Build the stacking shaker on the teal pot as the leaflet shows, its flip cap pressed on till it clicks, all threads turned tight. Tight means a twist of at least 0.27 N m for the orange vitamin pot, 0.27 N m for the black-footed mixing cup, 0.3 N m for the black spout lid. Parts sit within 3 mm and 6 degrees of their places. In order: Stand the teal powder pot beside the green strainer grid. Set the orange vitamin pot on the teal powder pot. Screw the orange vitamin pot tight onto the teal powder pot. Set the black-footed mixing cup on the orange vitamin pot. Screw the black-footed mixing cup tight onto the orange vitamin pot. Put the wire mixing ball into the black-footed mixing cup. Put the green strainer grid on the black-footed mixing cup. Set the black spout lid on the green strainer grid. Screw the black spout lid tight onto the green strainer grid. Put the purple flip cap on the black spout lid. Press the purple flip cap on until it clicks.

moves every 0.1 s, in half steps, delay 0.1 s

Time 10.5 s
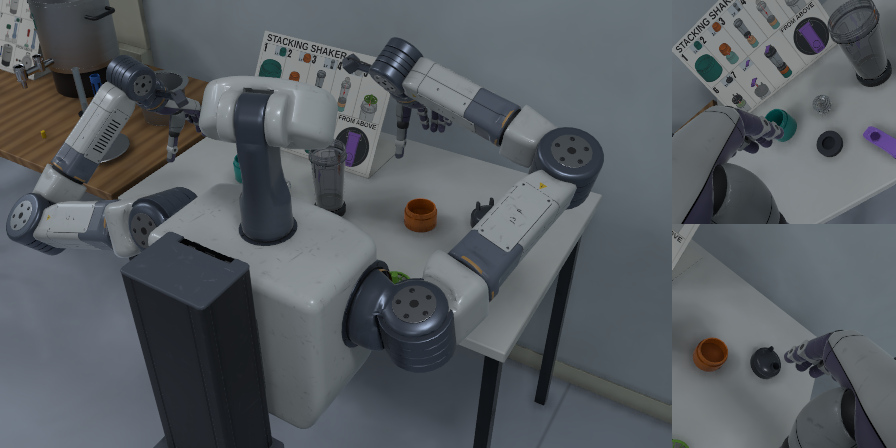C537 R534688559500600500555500584096t515488623i521606624m504606625r487607622l472604602e583659485 L419707593500600500445500416096t515512623i521394624m504394625r487393622l472396602e359710529

hold
B500500495
B500500484
B500500469
B500500454
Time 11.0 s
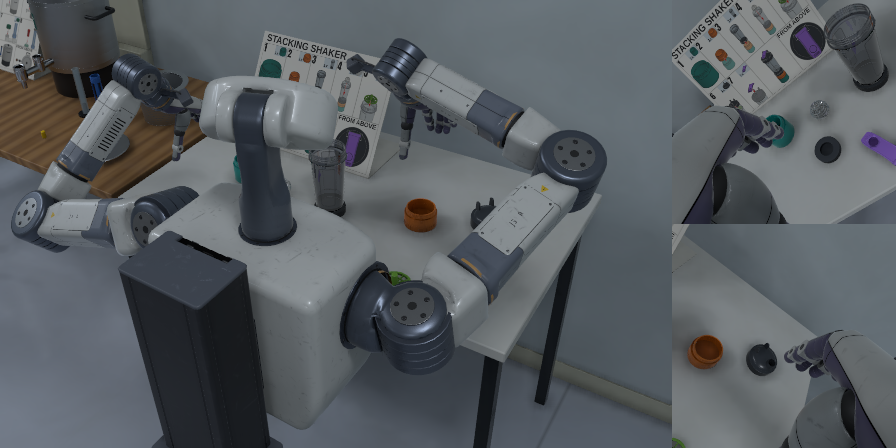C537 R538688556500600500557500582096t515488623i521606624m504606625r487607622l472604602e583659483 L424708595500600500442500418096t515512623i521394624m504394625r487393622l472396602e361710531

B500500442
B500500434
B500500431
B500500432
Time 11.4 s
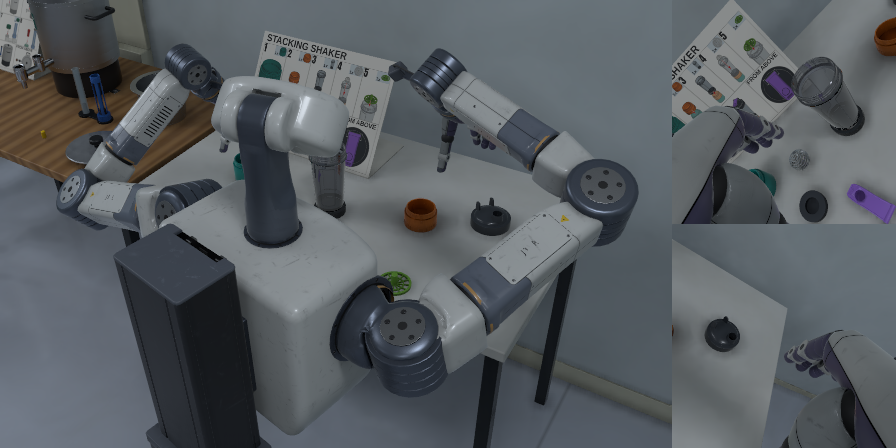C537 R557688542500600500571500570096t515488623i521606624m504606625r487607622l472604602e588659463 L452708600500600500429500430096t515512623i521394624m504394625r487393622l472396602e377710548

B500500437
B500500445
B500500457
B500500471
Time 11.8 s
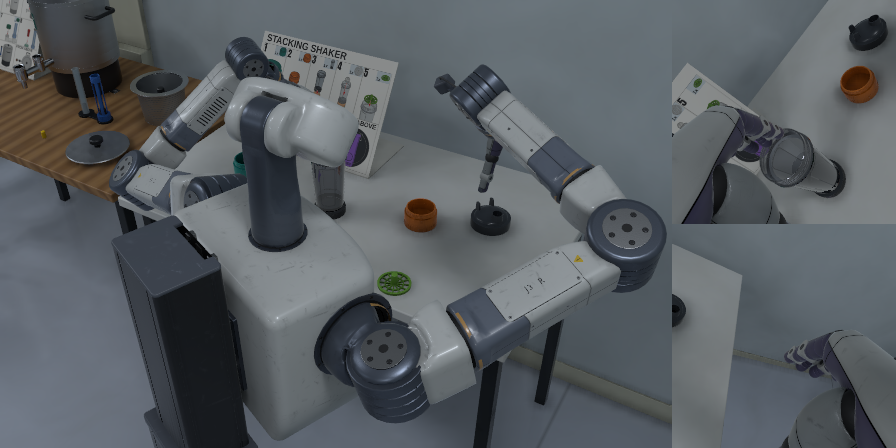C537 R574688523500600500583500556096t515488623i521606624m504606625r487607622l472604602e590659439 L481707600500600500417500444096t515512623i521394624m504394625r487393622l472396602e398710563

B500500487
hold
hold
B500500499
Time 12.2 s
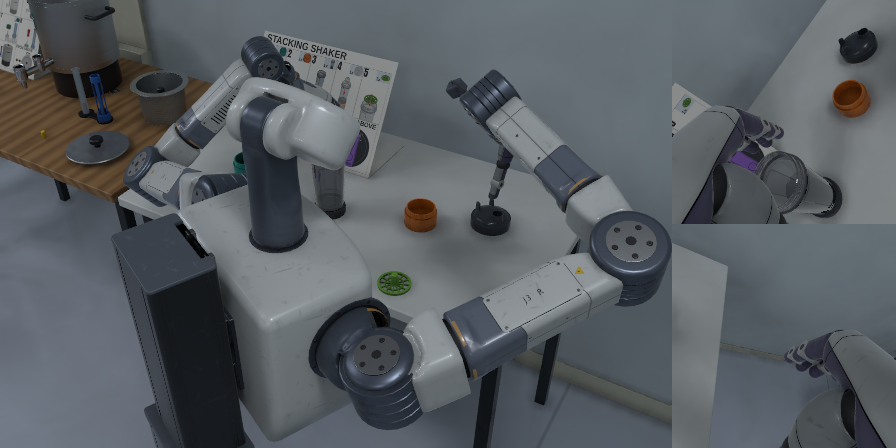C537 R576688520500600500585500553096t515488623i521606624m504606625r487607622l472604602e589659432 L486708599500600500415500447096t515512623i521394624m504394625r487393622l472396602e405710567

L503500500
L510500502
L514498503499500501500e507488510
L520498506497500500500e512490513
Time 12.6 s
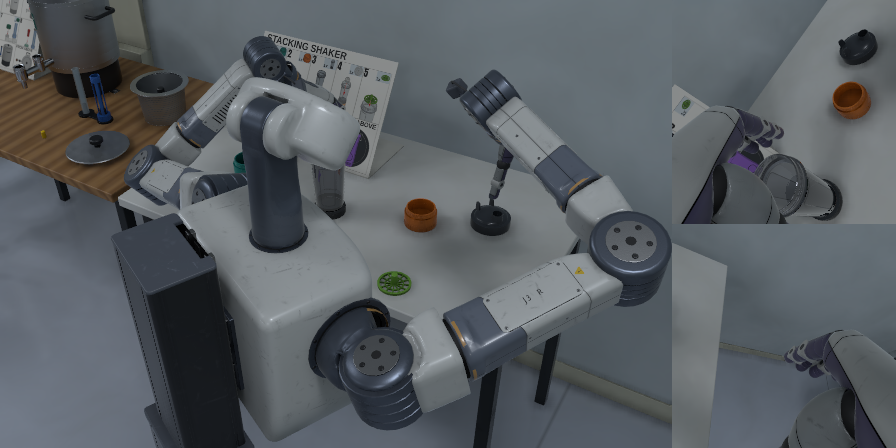C537 R577688519500600500585500553096t515488623i521606624m504606625r487607622l472604602e589659432 L488708600500600500415500448096t515512623i521394624m504394625r487393622l472396602e405710567

L525500506497498500500e514488514
L530500508e512480516
L532498510499498501500e515476519
L535496513497496500500e519472520
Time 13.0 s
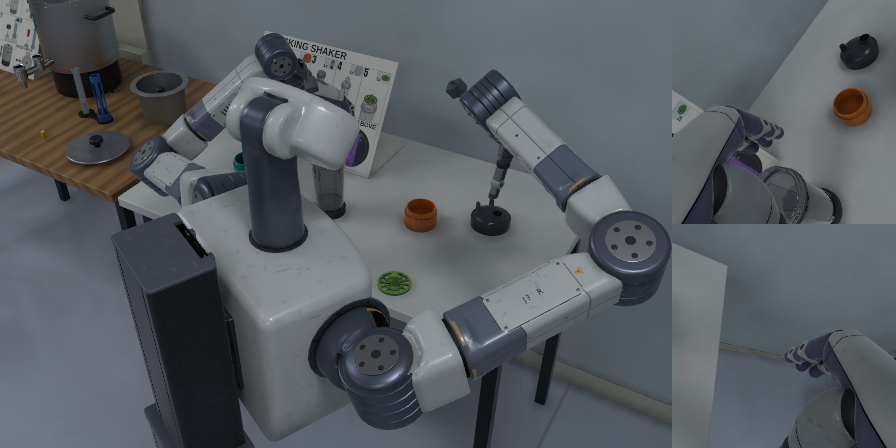C537 R577688519500600500585500553096t515488623i521606624m504606625r487607622l472604602e589659432 L493707601499600498415498447096t515512623i521394624m504394625r487393622l472396602e408706570

L534498518499494501500e515470519
L531498520499492504500e517462520
L525498523499488504500e514460517
L521496530500486503500e511454514
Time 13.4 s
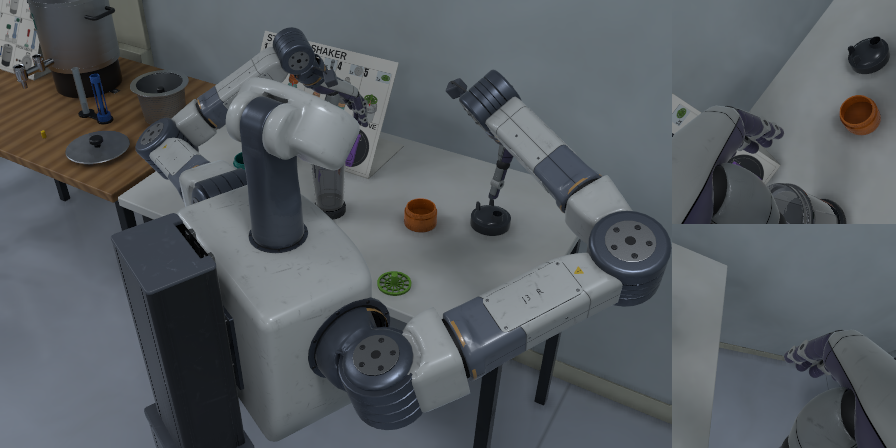C537 R576688519500600500585500553096t515488623i521606624m504606625r487607622l472604602e589659432 L500707605497600496418495443096t515512623i521394624m504394625r487393622l472396602e412699575

L512498536501484504500e507458510
L502498542501480504500e500454506
L492496547503476503500e493450501
L481496552504474504500e490452498
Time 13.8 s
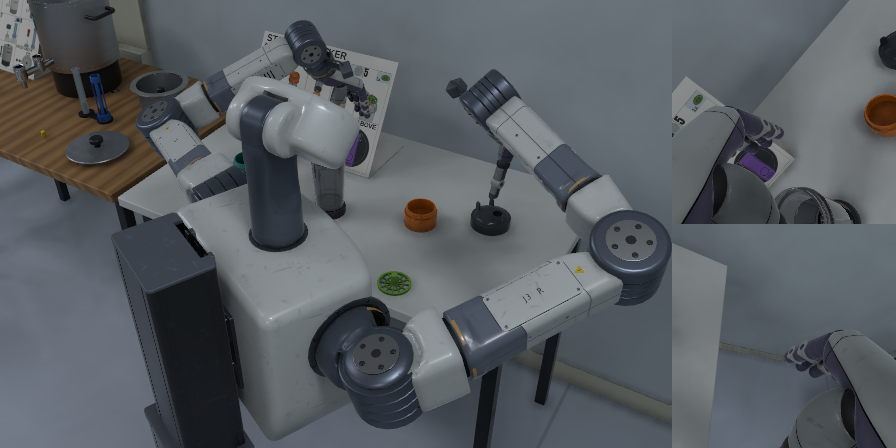C537 R577688519500600500585500553096t515488623i521606624m504606625r487607622l472604602e589659432 L502706613494600496427493432096t515512623i521394624m504394625r487393622l472396602e413688577

L468494559506470503500e489452497
L455496563504468501500e482452490
L441496563504466501500e476458484
L428492564506464500500e472458480
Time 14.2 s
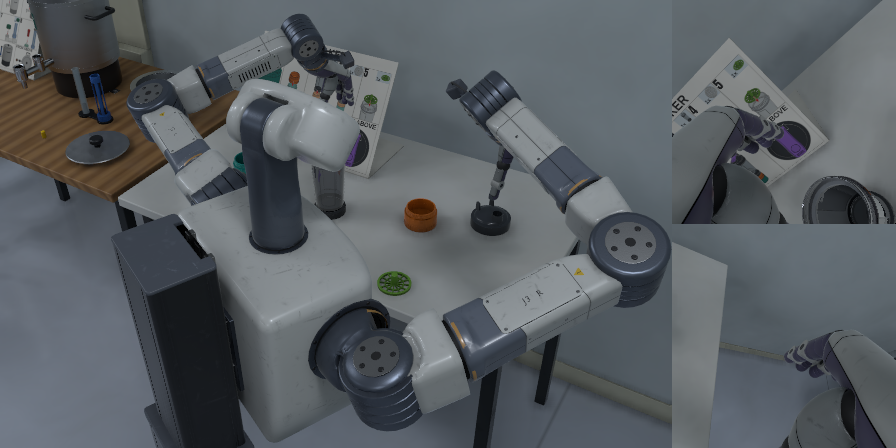C537 R577688519500600500585500553096t515488623i521606624m504606625r487607622l472604602e589660432 L494705626493600497444494417096t515512623i521394624m504394625r487393622l472396602e411678576

L417498561506464500500e468466475
L411500558504464499500e471468475
L407502553504466499500e469476474
L403502546503466497500e467482471
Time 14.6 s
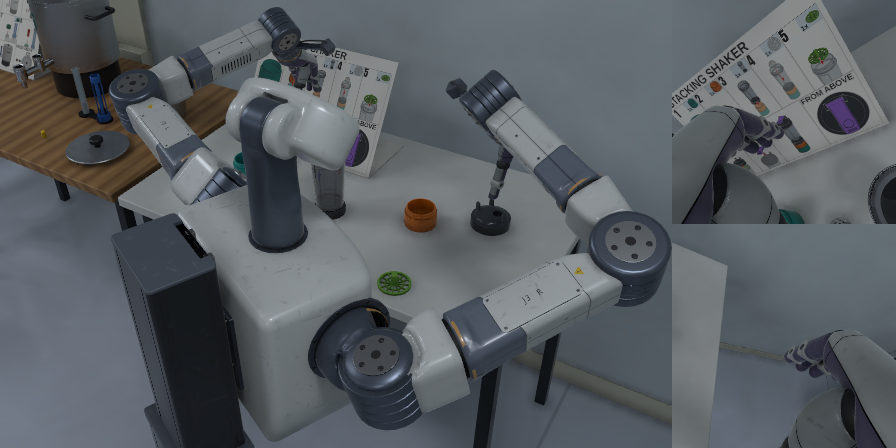C537 R576688519500600500585500553096t515488623i521606624m504606625r487607622l472604602e589659432 L476705639494600498469497405096t515512623i521394624m504394625r487393622l472396602e404670571

L405504539503468497500e469484471
L406508532503470497500e471490473
L415508524503472497500e474494475
L423508518501476496500e476498478
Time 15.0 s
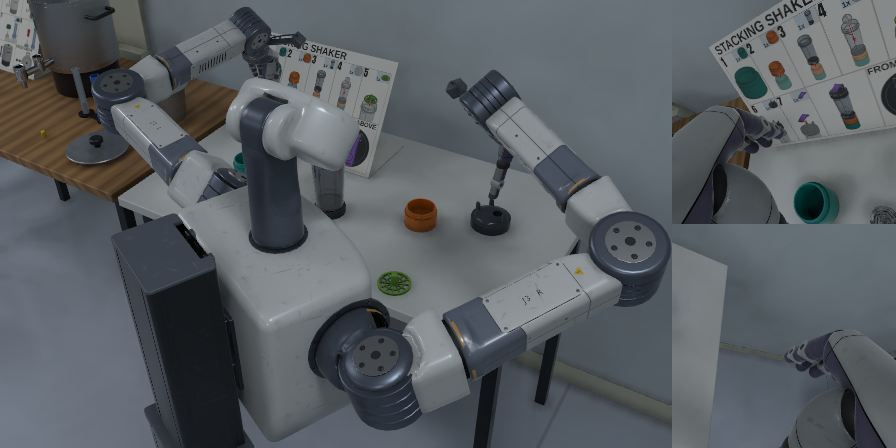C537 R576688519500600500585500553096t515488623i521606624m504606625r487607622l472604602e589659432 L456706647497600499492499400096t515512623i521394624m504394625r487393622l472396602e397667565

L436510514500480497500e482502484
L446510510501484499500e485498484
L459508506501488499500e488500487
L473506504500492500500
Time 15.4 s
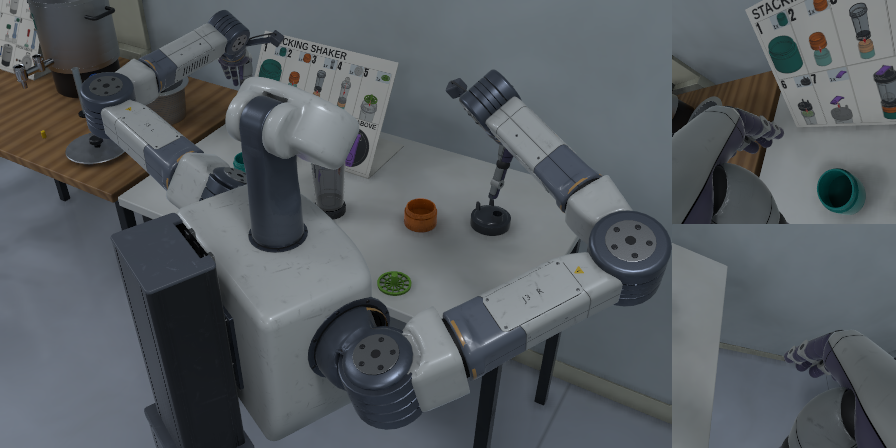C537 R576688519500600500585500553096t515488623i521606624m504606625r487607622l472604602e589659432 L442708650500600500506500400096t515512623i521394624m504394625r487393622l472396602e393667561

L489502503
hold
hold
hold
hold
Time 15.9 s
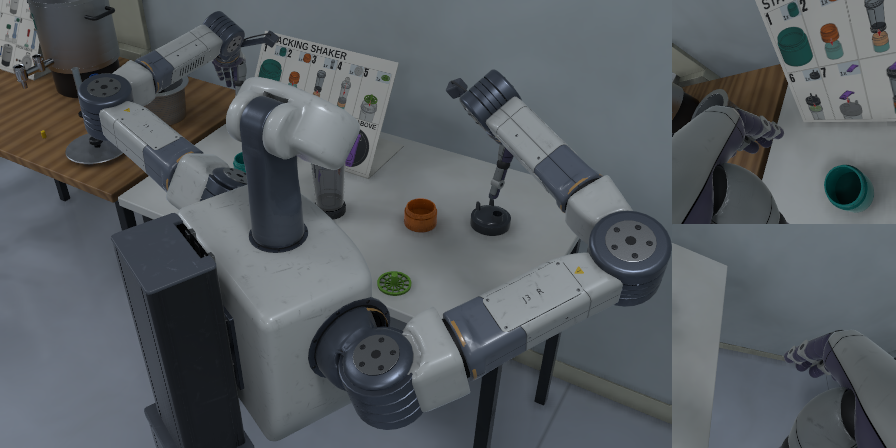C537 R577688519500600500585500553096t515488623i521606624m504606625r487607622l472604602e589659432 L440709651500600500508500400096t515512623i521394624m504394625r487393622l472396602e392667560

Li501500500r500508501l500501501
Li502500500m501500500r500538496l502520507
Lm502500500r502562471l505552498
Li502500500r502552451l507561471
Lr503524452l505539452
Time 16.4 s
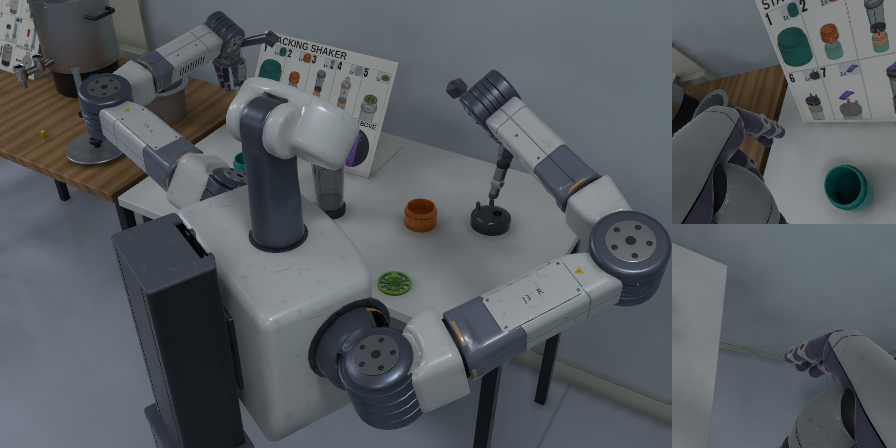C537 R577688519500600500585500553096t515488623i521606624m504606625r487607622l472604602e589659432 L440709651500600500508500400096t515512623i523395624m505394625r488449604l475437606e392667560

Lr501504474l502512465
Ll500499484
Ll500499496
Lr500500499l500499497
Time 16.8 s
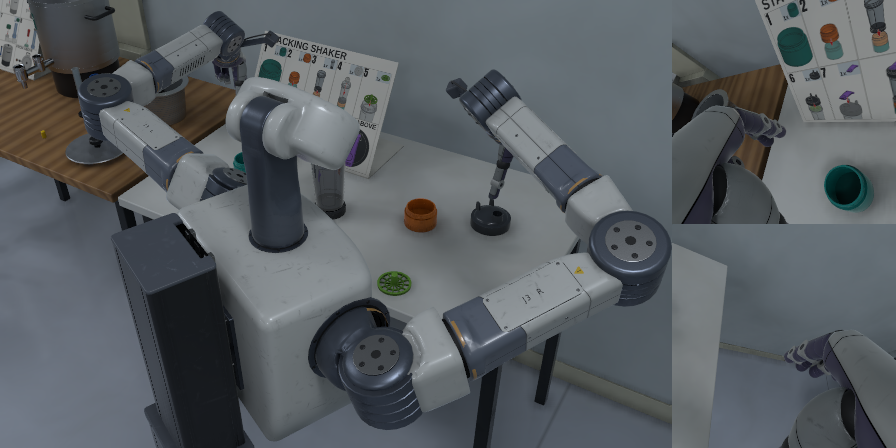C537 R576688519500600500585500553096t515488623i521606624m504606625r487607622l472604602e589659432 L440709651500600500508500400096t515512623i524395624m506394625r490460567l478461562e392667560

Ri501500500r500492501l500499501
Ri502500500m501500500r500462496l502480507
Rm502500500r502438471l505448498
Ri502500500m502500500r502449450l507439471
Rr503476452l505461452
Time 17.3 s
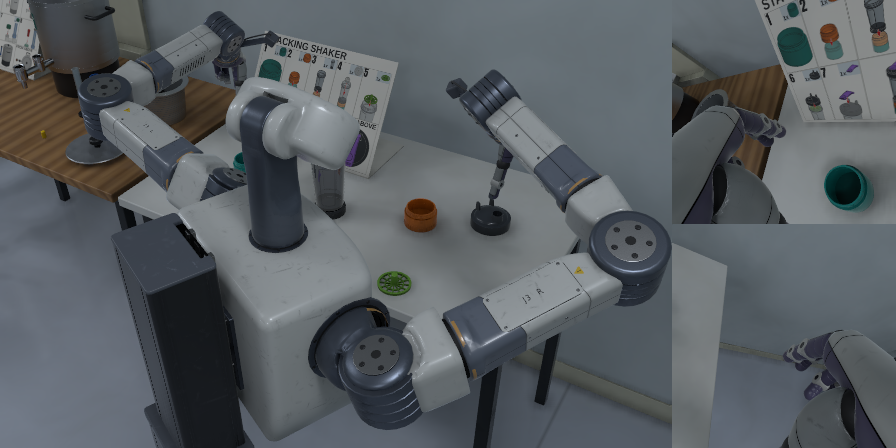C537 R576688519500600500585500553096t515488623i523605624m505606625r487564614l474578609e589659432 L440709651500600500508500400096t515512623i524395624m506394625r490460566l478461560e392667560

Rl502488465
Rl500501484
Rr500500498
R510498490l500501497 L500512503
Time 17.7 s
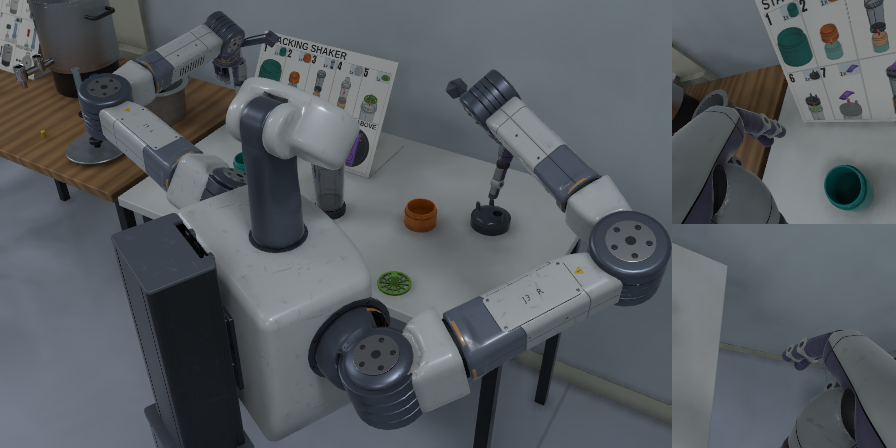C537 R576688519500600500585500553096t515488623i524605624m506606625r490540567l479538563e589659432 L440709651500600500508500400096t515512623i524395624m506394625r490460566l478461560e392667560

R529494469 L498532510
R550494446 L497560520t500495501i500506501m500505500
R571496423 L498590527
R575498419 L498606530t500495501m500505500
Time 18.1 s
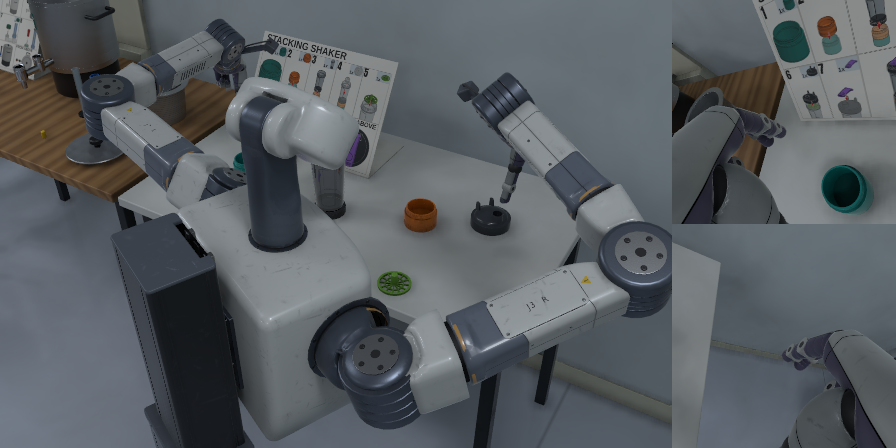C537 R582687513500600500585500553096t515488623i524605624m506606625r490540566l478539560e591660425 L440716653500600500508500400096t515511623i524397625m506395625r490460566l478461560e393668561

R568500429 L495608530t500495501i500502500m500501500
R552502444 L494600525t500499500i499500500m500502500
R535502464 L497584520
R519500479 L498560513t500501500i500499500
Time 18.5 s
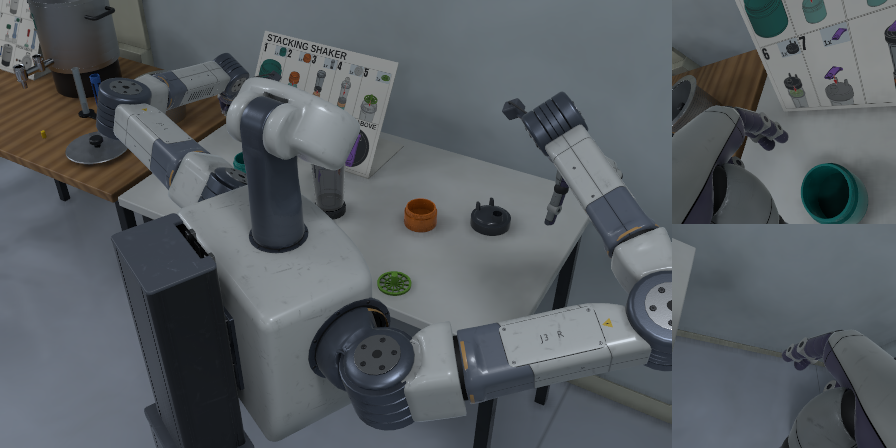C537 R596687497500600500585500553096t515488623i524605624m506606625r490540566l478539560e594663407 L439738659500600499508499400089t515505625i524401625m506399625r490460566l478461560e398672566

R509500492 L498542507
L499524501
R500500500 L499510501
hold
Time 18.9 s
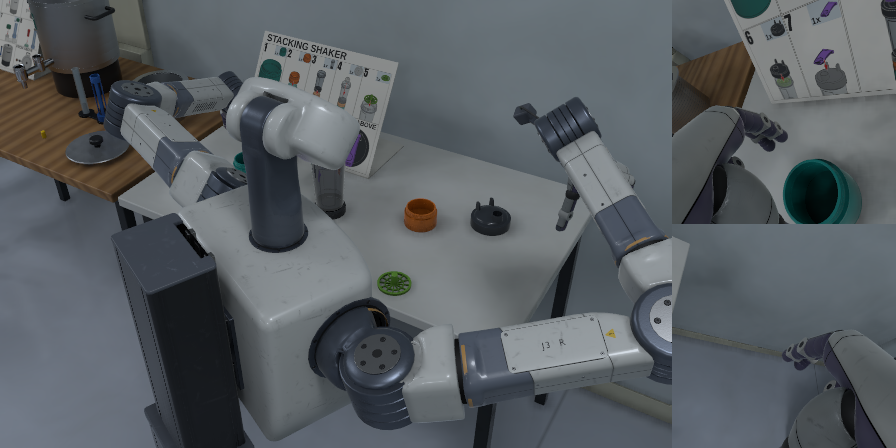C537 R599687495500600500585500553096t515488623i524605624m506606625r490540566l478539560e595664404 L439748661500600500508500400091t515506625i524400625m506401625r490460566l478461560e400674569

hold
hold
L499516499
L499534499501498499500
L499544499
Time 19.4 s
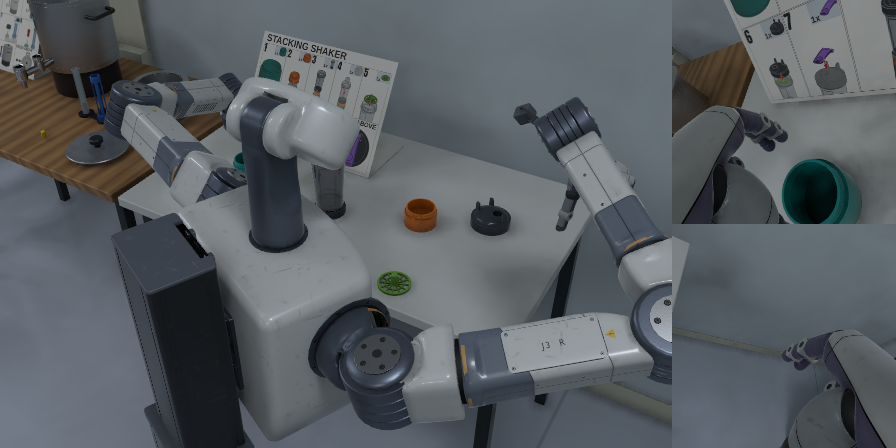C537 R599687495500600500585500553096t515488623i524605624m506606625r490540566l478539560e594664404 L439749661500600500508500400090t515506625i524400625m506401625r490460566l478461560e401674569

L500540500
L500532500
L500522500
L499512499
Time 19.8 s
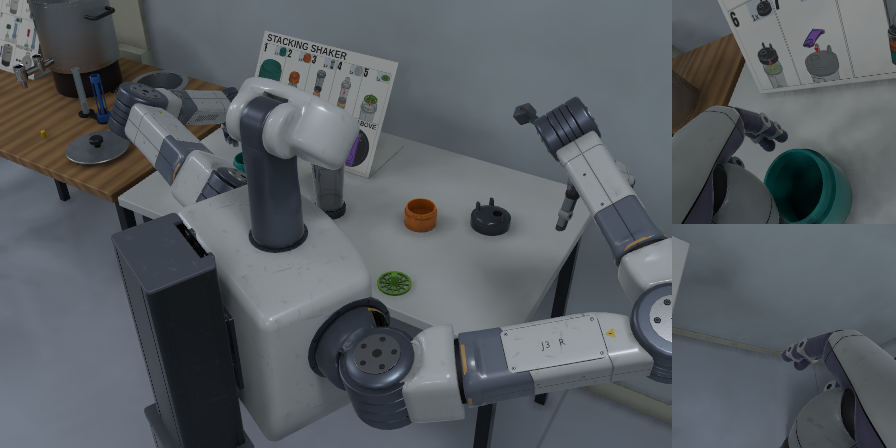C537 R599687495500600500585500553096t515488623i524605624m506606625r490540566l478539560e594664404 L438758661500600500509500400090t515506625i524400625m506401625r490460566l478461560e402676570

hold
L500500500
hold
Lt500495500i500506500m500506500
Lt500489500i500512500m500512500
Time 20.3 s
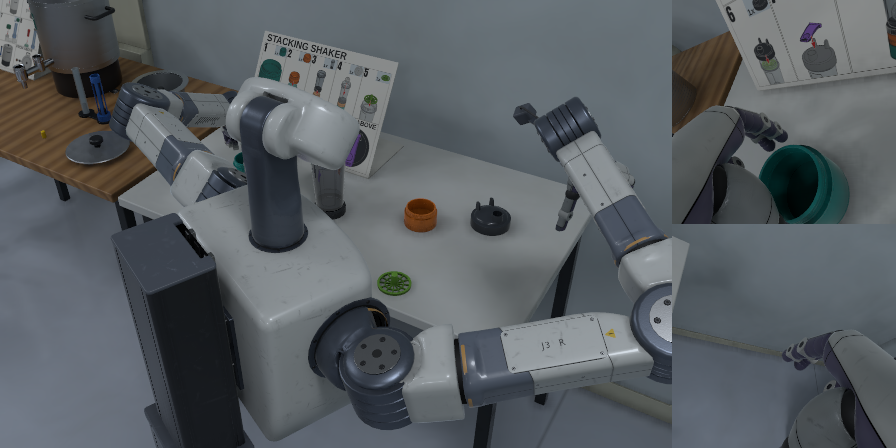C537 R599687495500600500585500553096t515488623i524605624m506606625r490540566l478539560e594664404 L438759661500600500509500400090t515506625i524401625m506401625r490460566l478461560e403676571

Lt500489500i500511500m500512500
Lt500490500i500511500m500512500
Lt500491500i500505500m500505500
Lt500502500i500499500m501500500
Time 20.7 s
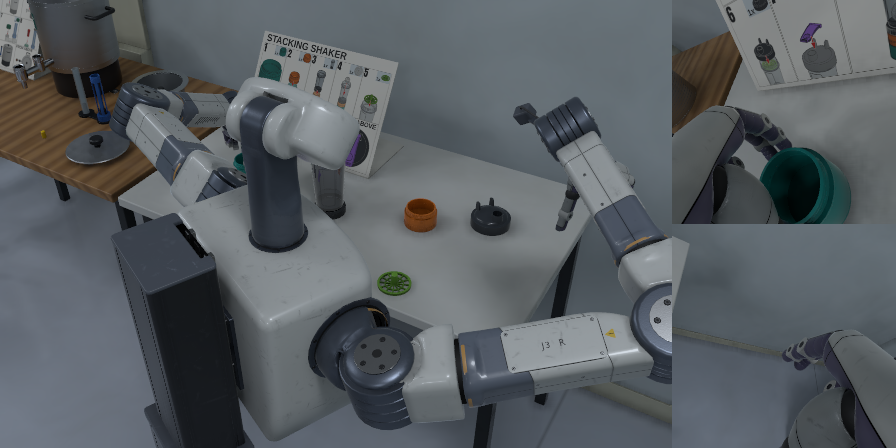C537 R599687495500600500585500553096t515488623i524605624m506606625r490540566l478539560e594664404 L438759661500600500509500400065t515494625i524415626m506415625r490460566l478461560e403676571

Lt500496500i500501500m500502500l501500499
Lt500490500i500505500m500505499r500500497l501500497
L500496500t500485499i499507500m500507499
L500472500m500507499r500500497l501500497
L500440500t501485499i499508500m500509499r500500497l501500498
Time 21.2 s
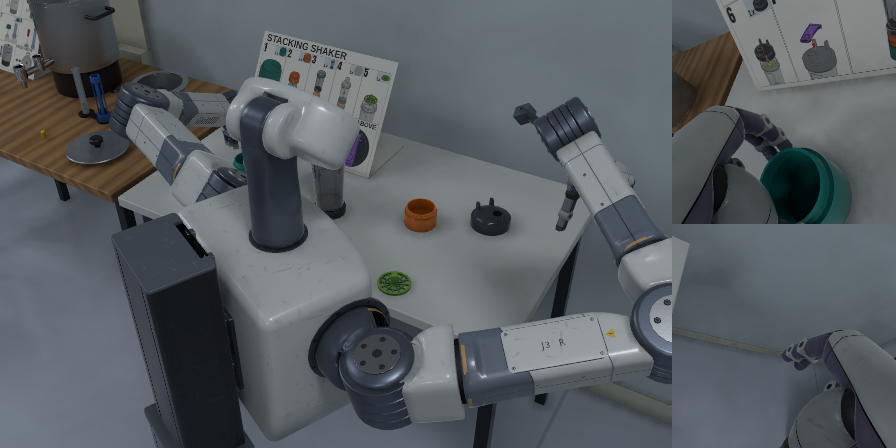C537 R599687495500600500585500553096t515488623i524605624m506606625r490540566l478539560e594664404 L438758661500600500509500400063t515493625i524415626m506415625r490460563l479461557e403676571

L500402500r500500497l500500498
L501376499r500500497l500500498
L509366494500502500500r500500497l500500498e479488481
L521368488499504501500
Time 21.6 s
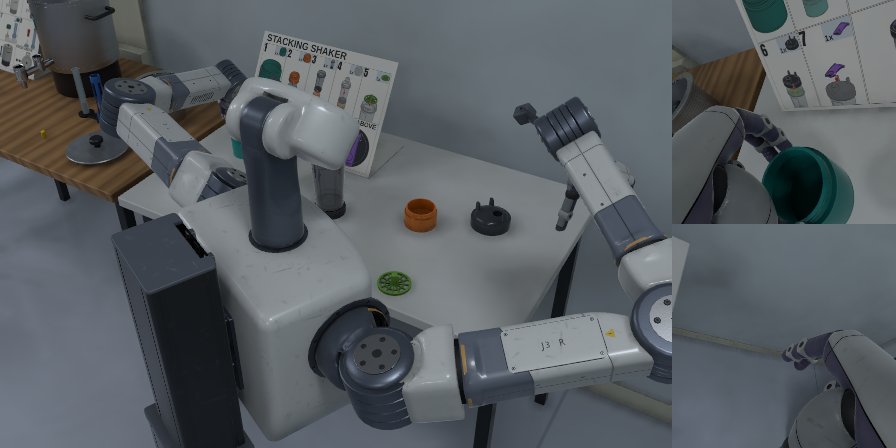C537 R599687495500600500585500553096t515488623i524605624m506606625r490540566l478539560e595664404 L439736661500600501509501400062t515492624i524415626m506416625r490460560l479460554e399672567

L544380477497506500500r500499498l500499498
L571394465499508499500
L593418452500512500500
L609440443500514500500r499499499l500499499
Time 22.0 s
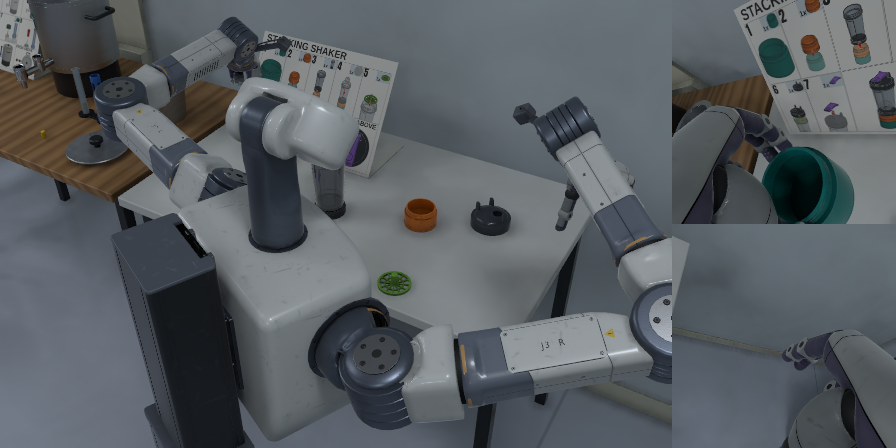C537 R599687495500600500585500553096t515488623i524605624m506606625r490540566l478539560e594664404 L450711655501600500504500400062t515492624i524415626m506416625r490460558l479460552e397671566

L616462438499514501500
L623478437499516501500
L623490437499516499500r500498499
L623496434499516499500
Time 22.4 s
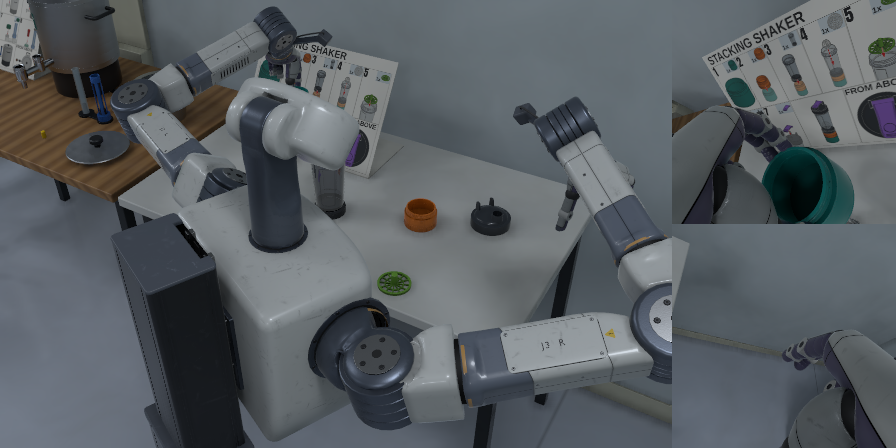C537 R599687495500600500585500553096t515488623i524605624m506606625r490540566l478539560e594664404 L475704641500600500493500400062t515492624i524415626m506416625r490459557l478459551e404676571

L621500436500514500500
L621500433500514500500
L616506427500516500500e583538534
L610516419500518500500e575530525
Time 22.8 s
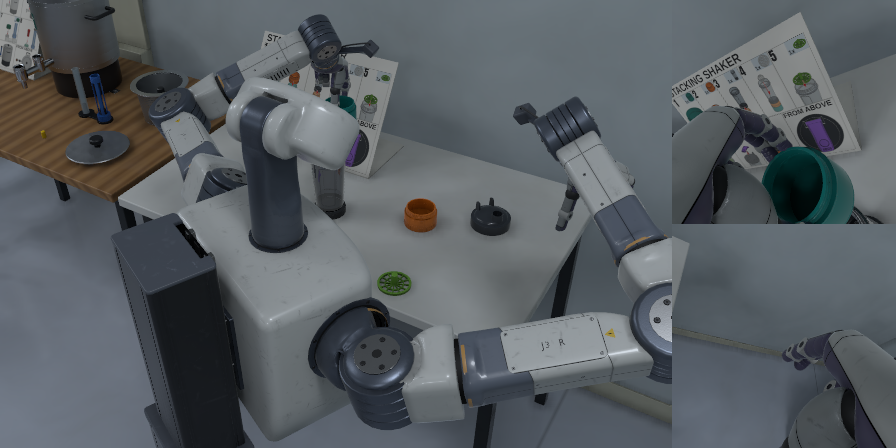C537 R599687495500600500585500553096t515488623i524605624m506606625r490540566l478539560e594664404 L501703626500600500482501402062t515492624i524415626m506416625r490457556l478459551e419685580

L599526410499516499500e572526520
L591536404497516500500e566530514
L581544400499516501500e562532510
L575552394500518500500e564532505
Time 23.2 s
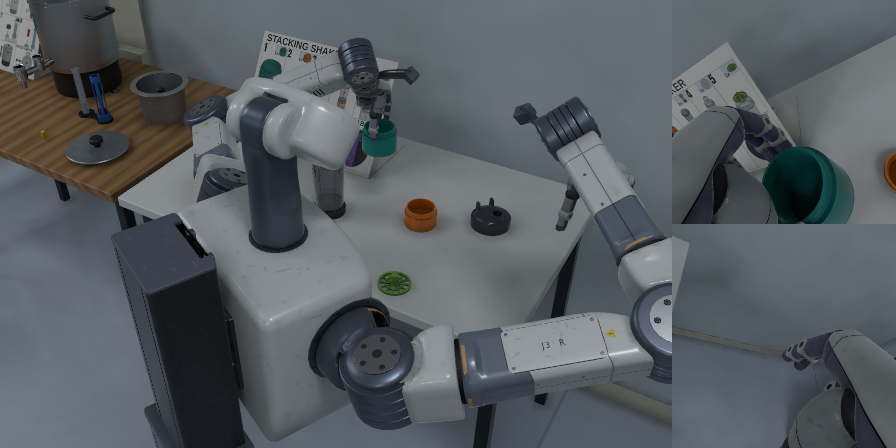C537 R599686495500600500585500553096t515488623i524605624m506606625r490540566l478539560e594664404 L522710606500600500470500405062t515492624i524415626m506416625r490457556l478459551e435692584

L570554394500518500500e559532504
L567554394499516499500e566534500
L566554392499516499500
L566556392499516501500
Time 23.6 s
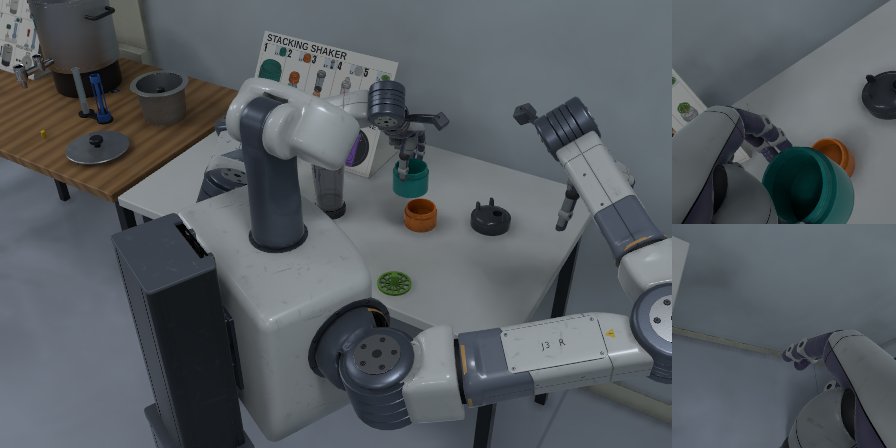C537 R599687495500600500585500553096t515488623i524605624m506606625r490540566l478539560e594664404 L537722583500600500458500409062t515492624i524415626m506416625r490457556l478459551e449699585

L567558391499516501500
L564560396499516499500
L550576419499514499500
L534594443500510500500e530544476
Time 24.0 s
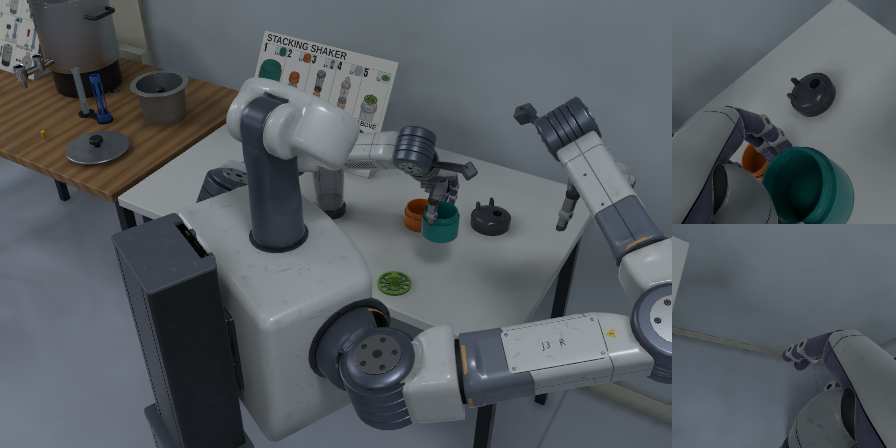C537 R599687495500600500585500553096t515488623i524605624m506606625r490540566l478539560e594664404 L551735560500600500448500415062t515492624i524415626m506416625r490457556l478459551e467709581

L518594469e506538483
L504580490e490530490
L499562499
L499540501
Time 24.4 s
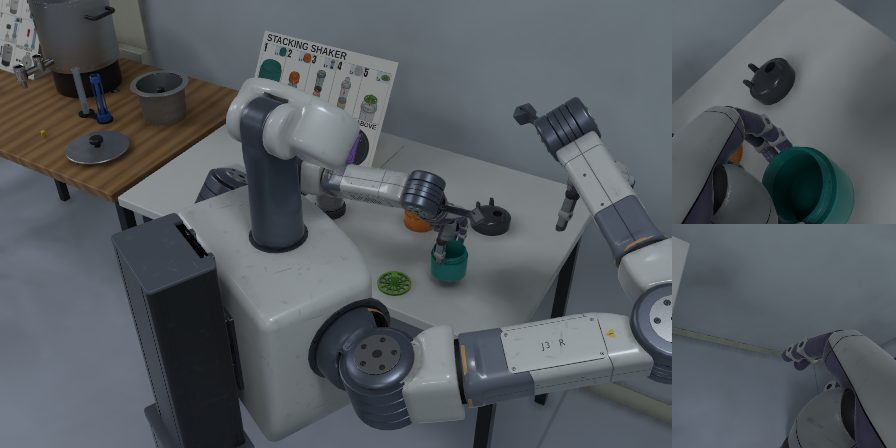C537 R599687495500600500585500553096t515488623i524605624m506606625r490540566l478539560e594664404 L554754554500600500445500416062t515492624i524415626m506416625r490457556l478459551e470717577

L500528500
L500520500
L500510500
L500504500
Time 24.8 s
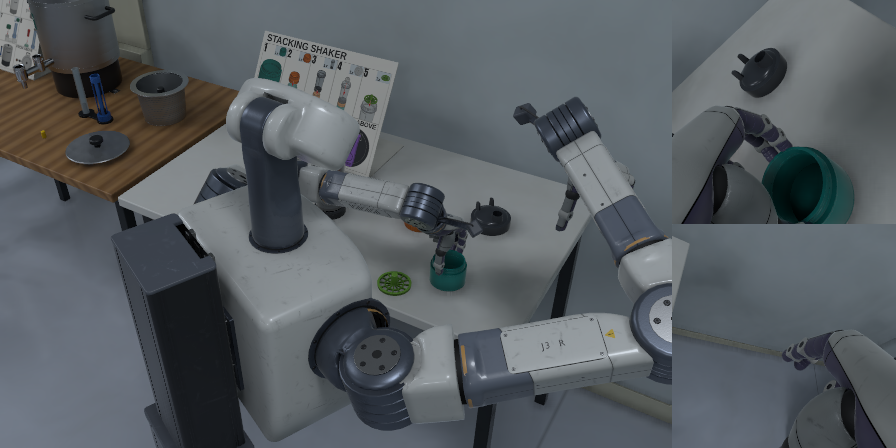C537 R599687495500600500585500553096t515488623i524605624m506606625r490540566l478539560e594664404 L554759554500600500445500416062t515493624i524415626m506416625r490457556l478459551e469720576

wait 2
Lt501492500i500504500m500504500
Lt500499500i500499500m500500501
Lt500502500i500498500m500498500
Lt500504500i500496500m500496500
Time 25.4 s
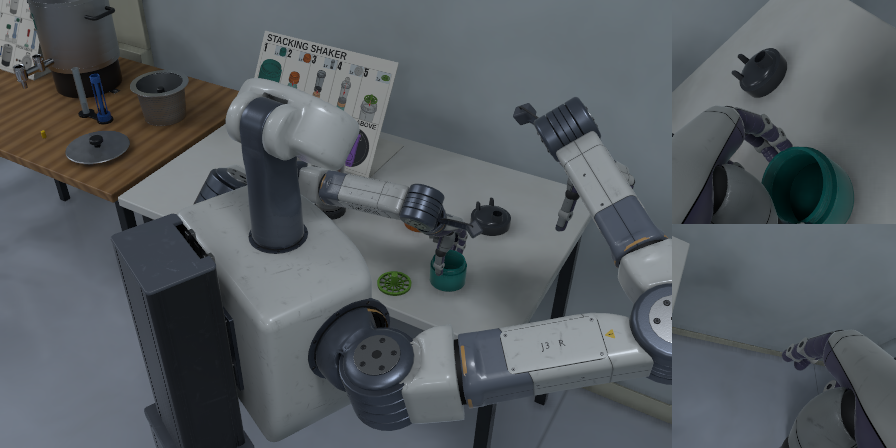C537 R599687495500600500585500553096t515488623i524605624m506606625r490540566l478539560e594664404 L554759554500600500445500416063t515493624i524415626m506416626r490457556l478459551e469720576

Lt500510500i500490500m500488499r500501502l500501502
Lr500503503l500501504
Lt500505500r500502506l500501503
Lm500499500r500501504l501501505
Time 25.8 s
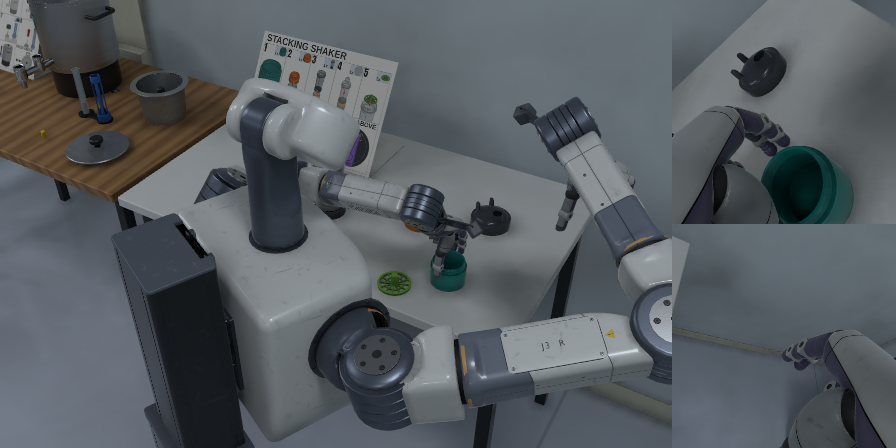C537 R599687495500600500585500553096t515488623i524605624m506606625r490540566l478539560e594664404 L554760554500600500445500416083t515503625i524405626m506405625r490459558l478460553e469720576

L500484503t500499500
L500456503500502500500r500500502l501501504
L495438527500504500500r500500502l500500502
L486438569500506500500r500500502
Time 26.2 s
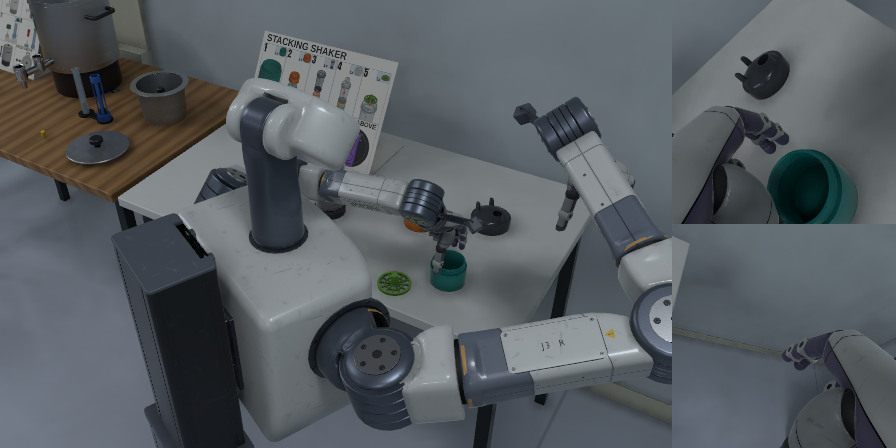C537 R599687495500600500585500553096t515488623i524605624m506606625r490540566l478539560e594664404 L554755555500600500445500417084t515503625i524404626m506404625r490460563l479461558e469719577

L478454607500508500500t500503500i500497500m500497500r500500502e432448530
L474478628500510500500r500500502e420452524
L475498633500510500500e423464516
L475504630500508500500e436472509
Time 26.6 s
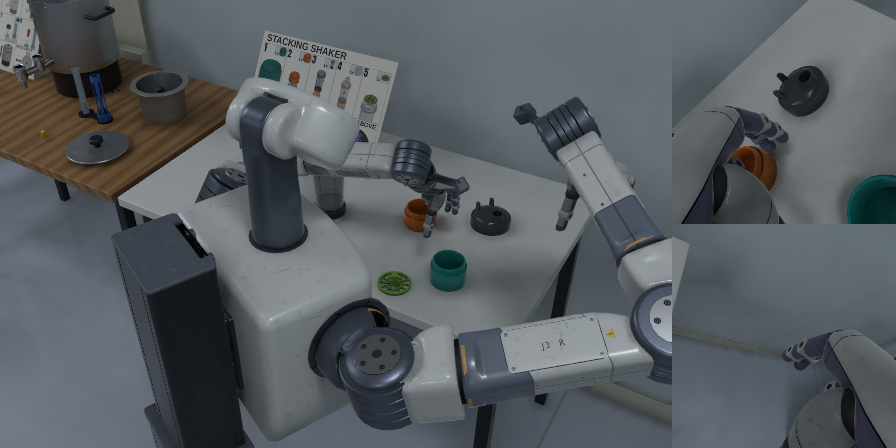C537 R599687495500600500585500553096t515488623i524605624m506606625r490540566l478539560e594664404 L550746575500600500440500420089t515505624i524401626m506402625r490460565l478461559e457709582

L477508617500508500500e449478505
L480512597500508500500
L485518570
L491522542501502499500
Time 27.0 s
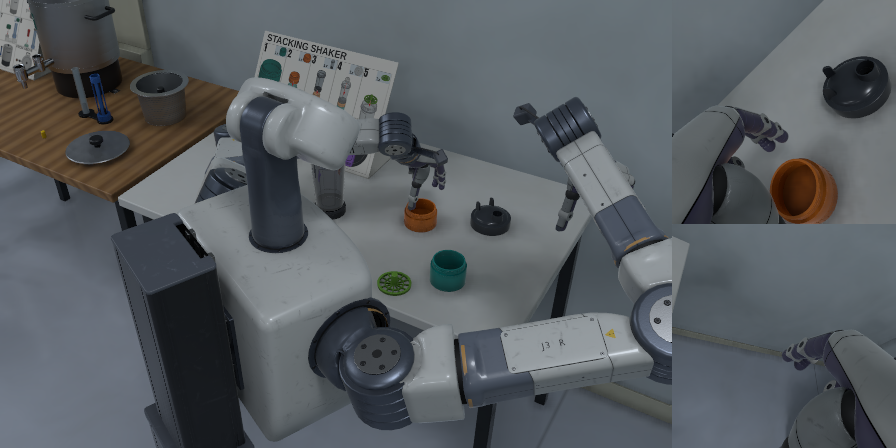C537 R599687495500600500585500553096t515488623i524605624m506606625r490540566l478539560e594664404 L546747600499600499435499424090t515506624i524401626m506401625r490460566l478461559e446705584

L497520520501502499500
hold
hold
hold
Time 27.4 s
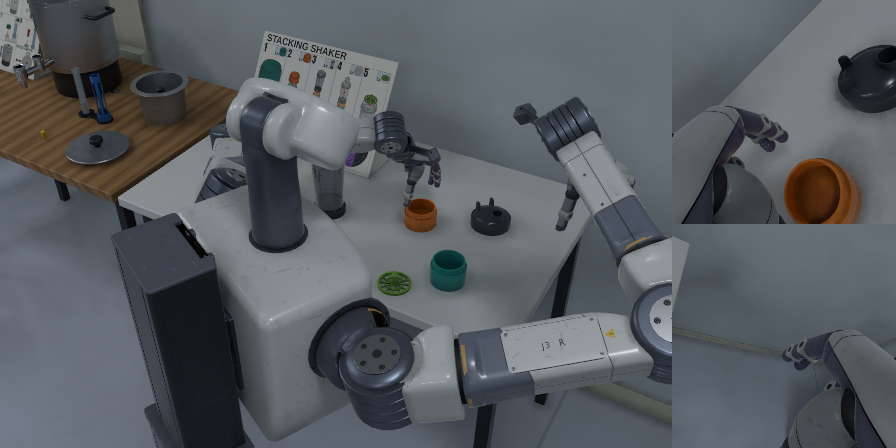C537 R599687495500600500585500553096t515488623i524605624m506606625r490540566l478539560e594664404 L544751606500600500434500425090t515506624i524401626m506401625r490460566l478461559e445705583

L500518500
L500536500
L501542499
L500540500
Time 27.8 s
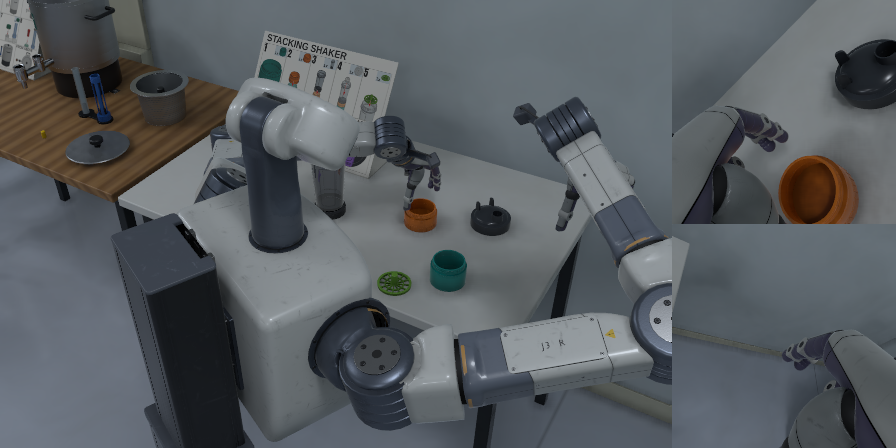C537 R599687495500600500585500553096t515488623i524605624m506606625r490540566l478539560e594664404 L544754606500600500434500425090t515506624i524401626m506401625r490460566l478461559e445706583

L500532500
L500522500
L500512500
hold
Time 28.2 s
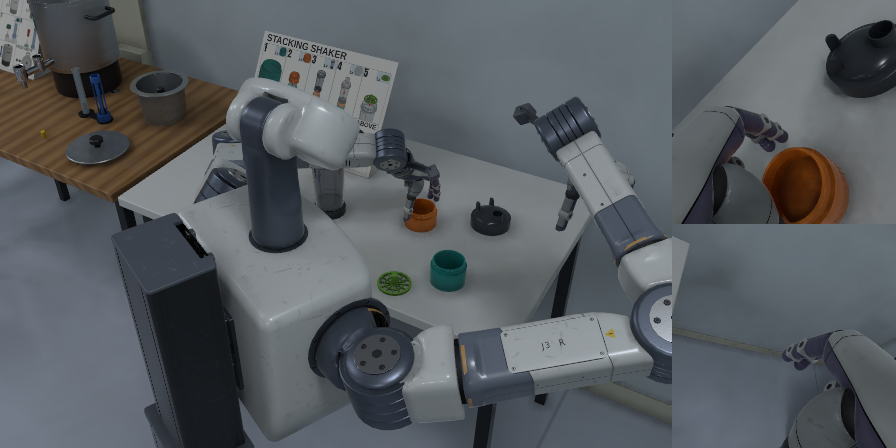C537 R599687495500600500585500553096t515488623i524605624m506606625r490540566l478539560e594664404 L544761606500600500434500425090t515506624i524401626m506401625r490460566l478461559e445709582

hold
hold
R490516513507498507500
R480536528517496514500
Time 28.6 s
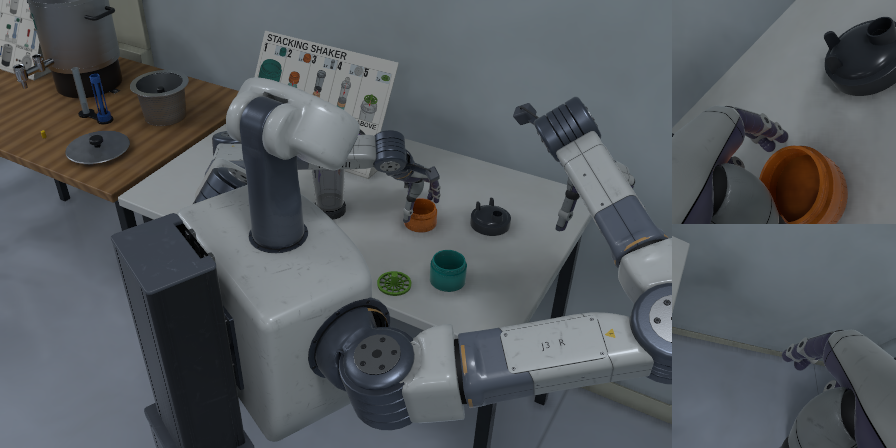C537 R599687495499600501585500553096t515488623i524605624m506606625r490540566l478539560e594664404 L544762606500600500434500425090t515506624i524401626m506401625r490460566l478461559e445709582

R470562543525496520500
R462582556531494526500 Lt500494500i500505500m500506500
R456594561535492530500 Lt500488500i500511500m500512500
R455596563538494530500 Lt500489500i500510500m500512500
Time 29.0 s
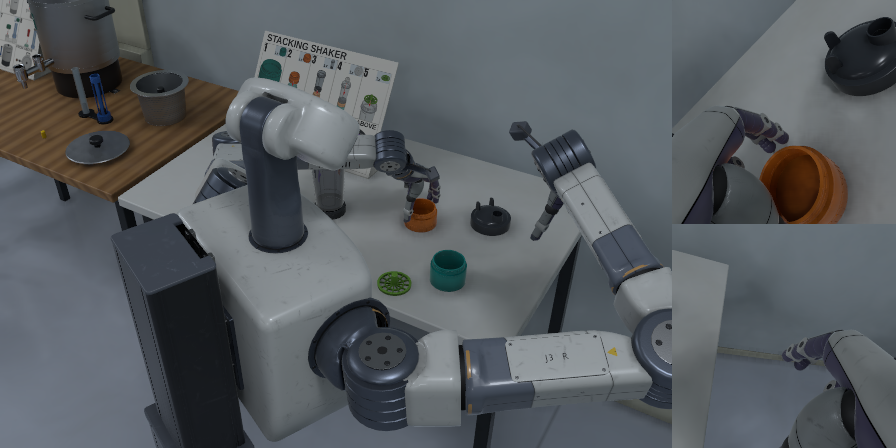C537 R591701506483597519582504556096t515488623i524605624m506606625r490540566l478539560e596675404 L544762606500600500434500425082t515502625i524405626m506405625r490460566l478461559e445709582

R454600564538494530500 Lt500490499i500510499m500505500
R451600564539494529500 Lt500496500i500503500m500505500
R452600566539494529500 Lt500501500i500499500m500501500
R452604566539494529500 Lt500489500i499504500m500506499r500500499l501500499
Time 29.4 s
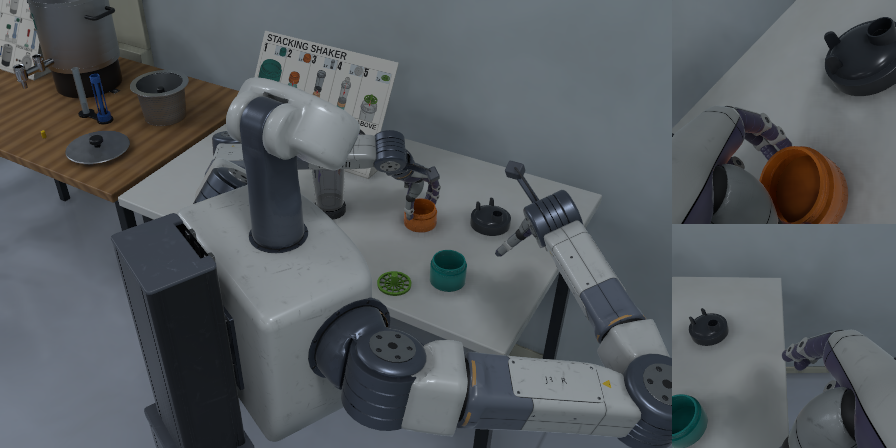C537 R580722521461582543579505562096t515488623i524605624m506606625r490540566l478539560e596695404 L544762606500600500434500425065t515494624i524413625m506414625r490460566l478461559e445709582

R454602564541496528500 Lt501477498i499510499m500510498r500500497l501500497
R454600564539496526500 Lt501471496i499514499m500513498
R457594559535496525500 Lt501475497i499511500m500512498r500500497l501500497
R461586552532498522500 L500496500t501477497m500513498r500500497
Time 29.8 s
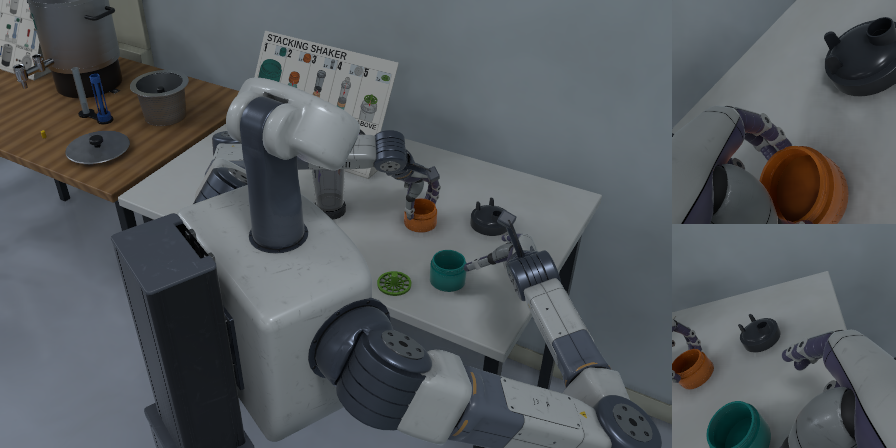C537 R569742536445557561575503566096t515488623i524605624m506606625r490540566l478539560e588719407 L544762606500600500434500425062t515491624i524414625m506414625r490460563l479461557e445709582

R468572542522500515500 L501472499500498500500t501480498i499510500m500511499r500500497l500500498
R474556533513500507500t500501500i500498501 L503442489500494500500t501483499i500509500m500510499r500500497l500500498
R475542529t500505501i499496501m500497500r500501499l501500499 L509422455500486500500t501485499r500500497l500500498
R473536529t500501500i500499500m500499500r500501500l501500500 L517416417500480500500i499508500l500499498e534486506
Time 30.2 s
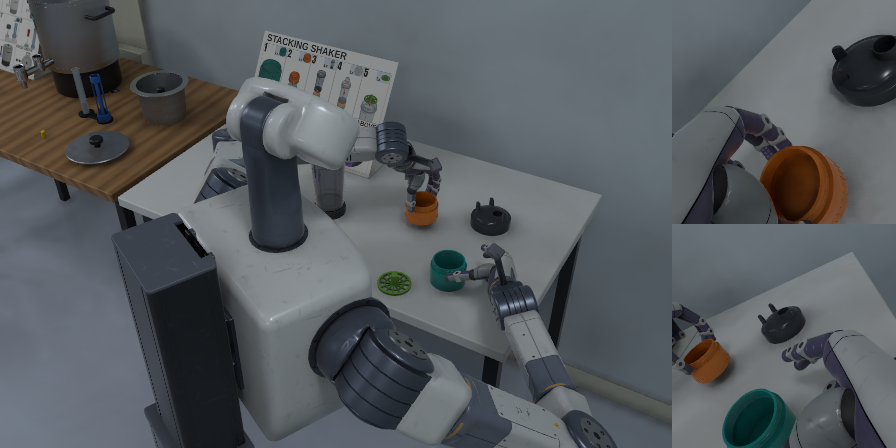C537 R563756545439543567574500567096t515489623i524604625m506606625r490540566l478539560e579733413 L545754604500600500436500423062t515491624i524414626m506414625r490460559l479460554e445707583

R473532529m500499500 L523436386500478500500t501485499m500509499r500499498l500499498
R475532529t500507501i500496500m500494500 L526460369500478500500
R480528525t500516501i500486501m500488500 L528478365499478501500l500499499
R484520518i500486501m500488500 L526484369499478501500r499499499l500499499
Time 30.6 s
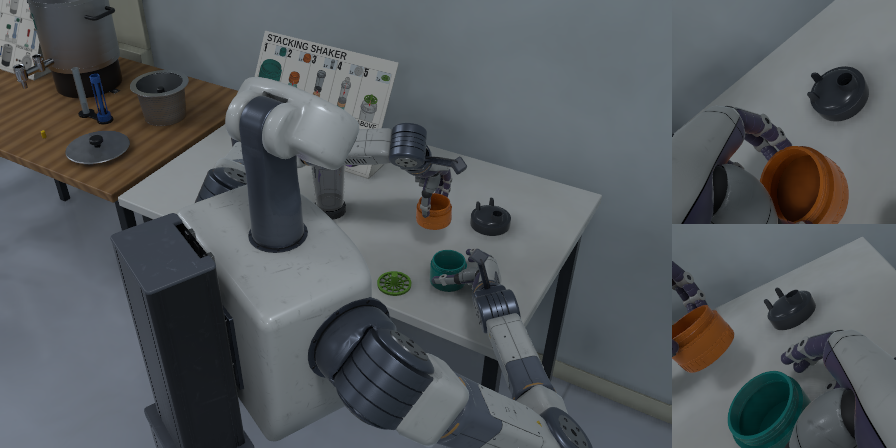C537 R557763551439542567574500567091t515494624i524600625m506601625r490541566l479539560e573739419 L549742579501600500450501414063t515492624i523414626m506414626r491460557l479459552e456708583

R491512508t500511500i500489500m500488500 L522492384499482501500e594522476
Rt500499500i500502500m500488500 L519498404500484500500e581504480
Rt500504500i500501500m501500500 L512510438500488500500r500498499e557490487
Rt500518499i499495500m500497499r500500499l500500499 L508516465499494501500e530492493
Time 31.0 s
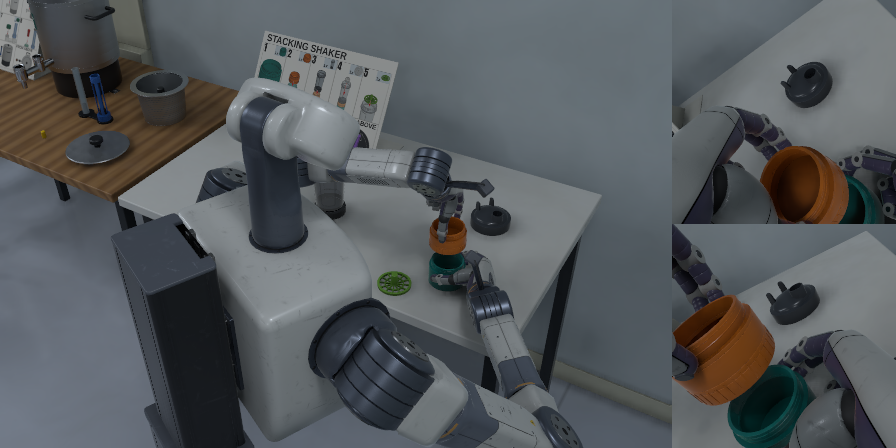C537 R555765553439542567574500567074t516501624i524591626m506589626r490541566l479539560e571741422 L554740556501600500462501408063t515492624i523414626m506414626r490459556l478458551e474712578

Rt500531497i499487500m500492499r500500497l500500497 L503514486499498501500e514492497
Rt501536495i499483500m499483498
Rt501534495r500500497l501500497
Rt501534495i499482500m499482498r500500497
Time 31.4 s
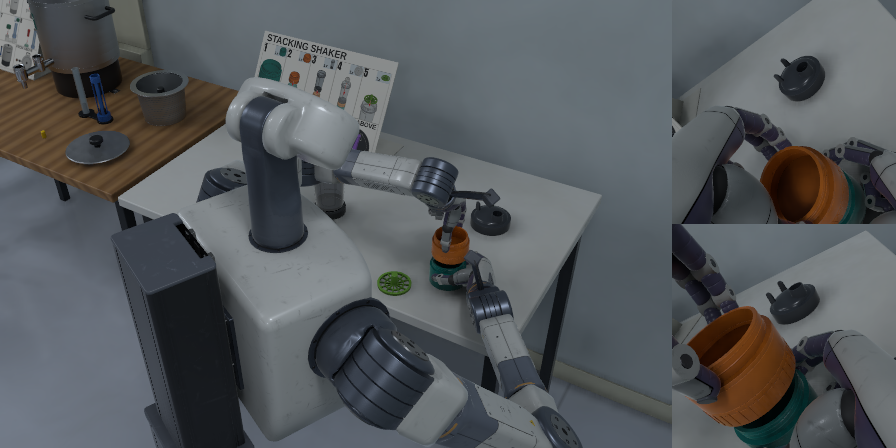C537 R555765553440543567574500567070t516506624i524591625m506591625r490541563l479539557e571741421 L554743554500600500463500407063t515492624i523414626m506414626r490457556l478458551e478710578

Rr500500497l500500498
Rr500500497l500500498 L499504501
L499508501
Rr500501497l500501498 L499512504
L499512504
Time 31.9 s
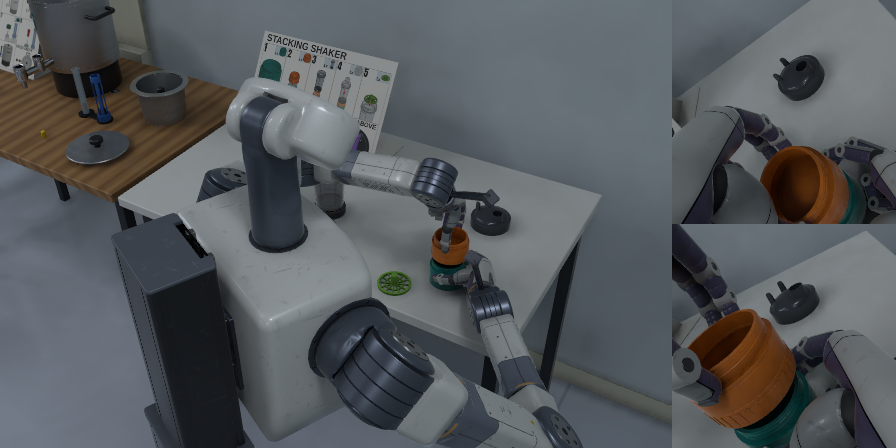C537 R555765553440543567574500567070t516506624i524591626m506590625r491540560l479540554e571741421 L554743554500600500463500407063t515492624i523414626m506414626r490457556l478458551e478711578

L499512501
Rr499501498l500501498 L499512501
L500512503
L500510503
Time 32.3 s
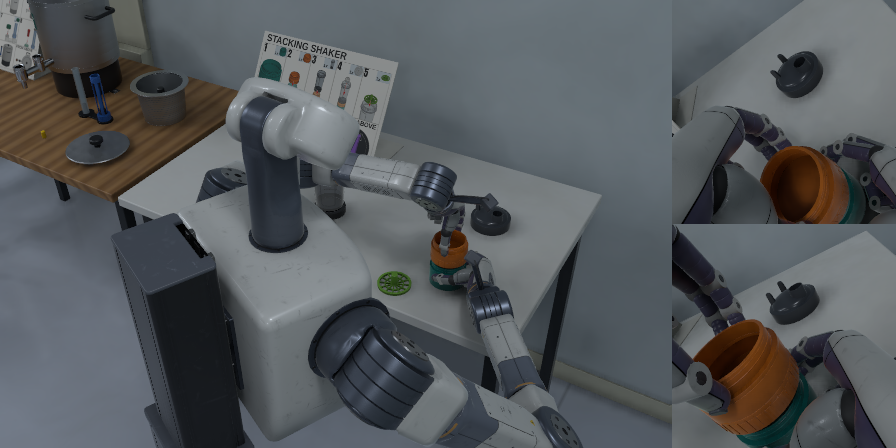C537 R555765553440543567574500567070t516506624i524591626m506590625r490541557l479541552e571741421 L554746554500600500463500407063t515492624i523414626m506414626r490457556l478458551e477712578

L499510501
L500512500
L500512500
L500512500
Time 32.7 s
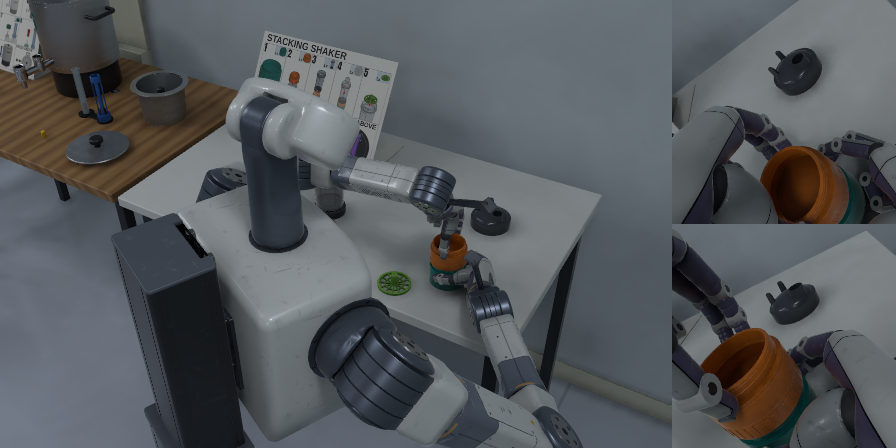C537 R555765553440543567574500567070t516506624i524591626m506590625r490542556l478541551e571741421 L554748555500600500463500407063t515492624i523414626m506414626r490457556l478458551e476713577

L500510500
L500500500
hold
hold
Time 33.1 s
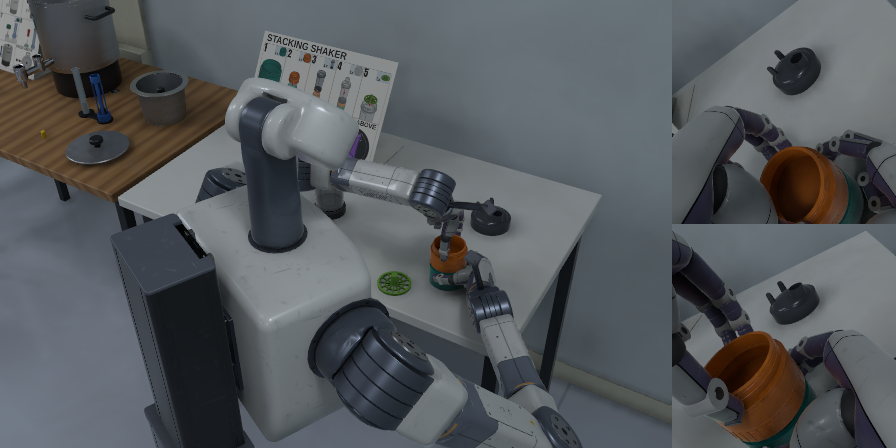C537 R555765553440543567574500567070t516506624i524591626m506590625r490542556l478541551e571741422 L554749554500600500463500407063t515492624i523414626m506414625r490457556l478458551e476713577

hold
hold
hold
L499502501500520500500t500481498i500509499m500510498
L499504501500544500500t501476497i500511499m500512498
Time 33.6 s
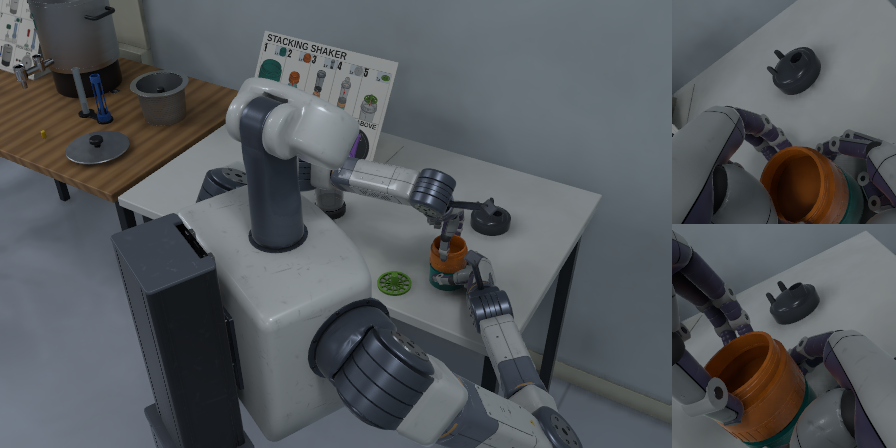C537 R555765553440543567574500567070t516506624i524591626m506590625r490542556l478541551e571741421 L554749554500600500462500408063t515492624i523414626m506414625r490457556l478458551e476713577

L500506503499570501500t500475497i500511499m500512498
L500506503499590501500
L499506501499598501500e416464523
L499508501497600500500
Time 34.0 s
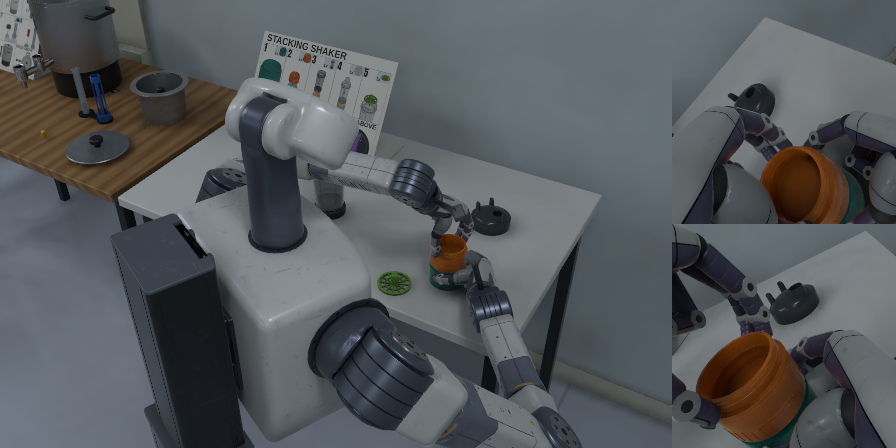C537 R555765553440543567575500567070t516506624i524591626m506590625r490542556l478541551e571741422 L554749555500600501419500442062t516492624i524415625m506415625r490457556l478458551e464709582

L501508501497600500500t500475497m500513498
Rt500535495m500483498r500501500 L501508501497598500500e466460511
L500506503497590500500e491446511
L500506503499584501500
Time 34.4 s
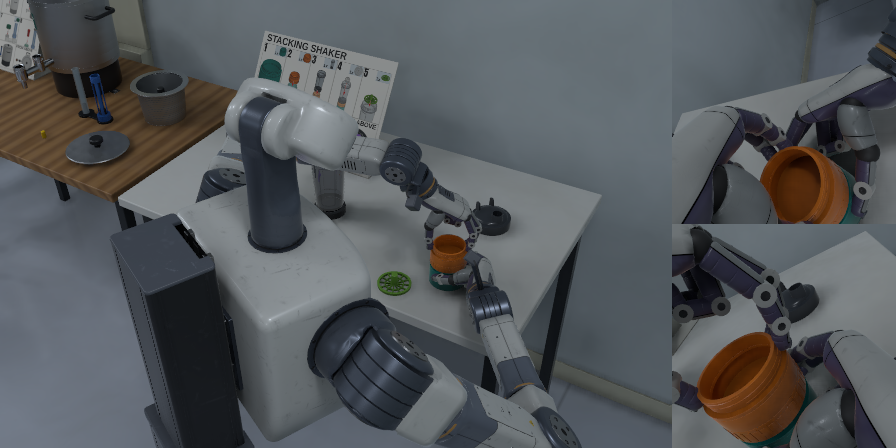C537 R555765553440543567575500567070t516506624i524591626m506590625r490542556l478541551e571741421 L554749555500600500401500510062t515492624i524415625m506415625r490457556l478458551e452701585

L501506501499582501500
L501506501499584501500
L501508501499588501500
L501508501499594501500
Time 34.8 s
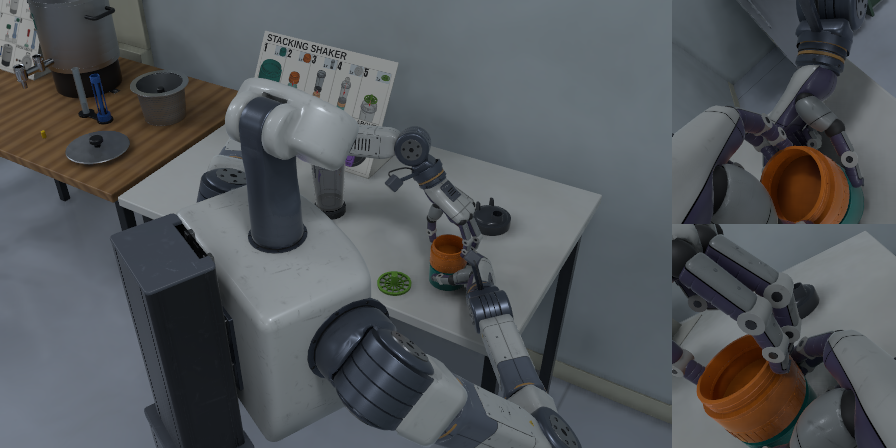C537 R555765553440543567575500567070t516506625i524591626m506590625r490543556l478541551e570742421 L554749555501600500425500566062t516492624i524415625m506415625r490457556l478458551e456698585

L501506499500600503500e584510486
L501506499501602501500
L501506499501604501500
L501506499501602501500e597498471
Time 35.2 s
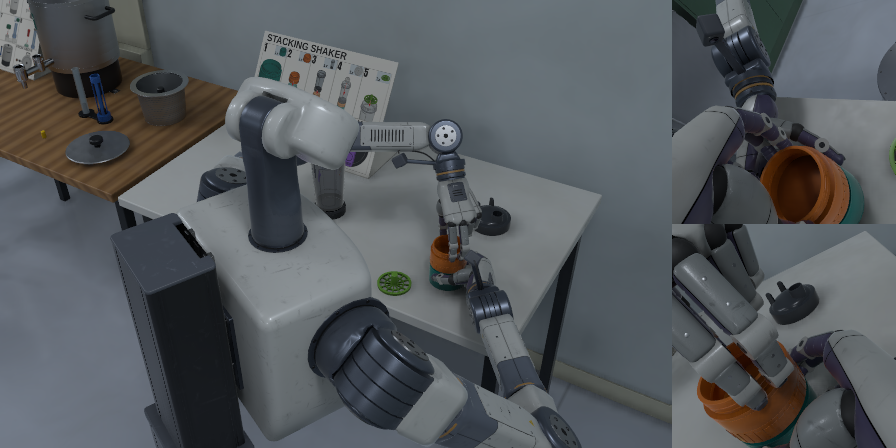C537 R555765553440543568575500567070t516506625i524591626m506590625r490543556l478541551e570741421 L554750555501600500488500599062t516492624i524415625m506415625r490457556l478458551e472700582

L501506499500598503500
L500506500501578501500
L500506500501556501500t500482499i499508500m500509499
L500506500503530503500t500495500i500502500m500503500
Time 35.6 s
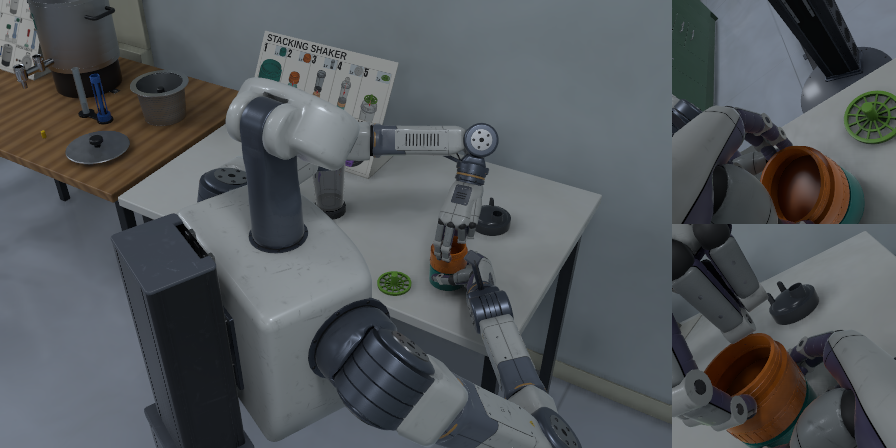C537 R555765553440543568575500567070t516506625i524591626m506591625r490543556l478541551e570742421 L554750554501600499549500587062t516492624i524415625m506415625r490457556l478458551e489700576

Lt500501500i500499500m500499500
L501506501501502501500t500503500i500497500m500496500
Lt500505500i500495500m500494500
Lt500510500i500490500m500489500r500501502l501502503
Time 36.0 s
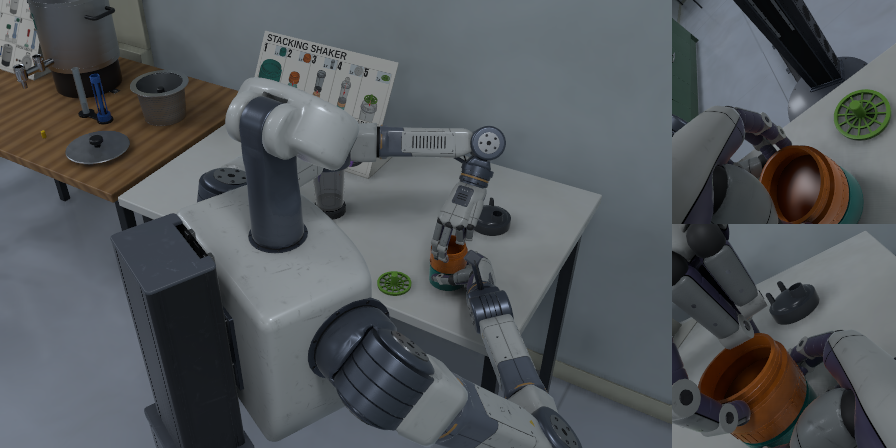C537 R555765553440543567575500567070t516506625i524591626m506590625r490543556l478541551e571741421 L555750554500600500556500583067t516494624i524412625m506412625r490457556l478458551e492699575

Lt499509500i500490500m501490500r500502506l500502505
Lt499504500i499495500m501496500r500501505l500501504
L500500500500496500500t500499500i499501500m500501500l500500502e497492503
L500500500500478500500t500498500i500503500r500502503l501500502
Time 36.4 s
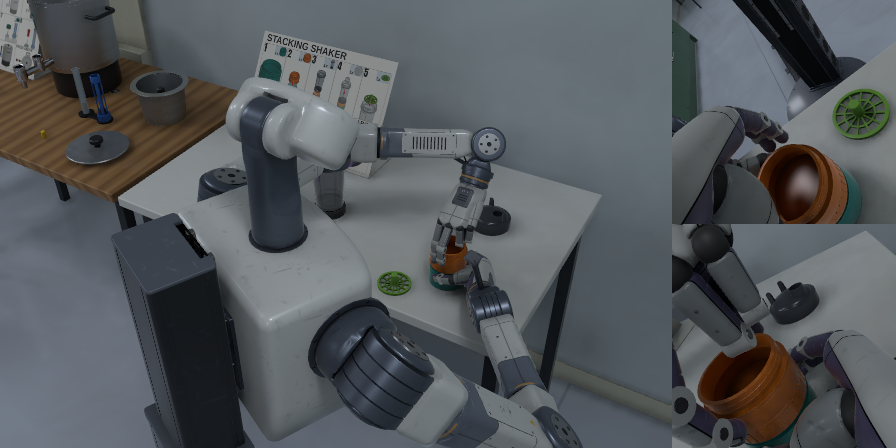C537 R555765553440543567574500567070t516506625i524591626m506590625r490543556l478541551e571741421 L555751554500600500556500583086t515503624i524402625m507403625r490459561l478460555e492700575

L500500500500454500500r500502504
L499500501500428500500l500500502
L499500504500410500500l500500502e419506531
L497498503499400499500r500499501
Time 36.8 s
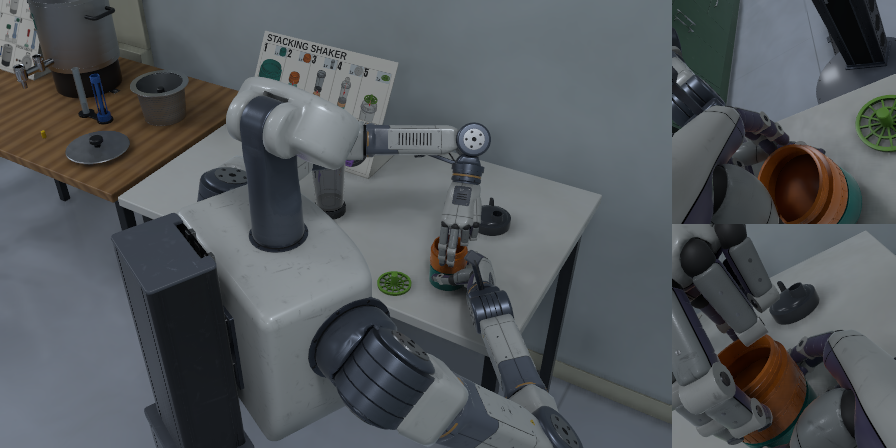C537 R555765553440543567574500567070t516506625i524591626m506590625r490543556l478541551e571741421 L555751555499600500518500598082t515502624i524405625m506404625r490461565l478460558e485700578

L499498501499400499500r500499501
L499498501501400499500l501500501e409490521
L499500501500400500500
R500500500 L500498500500406497500
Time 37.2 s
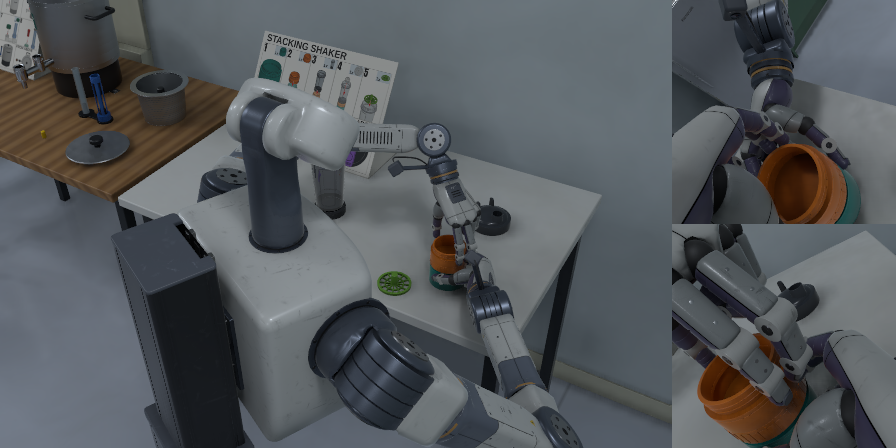C537 R555765553440543567574500567070t516506625i524591626m506590625r490543556l478541551e571741421 L554750555499600501447499585082t515502624i524405625m506404625r490460566l479461559e466700584

L499498499500410497500
L499498499499416499500
L499498499499418499500
L499500499500418500500
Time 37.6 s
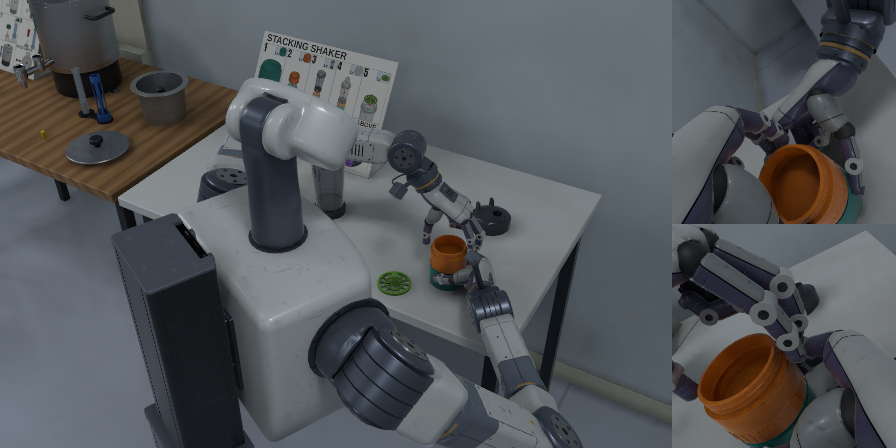C537 R555765553439543567574500567070t515506625i524591626m506590625r490543556l478541551e571741421 L554750555499600500406499534082t515502624i524405625m506404625r490460566l479460559e454697585

L500500497500418500500
L501500499501416499500
L501500499501410499500
L501500499500402500500
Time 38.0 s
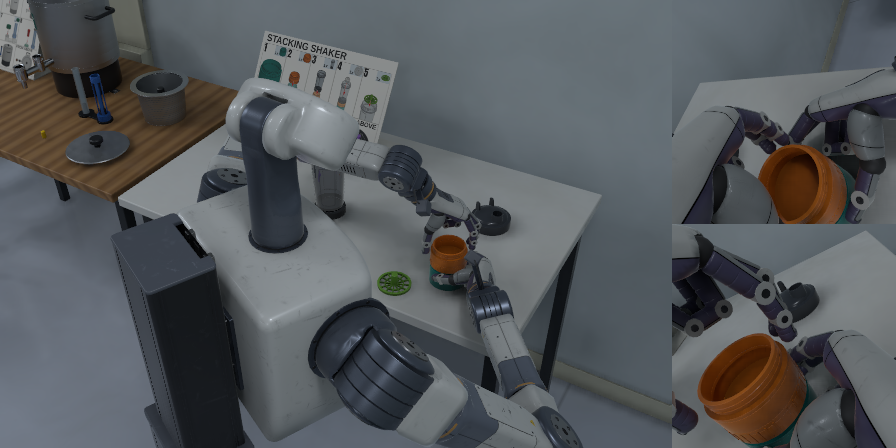C537 R555765553440543567574500567070t515506625i524591626m506590625r490543556l478541551e571741421 L554750554500600500403500474082t515502624i524405625m506404625r490460566l479460559e454698585

L501500499500398500500
L503500500501400501500t500496500i500505500m500505500
L501500499500420503500t500488500i500512500m500512500e581520477
L501500499500440503500i500512500m500512500
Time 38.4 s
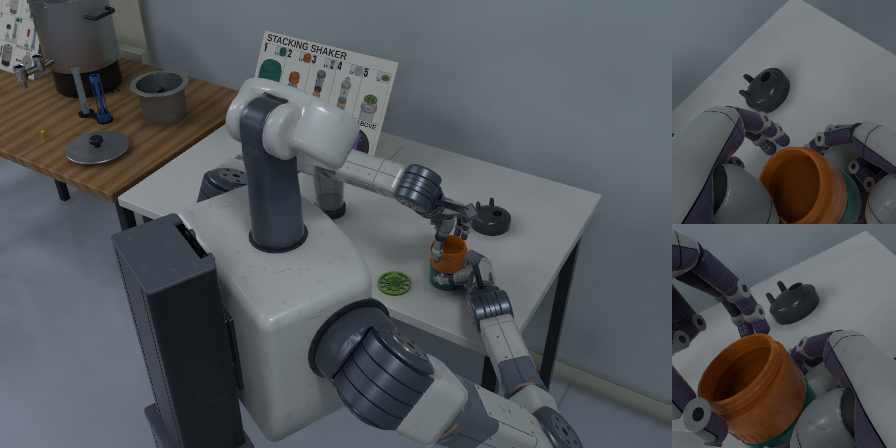C537 R555765553440543567574500567070t515506625i524591626m506590625r490543556l478541551e571741421 L554750554501600499445500417076t515499625i524408625m506407625r490460566l479460559e469705582

L500500500503466503500t500489500i500506500m500511500
L497502500501488504500t500498500i499501500m500501500
Lt501489500i499505500m500505499r500500498l500500499
Lt502480499i499510500m500509499r500500497l500500497
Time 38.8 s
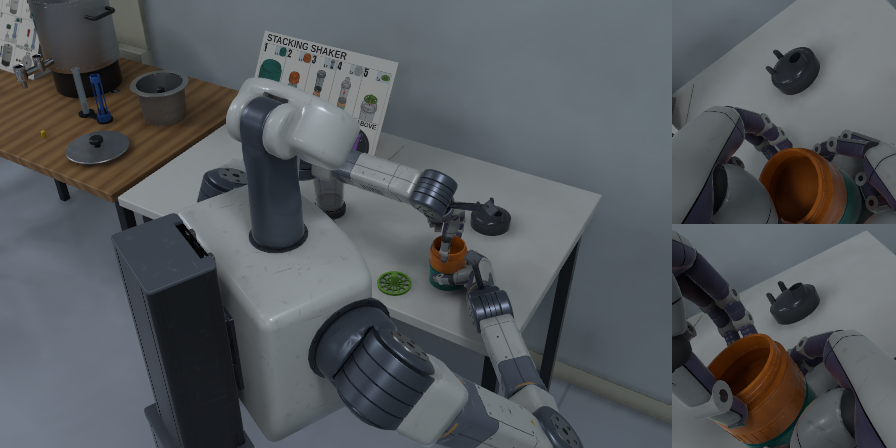C537 R555765553439542567574500567070t515506625i524591626m506590625r490543556l478541551e571741421 L554749554500600500463500407064t515493625i524414625m506414625r490460566l479460559e477707579

L500502500500502500500t502477497i499512499m500512498r500500497
L500504500500518500500t501477497i499513499m500513498r500500497l501500498
L499504501500540500500t501477497r500500497l501500498
L499506501499566501500m500513498r500500497l500500498
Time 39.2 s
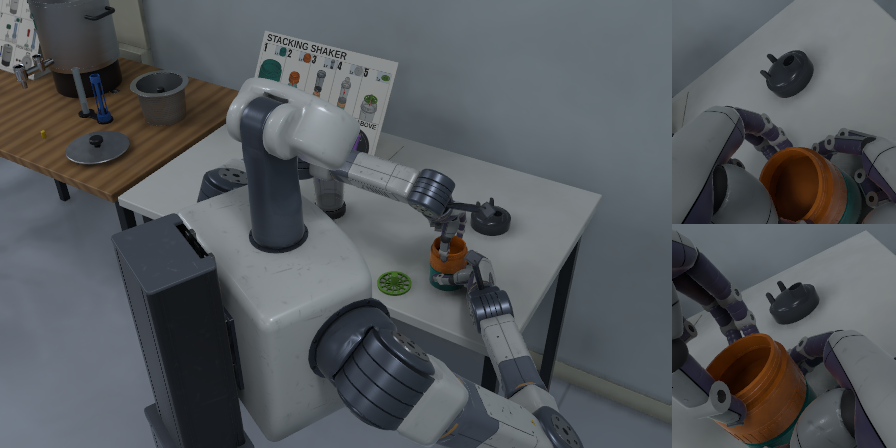C537 R555765553439543567574500567070t515506625i524591626m506590625r490543556l478541551e571741421 L554750554500600500455500411062t516491624i524415625m506414625r490460562l479460556e476707580

L499506501499588501500r500500497l500500498
L497508500499600499500e411470520
L496508501499602499500r500499497l500499498e418466515
L497508503499598501500e440468510
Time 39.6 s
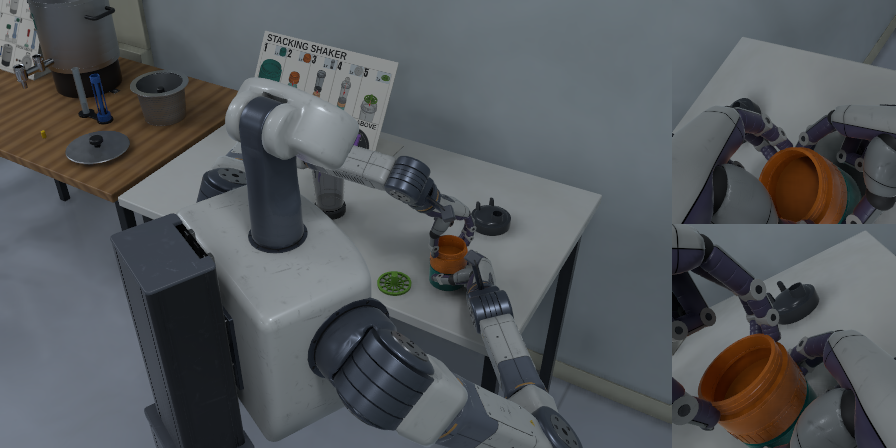C537 R555765553440543567575500567070t515506625i524591626m506590625r490543556l478541551e571741421 L554750554500600500410500456062t516491624i524415625m506414625r490460559l479460554e461702584

L499508501499594501500e464456509
L499508501497588500500t499477497r499499499l500499498e486448508
L499508504497578500500
L499508504499576501500
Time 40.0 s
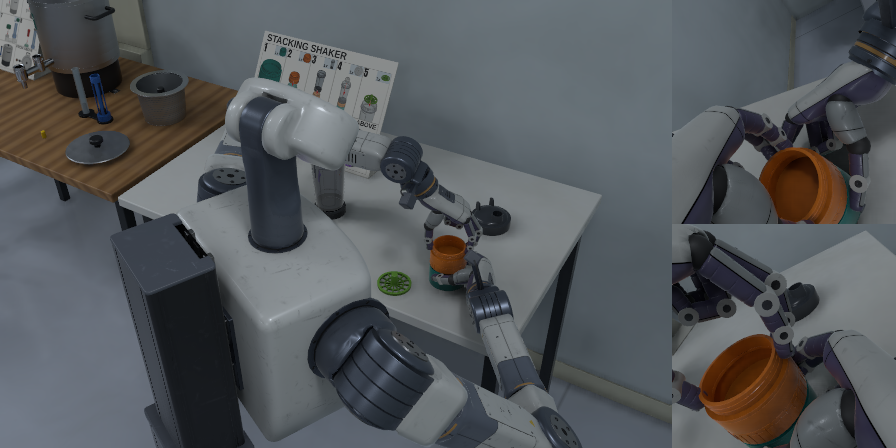C537 R555765553440543567575500567070t515506625i524591626m506590625r490543556l478541551e571741421 L554750554500600500402500521062t516491624i524416625m506414625r490459557l478459551e453693586

L499508504499578501500r500498499
L501508504499584501500
L501508504500590500500
L501508504500596500500
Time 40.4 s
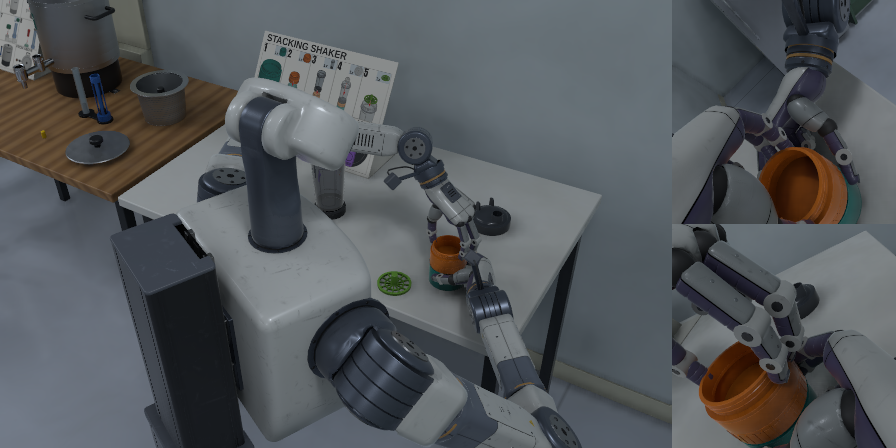C537 R555765553440543567575500567070t515506625i524591626m506590625r490543556l478541551e571741422 L554750554500600500431500572062t516491624i524416625m506414625r490457556l478458551e458693586

L501508504500600503500e585510485
L503508503500600503500e594502479
L503508503501604501500e595504472
L501506501501602501500e594500468
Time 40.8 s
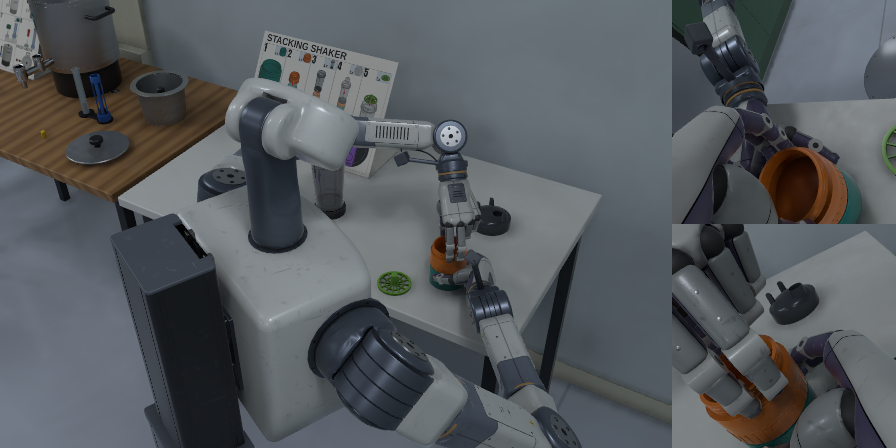C537 R555765553440543567575500567070t515506625i524591626m506591625r490543556l478541551e571742422 L554750555501600499497501600061t516491624i524415625m506414625r490457556l478458551e475696583

L501506501501588501500
L503506500501570501500t499478497
L503506500501544501500t500489500i499506500m500506500
Lt500501500i500499500m500499500
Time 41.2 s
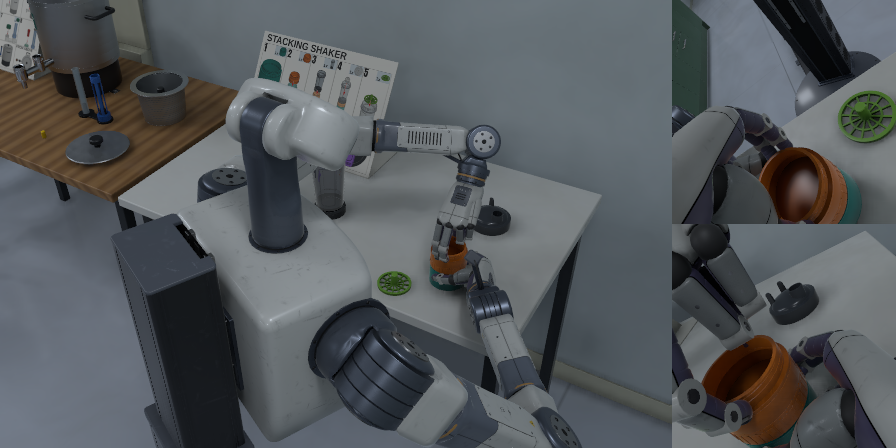C537 R555765553440543567575500567070t515506625i524591626m506591625r490543556l478541551e571742422 L554750555500600499553500585062t516491624i524416625m506414625r490457556l478458551e490696577

L501506501t500502500i500498500m500497500
Lt500504500i500496500m500495500
Lt499510500i500490500m500490500r500502502l500501502
Lt499511500i499490500m500489500r500501504l500501503
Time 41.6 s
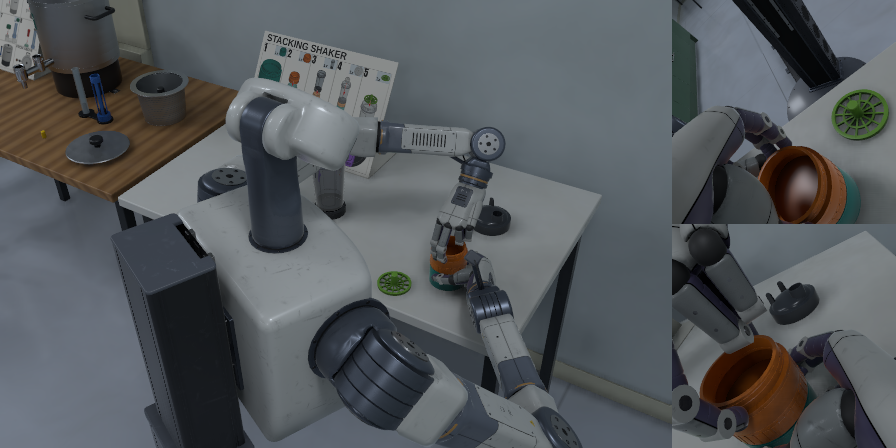C537 R555765553440543567575500567070t515506625i524591626m506591625r490543556l478541551e571741421 L554751555500600500556500583070t516495624i524411625m506410625r490457556l478458551e492696576

Lt499506500m500495500r500503505l501502506
Lt499500500i500499500m500501500r500501506l500500504
L500500500500488500500t500498500i500502500l500500502
L500500500500468500500r500499503l500500502
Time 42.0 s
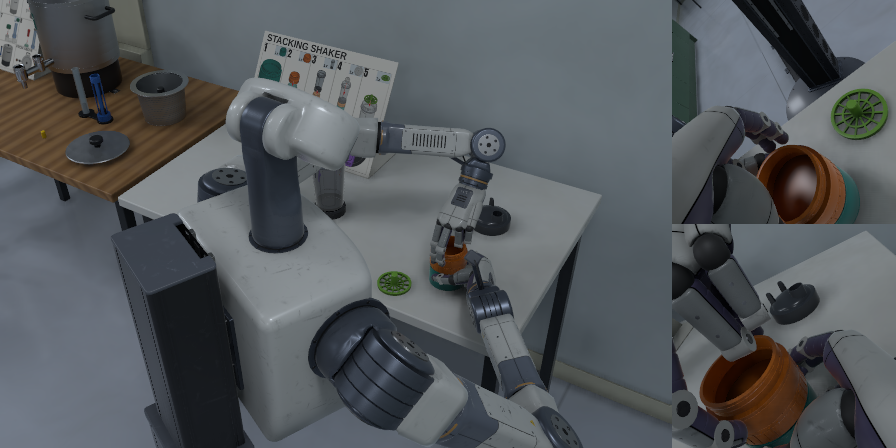C537 R555765553440543567574500567070t515506625i524591626m506591625r490543556l478541551e571741421 L554751555500600500555500583084t515503624i524403625m506403625r490460563l478460556e492696575

L499500501500440500500r500500502e454502522
L499498501500418500500r500500502
L499498501500404500500l501500501e413500531
L497500500499400499500
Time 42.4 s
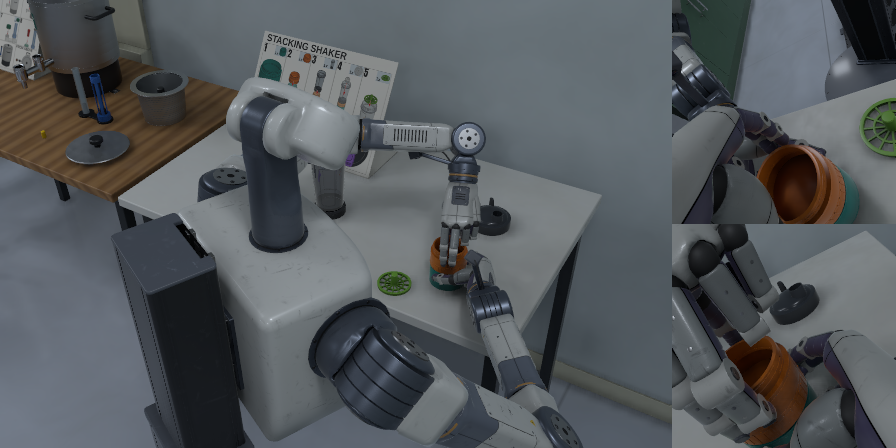C537 R555765553440543567574500567070t515506625i524591626m506590625r490543556l478541551e571741421 L554751555499600500510500600082t515502624i524405625m506404625r490460565l478460558e483696580

L497500500500398497500l500500501
L500498500500400497500l500501501e412486518
L500498500499402499500
L499498499499410499500
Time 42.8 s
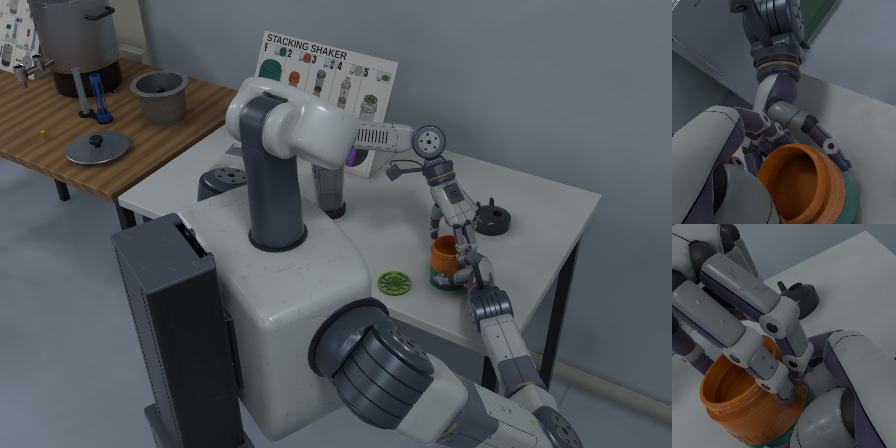C537 R555765553440543567574500567070t515506625i524591626m506591625r490543556l478541551e571741421 L554751555499600501440499580082t515502624i524405625m506404625r490460566l478461559e464695585

L499500499499416499500
L501498499500422497500
L500498497501424499500e480504500
L500500497500424500500
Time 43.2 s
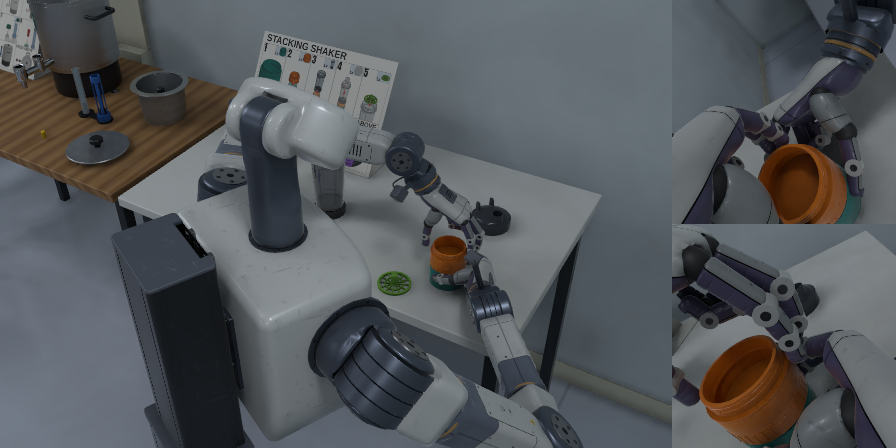C537 R555765553439543567574500567070t515506625i524591626m506591625r490543556l478541551e571741421 L554751555500600500405500531082t515502624i524405625m506404625r490460566l479461559e454692586

L500500500500418500500e506522497
L501498499500414500500
L501500499500408500500
L503500500500404500500
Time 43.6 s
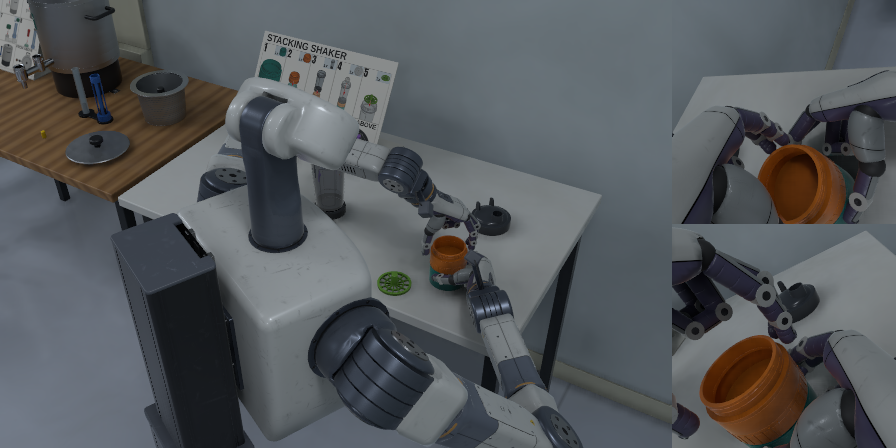C537 R555765553440543567574500567070t515506625i524591626m506591625r490543556l478541551e571741421 L554750554500600499405500470082t515502624i524405625m506404625r490460566l479461559e455696586

L503500500501400501500
L503500500501404501500t500493500i500507500m500508500e591524479
L501500499501422501500t500488500i500512500m500512500
L500500500501444501500t500489500i500512500m500512500
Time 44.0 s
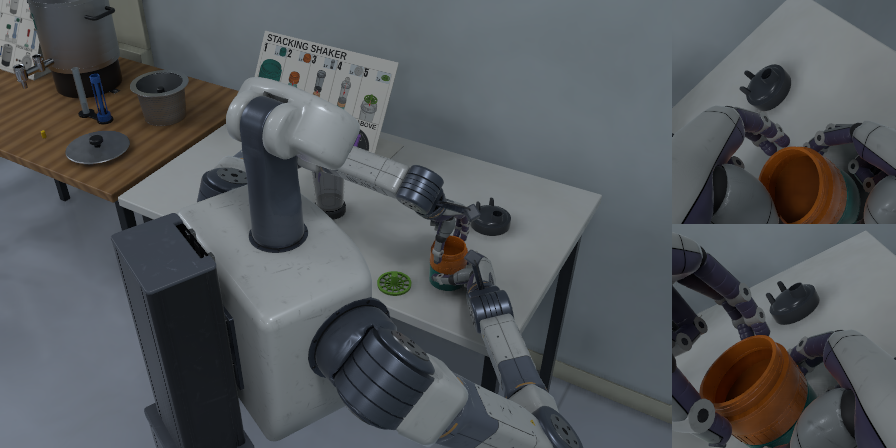C537 R555765553439543567574500567070t515506625i524591626m506590625r490543556l478541551e571741421 L554750554501600499447500415074t515498625i524409625m506409625r490460566l479461559e470702582

L499502499500470503500t500498500i500501500m500501500
L499502499t501495500i499501500m500502500r500500499l500500499
Lt502485499i499506500m500507499r500500497l501500498
L499502501501500501500t502478498i499511499m500511498l501499497
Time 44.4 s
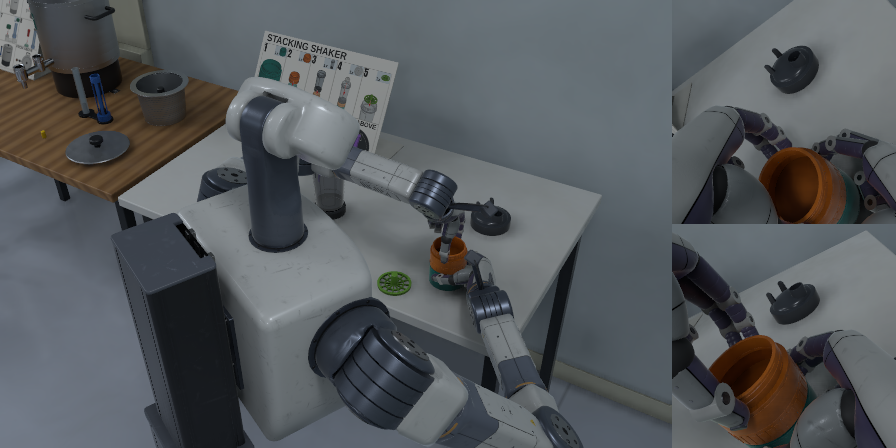C537 R555765553439543567574500567070t515506625i524591626m506590625r490543556l478541551e571741421 L554750554501600500464500407064t515492624i524413625m506413625r490460565l478461559e477704580

Li499512500m500512499r500500497
Lt501477497i499515499m500515498r500500497l501500497
L500502500499504501500t502472496i498516499m500517498r500500497l500500498
L500504500499524501500t502469495i498518498m499518497r500500497l500500498
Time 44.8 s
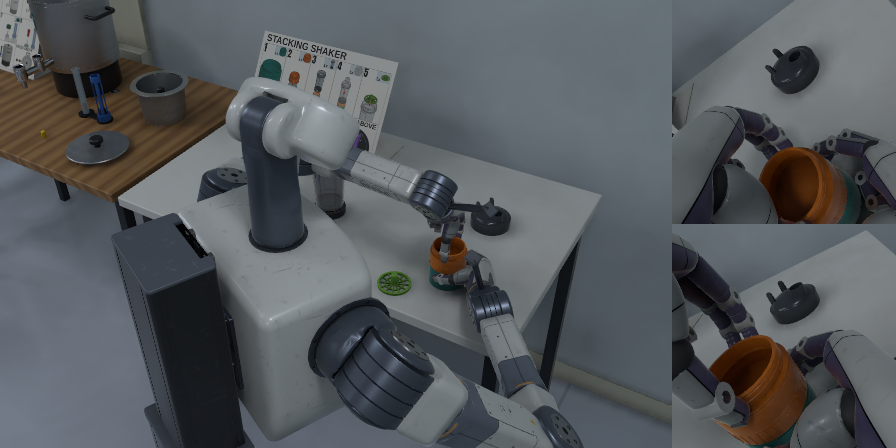C537 R555765553439543567574500567070t515506625i524591626m506590625r490543556l478541551e571741422 L554750554500600500463500407062t515491624i525415625m506414625r490460561l479461555e477704580

L500504500500548500500t502468494r500500497l500500498
L497506500500574500500t501467494l500499498e430476523
L497508500499594501500r500499498l500499498
L499508501497602500500
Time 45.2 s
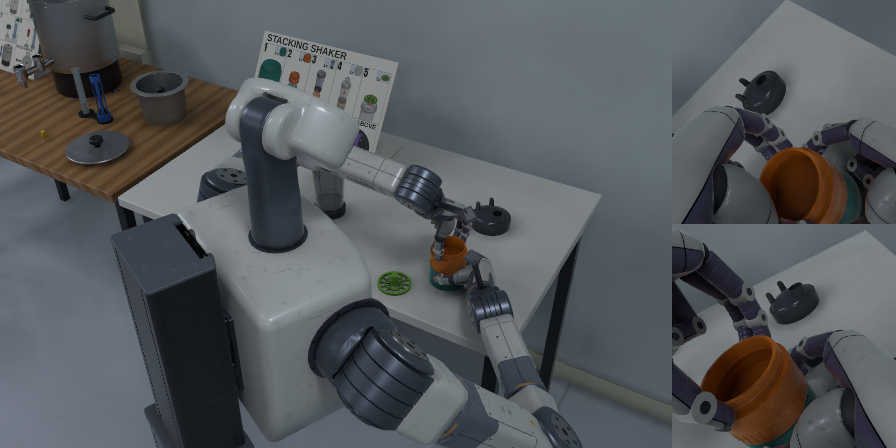C537 R555765553440543567574500567070t515506625i524591626m506590625r490543556l478541551e571741421 L554750554500600501429500430061t517491624i524415625m505414625r490460558l479460553e469701583

L497508503497604500500t500468494r500499499l500499499
L496508501499596501500t500469495i499516499m501517497r499499499l500499499e450456509
L499508501499588501500t499470495m501516497e480438508
L497508503497582500500e491448506
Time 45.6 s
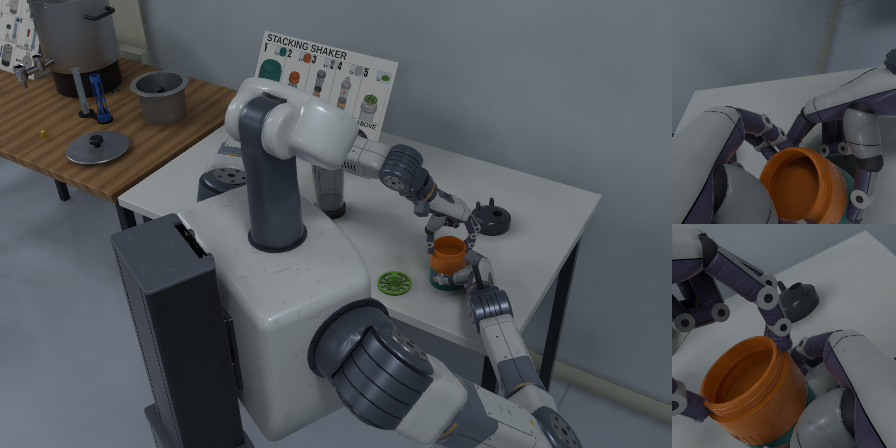C537 R555765553440543567575500567070t515506625i524591626m506590625r490543556l478541551e571741421 L554750554500600501400500495062t516491625i524415625m506414625r490458557l478459551e455694586

L499508504497578500500t500471495i498515498r500499499
L499508504499574501500
L500508503499576501500t500472496r500499499
L500508503499580501500e544510497
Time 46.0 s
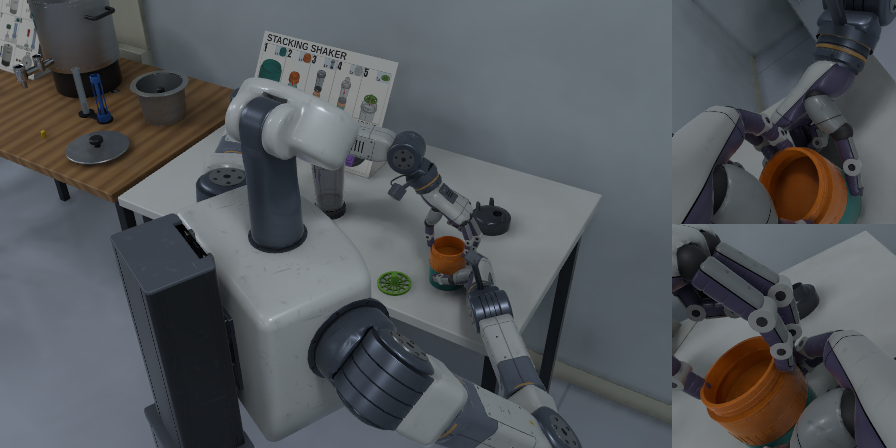C537 R555765553440543567575500567070t515506625i524591626m506590625r490543556l478541551e570741422 L554750554500600500413500549062t516491624i524415625m506414625r490458556l478458551e455688586

L501508504499586501500t500473496i498515499m500516497e558512494
L501508504501594501500e571516490
L500506503500596500500t499473496e578518486
L501506501499580501500
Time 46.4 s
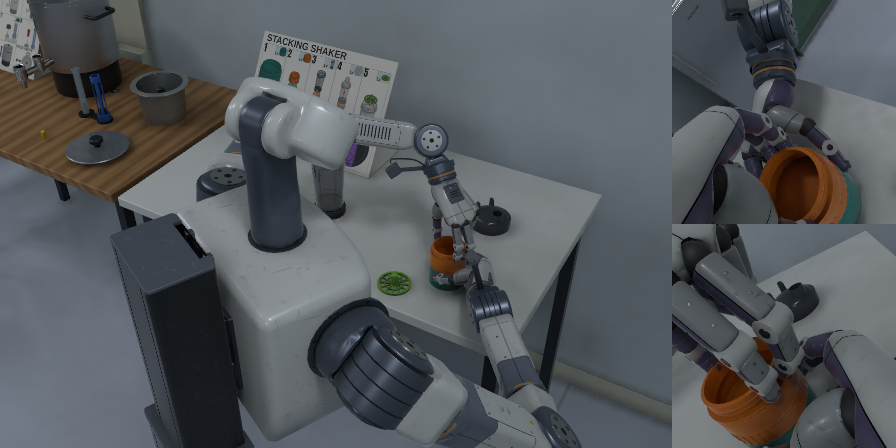C537 R555765553440543567575500567070t515506625i524591626m506591625r490543556l478541551e570741422 L554750555501600500461500592062t516491624i524415625m506414625r490457556l478458551e466691585

L503506503501564501500t499472496
L501506501501556501500
L501506501501556501500
L501506501501556501500t496471495i499516498m502516497e554496481
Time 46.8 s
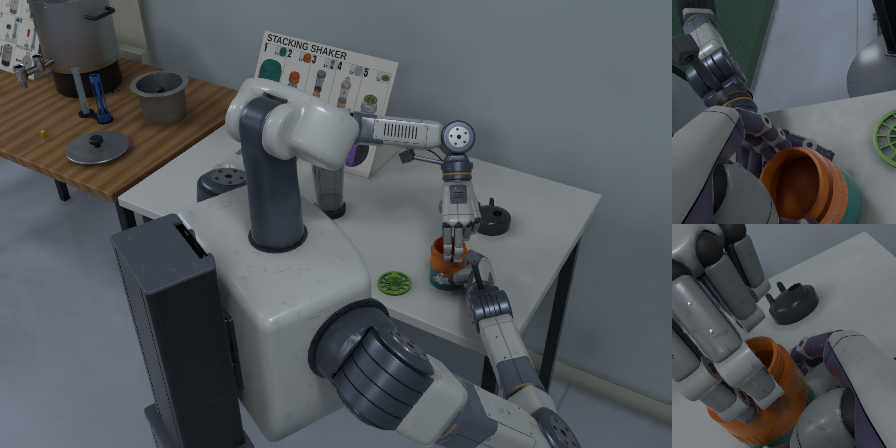C537 R555765553440543568575500566070t516506625i524591626m506590625r490543556l478541551e570742421 L554751555501600500506500600062t518491625i523415625m505414625r490457556l478458551e479693582

L501506501501552501500
L499506501501540501500t492471495i500517499m502516497
L499506501500528500500
R500500500500500500500 L500500500500498500500
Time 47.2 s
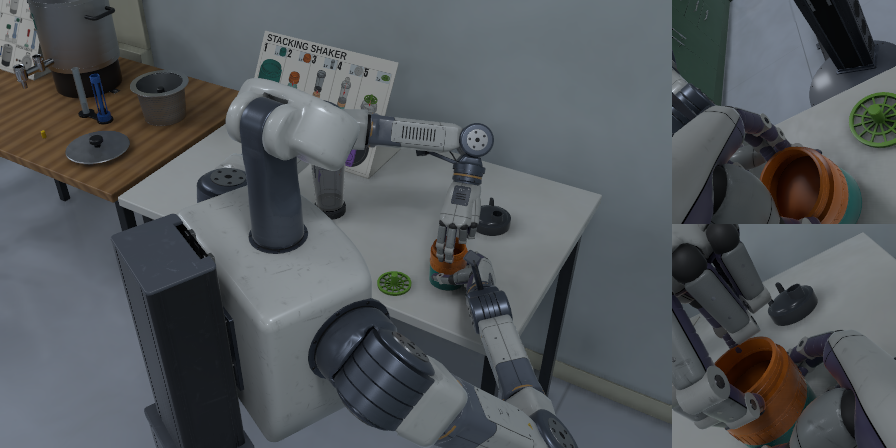C537 R556765553441543568575500566069t516506625i524591626m506590625r490543556l478541551e570743421 L554751555500600500536500593061t520491624i523415625m505415625r490457556l478458551e487692579

Lt490471495
hold
hold
hold
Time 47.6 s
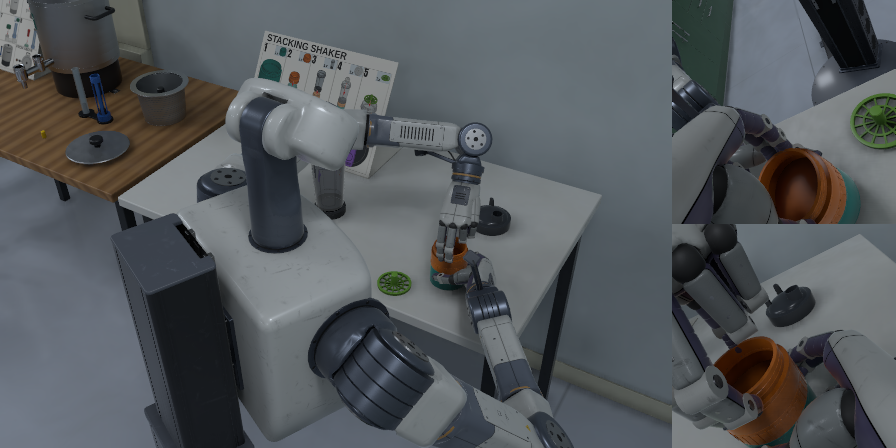C537 R556765553442543569576500565069t516506625i524591626m506590625r490543556l478541551e569744421 L554750555500600500532500595061t517491624i524416625m506414625r490457556l478458551e487692579

Lt496475497i500513499m501514498
Lt497489499i500505500m501506499
Rt499534494 Lt500501500i500499500m500499500
Lt499503500i500497500m500497500
L501502501t499504500i500496500m500495500
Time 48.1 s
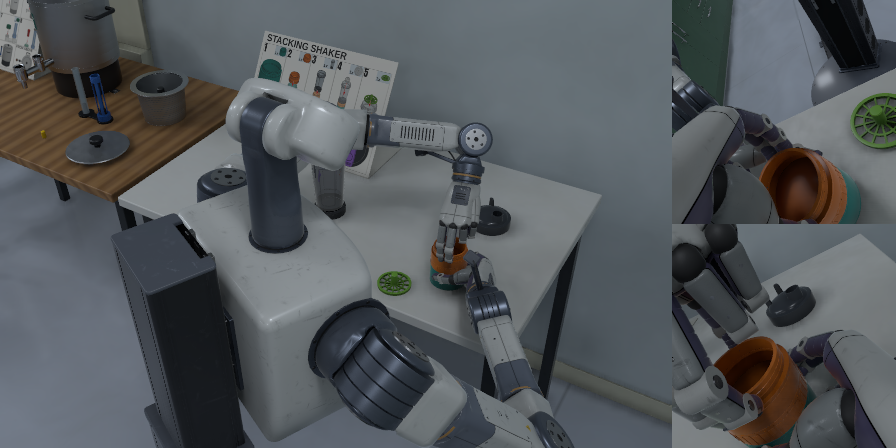C537 R556765553441543569576500565069t516506625i524591626m506590625r490543556l478541551e569743421 L554750555500600500533500594063t518492624i524415625m506414625r490457556l478458551e487692579

Lt498511500i500489500m500489500r500501504l500501503
R501502501 Lt498509500i499489500m500493500
Lt499504500i500494500r500503504l501502506
L500498500i500501500r500501505
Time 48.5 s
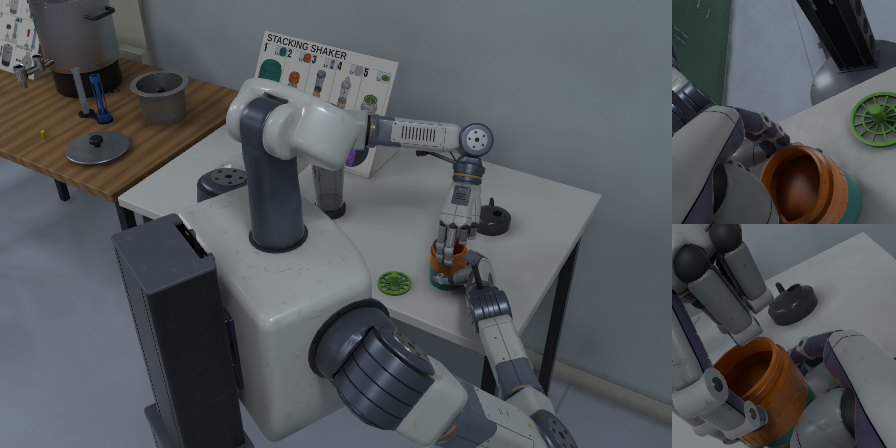C537 R555765553440543568575500566069t515506625i524591626m506590625r490543556l478541551e570743421 L554751555500600500534500594083t516502625i524404626m506404625r490458559l478459553e487692579

L499478501500496500500t499499500l500500503
L496452504500490500500t499504500i500496500m500495500r500499503l500500502
R500504500 L477442525500474500500t500510498i500490498m500489500r500500502l500500502
R500506500 L454448550500456500500t500509498r500500502e416470531
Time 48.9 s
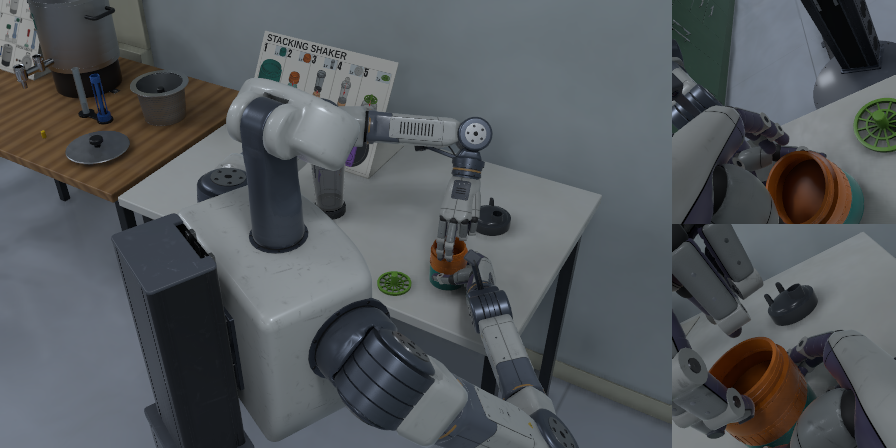C537 R556765553440543568575500566069t515506625i524591626m506590625r490543556l478541551e570742421 L554746555500600500530500595086t515504625i524403626m506403625r490459564l478460558e485691580

L439458564500444500500i500495499
L435466568499440501500i500499500
L437472567497440500500
L438472568500442500500
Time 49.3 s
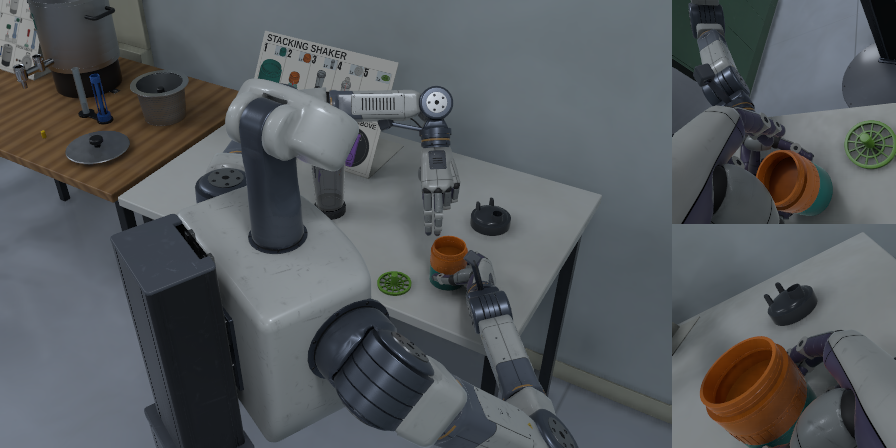C537 R556765553440542568575500566069t516506625i524591626m506590625r490543556l478541551e570743421 L542736568500600500492500600096t515512623i524394624m506394625r490459566l478461559e465686586

L437472570500442500500i500499500
L437472570500440500500e400484494
L435472568500440500500
L437470567500442500500
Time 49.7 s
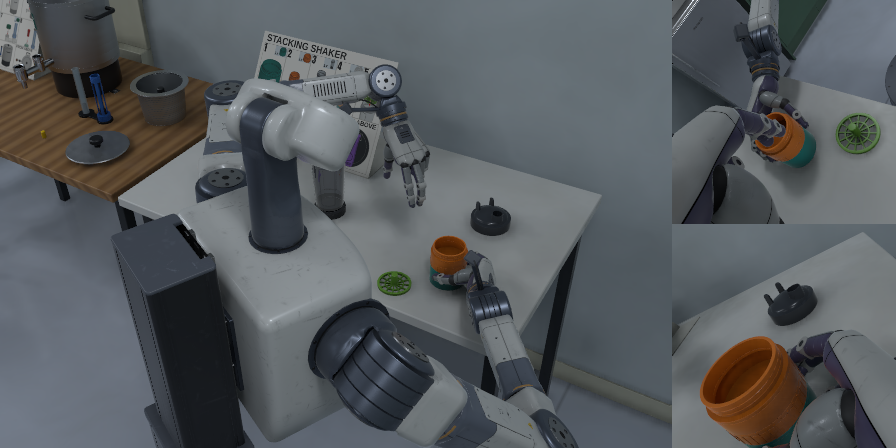C537 R556765553440542568575500566069t516506625i524591626m506590625r490543556l478541551e570742421 L529730582500600500450500586096t515512623i524394624m506394625r490459566l478461559e442684586

L437472567500442500500
L437472570500440500500
L437472570500442500500
L437472567501442501500
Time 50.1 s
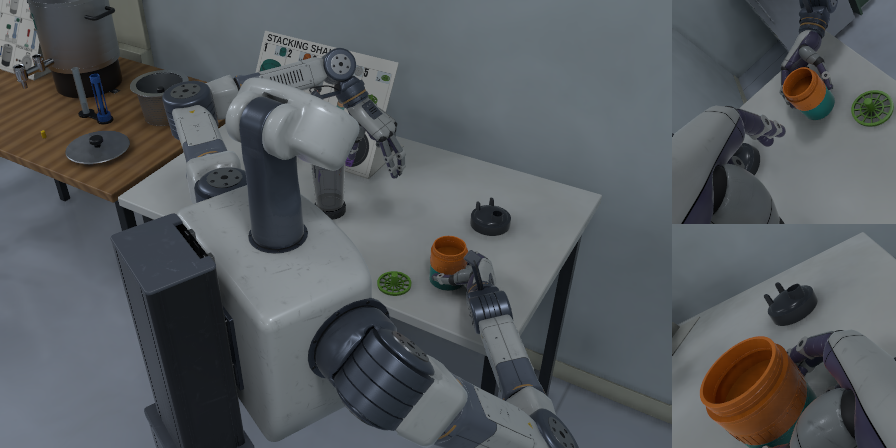C537 R556765553440542568575500566069t516506625i524591626m506590625r490543556l478541551e570742421 L515723597500600500417501556096t515512623i524394624m506394625r490459566l478461559e423682581

L438474565501440501500
L439476567500440500500
L441482565500444500500
L445490558500446500500
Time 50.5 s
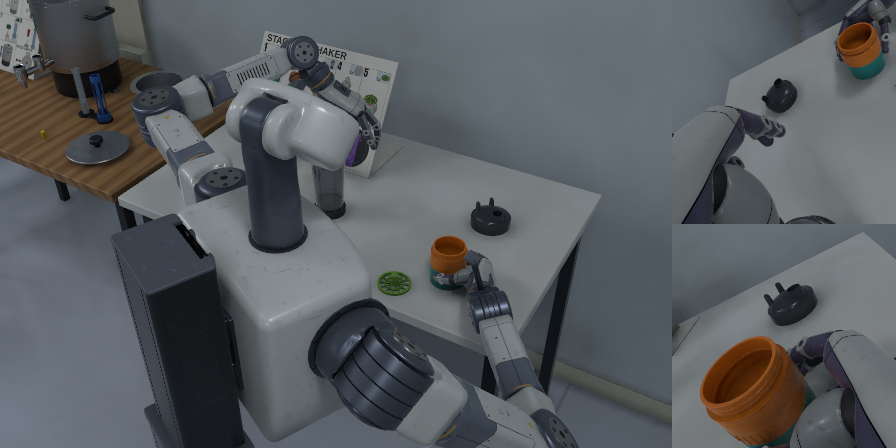C537 R556765553440542568575500566069t516506625i524591626m506590625r490543556l478541551e570742421 L501718612500600500401500515096t515512623i524394624m506394625r490459566l478461559e410682576

L460502542501458501500
L477510525501472501500
L491510514500484500500
hold
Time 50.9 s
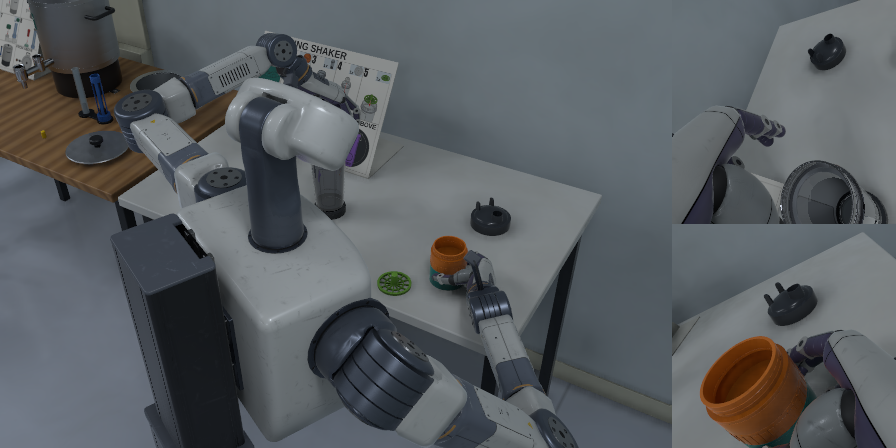C537 R556765553440542568575500566069t516506625i524591626m506590625r490543556l478541551e570742421 L492717621500600500401500483096t515512623i524394624m506394625r490459566l478461559e404681572

hold
L500502500
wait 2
L499518499501500501500
L497534497e490506496
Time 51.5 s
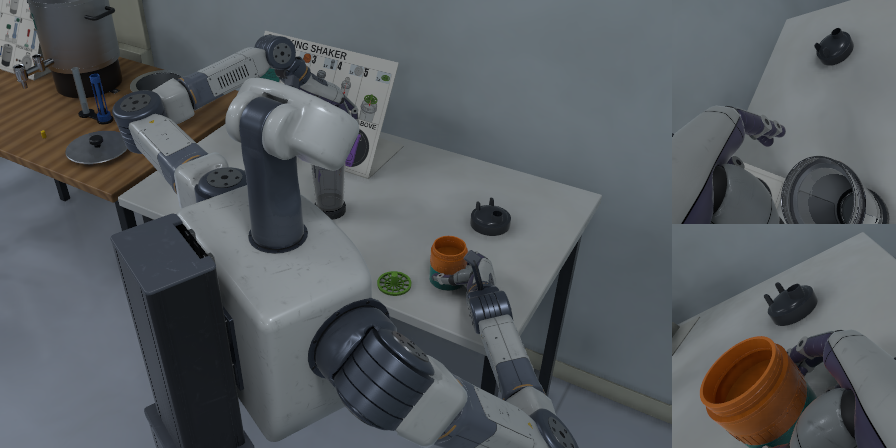C537 R556765553440542568575500566069t516506625i524591626m506590625r490543556l478541551e570742421 L492718622500600500402500481096t515512623i524394624m506394625r490459566l478461559e404681571

L496542499500498500500e490506496
L497540500e492504497
L500534500e496500499
L500524500e497500500
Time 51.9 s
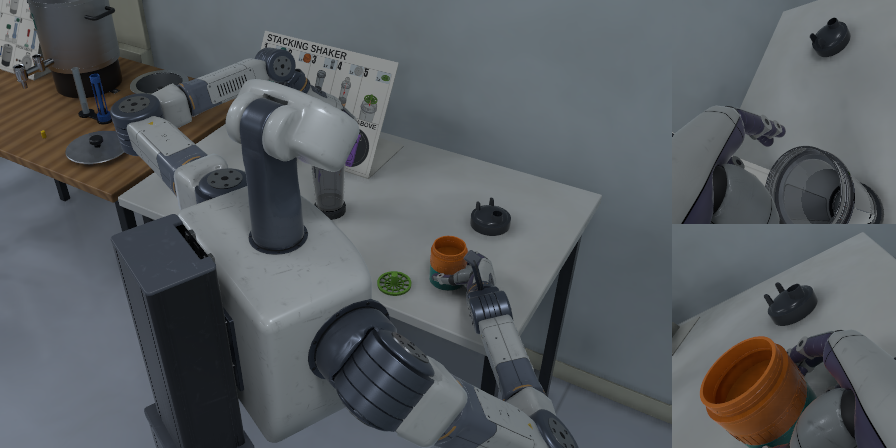C537 R556765553440542568575500566069t516506625i524591626m506590625r490543556l478541551e570743421 L491726621500600500402500480096t515512623i524394624m506394625r490459566l478461559e402682570

L500514500e499500501
Le499500501
hold
hold
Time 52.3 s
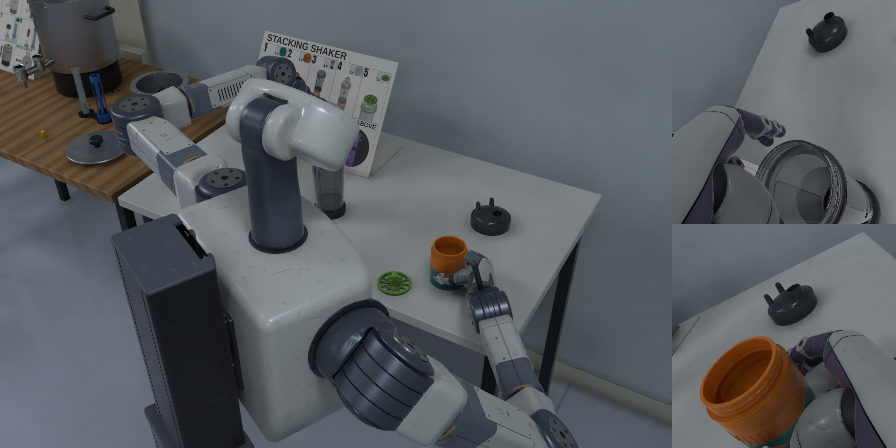C537 R556765553440542568575500566069t516506625i524591626m506590625r490543556l478541551e570743421 L491729621500600500402500480096t515512623i524394624m506394625r490459566l478461559e402682570

Lt500489502i500505501m500506500
Lt500482502i500512501m500512500
Li500514501m500512500
Lt500494500i500512500m500512500
Lt500498500i500500501m500501500
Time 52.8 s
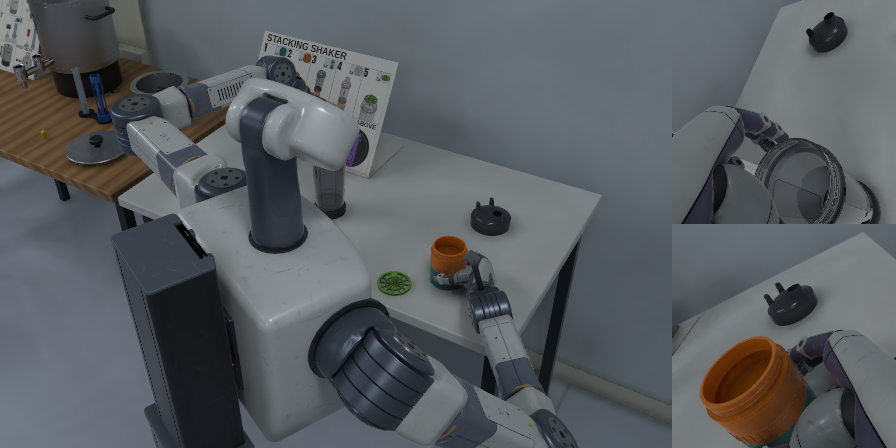C537 R556765553440542568575500566069t516506625i524591626m506590625r490543556l478541551e570742421 L491729621500600500402500480078t515498625i524405625m506404625r490459566l478461559e402682570

Lt501487501i499502501m500502500r500500498l501500498
Lt501478500i499505501m500504500r500500497
Li499509501m500508500r500500497l501500497
L501496501500498500500t500480499i499512500m500510499r500500497
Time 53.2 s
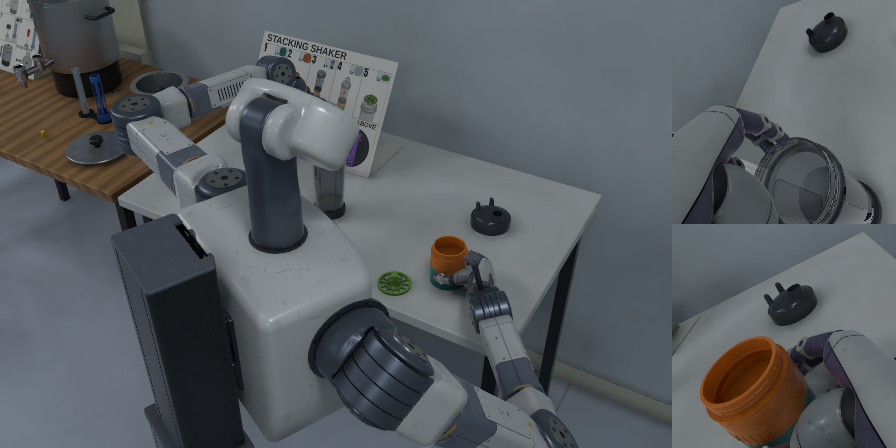C537 R556765553440542568575500566069t516506625i524591626m506590625r490543556l478541551e570742421 L491729621500600500402500480076t515496625i524405626m506405625r490459564l479461558e402682570

L501472501500490500500m500511499r500500497l501500498
L503444497500478500500r500500497l500500498
L510418487500462500500r500500497l500500498
L523406478500448500500
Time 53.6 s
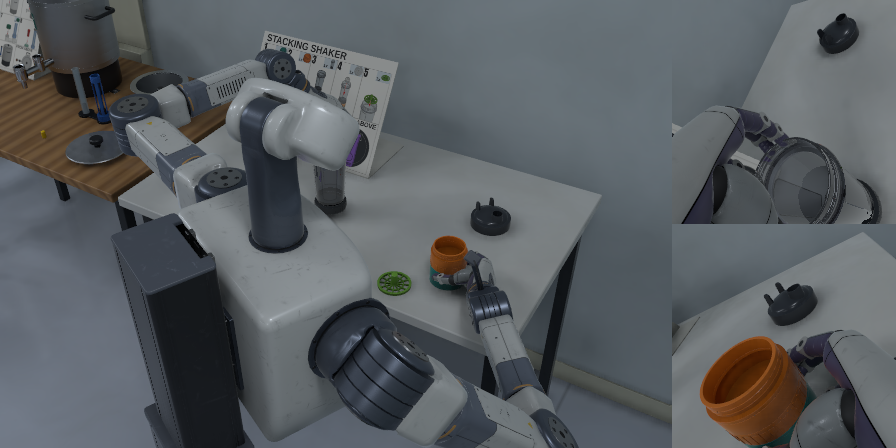C537 R556765553440542568575500566069t516506624i524591626m506590625r490543556l478541551e570742421 L491723621500600500404500472075t515497625i524406625m506406625r490460560l479461555e401682570

L536414465500442500500m501509500r500499497l500499498
L546430456500440500500
L555448447500440500500
L563460439500440500500t501479499r500499499l500499499
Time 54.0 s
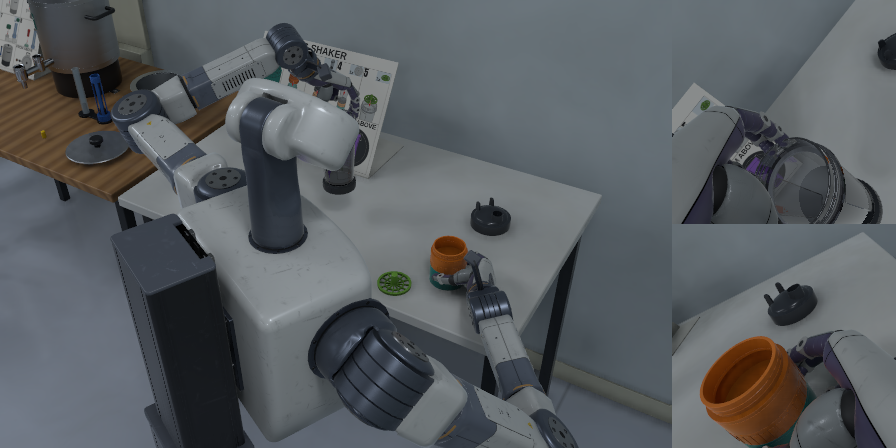C537 R556765553440542568575500566069t516506624i524591626m506590625r490543556l478541551e570742421 L498705614500600500423500436075t515497625i524406625m506406625r490459557l479460553e405681572

L568472432500440500500
L572480428499442501500e611480546
L578488422499440501500m500510500r499499499l500499499
L581494419499442501500
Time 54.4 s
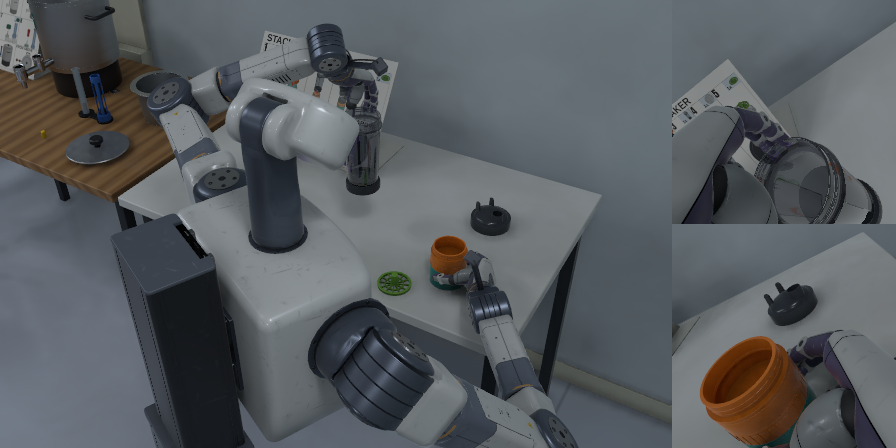C537 R556765553440542568575500566069t516506624i524591626m506590625r490543556l478541551e570743421 L512698599501600500458501409075t515496625i524406625m506406625r490458556l478459552e423679581

L573502426499450501500e633464519
L565504435499456501500e607430502
L559502437499456501500e598404486
L566500430499450501500e611392468
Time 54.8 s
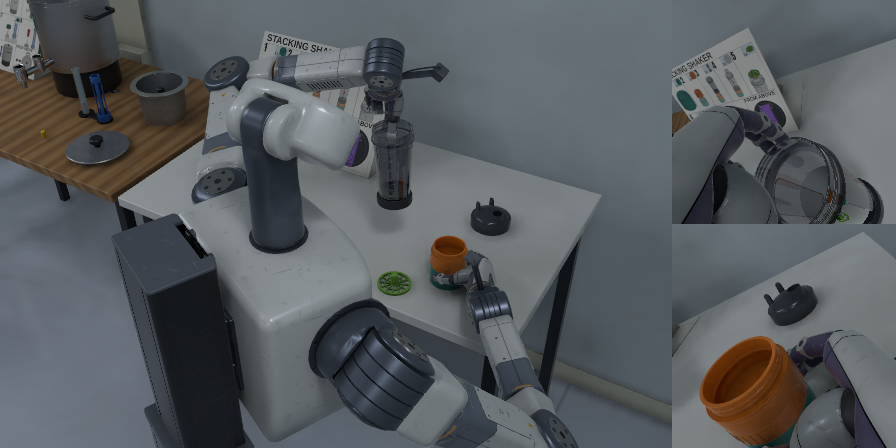C537 R556765553440542568575500566069t516506624i524591626m506590625r490543556l478541551e570743421 L527698583501600500496500400075t515496625i524406625m506406625r490457556l478458551e450669586

L576502424499444501500e625394451
R500506500 L581502419500440500500e633410436
L576506421500442500500e627430427
L566512430500450500500t502480499e607450427
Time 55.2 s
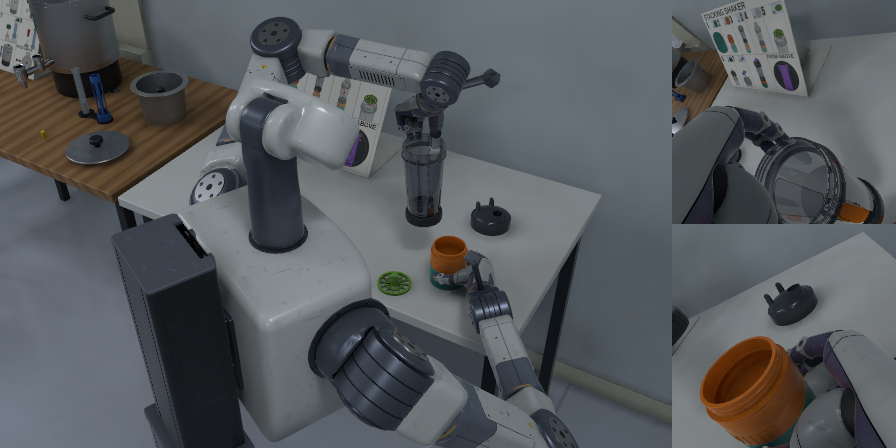C537 R556765553440542568575500566069t516506624i524591626m506590625r490543556l478541551e570742421 L542698567500600500536500407075t515496625i524406625m506406625r490457556l478458551e476648576

L555514444500458500500e585464432
L536518465500470500500e555476450
L520518483499482499500e530482468
L506512494499490499500e512492486
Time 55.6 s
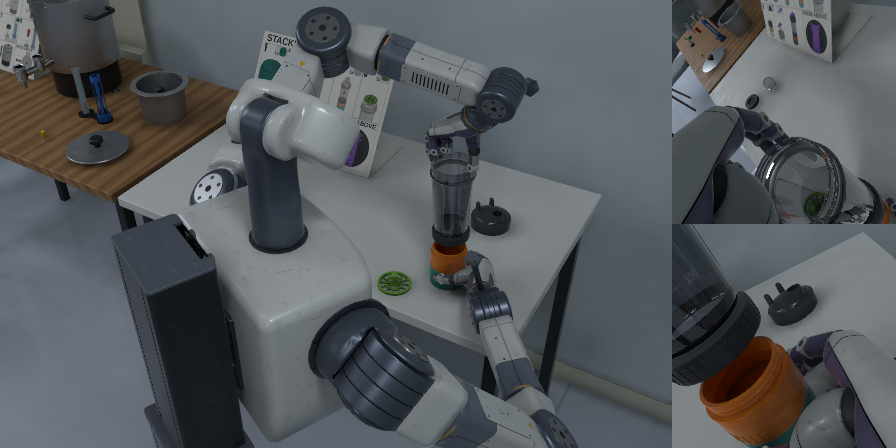C537 R556765553440542568575500566069t516506625i524591626m507590625r490543556l478541551e570743421 L554701554499600501564501423075t516496624i524406625m506406625r490457556l478458551e495639561

Le501498496
hold
Rt498534494
L500502503
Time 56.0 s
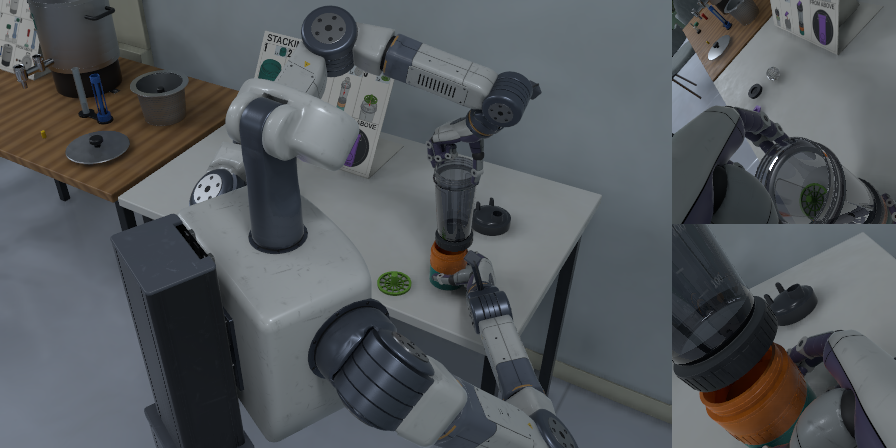C537 R556765553440542568575500566069t516506624i524591626m506590625r490543556l478541551e570743421 L555703554500600500567500426075t516496624i524406625m506406625r490457556l478458551e496638559

L500506503500502503500
L500510500e506498494
L500512500500500506500e509496492
L500510500e509498492
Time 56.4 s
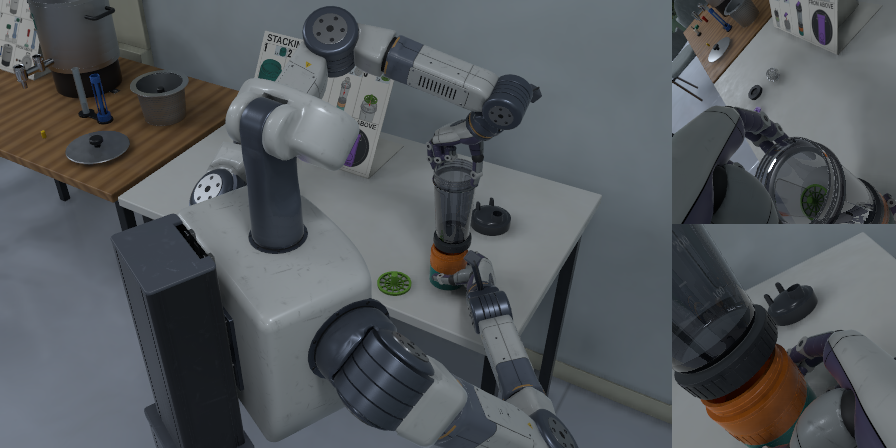C537 R556765553440542568575500566069t516506624i524591626m506590625r490543556l478541551e570743421 L555704554498600500566502425075t516496624i524406625m506406625r490457556l478458551e497638559

L500512500e506498494
L500512500e503496494
L499510501e503496494
L500510503
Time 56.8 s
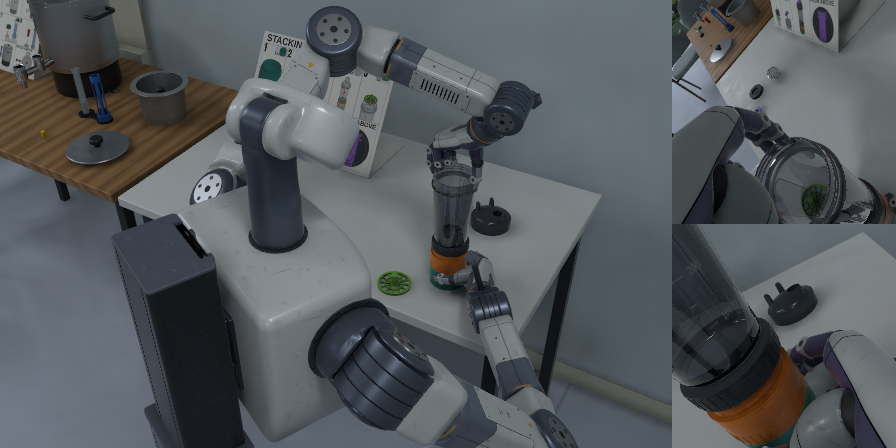C537 R556765553440542568575500566069t516506624i524591626m506590625r490543556l478541551e570743421 L554707554497600500567503425075t516496624i524406625m506406625r490457556l478458551e498638558

L501510501
L501512501
hold
R501500501 L500500500
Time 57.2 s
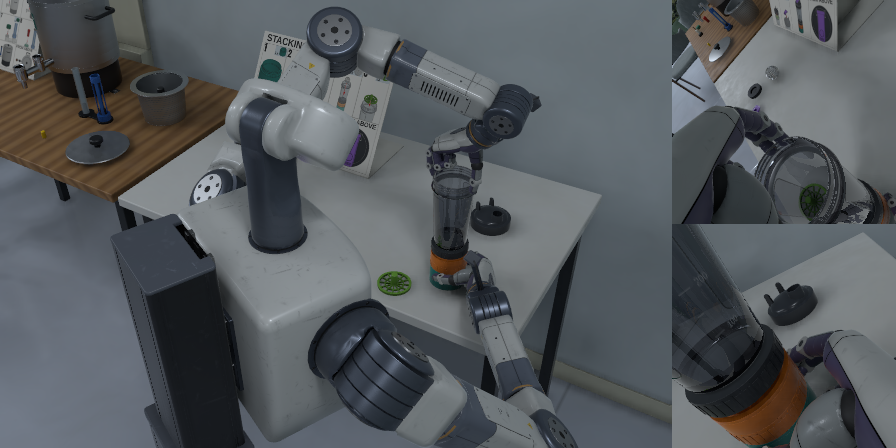C537 R556765553441542568575500566069t516506624i524591626m506590625r490543556l478541551e570743421 L554708554497600500567502425075t516496624i524406625m506406625r490457556l478458551e498638558

hold
Lt500480499i500511501
R500502500
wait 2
L500500500500520497500t500477499i499512501m500511499
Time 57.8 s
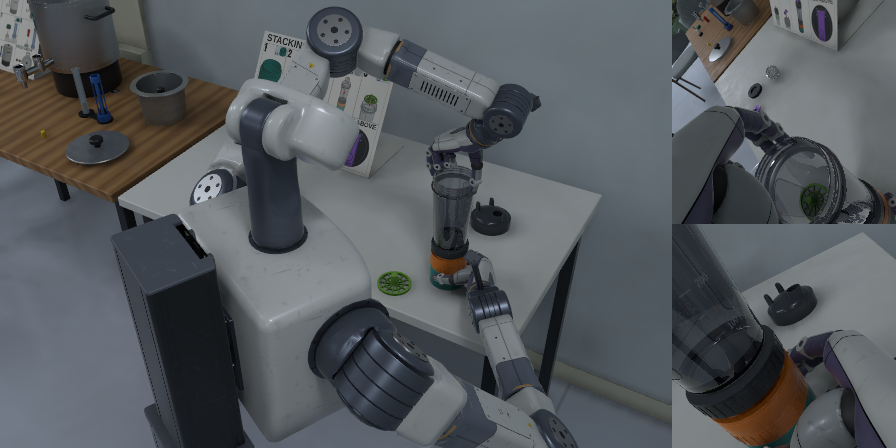C537 R556765553441543568575500566069t515506624i524591626m506590625r490543556l478541551e570743421 L554708554497600500567502425075t516496624i524406625m506406625r490457556l478458551e498638558

L497500500499544493500
L496502501497572494500
L499504501499590499500e440490530
L499504501500598500500
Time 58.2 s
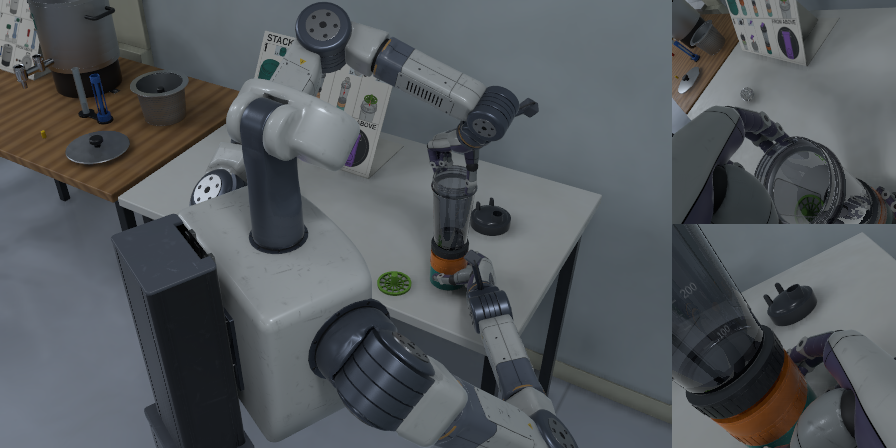C537 R556765553441543568575500566069t515506624i524591626m506590625r490543556l478541551e570743421 L554708554500600500541500409075t516496624i524406625m506406625r490457556l478458551e492637561

L497504500499600499500
L499502501497600500500e413518548
L497504503497602500500
L499504501497600500500e406538546
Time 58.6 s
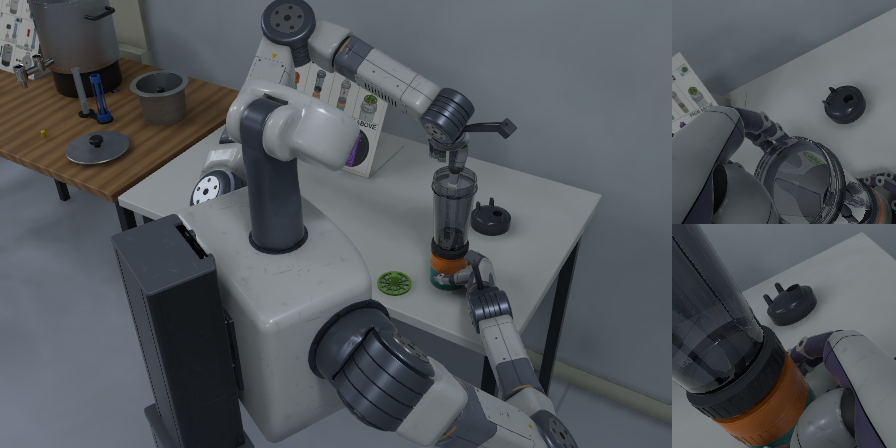C537 R556765553441543568576500566069t515506624i524591626m506590625r490543556l478541551e570743421 L554708554499600501469500405075t516496624i524406625m506406625r490457556l478458551e476638570

L500504503497598500500
L499504504497598500500
L499504504497596500500e433554528
L499504504497592500500
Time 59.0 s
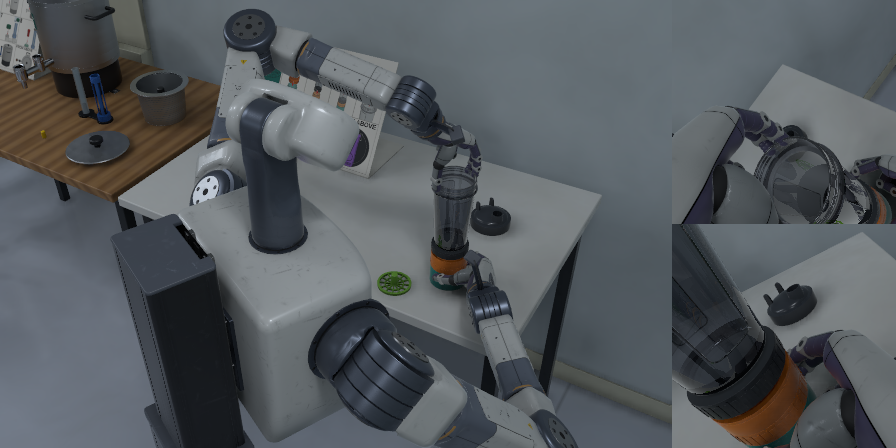C537 R556765553441543568575500566069t515506624i524590626m506590625r490543556l478541551e570743421 L554708554500600501413500451075t516496625i524406625m506406625r490457556l478458551e458647579

L500504503499586501500
L503504503497586503500e494560520
L504504504497586503500e511578523
L503504506497588503500e532580519
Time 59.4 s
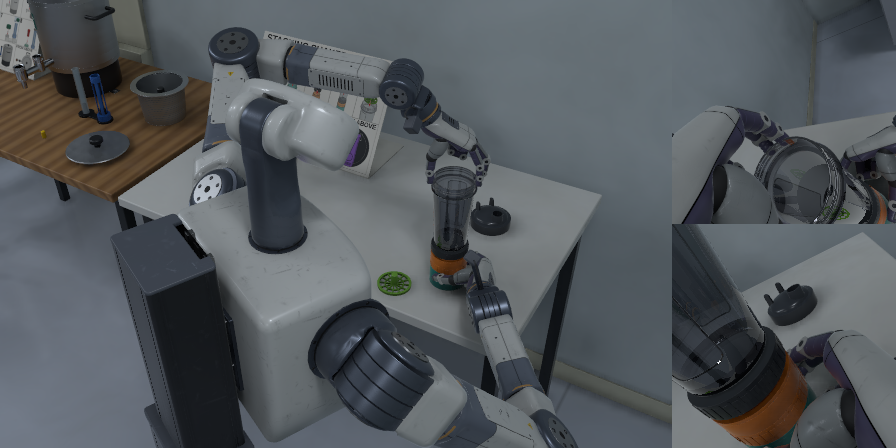C537 R556765553441543568575500566069t515506624i524591626m506590625r490543556l478541551e570743421 L554708555500600501401500515075t516496625i524406625m506406625r490457556l478458551e451658583

L501504504499594501500t499477499
L501504501499592501500
L503504500500576503500
L503504500500554503500t499485500i499508501m500507500
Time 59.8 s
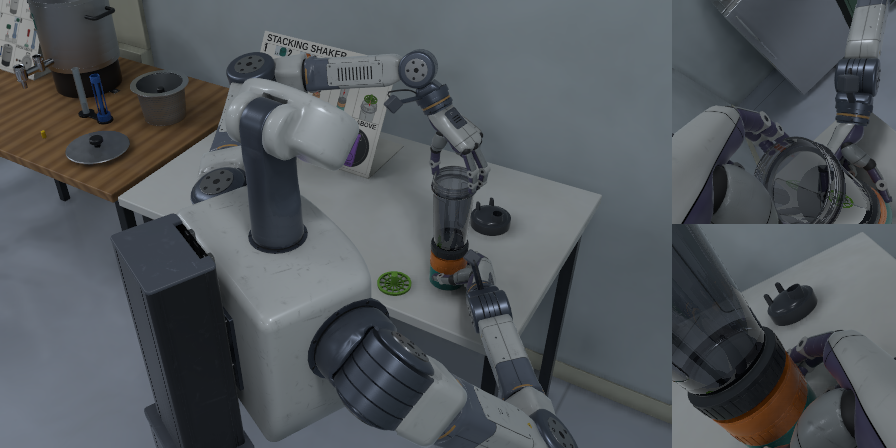C537 R556765553441543568575500566069t515506624i524591626m506590625r490543556l478541551e570743421 L554708555501600500432501573075t515496625i524406625m506406625r490457556l478458551e460670585

L501504501500526503500t500496500i500502500m500502500
L501504501500508503500t501501500i500498500m500498500
Rt500534494 Lt500503500i500496500m500496500
L500502500t500508500i500494500m500494500r500500501l500500501
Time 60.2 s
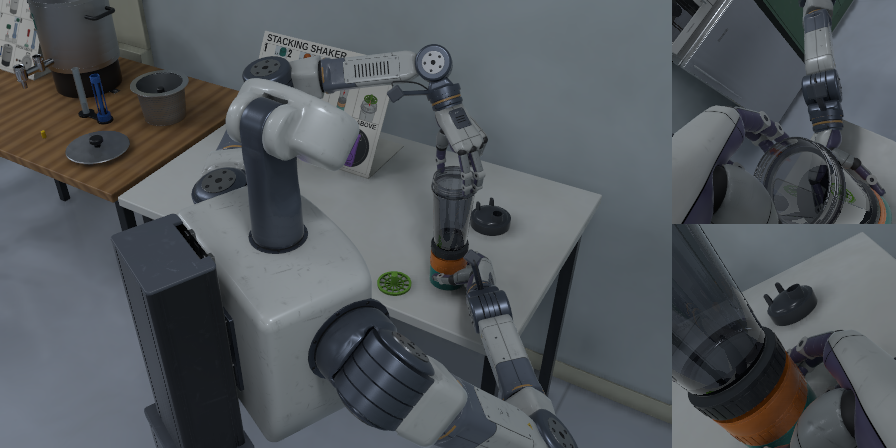C537 R556765553441543568576500566069t515506624i524591626m506590625r490543556l478541551e570743421 L554708555501600500452501588078t516498624i524405625m506405625r490457556l478458551e466672585

Lt500511499m500492500r500501504l501502503
Lt500508499i500497500m500495500r501503505l501502506
Lt500503500r500502506l500501503
Lr500501503l501502503
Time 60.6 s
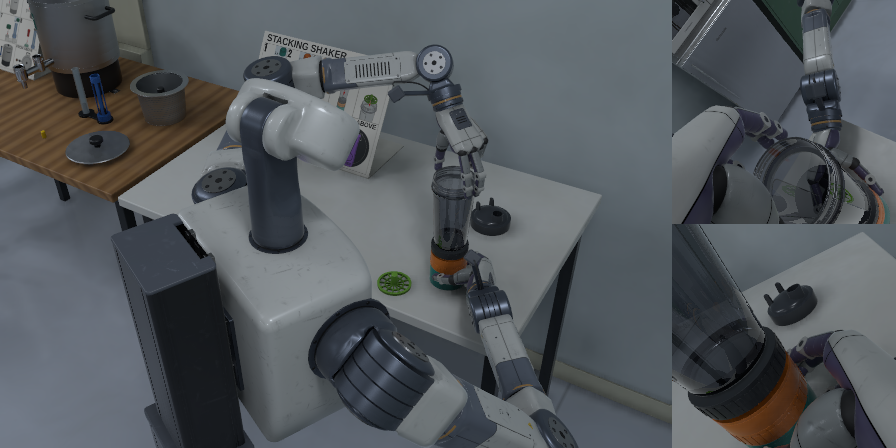C537 R556765553440543568575500566069t515506624i524591626m506590625r490543556l478541551e570743421 L554709555500600500452500588096t515508624i524398625m506397625r490459559l478460554e466672585

Lm500501500r500500502l501501503
L500500500500494500500r500500502l501501503
L500500500500476500500r500500502
L499500501500452500500r500500502l500500501
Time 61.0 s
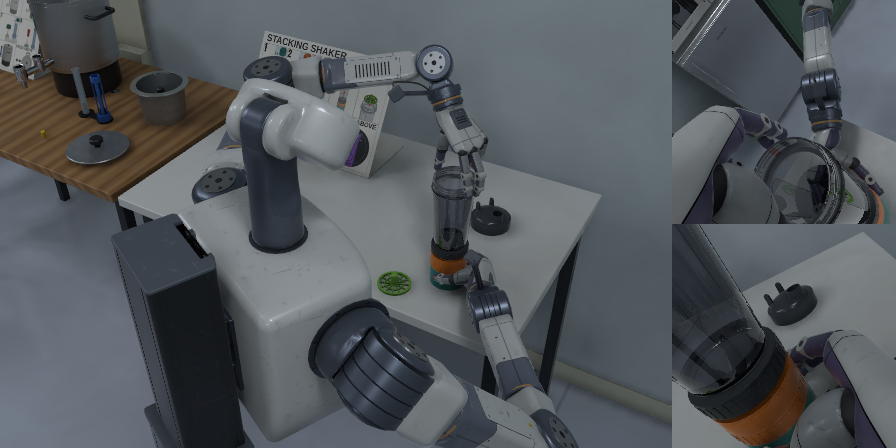C537 R556765553440543568575500566069t515506624i524591626m506590625r490543556l478541551e570743421 L554709555500600500450500587096t515509624i524398625m506398625r490460563l479461558e466672585

L497500500500426500500r500500502l500500501
L497500500501410499500e442478500
L497498497501406499500
L499498496500410500500
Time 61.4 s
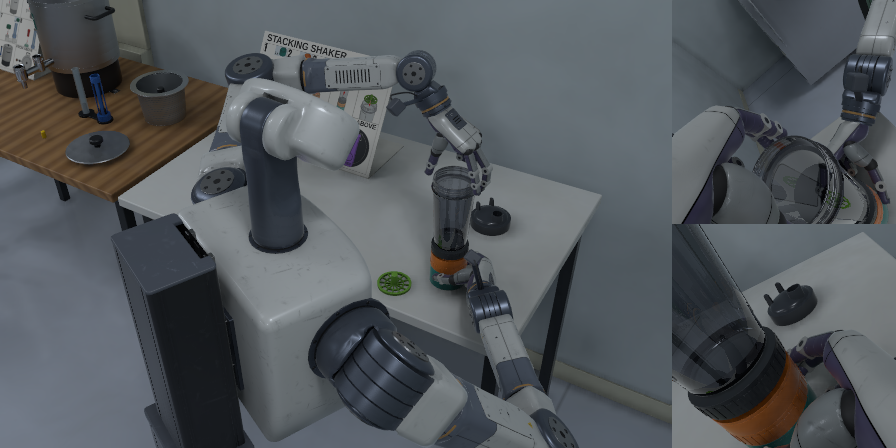C537 R556765553440543568575500566069t515506624i524591626m506590625r490543556l478541551e570742421 L554709556499600500415499552096t515509624i524398625m506398625r490460566l479461560e456670586

L500500497499414499500
L501500499499412499500e507468493
L501498499500410500500
L503498497501404501500
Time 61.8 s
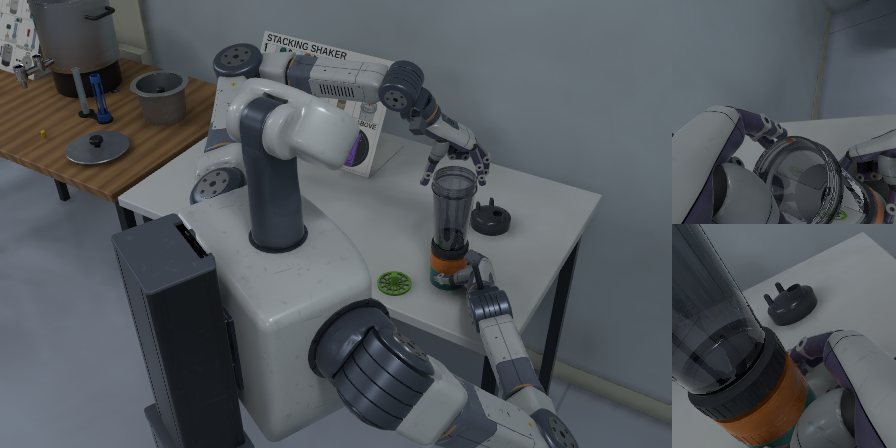C537 R556765553440543568575500566069t515506624i524591626m506590625r490543556l478541551e570742421 L554709555500600499401500489096t515509624i524398625m506398625r490460566l479461560e453664585

L503500497501400501500
L503500497501398501500e584452475
L501500499501398501500
Rt501534494 L503500500501400501500
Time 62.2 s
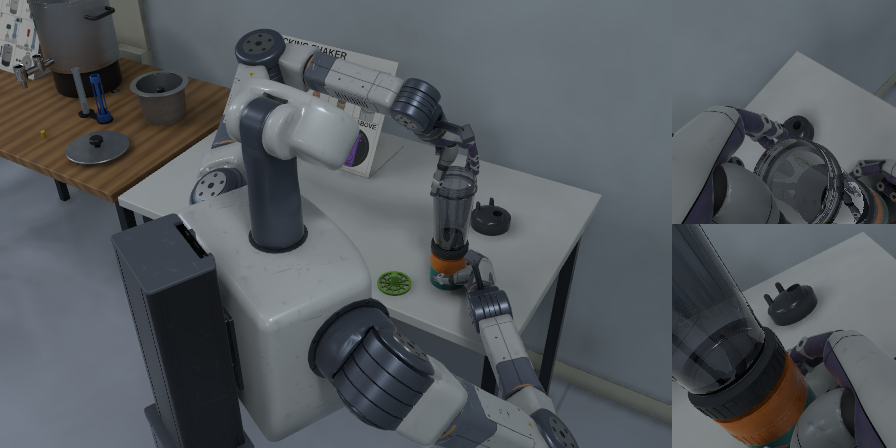C537 R556765553440543568575500566069t515506624i524591626m506590625r490543556l478541551e570743421 L554708554500600499433499426096t515509624i524398625m506398625r490460566l479461560e466655581

L503500500501398501500e596472458
L501500499500400503500e583446442
L501500499500400503500e573426426
L501498499500398503500t500499500i499501500m500502500e566438428
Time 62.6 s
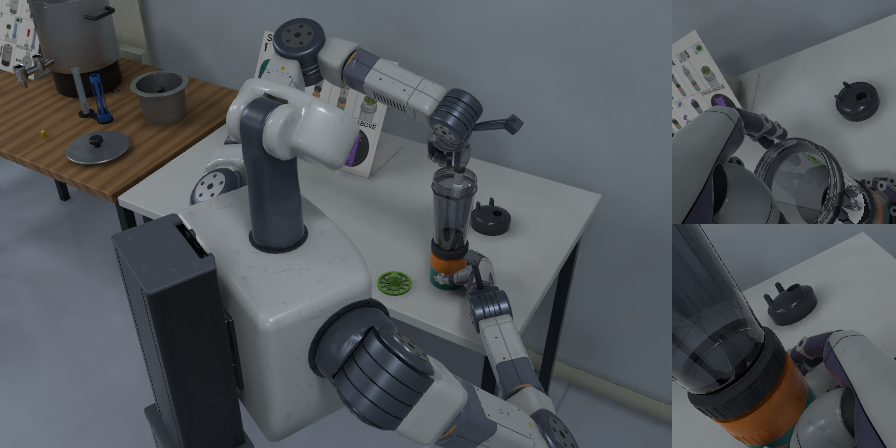C537 R556765553440543568575500566069t516506624i524591626m506590625r490543556l478541551e570743421 L554708554501600500501500400096t515509624i524398625m506398625r490460566l479461560e485647572

L503498500501412501500t500488500i499513500m500513500e555466444
L501500501500432500500t500488500
L500500503500460500500t500489500i500511500m500511501
L499500501499484501500t500497500i500500501m500502500
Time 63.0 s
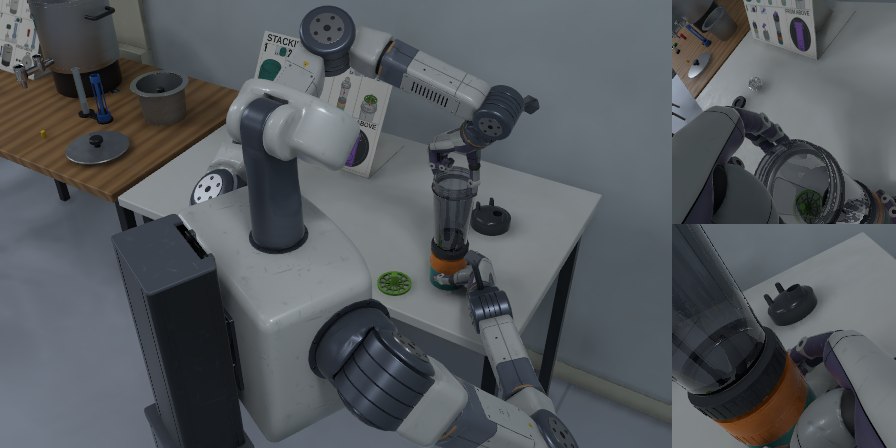C537 R556765553440542568575500566069t515506624i524590626m506590625r490543556l478541551e570743421 L555708554500600500561500421078t515500624i523408625m506407625r490460566l479461560e496639560

L500500500t501487502i500504501m500505500r500499498l500499498
L501500499500500500500t501478501i499509501m500510499r500500497l501500497
Lt502476500i499511500m500512499r500500497l501500497
Li499512500m500513499r500500497l501499497
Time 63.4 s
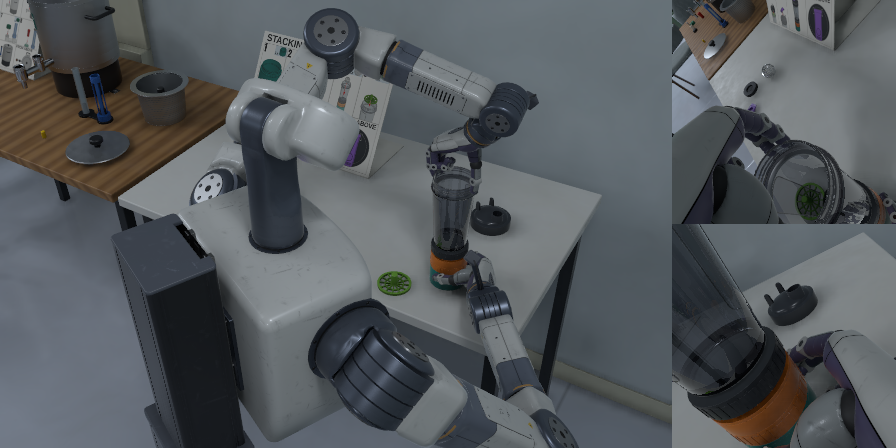C537 R556765553440543568575500566069t515506624i524591626m506590625r490543556l478541551e570743421 L555708554500600500567500425076t515499625i524408626m506407625r490460564l479461558e497640560

L500502500500512500500r500500497l501500498
L499502501500534500500r500500497l500500498e484490504
L499504501500560500500r500500497l500500498
L500504500500582500500
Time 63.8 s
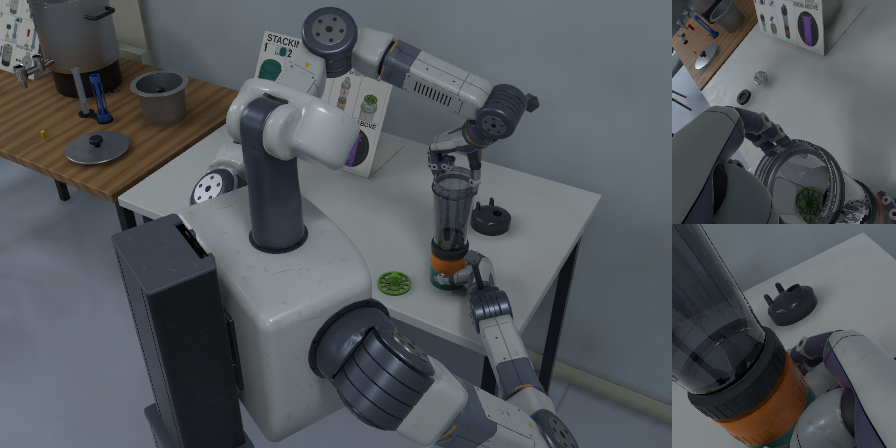C537 R556765553440543568575500566069t516506624i524591626m506590625r490543556l478541551e570743421 L555708554500600500558500418076t517498625i524408626m506408625r490460561l479460555e495639560

L500504500500594500500t499477500r500499498l500499498e439494531
L500506500500600500500
L499504499500602500500
L499504501499600501500r499499498l500499499e411524546
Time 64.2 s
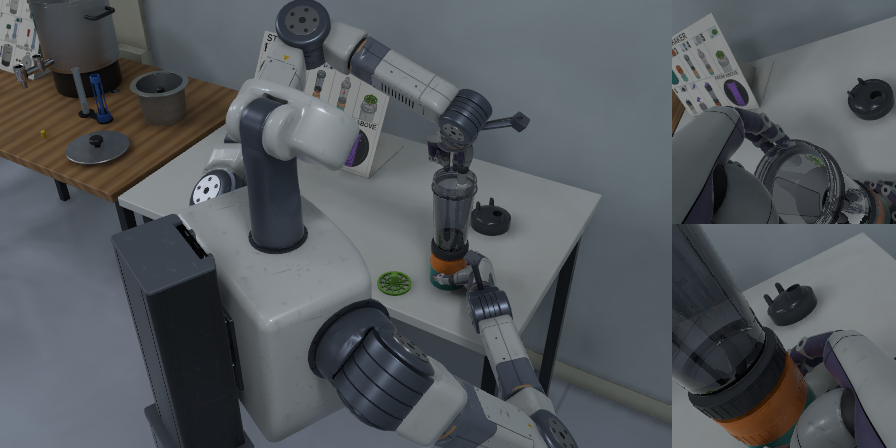C537 R556765553441543568575500566069t516506624i524591626m506590625r490543556l478541551e570743421 L555708554500600500495500400076t517499625i524408626m506408625r490459558l479459552e483638567

L499506501500600500500
L499506501499600499500e410542542
L497506500497600500500r500498499
L499506501500598500500
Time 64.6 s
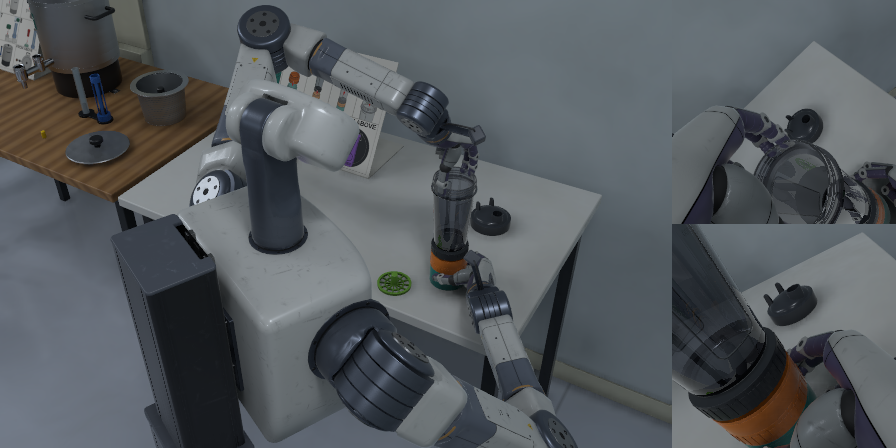C537 R556765553441543568575500566069t516506624i524591626m506590625r490543556l478541551e570743421 L554708554499600500428500430076t516499625i524408626m506408625r490458556l478458551e464644576

L499506501499592499500
L500506503497586500500e460542516
L500504503497582500500
L501504501500584500500e498560518
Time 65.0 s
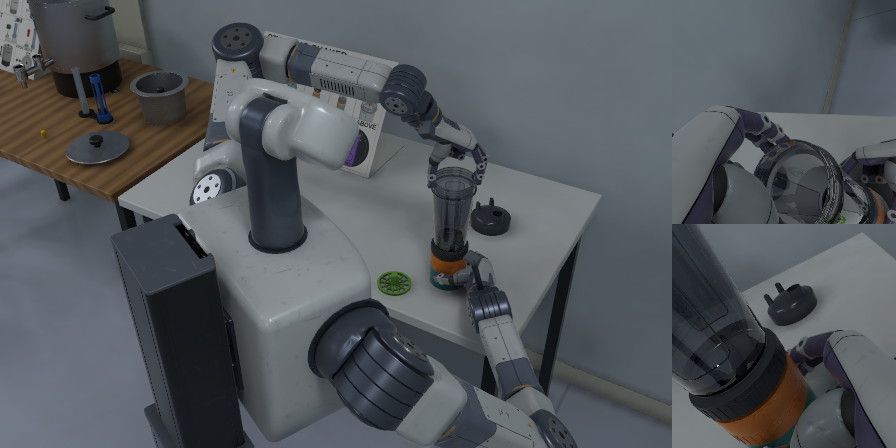C537 R556765553441543568575500566069t516506624i524591626m506590625r490543556l478541551e570743421 L554709554500600501400500492076t516498625i524408626m506408625r490457556l478458551e453654582

L501506504500586500500e518580522
L501506504497590500500
L500506503496596501500
L501504501499584501500
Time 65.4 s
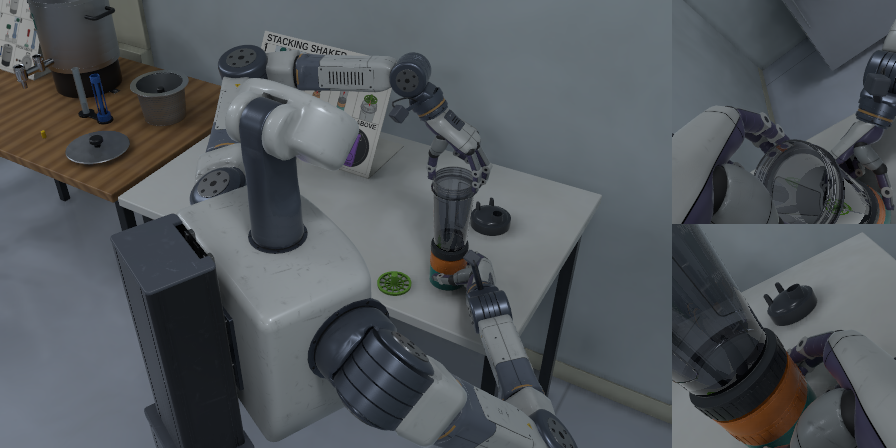C537 R556765553441543568576500566069t516506624i524591626m506590625r490543556l478541551e570743421 L554709555500600501415500553076t516499625i524408626m506408625r490457556l478458551e456667585

L501504501499566501500t499479500i499510501m500511499
L501504501499540501500t500491501i499504501m500505500
Lt500501500i500499500m500499500
Lt500502500i500498500m500497500
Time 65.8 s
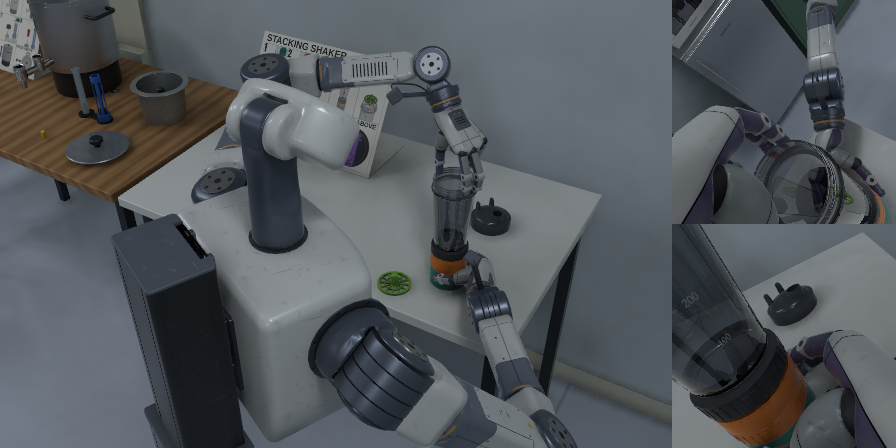C537 R556765553441543568575500566069t516506624i524591626m506590625r490543556l478541551e570743421 L554709555501600500451500587076t516499625i524408626m506408625r490457556l478458551e465671585

L500504500t499504500i500496500m500495500
Lt499508499i500494500m500490500r500501502l500501502
Li500495500m500493500r500502506l500501503
Li500495500r500501504
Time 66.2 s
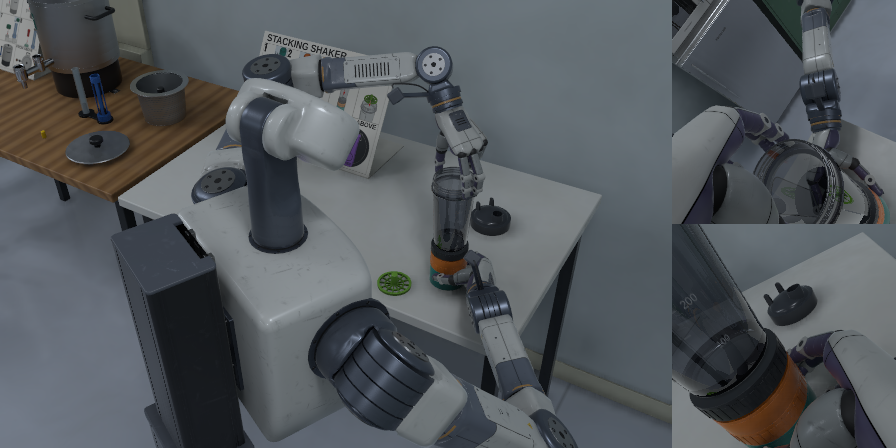C537 R556765553441543568575500566069t516506624i524591626m506590625r490543556l478541551e570743421 L554709555500600500452500588088t516505625i524403626m506401625r490457556l478459552e466671585

Lr500503504l501502503
L500500500500486500500r500502504l501502503
L500500500500464500500l501501503
L499500501500438500500
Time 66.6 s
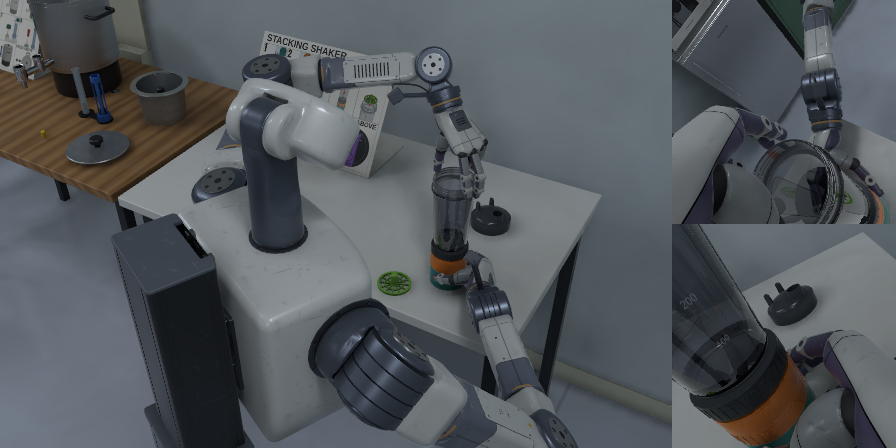C537 R556765553441543568575500566069t516506624i524591626m506590625r490543556l478541551e570743421 L554709555500600500448500586096t515509624i524398625m506398625r490461563l479461556e465671585

L499500501500416500500r500500502l500500502e445478500
L500500500500408500500r500499502
L500498497501410499500
L500498497501412499500l500500501
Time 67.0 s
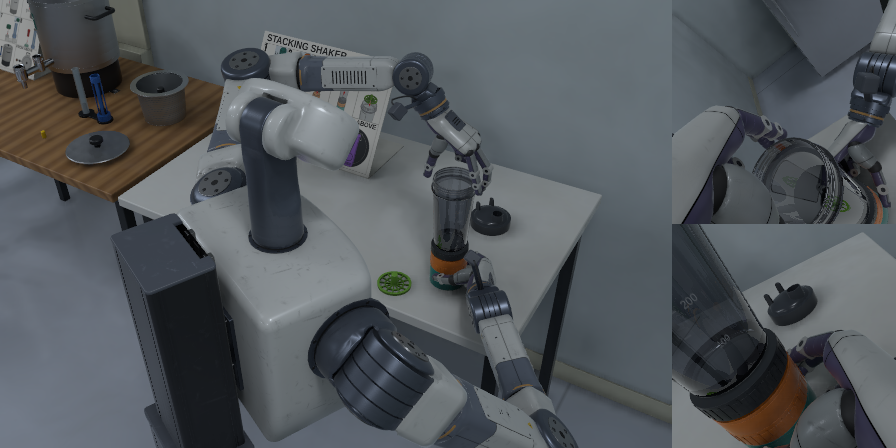C537 R556765553441543568575500566069t516506624i524591626m506590625r490543556l478541551e570743421 L554709555499600500410499544096t515509624i524398625m506398625r490460565l479461559e455667585

L501498499499412499500
L501500499499410499500e517466492
L501500499500406500500
L503500500501402501500
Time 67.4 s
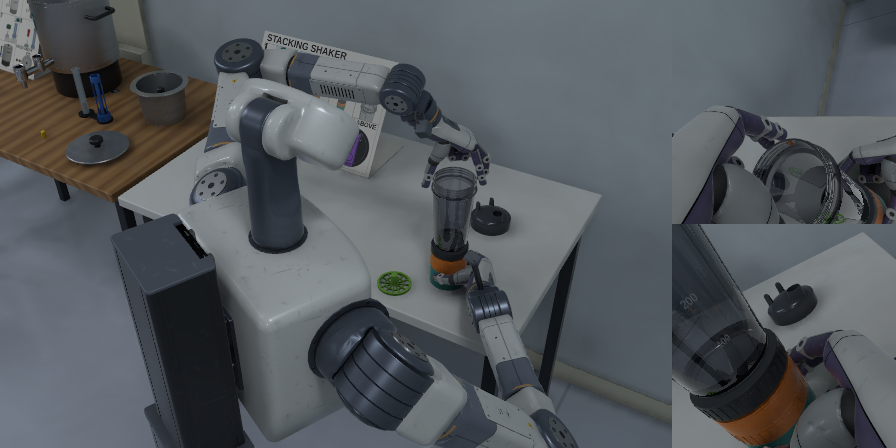C537 R556765553441543568575500566069t516506624i524591626m506590625r490543556l478541551e570743421 L554709554500600500402500481096t515509624i524398625m506398625r490460566l478461560e454661584

L503500500501400501500e578454477
L503500500500400500500
L503498500501398501500e591458465
L501500499500398503500
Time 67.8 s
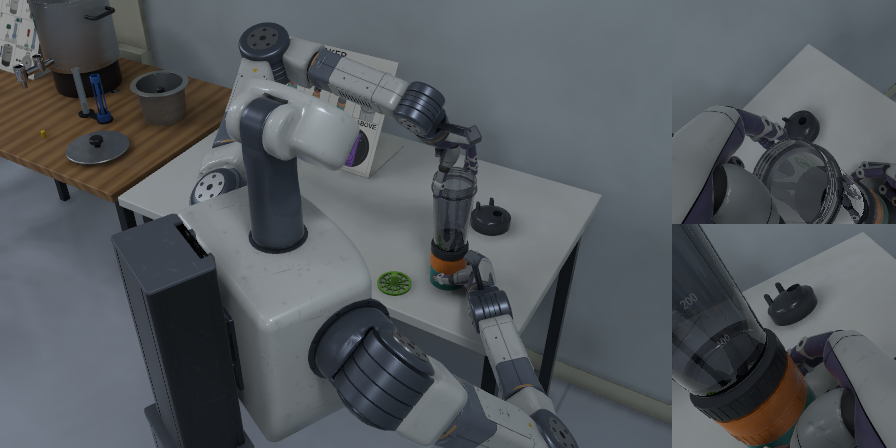C537 R556765553441543568575500566069t516506624i524591626m506590625r490543556l478541551e570743421 L554709554501600499440500420096t515509624i524398625m506398625r490460566l478461560e468652580

L501500499500398503500e590470455
L501502499500398503500e582458443
L500500500500398503500e572446433
L500500500500404503500t500491501i500506500m501507500e561456436
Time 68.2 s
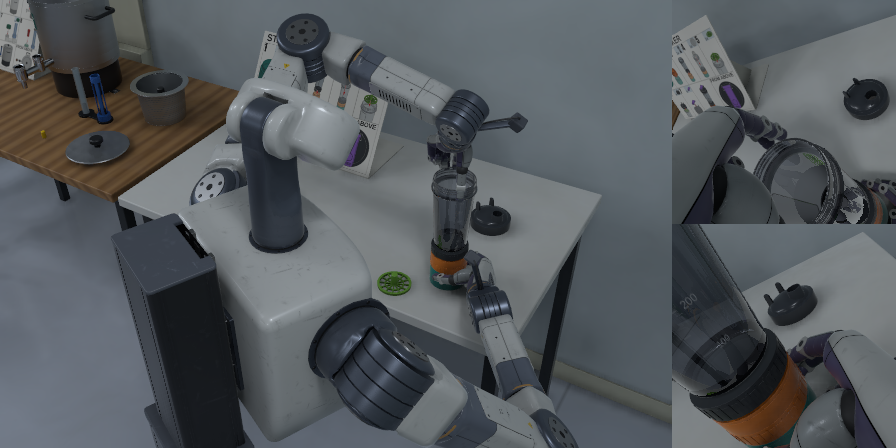C537 R556765553440543568575500566069t516506624i524591626m506590625r490543556l478541551e570743421 L555709554501600500511499401096t515509624i524398625m506398625r490460566l478461560e487645570

L503498500501424501500t500486501i500511500m501512500
L501498501501446501500t499487500i500510499m500512500e530492474
L499500501499472501500t499495500i500506500m500501500
Lt501493501i499500501m500503500r500500499l501499499
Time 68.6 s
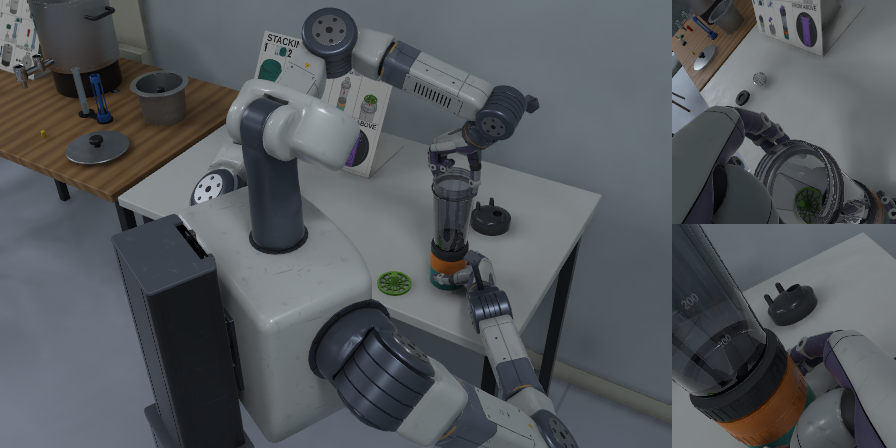C537 R556765553440543568575500566069t515506624i524590626m506590625r490543556l478541551e570743421 L555709554500600501564501423078t515499624i524407625m507406625r490460566l478461560e496639560

Lt502484502i499504502m500507500r500500497l501500497
Lt503478500i499509501m499512499l501500497
L500502500500504500500t502475499i499513501m499514499r500500497l501500497
L500502500500524500500t502472499i499514501m499516499r500500497l501500497
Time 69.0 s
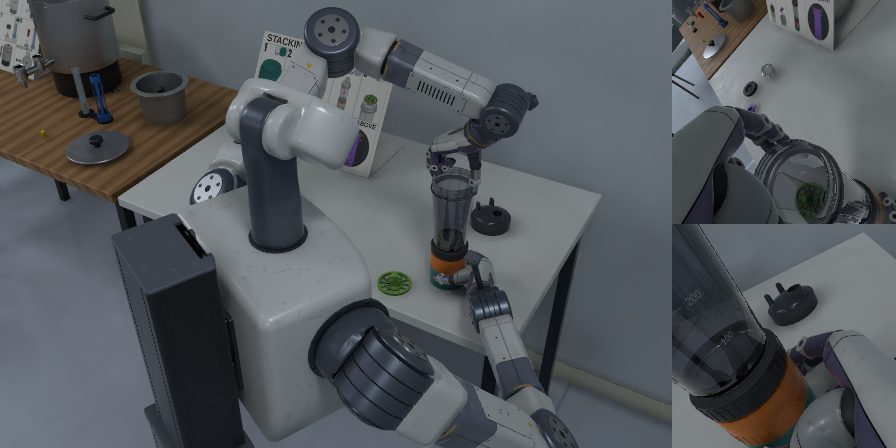C537 R556765553440543568575500566069t515506624i524591626m506590625r490543556l478541551e570742421 L555708554500600500567500425076t515497625i524406626m507406625r490460564l479461557e497639559

L500504500500548500500t501470497i499516500m500518498r500500497e477490508
L500504500500574500500t500469497r500500497l500500498
L499506499500594500500t499469497r500500497l500500498
L497506500500604500500e427498540
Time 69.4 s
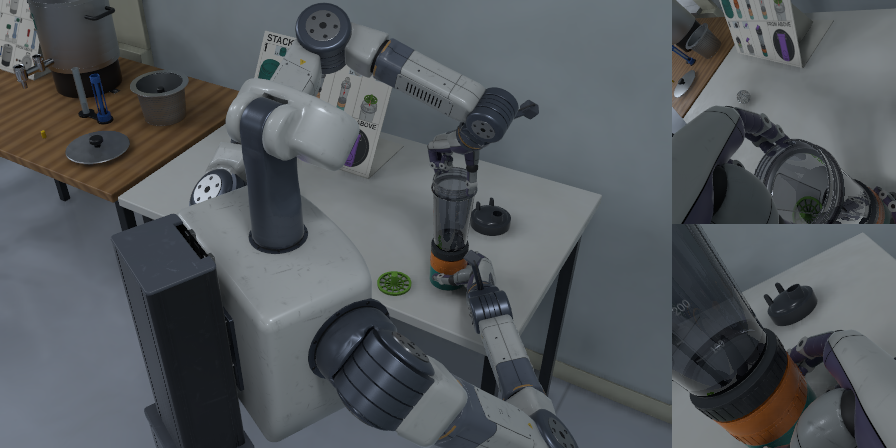C537 R556765553441543568575500566069t516506624i524591626m506590625r490543556l478541551e570743421 L555709554500600500539500408075t517497625i524407626m506407625r490460560l479461554e492637562

L499504501500604500500r500499498l500499499
L499506501499604501500e411520546
L499506501499606501500
L497504500499606499500t499469497r499499499l500499499e402544548
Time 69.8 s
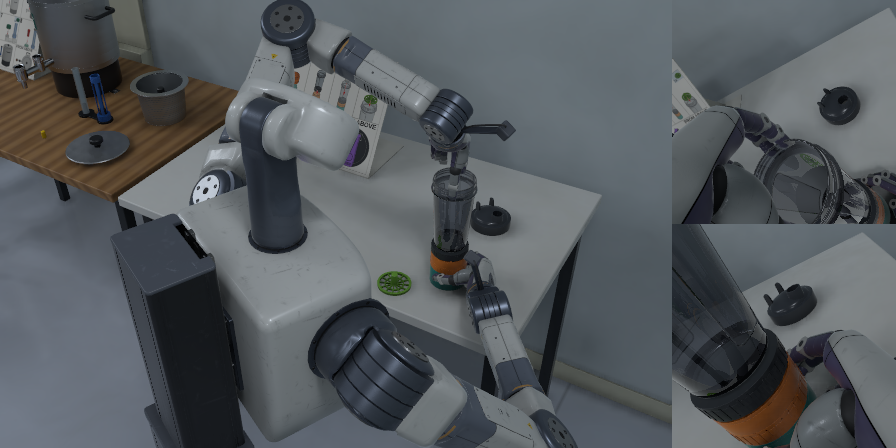C537 R556765553441543568575500566069t516506624i524591626m506590625r490543556l478541551e570743421 L554709554499600500464500407075t517497625i524407626m506407625r490459558l479460552e476639571

L499504501499604499500
L499504501499598499500
L499504501497594500500t499469497r500499499l500499499e440548524
L500504503497588500500
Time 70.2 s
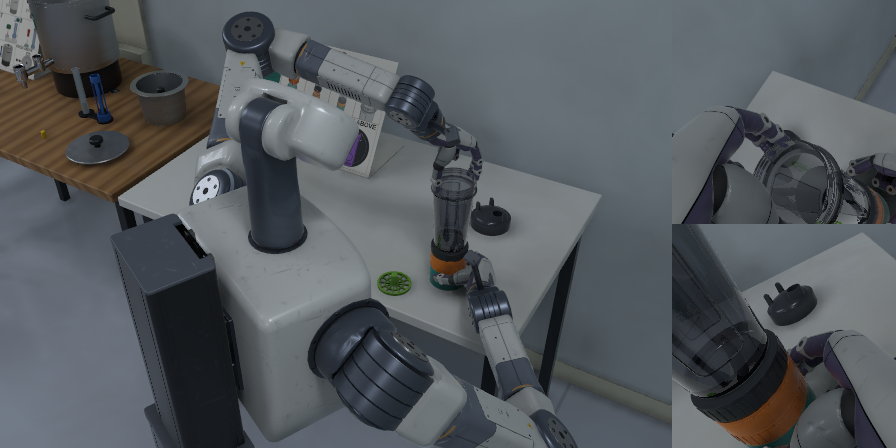C537 R556765553441543568575500566069t516506624i524591626m506590625r490543556l478541551e570743421 L554709554500600501410500457075t516497625i524407626m506407625r490459557l478459551e457649580

L500504503499584499500
L500504503500578500500e494554517
L501504504499568501500
L501504504497558500500
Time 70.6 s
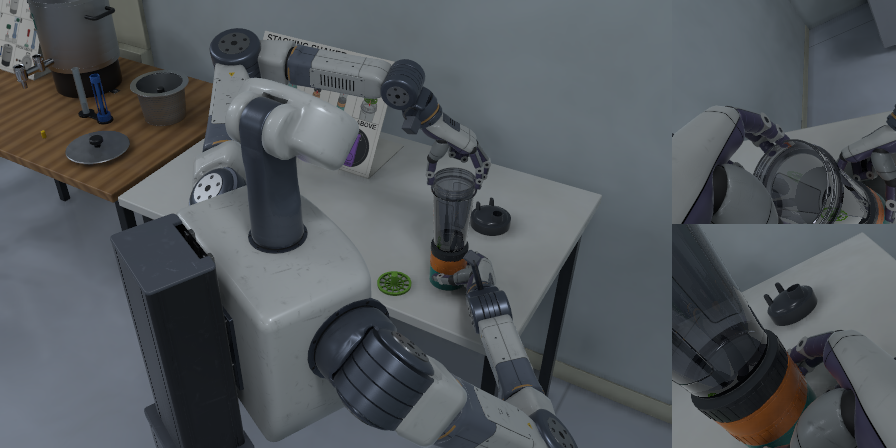C537 R556765553441543568575500566069t516506624i524591626m506590625r490543556l478541551e570743421 L554709554500600501402500518075t515497625i524408626m506407625r490458556l478458551e452658583

L501504501497554500500
L500504500499554501500
L500504500499556501500t495469497m501516499r500499500
L500504500499550501500e534512501
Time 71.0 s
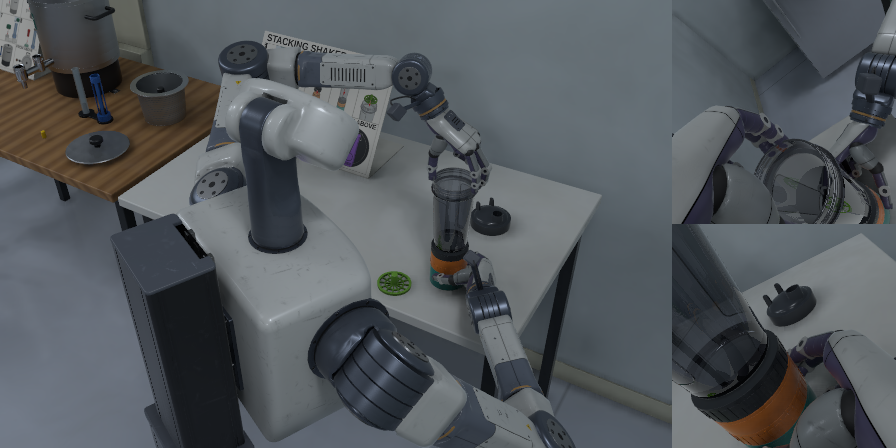C537 R556765553441543569576500565069t516506624i524590626m506590625r490543556l478541551e569743421 L554709555500600500417500556074t519497625i523407626m505408625r490458556l478458551e455664585

L500504500499538501500
L500504500500528500500t491469497
R499500501500500500500 L500500500500490500500t488469497m503515499
R499500501
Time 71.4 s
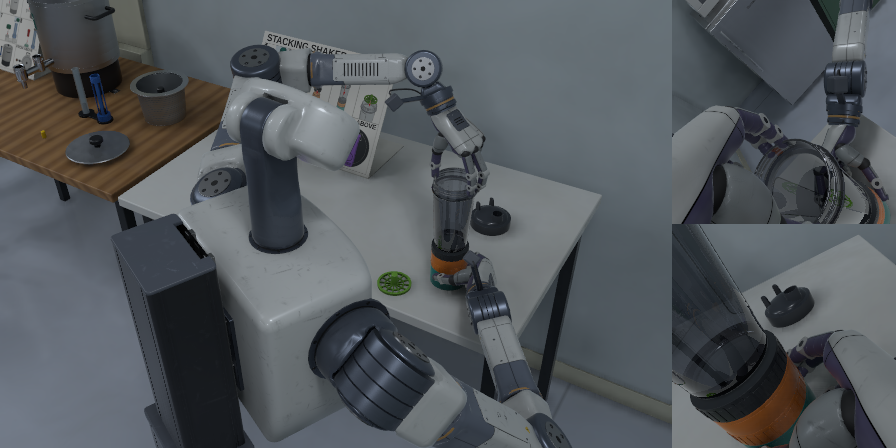C537 R556765553442543569577500564069t517506624i524590626m506589625r490543556l478541551e568744421 L554709555501600500435500576074t522497625i522407626m504408625r490457556l478458551e460666585

hold
hold
hold
Lt496484500i500507501m501509500
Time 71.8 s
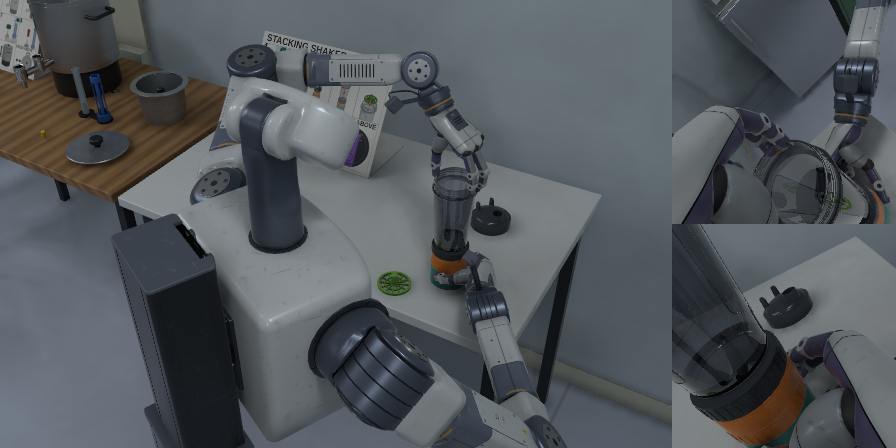C537 R556765553443543570577499563069t517506624i524590626m506589625r490543556l478541551e567745421 L554709555501600500428500569074t516497625i523408626m505407626r490457556l478458551e458666585

Lt499500500i500500501m500501500
Lt500502500i500498500m500498500
Rt498534495m500485499 Lt499503500i500496500m500496500
Lt499507500i500494500m501491500r500501502l500501501
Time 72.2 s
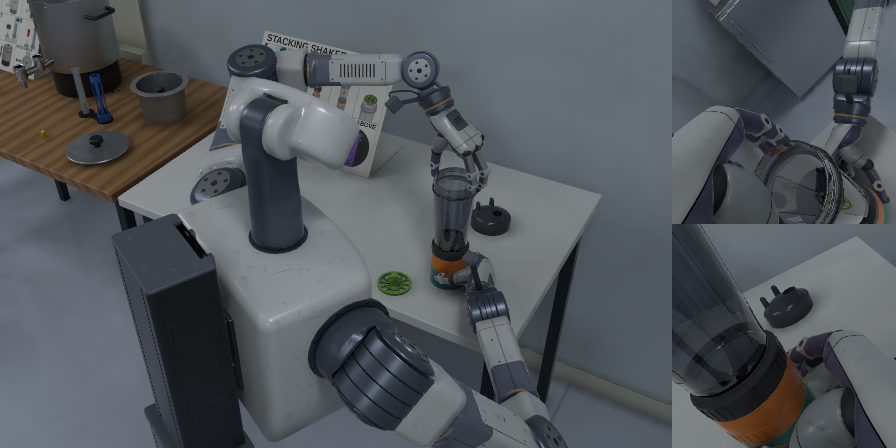C537 R556765553443543570577499564069t516506624i524590626m506590625r490543556l478541551e567745421 L554709555500600500428500570078t517499625i523406626m505406626r490457556l478458551e459666585

Lt498508500i500494500r500502504l501502505
R500502500500498500500 Lt499506499i500496499r500501503l500501504
Lm501499499r500501506l501502504
L499486501500496500500l500501504
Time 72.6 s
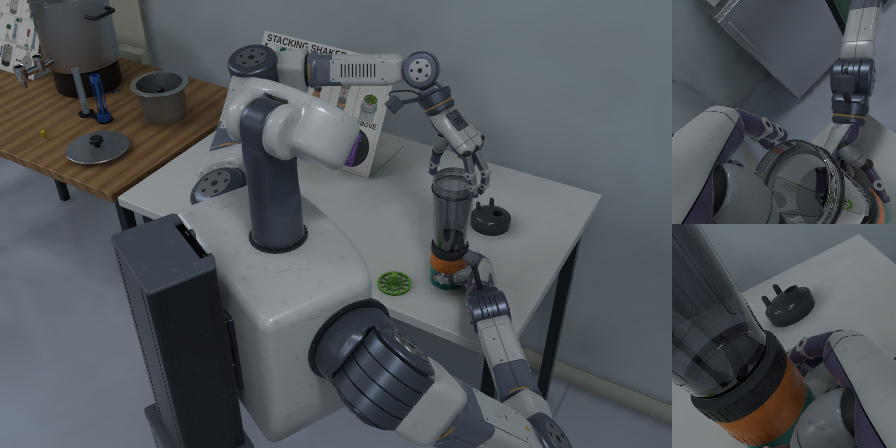C537 R556765553442543569576500565069t516506624i524590626m506590625r490543556l478541551e568744421 L554709555500600500429500570094t515507624i524399626m506397626r490459560l478460554e459666585

L499458501500490500500r500501505l501501504
L483444517500478500500r500500502l500500502
L453452543500460500500r500500502l500500501e431486497
L425480569500448500500t500487500i500506498m500513500e397504497
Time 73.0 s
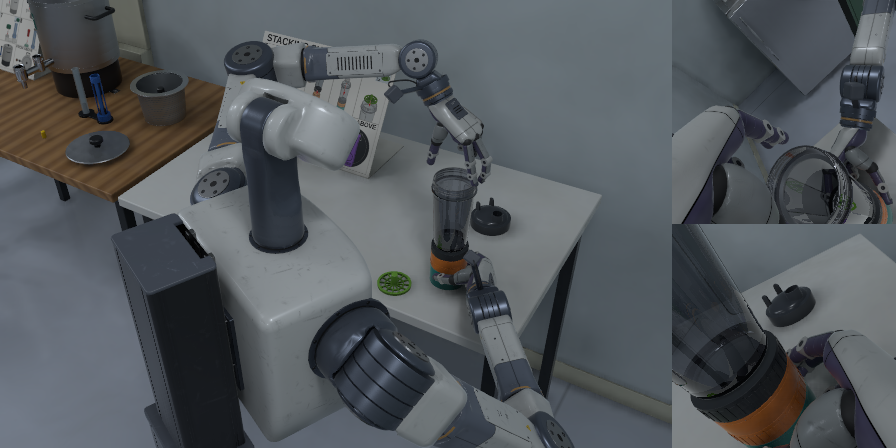C537 R556765553441543569576500565069t516506624i524590626m506590625r490543556l478541551e569744421 L553702556500600500423500564094t515509624i523402627m506397625r490460565l479461559e456664584

L409514582500446500500i500506499e386530494
L406538587500448500500i500506499m500506501e386548488
L408546586500448500500m500503501
L408548586499448501500t500497500m500503500
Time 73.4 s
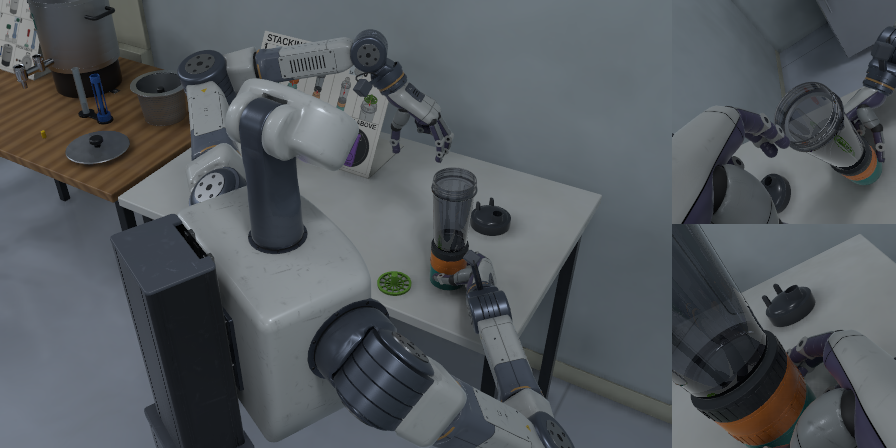C537 R556765553441543569576500565069t516506624i524590626m506590625r490543556l478541551e569743421 L535703573501600500405501530073t515496624i523408626m506409625r490460566l478461559e432669583

L405548586500448503500t500500501i500502499m500502499
L405546586501448501500t500501500
L406546587501448501500
L408548586501448501500
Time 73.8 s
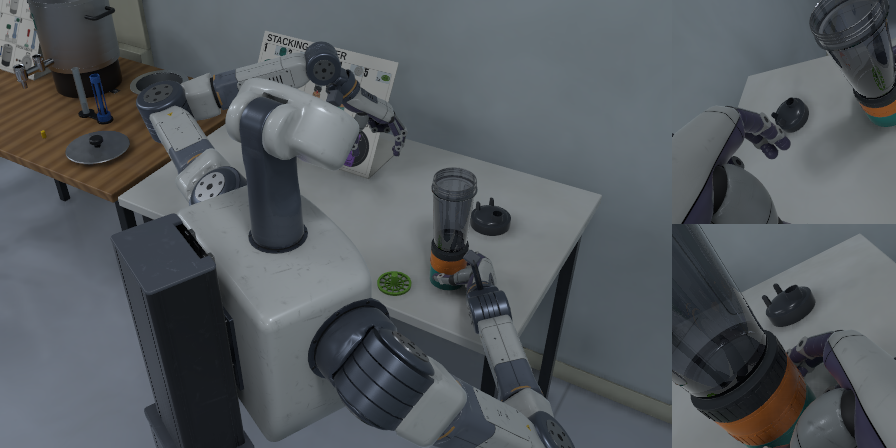C537 R556765553441543569576500565069t516506624i524590626m506590625r490543556l478541551e569743421 L515713592500600500400500491070t515495625i523411625m506411625r490460566l478461559e412681576

L408548586501448501500e447544459
L408546586501450501500
L406546587500448500500
L406548587500448500500
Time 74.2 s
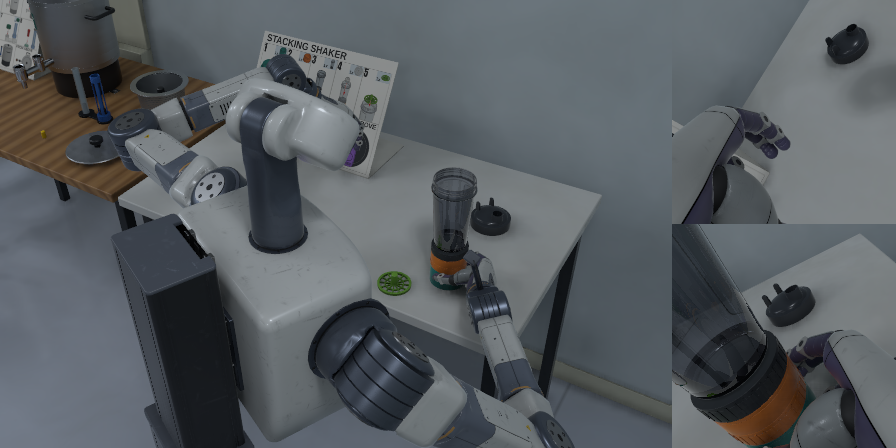C537 R556765553441543569576500565069t516506624i524590626m506590625r490543556l478541551e569744421 L495723610500600500411500454071t515496624i523411625m506410625r490460566l478461559e399691568

L408550586501448501500e474518473
L412554582501448501500e485518481
L417558578501448501500e490512487
L431560567501454501500
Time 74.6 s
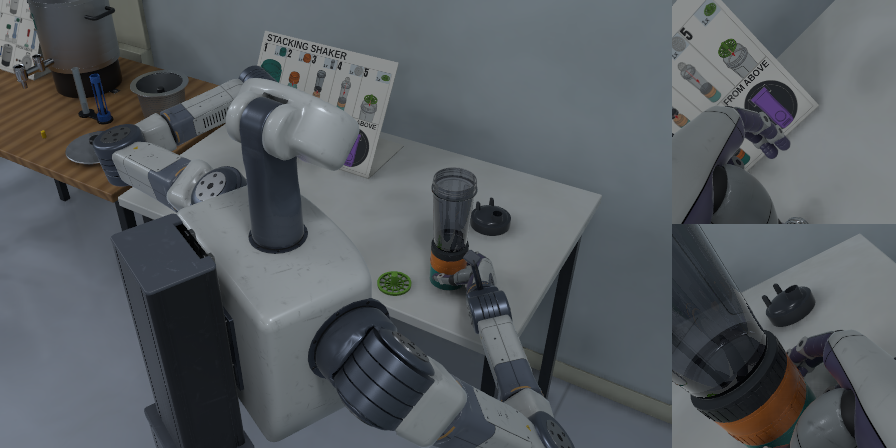C537 R556765553441543569576500565069t516506624i524590626m506590625r490543556l478541551e569743421 L475734629500600499436500423071t515496624i523411625m506410625r490460566l478461559e393695562

L448562550501460501500
L468556531501470501500
L487546515501480501500
L499528504501490501500
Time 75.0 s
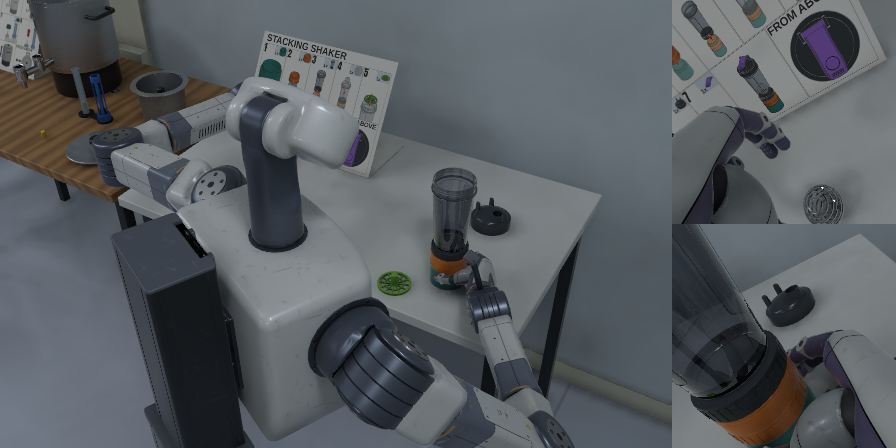C537 R556765553441543569576500565069t516506624i524590626m506590625r490543556l478541551e569743421 L463747640500600499462499408071t515496624i523411625m506410625r490460566l478461559e393694561

L503512500
hold
L500500500
hold
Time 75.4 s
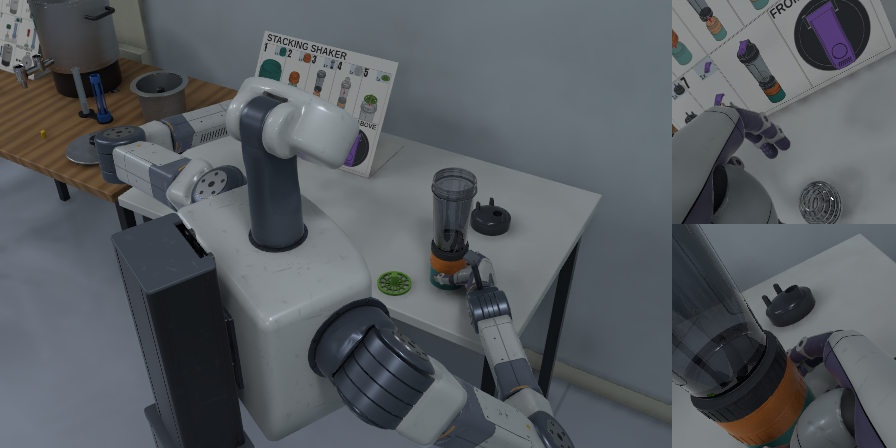C537 R556765553441543569576500565069t516506624i524591626m506590625r490543556l478541551e569743421 L462751641499600500466500406071t515496624i523411625m506410625r490460566l478461559e393694562

L499512499500498500500
L494534494
L493550493500498497500e497506497
L494554497
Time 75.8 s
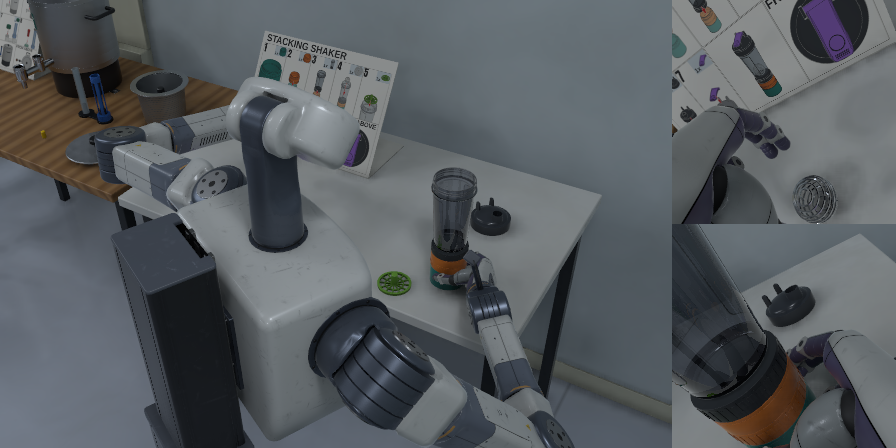C537 R556765553441543569576500565069t516506624i524591626m506590625r490543556l478541551e569743421 L462756640500600500467500406071t515496624i523411625m506410625r490460566l478461559e393694562

L497548500
L500538500e510480513
L500526500e508478511
hold
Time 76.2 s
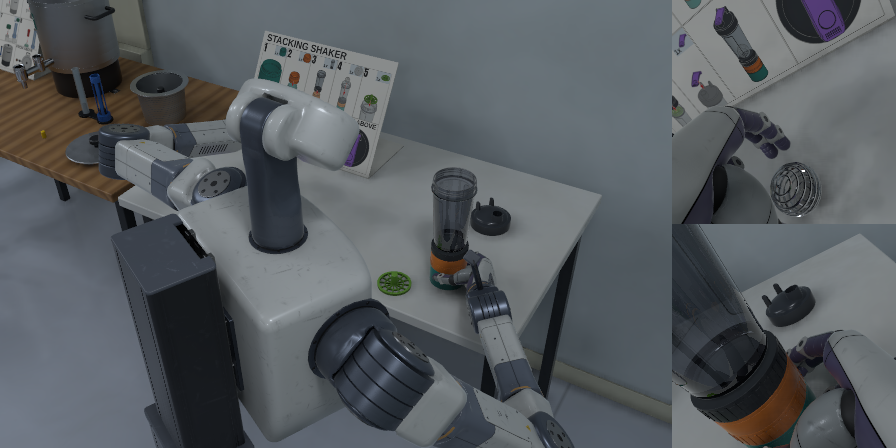C537 R556765553441543569576500565069t516506624i524591626m506590625r490543556l478541551e569744421 L461765640501600500467500405071t515496624i523411625m506410625r490460566l478461559e394693563

L500502500
hold
hold
Lt500487500i501514500m500512500
hold
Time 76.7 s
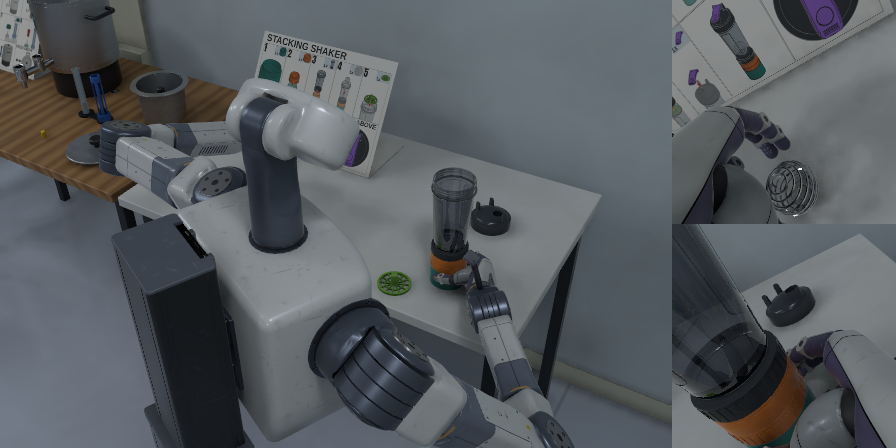C537 R556765553441543569576500565069t516506624i524591626m506590625r490543556l478541551e569744421 L461766640501600500467500405070t515496624i523411625m506411625r490460566l478461559e394691563

Lt500488500i500513500m500512500
Lt500490500i500505500m500511500
Lt500499500i500499500m500504500
Li500501500m500499500
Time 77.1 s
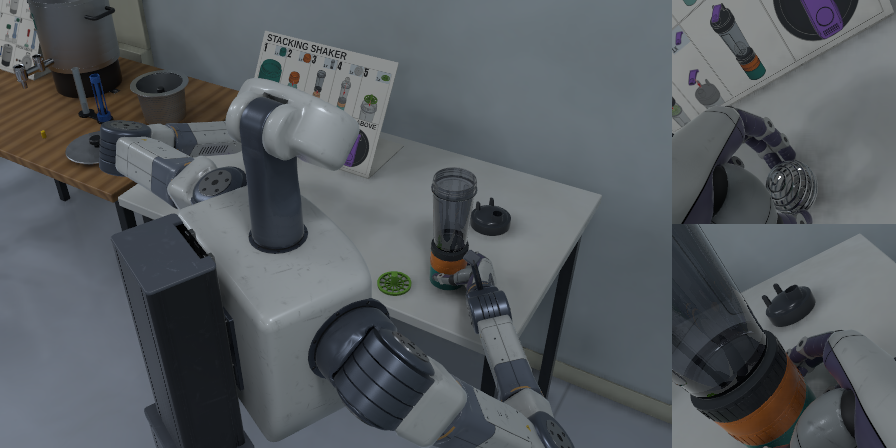C537 R556765553441543569576500565069t516506624i524591626m506590625r490543556l478541551e569743421 L461766640501600500467500405043t515483625i524425625m506425626r490460566l478461559e394691563

Lt500494499i499504500m500502499r500500498l501499499
Lt501488498i499507499m500505498r500500497l501499497
L500486500t501487498m500506498r500500497
L500458500t501485498i499508499m500508499r500500497l501500498
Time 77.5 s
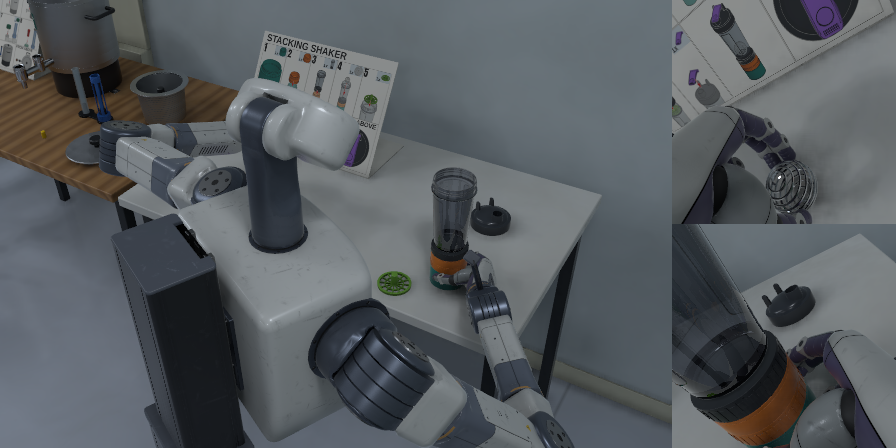C537 R556765553441543569576500565069t516506624i524590626m506590625r490543556l478541551e569744421 L461766640501600500467500405042t515483624i524426625m506425625r490460564l479460557e394691563

L500426500r500500497l500500498
L501394501500502500500r500500497l500500498
L501374501r500500497l500500498e490504490
L500366500499502501500e497506497
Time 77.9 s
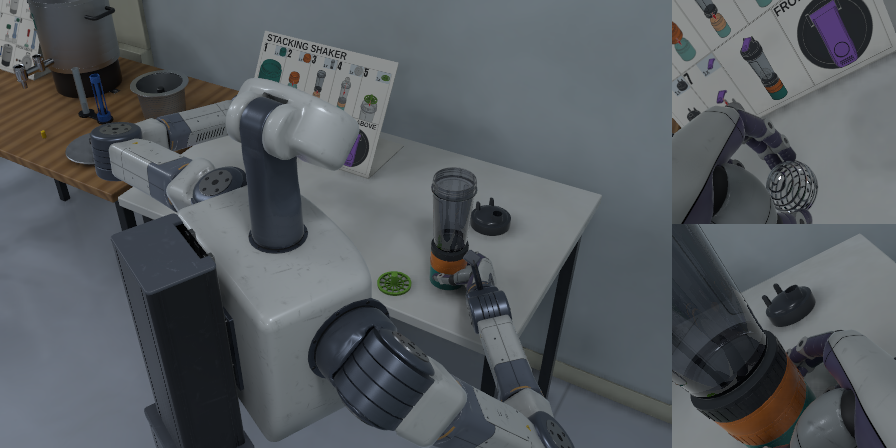C537 R556765553441543569576500565069t516506624i524591626m506590625r490543556l478541551e569743421 L461747640501600500467501406042t515483624i524426625m507426626r490460560l479460554e392691561

L500364500499504501500r500499497l500499498e507502507
L501364501e515496516
L506366497500502500500e524488524
L516366490500502500500r499499499l500499499e531480532
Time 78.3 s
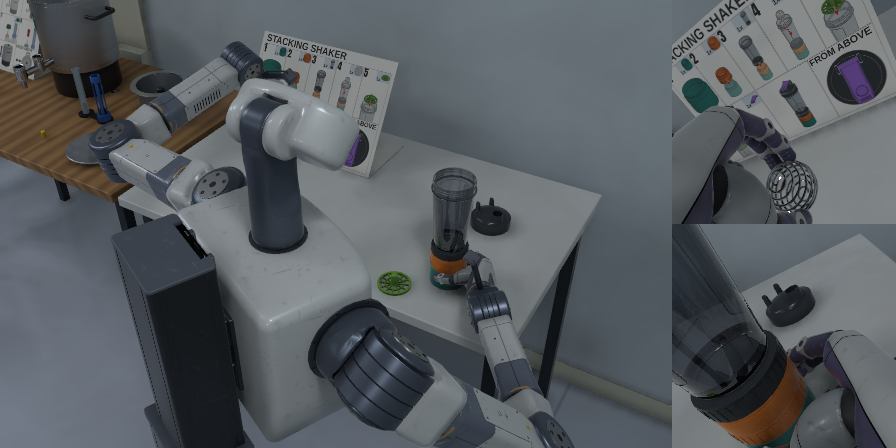C537 R556765553441543569576500565069t516506624i524591626m506590625r490543556l478541551e569744421 L461718640501600500465500406042t515483624i524426625m507426626r490459557l479459552e393692562

L530376476499504501500e536480535
L550390457499504501500
L570408440500504503500r500499499
L586430428500504503500
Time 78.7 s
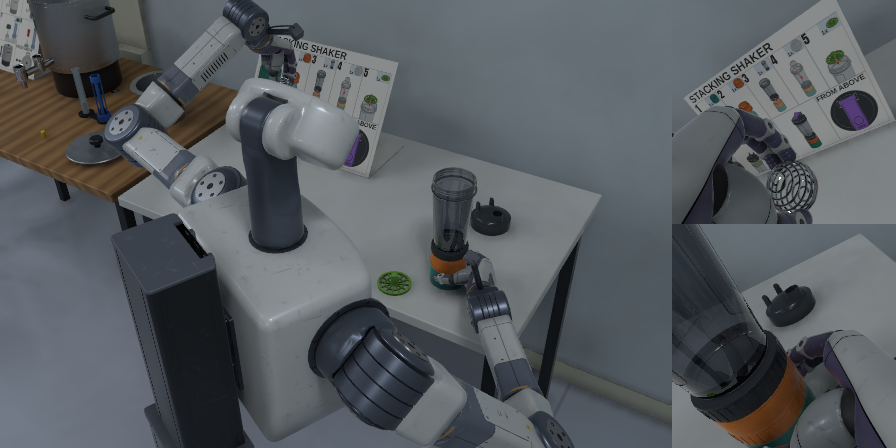C537 R556765553441543569576500565069t516506624i524591626m506590625r490543556l478541551e569743421 L469692632501600500463500407042t515483624i524426625m507426626r490458557l478458551e400688568

L595454420500504500500
L599472416
L601482414497502500500
L602492413499504501500
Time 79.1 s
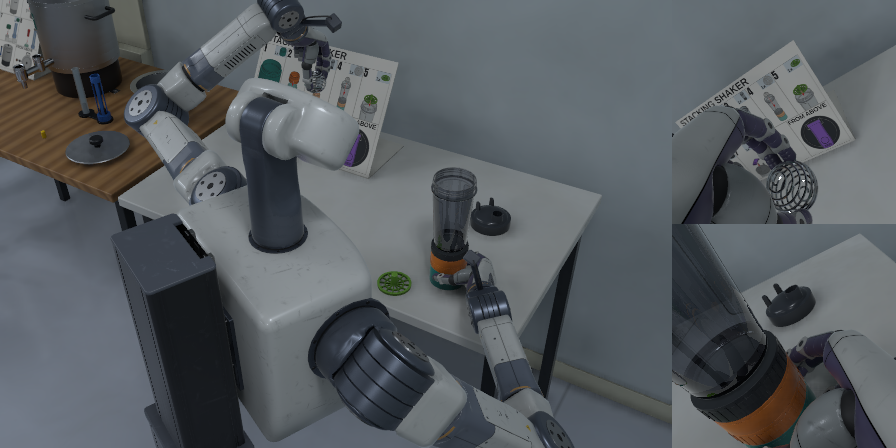C537 R556765553441543569576500565069t516506624i524591626m506590625r490543556l478541551e569743421 L489683615500600501461501408042t515483624i524426625m507426626r490457556l478458551e410680575

L602498410500504500500
L602500410e572458525
L603500411499504499500
L603498411
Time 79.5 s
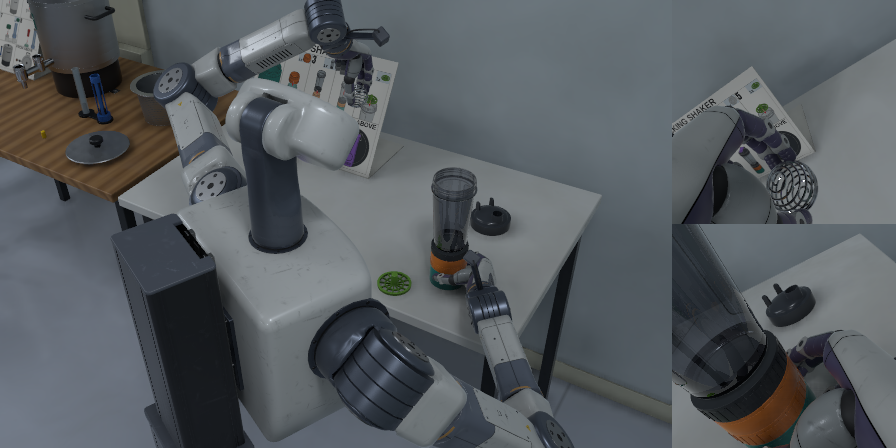C537 R556765553441543569576500565069t516506624i524591626m506590625r490543556l478541551e569744421 L511682595500600501459501409042t515483624i524426625m507426626r490457556l478458551e424672581

L601502411499504501500
L602502410e609454506
L602508410e612456498
L601514411499504499500e615466489
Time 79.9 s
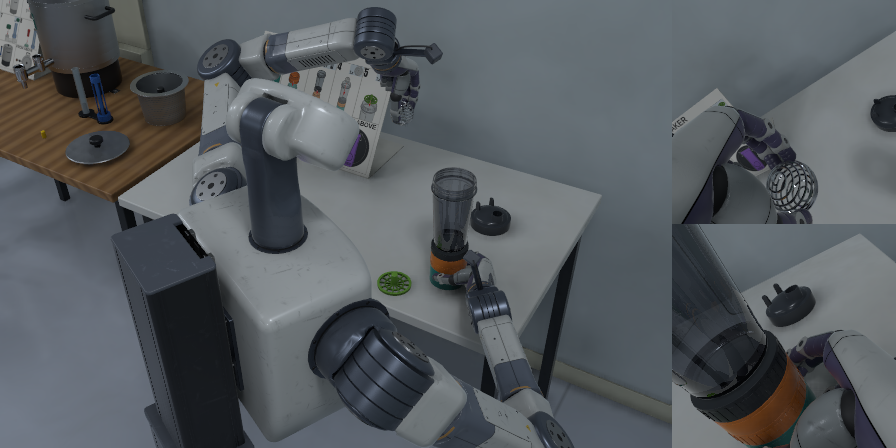C537 R556765553441543569576500565069t516506624i524591626m506590625r490543556l478541551e569744421 L533682575500600501457500410042t515483624i524426625m507426626r490457556l478458551e446663584

L593534418e606482486
L583556428499504499500e594494485
L563570447500504500500
L539576468
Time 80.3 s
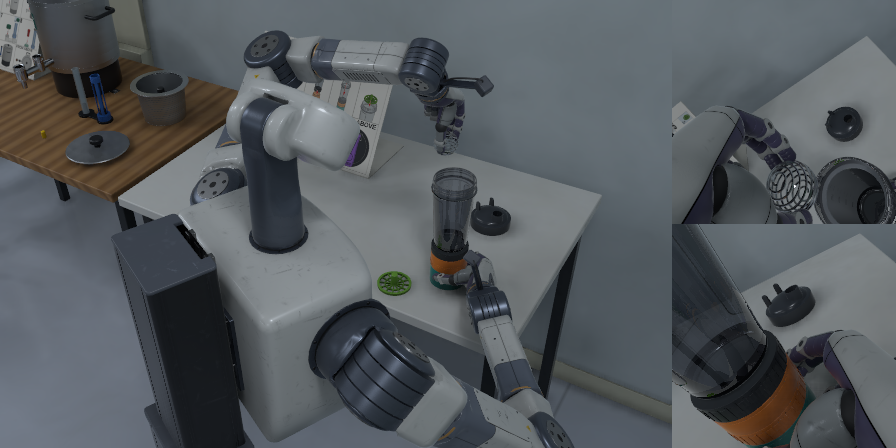C537 R556765553441543569576500565069t516506624i524591626m506590625r490543556l478541551e569744421 L552691558500600500454500411042t515483624i524426625m507426626r490457556l478458551e469658581

L516566485499502499500
L504548496
L500528500
L500512500
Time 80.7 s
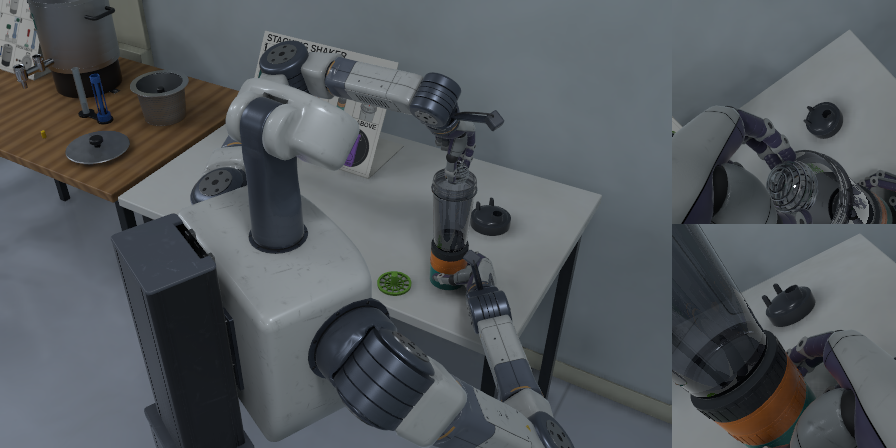C537 R556765553441543569576500565069t516506624i524591626m506590625r490543556l478541551e569744421 L555704555500600500453500412042t515483624i524426625m507426626r490457556l478458551e476663581

Lt500486498i500507499m499507498
hold
hold
Lt500493499i499503499m500504499
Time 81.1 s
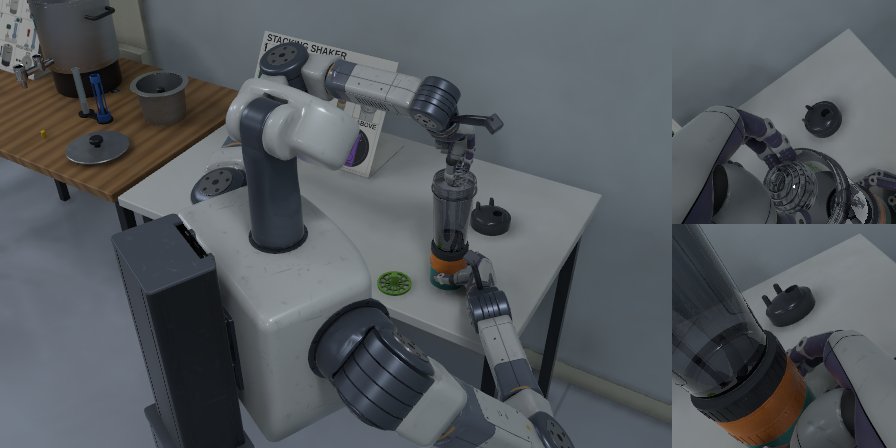C537 R556765553441543569576500565069t516506624i524591626m506590625r490543556l478541551e569744421 L555705555500600500453500412042t515483624i524426625m506426625r490457556l478458551e476664581

Lt501500500i499500500m501500500
Lt500502500i500497500m501498500
Lt500504500i500495500m500496500
Lt500505500i500493500m500493500r500501502l500501502
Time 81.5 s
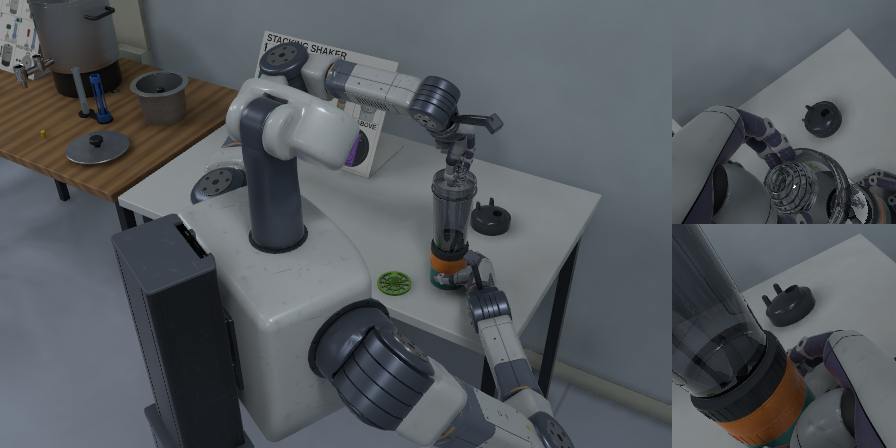C537 R556765553441543569576500565069t516506624i524591626m506590625r490543556l478541551e569744421 L555705555500600500453500412046t515485624i524424625m506424626r490457556l478458551e475664581

Lt500503500r500501504l500501504
Li500498500m500497500l500501503
Lr500501506l501502503
L499486501l501502503
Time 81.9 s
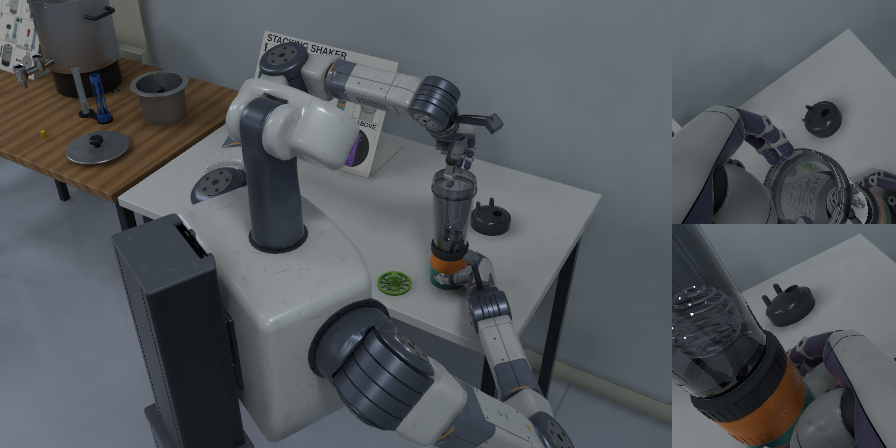C537 R556765553441543569576500565069t516506624i524591626m506590625r490543556l478541551e569744421 L555705555500600500453500412055t515488624i524419625m506418626r490459560l478460555e475664581

L493460501r500501505l501501503
L466446497t500488500i500512500m500512500l500500503
L421450493e432462504
L393484490500498500500t500499500i500501500m500501500e411474508
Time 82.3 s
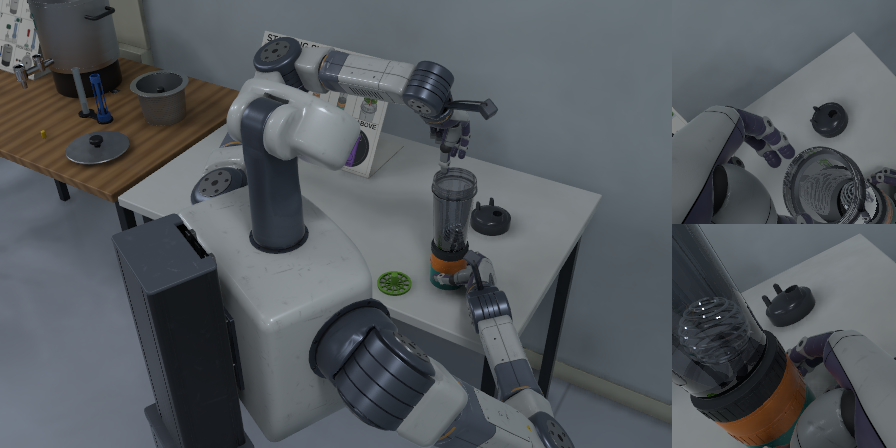C537 R556765553441543569576500565069t516506624i524590626m506590625r490543556l478541551e569744421 L550696554500600500453500412042t515482625i524425626m506425626r490460566l478461559e473661581

L388530488t500494499i499502499m500503499r500500499l501499500e412508513
L411578491500498503500t500497500i500503500r500499500l501500500
L442614495500498503500i500504500m500505500r500500501
L469632497t500497500m500502500r500501500
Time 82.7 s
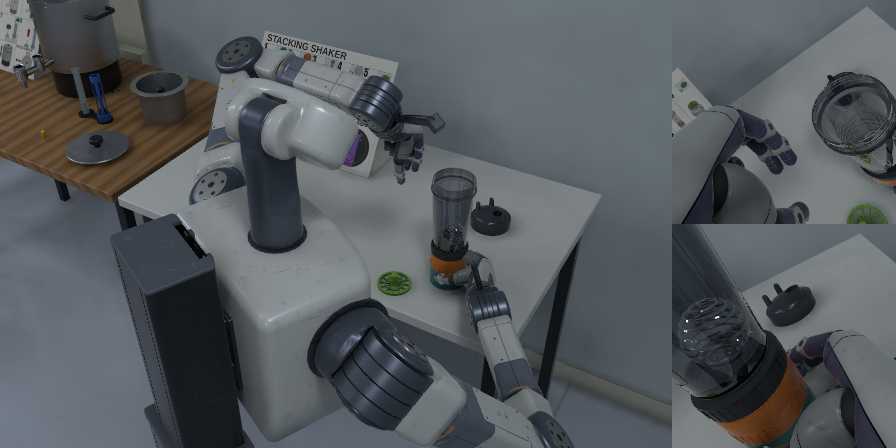C537 R556765553441543569576500565069t515506624i524591626m506590625r490543556l478541551e569743421 L529705553500600500454500411032t515477624i524430625m506430625r490460566l479461559e455661584

L484636498499498501500t501491498i499504499m500505499r500500497l500499498e501556507
L494634500t500499500i500501500m500501500r500500499l500500501e513554504
L500630500500498500500t500502500i500499500m500499500r500500501l500500501e517550506
L500618500
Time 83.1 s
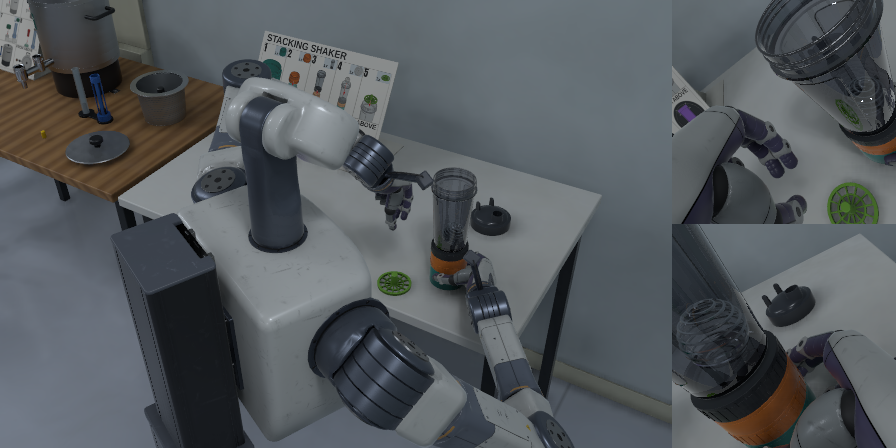C537 R556765553441543569576500565069t515506624i524591626m506590625r490543556l478541551e569743421 L526734552499600500456500410025t515472624i523432625m506433625r490460565l479461559e454674586

L500596500
L500574500500498500500
L500550500
L500528500
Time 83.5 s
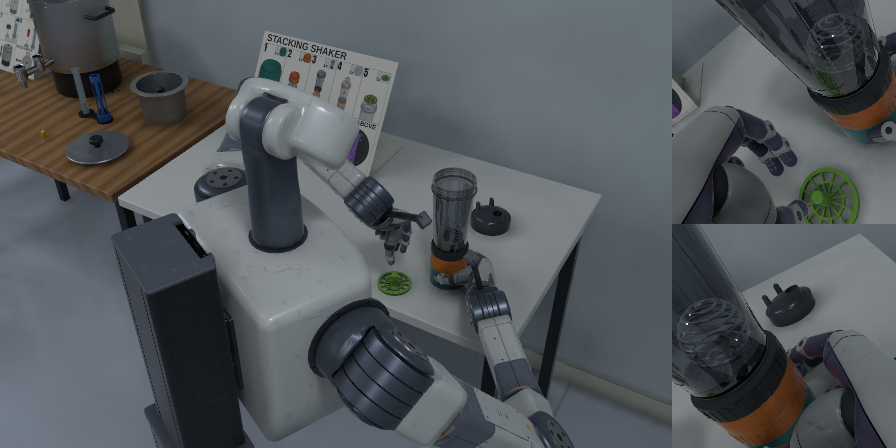C537 R556765553441543569576500565069t515506624i524591626m506590625r490543556l478541551e569743421 L526754552499600500457500410029t515475624i524430625m506431625r490460566l479461560e458683586

L500512500
hold
hold
hold
L500516500
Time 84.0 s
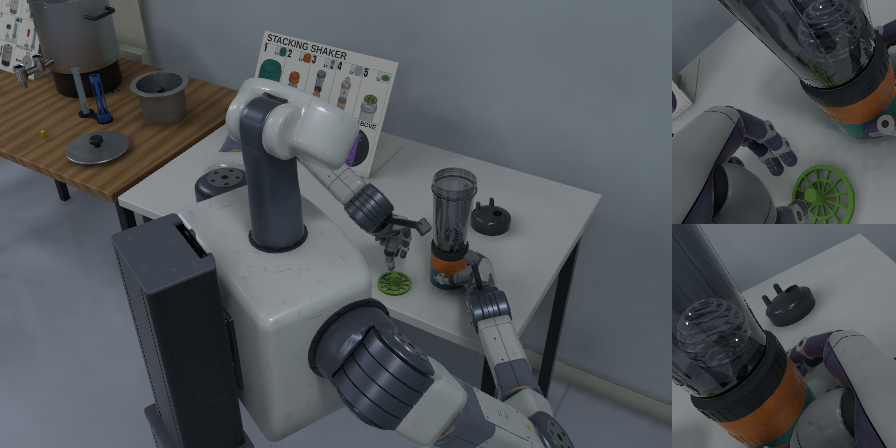C537 R556765553441543569576500565069t515506624i524591626m506590625r490543556l478541551e569743421 L526756552500600500457500410030t515475624i524430625m506431625r490460566l479461560e459686586

L499534499
L499544499
L500540500
L500532500
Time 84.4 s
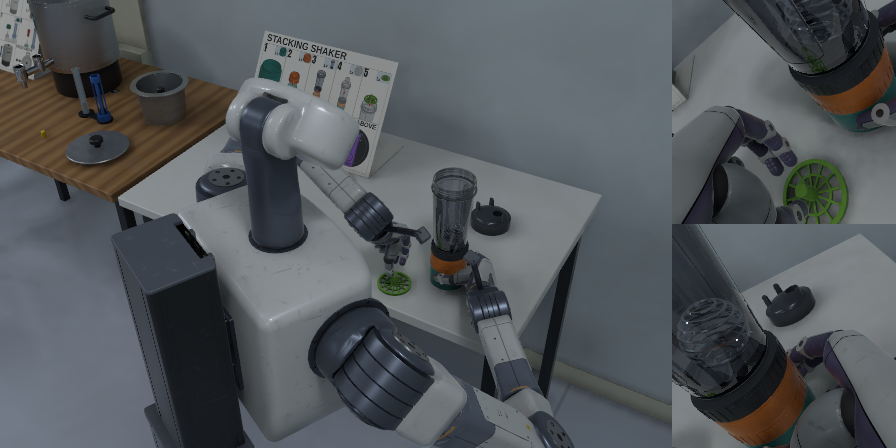C537 R556765553441543569576500565069t515506624i524591626m506590625r490543556l478541551e569743421 L526762552499600500457500410030t515475624i524430625m506431625r490460566l479461560e460689586

L500524500
L500512500
L500504500
hold
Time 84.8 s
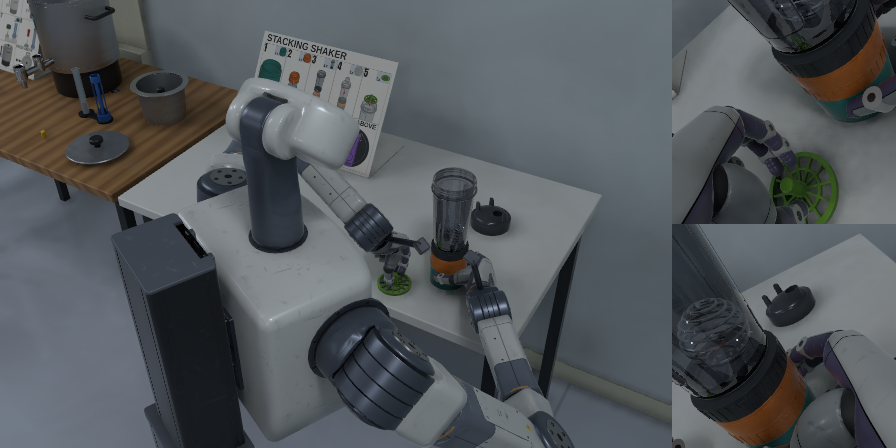C537 R556765553441543569576500565069t515506624i524591626m506590625r490543556l478541551e569743421 L526767552499600500457500410030t515475624i524430625m506431625r490460566l479461560e461691586

hold
Lt500496500i500504500m500504500
hold
Li500504500m500504500
Lt500497500i500504500m500504500
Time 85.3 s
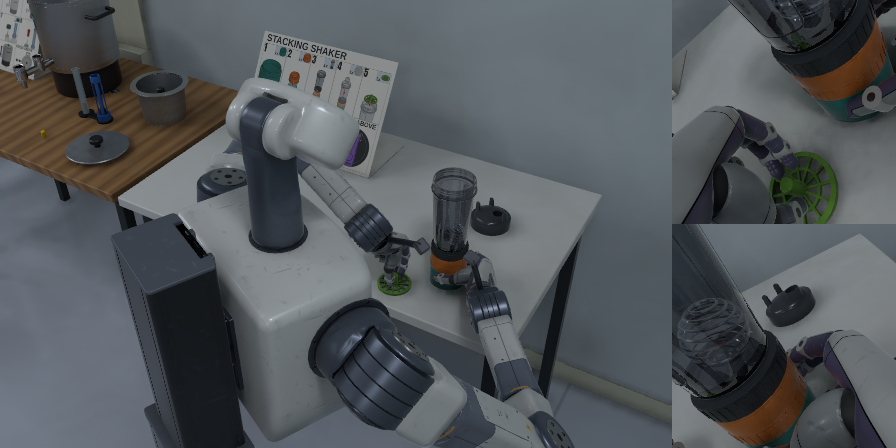C537 R556765553441543569576500565069t515506624i524591626m506590625r490543556l478541551e569743421 L526767552500600500457500410023t515472624i524434625m506434625r490460566l479461560e460691586

Lt500497500i500504500m500504500
Lt500497500i500504500m500504500
Lt500497500i500504500m500504500
Lt500497500i500504500m500504500
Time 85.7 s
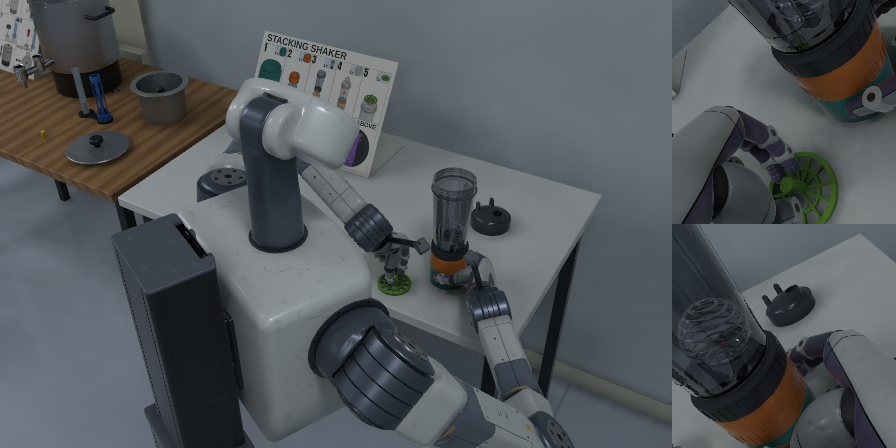C537 R556765553441543569576500565069t515506624i524591626m506590625r490543556l478541551e569743421 L526767552500600500457500410015t515469624i524439625m506439625r490460566l479461560e460691586

Lt500497500i500505500m500505500
Lt500497500i500505500m500505500
Lt500501500i500505500m500505500
Lt500496499i499501499m500501499
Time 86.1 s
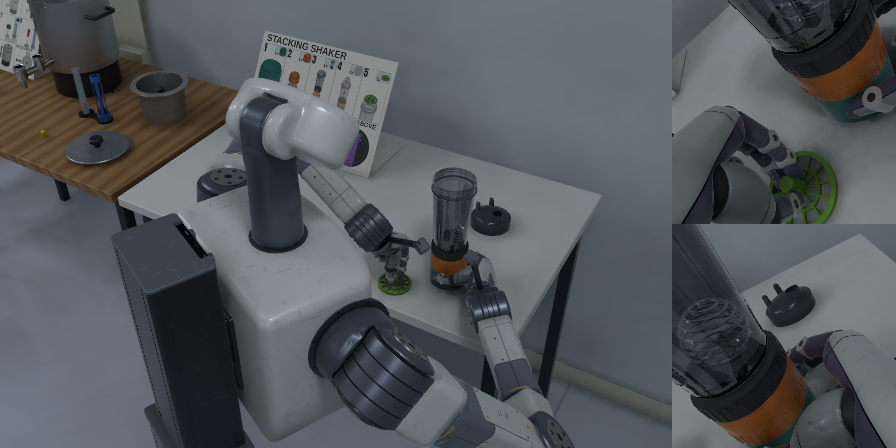C537 R556765553441543569576500565069t515506624i524591626m506590625r490543556l478541551e569743421 L526767552500600500457500410008t515467624i524444626m506444626r490460566l479461560e460691586

Lt501489497i499503498m500503498r500500498l500500498
Lt502482494i499505497m499505496r500500497l501500497
L500496500i499507497r500500497
L500470500t501485495i498509497m500507497r500500497l501499497
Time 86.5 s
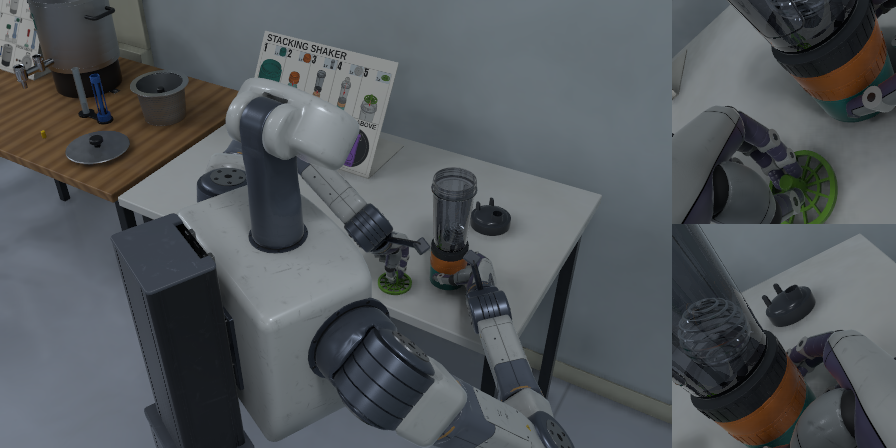C537 R556765553441543569576500565069t515506624i524591626m506590625r490543556l478541551e569743421 L526767552500600500457500410005t516464624i524443625m506445624r490460564l479461557e460691586

L501438501r500500497
L501404501i498510497r500500497l500500498e480456505
Re500502500 L500380500501502499500r500500497l500500498e479442504
L500366500t500488496m499505498l500500498e480436500
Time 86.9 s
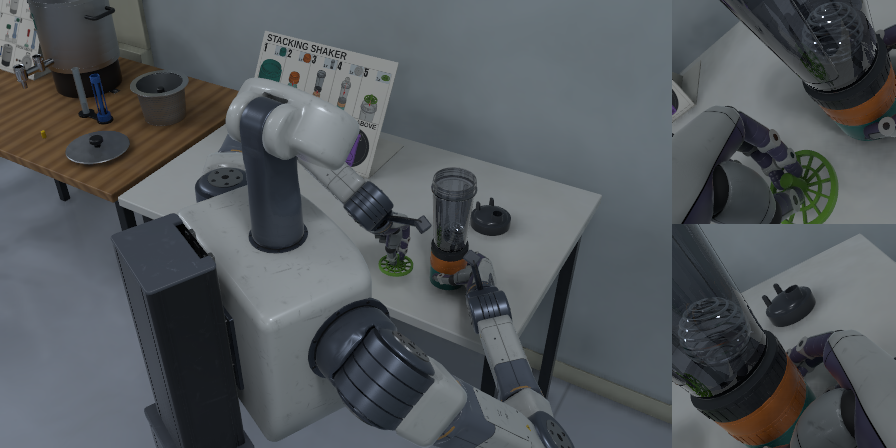C537 R556765553441543569576500565069t515506624i524591626m506590625r490543556l478541551e569743421 L526751552500600500457500410004t516464624i525443626m506445625r490460560l479460555e458686586

L500362500t500486495i497510496m499506497r500499497l500499498e483438497
L500360500499502501500l500499498e483440494
L500362500t501486495e485442493
L500358500r499499499l500499499e489438491
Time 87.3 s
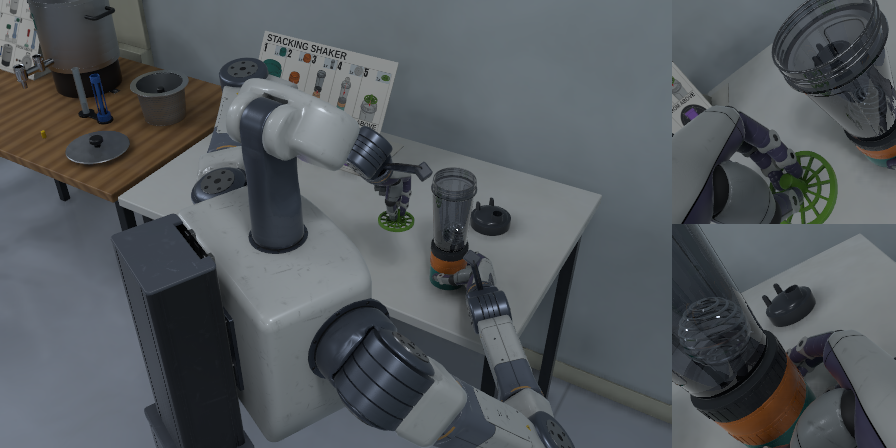C537 R556765553441543569576500565069t515506624i524591626m506590625r490543556l478541551e569743421 L526722552501600500455500411004t515464624i524444625m506446625r490459557l479459552e453673586

L506364500
L535376505500502500500e523434483
L569400508r500498499e547432480
L602444513e574452479
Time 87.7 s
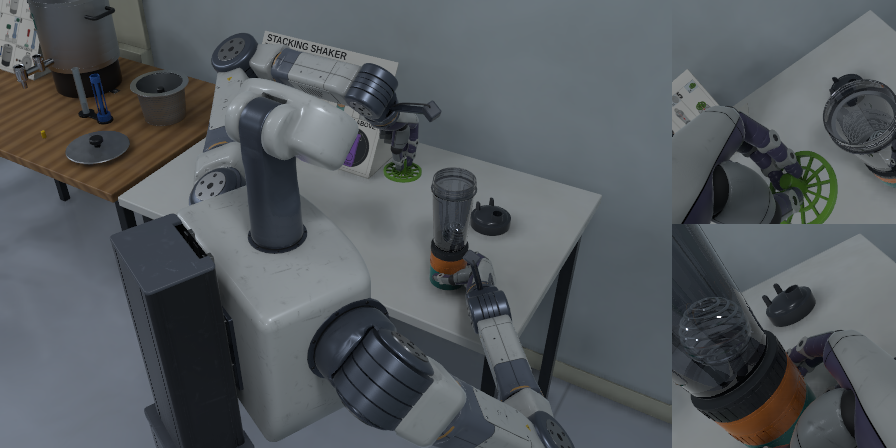C537 R556765553441543569576500565069t515506624i524591626m506590625r490543556l478541551e569743421 L530693552501600500454500411004t515464624i524444625m506446625r490459556l478458551e454659583

L617488515500502500500e588480482
L600528515e575504489
L565550510e548516495
L532552505
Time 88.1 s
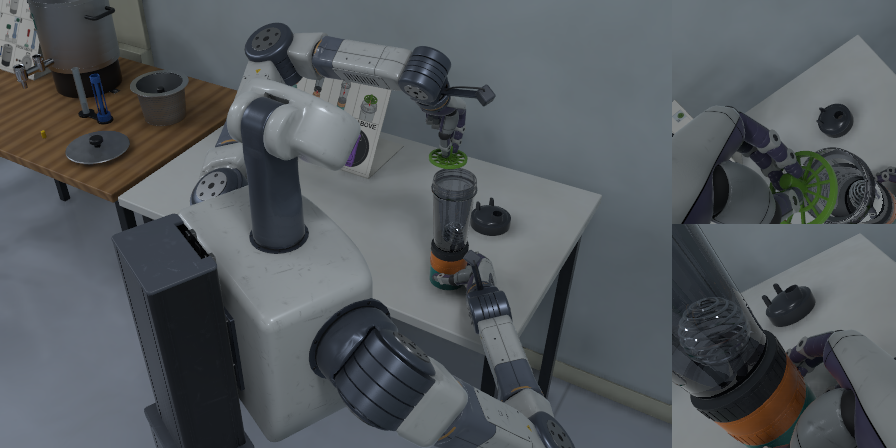C537 R556765553441543569576500565069t516506624i524591626m506590625r490543556l478541551e569743421 L552693555500600500454500411004t515464624i524444625m506446625r490457556l478458551e470653580

L511540503
L501524501
hold
hold
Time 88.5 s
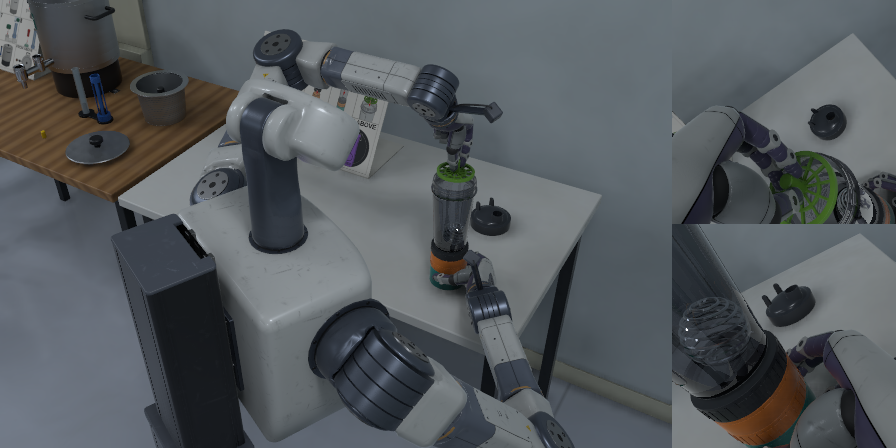C537 R556765553441543569576500565069t515506624i524591626m506590625r490543556l478541551e569744421 L554699555500600500454500411004t515464624i524444625m506446625r490457556l478458551e473657580

hold
L501504501
L501508501
L500510500
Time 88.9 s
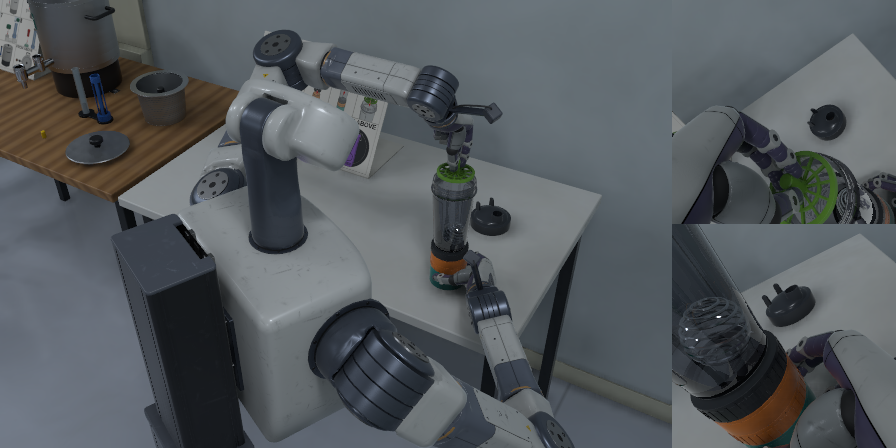C537 R556765553441543569576500565069t515506624i524591626m506590625r490543556l478541551e569744421 L554700555501600500454500411004t515464624i524444625m506446625r490457556l478458551e473657580

L499512501
L499512501
L500512500
L500512500
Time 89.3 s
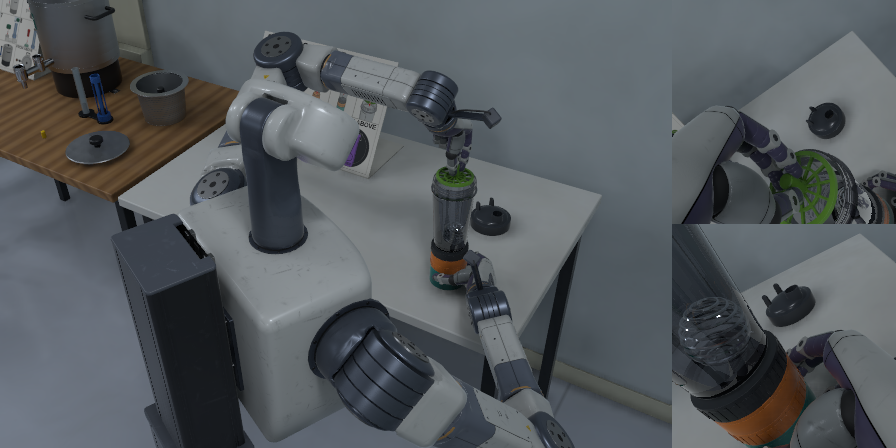C537 R556765553441543569576500565069t515506624i524591626m506590625r490543556l478541551e569744421 L554702555501600500454500411004t515464624i524444625m506446625r490457556l478458551e473658580

L500512500500502500500
L501512501
L501512501
L500512500
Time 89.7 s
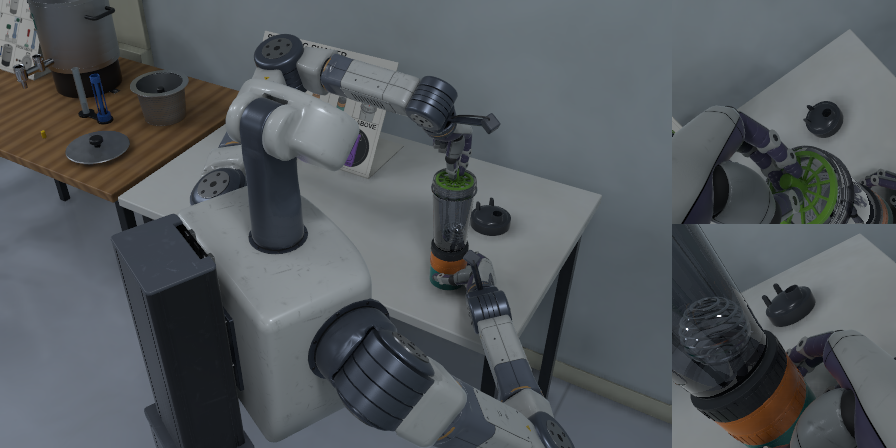C537 R556765553441543569576500565069t516506624i524591626m506590625r490543556l478541551e569744421 L554705555501600500453500412004t515464624i524444625m506446625r490457556l478458551e473659581

L500512500i497511496m500505498
L501512501
L501512501
L500512500
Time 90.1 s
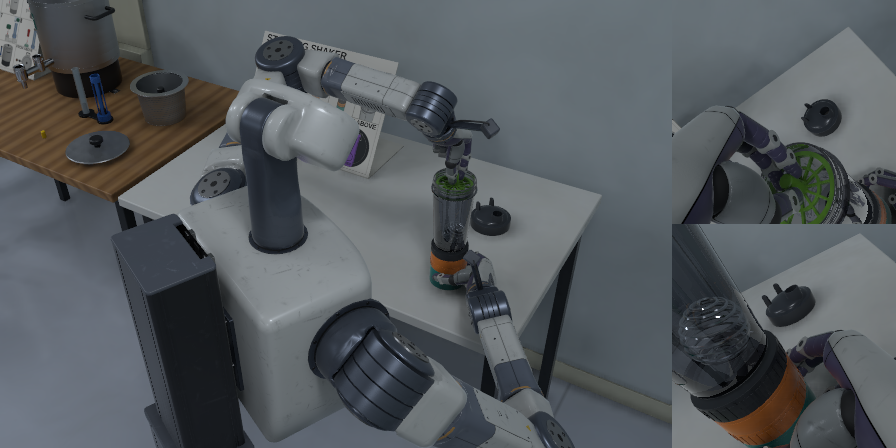C537 R556765553441543569576500565069t516506624i524591626m506590625r490543556l478541551e569744421 L554707555501600500453500412004t515464624i523443626m506446625r490457556l478458551e473661581

L500512500
L501510501
R500500500500500500500 L501500501
Rm500483498
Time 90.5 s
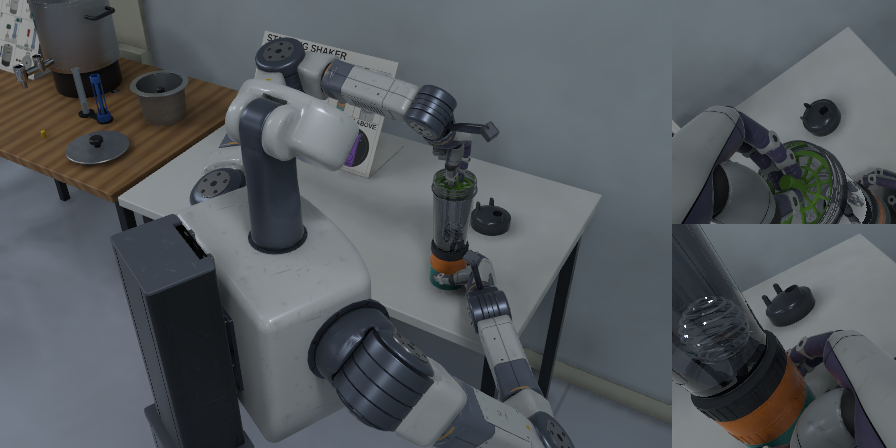C537 R556765553441543569576500565069t516507624i524591626m506590625r490543556l478541551e569744421 L554708555501600500453501412004t515465624i523444625m506446624r490457556l478458551e474661581

hold
hold
hold
hold
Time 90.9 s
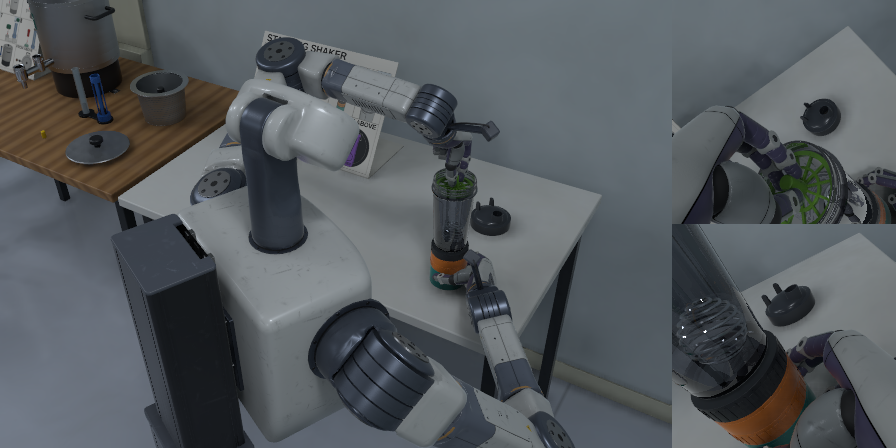C537 R556765553441543569576500565069t515507624i524591626m506590625r490543556l478541551e569744421 L554708555501600500453500412004t515465624i523444625m506446625r490457556l478458551e474661581

Lt501491497i499506498m500502499
Lt500498500i500501500m500501500
Lt500502500i500498500m500498500
Lt500503500i500496500m500496500
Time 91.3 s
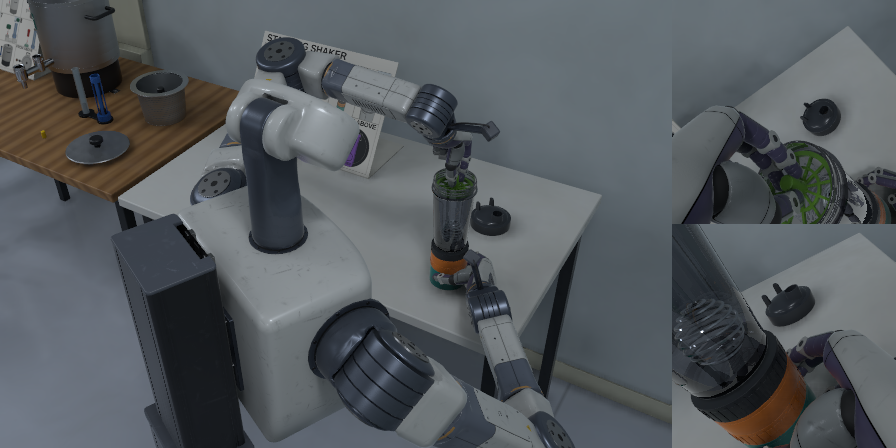C537 R556765553441543569576500565069t515507624i524591626m506590625r490543556l478541551e569744421 L554708555501600500453500412006t515466624i524443626m506446625r490457556l478458551e474661581

Lt500507500i500490500m500490500r500501501l500501501
Lt500507500i500492500m500490500r500501502l500501504
Lt500504500i500496500r500502506l500501503
Lt500499500m501498501r500501504l501501505
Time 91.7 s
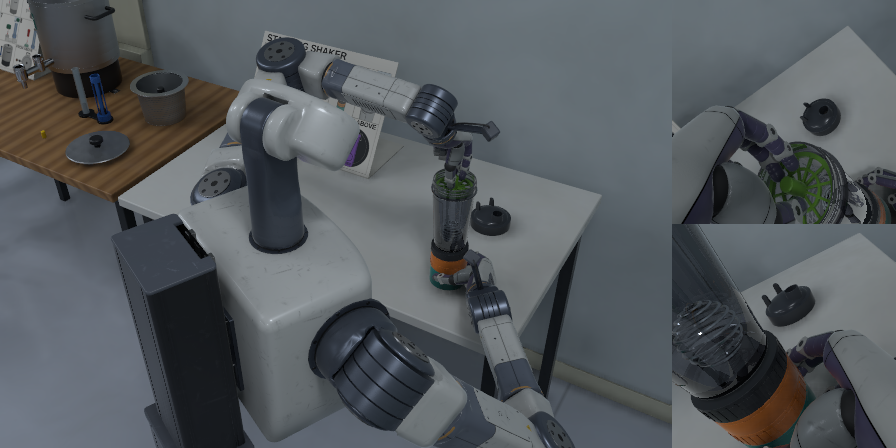C537 R556765553441543569576500565069t515507624i524591626m506590625r490543556l478541551e569744421 L554708555501600500453500412023t515473624i524435626m506436625r490458558l478459554e474661581

L499490501500502500500t500498500m501499501r500502504l501501504
L499466501500506500500t500499500r500502503l501501504
L508448511500518500500r500501503l500500502
L525444537500536500500
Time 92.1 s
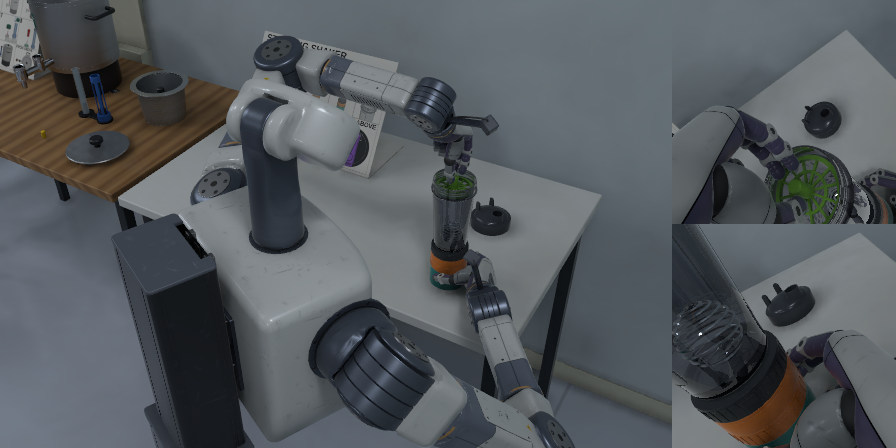C537 R556765553441543569576500565069t515507624i524591626m506590625r490543556l478541551e569744421 L554704556501600500450500414022t515472624i524435626m507435625r490461563l479461559e473660581

L543466567501548501500t500510500i500490500m500490500r500499501l500500501
L558506589500552500500t500521500i500480500m500480500r500499501e477526511
R501502501 L565540599500554500500t500530501i500470500m500474501r500499501e484538512
L565556602500552500500t500531498i500472499m500469499r500500501e503540509
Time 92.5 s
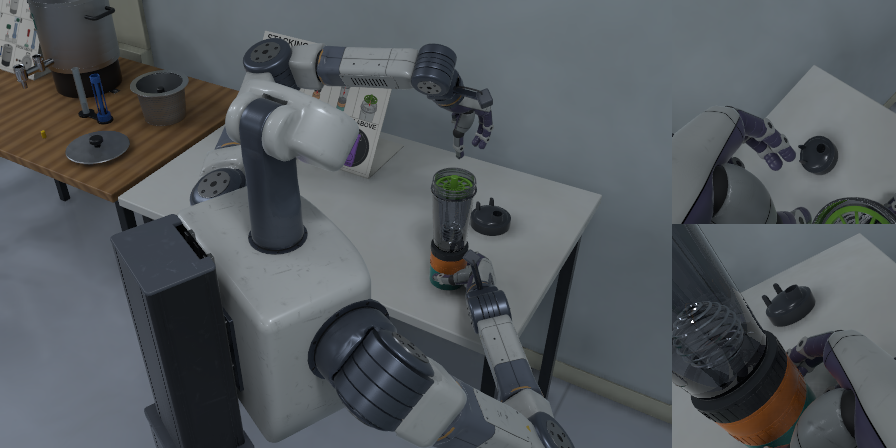C537 R556765553441543569576500565069t515507624i524591626m506590625r490543556l478541551e569744421 L565700570500600500423500436052t515486625i524420626m507420626r490460565l478461560e468662583

L562562599500548497500t500520498m500478499r500500501
L561574594500546497500
L555588583501542499500i500496499
L545604570501536499500
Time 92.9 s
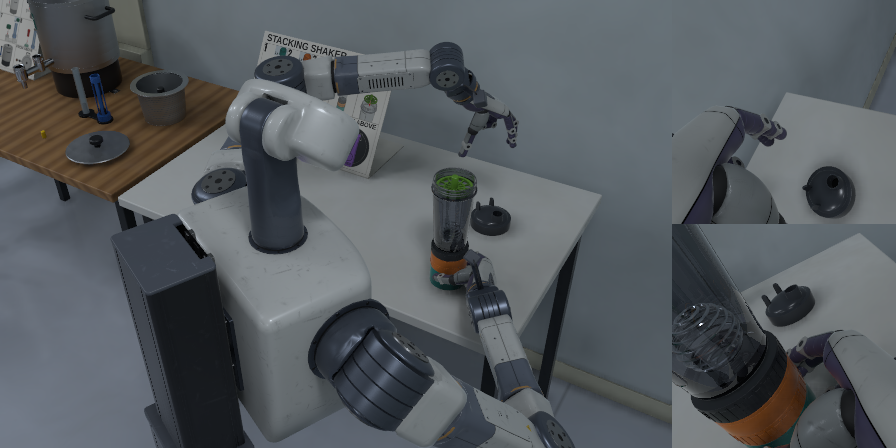C537 R556765553441543569576500565069t515506624i524591626m506590625r490543556l478541551e569744421 L578714591499600500405499467096t515512623i524397625m507394625r490460566l478461560e471671584

L536612554500528497500
L525618537500518497500e534554492
Rt501534494i498482499 L515614524501512499500
L510598513
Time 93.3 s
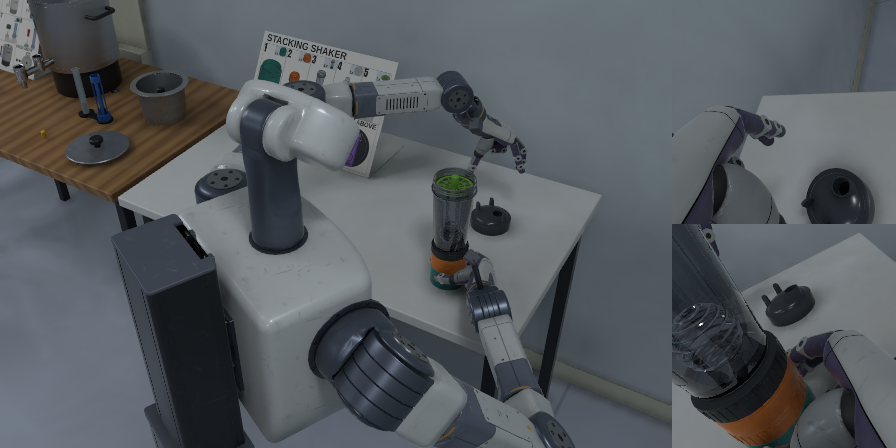C537 R556765553441543569576500565069t515506624i524591626m506590625r490543556l478541551e569744421 L585737601500600500401500486096t515512623i524394624m507393625r490460566l478461560e480683582

L504576504500502500500
L501554501
L500532500
L500516500
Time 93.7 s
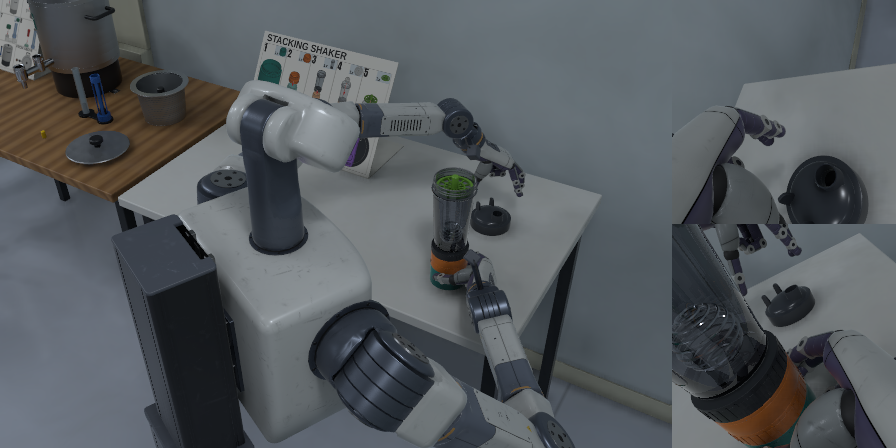C537 R556765553441543569576500565069t515507624i524591625m506590625r490543556l478541551e569744421 L586752603500600500401500487096t515512623i524394624m507393625r490460566l478461560e483692580

hold
hold
hold
Lt500502499i500497499m500499500
Lt500509496i499489495m499493497r499499510l500500502
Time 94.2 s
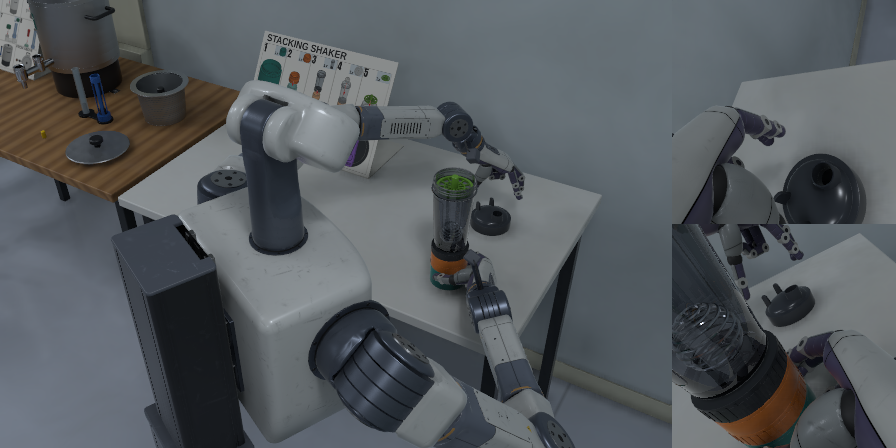C537 R556765553441543569576500565069t515507624i524591625m506590625r490543556l478541551e569744421 L586753603500600500401500487096t515512623i524394624m507393625r490460566l478461560e483693580

Lt500517491i498482489m498487492r498484536l500497524
Lt501520486i498482486m498481486r494443547l496468544
Lt500515488i498487489m498487489r498417527l491427529
Li499492492m499491492r500430500l491420497
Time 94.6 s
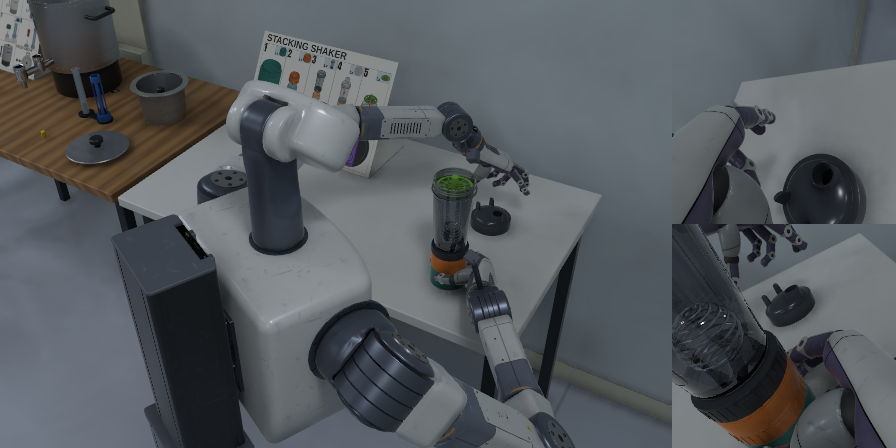C537 R556765553441543569576500565069t515507624i524591625m506590625r490543556l478541551e569744421 L586753603500600500401500487096t516532612i522375614m505377614r486424614l476444599e483693580

Lt499503497i500496496m500495496l494453483
Li500499498r501488493l500486489
Lt500497502i500506504m500503503r500502502l503502502
L501518499t500490508i500514511m500512510r500511509l503510509
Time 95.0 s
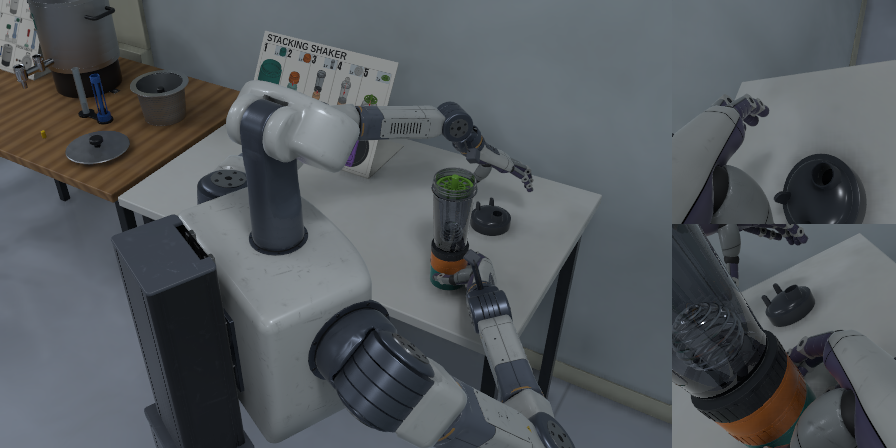C537 R556765553441543569576500565069t515507624i524591625m506590625r490543556l478541551e569744421 L586753603500600500401500487096t515536607i521371608m504370609r488371606l470380590e483693580

L501542499t500488509i500513510m500512510r500511509
L500556497t500489508i500513509m500512509r500511508l501505504
L500554500t500493504i500507504m500506503r500504503l500502502
L500544500t500495502m500505503r500505503
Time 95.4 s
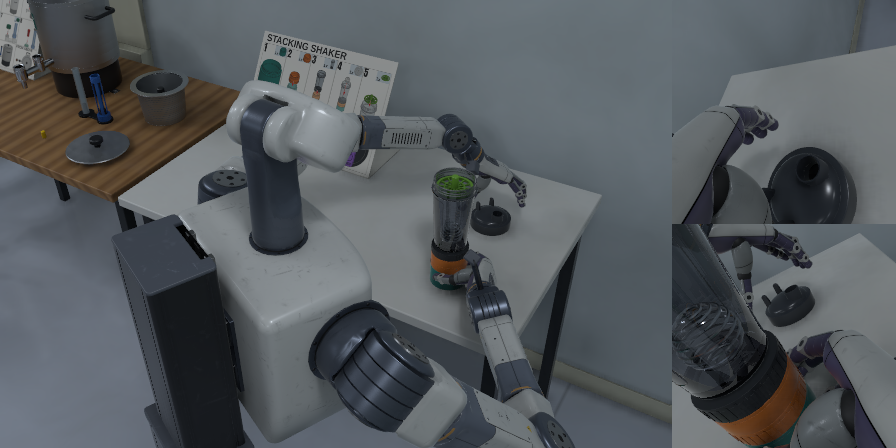C537 R556765553441543569576500565069t515506624i524591625m506590625r490543556l478541551e569744421 L586762602500600500401500488096t515523617i521386620m504385621r488385616l472390599e484697579

L500534500t500496502i500502501r500503502e504514493
L500520500t500499501i500502501m500501501e501504496
L500510500t500500499i500504502m500503501e504500499
Lt500502499i500499500m500501500
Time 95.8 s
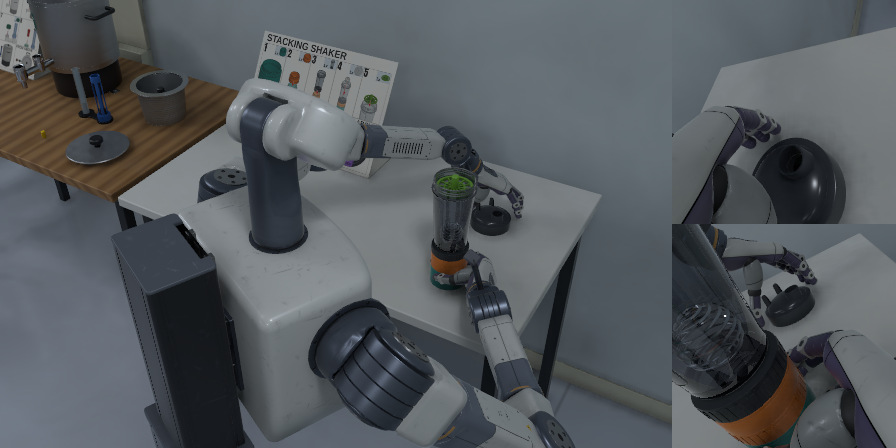C537 R556765553441543569576500565069t515507624i524591625m506590625r490543556l478541551e569743421 L586768602500600500401500488096t515519619i521390622m504388622r488388619l472391599e486700578

Lt500498501i500499499
Lt500499501i500502501m500503502r500503502l500505503
Lt500489506i500513504m500511503r500512503l500512507
Lt500489505i500511503m500512502r500512502
Lt500489504i500509502m500510501r500511501
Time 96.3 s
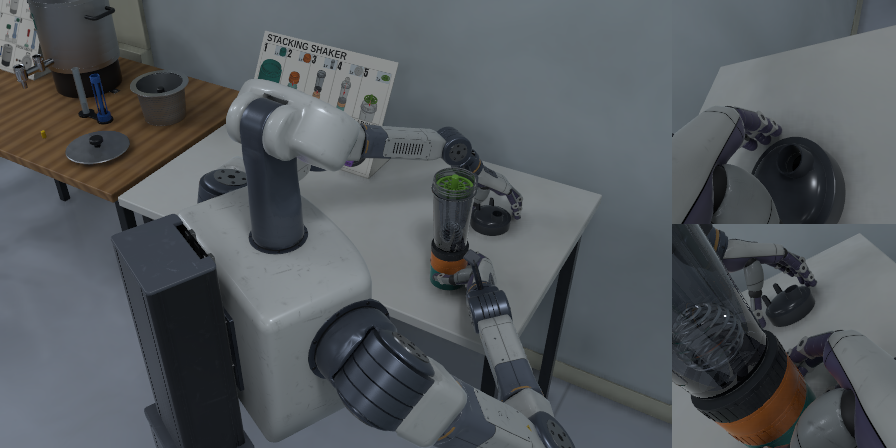C537 R556765553441543569576500565069t515507624i524591625m506590625r490543556l478541551e569744421 L586768602500600500401500487096t515517621i521394624m504393625r488393621l472396602e486700578

Lt500486501i500506500m500511500r500511500
Lt500492501i500503500m500505500r500505500
Lt500499500m499500500r500503500l501504502
Lt500492502i500506501m500502500
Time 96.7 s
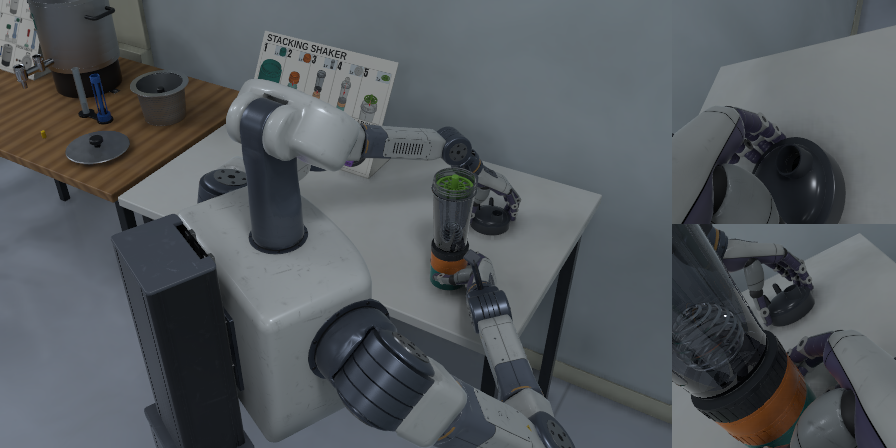C537 R556765553441543569576500565069t515507624i524591625m506590625r490543556l478541551e569744421 L586768602500600500401500487087t515506624i521403625m504404625r488407621l472403606e486700578

Lt500482503i500510502m500504500
Lt500479503i500511502m500506500
L500498500t500480502i499513501m500508500r500502500l500501500
L500478500500492500500t500480502
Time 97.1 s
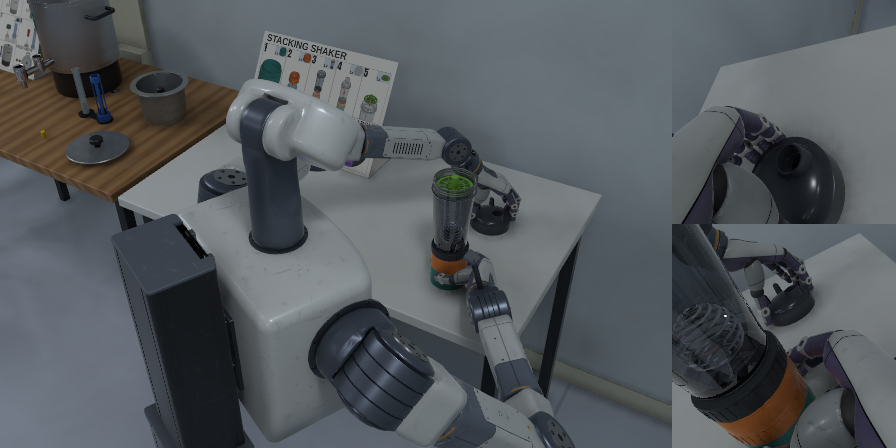C537 R556765553441543569576500565069t515507624i524591625m506590625r490543556l478541551e569744421 L586768602500600500401500487086t515504625i521403625m504403625r488407622l473407608e486700578

L500452500500480500500l500501500
L500416500500466500500r500503500
L500392500500456500500
L500374500500448500500e493422510
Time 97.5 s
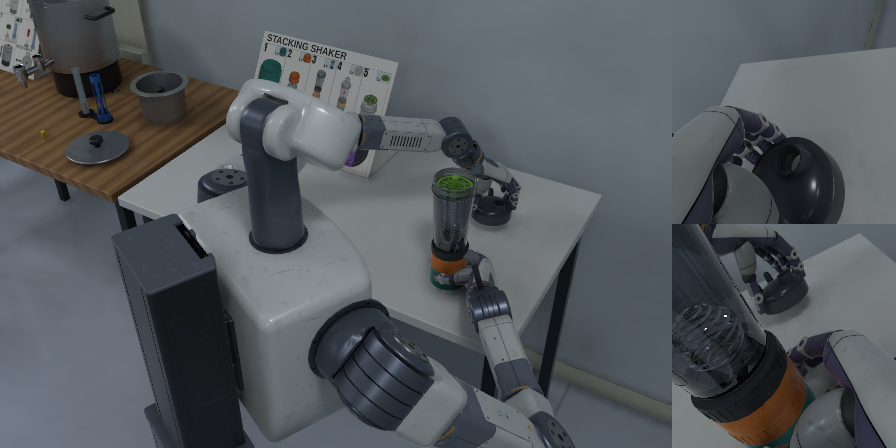C537 R556765553441543569576500565069t515506624i524591625m506590625r490543556l478541551e569744421 L586758602500600500404500474086t515504625i521403625m504403625r488408621l473408608e483693580

L500372500500446500500e501424501
L500368500500444500500e509430494
L501370499500444500500e523430486
L499372496499444501500
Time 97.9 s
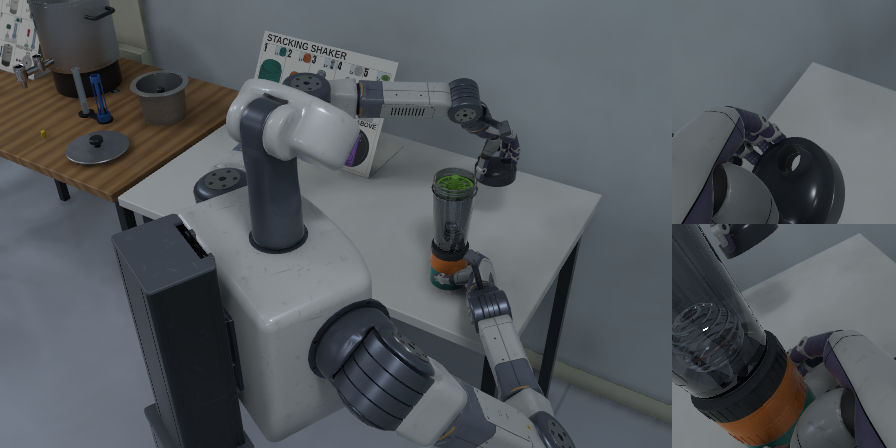C537 R556765553441543569576500565069t515506624i524591625m506590625r490543556l478541551e569743421 L585731602501600500421501438086t515504625i521403625m504403625r488409621l473408608e483677581

L495378489499444501500
L488388479499444501500
L481402469499444501500
L474418456499442501500e527446471
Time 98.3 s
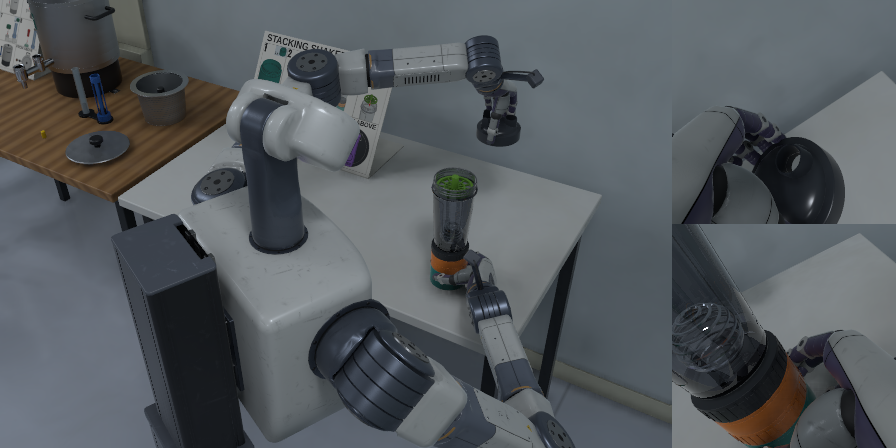C537 R556765553441543569576500565069t515507624i524591625m506590625r490543556l478541551e569744421 L584704600501600500454500411086t515504625i521403625m504403625r488409621l473408608e488664576

L467434443500442503500e525450471
L459452429500442503500e517460475
L451470417499442501500e512464478
L442486406499442501500e503450475
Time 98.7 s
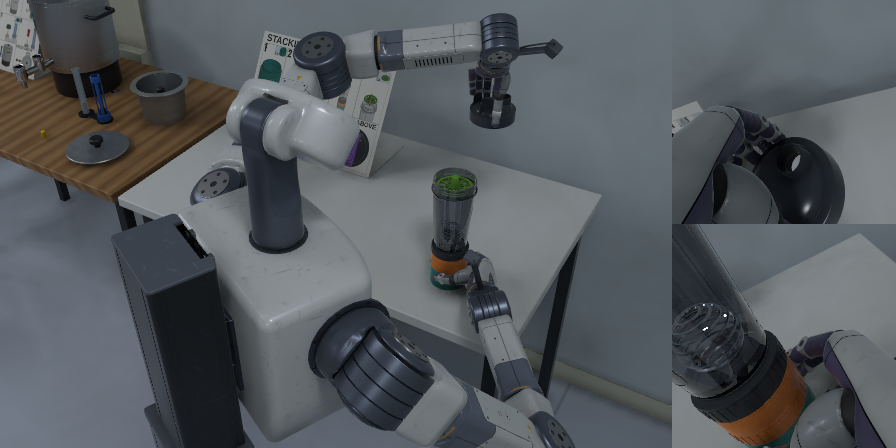C537 R556765553441543569576500565069t515507624i524591625m506590625r490543556l478541551e569743421 L577689589501600501495501400086t515504625i521403625m504403625r488409621l473408608e492654571

L437498400497442503500t498480502m501508500e501434466
L437510400497442503500e501434460
L441520404497442503500e505442459
L452532421497448503500e509454461
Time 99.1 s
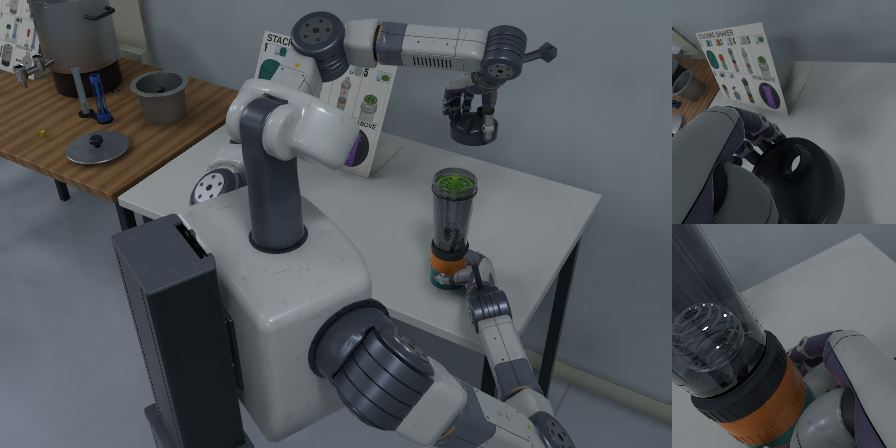C537 R556765553441543569576500565069t515507624i524591625m506590625r490543556l478541551e569743421 L563688568502600501538501407086t514504625i521404625m504403625r488409621l473408608e492642565

L463542441496454504500e513466465
L479544464494466503500e515478472
L493536484496480501500t501480502e513486479
L497522494e507492487
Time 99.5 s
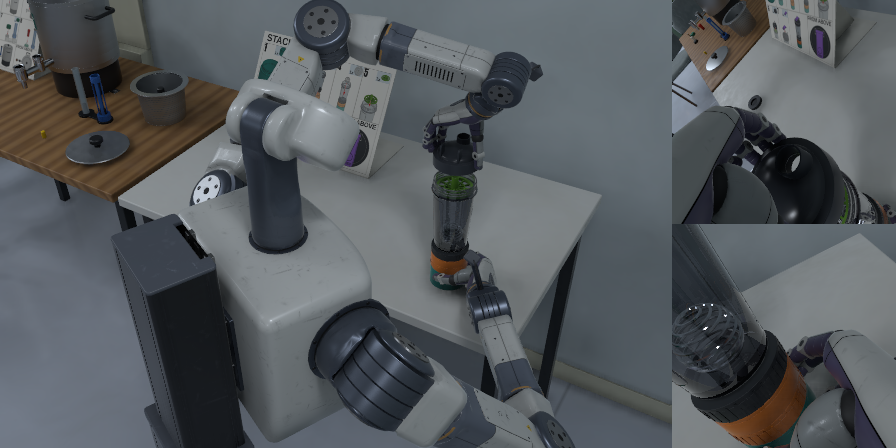C537 R556765553441543569576500565069t515507624i524591625m506590625r490543556l478541551e569743421 L555696556501600501566500425086t514504625i521404625m504403625r488409621l473408608e494634557

L500508497499498501500
hold
hold
hold
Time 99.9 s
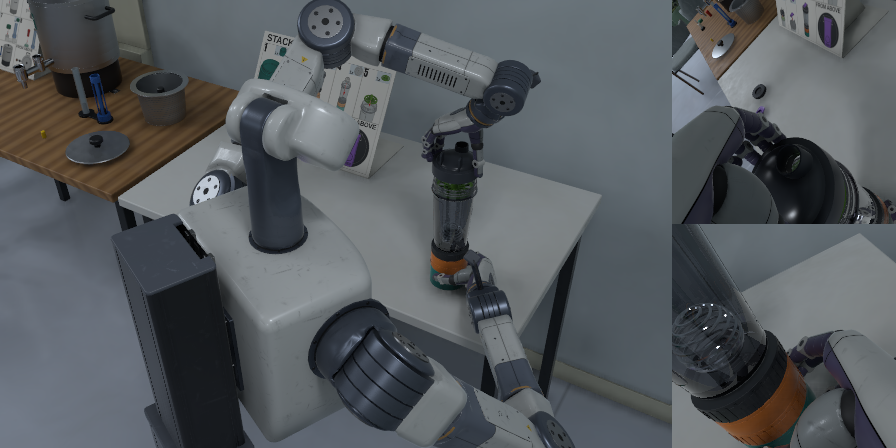C537 R556765553441543569576500565069t515507624i524591625m506590625r490543556l478541551e569743421 L555698555500600500569500428086t514505625i521404625m504403625r488409621l473408608e495633556

L500504500
L500508503
L500512503
L501512501
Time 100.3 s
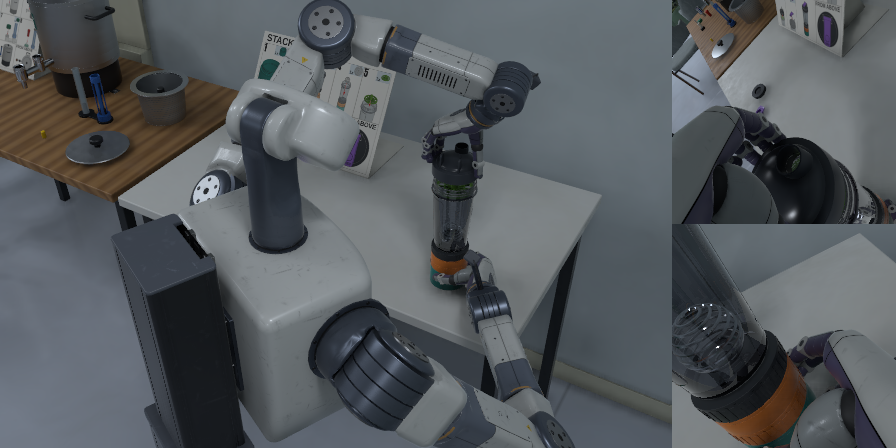C537 R556765553441543569576500565069t515507624i524591625m506590625r490543556l478541551e569743421 L555699555500600500569500428086t514505625i521404625m504403625r488409621l473408608e495633556

L500512500
L500512500
L500512500
L500512500
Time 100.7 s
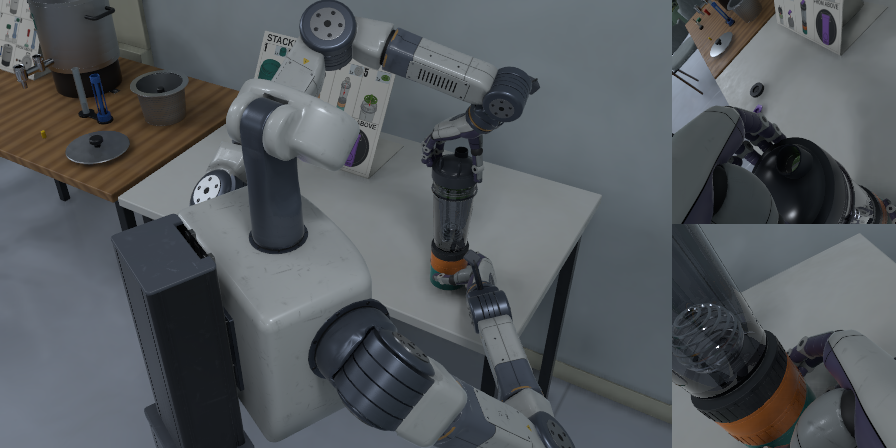C537 R556765553441543569576500565069t515507624i524591625m506590625r490543556l478541551e569743421 L555702555500600500569500428086t514505625i521404625m504403625r488409621l473408608e496634557

L500512500
L500512500
L500512500
L501510501
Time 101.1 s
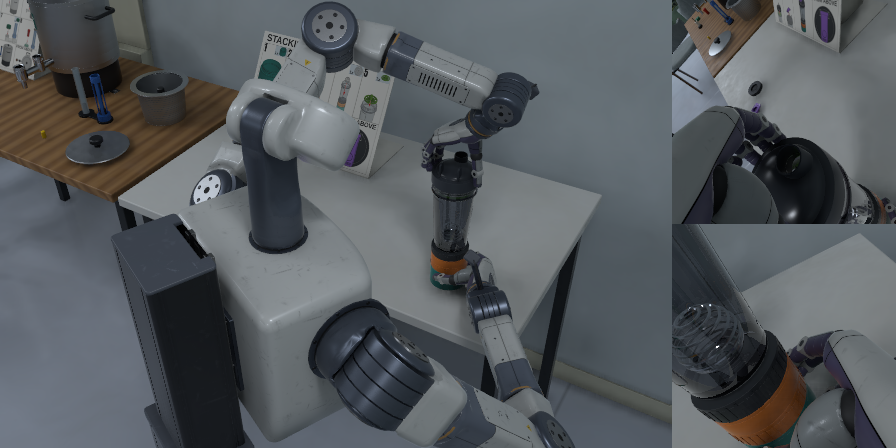C537 R556765553441543569576500565069t515507624i524591625m506590625r490543556l478541551e569743421 L555704555500600500569500428086t514505625i521404625m504403625r488409621l473408608e496635557

L501510501
L500512500
L500512500
L500512500
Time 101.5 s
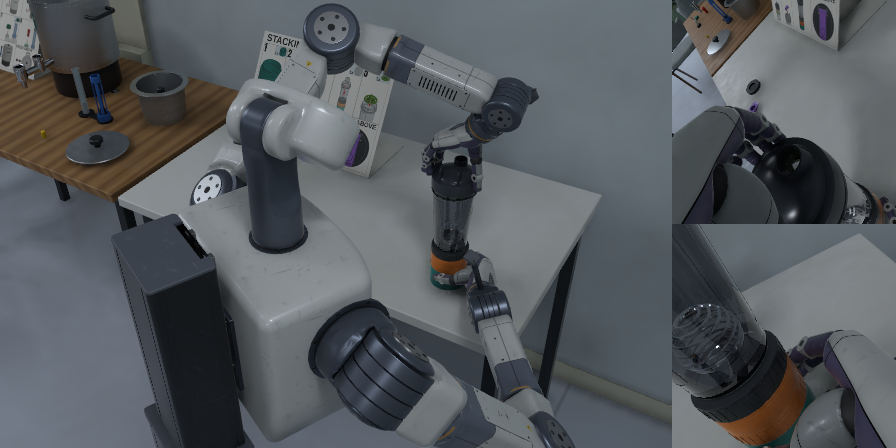C537 R556765553441543569576500565069t515507624i524591625m506590625r490543556l478541551e569743421 L555707555500600500569500428086t514505625i521404625m504403625r488409621l473408608e497636557

L500514500
L501500501
L501500501
hold
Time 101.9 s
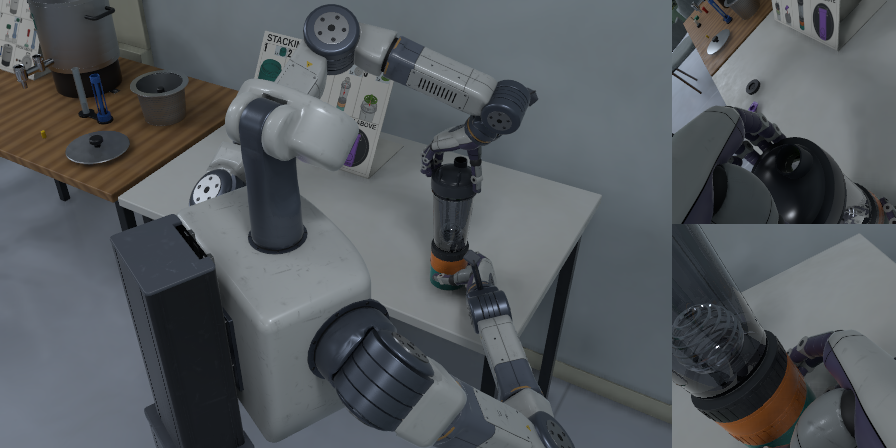C537 R556765553441543569576500565069t515507624i524591625m506590625r490543556l478541551e569743421 L555707555500600500569500428086t514505625i521404625m504404625r488409621l473408608e497637558

hold
hold
hold
L501502499500520500500
L501504499500546500500t501478502i499514501
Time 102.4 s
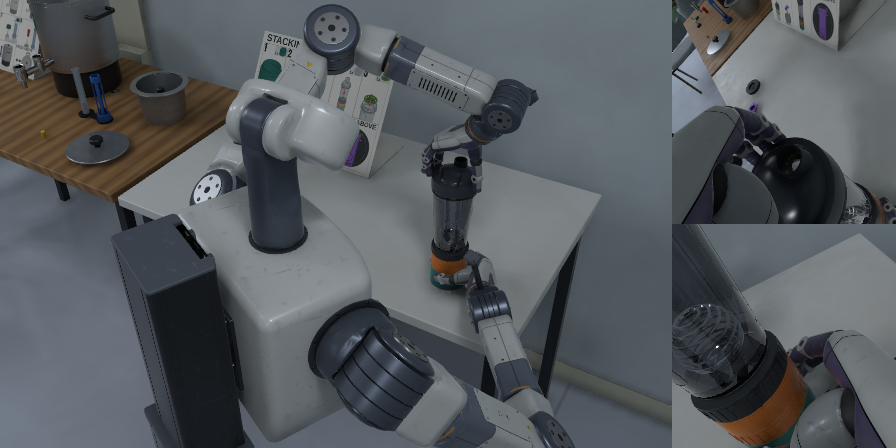C537 R556765553441543569576500565069t515507624i524591625m506590625r490543556l478541551e569743421 L555707555500600500568500427086t515505625i521404625m504404625r488409621l473408608e497637558

L501504499500572500500t501477502m501508500
L501506499500592500500t500477502e446490527
L500506497500602500500
L499506496499604501500e423504541
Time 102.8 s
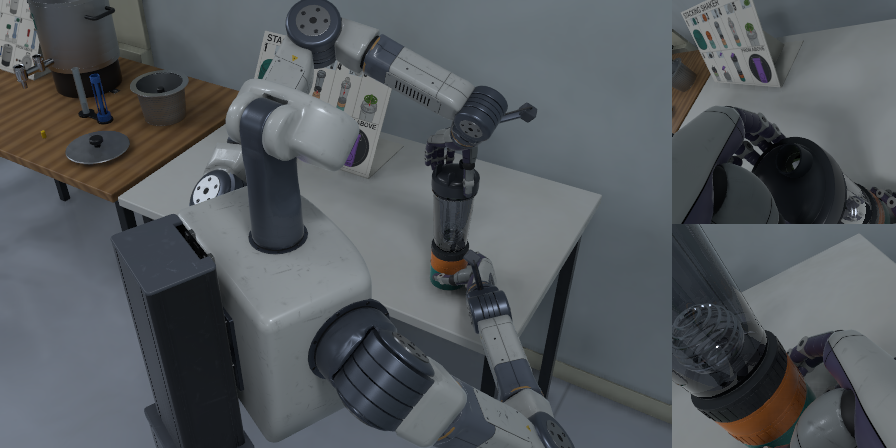C537 R556765553442543569576500565069t515507624i524591625m506590625r490543556l478541551e569744421 L555707555500600501518500402086t516505625i521404625m504404625r487409621l473408608e489635561

L500506497499604501500
L499506496499604499500e410528551
L497506497499604499500
L497506497500604500500e410548545
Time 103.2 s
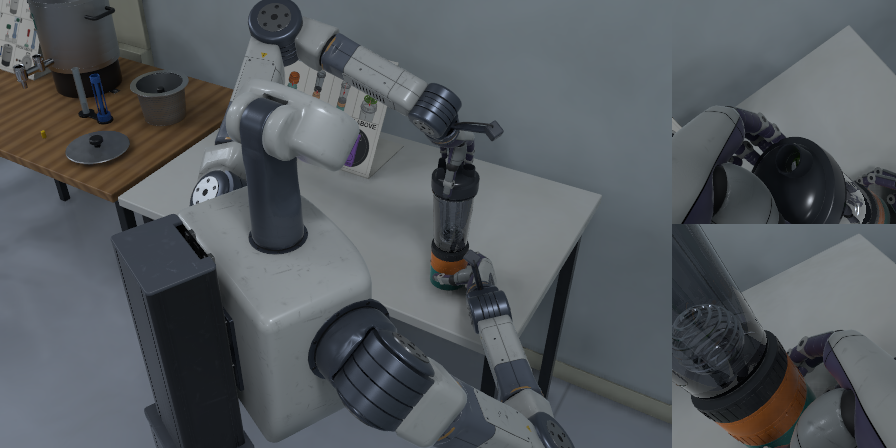C537 R556765553442543569576500565069t515506624i524591625m506590625r490543556l478541551e569744421 L555708554500600500446500416086t516504625i521404625m504404625r487409621l473408608e472638571

L497506497499602501500t498477502
L496506499499596501500
L494506500497590500500e447548523
L496506501499586499500
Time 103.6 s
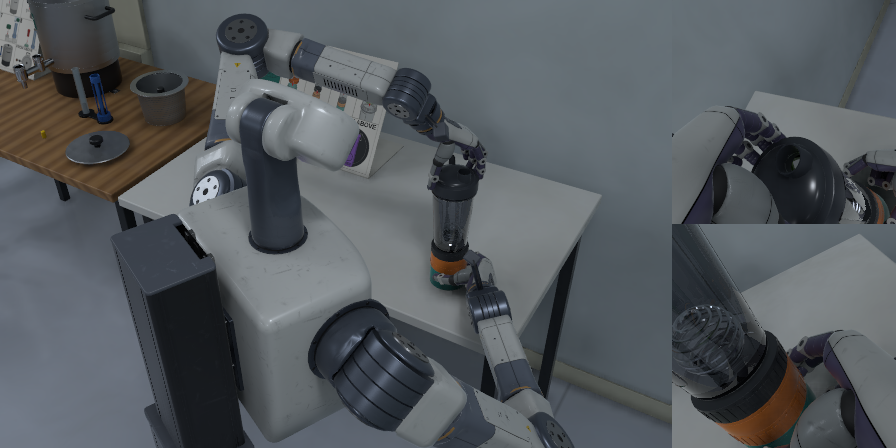C537 R556765553442543569576500565069t515506624i524590625m506590625r490543556l478541551e569744421 L554708554500600501404500473086t515504625i521403625m504403625r487409621l473408608e456648579

L497506500499584499500e484560521
L499506501499584501500e504578524
L497506503499586501500e521584522
L496506504499592501500e537572515
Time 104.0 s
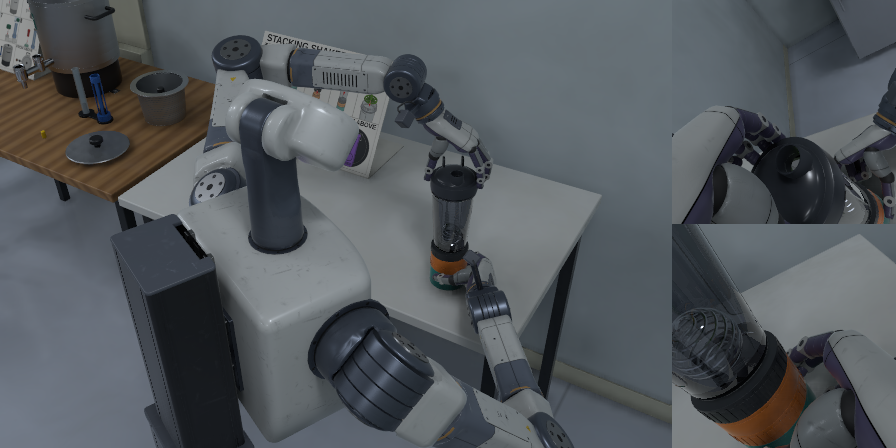C537 R556765553442543569576500565069t515506624i524590625m506590625r490543556l478541551e569744421 L554708554500600501406500535086t515504625i521403625m504403625r487409621l473408608e452661584

L496506504499596501500
L497506503499584501500
L500506503499564501500t499483502i499512502m501507501
L500506503499536501500t500493501i500505501m500503500r500501500
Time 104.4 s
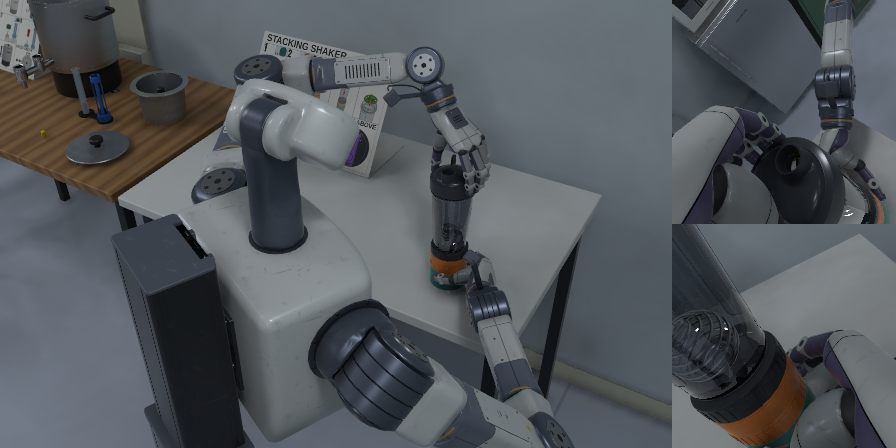C537 R556765553441543569576500565069t515506624i524590625m506590625r490543556l478541551e569744421 L553708554501600500445501583086t514504625i521403625m504403625r487409621l473408608e462671585

Lt500501500i500499500m500499500r500499500l500499500
L499506501501504501500t500503500i500497500m500497500r500497500l500498500
Lt500504499i500496500m500495500r500495500l500495498
L500502500t501509496i500489497m500488499r500482499l500490495
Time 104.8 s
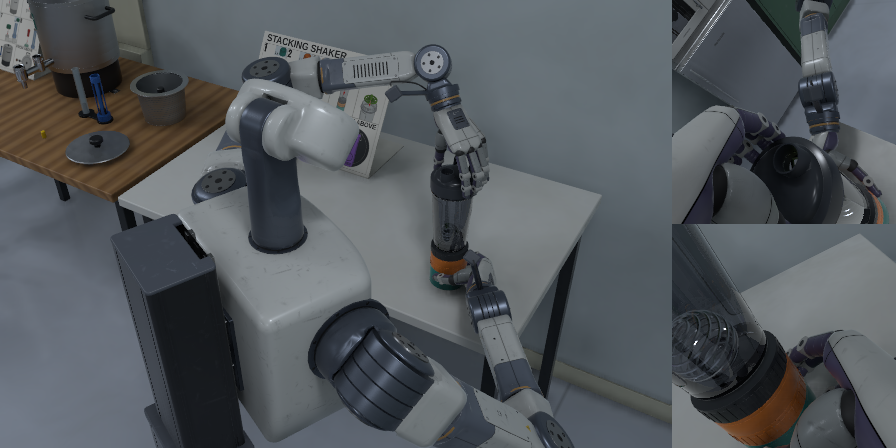C537 R556765553442543569576500565069t515506624i524590625m506590625r490543556l478541551e569744421 L553708555500600500454500589092t514508624i521400625m504400625r487406621l473406607e465672585

Lt501507497i500492498m500491499l500489494
Lt500504499m500495499r500491499l500492496
L500500500500498500500
L500500500500480500500i500501500l499496498e484490501
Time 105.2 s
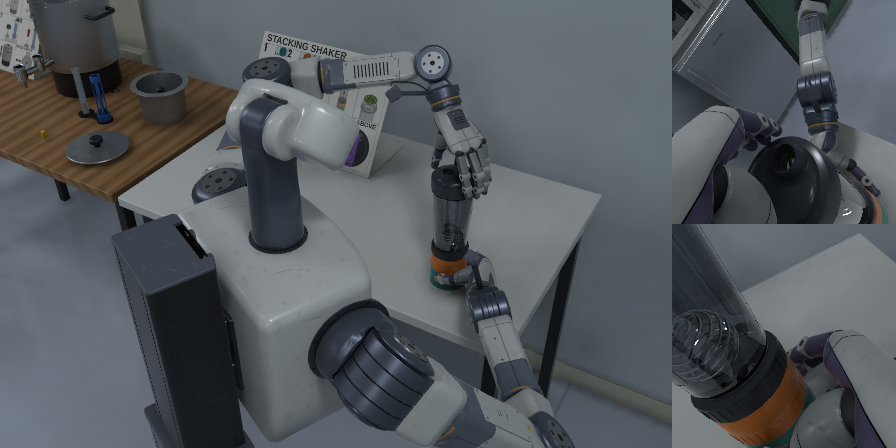C537 R556765553441543569576500565069t515506624i524590625m506590625r490543556l478541551e569744421 L553708554500600500454500589096t515515622i521391623m504391624r487391621l473397603e466672585

L500500500500458500500l499497498
L501500499500432500500
L501500499500412500500m500501500
L501498499500406500500e451474498
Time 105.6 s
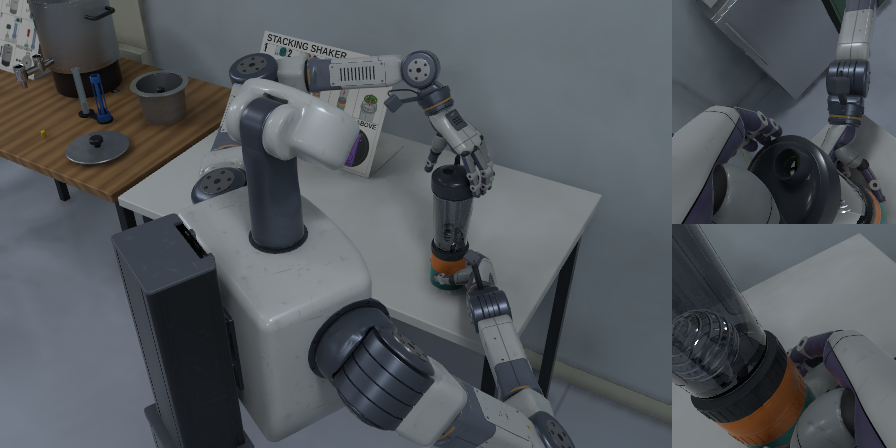C537 R556765553441543569576500565069t515506624i524590625m506590625r490543556l478541551e569743421 L553709554499600500424499565096t515514622i521392623m504391624r487391621l473396602e459670586

L501498499500410500500
L504498499501412499500l499497498
L504500499500412497500
L504500499499410499500e523466492
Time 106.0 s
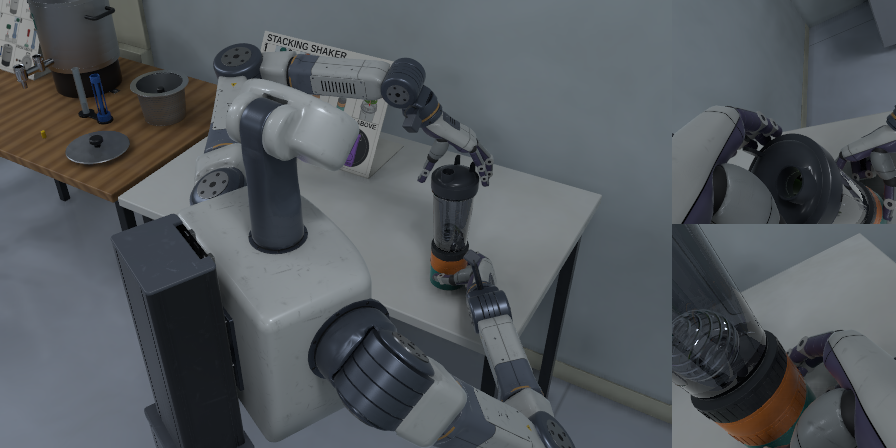C537 R556765553441543569576500565069t515506624i524590625m506590625r490543556l478541551e569743421 L554708554500600500400500503096t515514622i521392623m504392624r487391621l472396602e452665585

L503500500500404500500
L503498500501398501500
L504500501500396500500e582454476
L504500501500398500500
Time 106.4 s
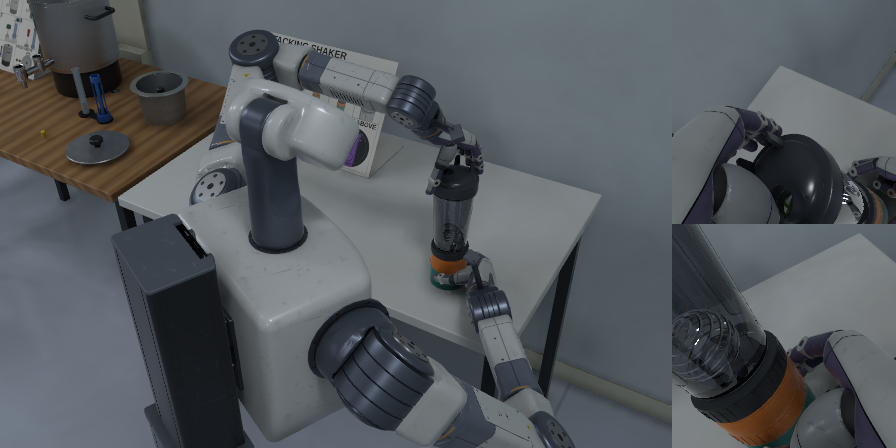C537 R556765553441543569576500565069t515506624i524590625m506590625r490543556l478541551e569743421 L554708554500600499423500436096t515514622i521392623m504392624r487391621l472396602e461658582

Rt502534495i500483500m499483498 L501500501500398503500
L501500501500398503500e593472461
L501502501500398503500e586454445
L500500500500396503500e576438432
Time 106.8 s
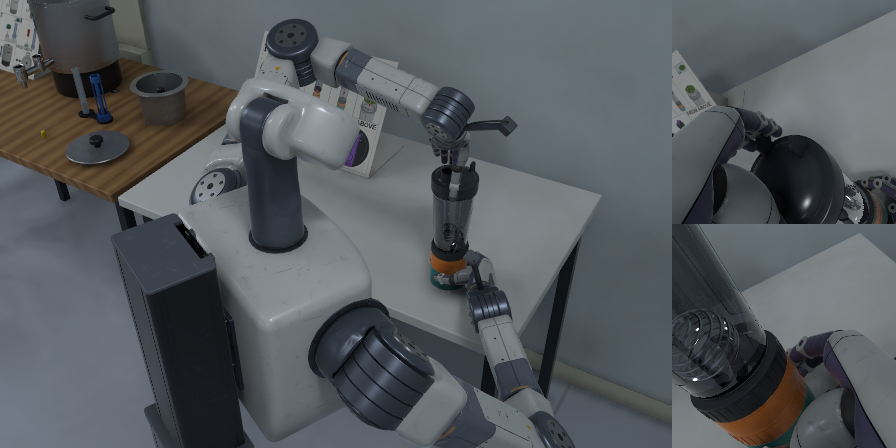C537 R556765553441543569576500565069t516506624i524590625m506590625r490543556l478541551e569743421 L555708555501600499488500401096t515514622i521392623m504392624r487391621l472396602e479650575

L499498501500396503500e569444431
L500498503500406503500t500490502i500507502m500509501r500510501l500508504e558466444
L501498501500426503500t500487502i500511502m500511501r500513501l500510505e543480458
L500500500499450501500t500490501i500509502m500510501r500512501l500510505
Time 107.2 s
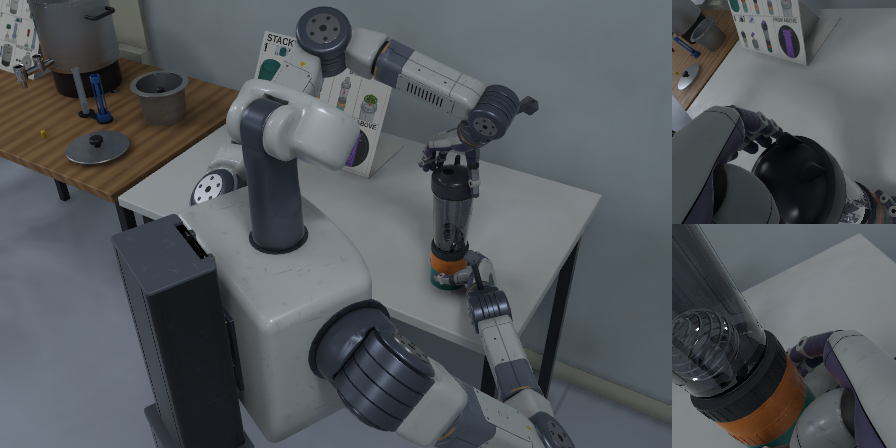C537 R556765553441543569576500565069t516506624i525591626m506590625r490543556l478541551e569744421 L555708555500600500557500418096t515508624i521397624m504397625r487397621l473402606e493640562

L499500499500476500500i500508500m500512500r500511500
Lt501492501i500505501m500502500r500504500l500498499
L500500500t502482502i500508501m500502500
Lt502471502i499511502m500503501
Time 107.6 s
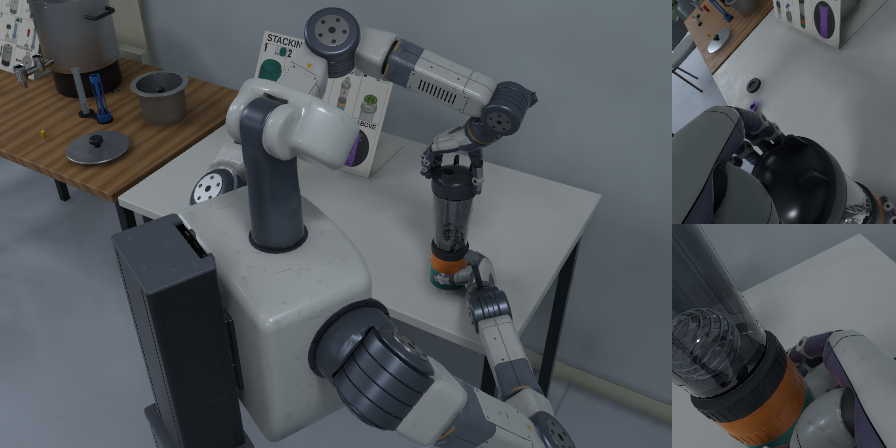C537 R556765553441543569576500565069t516506624i525591626m506590625r490543556l478541551e569743421 L555708555500600500569500428087t515505624i521403625m504403625r487408622l473407608e497639559

L500500500500510500500t502466500i499517502m500508500
L500502500500528500500t502467499i499519502m500510500e487490501
L500504500500554500500t501467499i499521502m501512500r501505500l500501501
L500504500500582500500
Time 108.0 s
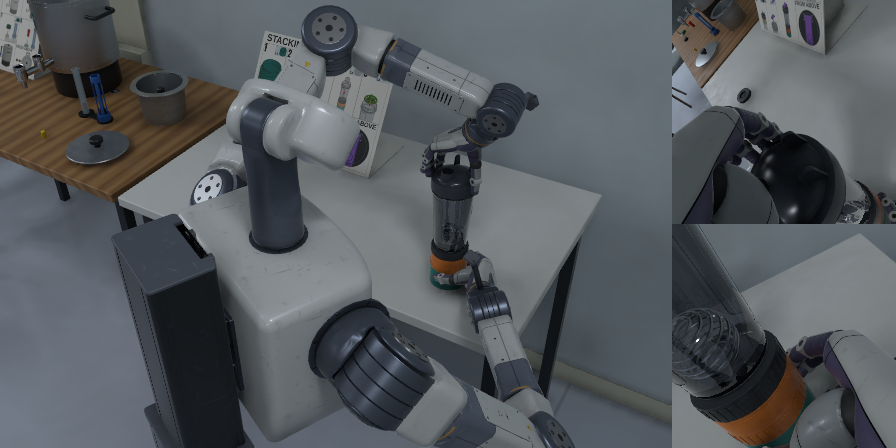C537 R556765553441543569576500565069t516506624i525591626m506590625r490543556l478541551e569743421 L555708555501600500558500419085t516501625i521401625m503401625r487407622l473406607e496638559

L500506500500600500500e440494533
L499506499500606500500
L499506499500606500500e417510544
L499506499500606500500
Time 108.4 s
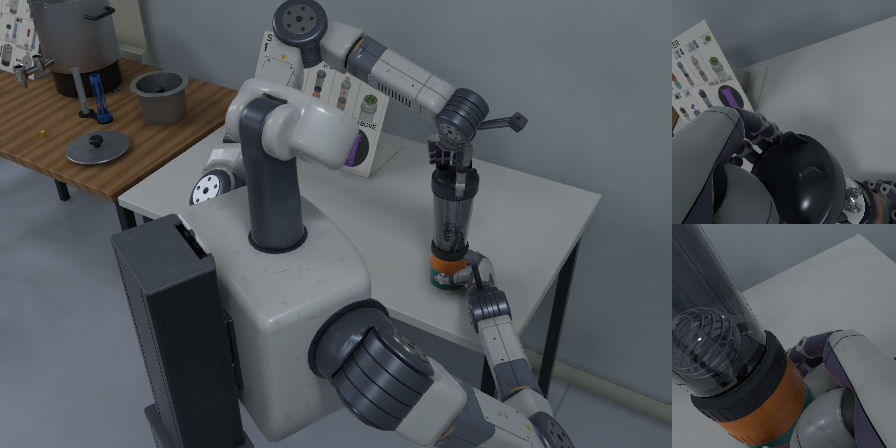C537 R556765553442543569576500565069t516506624i525591626m506590625r490543556l478541551e569743421 L555708554500600500490500401085t516501625i521402625m504402625r487408622l473408608e484637566

Rt500534495i498482500m500484498 L499506499500608500500
L497506500500608500500e406546546
L497506500500604500500t499466498r500505500
L497506500500598500500
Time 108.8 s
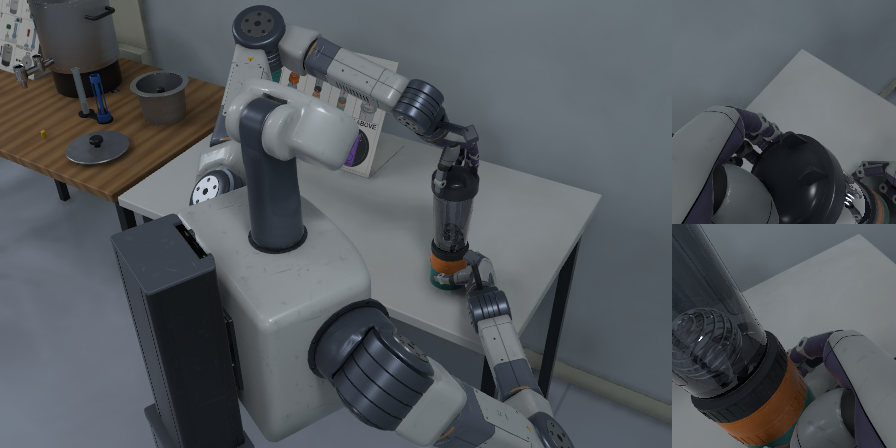C537 R556765553442543569576500565069t515506624i524590626m506590625r490543556l478541551e569744421 L554708554500600500422500437085t516501625i521402625m504402625r487408622l473408608e464644576

L499506501499592499500e443548522
L499506501497588500500
L499506501499584501500
L500506503500578500500e495554518
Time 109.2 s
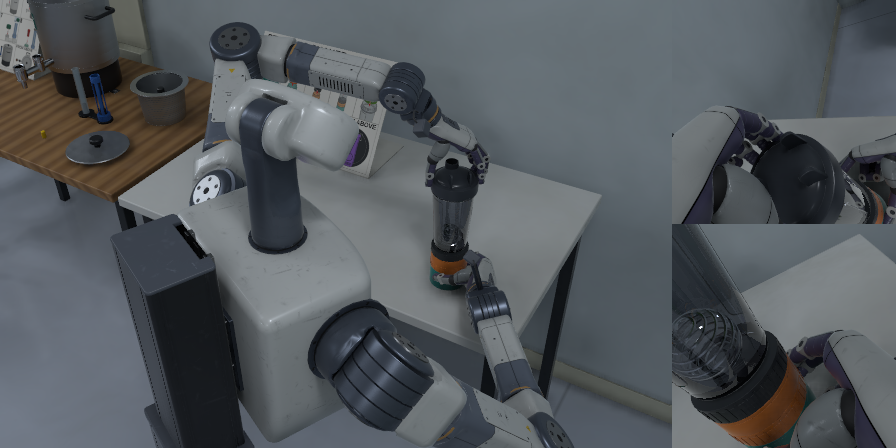C537 R556765553442543569576500565069t515506624i524590626m506590625r490543556l478541551e569744421 L554708554500600500400500499085t515501625i521402625m503402625r487408621l473408608e452653581

L500506503499568499500
L499504501497558500500
L499504499499554501500t498467499r501503500
L500506500499556501500
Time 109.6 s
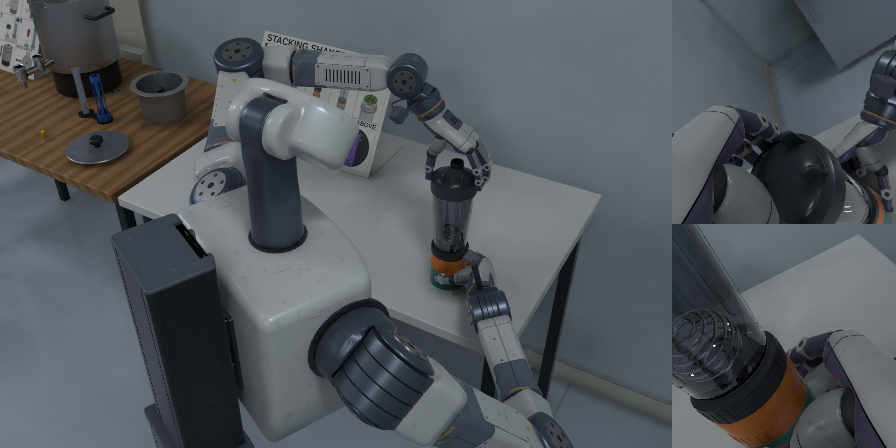C537 R556765553442543569577500564069t515506624i524590626m506590625r490543556l478541551e569744421 L554708555501600500411500545085t517501625i520401625m503402625r486409621l473408608e453662584

L500506500499556501500t495467498r502502500
L500506500499550501500
L499504501499538501500t493467498i501521502e527504499
R500500500500500500500 L500500500500496500500t489467498i502522502
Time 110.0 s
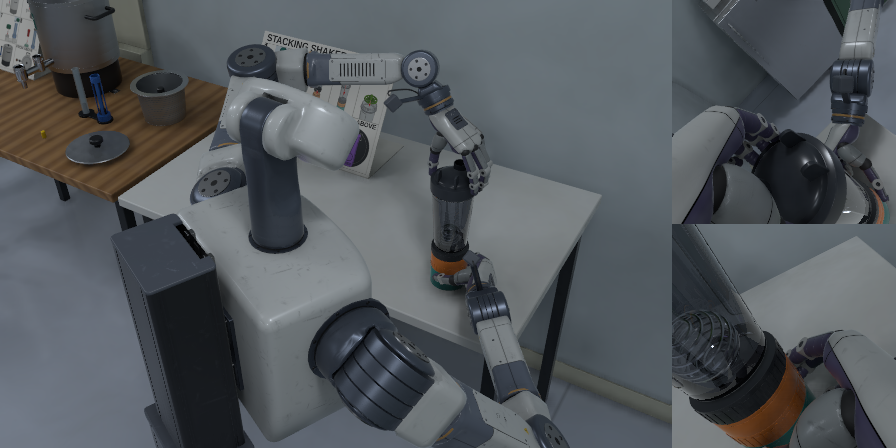C537 R556765552443543570577499563069t517505624i524589626m506589625r490543556l478541551e568745421 L554708555501600500432500573084t522501625i519401625m502402625r487409621l473408608e458666585

Rt499536494i499485499m500486499 L500500500500484500500t486467498m504510500r501500500
R499500501 Lr501503500
Lt492467498r501506500
hold
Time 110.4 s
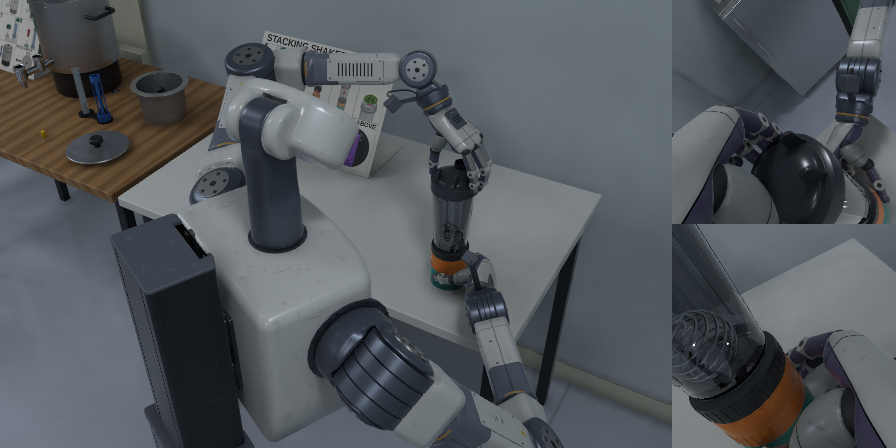C537 R556765553444543571578499562069t517505624i524589625m505589625r490543556l478541551e566746420 L554708555501600500427501568085t516501625i521401625m504402625r487408621l473408608e458665585

Rt498536494m501486499 Lt495474500i501517502m502509500r501504500
Lt497490501i500506501m501503500r500501500l500499500
Lt500501500i500499500m500499500r500499500
Lt499502500i500497500m500497500r500496500l500497499
Lt499504500i500497500m500495500r500495500l500496498
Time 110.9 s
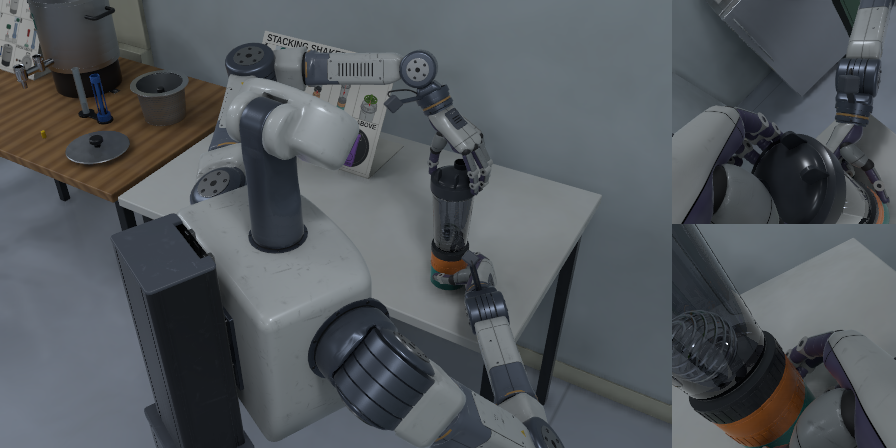C537 R556765553444543571578499563069t516505624i524590625m506589625r490543556l478541551e566746421 L554708555501600500427501569087t517503624i521400625m504401625r487408621l473408608e458665585

L500502500t499512497i500491497m500488498r500487499l499487493
Lt499510498i500491497m500493499
Li500495498r500492499l499489494
L500496500i500501500r500496500
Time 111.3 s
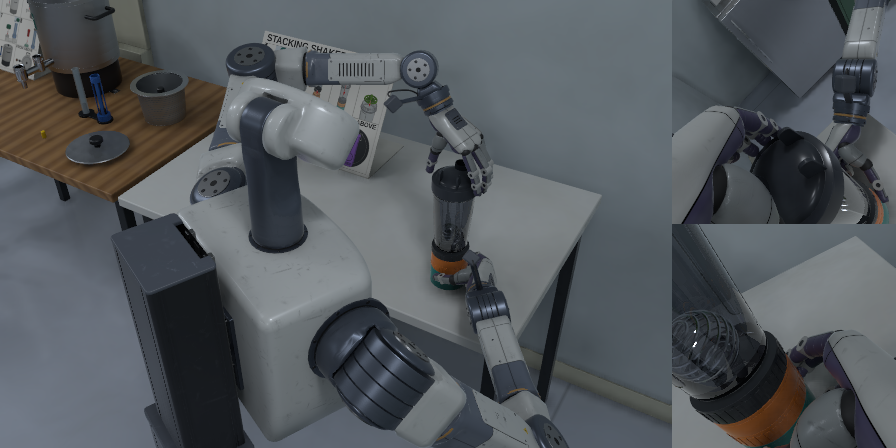C537 R556765553443543570577500563069t516506624i524590625m506589625r490543556l478541551e568745421 L554709555501600500428500570096t515513623i521391622m503391624r487395621l473399604e458665585

L500474500500498500500i500502501
L499448501500496500500l500499499
L480422508500492500500
R500502500 L457412519500490500500t500494502i500505502m501505501r500505501l500505503
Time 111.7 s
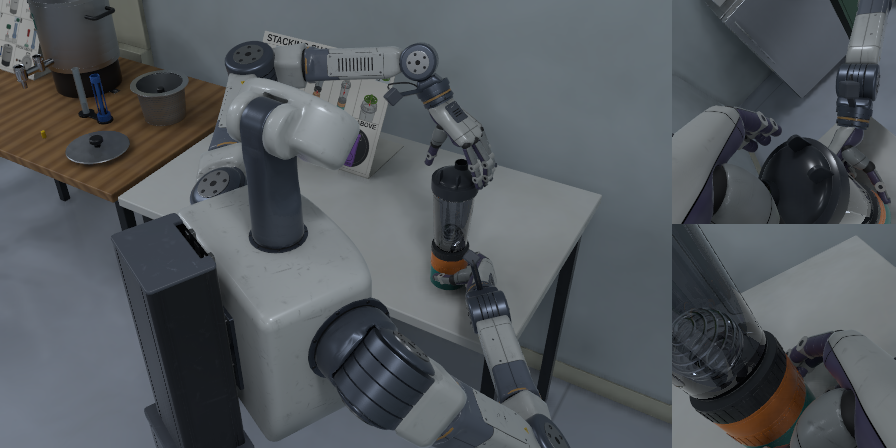C537 R556765553443543570577500564069t516506624i524590625m506589625r490543556l478541551e568744421 L554703555501600500427501569096t515515622i521391623m503391624r487391621l472394601e458663584

L423442535500488500500t500487502i500513502m501512501r500512501l500510505
L394484549500486500500m500511501l499510505
L382518556499486501500t500492500i501510500m500513500r500512500l500511504e381542492
L380530554499486501500t500488500i501513500m500512500r500512500l500512502e380546482
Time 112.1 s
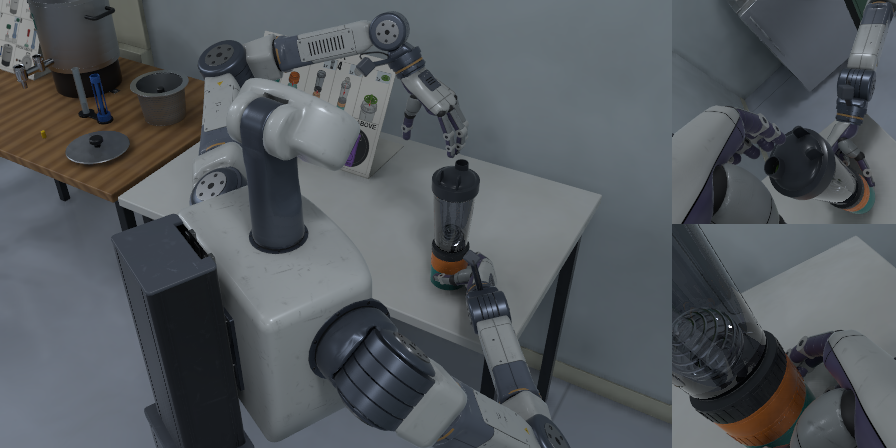C537 R556765553443543570577500564069t516506624i524590625m506589625r490543556l478541551e568744421 L538691562501600500421501562086t515503624i520403625m504402625r487402622l473406607e443664584

L383536552500488503500t500487500i500513500m500512500r500512500l500511501
L383538552501488501500t500488500i500513500m500512500r500512500l500504500
L384536553500488500500t500491500i500506500m500505500r500505500l500502500
L383536554499488501500t500496500i500504500m500505500r500505500
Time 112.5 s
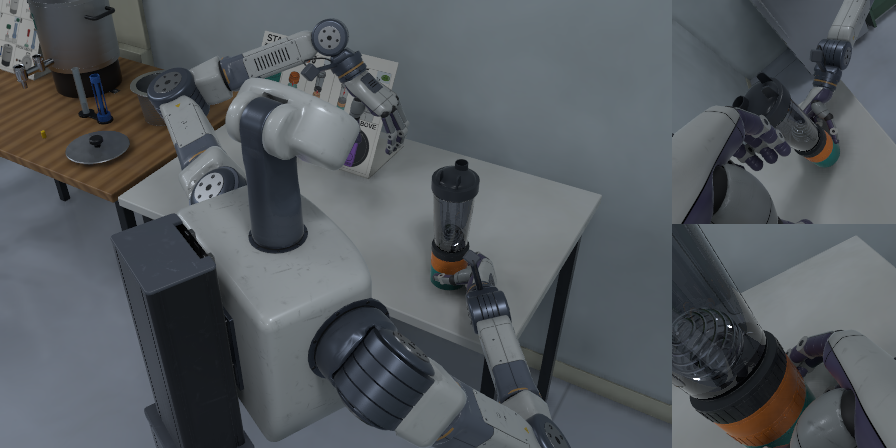C537 R556765553443543570577500564069t516506624i524590625m506589625r490543556l478541551e568744421 L513698574501600500416501554057t515490624i521419625m504417625r487417622l473419609e418676579

L384536553500488503500t500497500m500503500
L383538554500488503500t500497500i500503500m500502500
L384540553501488501500t500498500i500501500m500501500e437552444
L389546552501488501500t500496500i500502500m500502500e447548445
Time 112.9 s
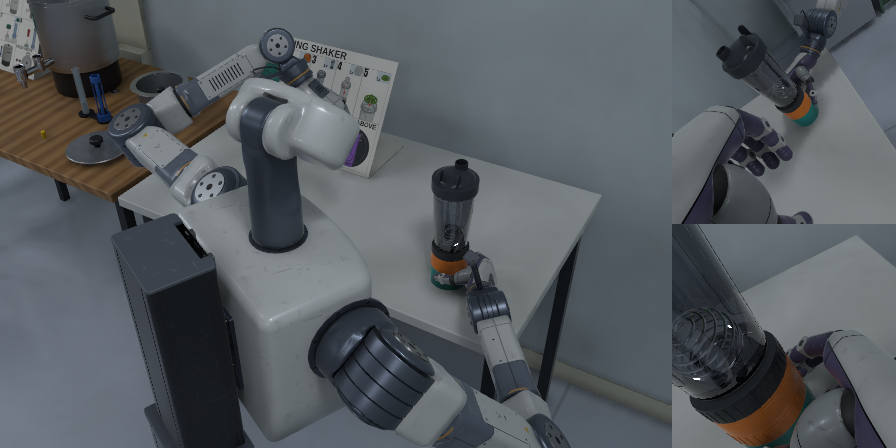C537 R556765553443543570577500564069t516506624i524590625m506590625r490543556l478541551e568744421 L487706585501600500411501546047t515484624i521423625m504422625r487422622l473420610e399689568

L396560548500488503500t500501500i500499500m500501500e457546447
L404576545500486503500t500501500
L420594538500486500500
L436610531500486500500
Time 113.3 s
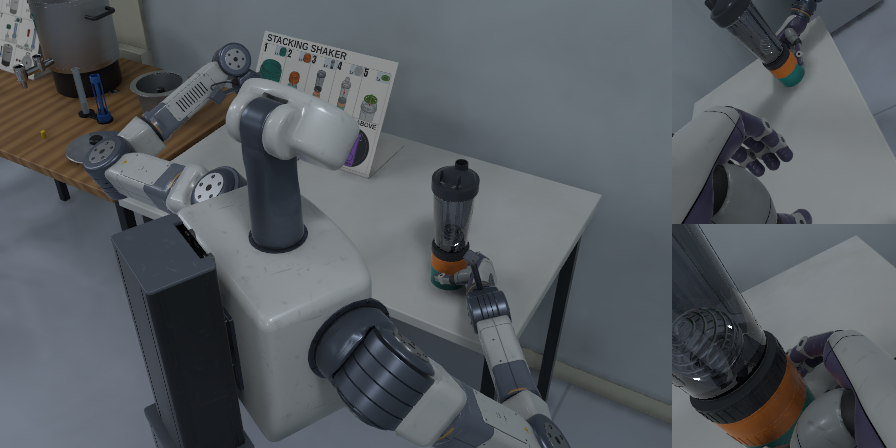C537 R556765553443543570577500564069t516506624i524590625m506590625r490543556l478541551e568744421 L465719596500600500407500537045t515483624i521423625m504423625r487422622l473420610e389699556

L457616519501486501500e479524461
R500502500 L476616512501488501500e486526469
L489602505501490501500e493522479
L497586503501492501500e496518484
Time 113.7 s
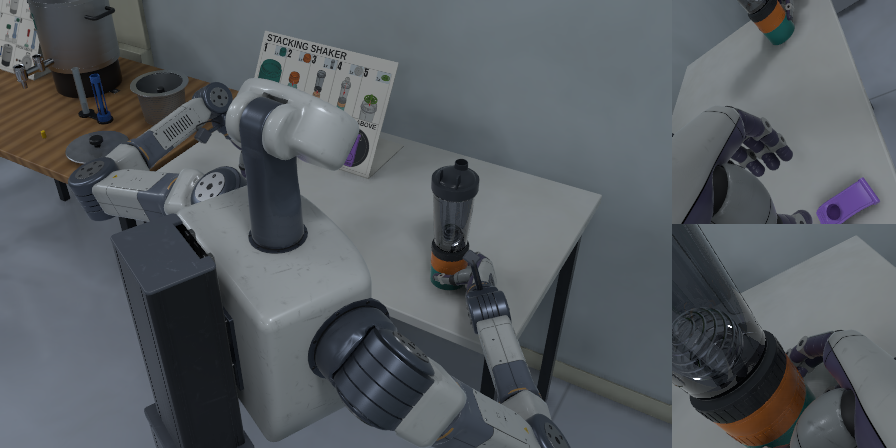C537 R556765553443543570577500564069t516506624i524590625m506590625r490543556l478541551e568744421 L454744601500600500404500527046t515484624i521423625m504423625r487422622l473420610e384705547

L500562500500494500500
L500540500
L500520500
hold
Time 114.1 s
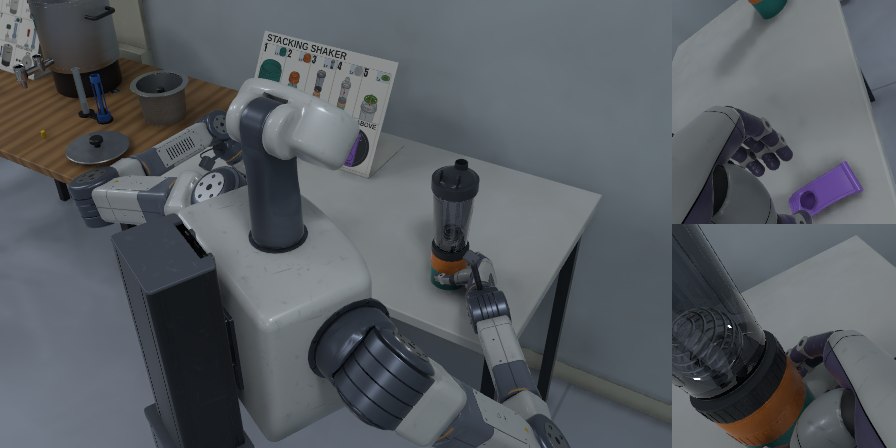C537 R556765553443543570577500564069t516506624i524590625m506590625r490543556l478541551e568744421 L454758601500600499403500523046t515484624i521423625m504423625r487422622l473420610e383707545

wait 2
Li500499500
Lt500506501i500493502m500496501r500505498l500501500
Lt500516501i501483501m501487501r501519489l502515498
Lt500522500i502480500m501478501r502536467l505533485
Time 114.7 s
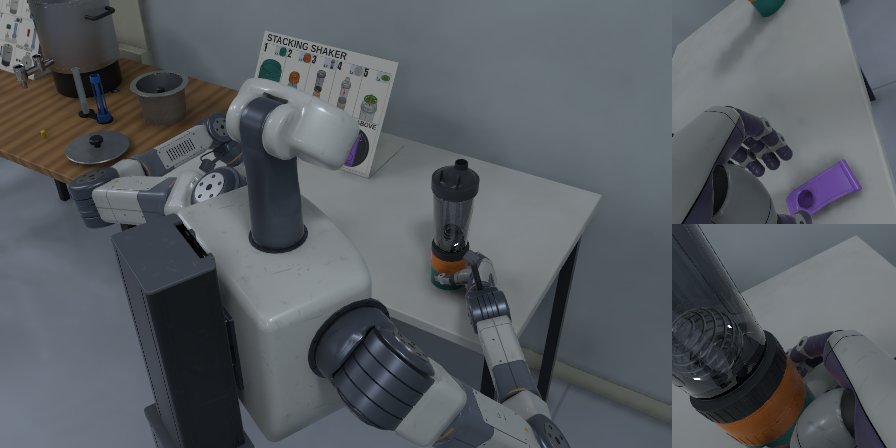C537 R556765553443543570577500564069t516506624i524590625m506590625r490543556l478541551e568744421 L454759601500600500403500523049t515485625i521420626m504422625r487423621l473420610e383707545

Lt500521498i502483498m502477499r503531453l506538463
Lt500513497m501484498r502514460l503523457
Li501494498m501493499r501502480l500507470
Ll500500489
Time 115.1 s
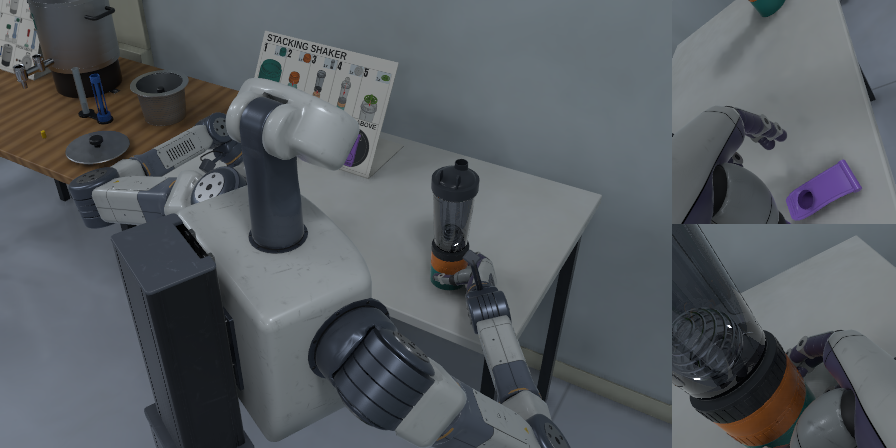C537 R556765553443543570577500564069t516506624i524590625m506590625r490543556l478541551e568744421 L454759601500600500403500523096t515510624i523398625m506396625r490461573l479462574e383707545

Lr500500498
Rt498535494i499483500m500484498 Li500499500l501499497
Ll501500498
hold
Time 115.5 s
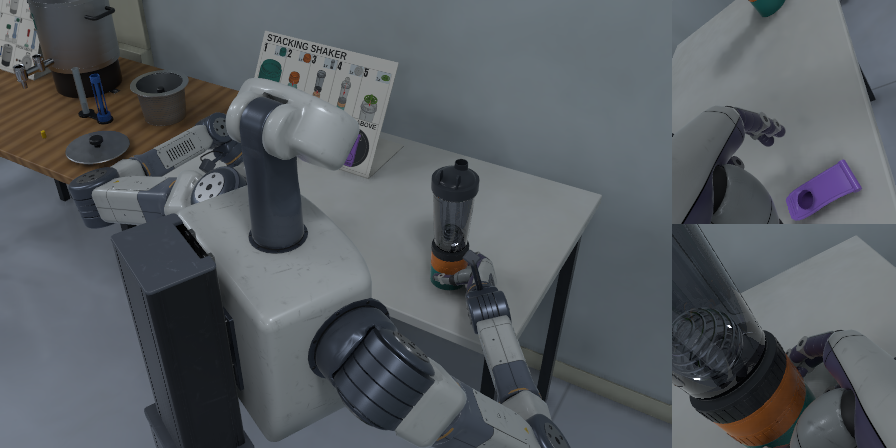C537 R556765553443543570577500564069t516506624i524590625m506590625r490543556l478541551e568744421 L454759601500600500403500523096t515512623i524394624m506394625r490460567l479461561e383707545

Ll500500499
hold
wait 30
L500518494500498500500t500484502i500513501m500509500
L499534490t500482502i500515501m500512500
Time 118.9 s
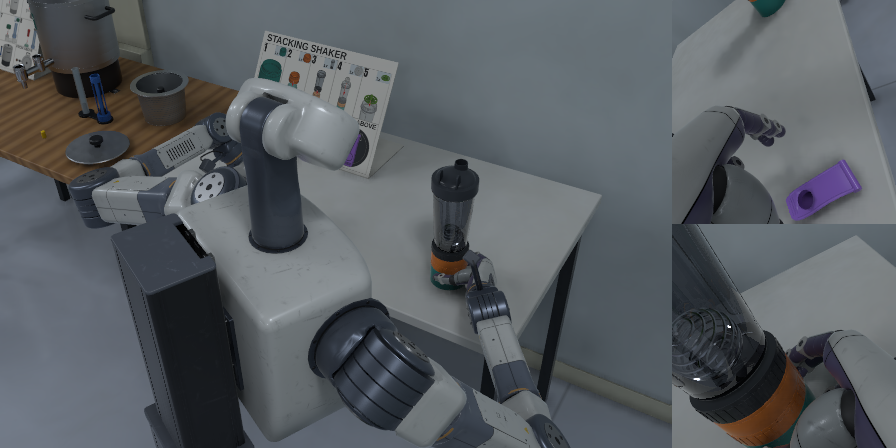C537 R556765553443543570577500564069t516506624i524590626m506590625r490543556l478541551e568744421 L454759601500600500403500523096t515512623i524394624m506394625r490460566l479461560e383707545

L497542491t500485501i500513500m500512500
L499540496t500488500i500511500m500512500
L500532500t500488500i500513500m500512500
L501522501503498500500t500492500i500511500m500512500
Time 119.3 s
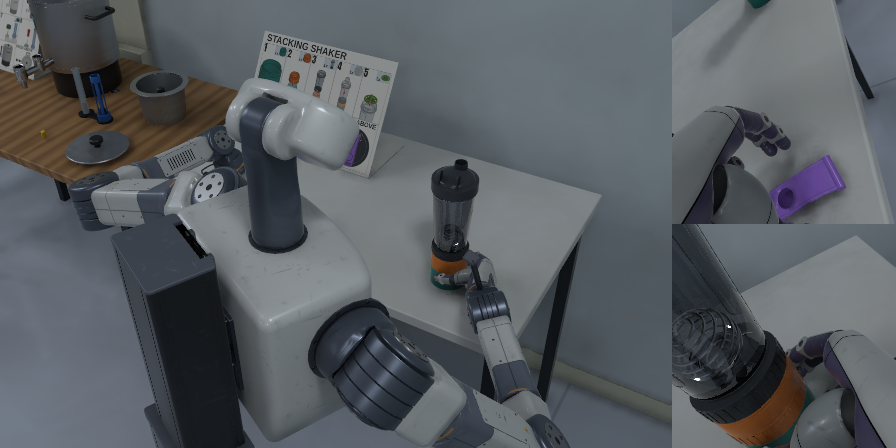C537 R556765553443543570577500564069t515506624i524590626m506590625r490543556l478541551e568744421 L453767599500600500402500522067t515493625i524412625m506409625r490460566l479461560e383708544

L500512500i500505500m500505500
Rt499535494 L500504500500500500500t500498500i500502500m500505500e501510496
Lt501497500i500502500m500502500r500500499e501506499
Lt501490499i500506500m500505499r500500497l500499498
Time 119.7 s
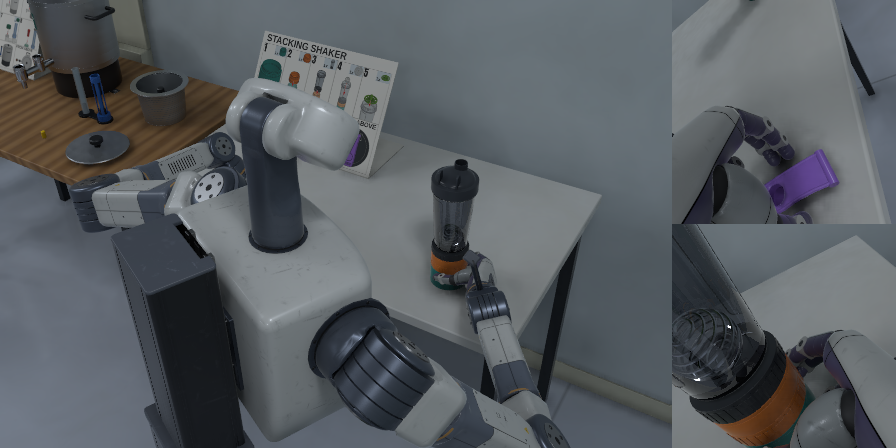C537 R556765552443543570577500564069t515506624i524590626m506590625r490543556l478541551e568744421 L453770600500600501402500521049t515485625i524422625m506420625r490460566l479461560e383710544

Lt501490499i500507500m500505499l501500497
Lt500497500i500503500m500503500r500500497l501499497
Lt500499500i500503500m500503500r500500497l501500498
Lt499493501i500510500m500509501r500500503l500500503
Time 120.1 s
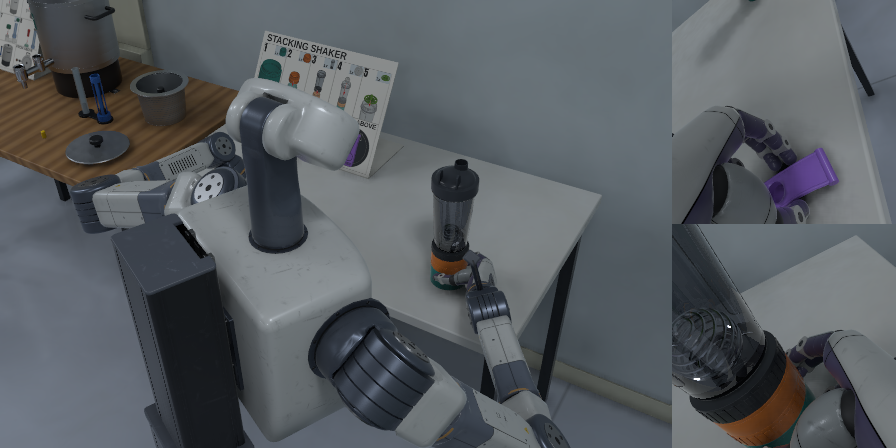C537 R556765553443543570577500564069t516506624i524590626m506590625r490543556l478541551e568744421 L453770600500600500402500521034t516476624i524429625m506425625r490460563l479461557e383710544

Lt499490500i500511500m500511500
Lt500497500i500503500m500511500
L500502500t501497498i499501499m500499499r500499500l500500499
Lt501495498r500500498l500500498
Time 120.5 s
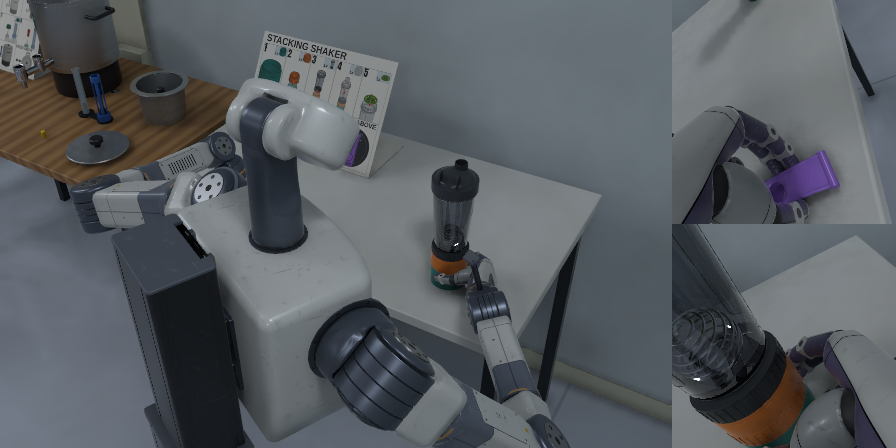C537 R556765552443543570577500564069t516506624i524590626m506590625r490543556l478541551e568744421 L453770600500600500402500521027t515475625i524434626m506432626r490460566l479461560e383710544

L500498500r500500497l500500497
L500474500500502500500r500500497
L500444500i500503499m500502499l500499498
L503410500500504500500e496486501
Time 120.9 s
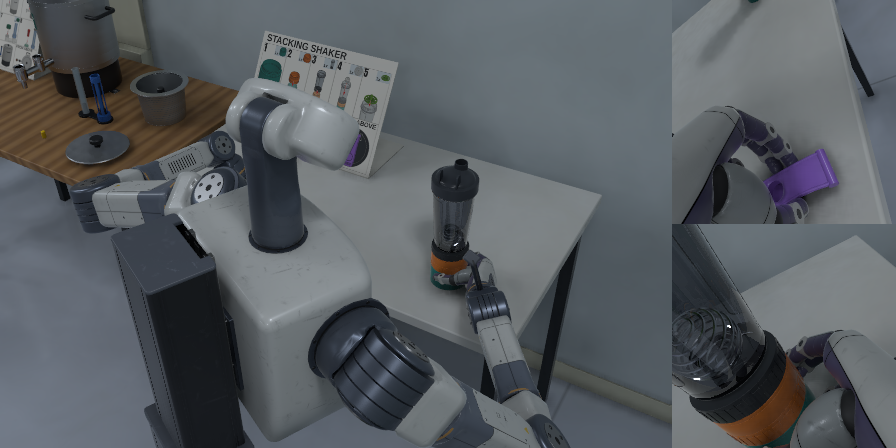C537 R556765553443543570577500564069t516506624i524590626m506590625r490543556l478541551e568744421 L453768600500600500402500522028t515474624i524433626m506430625r490460563l479461557e383709544

L504386499500506500500r499499498e500484508
L514374495500508500500e503478517
L528376489499508501500e509472530
L550382480499510501500e518476539
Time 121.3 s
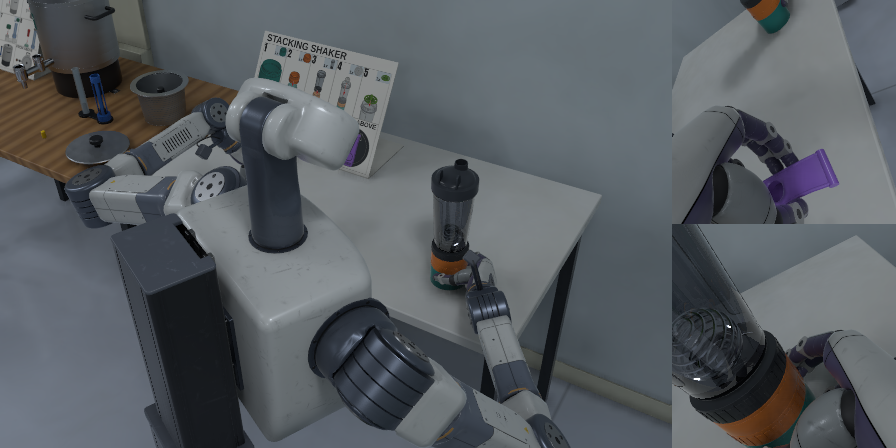C537 R556765553443543570577500564069t516506624i524590626m506590625r490543556l478541551e568744421 L454745599500600501403500526027t515474624i524433625m506430625r490459561l478460555e383705545

L566394473499510501500
L583406468499508499500
L595416461499508499500
L603428457500510500500
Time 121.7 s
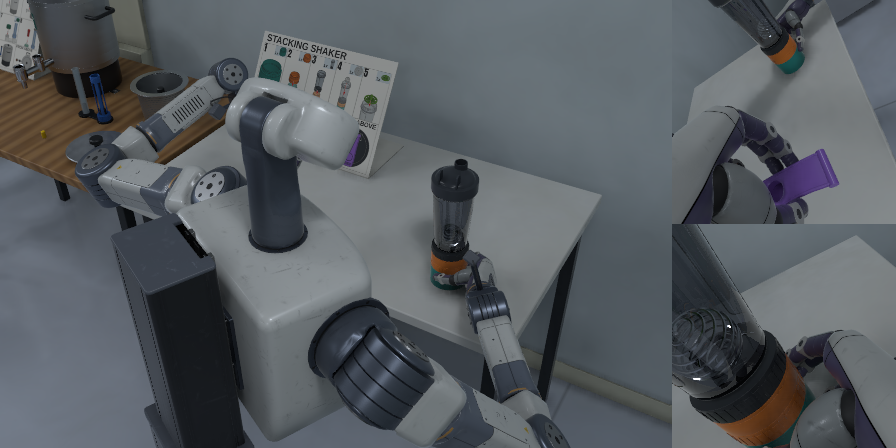C537 R556765553443543570577500564069t516506624i524590626m506590625r490543556l478541551e568744421 L468722593500600501405500532027t515474624i524433625m506430625r490459561l478460555e388699555

L610438455500510500500
L613448455499508499500
L613456453499508499500
L614458451499508499500
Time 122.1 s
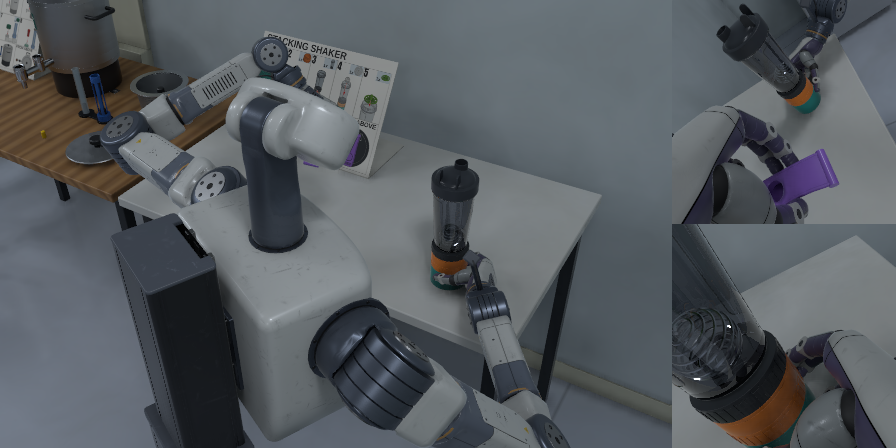C537 R556765553443543570577500564069t516506624i524590626m506590625r490543556l478541551e568744421 L491708583500600501408500539027t515474624i524433625m506430625r490459561l478460555e399689568

L615460453500508500500
Rt500534495 L615460453500508500500
L615462453499508499500e600438537
L617462451500508497500e601434527
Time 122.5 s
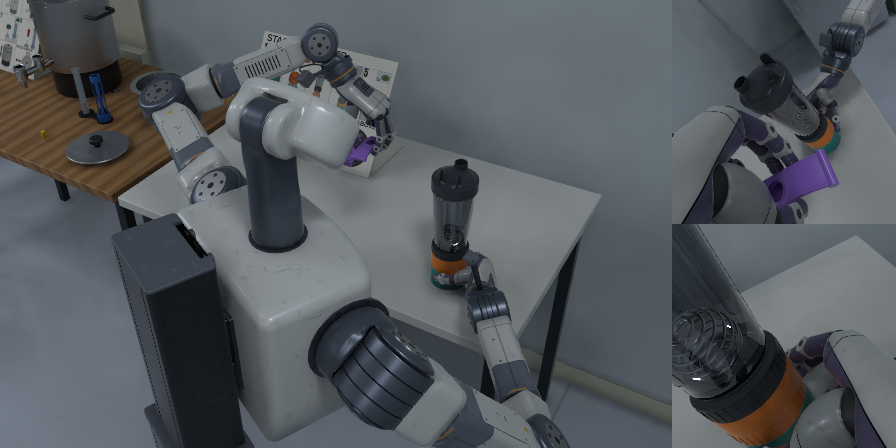C537 R556765553443543570577500564069t516506624i524590626m506590625r490543556l478541551e568744421 L515699573499600500410499544027t515474624i524433625m506430625r490459561l478460555e419676580

L615462453501506499500
L613472453500508500500
L605484457499508499500
L588502465500506497500e584472497
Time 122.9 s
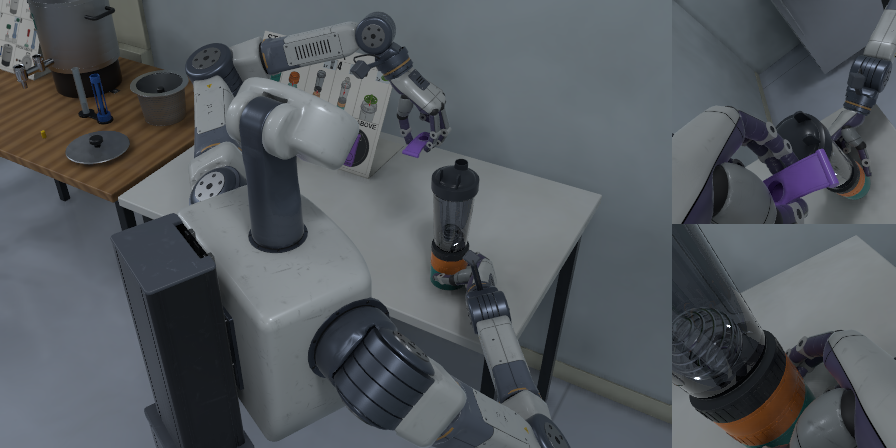C537 R556765552443543570577500564069t516506624i524590626m506590625r490543556l478541551e568744421 L540691562499600500413499550027t515474624i524433625m506430625r490459561l478460555e443663584

L566518473500506497500
L536526485
L514528495500502500500
L501518501500502500500
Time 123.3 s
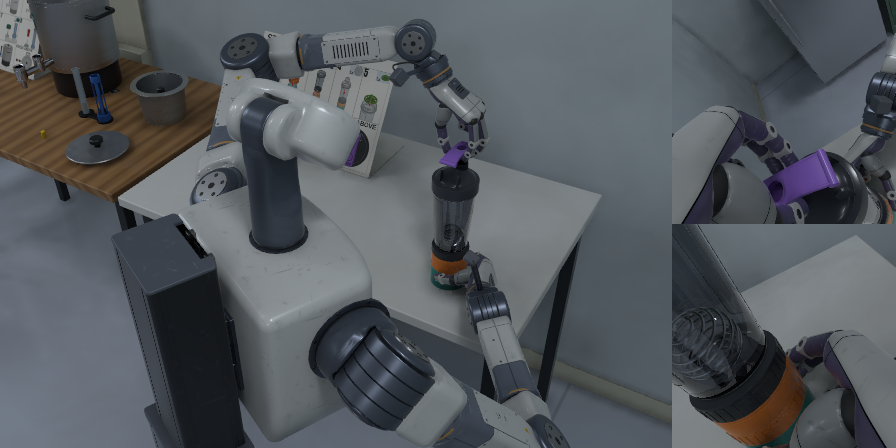C537 R556765552443543570577500564069t516506624i524590626m506590625r490543556l478541551e568744421 L555694555500600500415500553027t515474624i524433625m506430625r490459561l478460555e457660583

hold
Lt501495499m500501500l501500499
L500500500
L501502501
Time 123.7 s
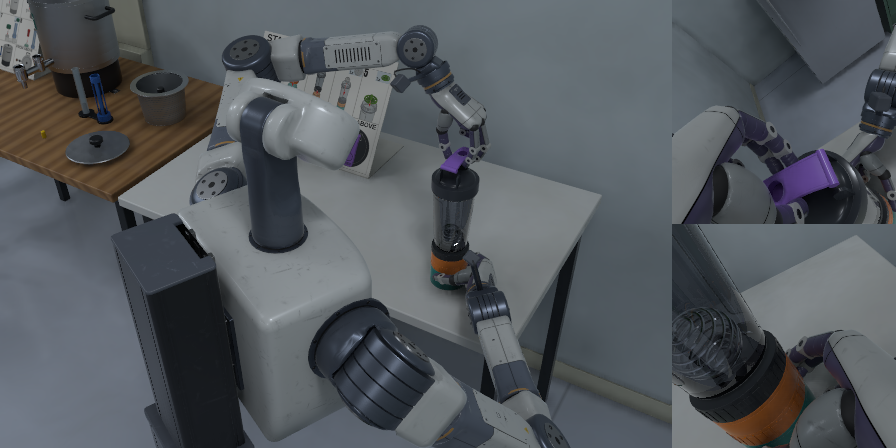C537 R556765552443543570577500564069t516506624i524590626m506590625r490543556l478541551e568744421 L555696555500600500416500554027t515474624i524433625m506430625r490459561l478460555e457661584

L503506506491496506500
L504510510481492512500
L504510510484492510500
L501510504
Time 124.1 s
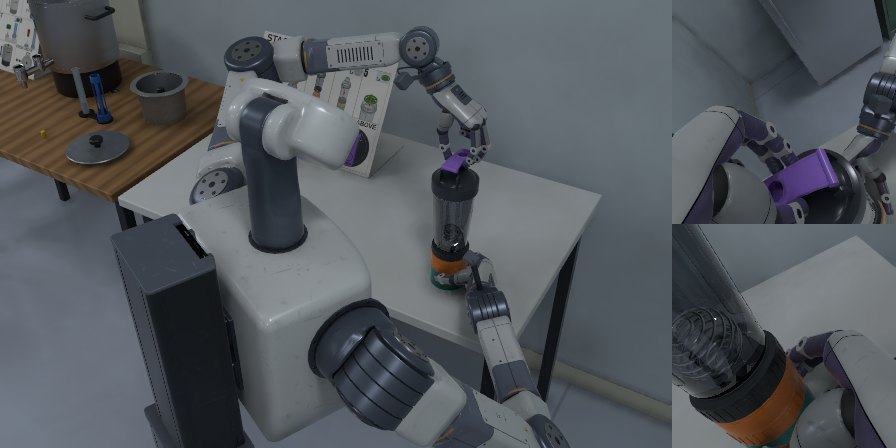C537 R556765552443543570577500564069t516506624i524590626m506590625r490543556l478541551e568744421 L556697556495600493414500552027t515474624i524433625m506430625r490459561l479460555e459662584

L500508500
L500508500t501497500m500501500
Lt500499500i500501500m500501500
Lt500501500i500499500m500499500
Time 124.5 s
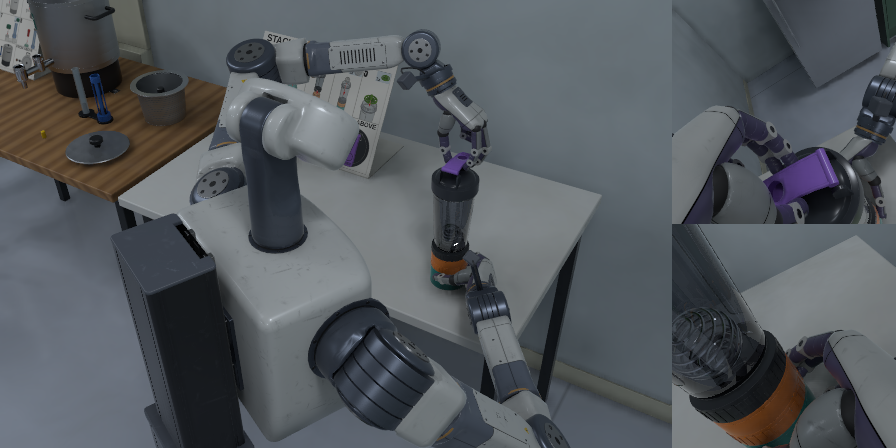C537 R556765552443543570577500564069t516506624i524590626m506590625r490543556l478541551e568744421 L556699556494599491413500550027t516474624i524433625m506430625r490459561l479460555e459663584

Lt500503500i500496500m500496500
Lt500505500i500495500m500494500
Lt500505500i500494500m500497500r500500502l500500502
Rt498534495m500485499 Lm500499500l500501503
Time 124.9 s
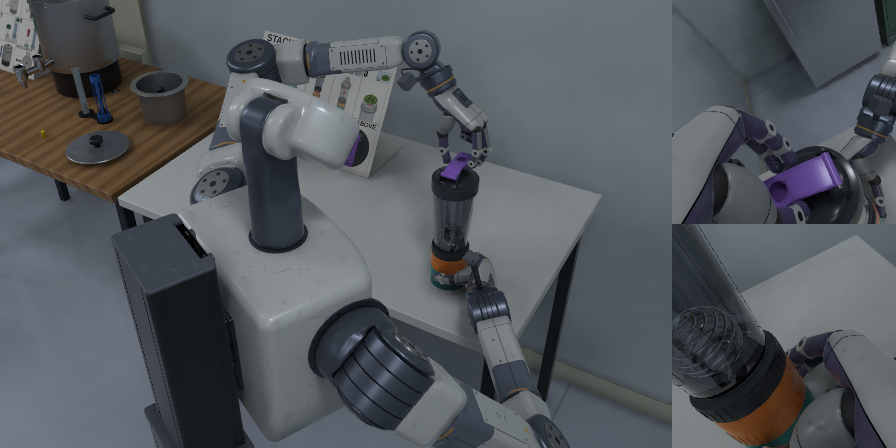C537 R556765553443543570577500564069t516506624i524590626m506590625r490543556l478541551e568744421 L556699557494599491413500550034t515477624i524429625m506427625r490459561l479460555e459663584

Lr500500503
L500498500t500501500l501501503
L500484500r500500502l500500502
L501472501t500495500i500505500m500505500r500501502l500500502
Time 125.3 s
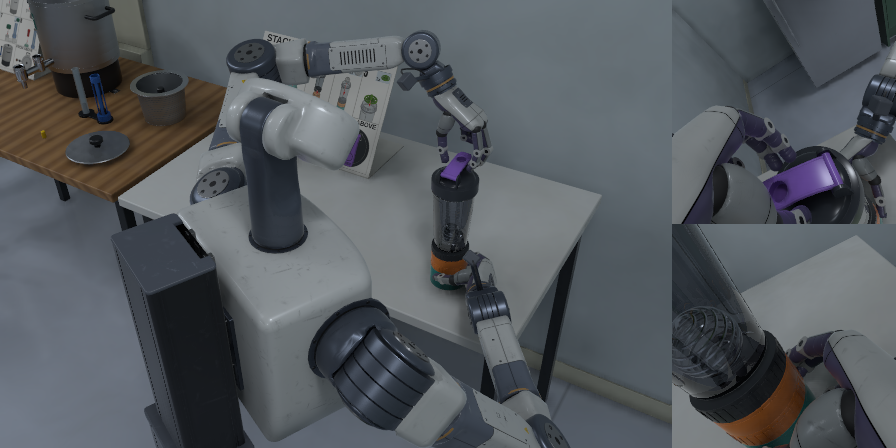C537 R556765552443543570577500564069t516506624i524590626m506590625r490543556l478541551e568744421 L556699557494599491413500550040t515480624i524426625m506425625r490459564l479461558e459663584

L508474509510500493500e501484496
L514484517519500488500t500495500i500505500m500505500r500500501e496482496
L510492513516500490500t500496500i500505500m500505500
Lt500496500i500505500m500505500
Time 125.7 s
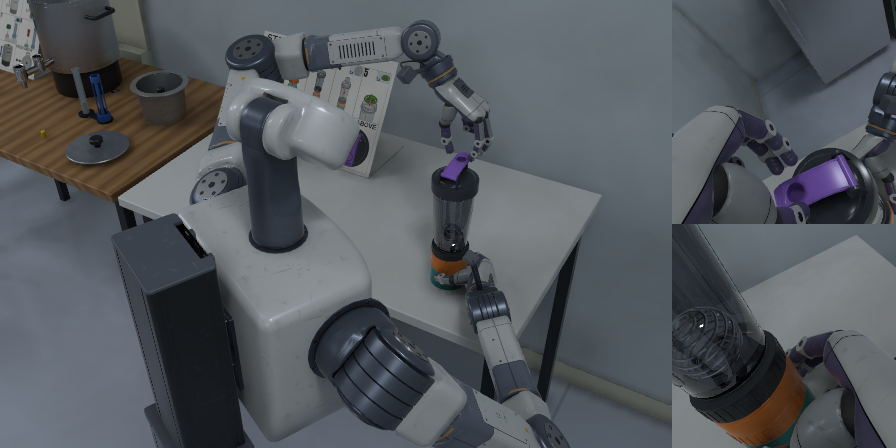C537 R556765552443543570577500564069t516506624i524590626m506590625r490543556l478541551e568744421 L558694559499600497413500550030t515476624i524431625m506430625r490460566l478461560e459660583

Lt499496500i500505500m500505500
Lt499496500i500505500m500505500
Lt500496500i500505500m500505500
Lt500496500i500506500m500505500
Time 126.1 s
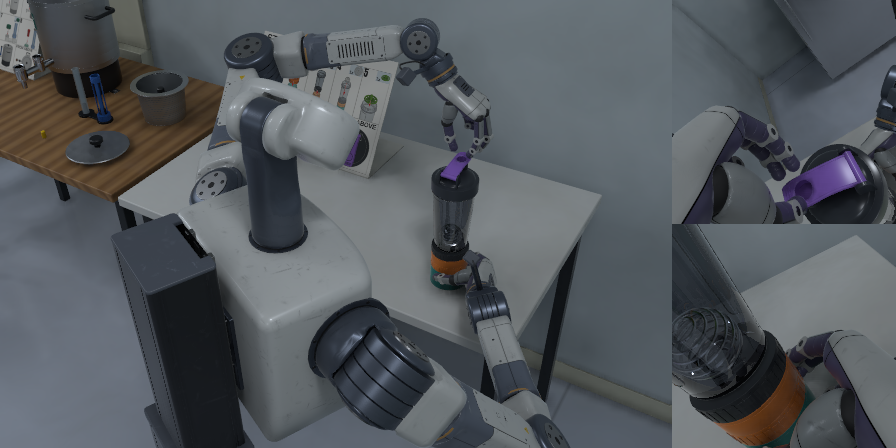C537 R556765553443543570577500564069t516506624i524590626m506590625r490543556l478541551e568744421 L558694559500600500413500550019t515471624i524437626m506437625r490460566l478461560e459659583

Lt500495500i500505500m500505500
Lt500495500
Lt500497500m500501500
Lt500496499i499503499m500502499r500500499l501500499
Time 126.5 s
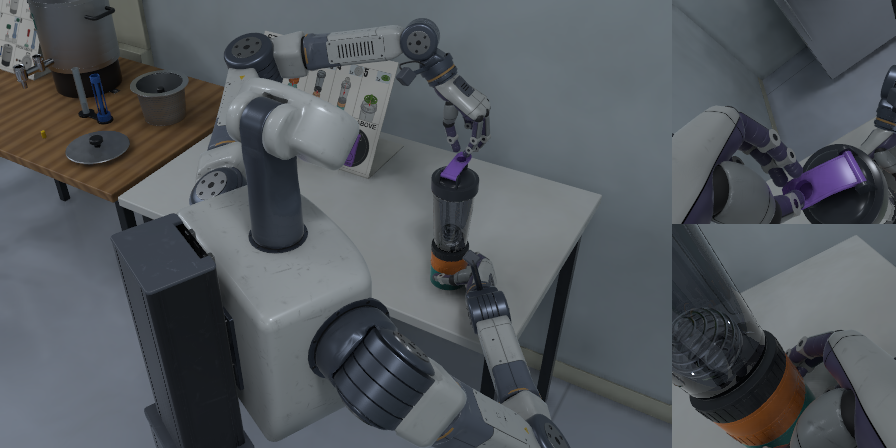C537 R556765553443543570577500564069t516506624i524590626m506590625r490543556l478541551e568744421 L558694559500600500413500550008t515465624i524443626m506443625r490460566l478461560e459659583

L500504500t500499500i500501500m500501500r501500500l501500500
L500508500t500496498i499502499m500502499r500500499l500500499
L500510500t501492498i499504499m500504499r500500497l500500497
L500512500t500501500i500499500m500499500r500500501l501500500
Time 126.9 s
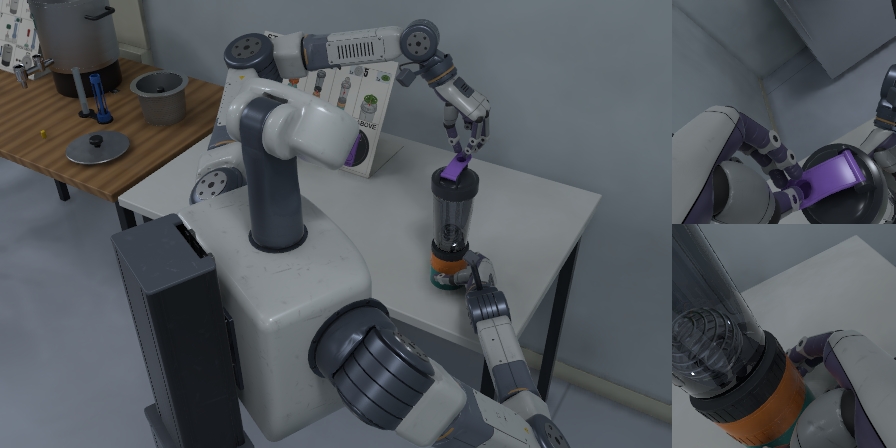C537 R556765552443543570577500564069t516506624i524590626m507590625r490543556l478541551e568744421 L558695559500600500413500550003t515462624i524445625m506444625r490460565l479461560e459660583

L500512500t500499500i500501500m500501500r500500501l501500500
L500512500t499504502i501498501m500498501r500500502l500500502
L500512500
L500512500t500502501
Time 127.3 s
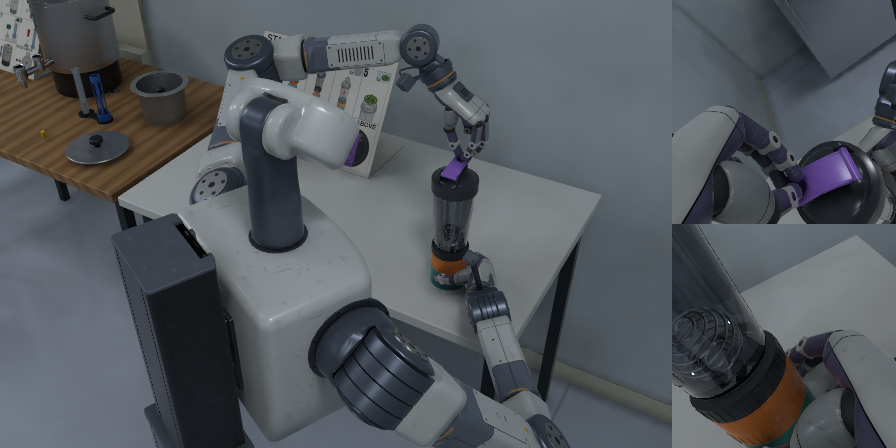C537 R556765553443543570577500564069t516506624i524590626m506590625r490543556l478541551e568744421 L558697559500600500413500550000t515460624i523446625m506445625r490460565l479461559e458661584

L500516500i500498500
L501520501
L500524503t501502500
L500528503i500498501
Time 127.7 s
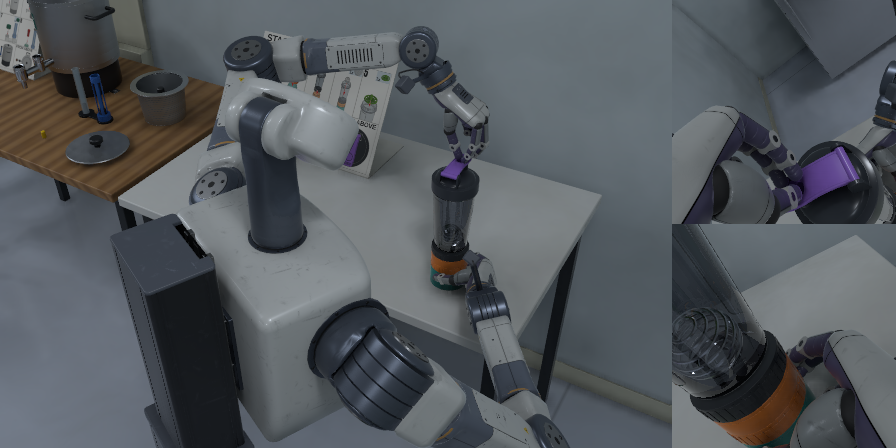C537 R556765552443543570577500564069t516506624i524591626m506590625r490543556l478541551e568744421 L558697559501600500413501550001t514461624i523445625m506444625r490460566l479461560e458661584

R501502501500500500500 L503502503t501503501
hold
Li501497501
Li501499500
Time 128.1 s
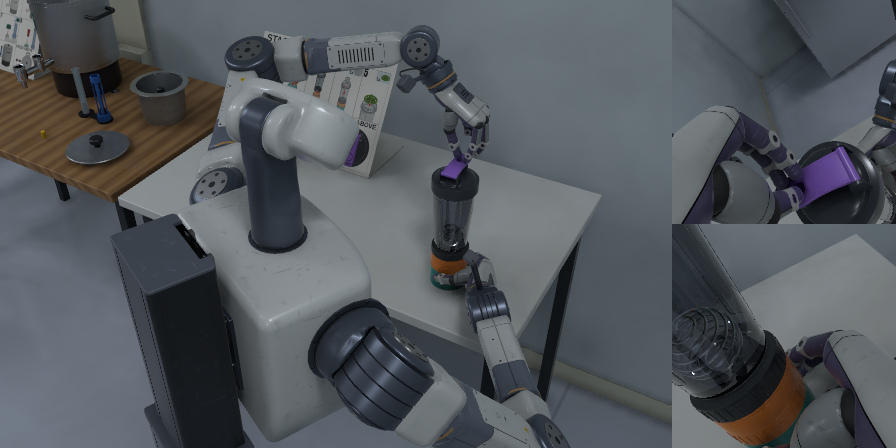C537 R556765552442543569577501564069t516506624i524590626m506590625r490543556l478541551e568744421 L558697559500600500413500550004t515463624i523444625m506444625r490460566l479461560e459661584

hold
L500504500
Rt499524497i499488500m500488499 L500498500t500501500
Rt500507500i500496500m500497500 L499478501i500501500
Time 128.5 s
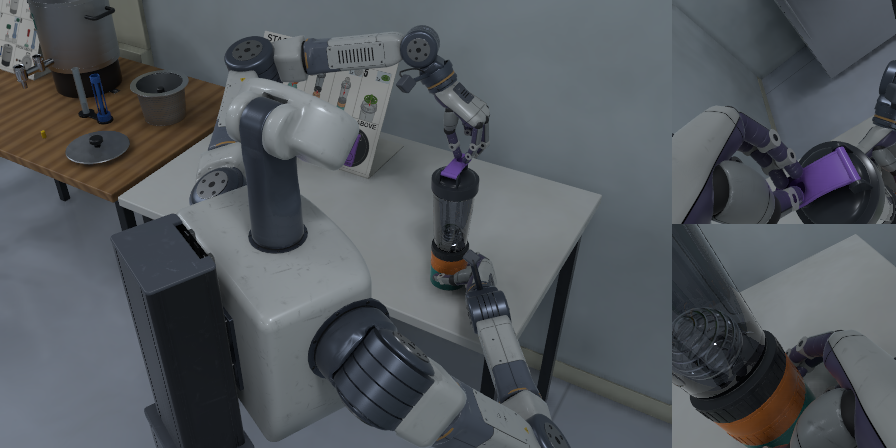C537 R556765552442543570577500564069t516506624i524590626m507590625r490543556l478541551e568744421 L558697559500600500413500550004t515463624i524443625m506444625r490460566l479461560e459661584

Rt500499500i500501500m500501500 L494454497t500499500
Rt500497500i500504500m500504500 L475444485t500499500
R500500500t499495500i500506500m500506500 L455448474t500507500i499493500m500492500
R500496500t499486500i499513499m500515500r500498503l501498503 L441460468t500519500i500480500m500480500e453488498
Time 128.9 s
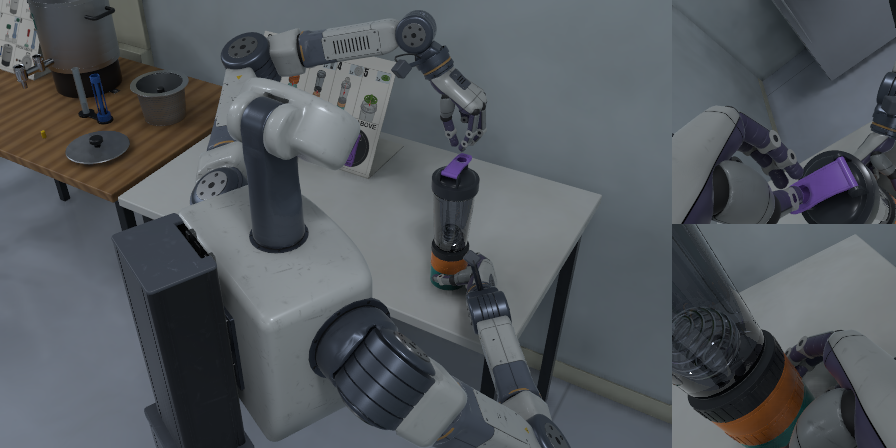C537 R556765552443543570577500564076t516503624i525594626m507593625r490543556l478541551e568744421 L554688557500600500413500550004t515463624i524444625m506444625r490460566l479461560e457659583

R501490499t499487499i499510499m500510500r500498506l500498505 L436472465t500527500i500475500m500475500e451494498
R512484486t500493499i499503500m500505500r500498505l500499504 L437478466i500481500m500481500e451500498
R522478474l500500502 L445482469i500490500m500490500e459504498
R530470465r500500502l501500502 L461486477e470502498
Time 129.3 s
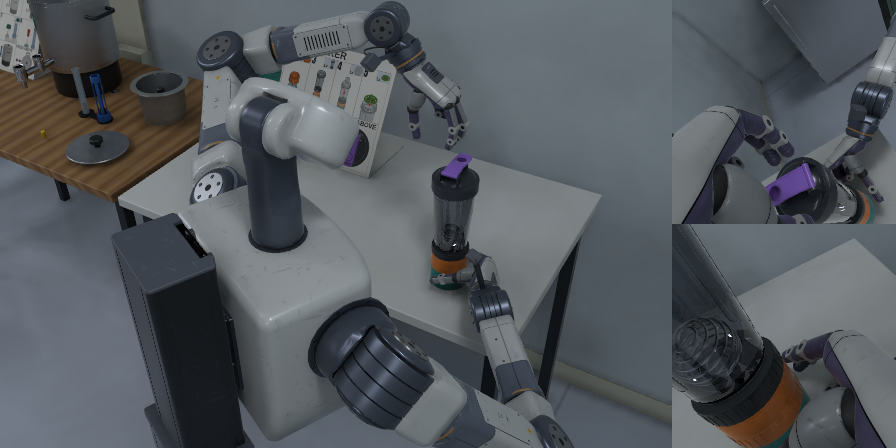C537 R558763550443543570577500563096t515490624i524604625m507604626r490540561l478540555e569744419 L541682550501600501413500550056t515489625i524418626m507418625r490460566l479461560e447658583

R532464464r500500502 L473492484
R532460464t500501500r500500502l500500502 L487496493
R530458465r500500502l500500502
R530450465r500500502
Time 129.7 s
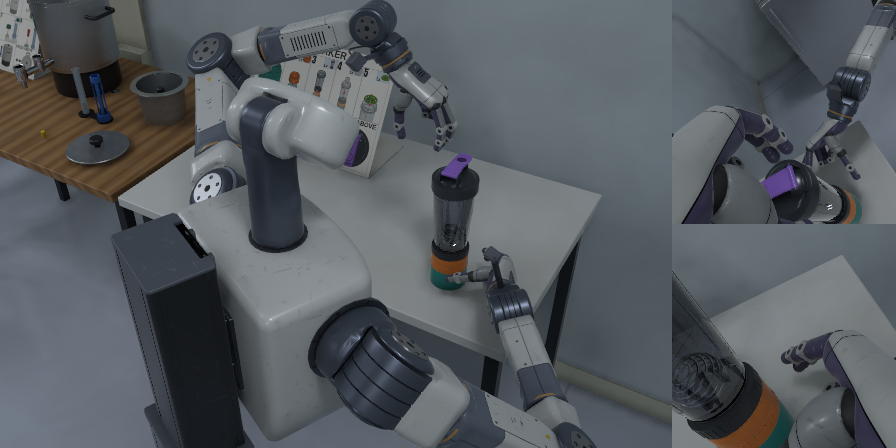C537 R565755543443543570577500563096t515491624i524603625m507604626r490540564l478539558e575738412 L536680547500600500413500550060t515491624i524416626m507416625r490460566l479461560e442658583

R529444467r500500502
R527440468l500500501
R523444472
R516458479
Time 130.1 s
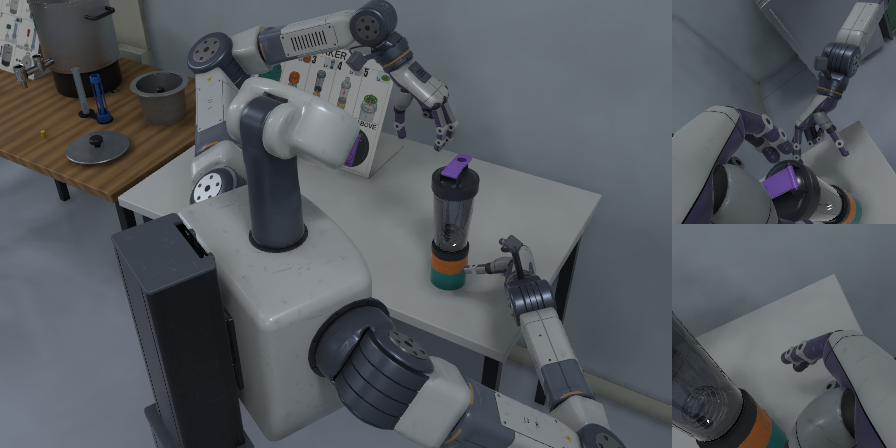C537 R571743535443543570577500563096t515491624i524603625m507604626r490540566l478539559e582730404 L536680547500600500413500550060t515491624i524416626m507416625r490460566l479461560e442658583

R512472486
hold
R501498499
hold
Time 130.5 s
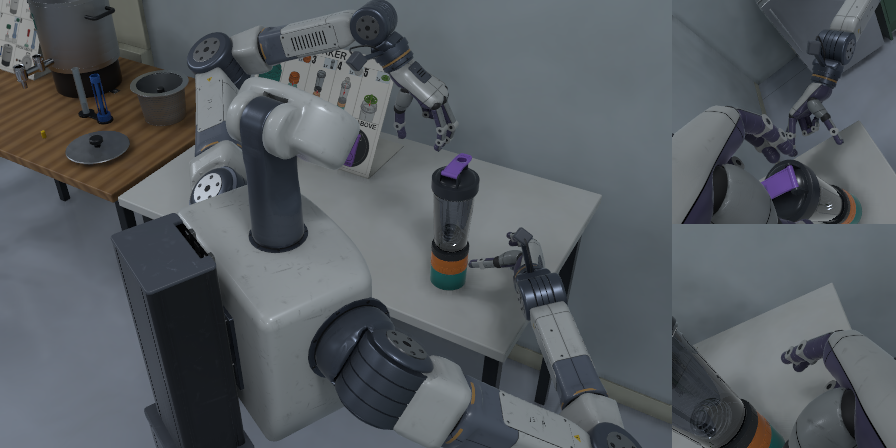C537 R573738533443543570577500564096t515491624i524603625m507604626r490540566l478539560e585725401 L536680547500600500413500550060t515491624i524416626m507416625r490460566l479461560e442658583

hold
hold
hold
hold
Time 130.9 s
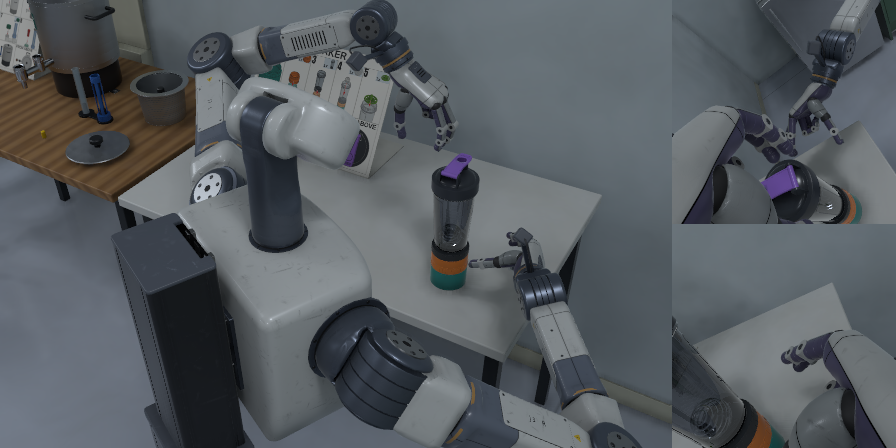C537 R573738533443543570577500564096t515491624i524603625m507604626r490540566l478539560e585725401 L536680547500600500413500550060t515491624i524416626m507416625r490460566l479461560e442658583

hold
hold
hold
hold
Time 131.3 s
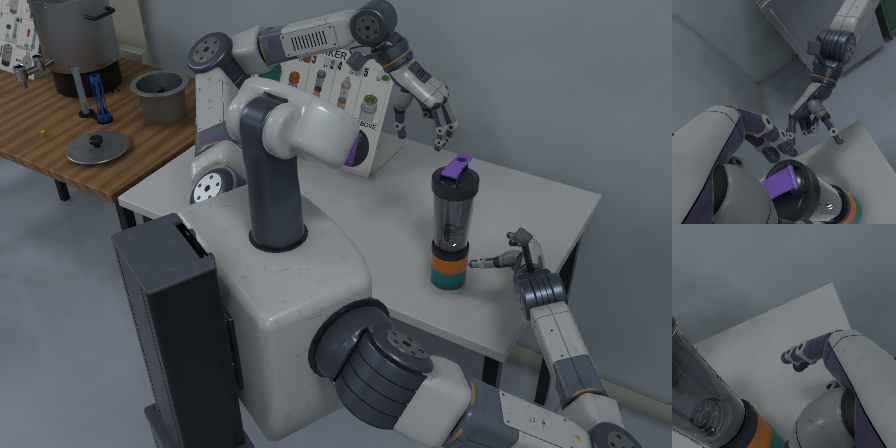C537 R573738533443543570577500564096t515491624i524603625m507604626r490540566l478539560e585725401 L536680547500600500413500550060t515491624i524416626m507416625r490460566l479461560e442658583

done
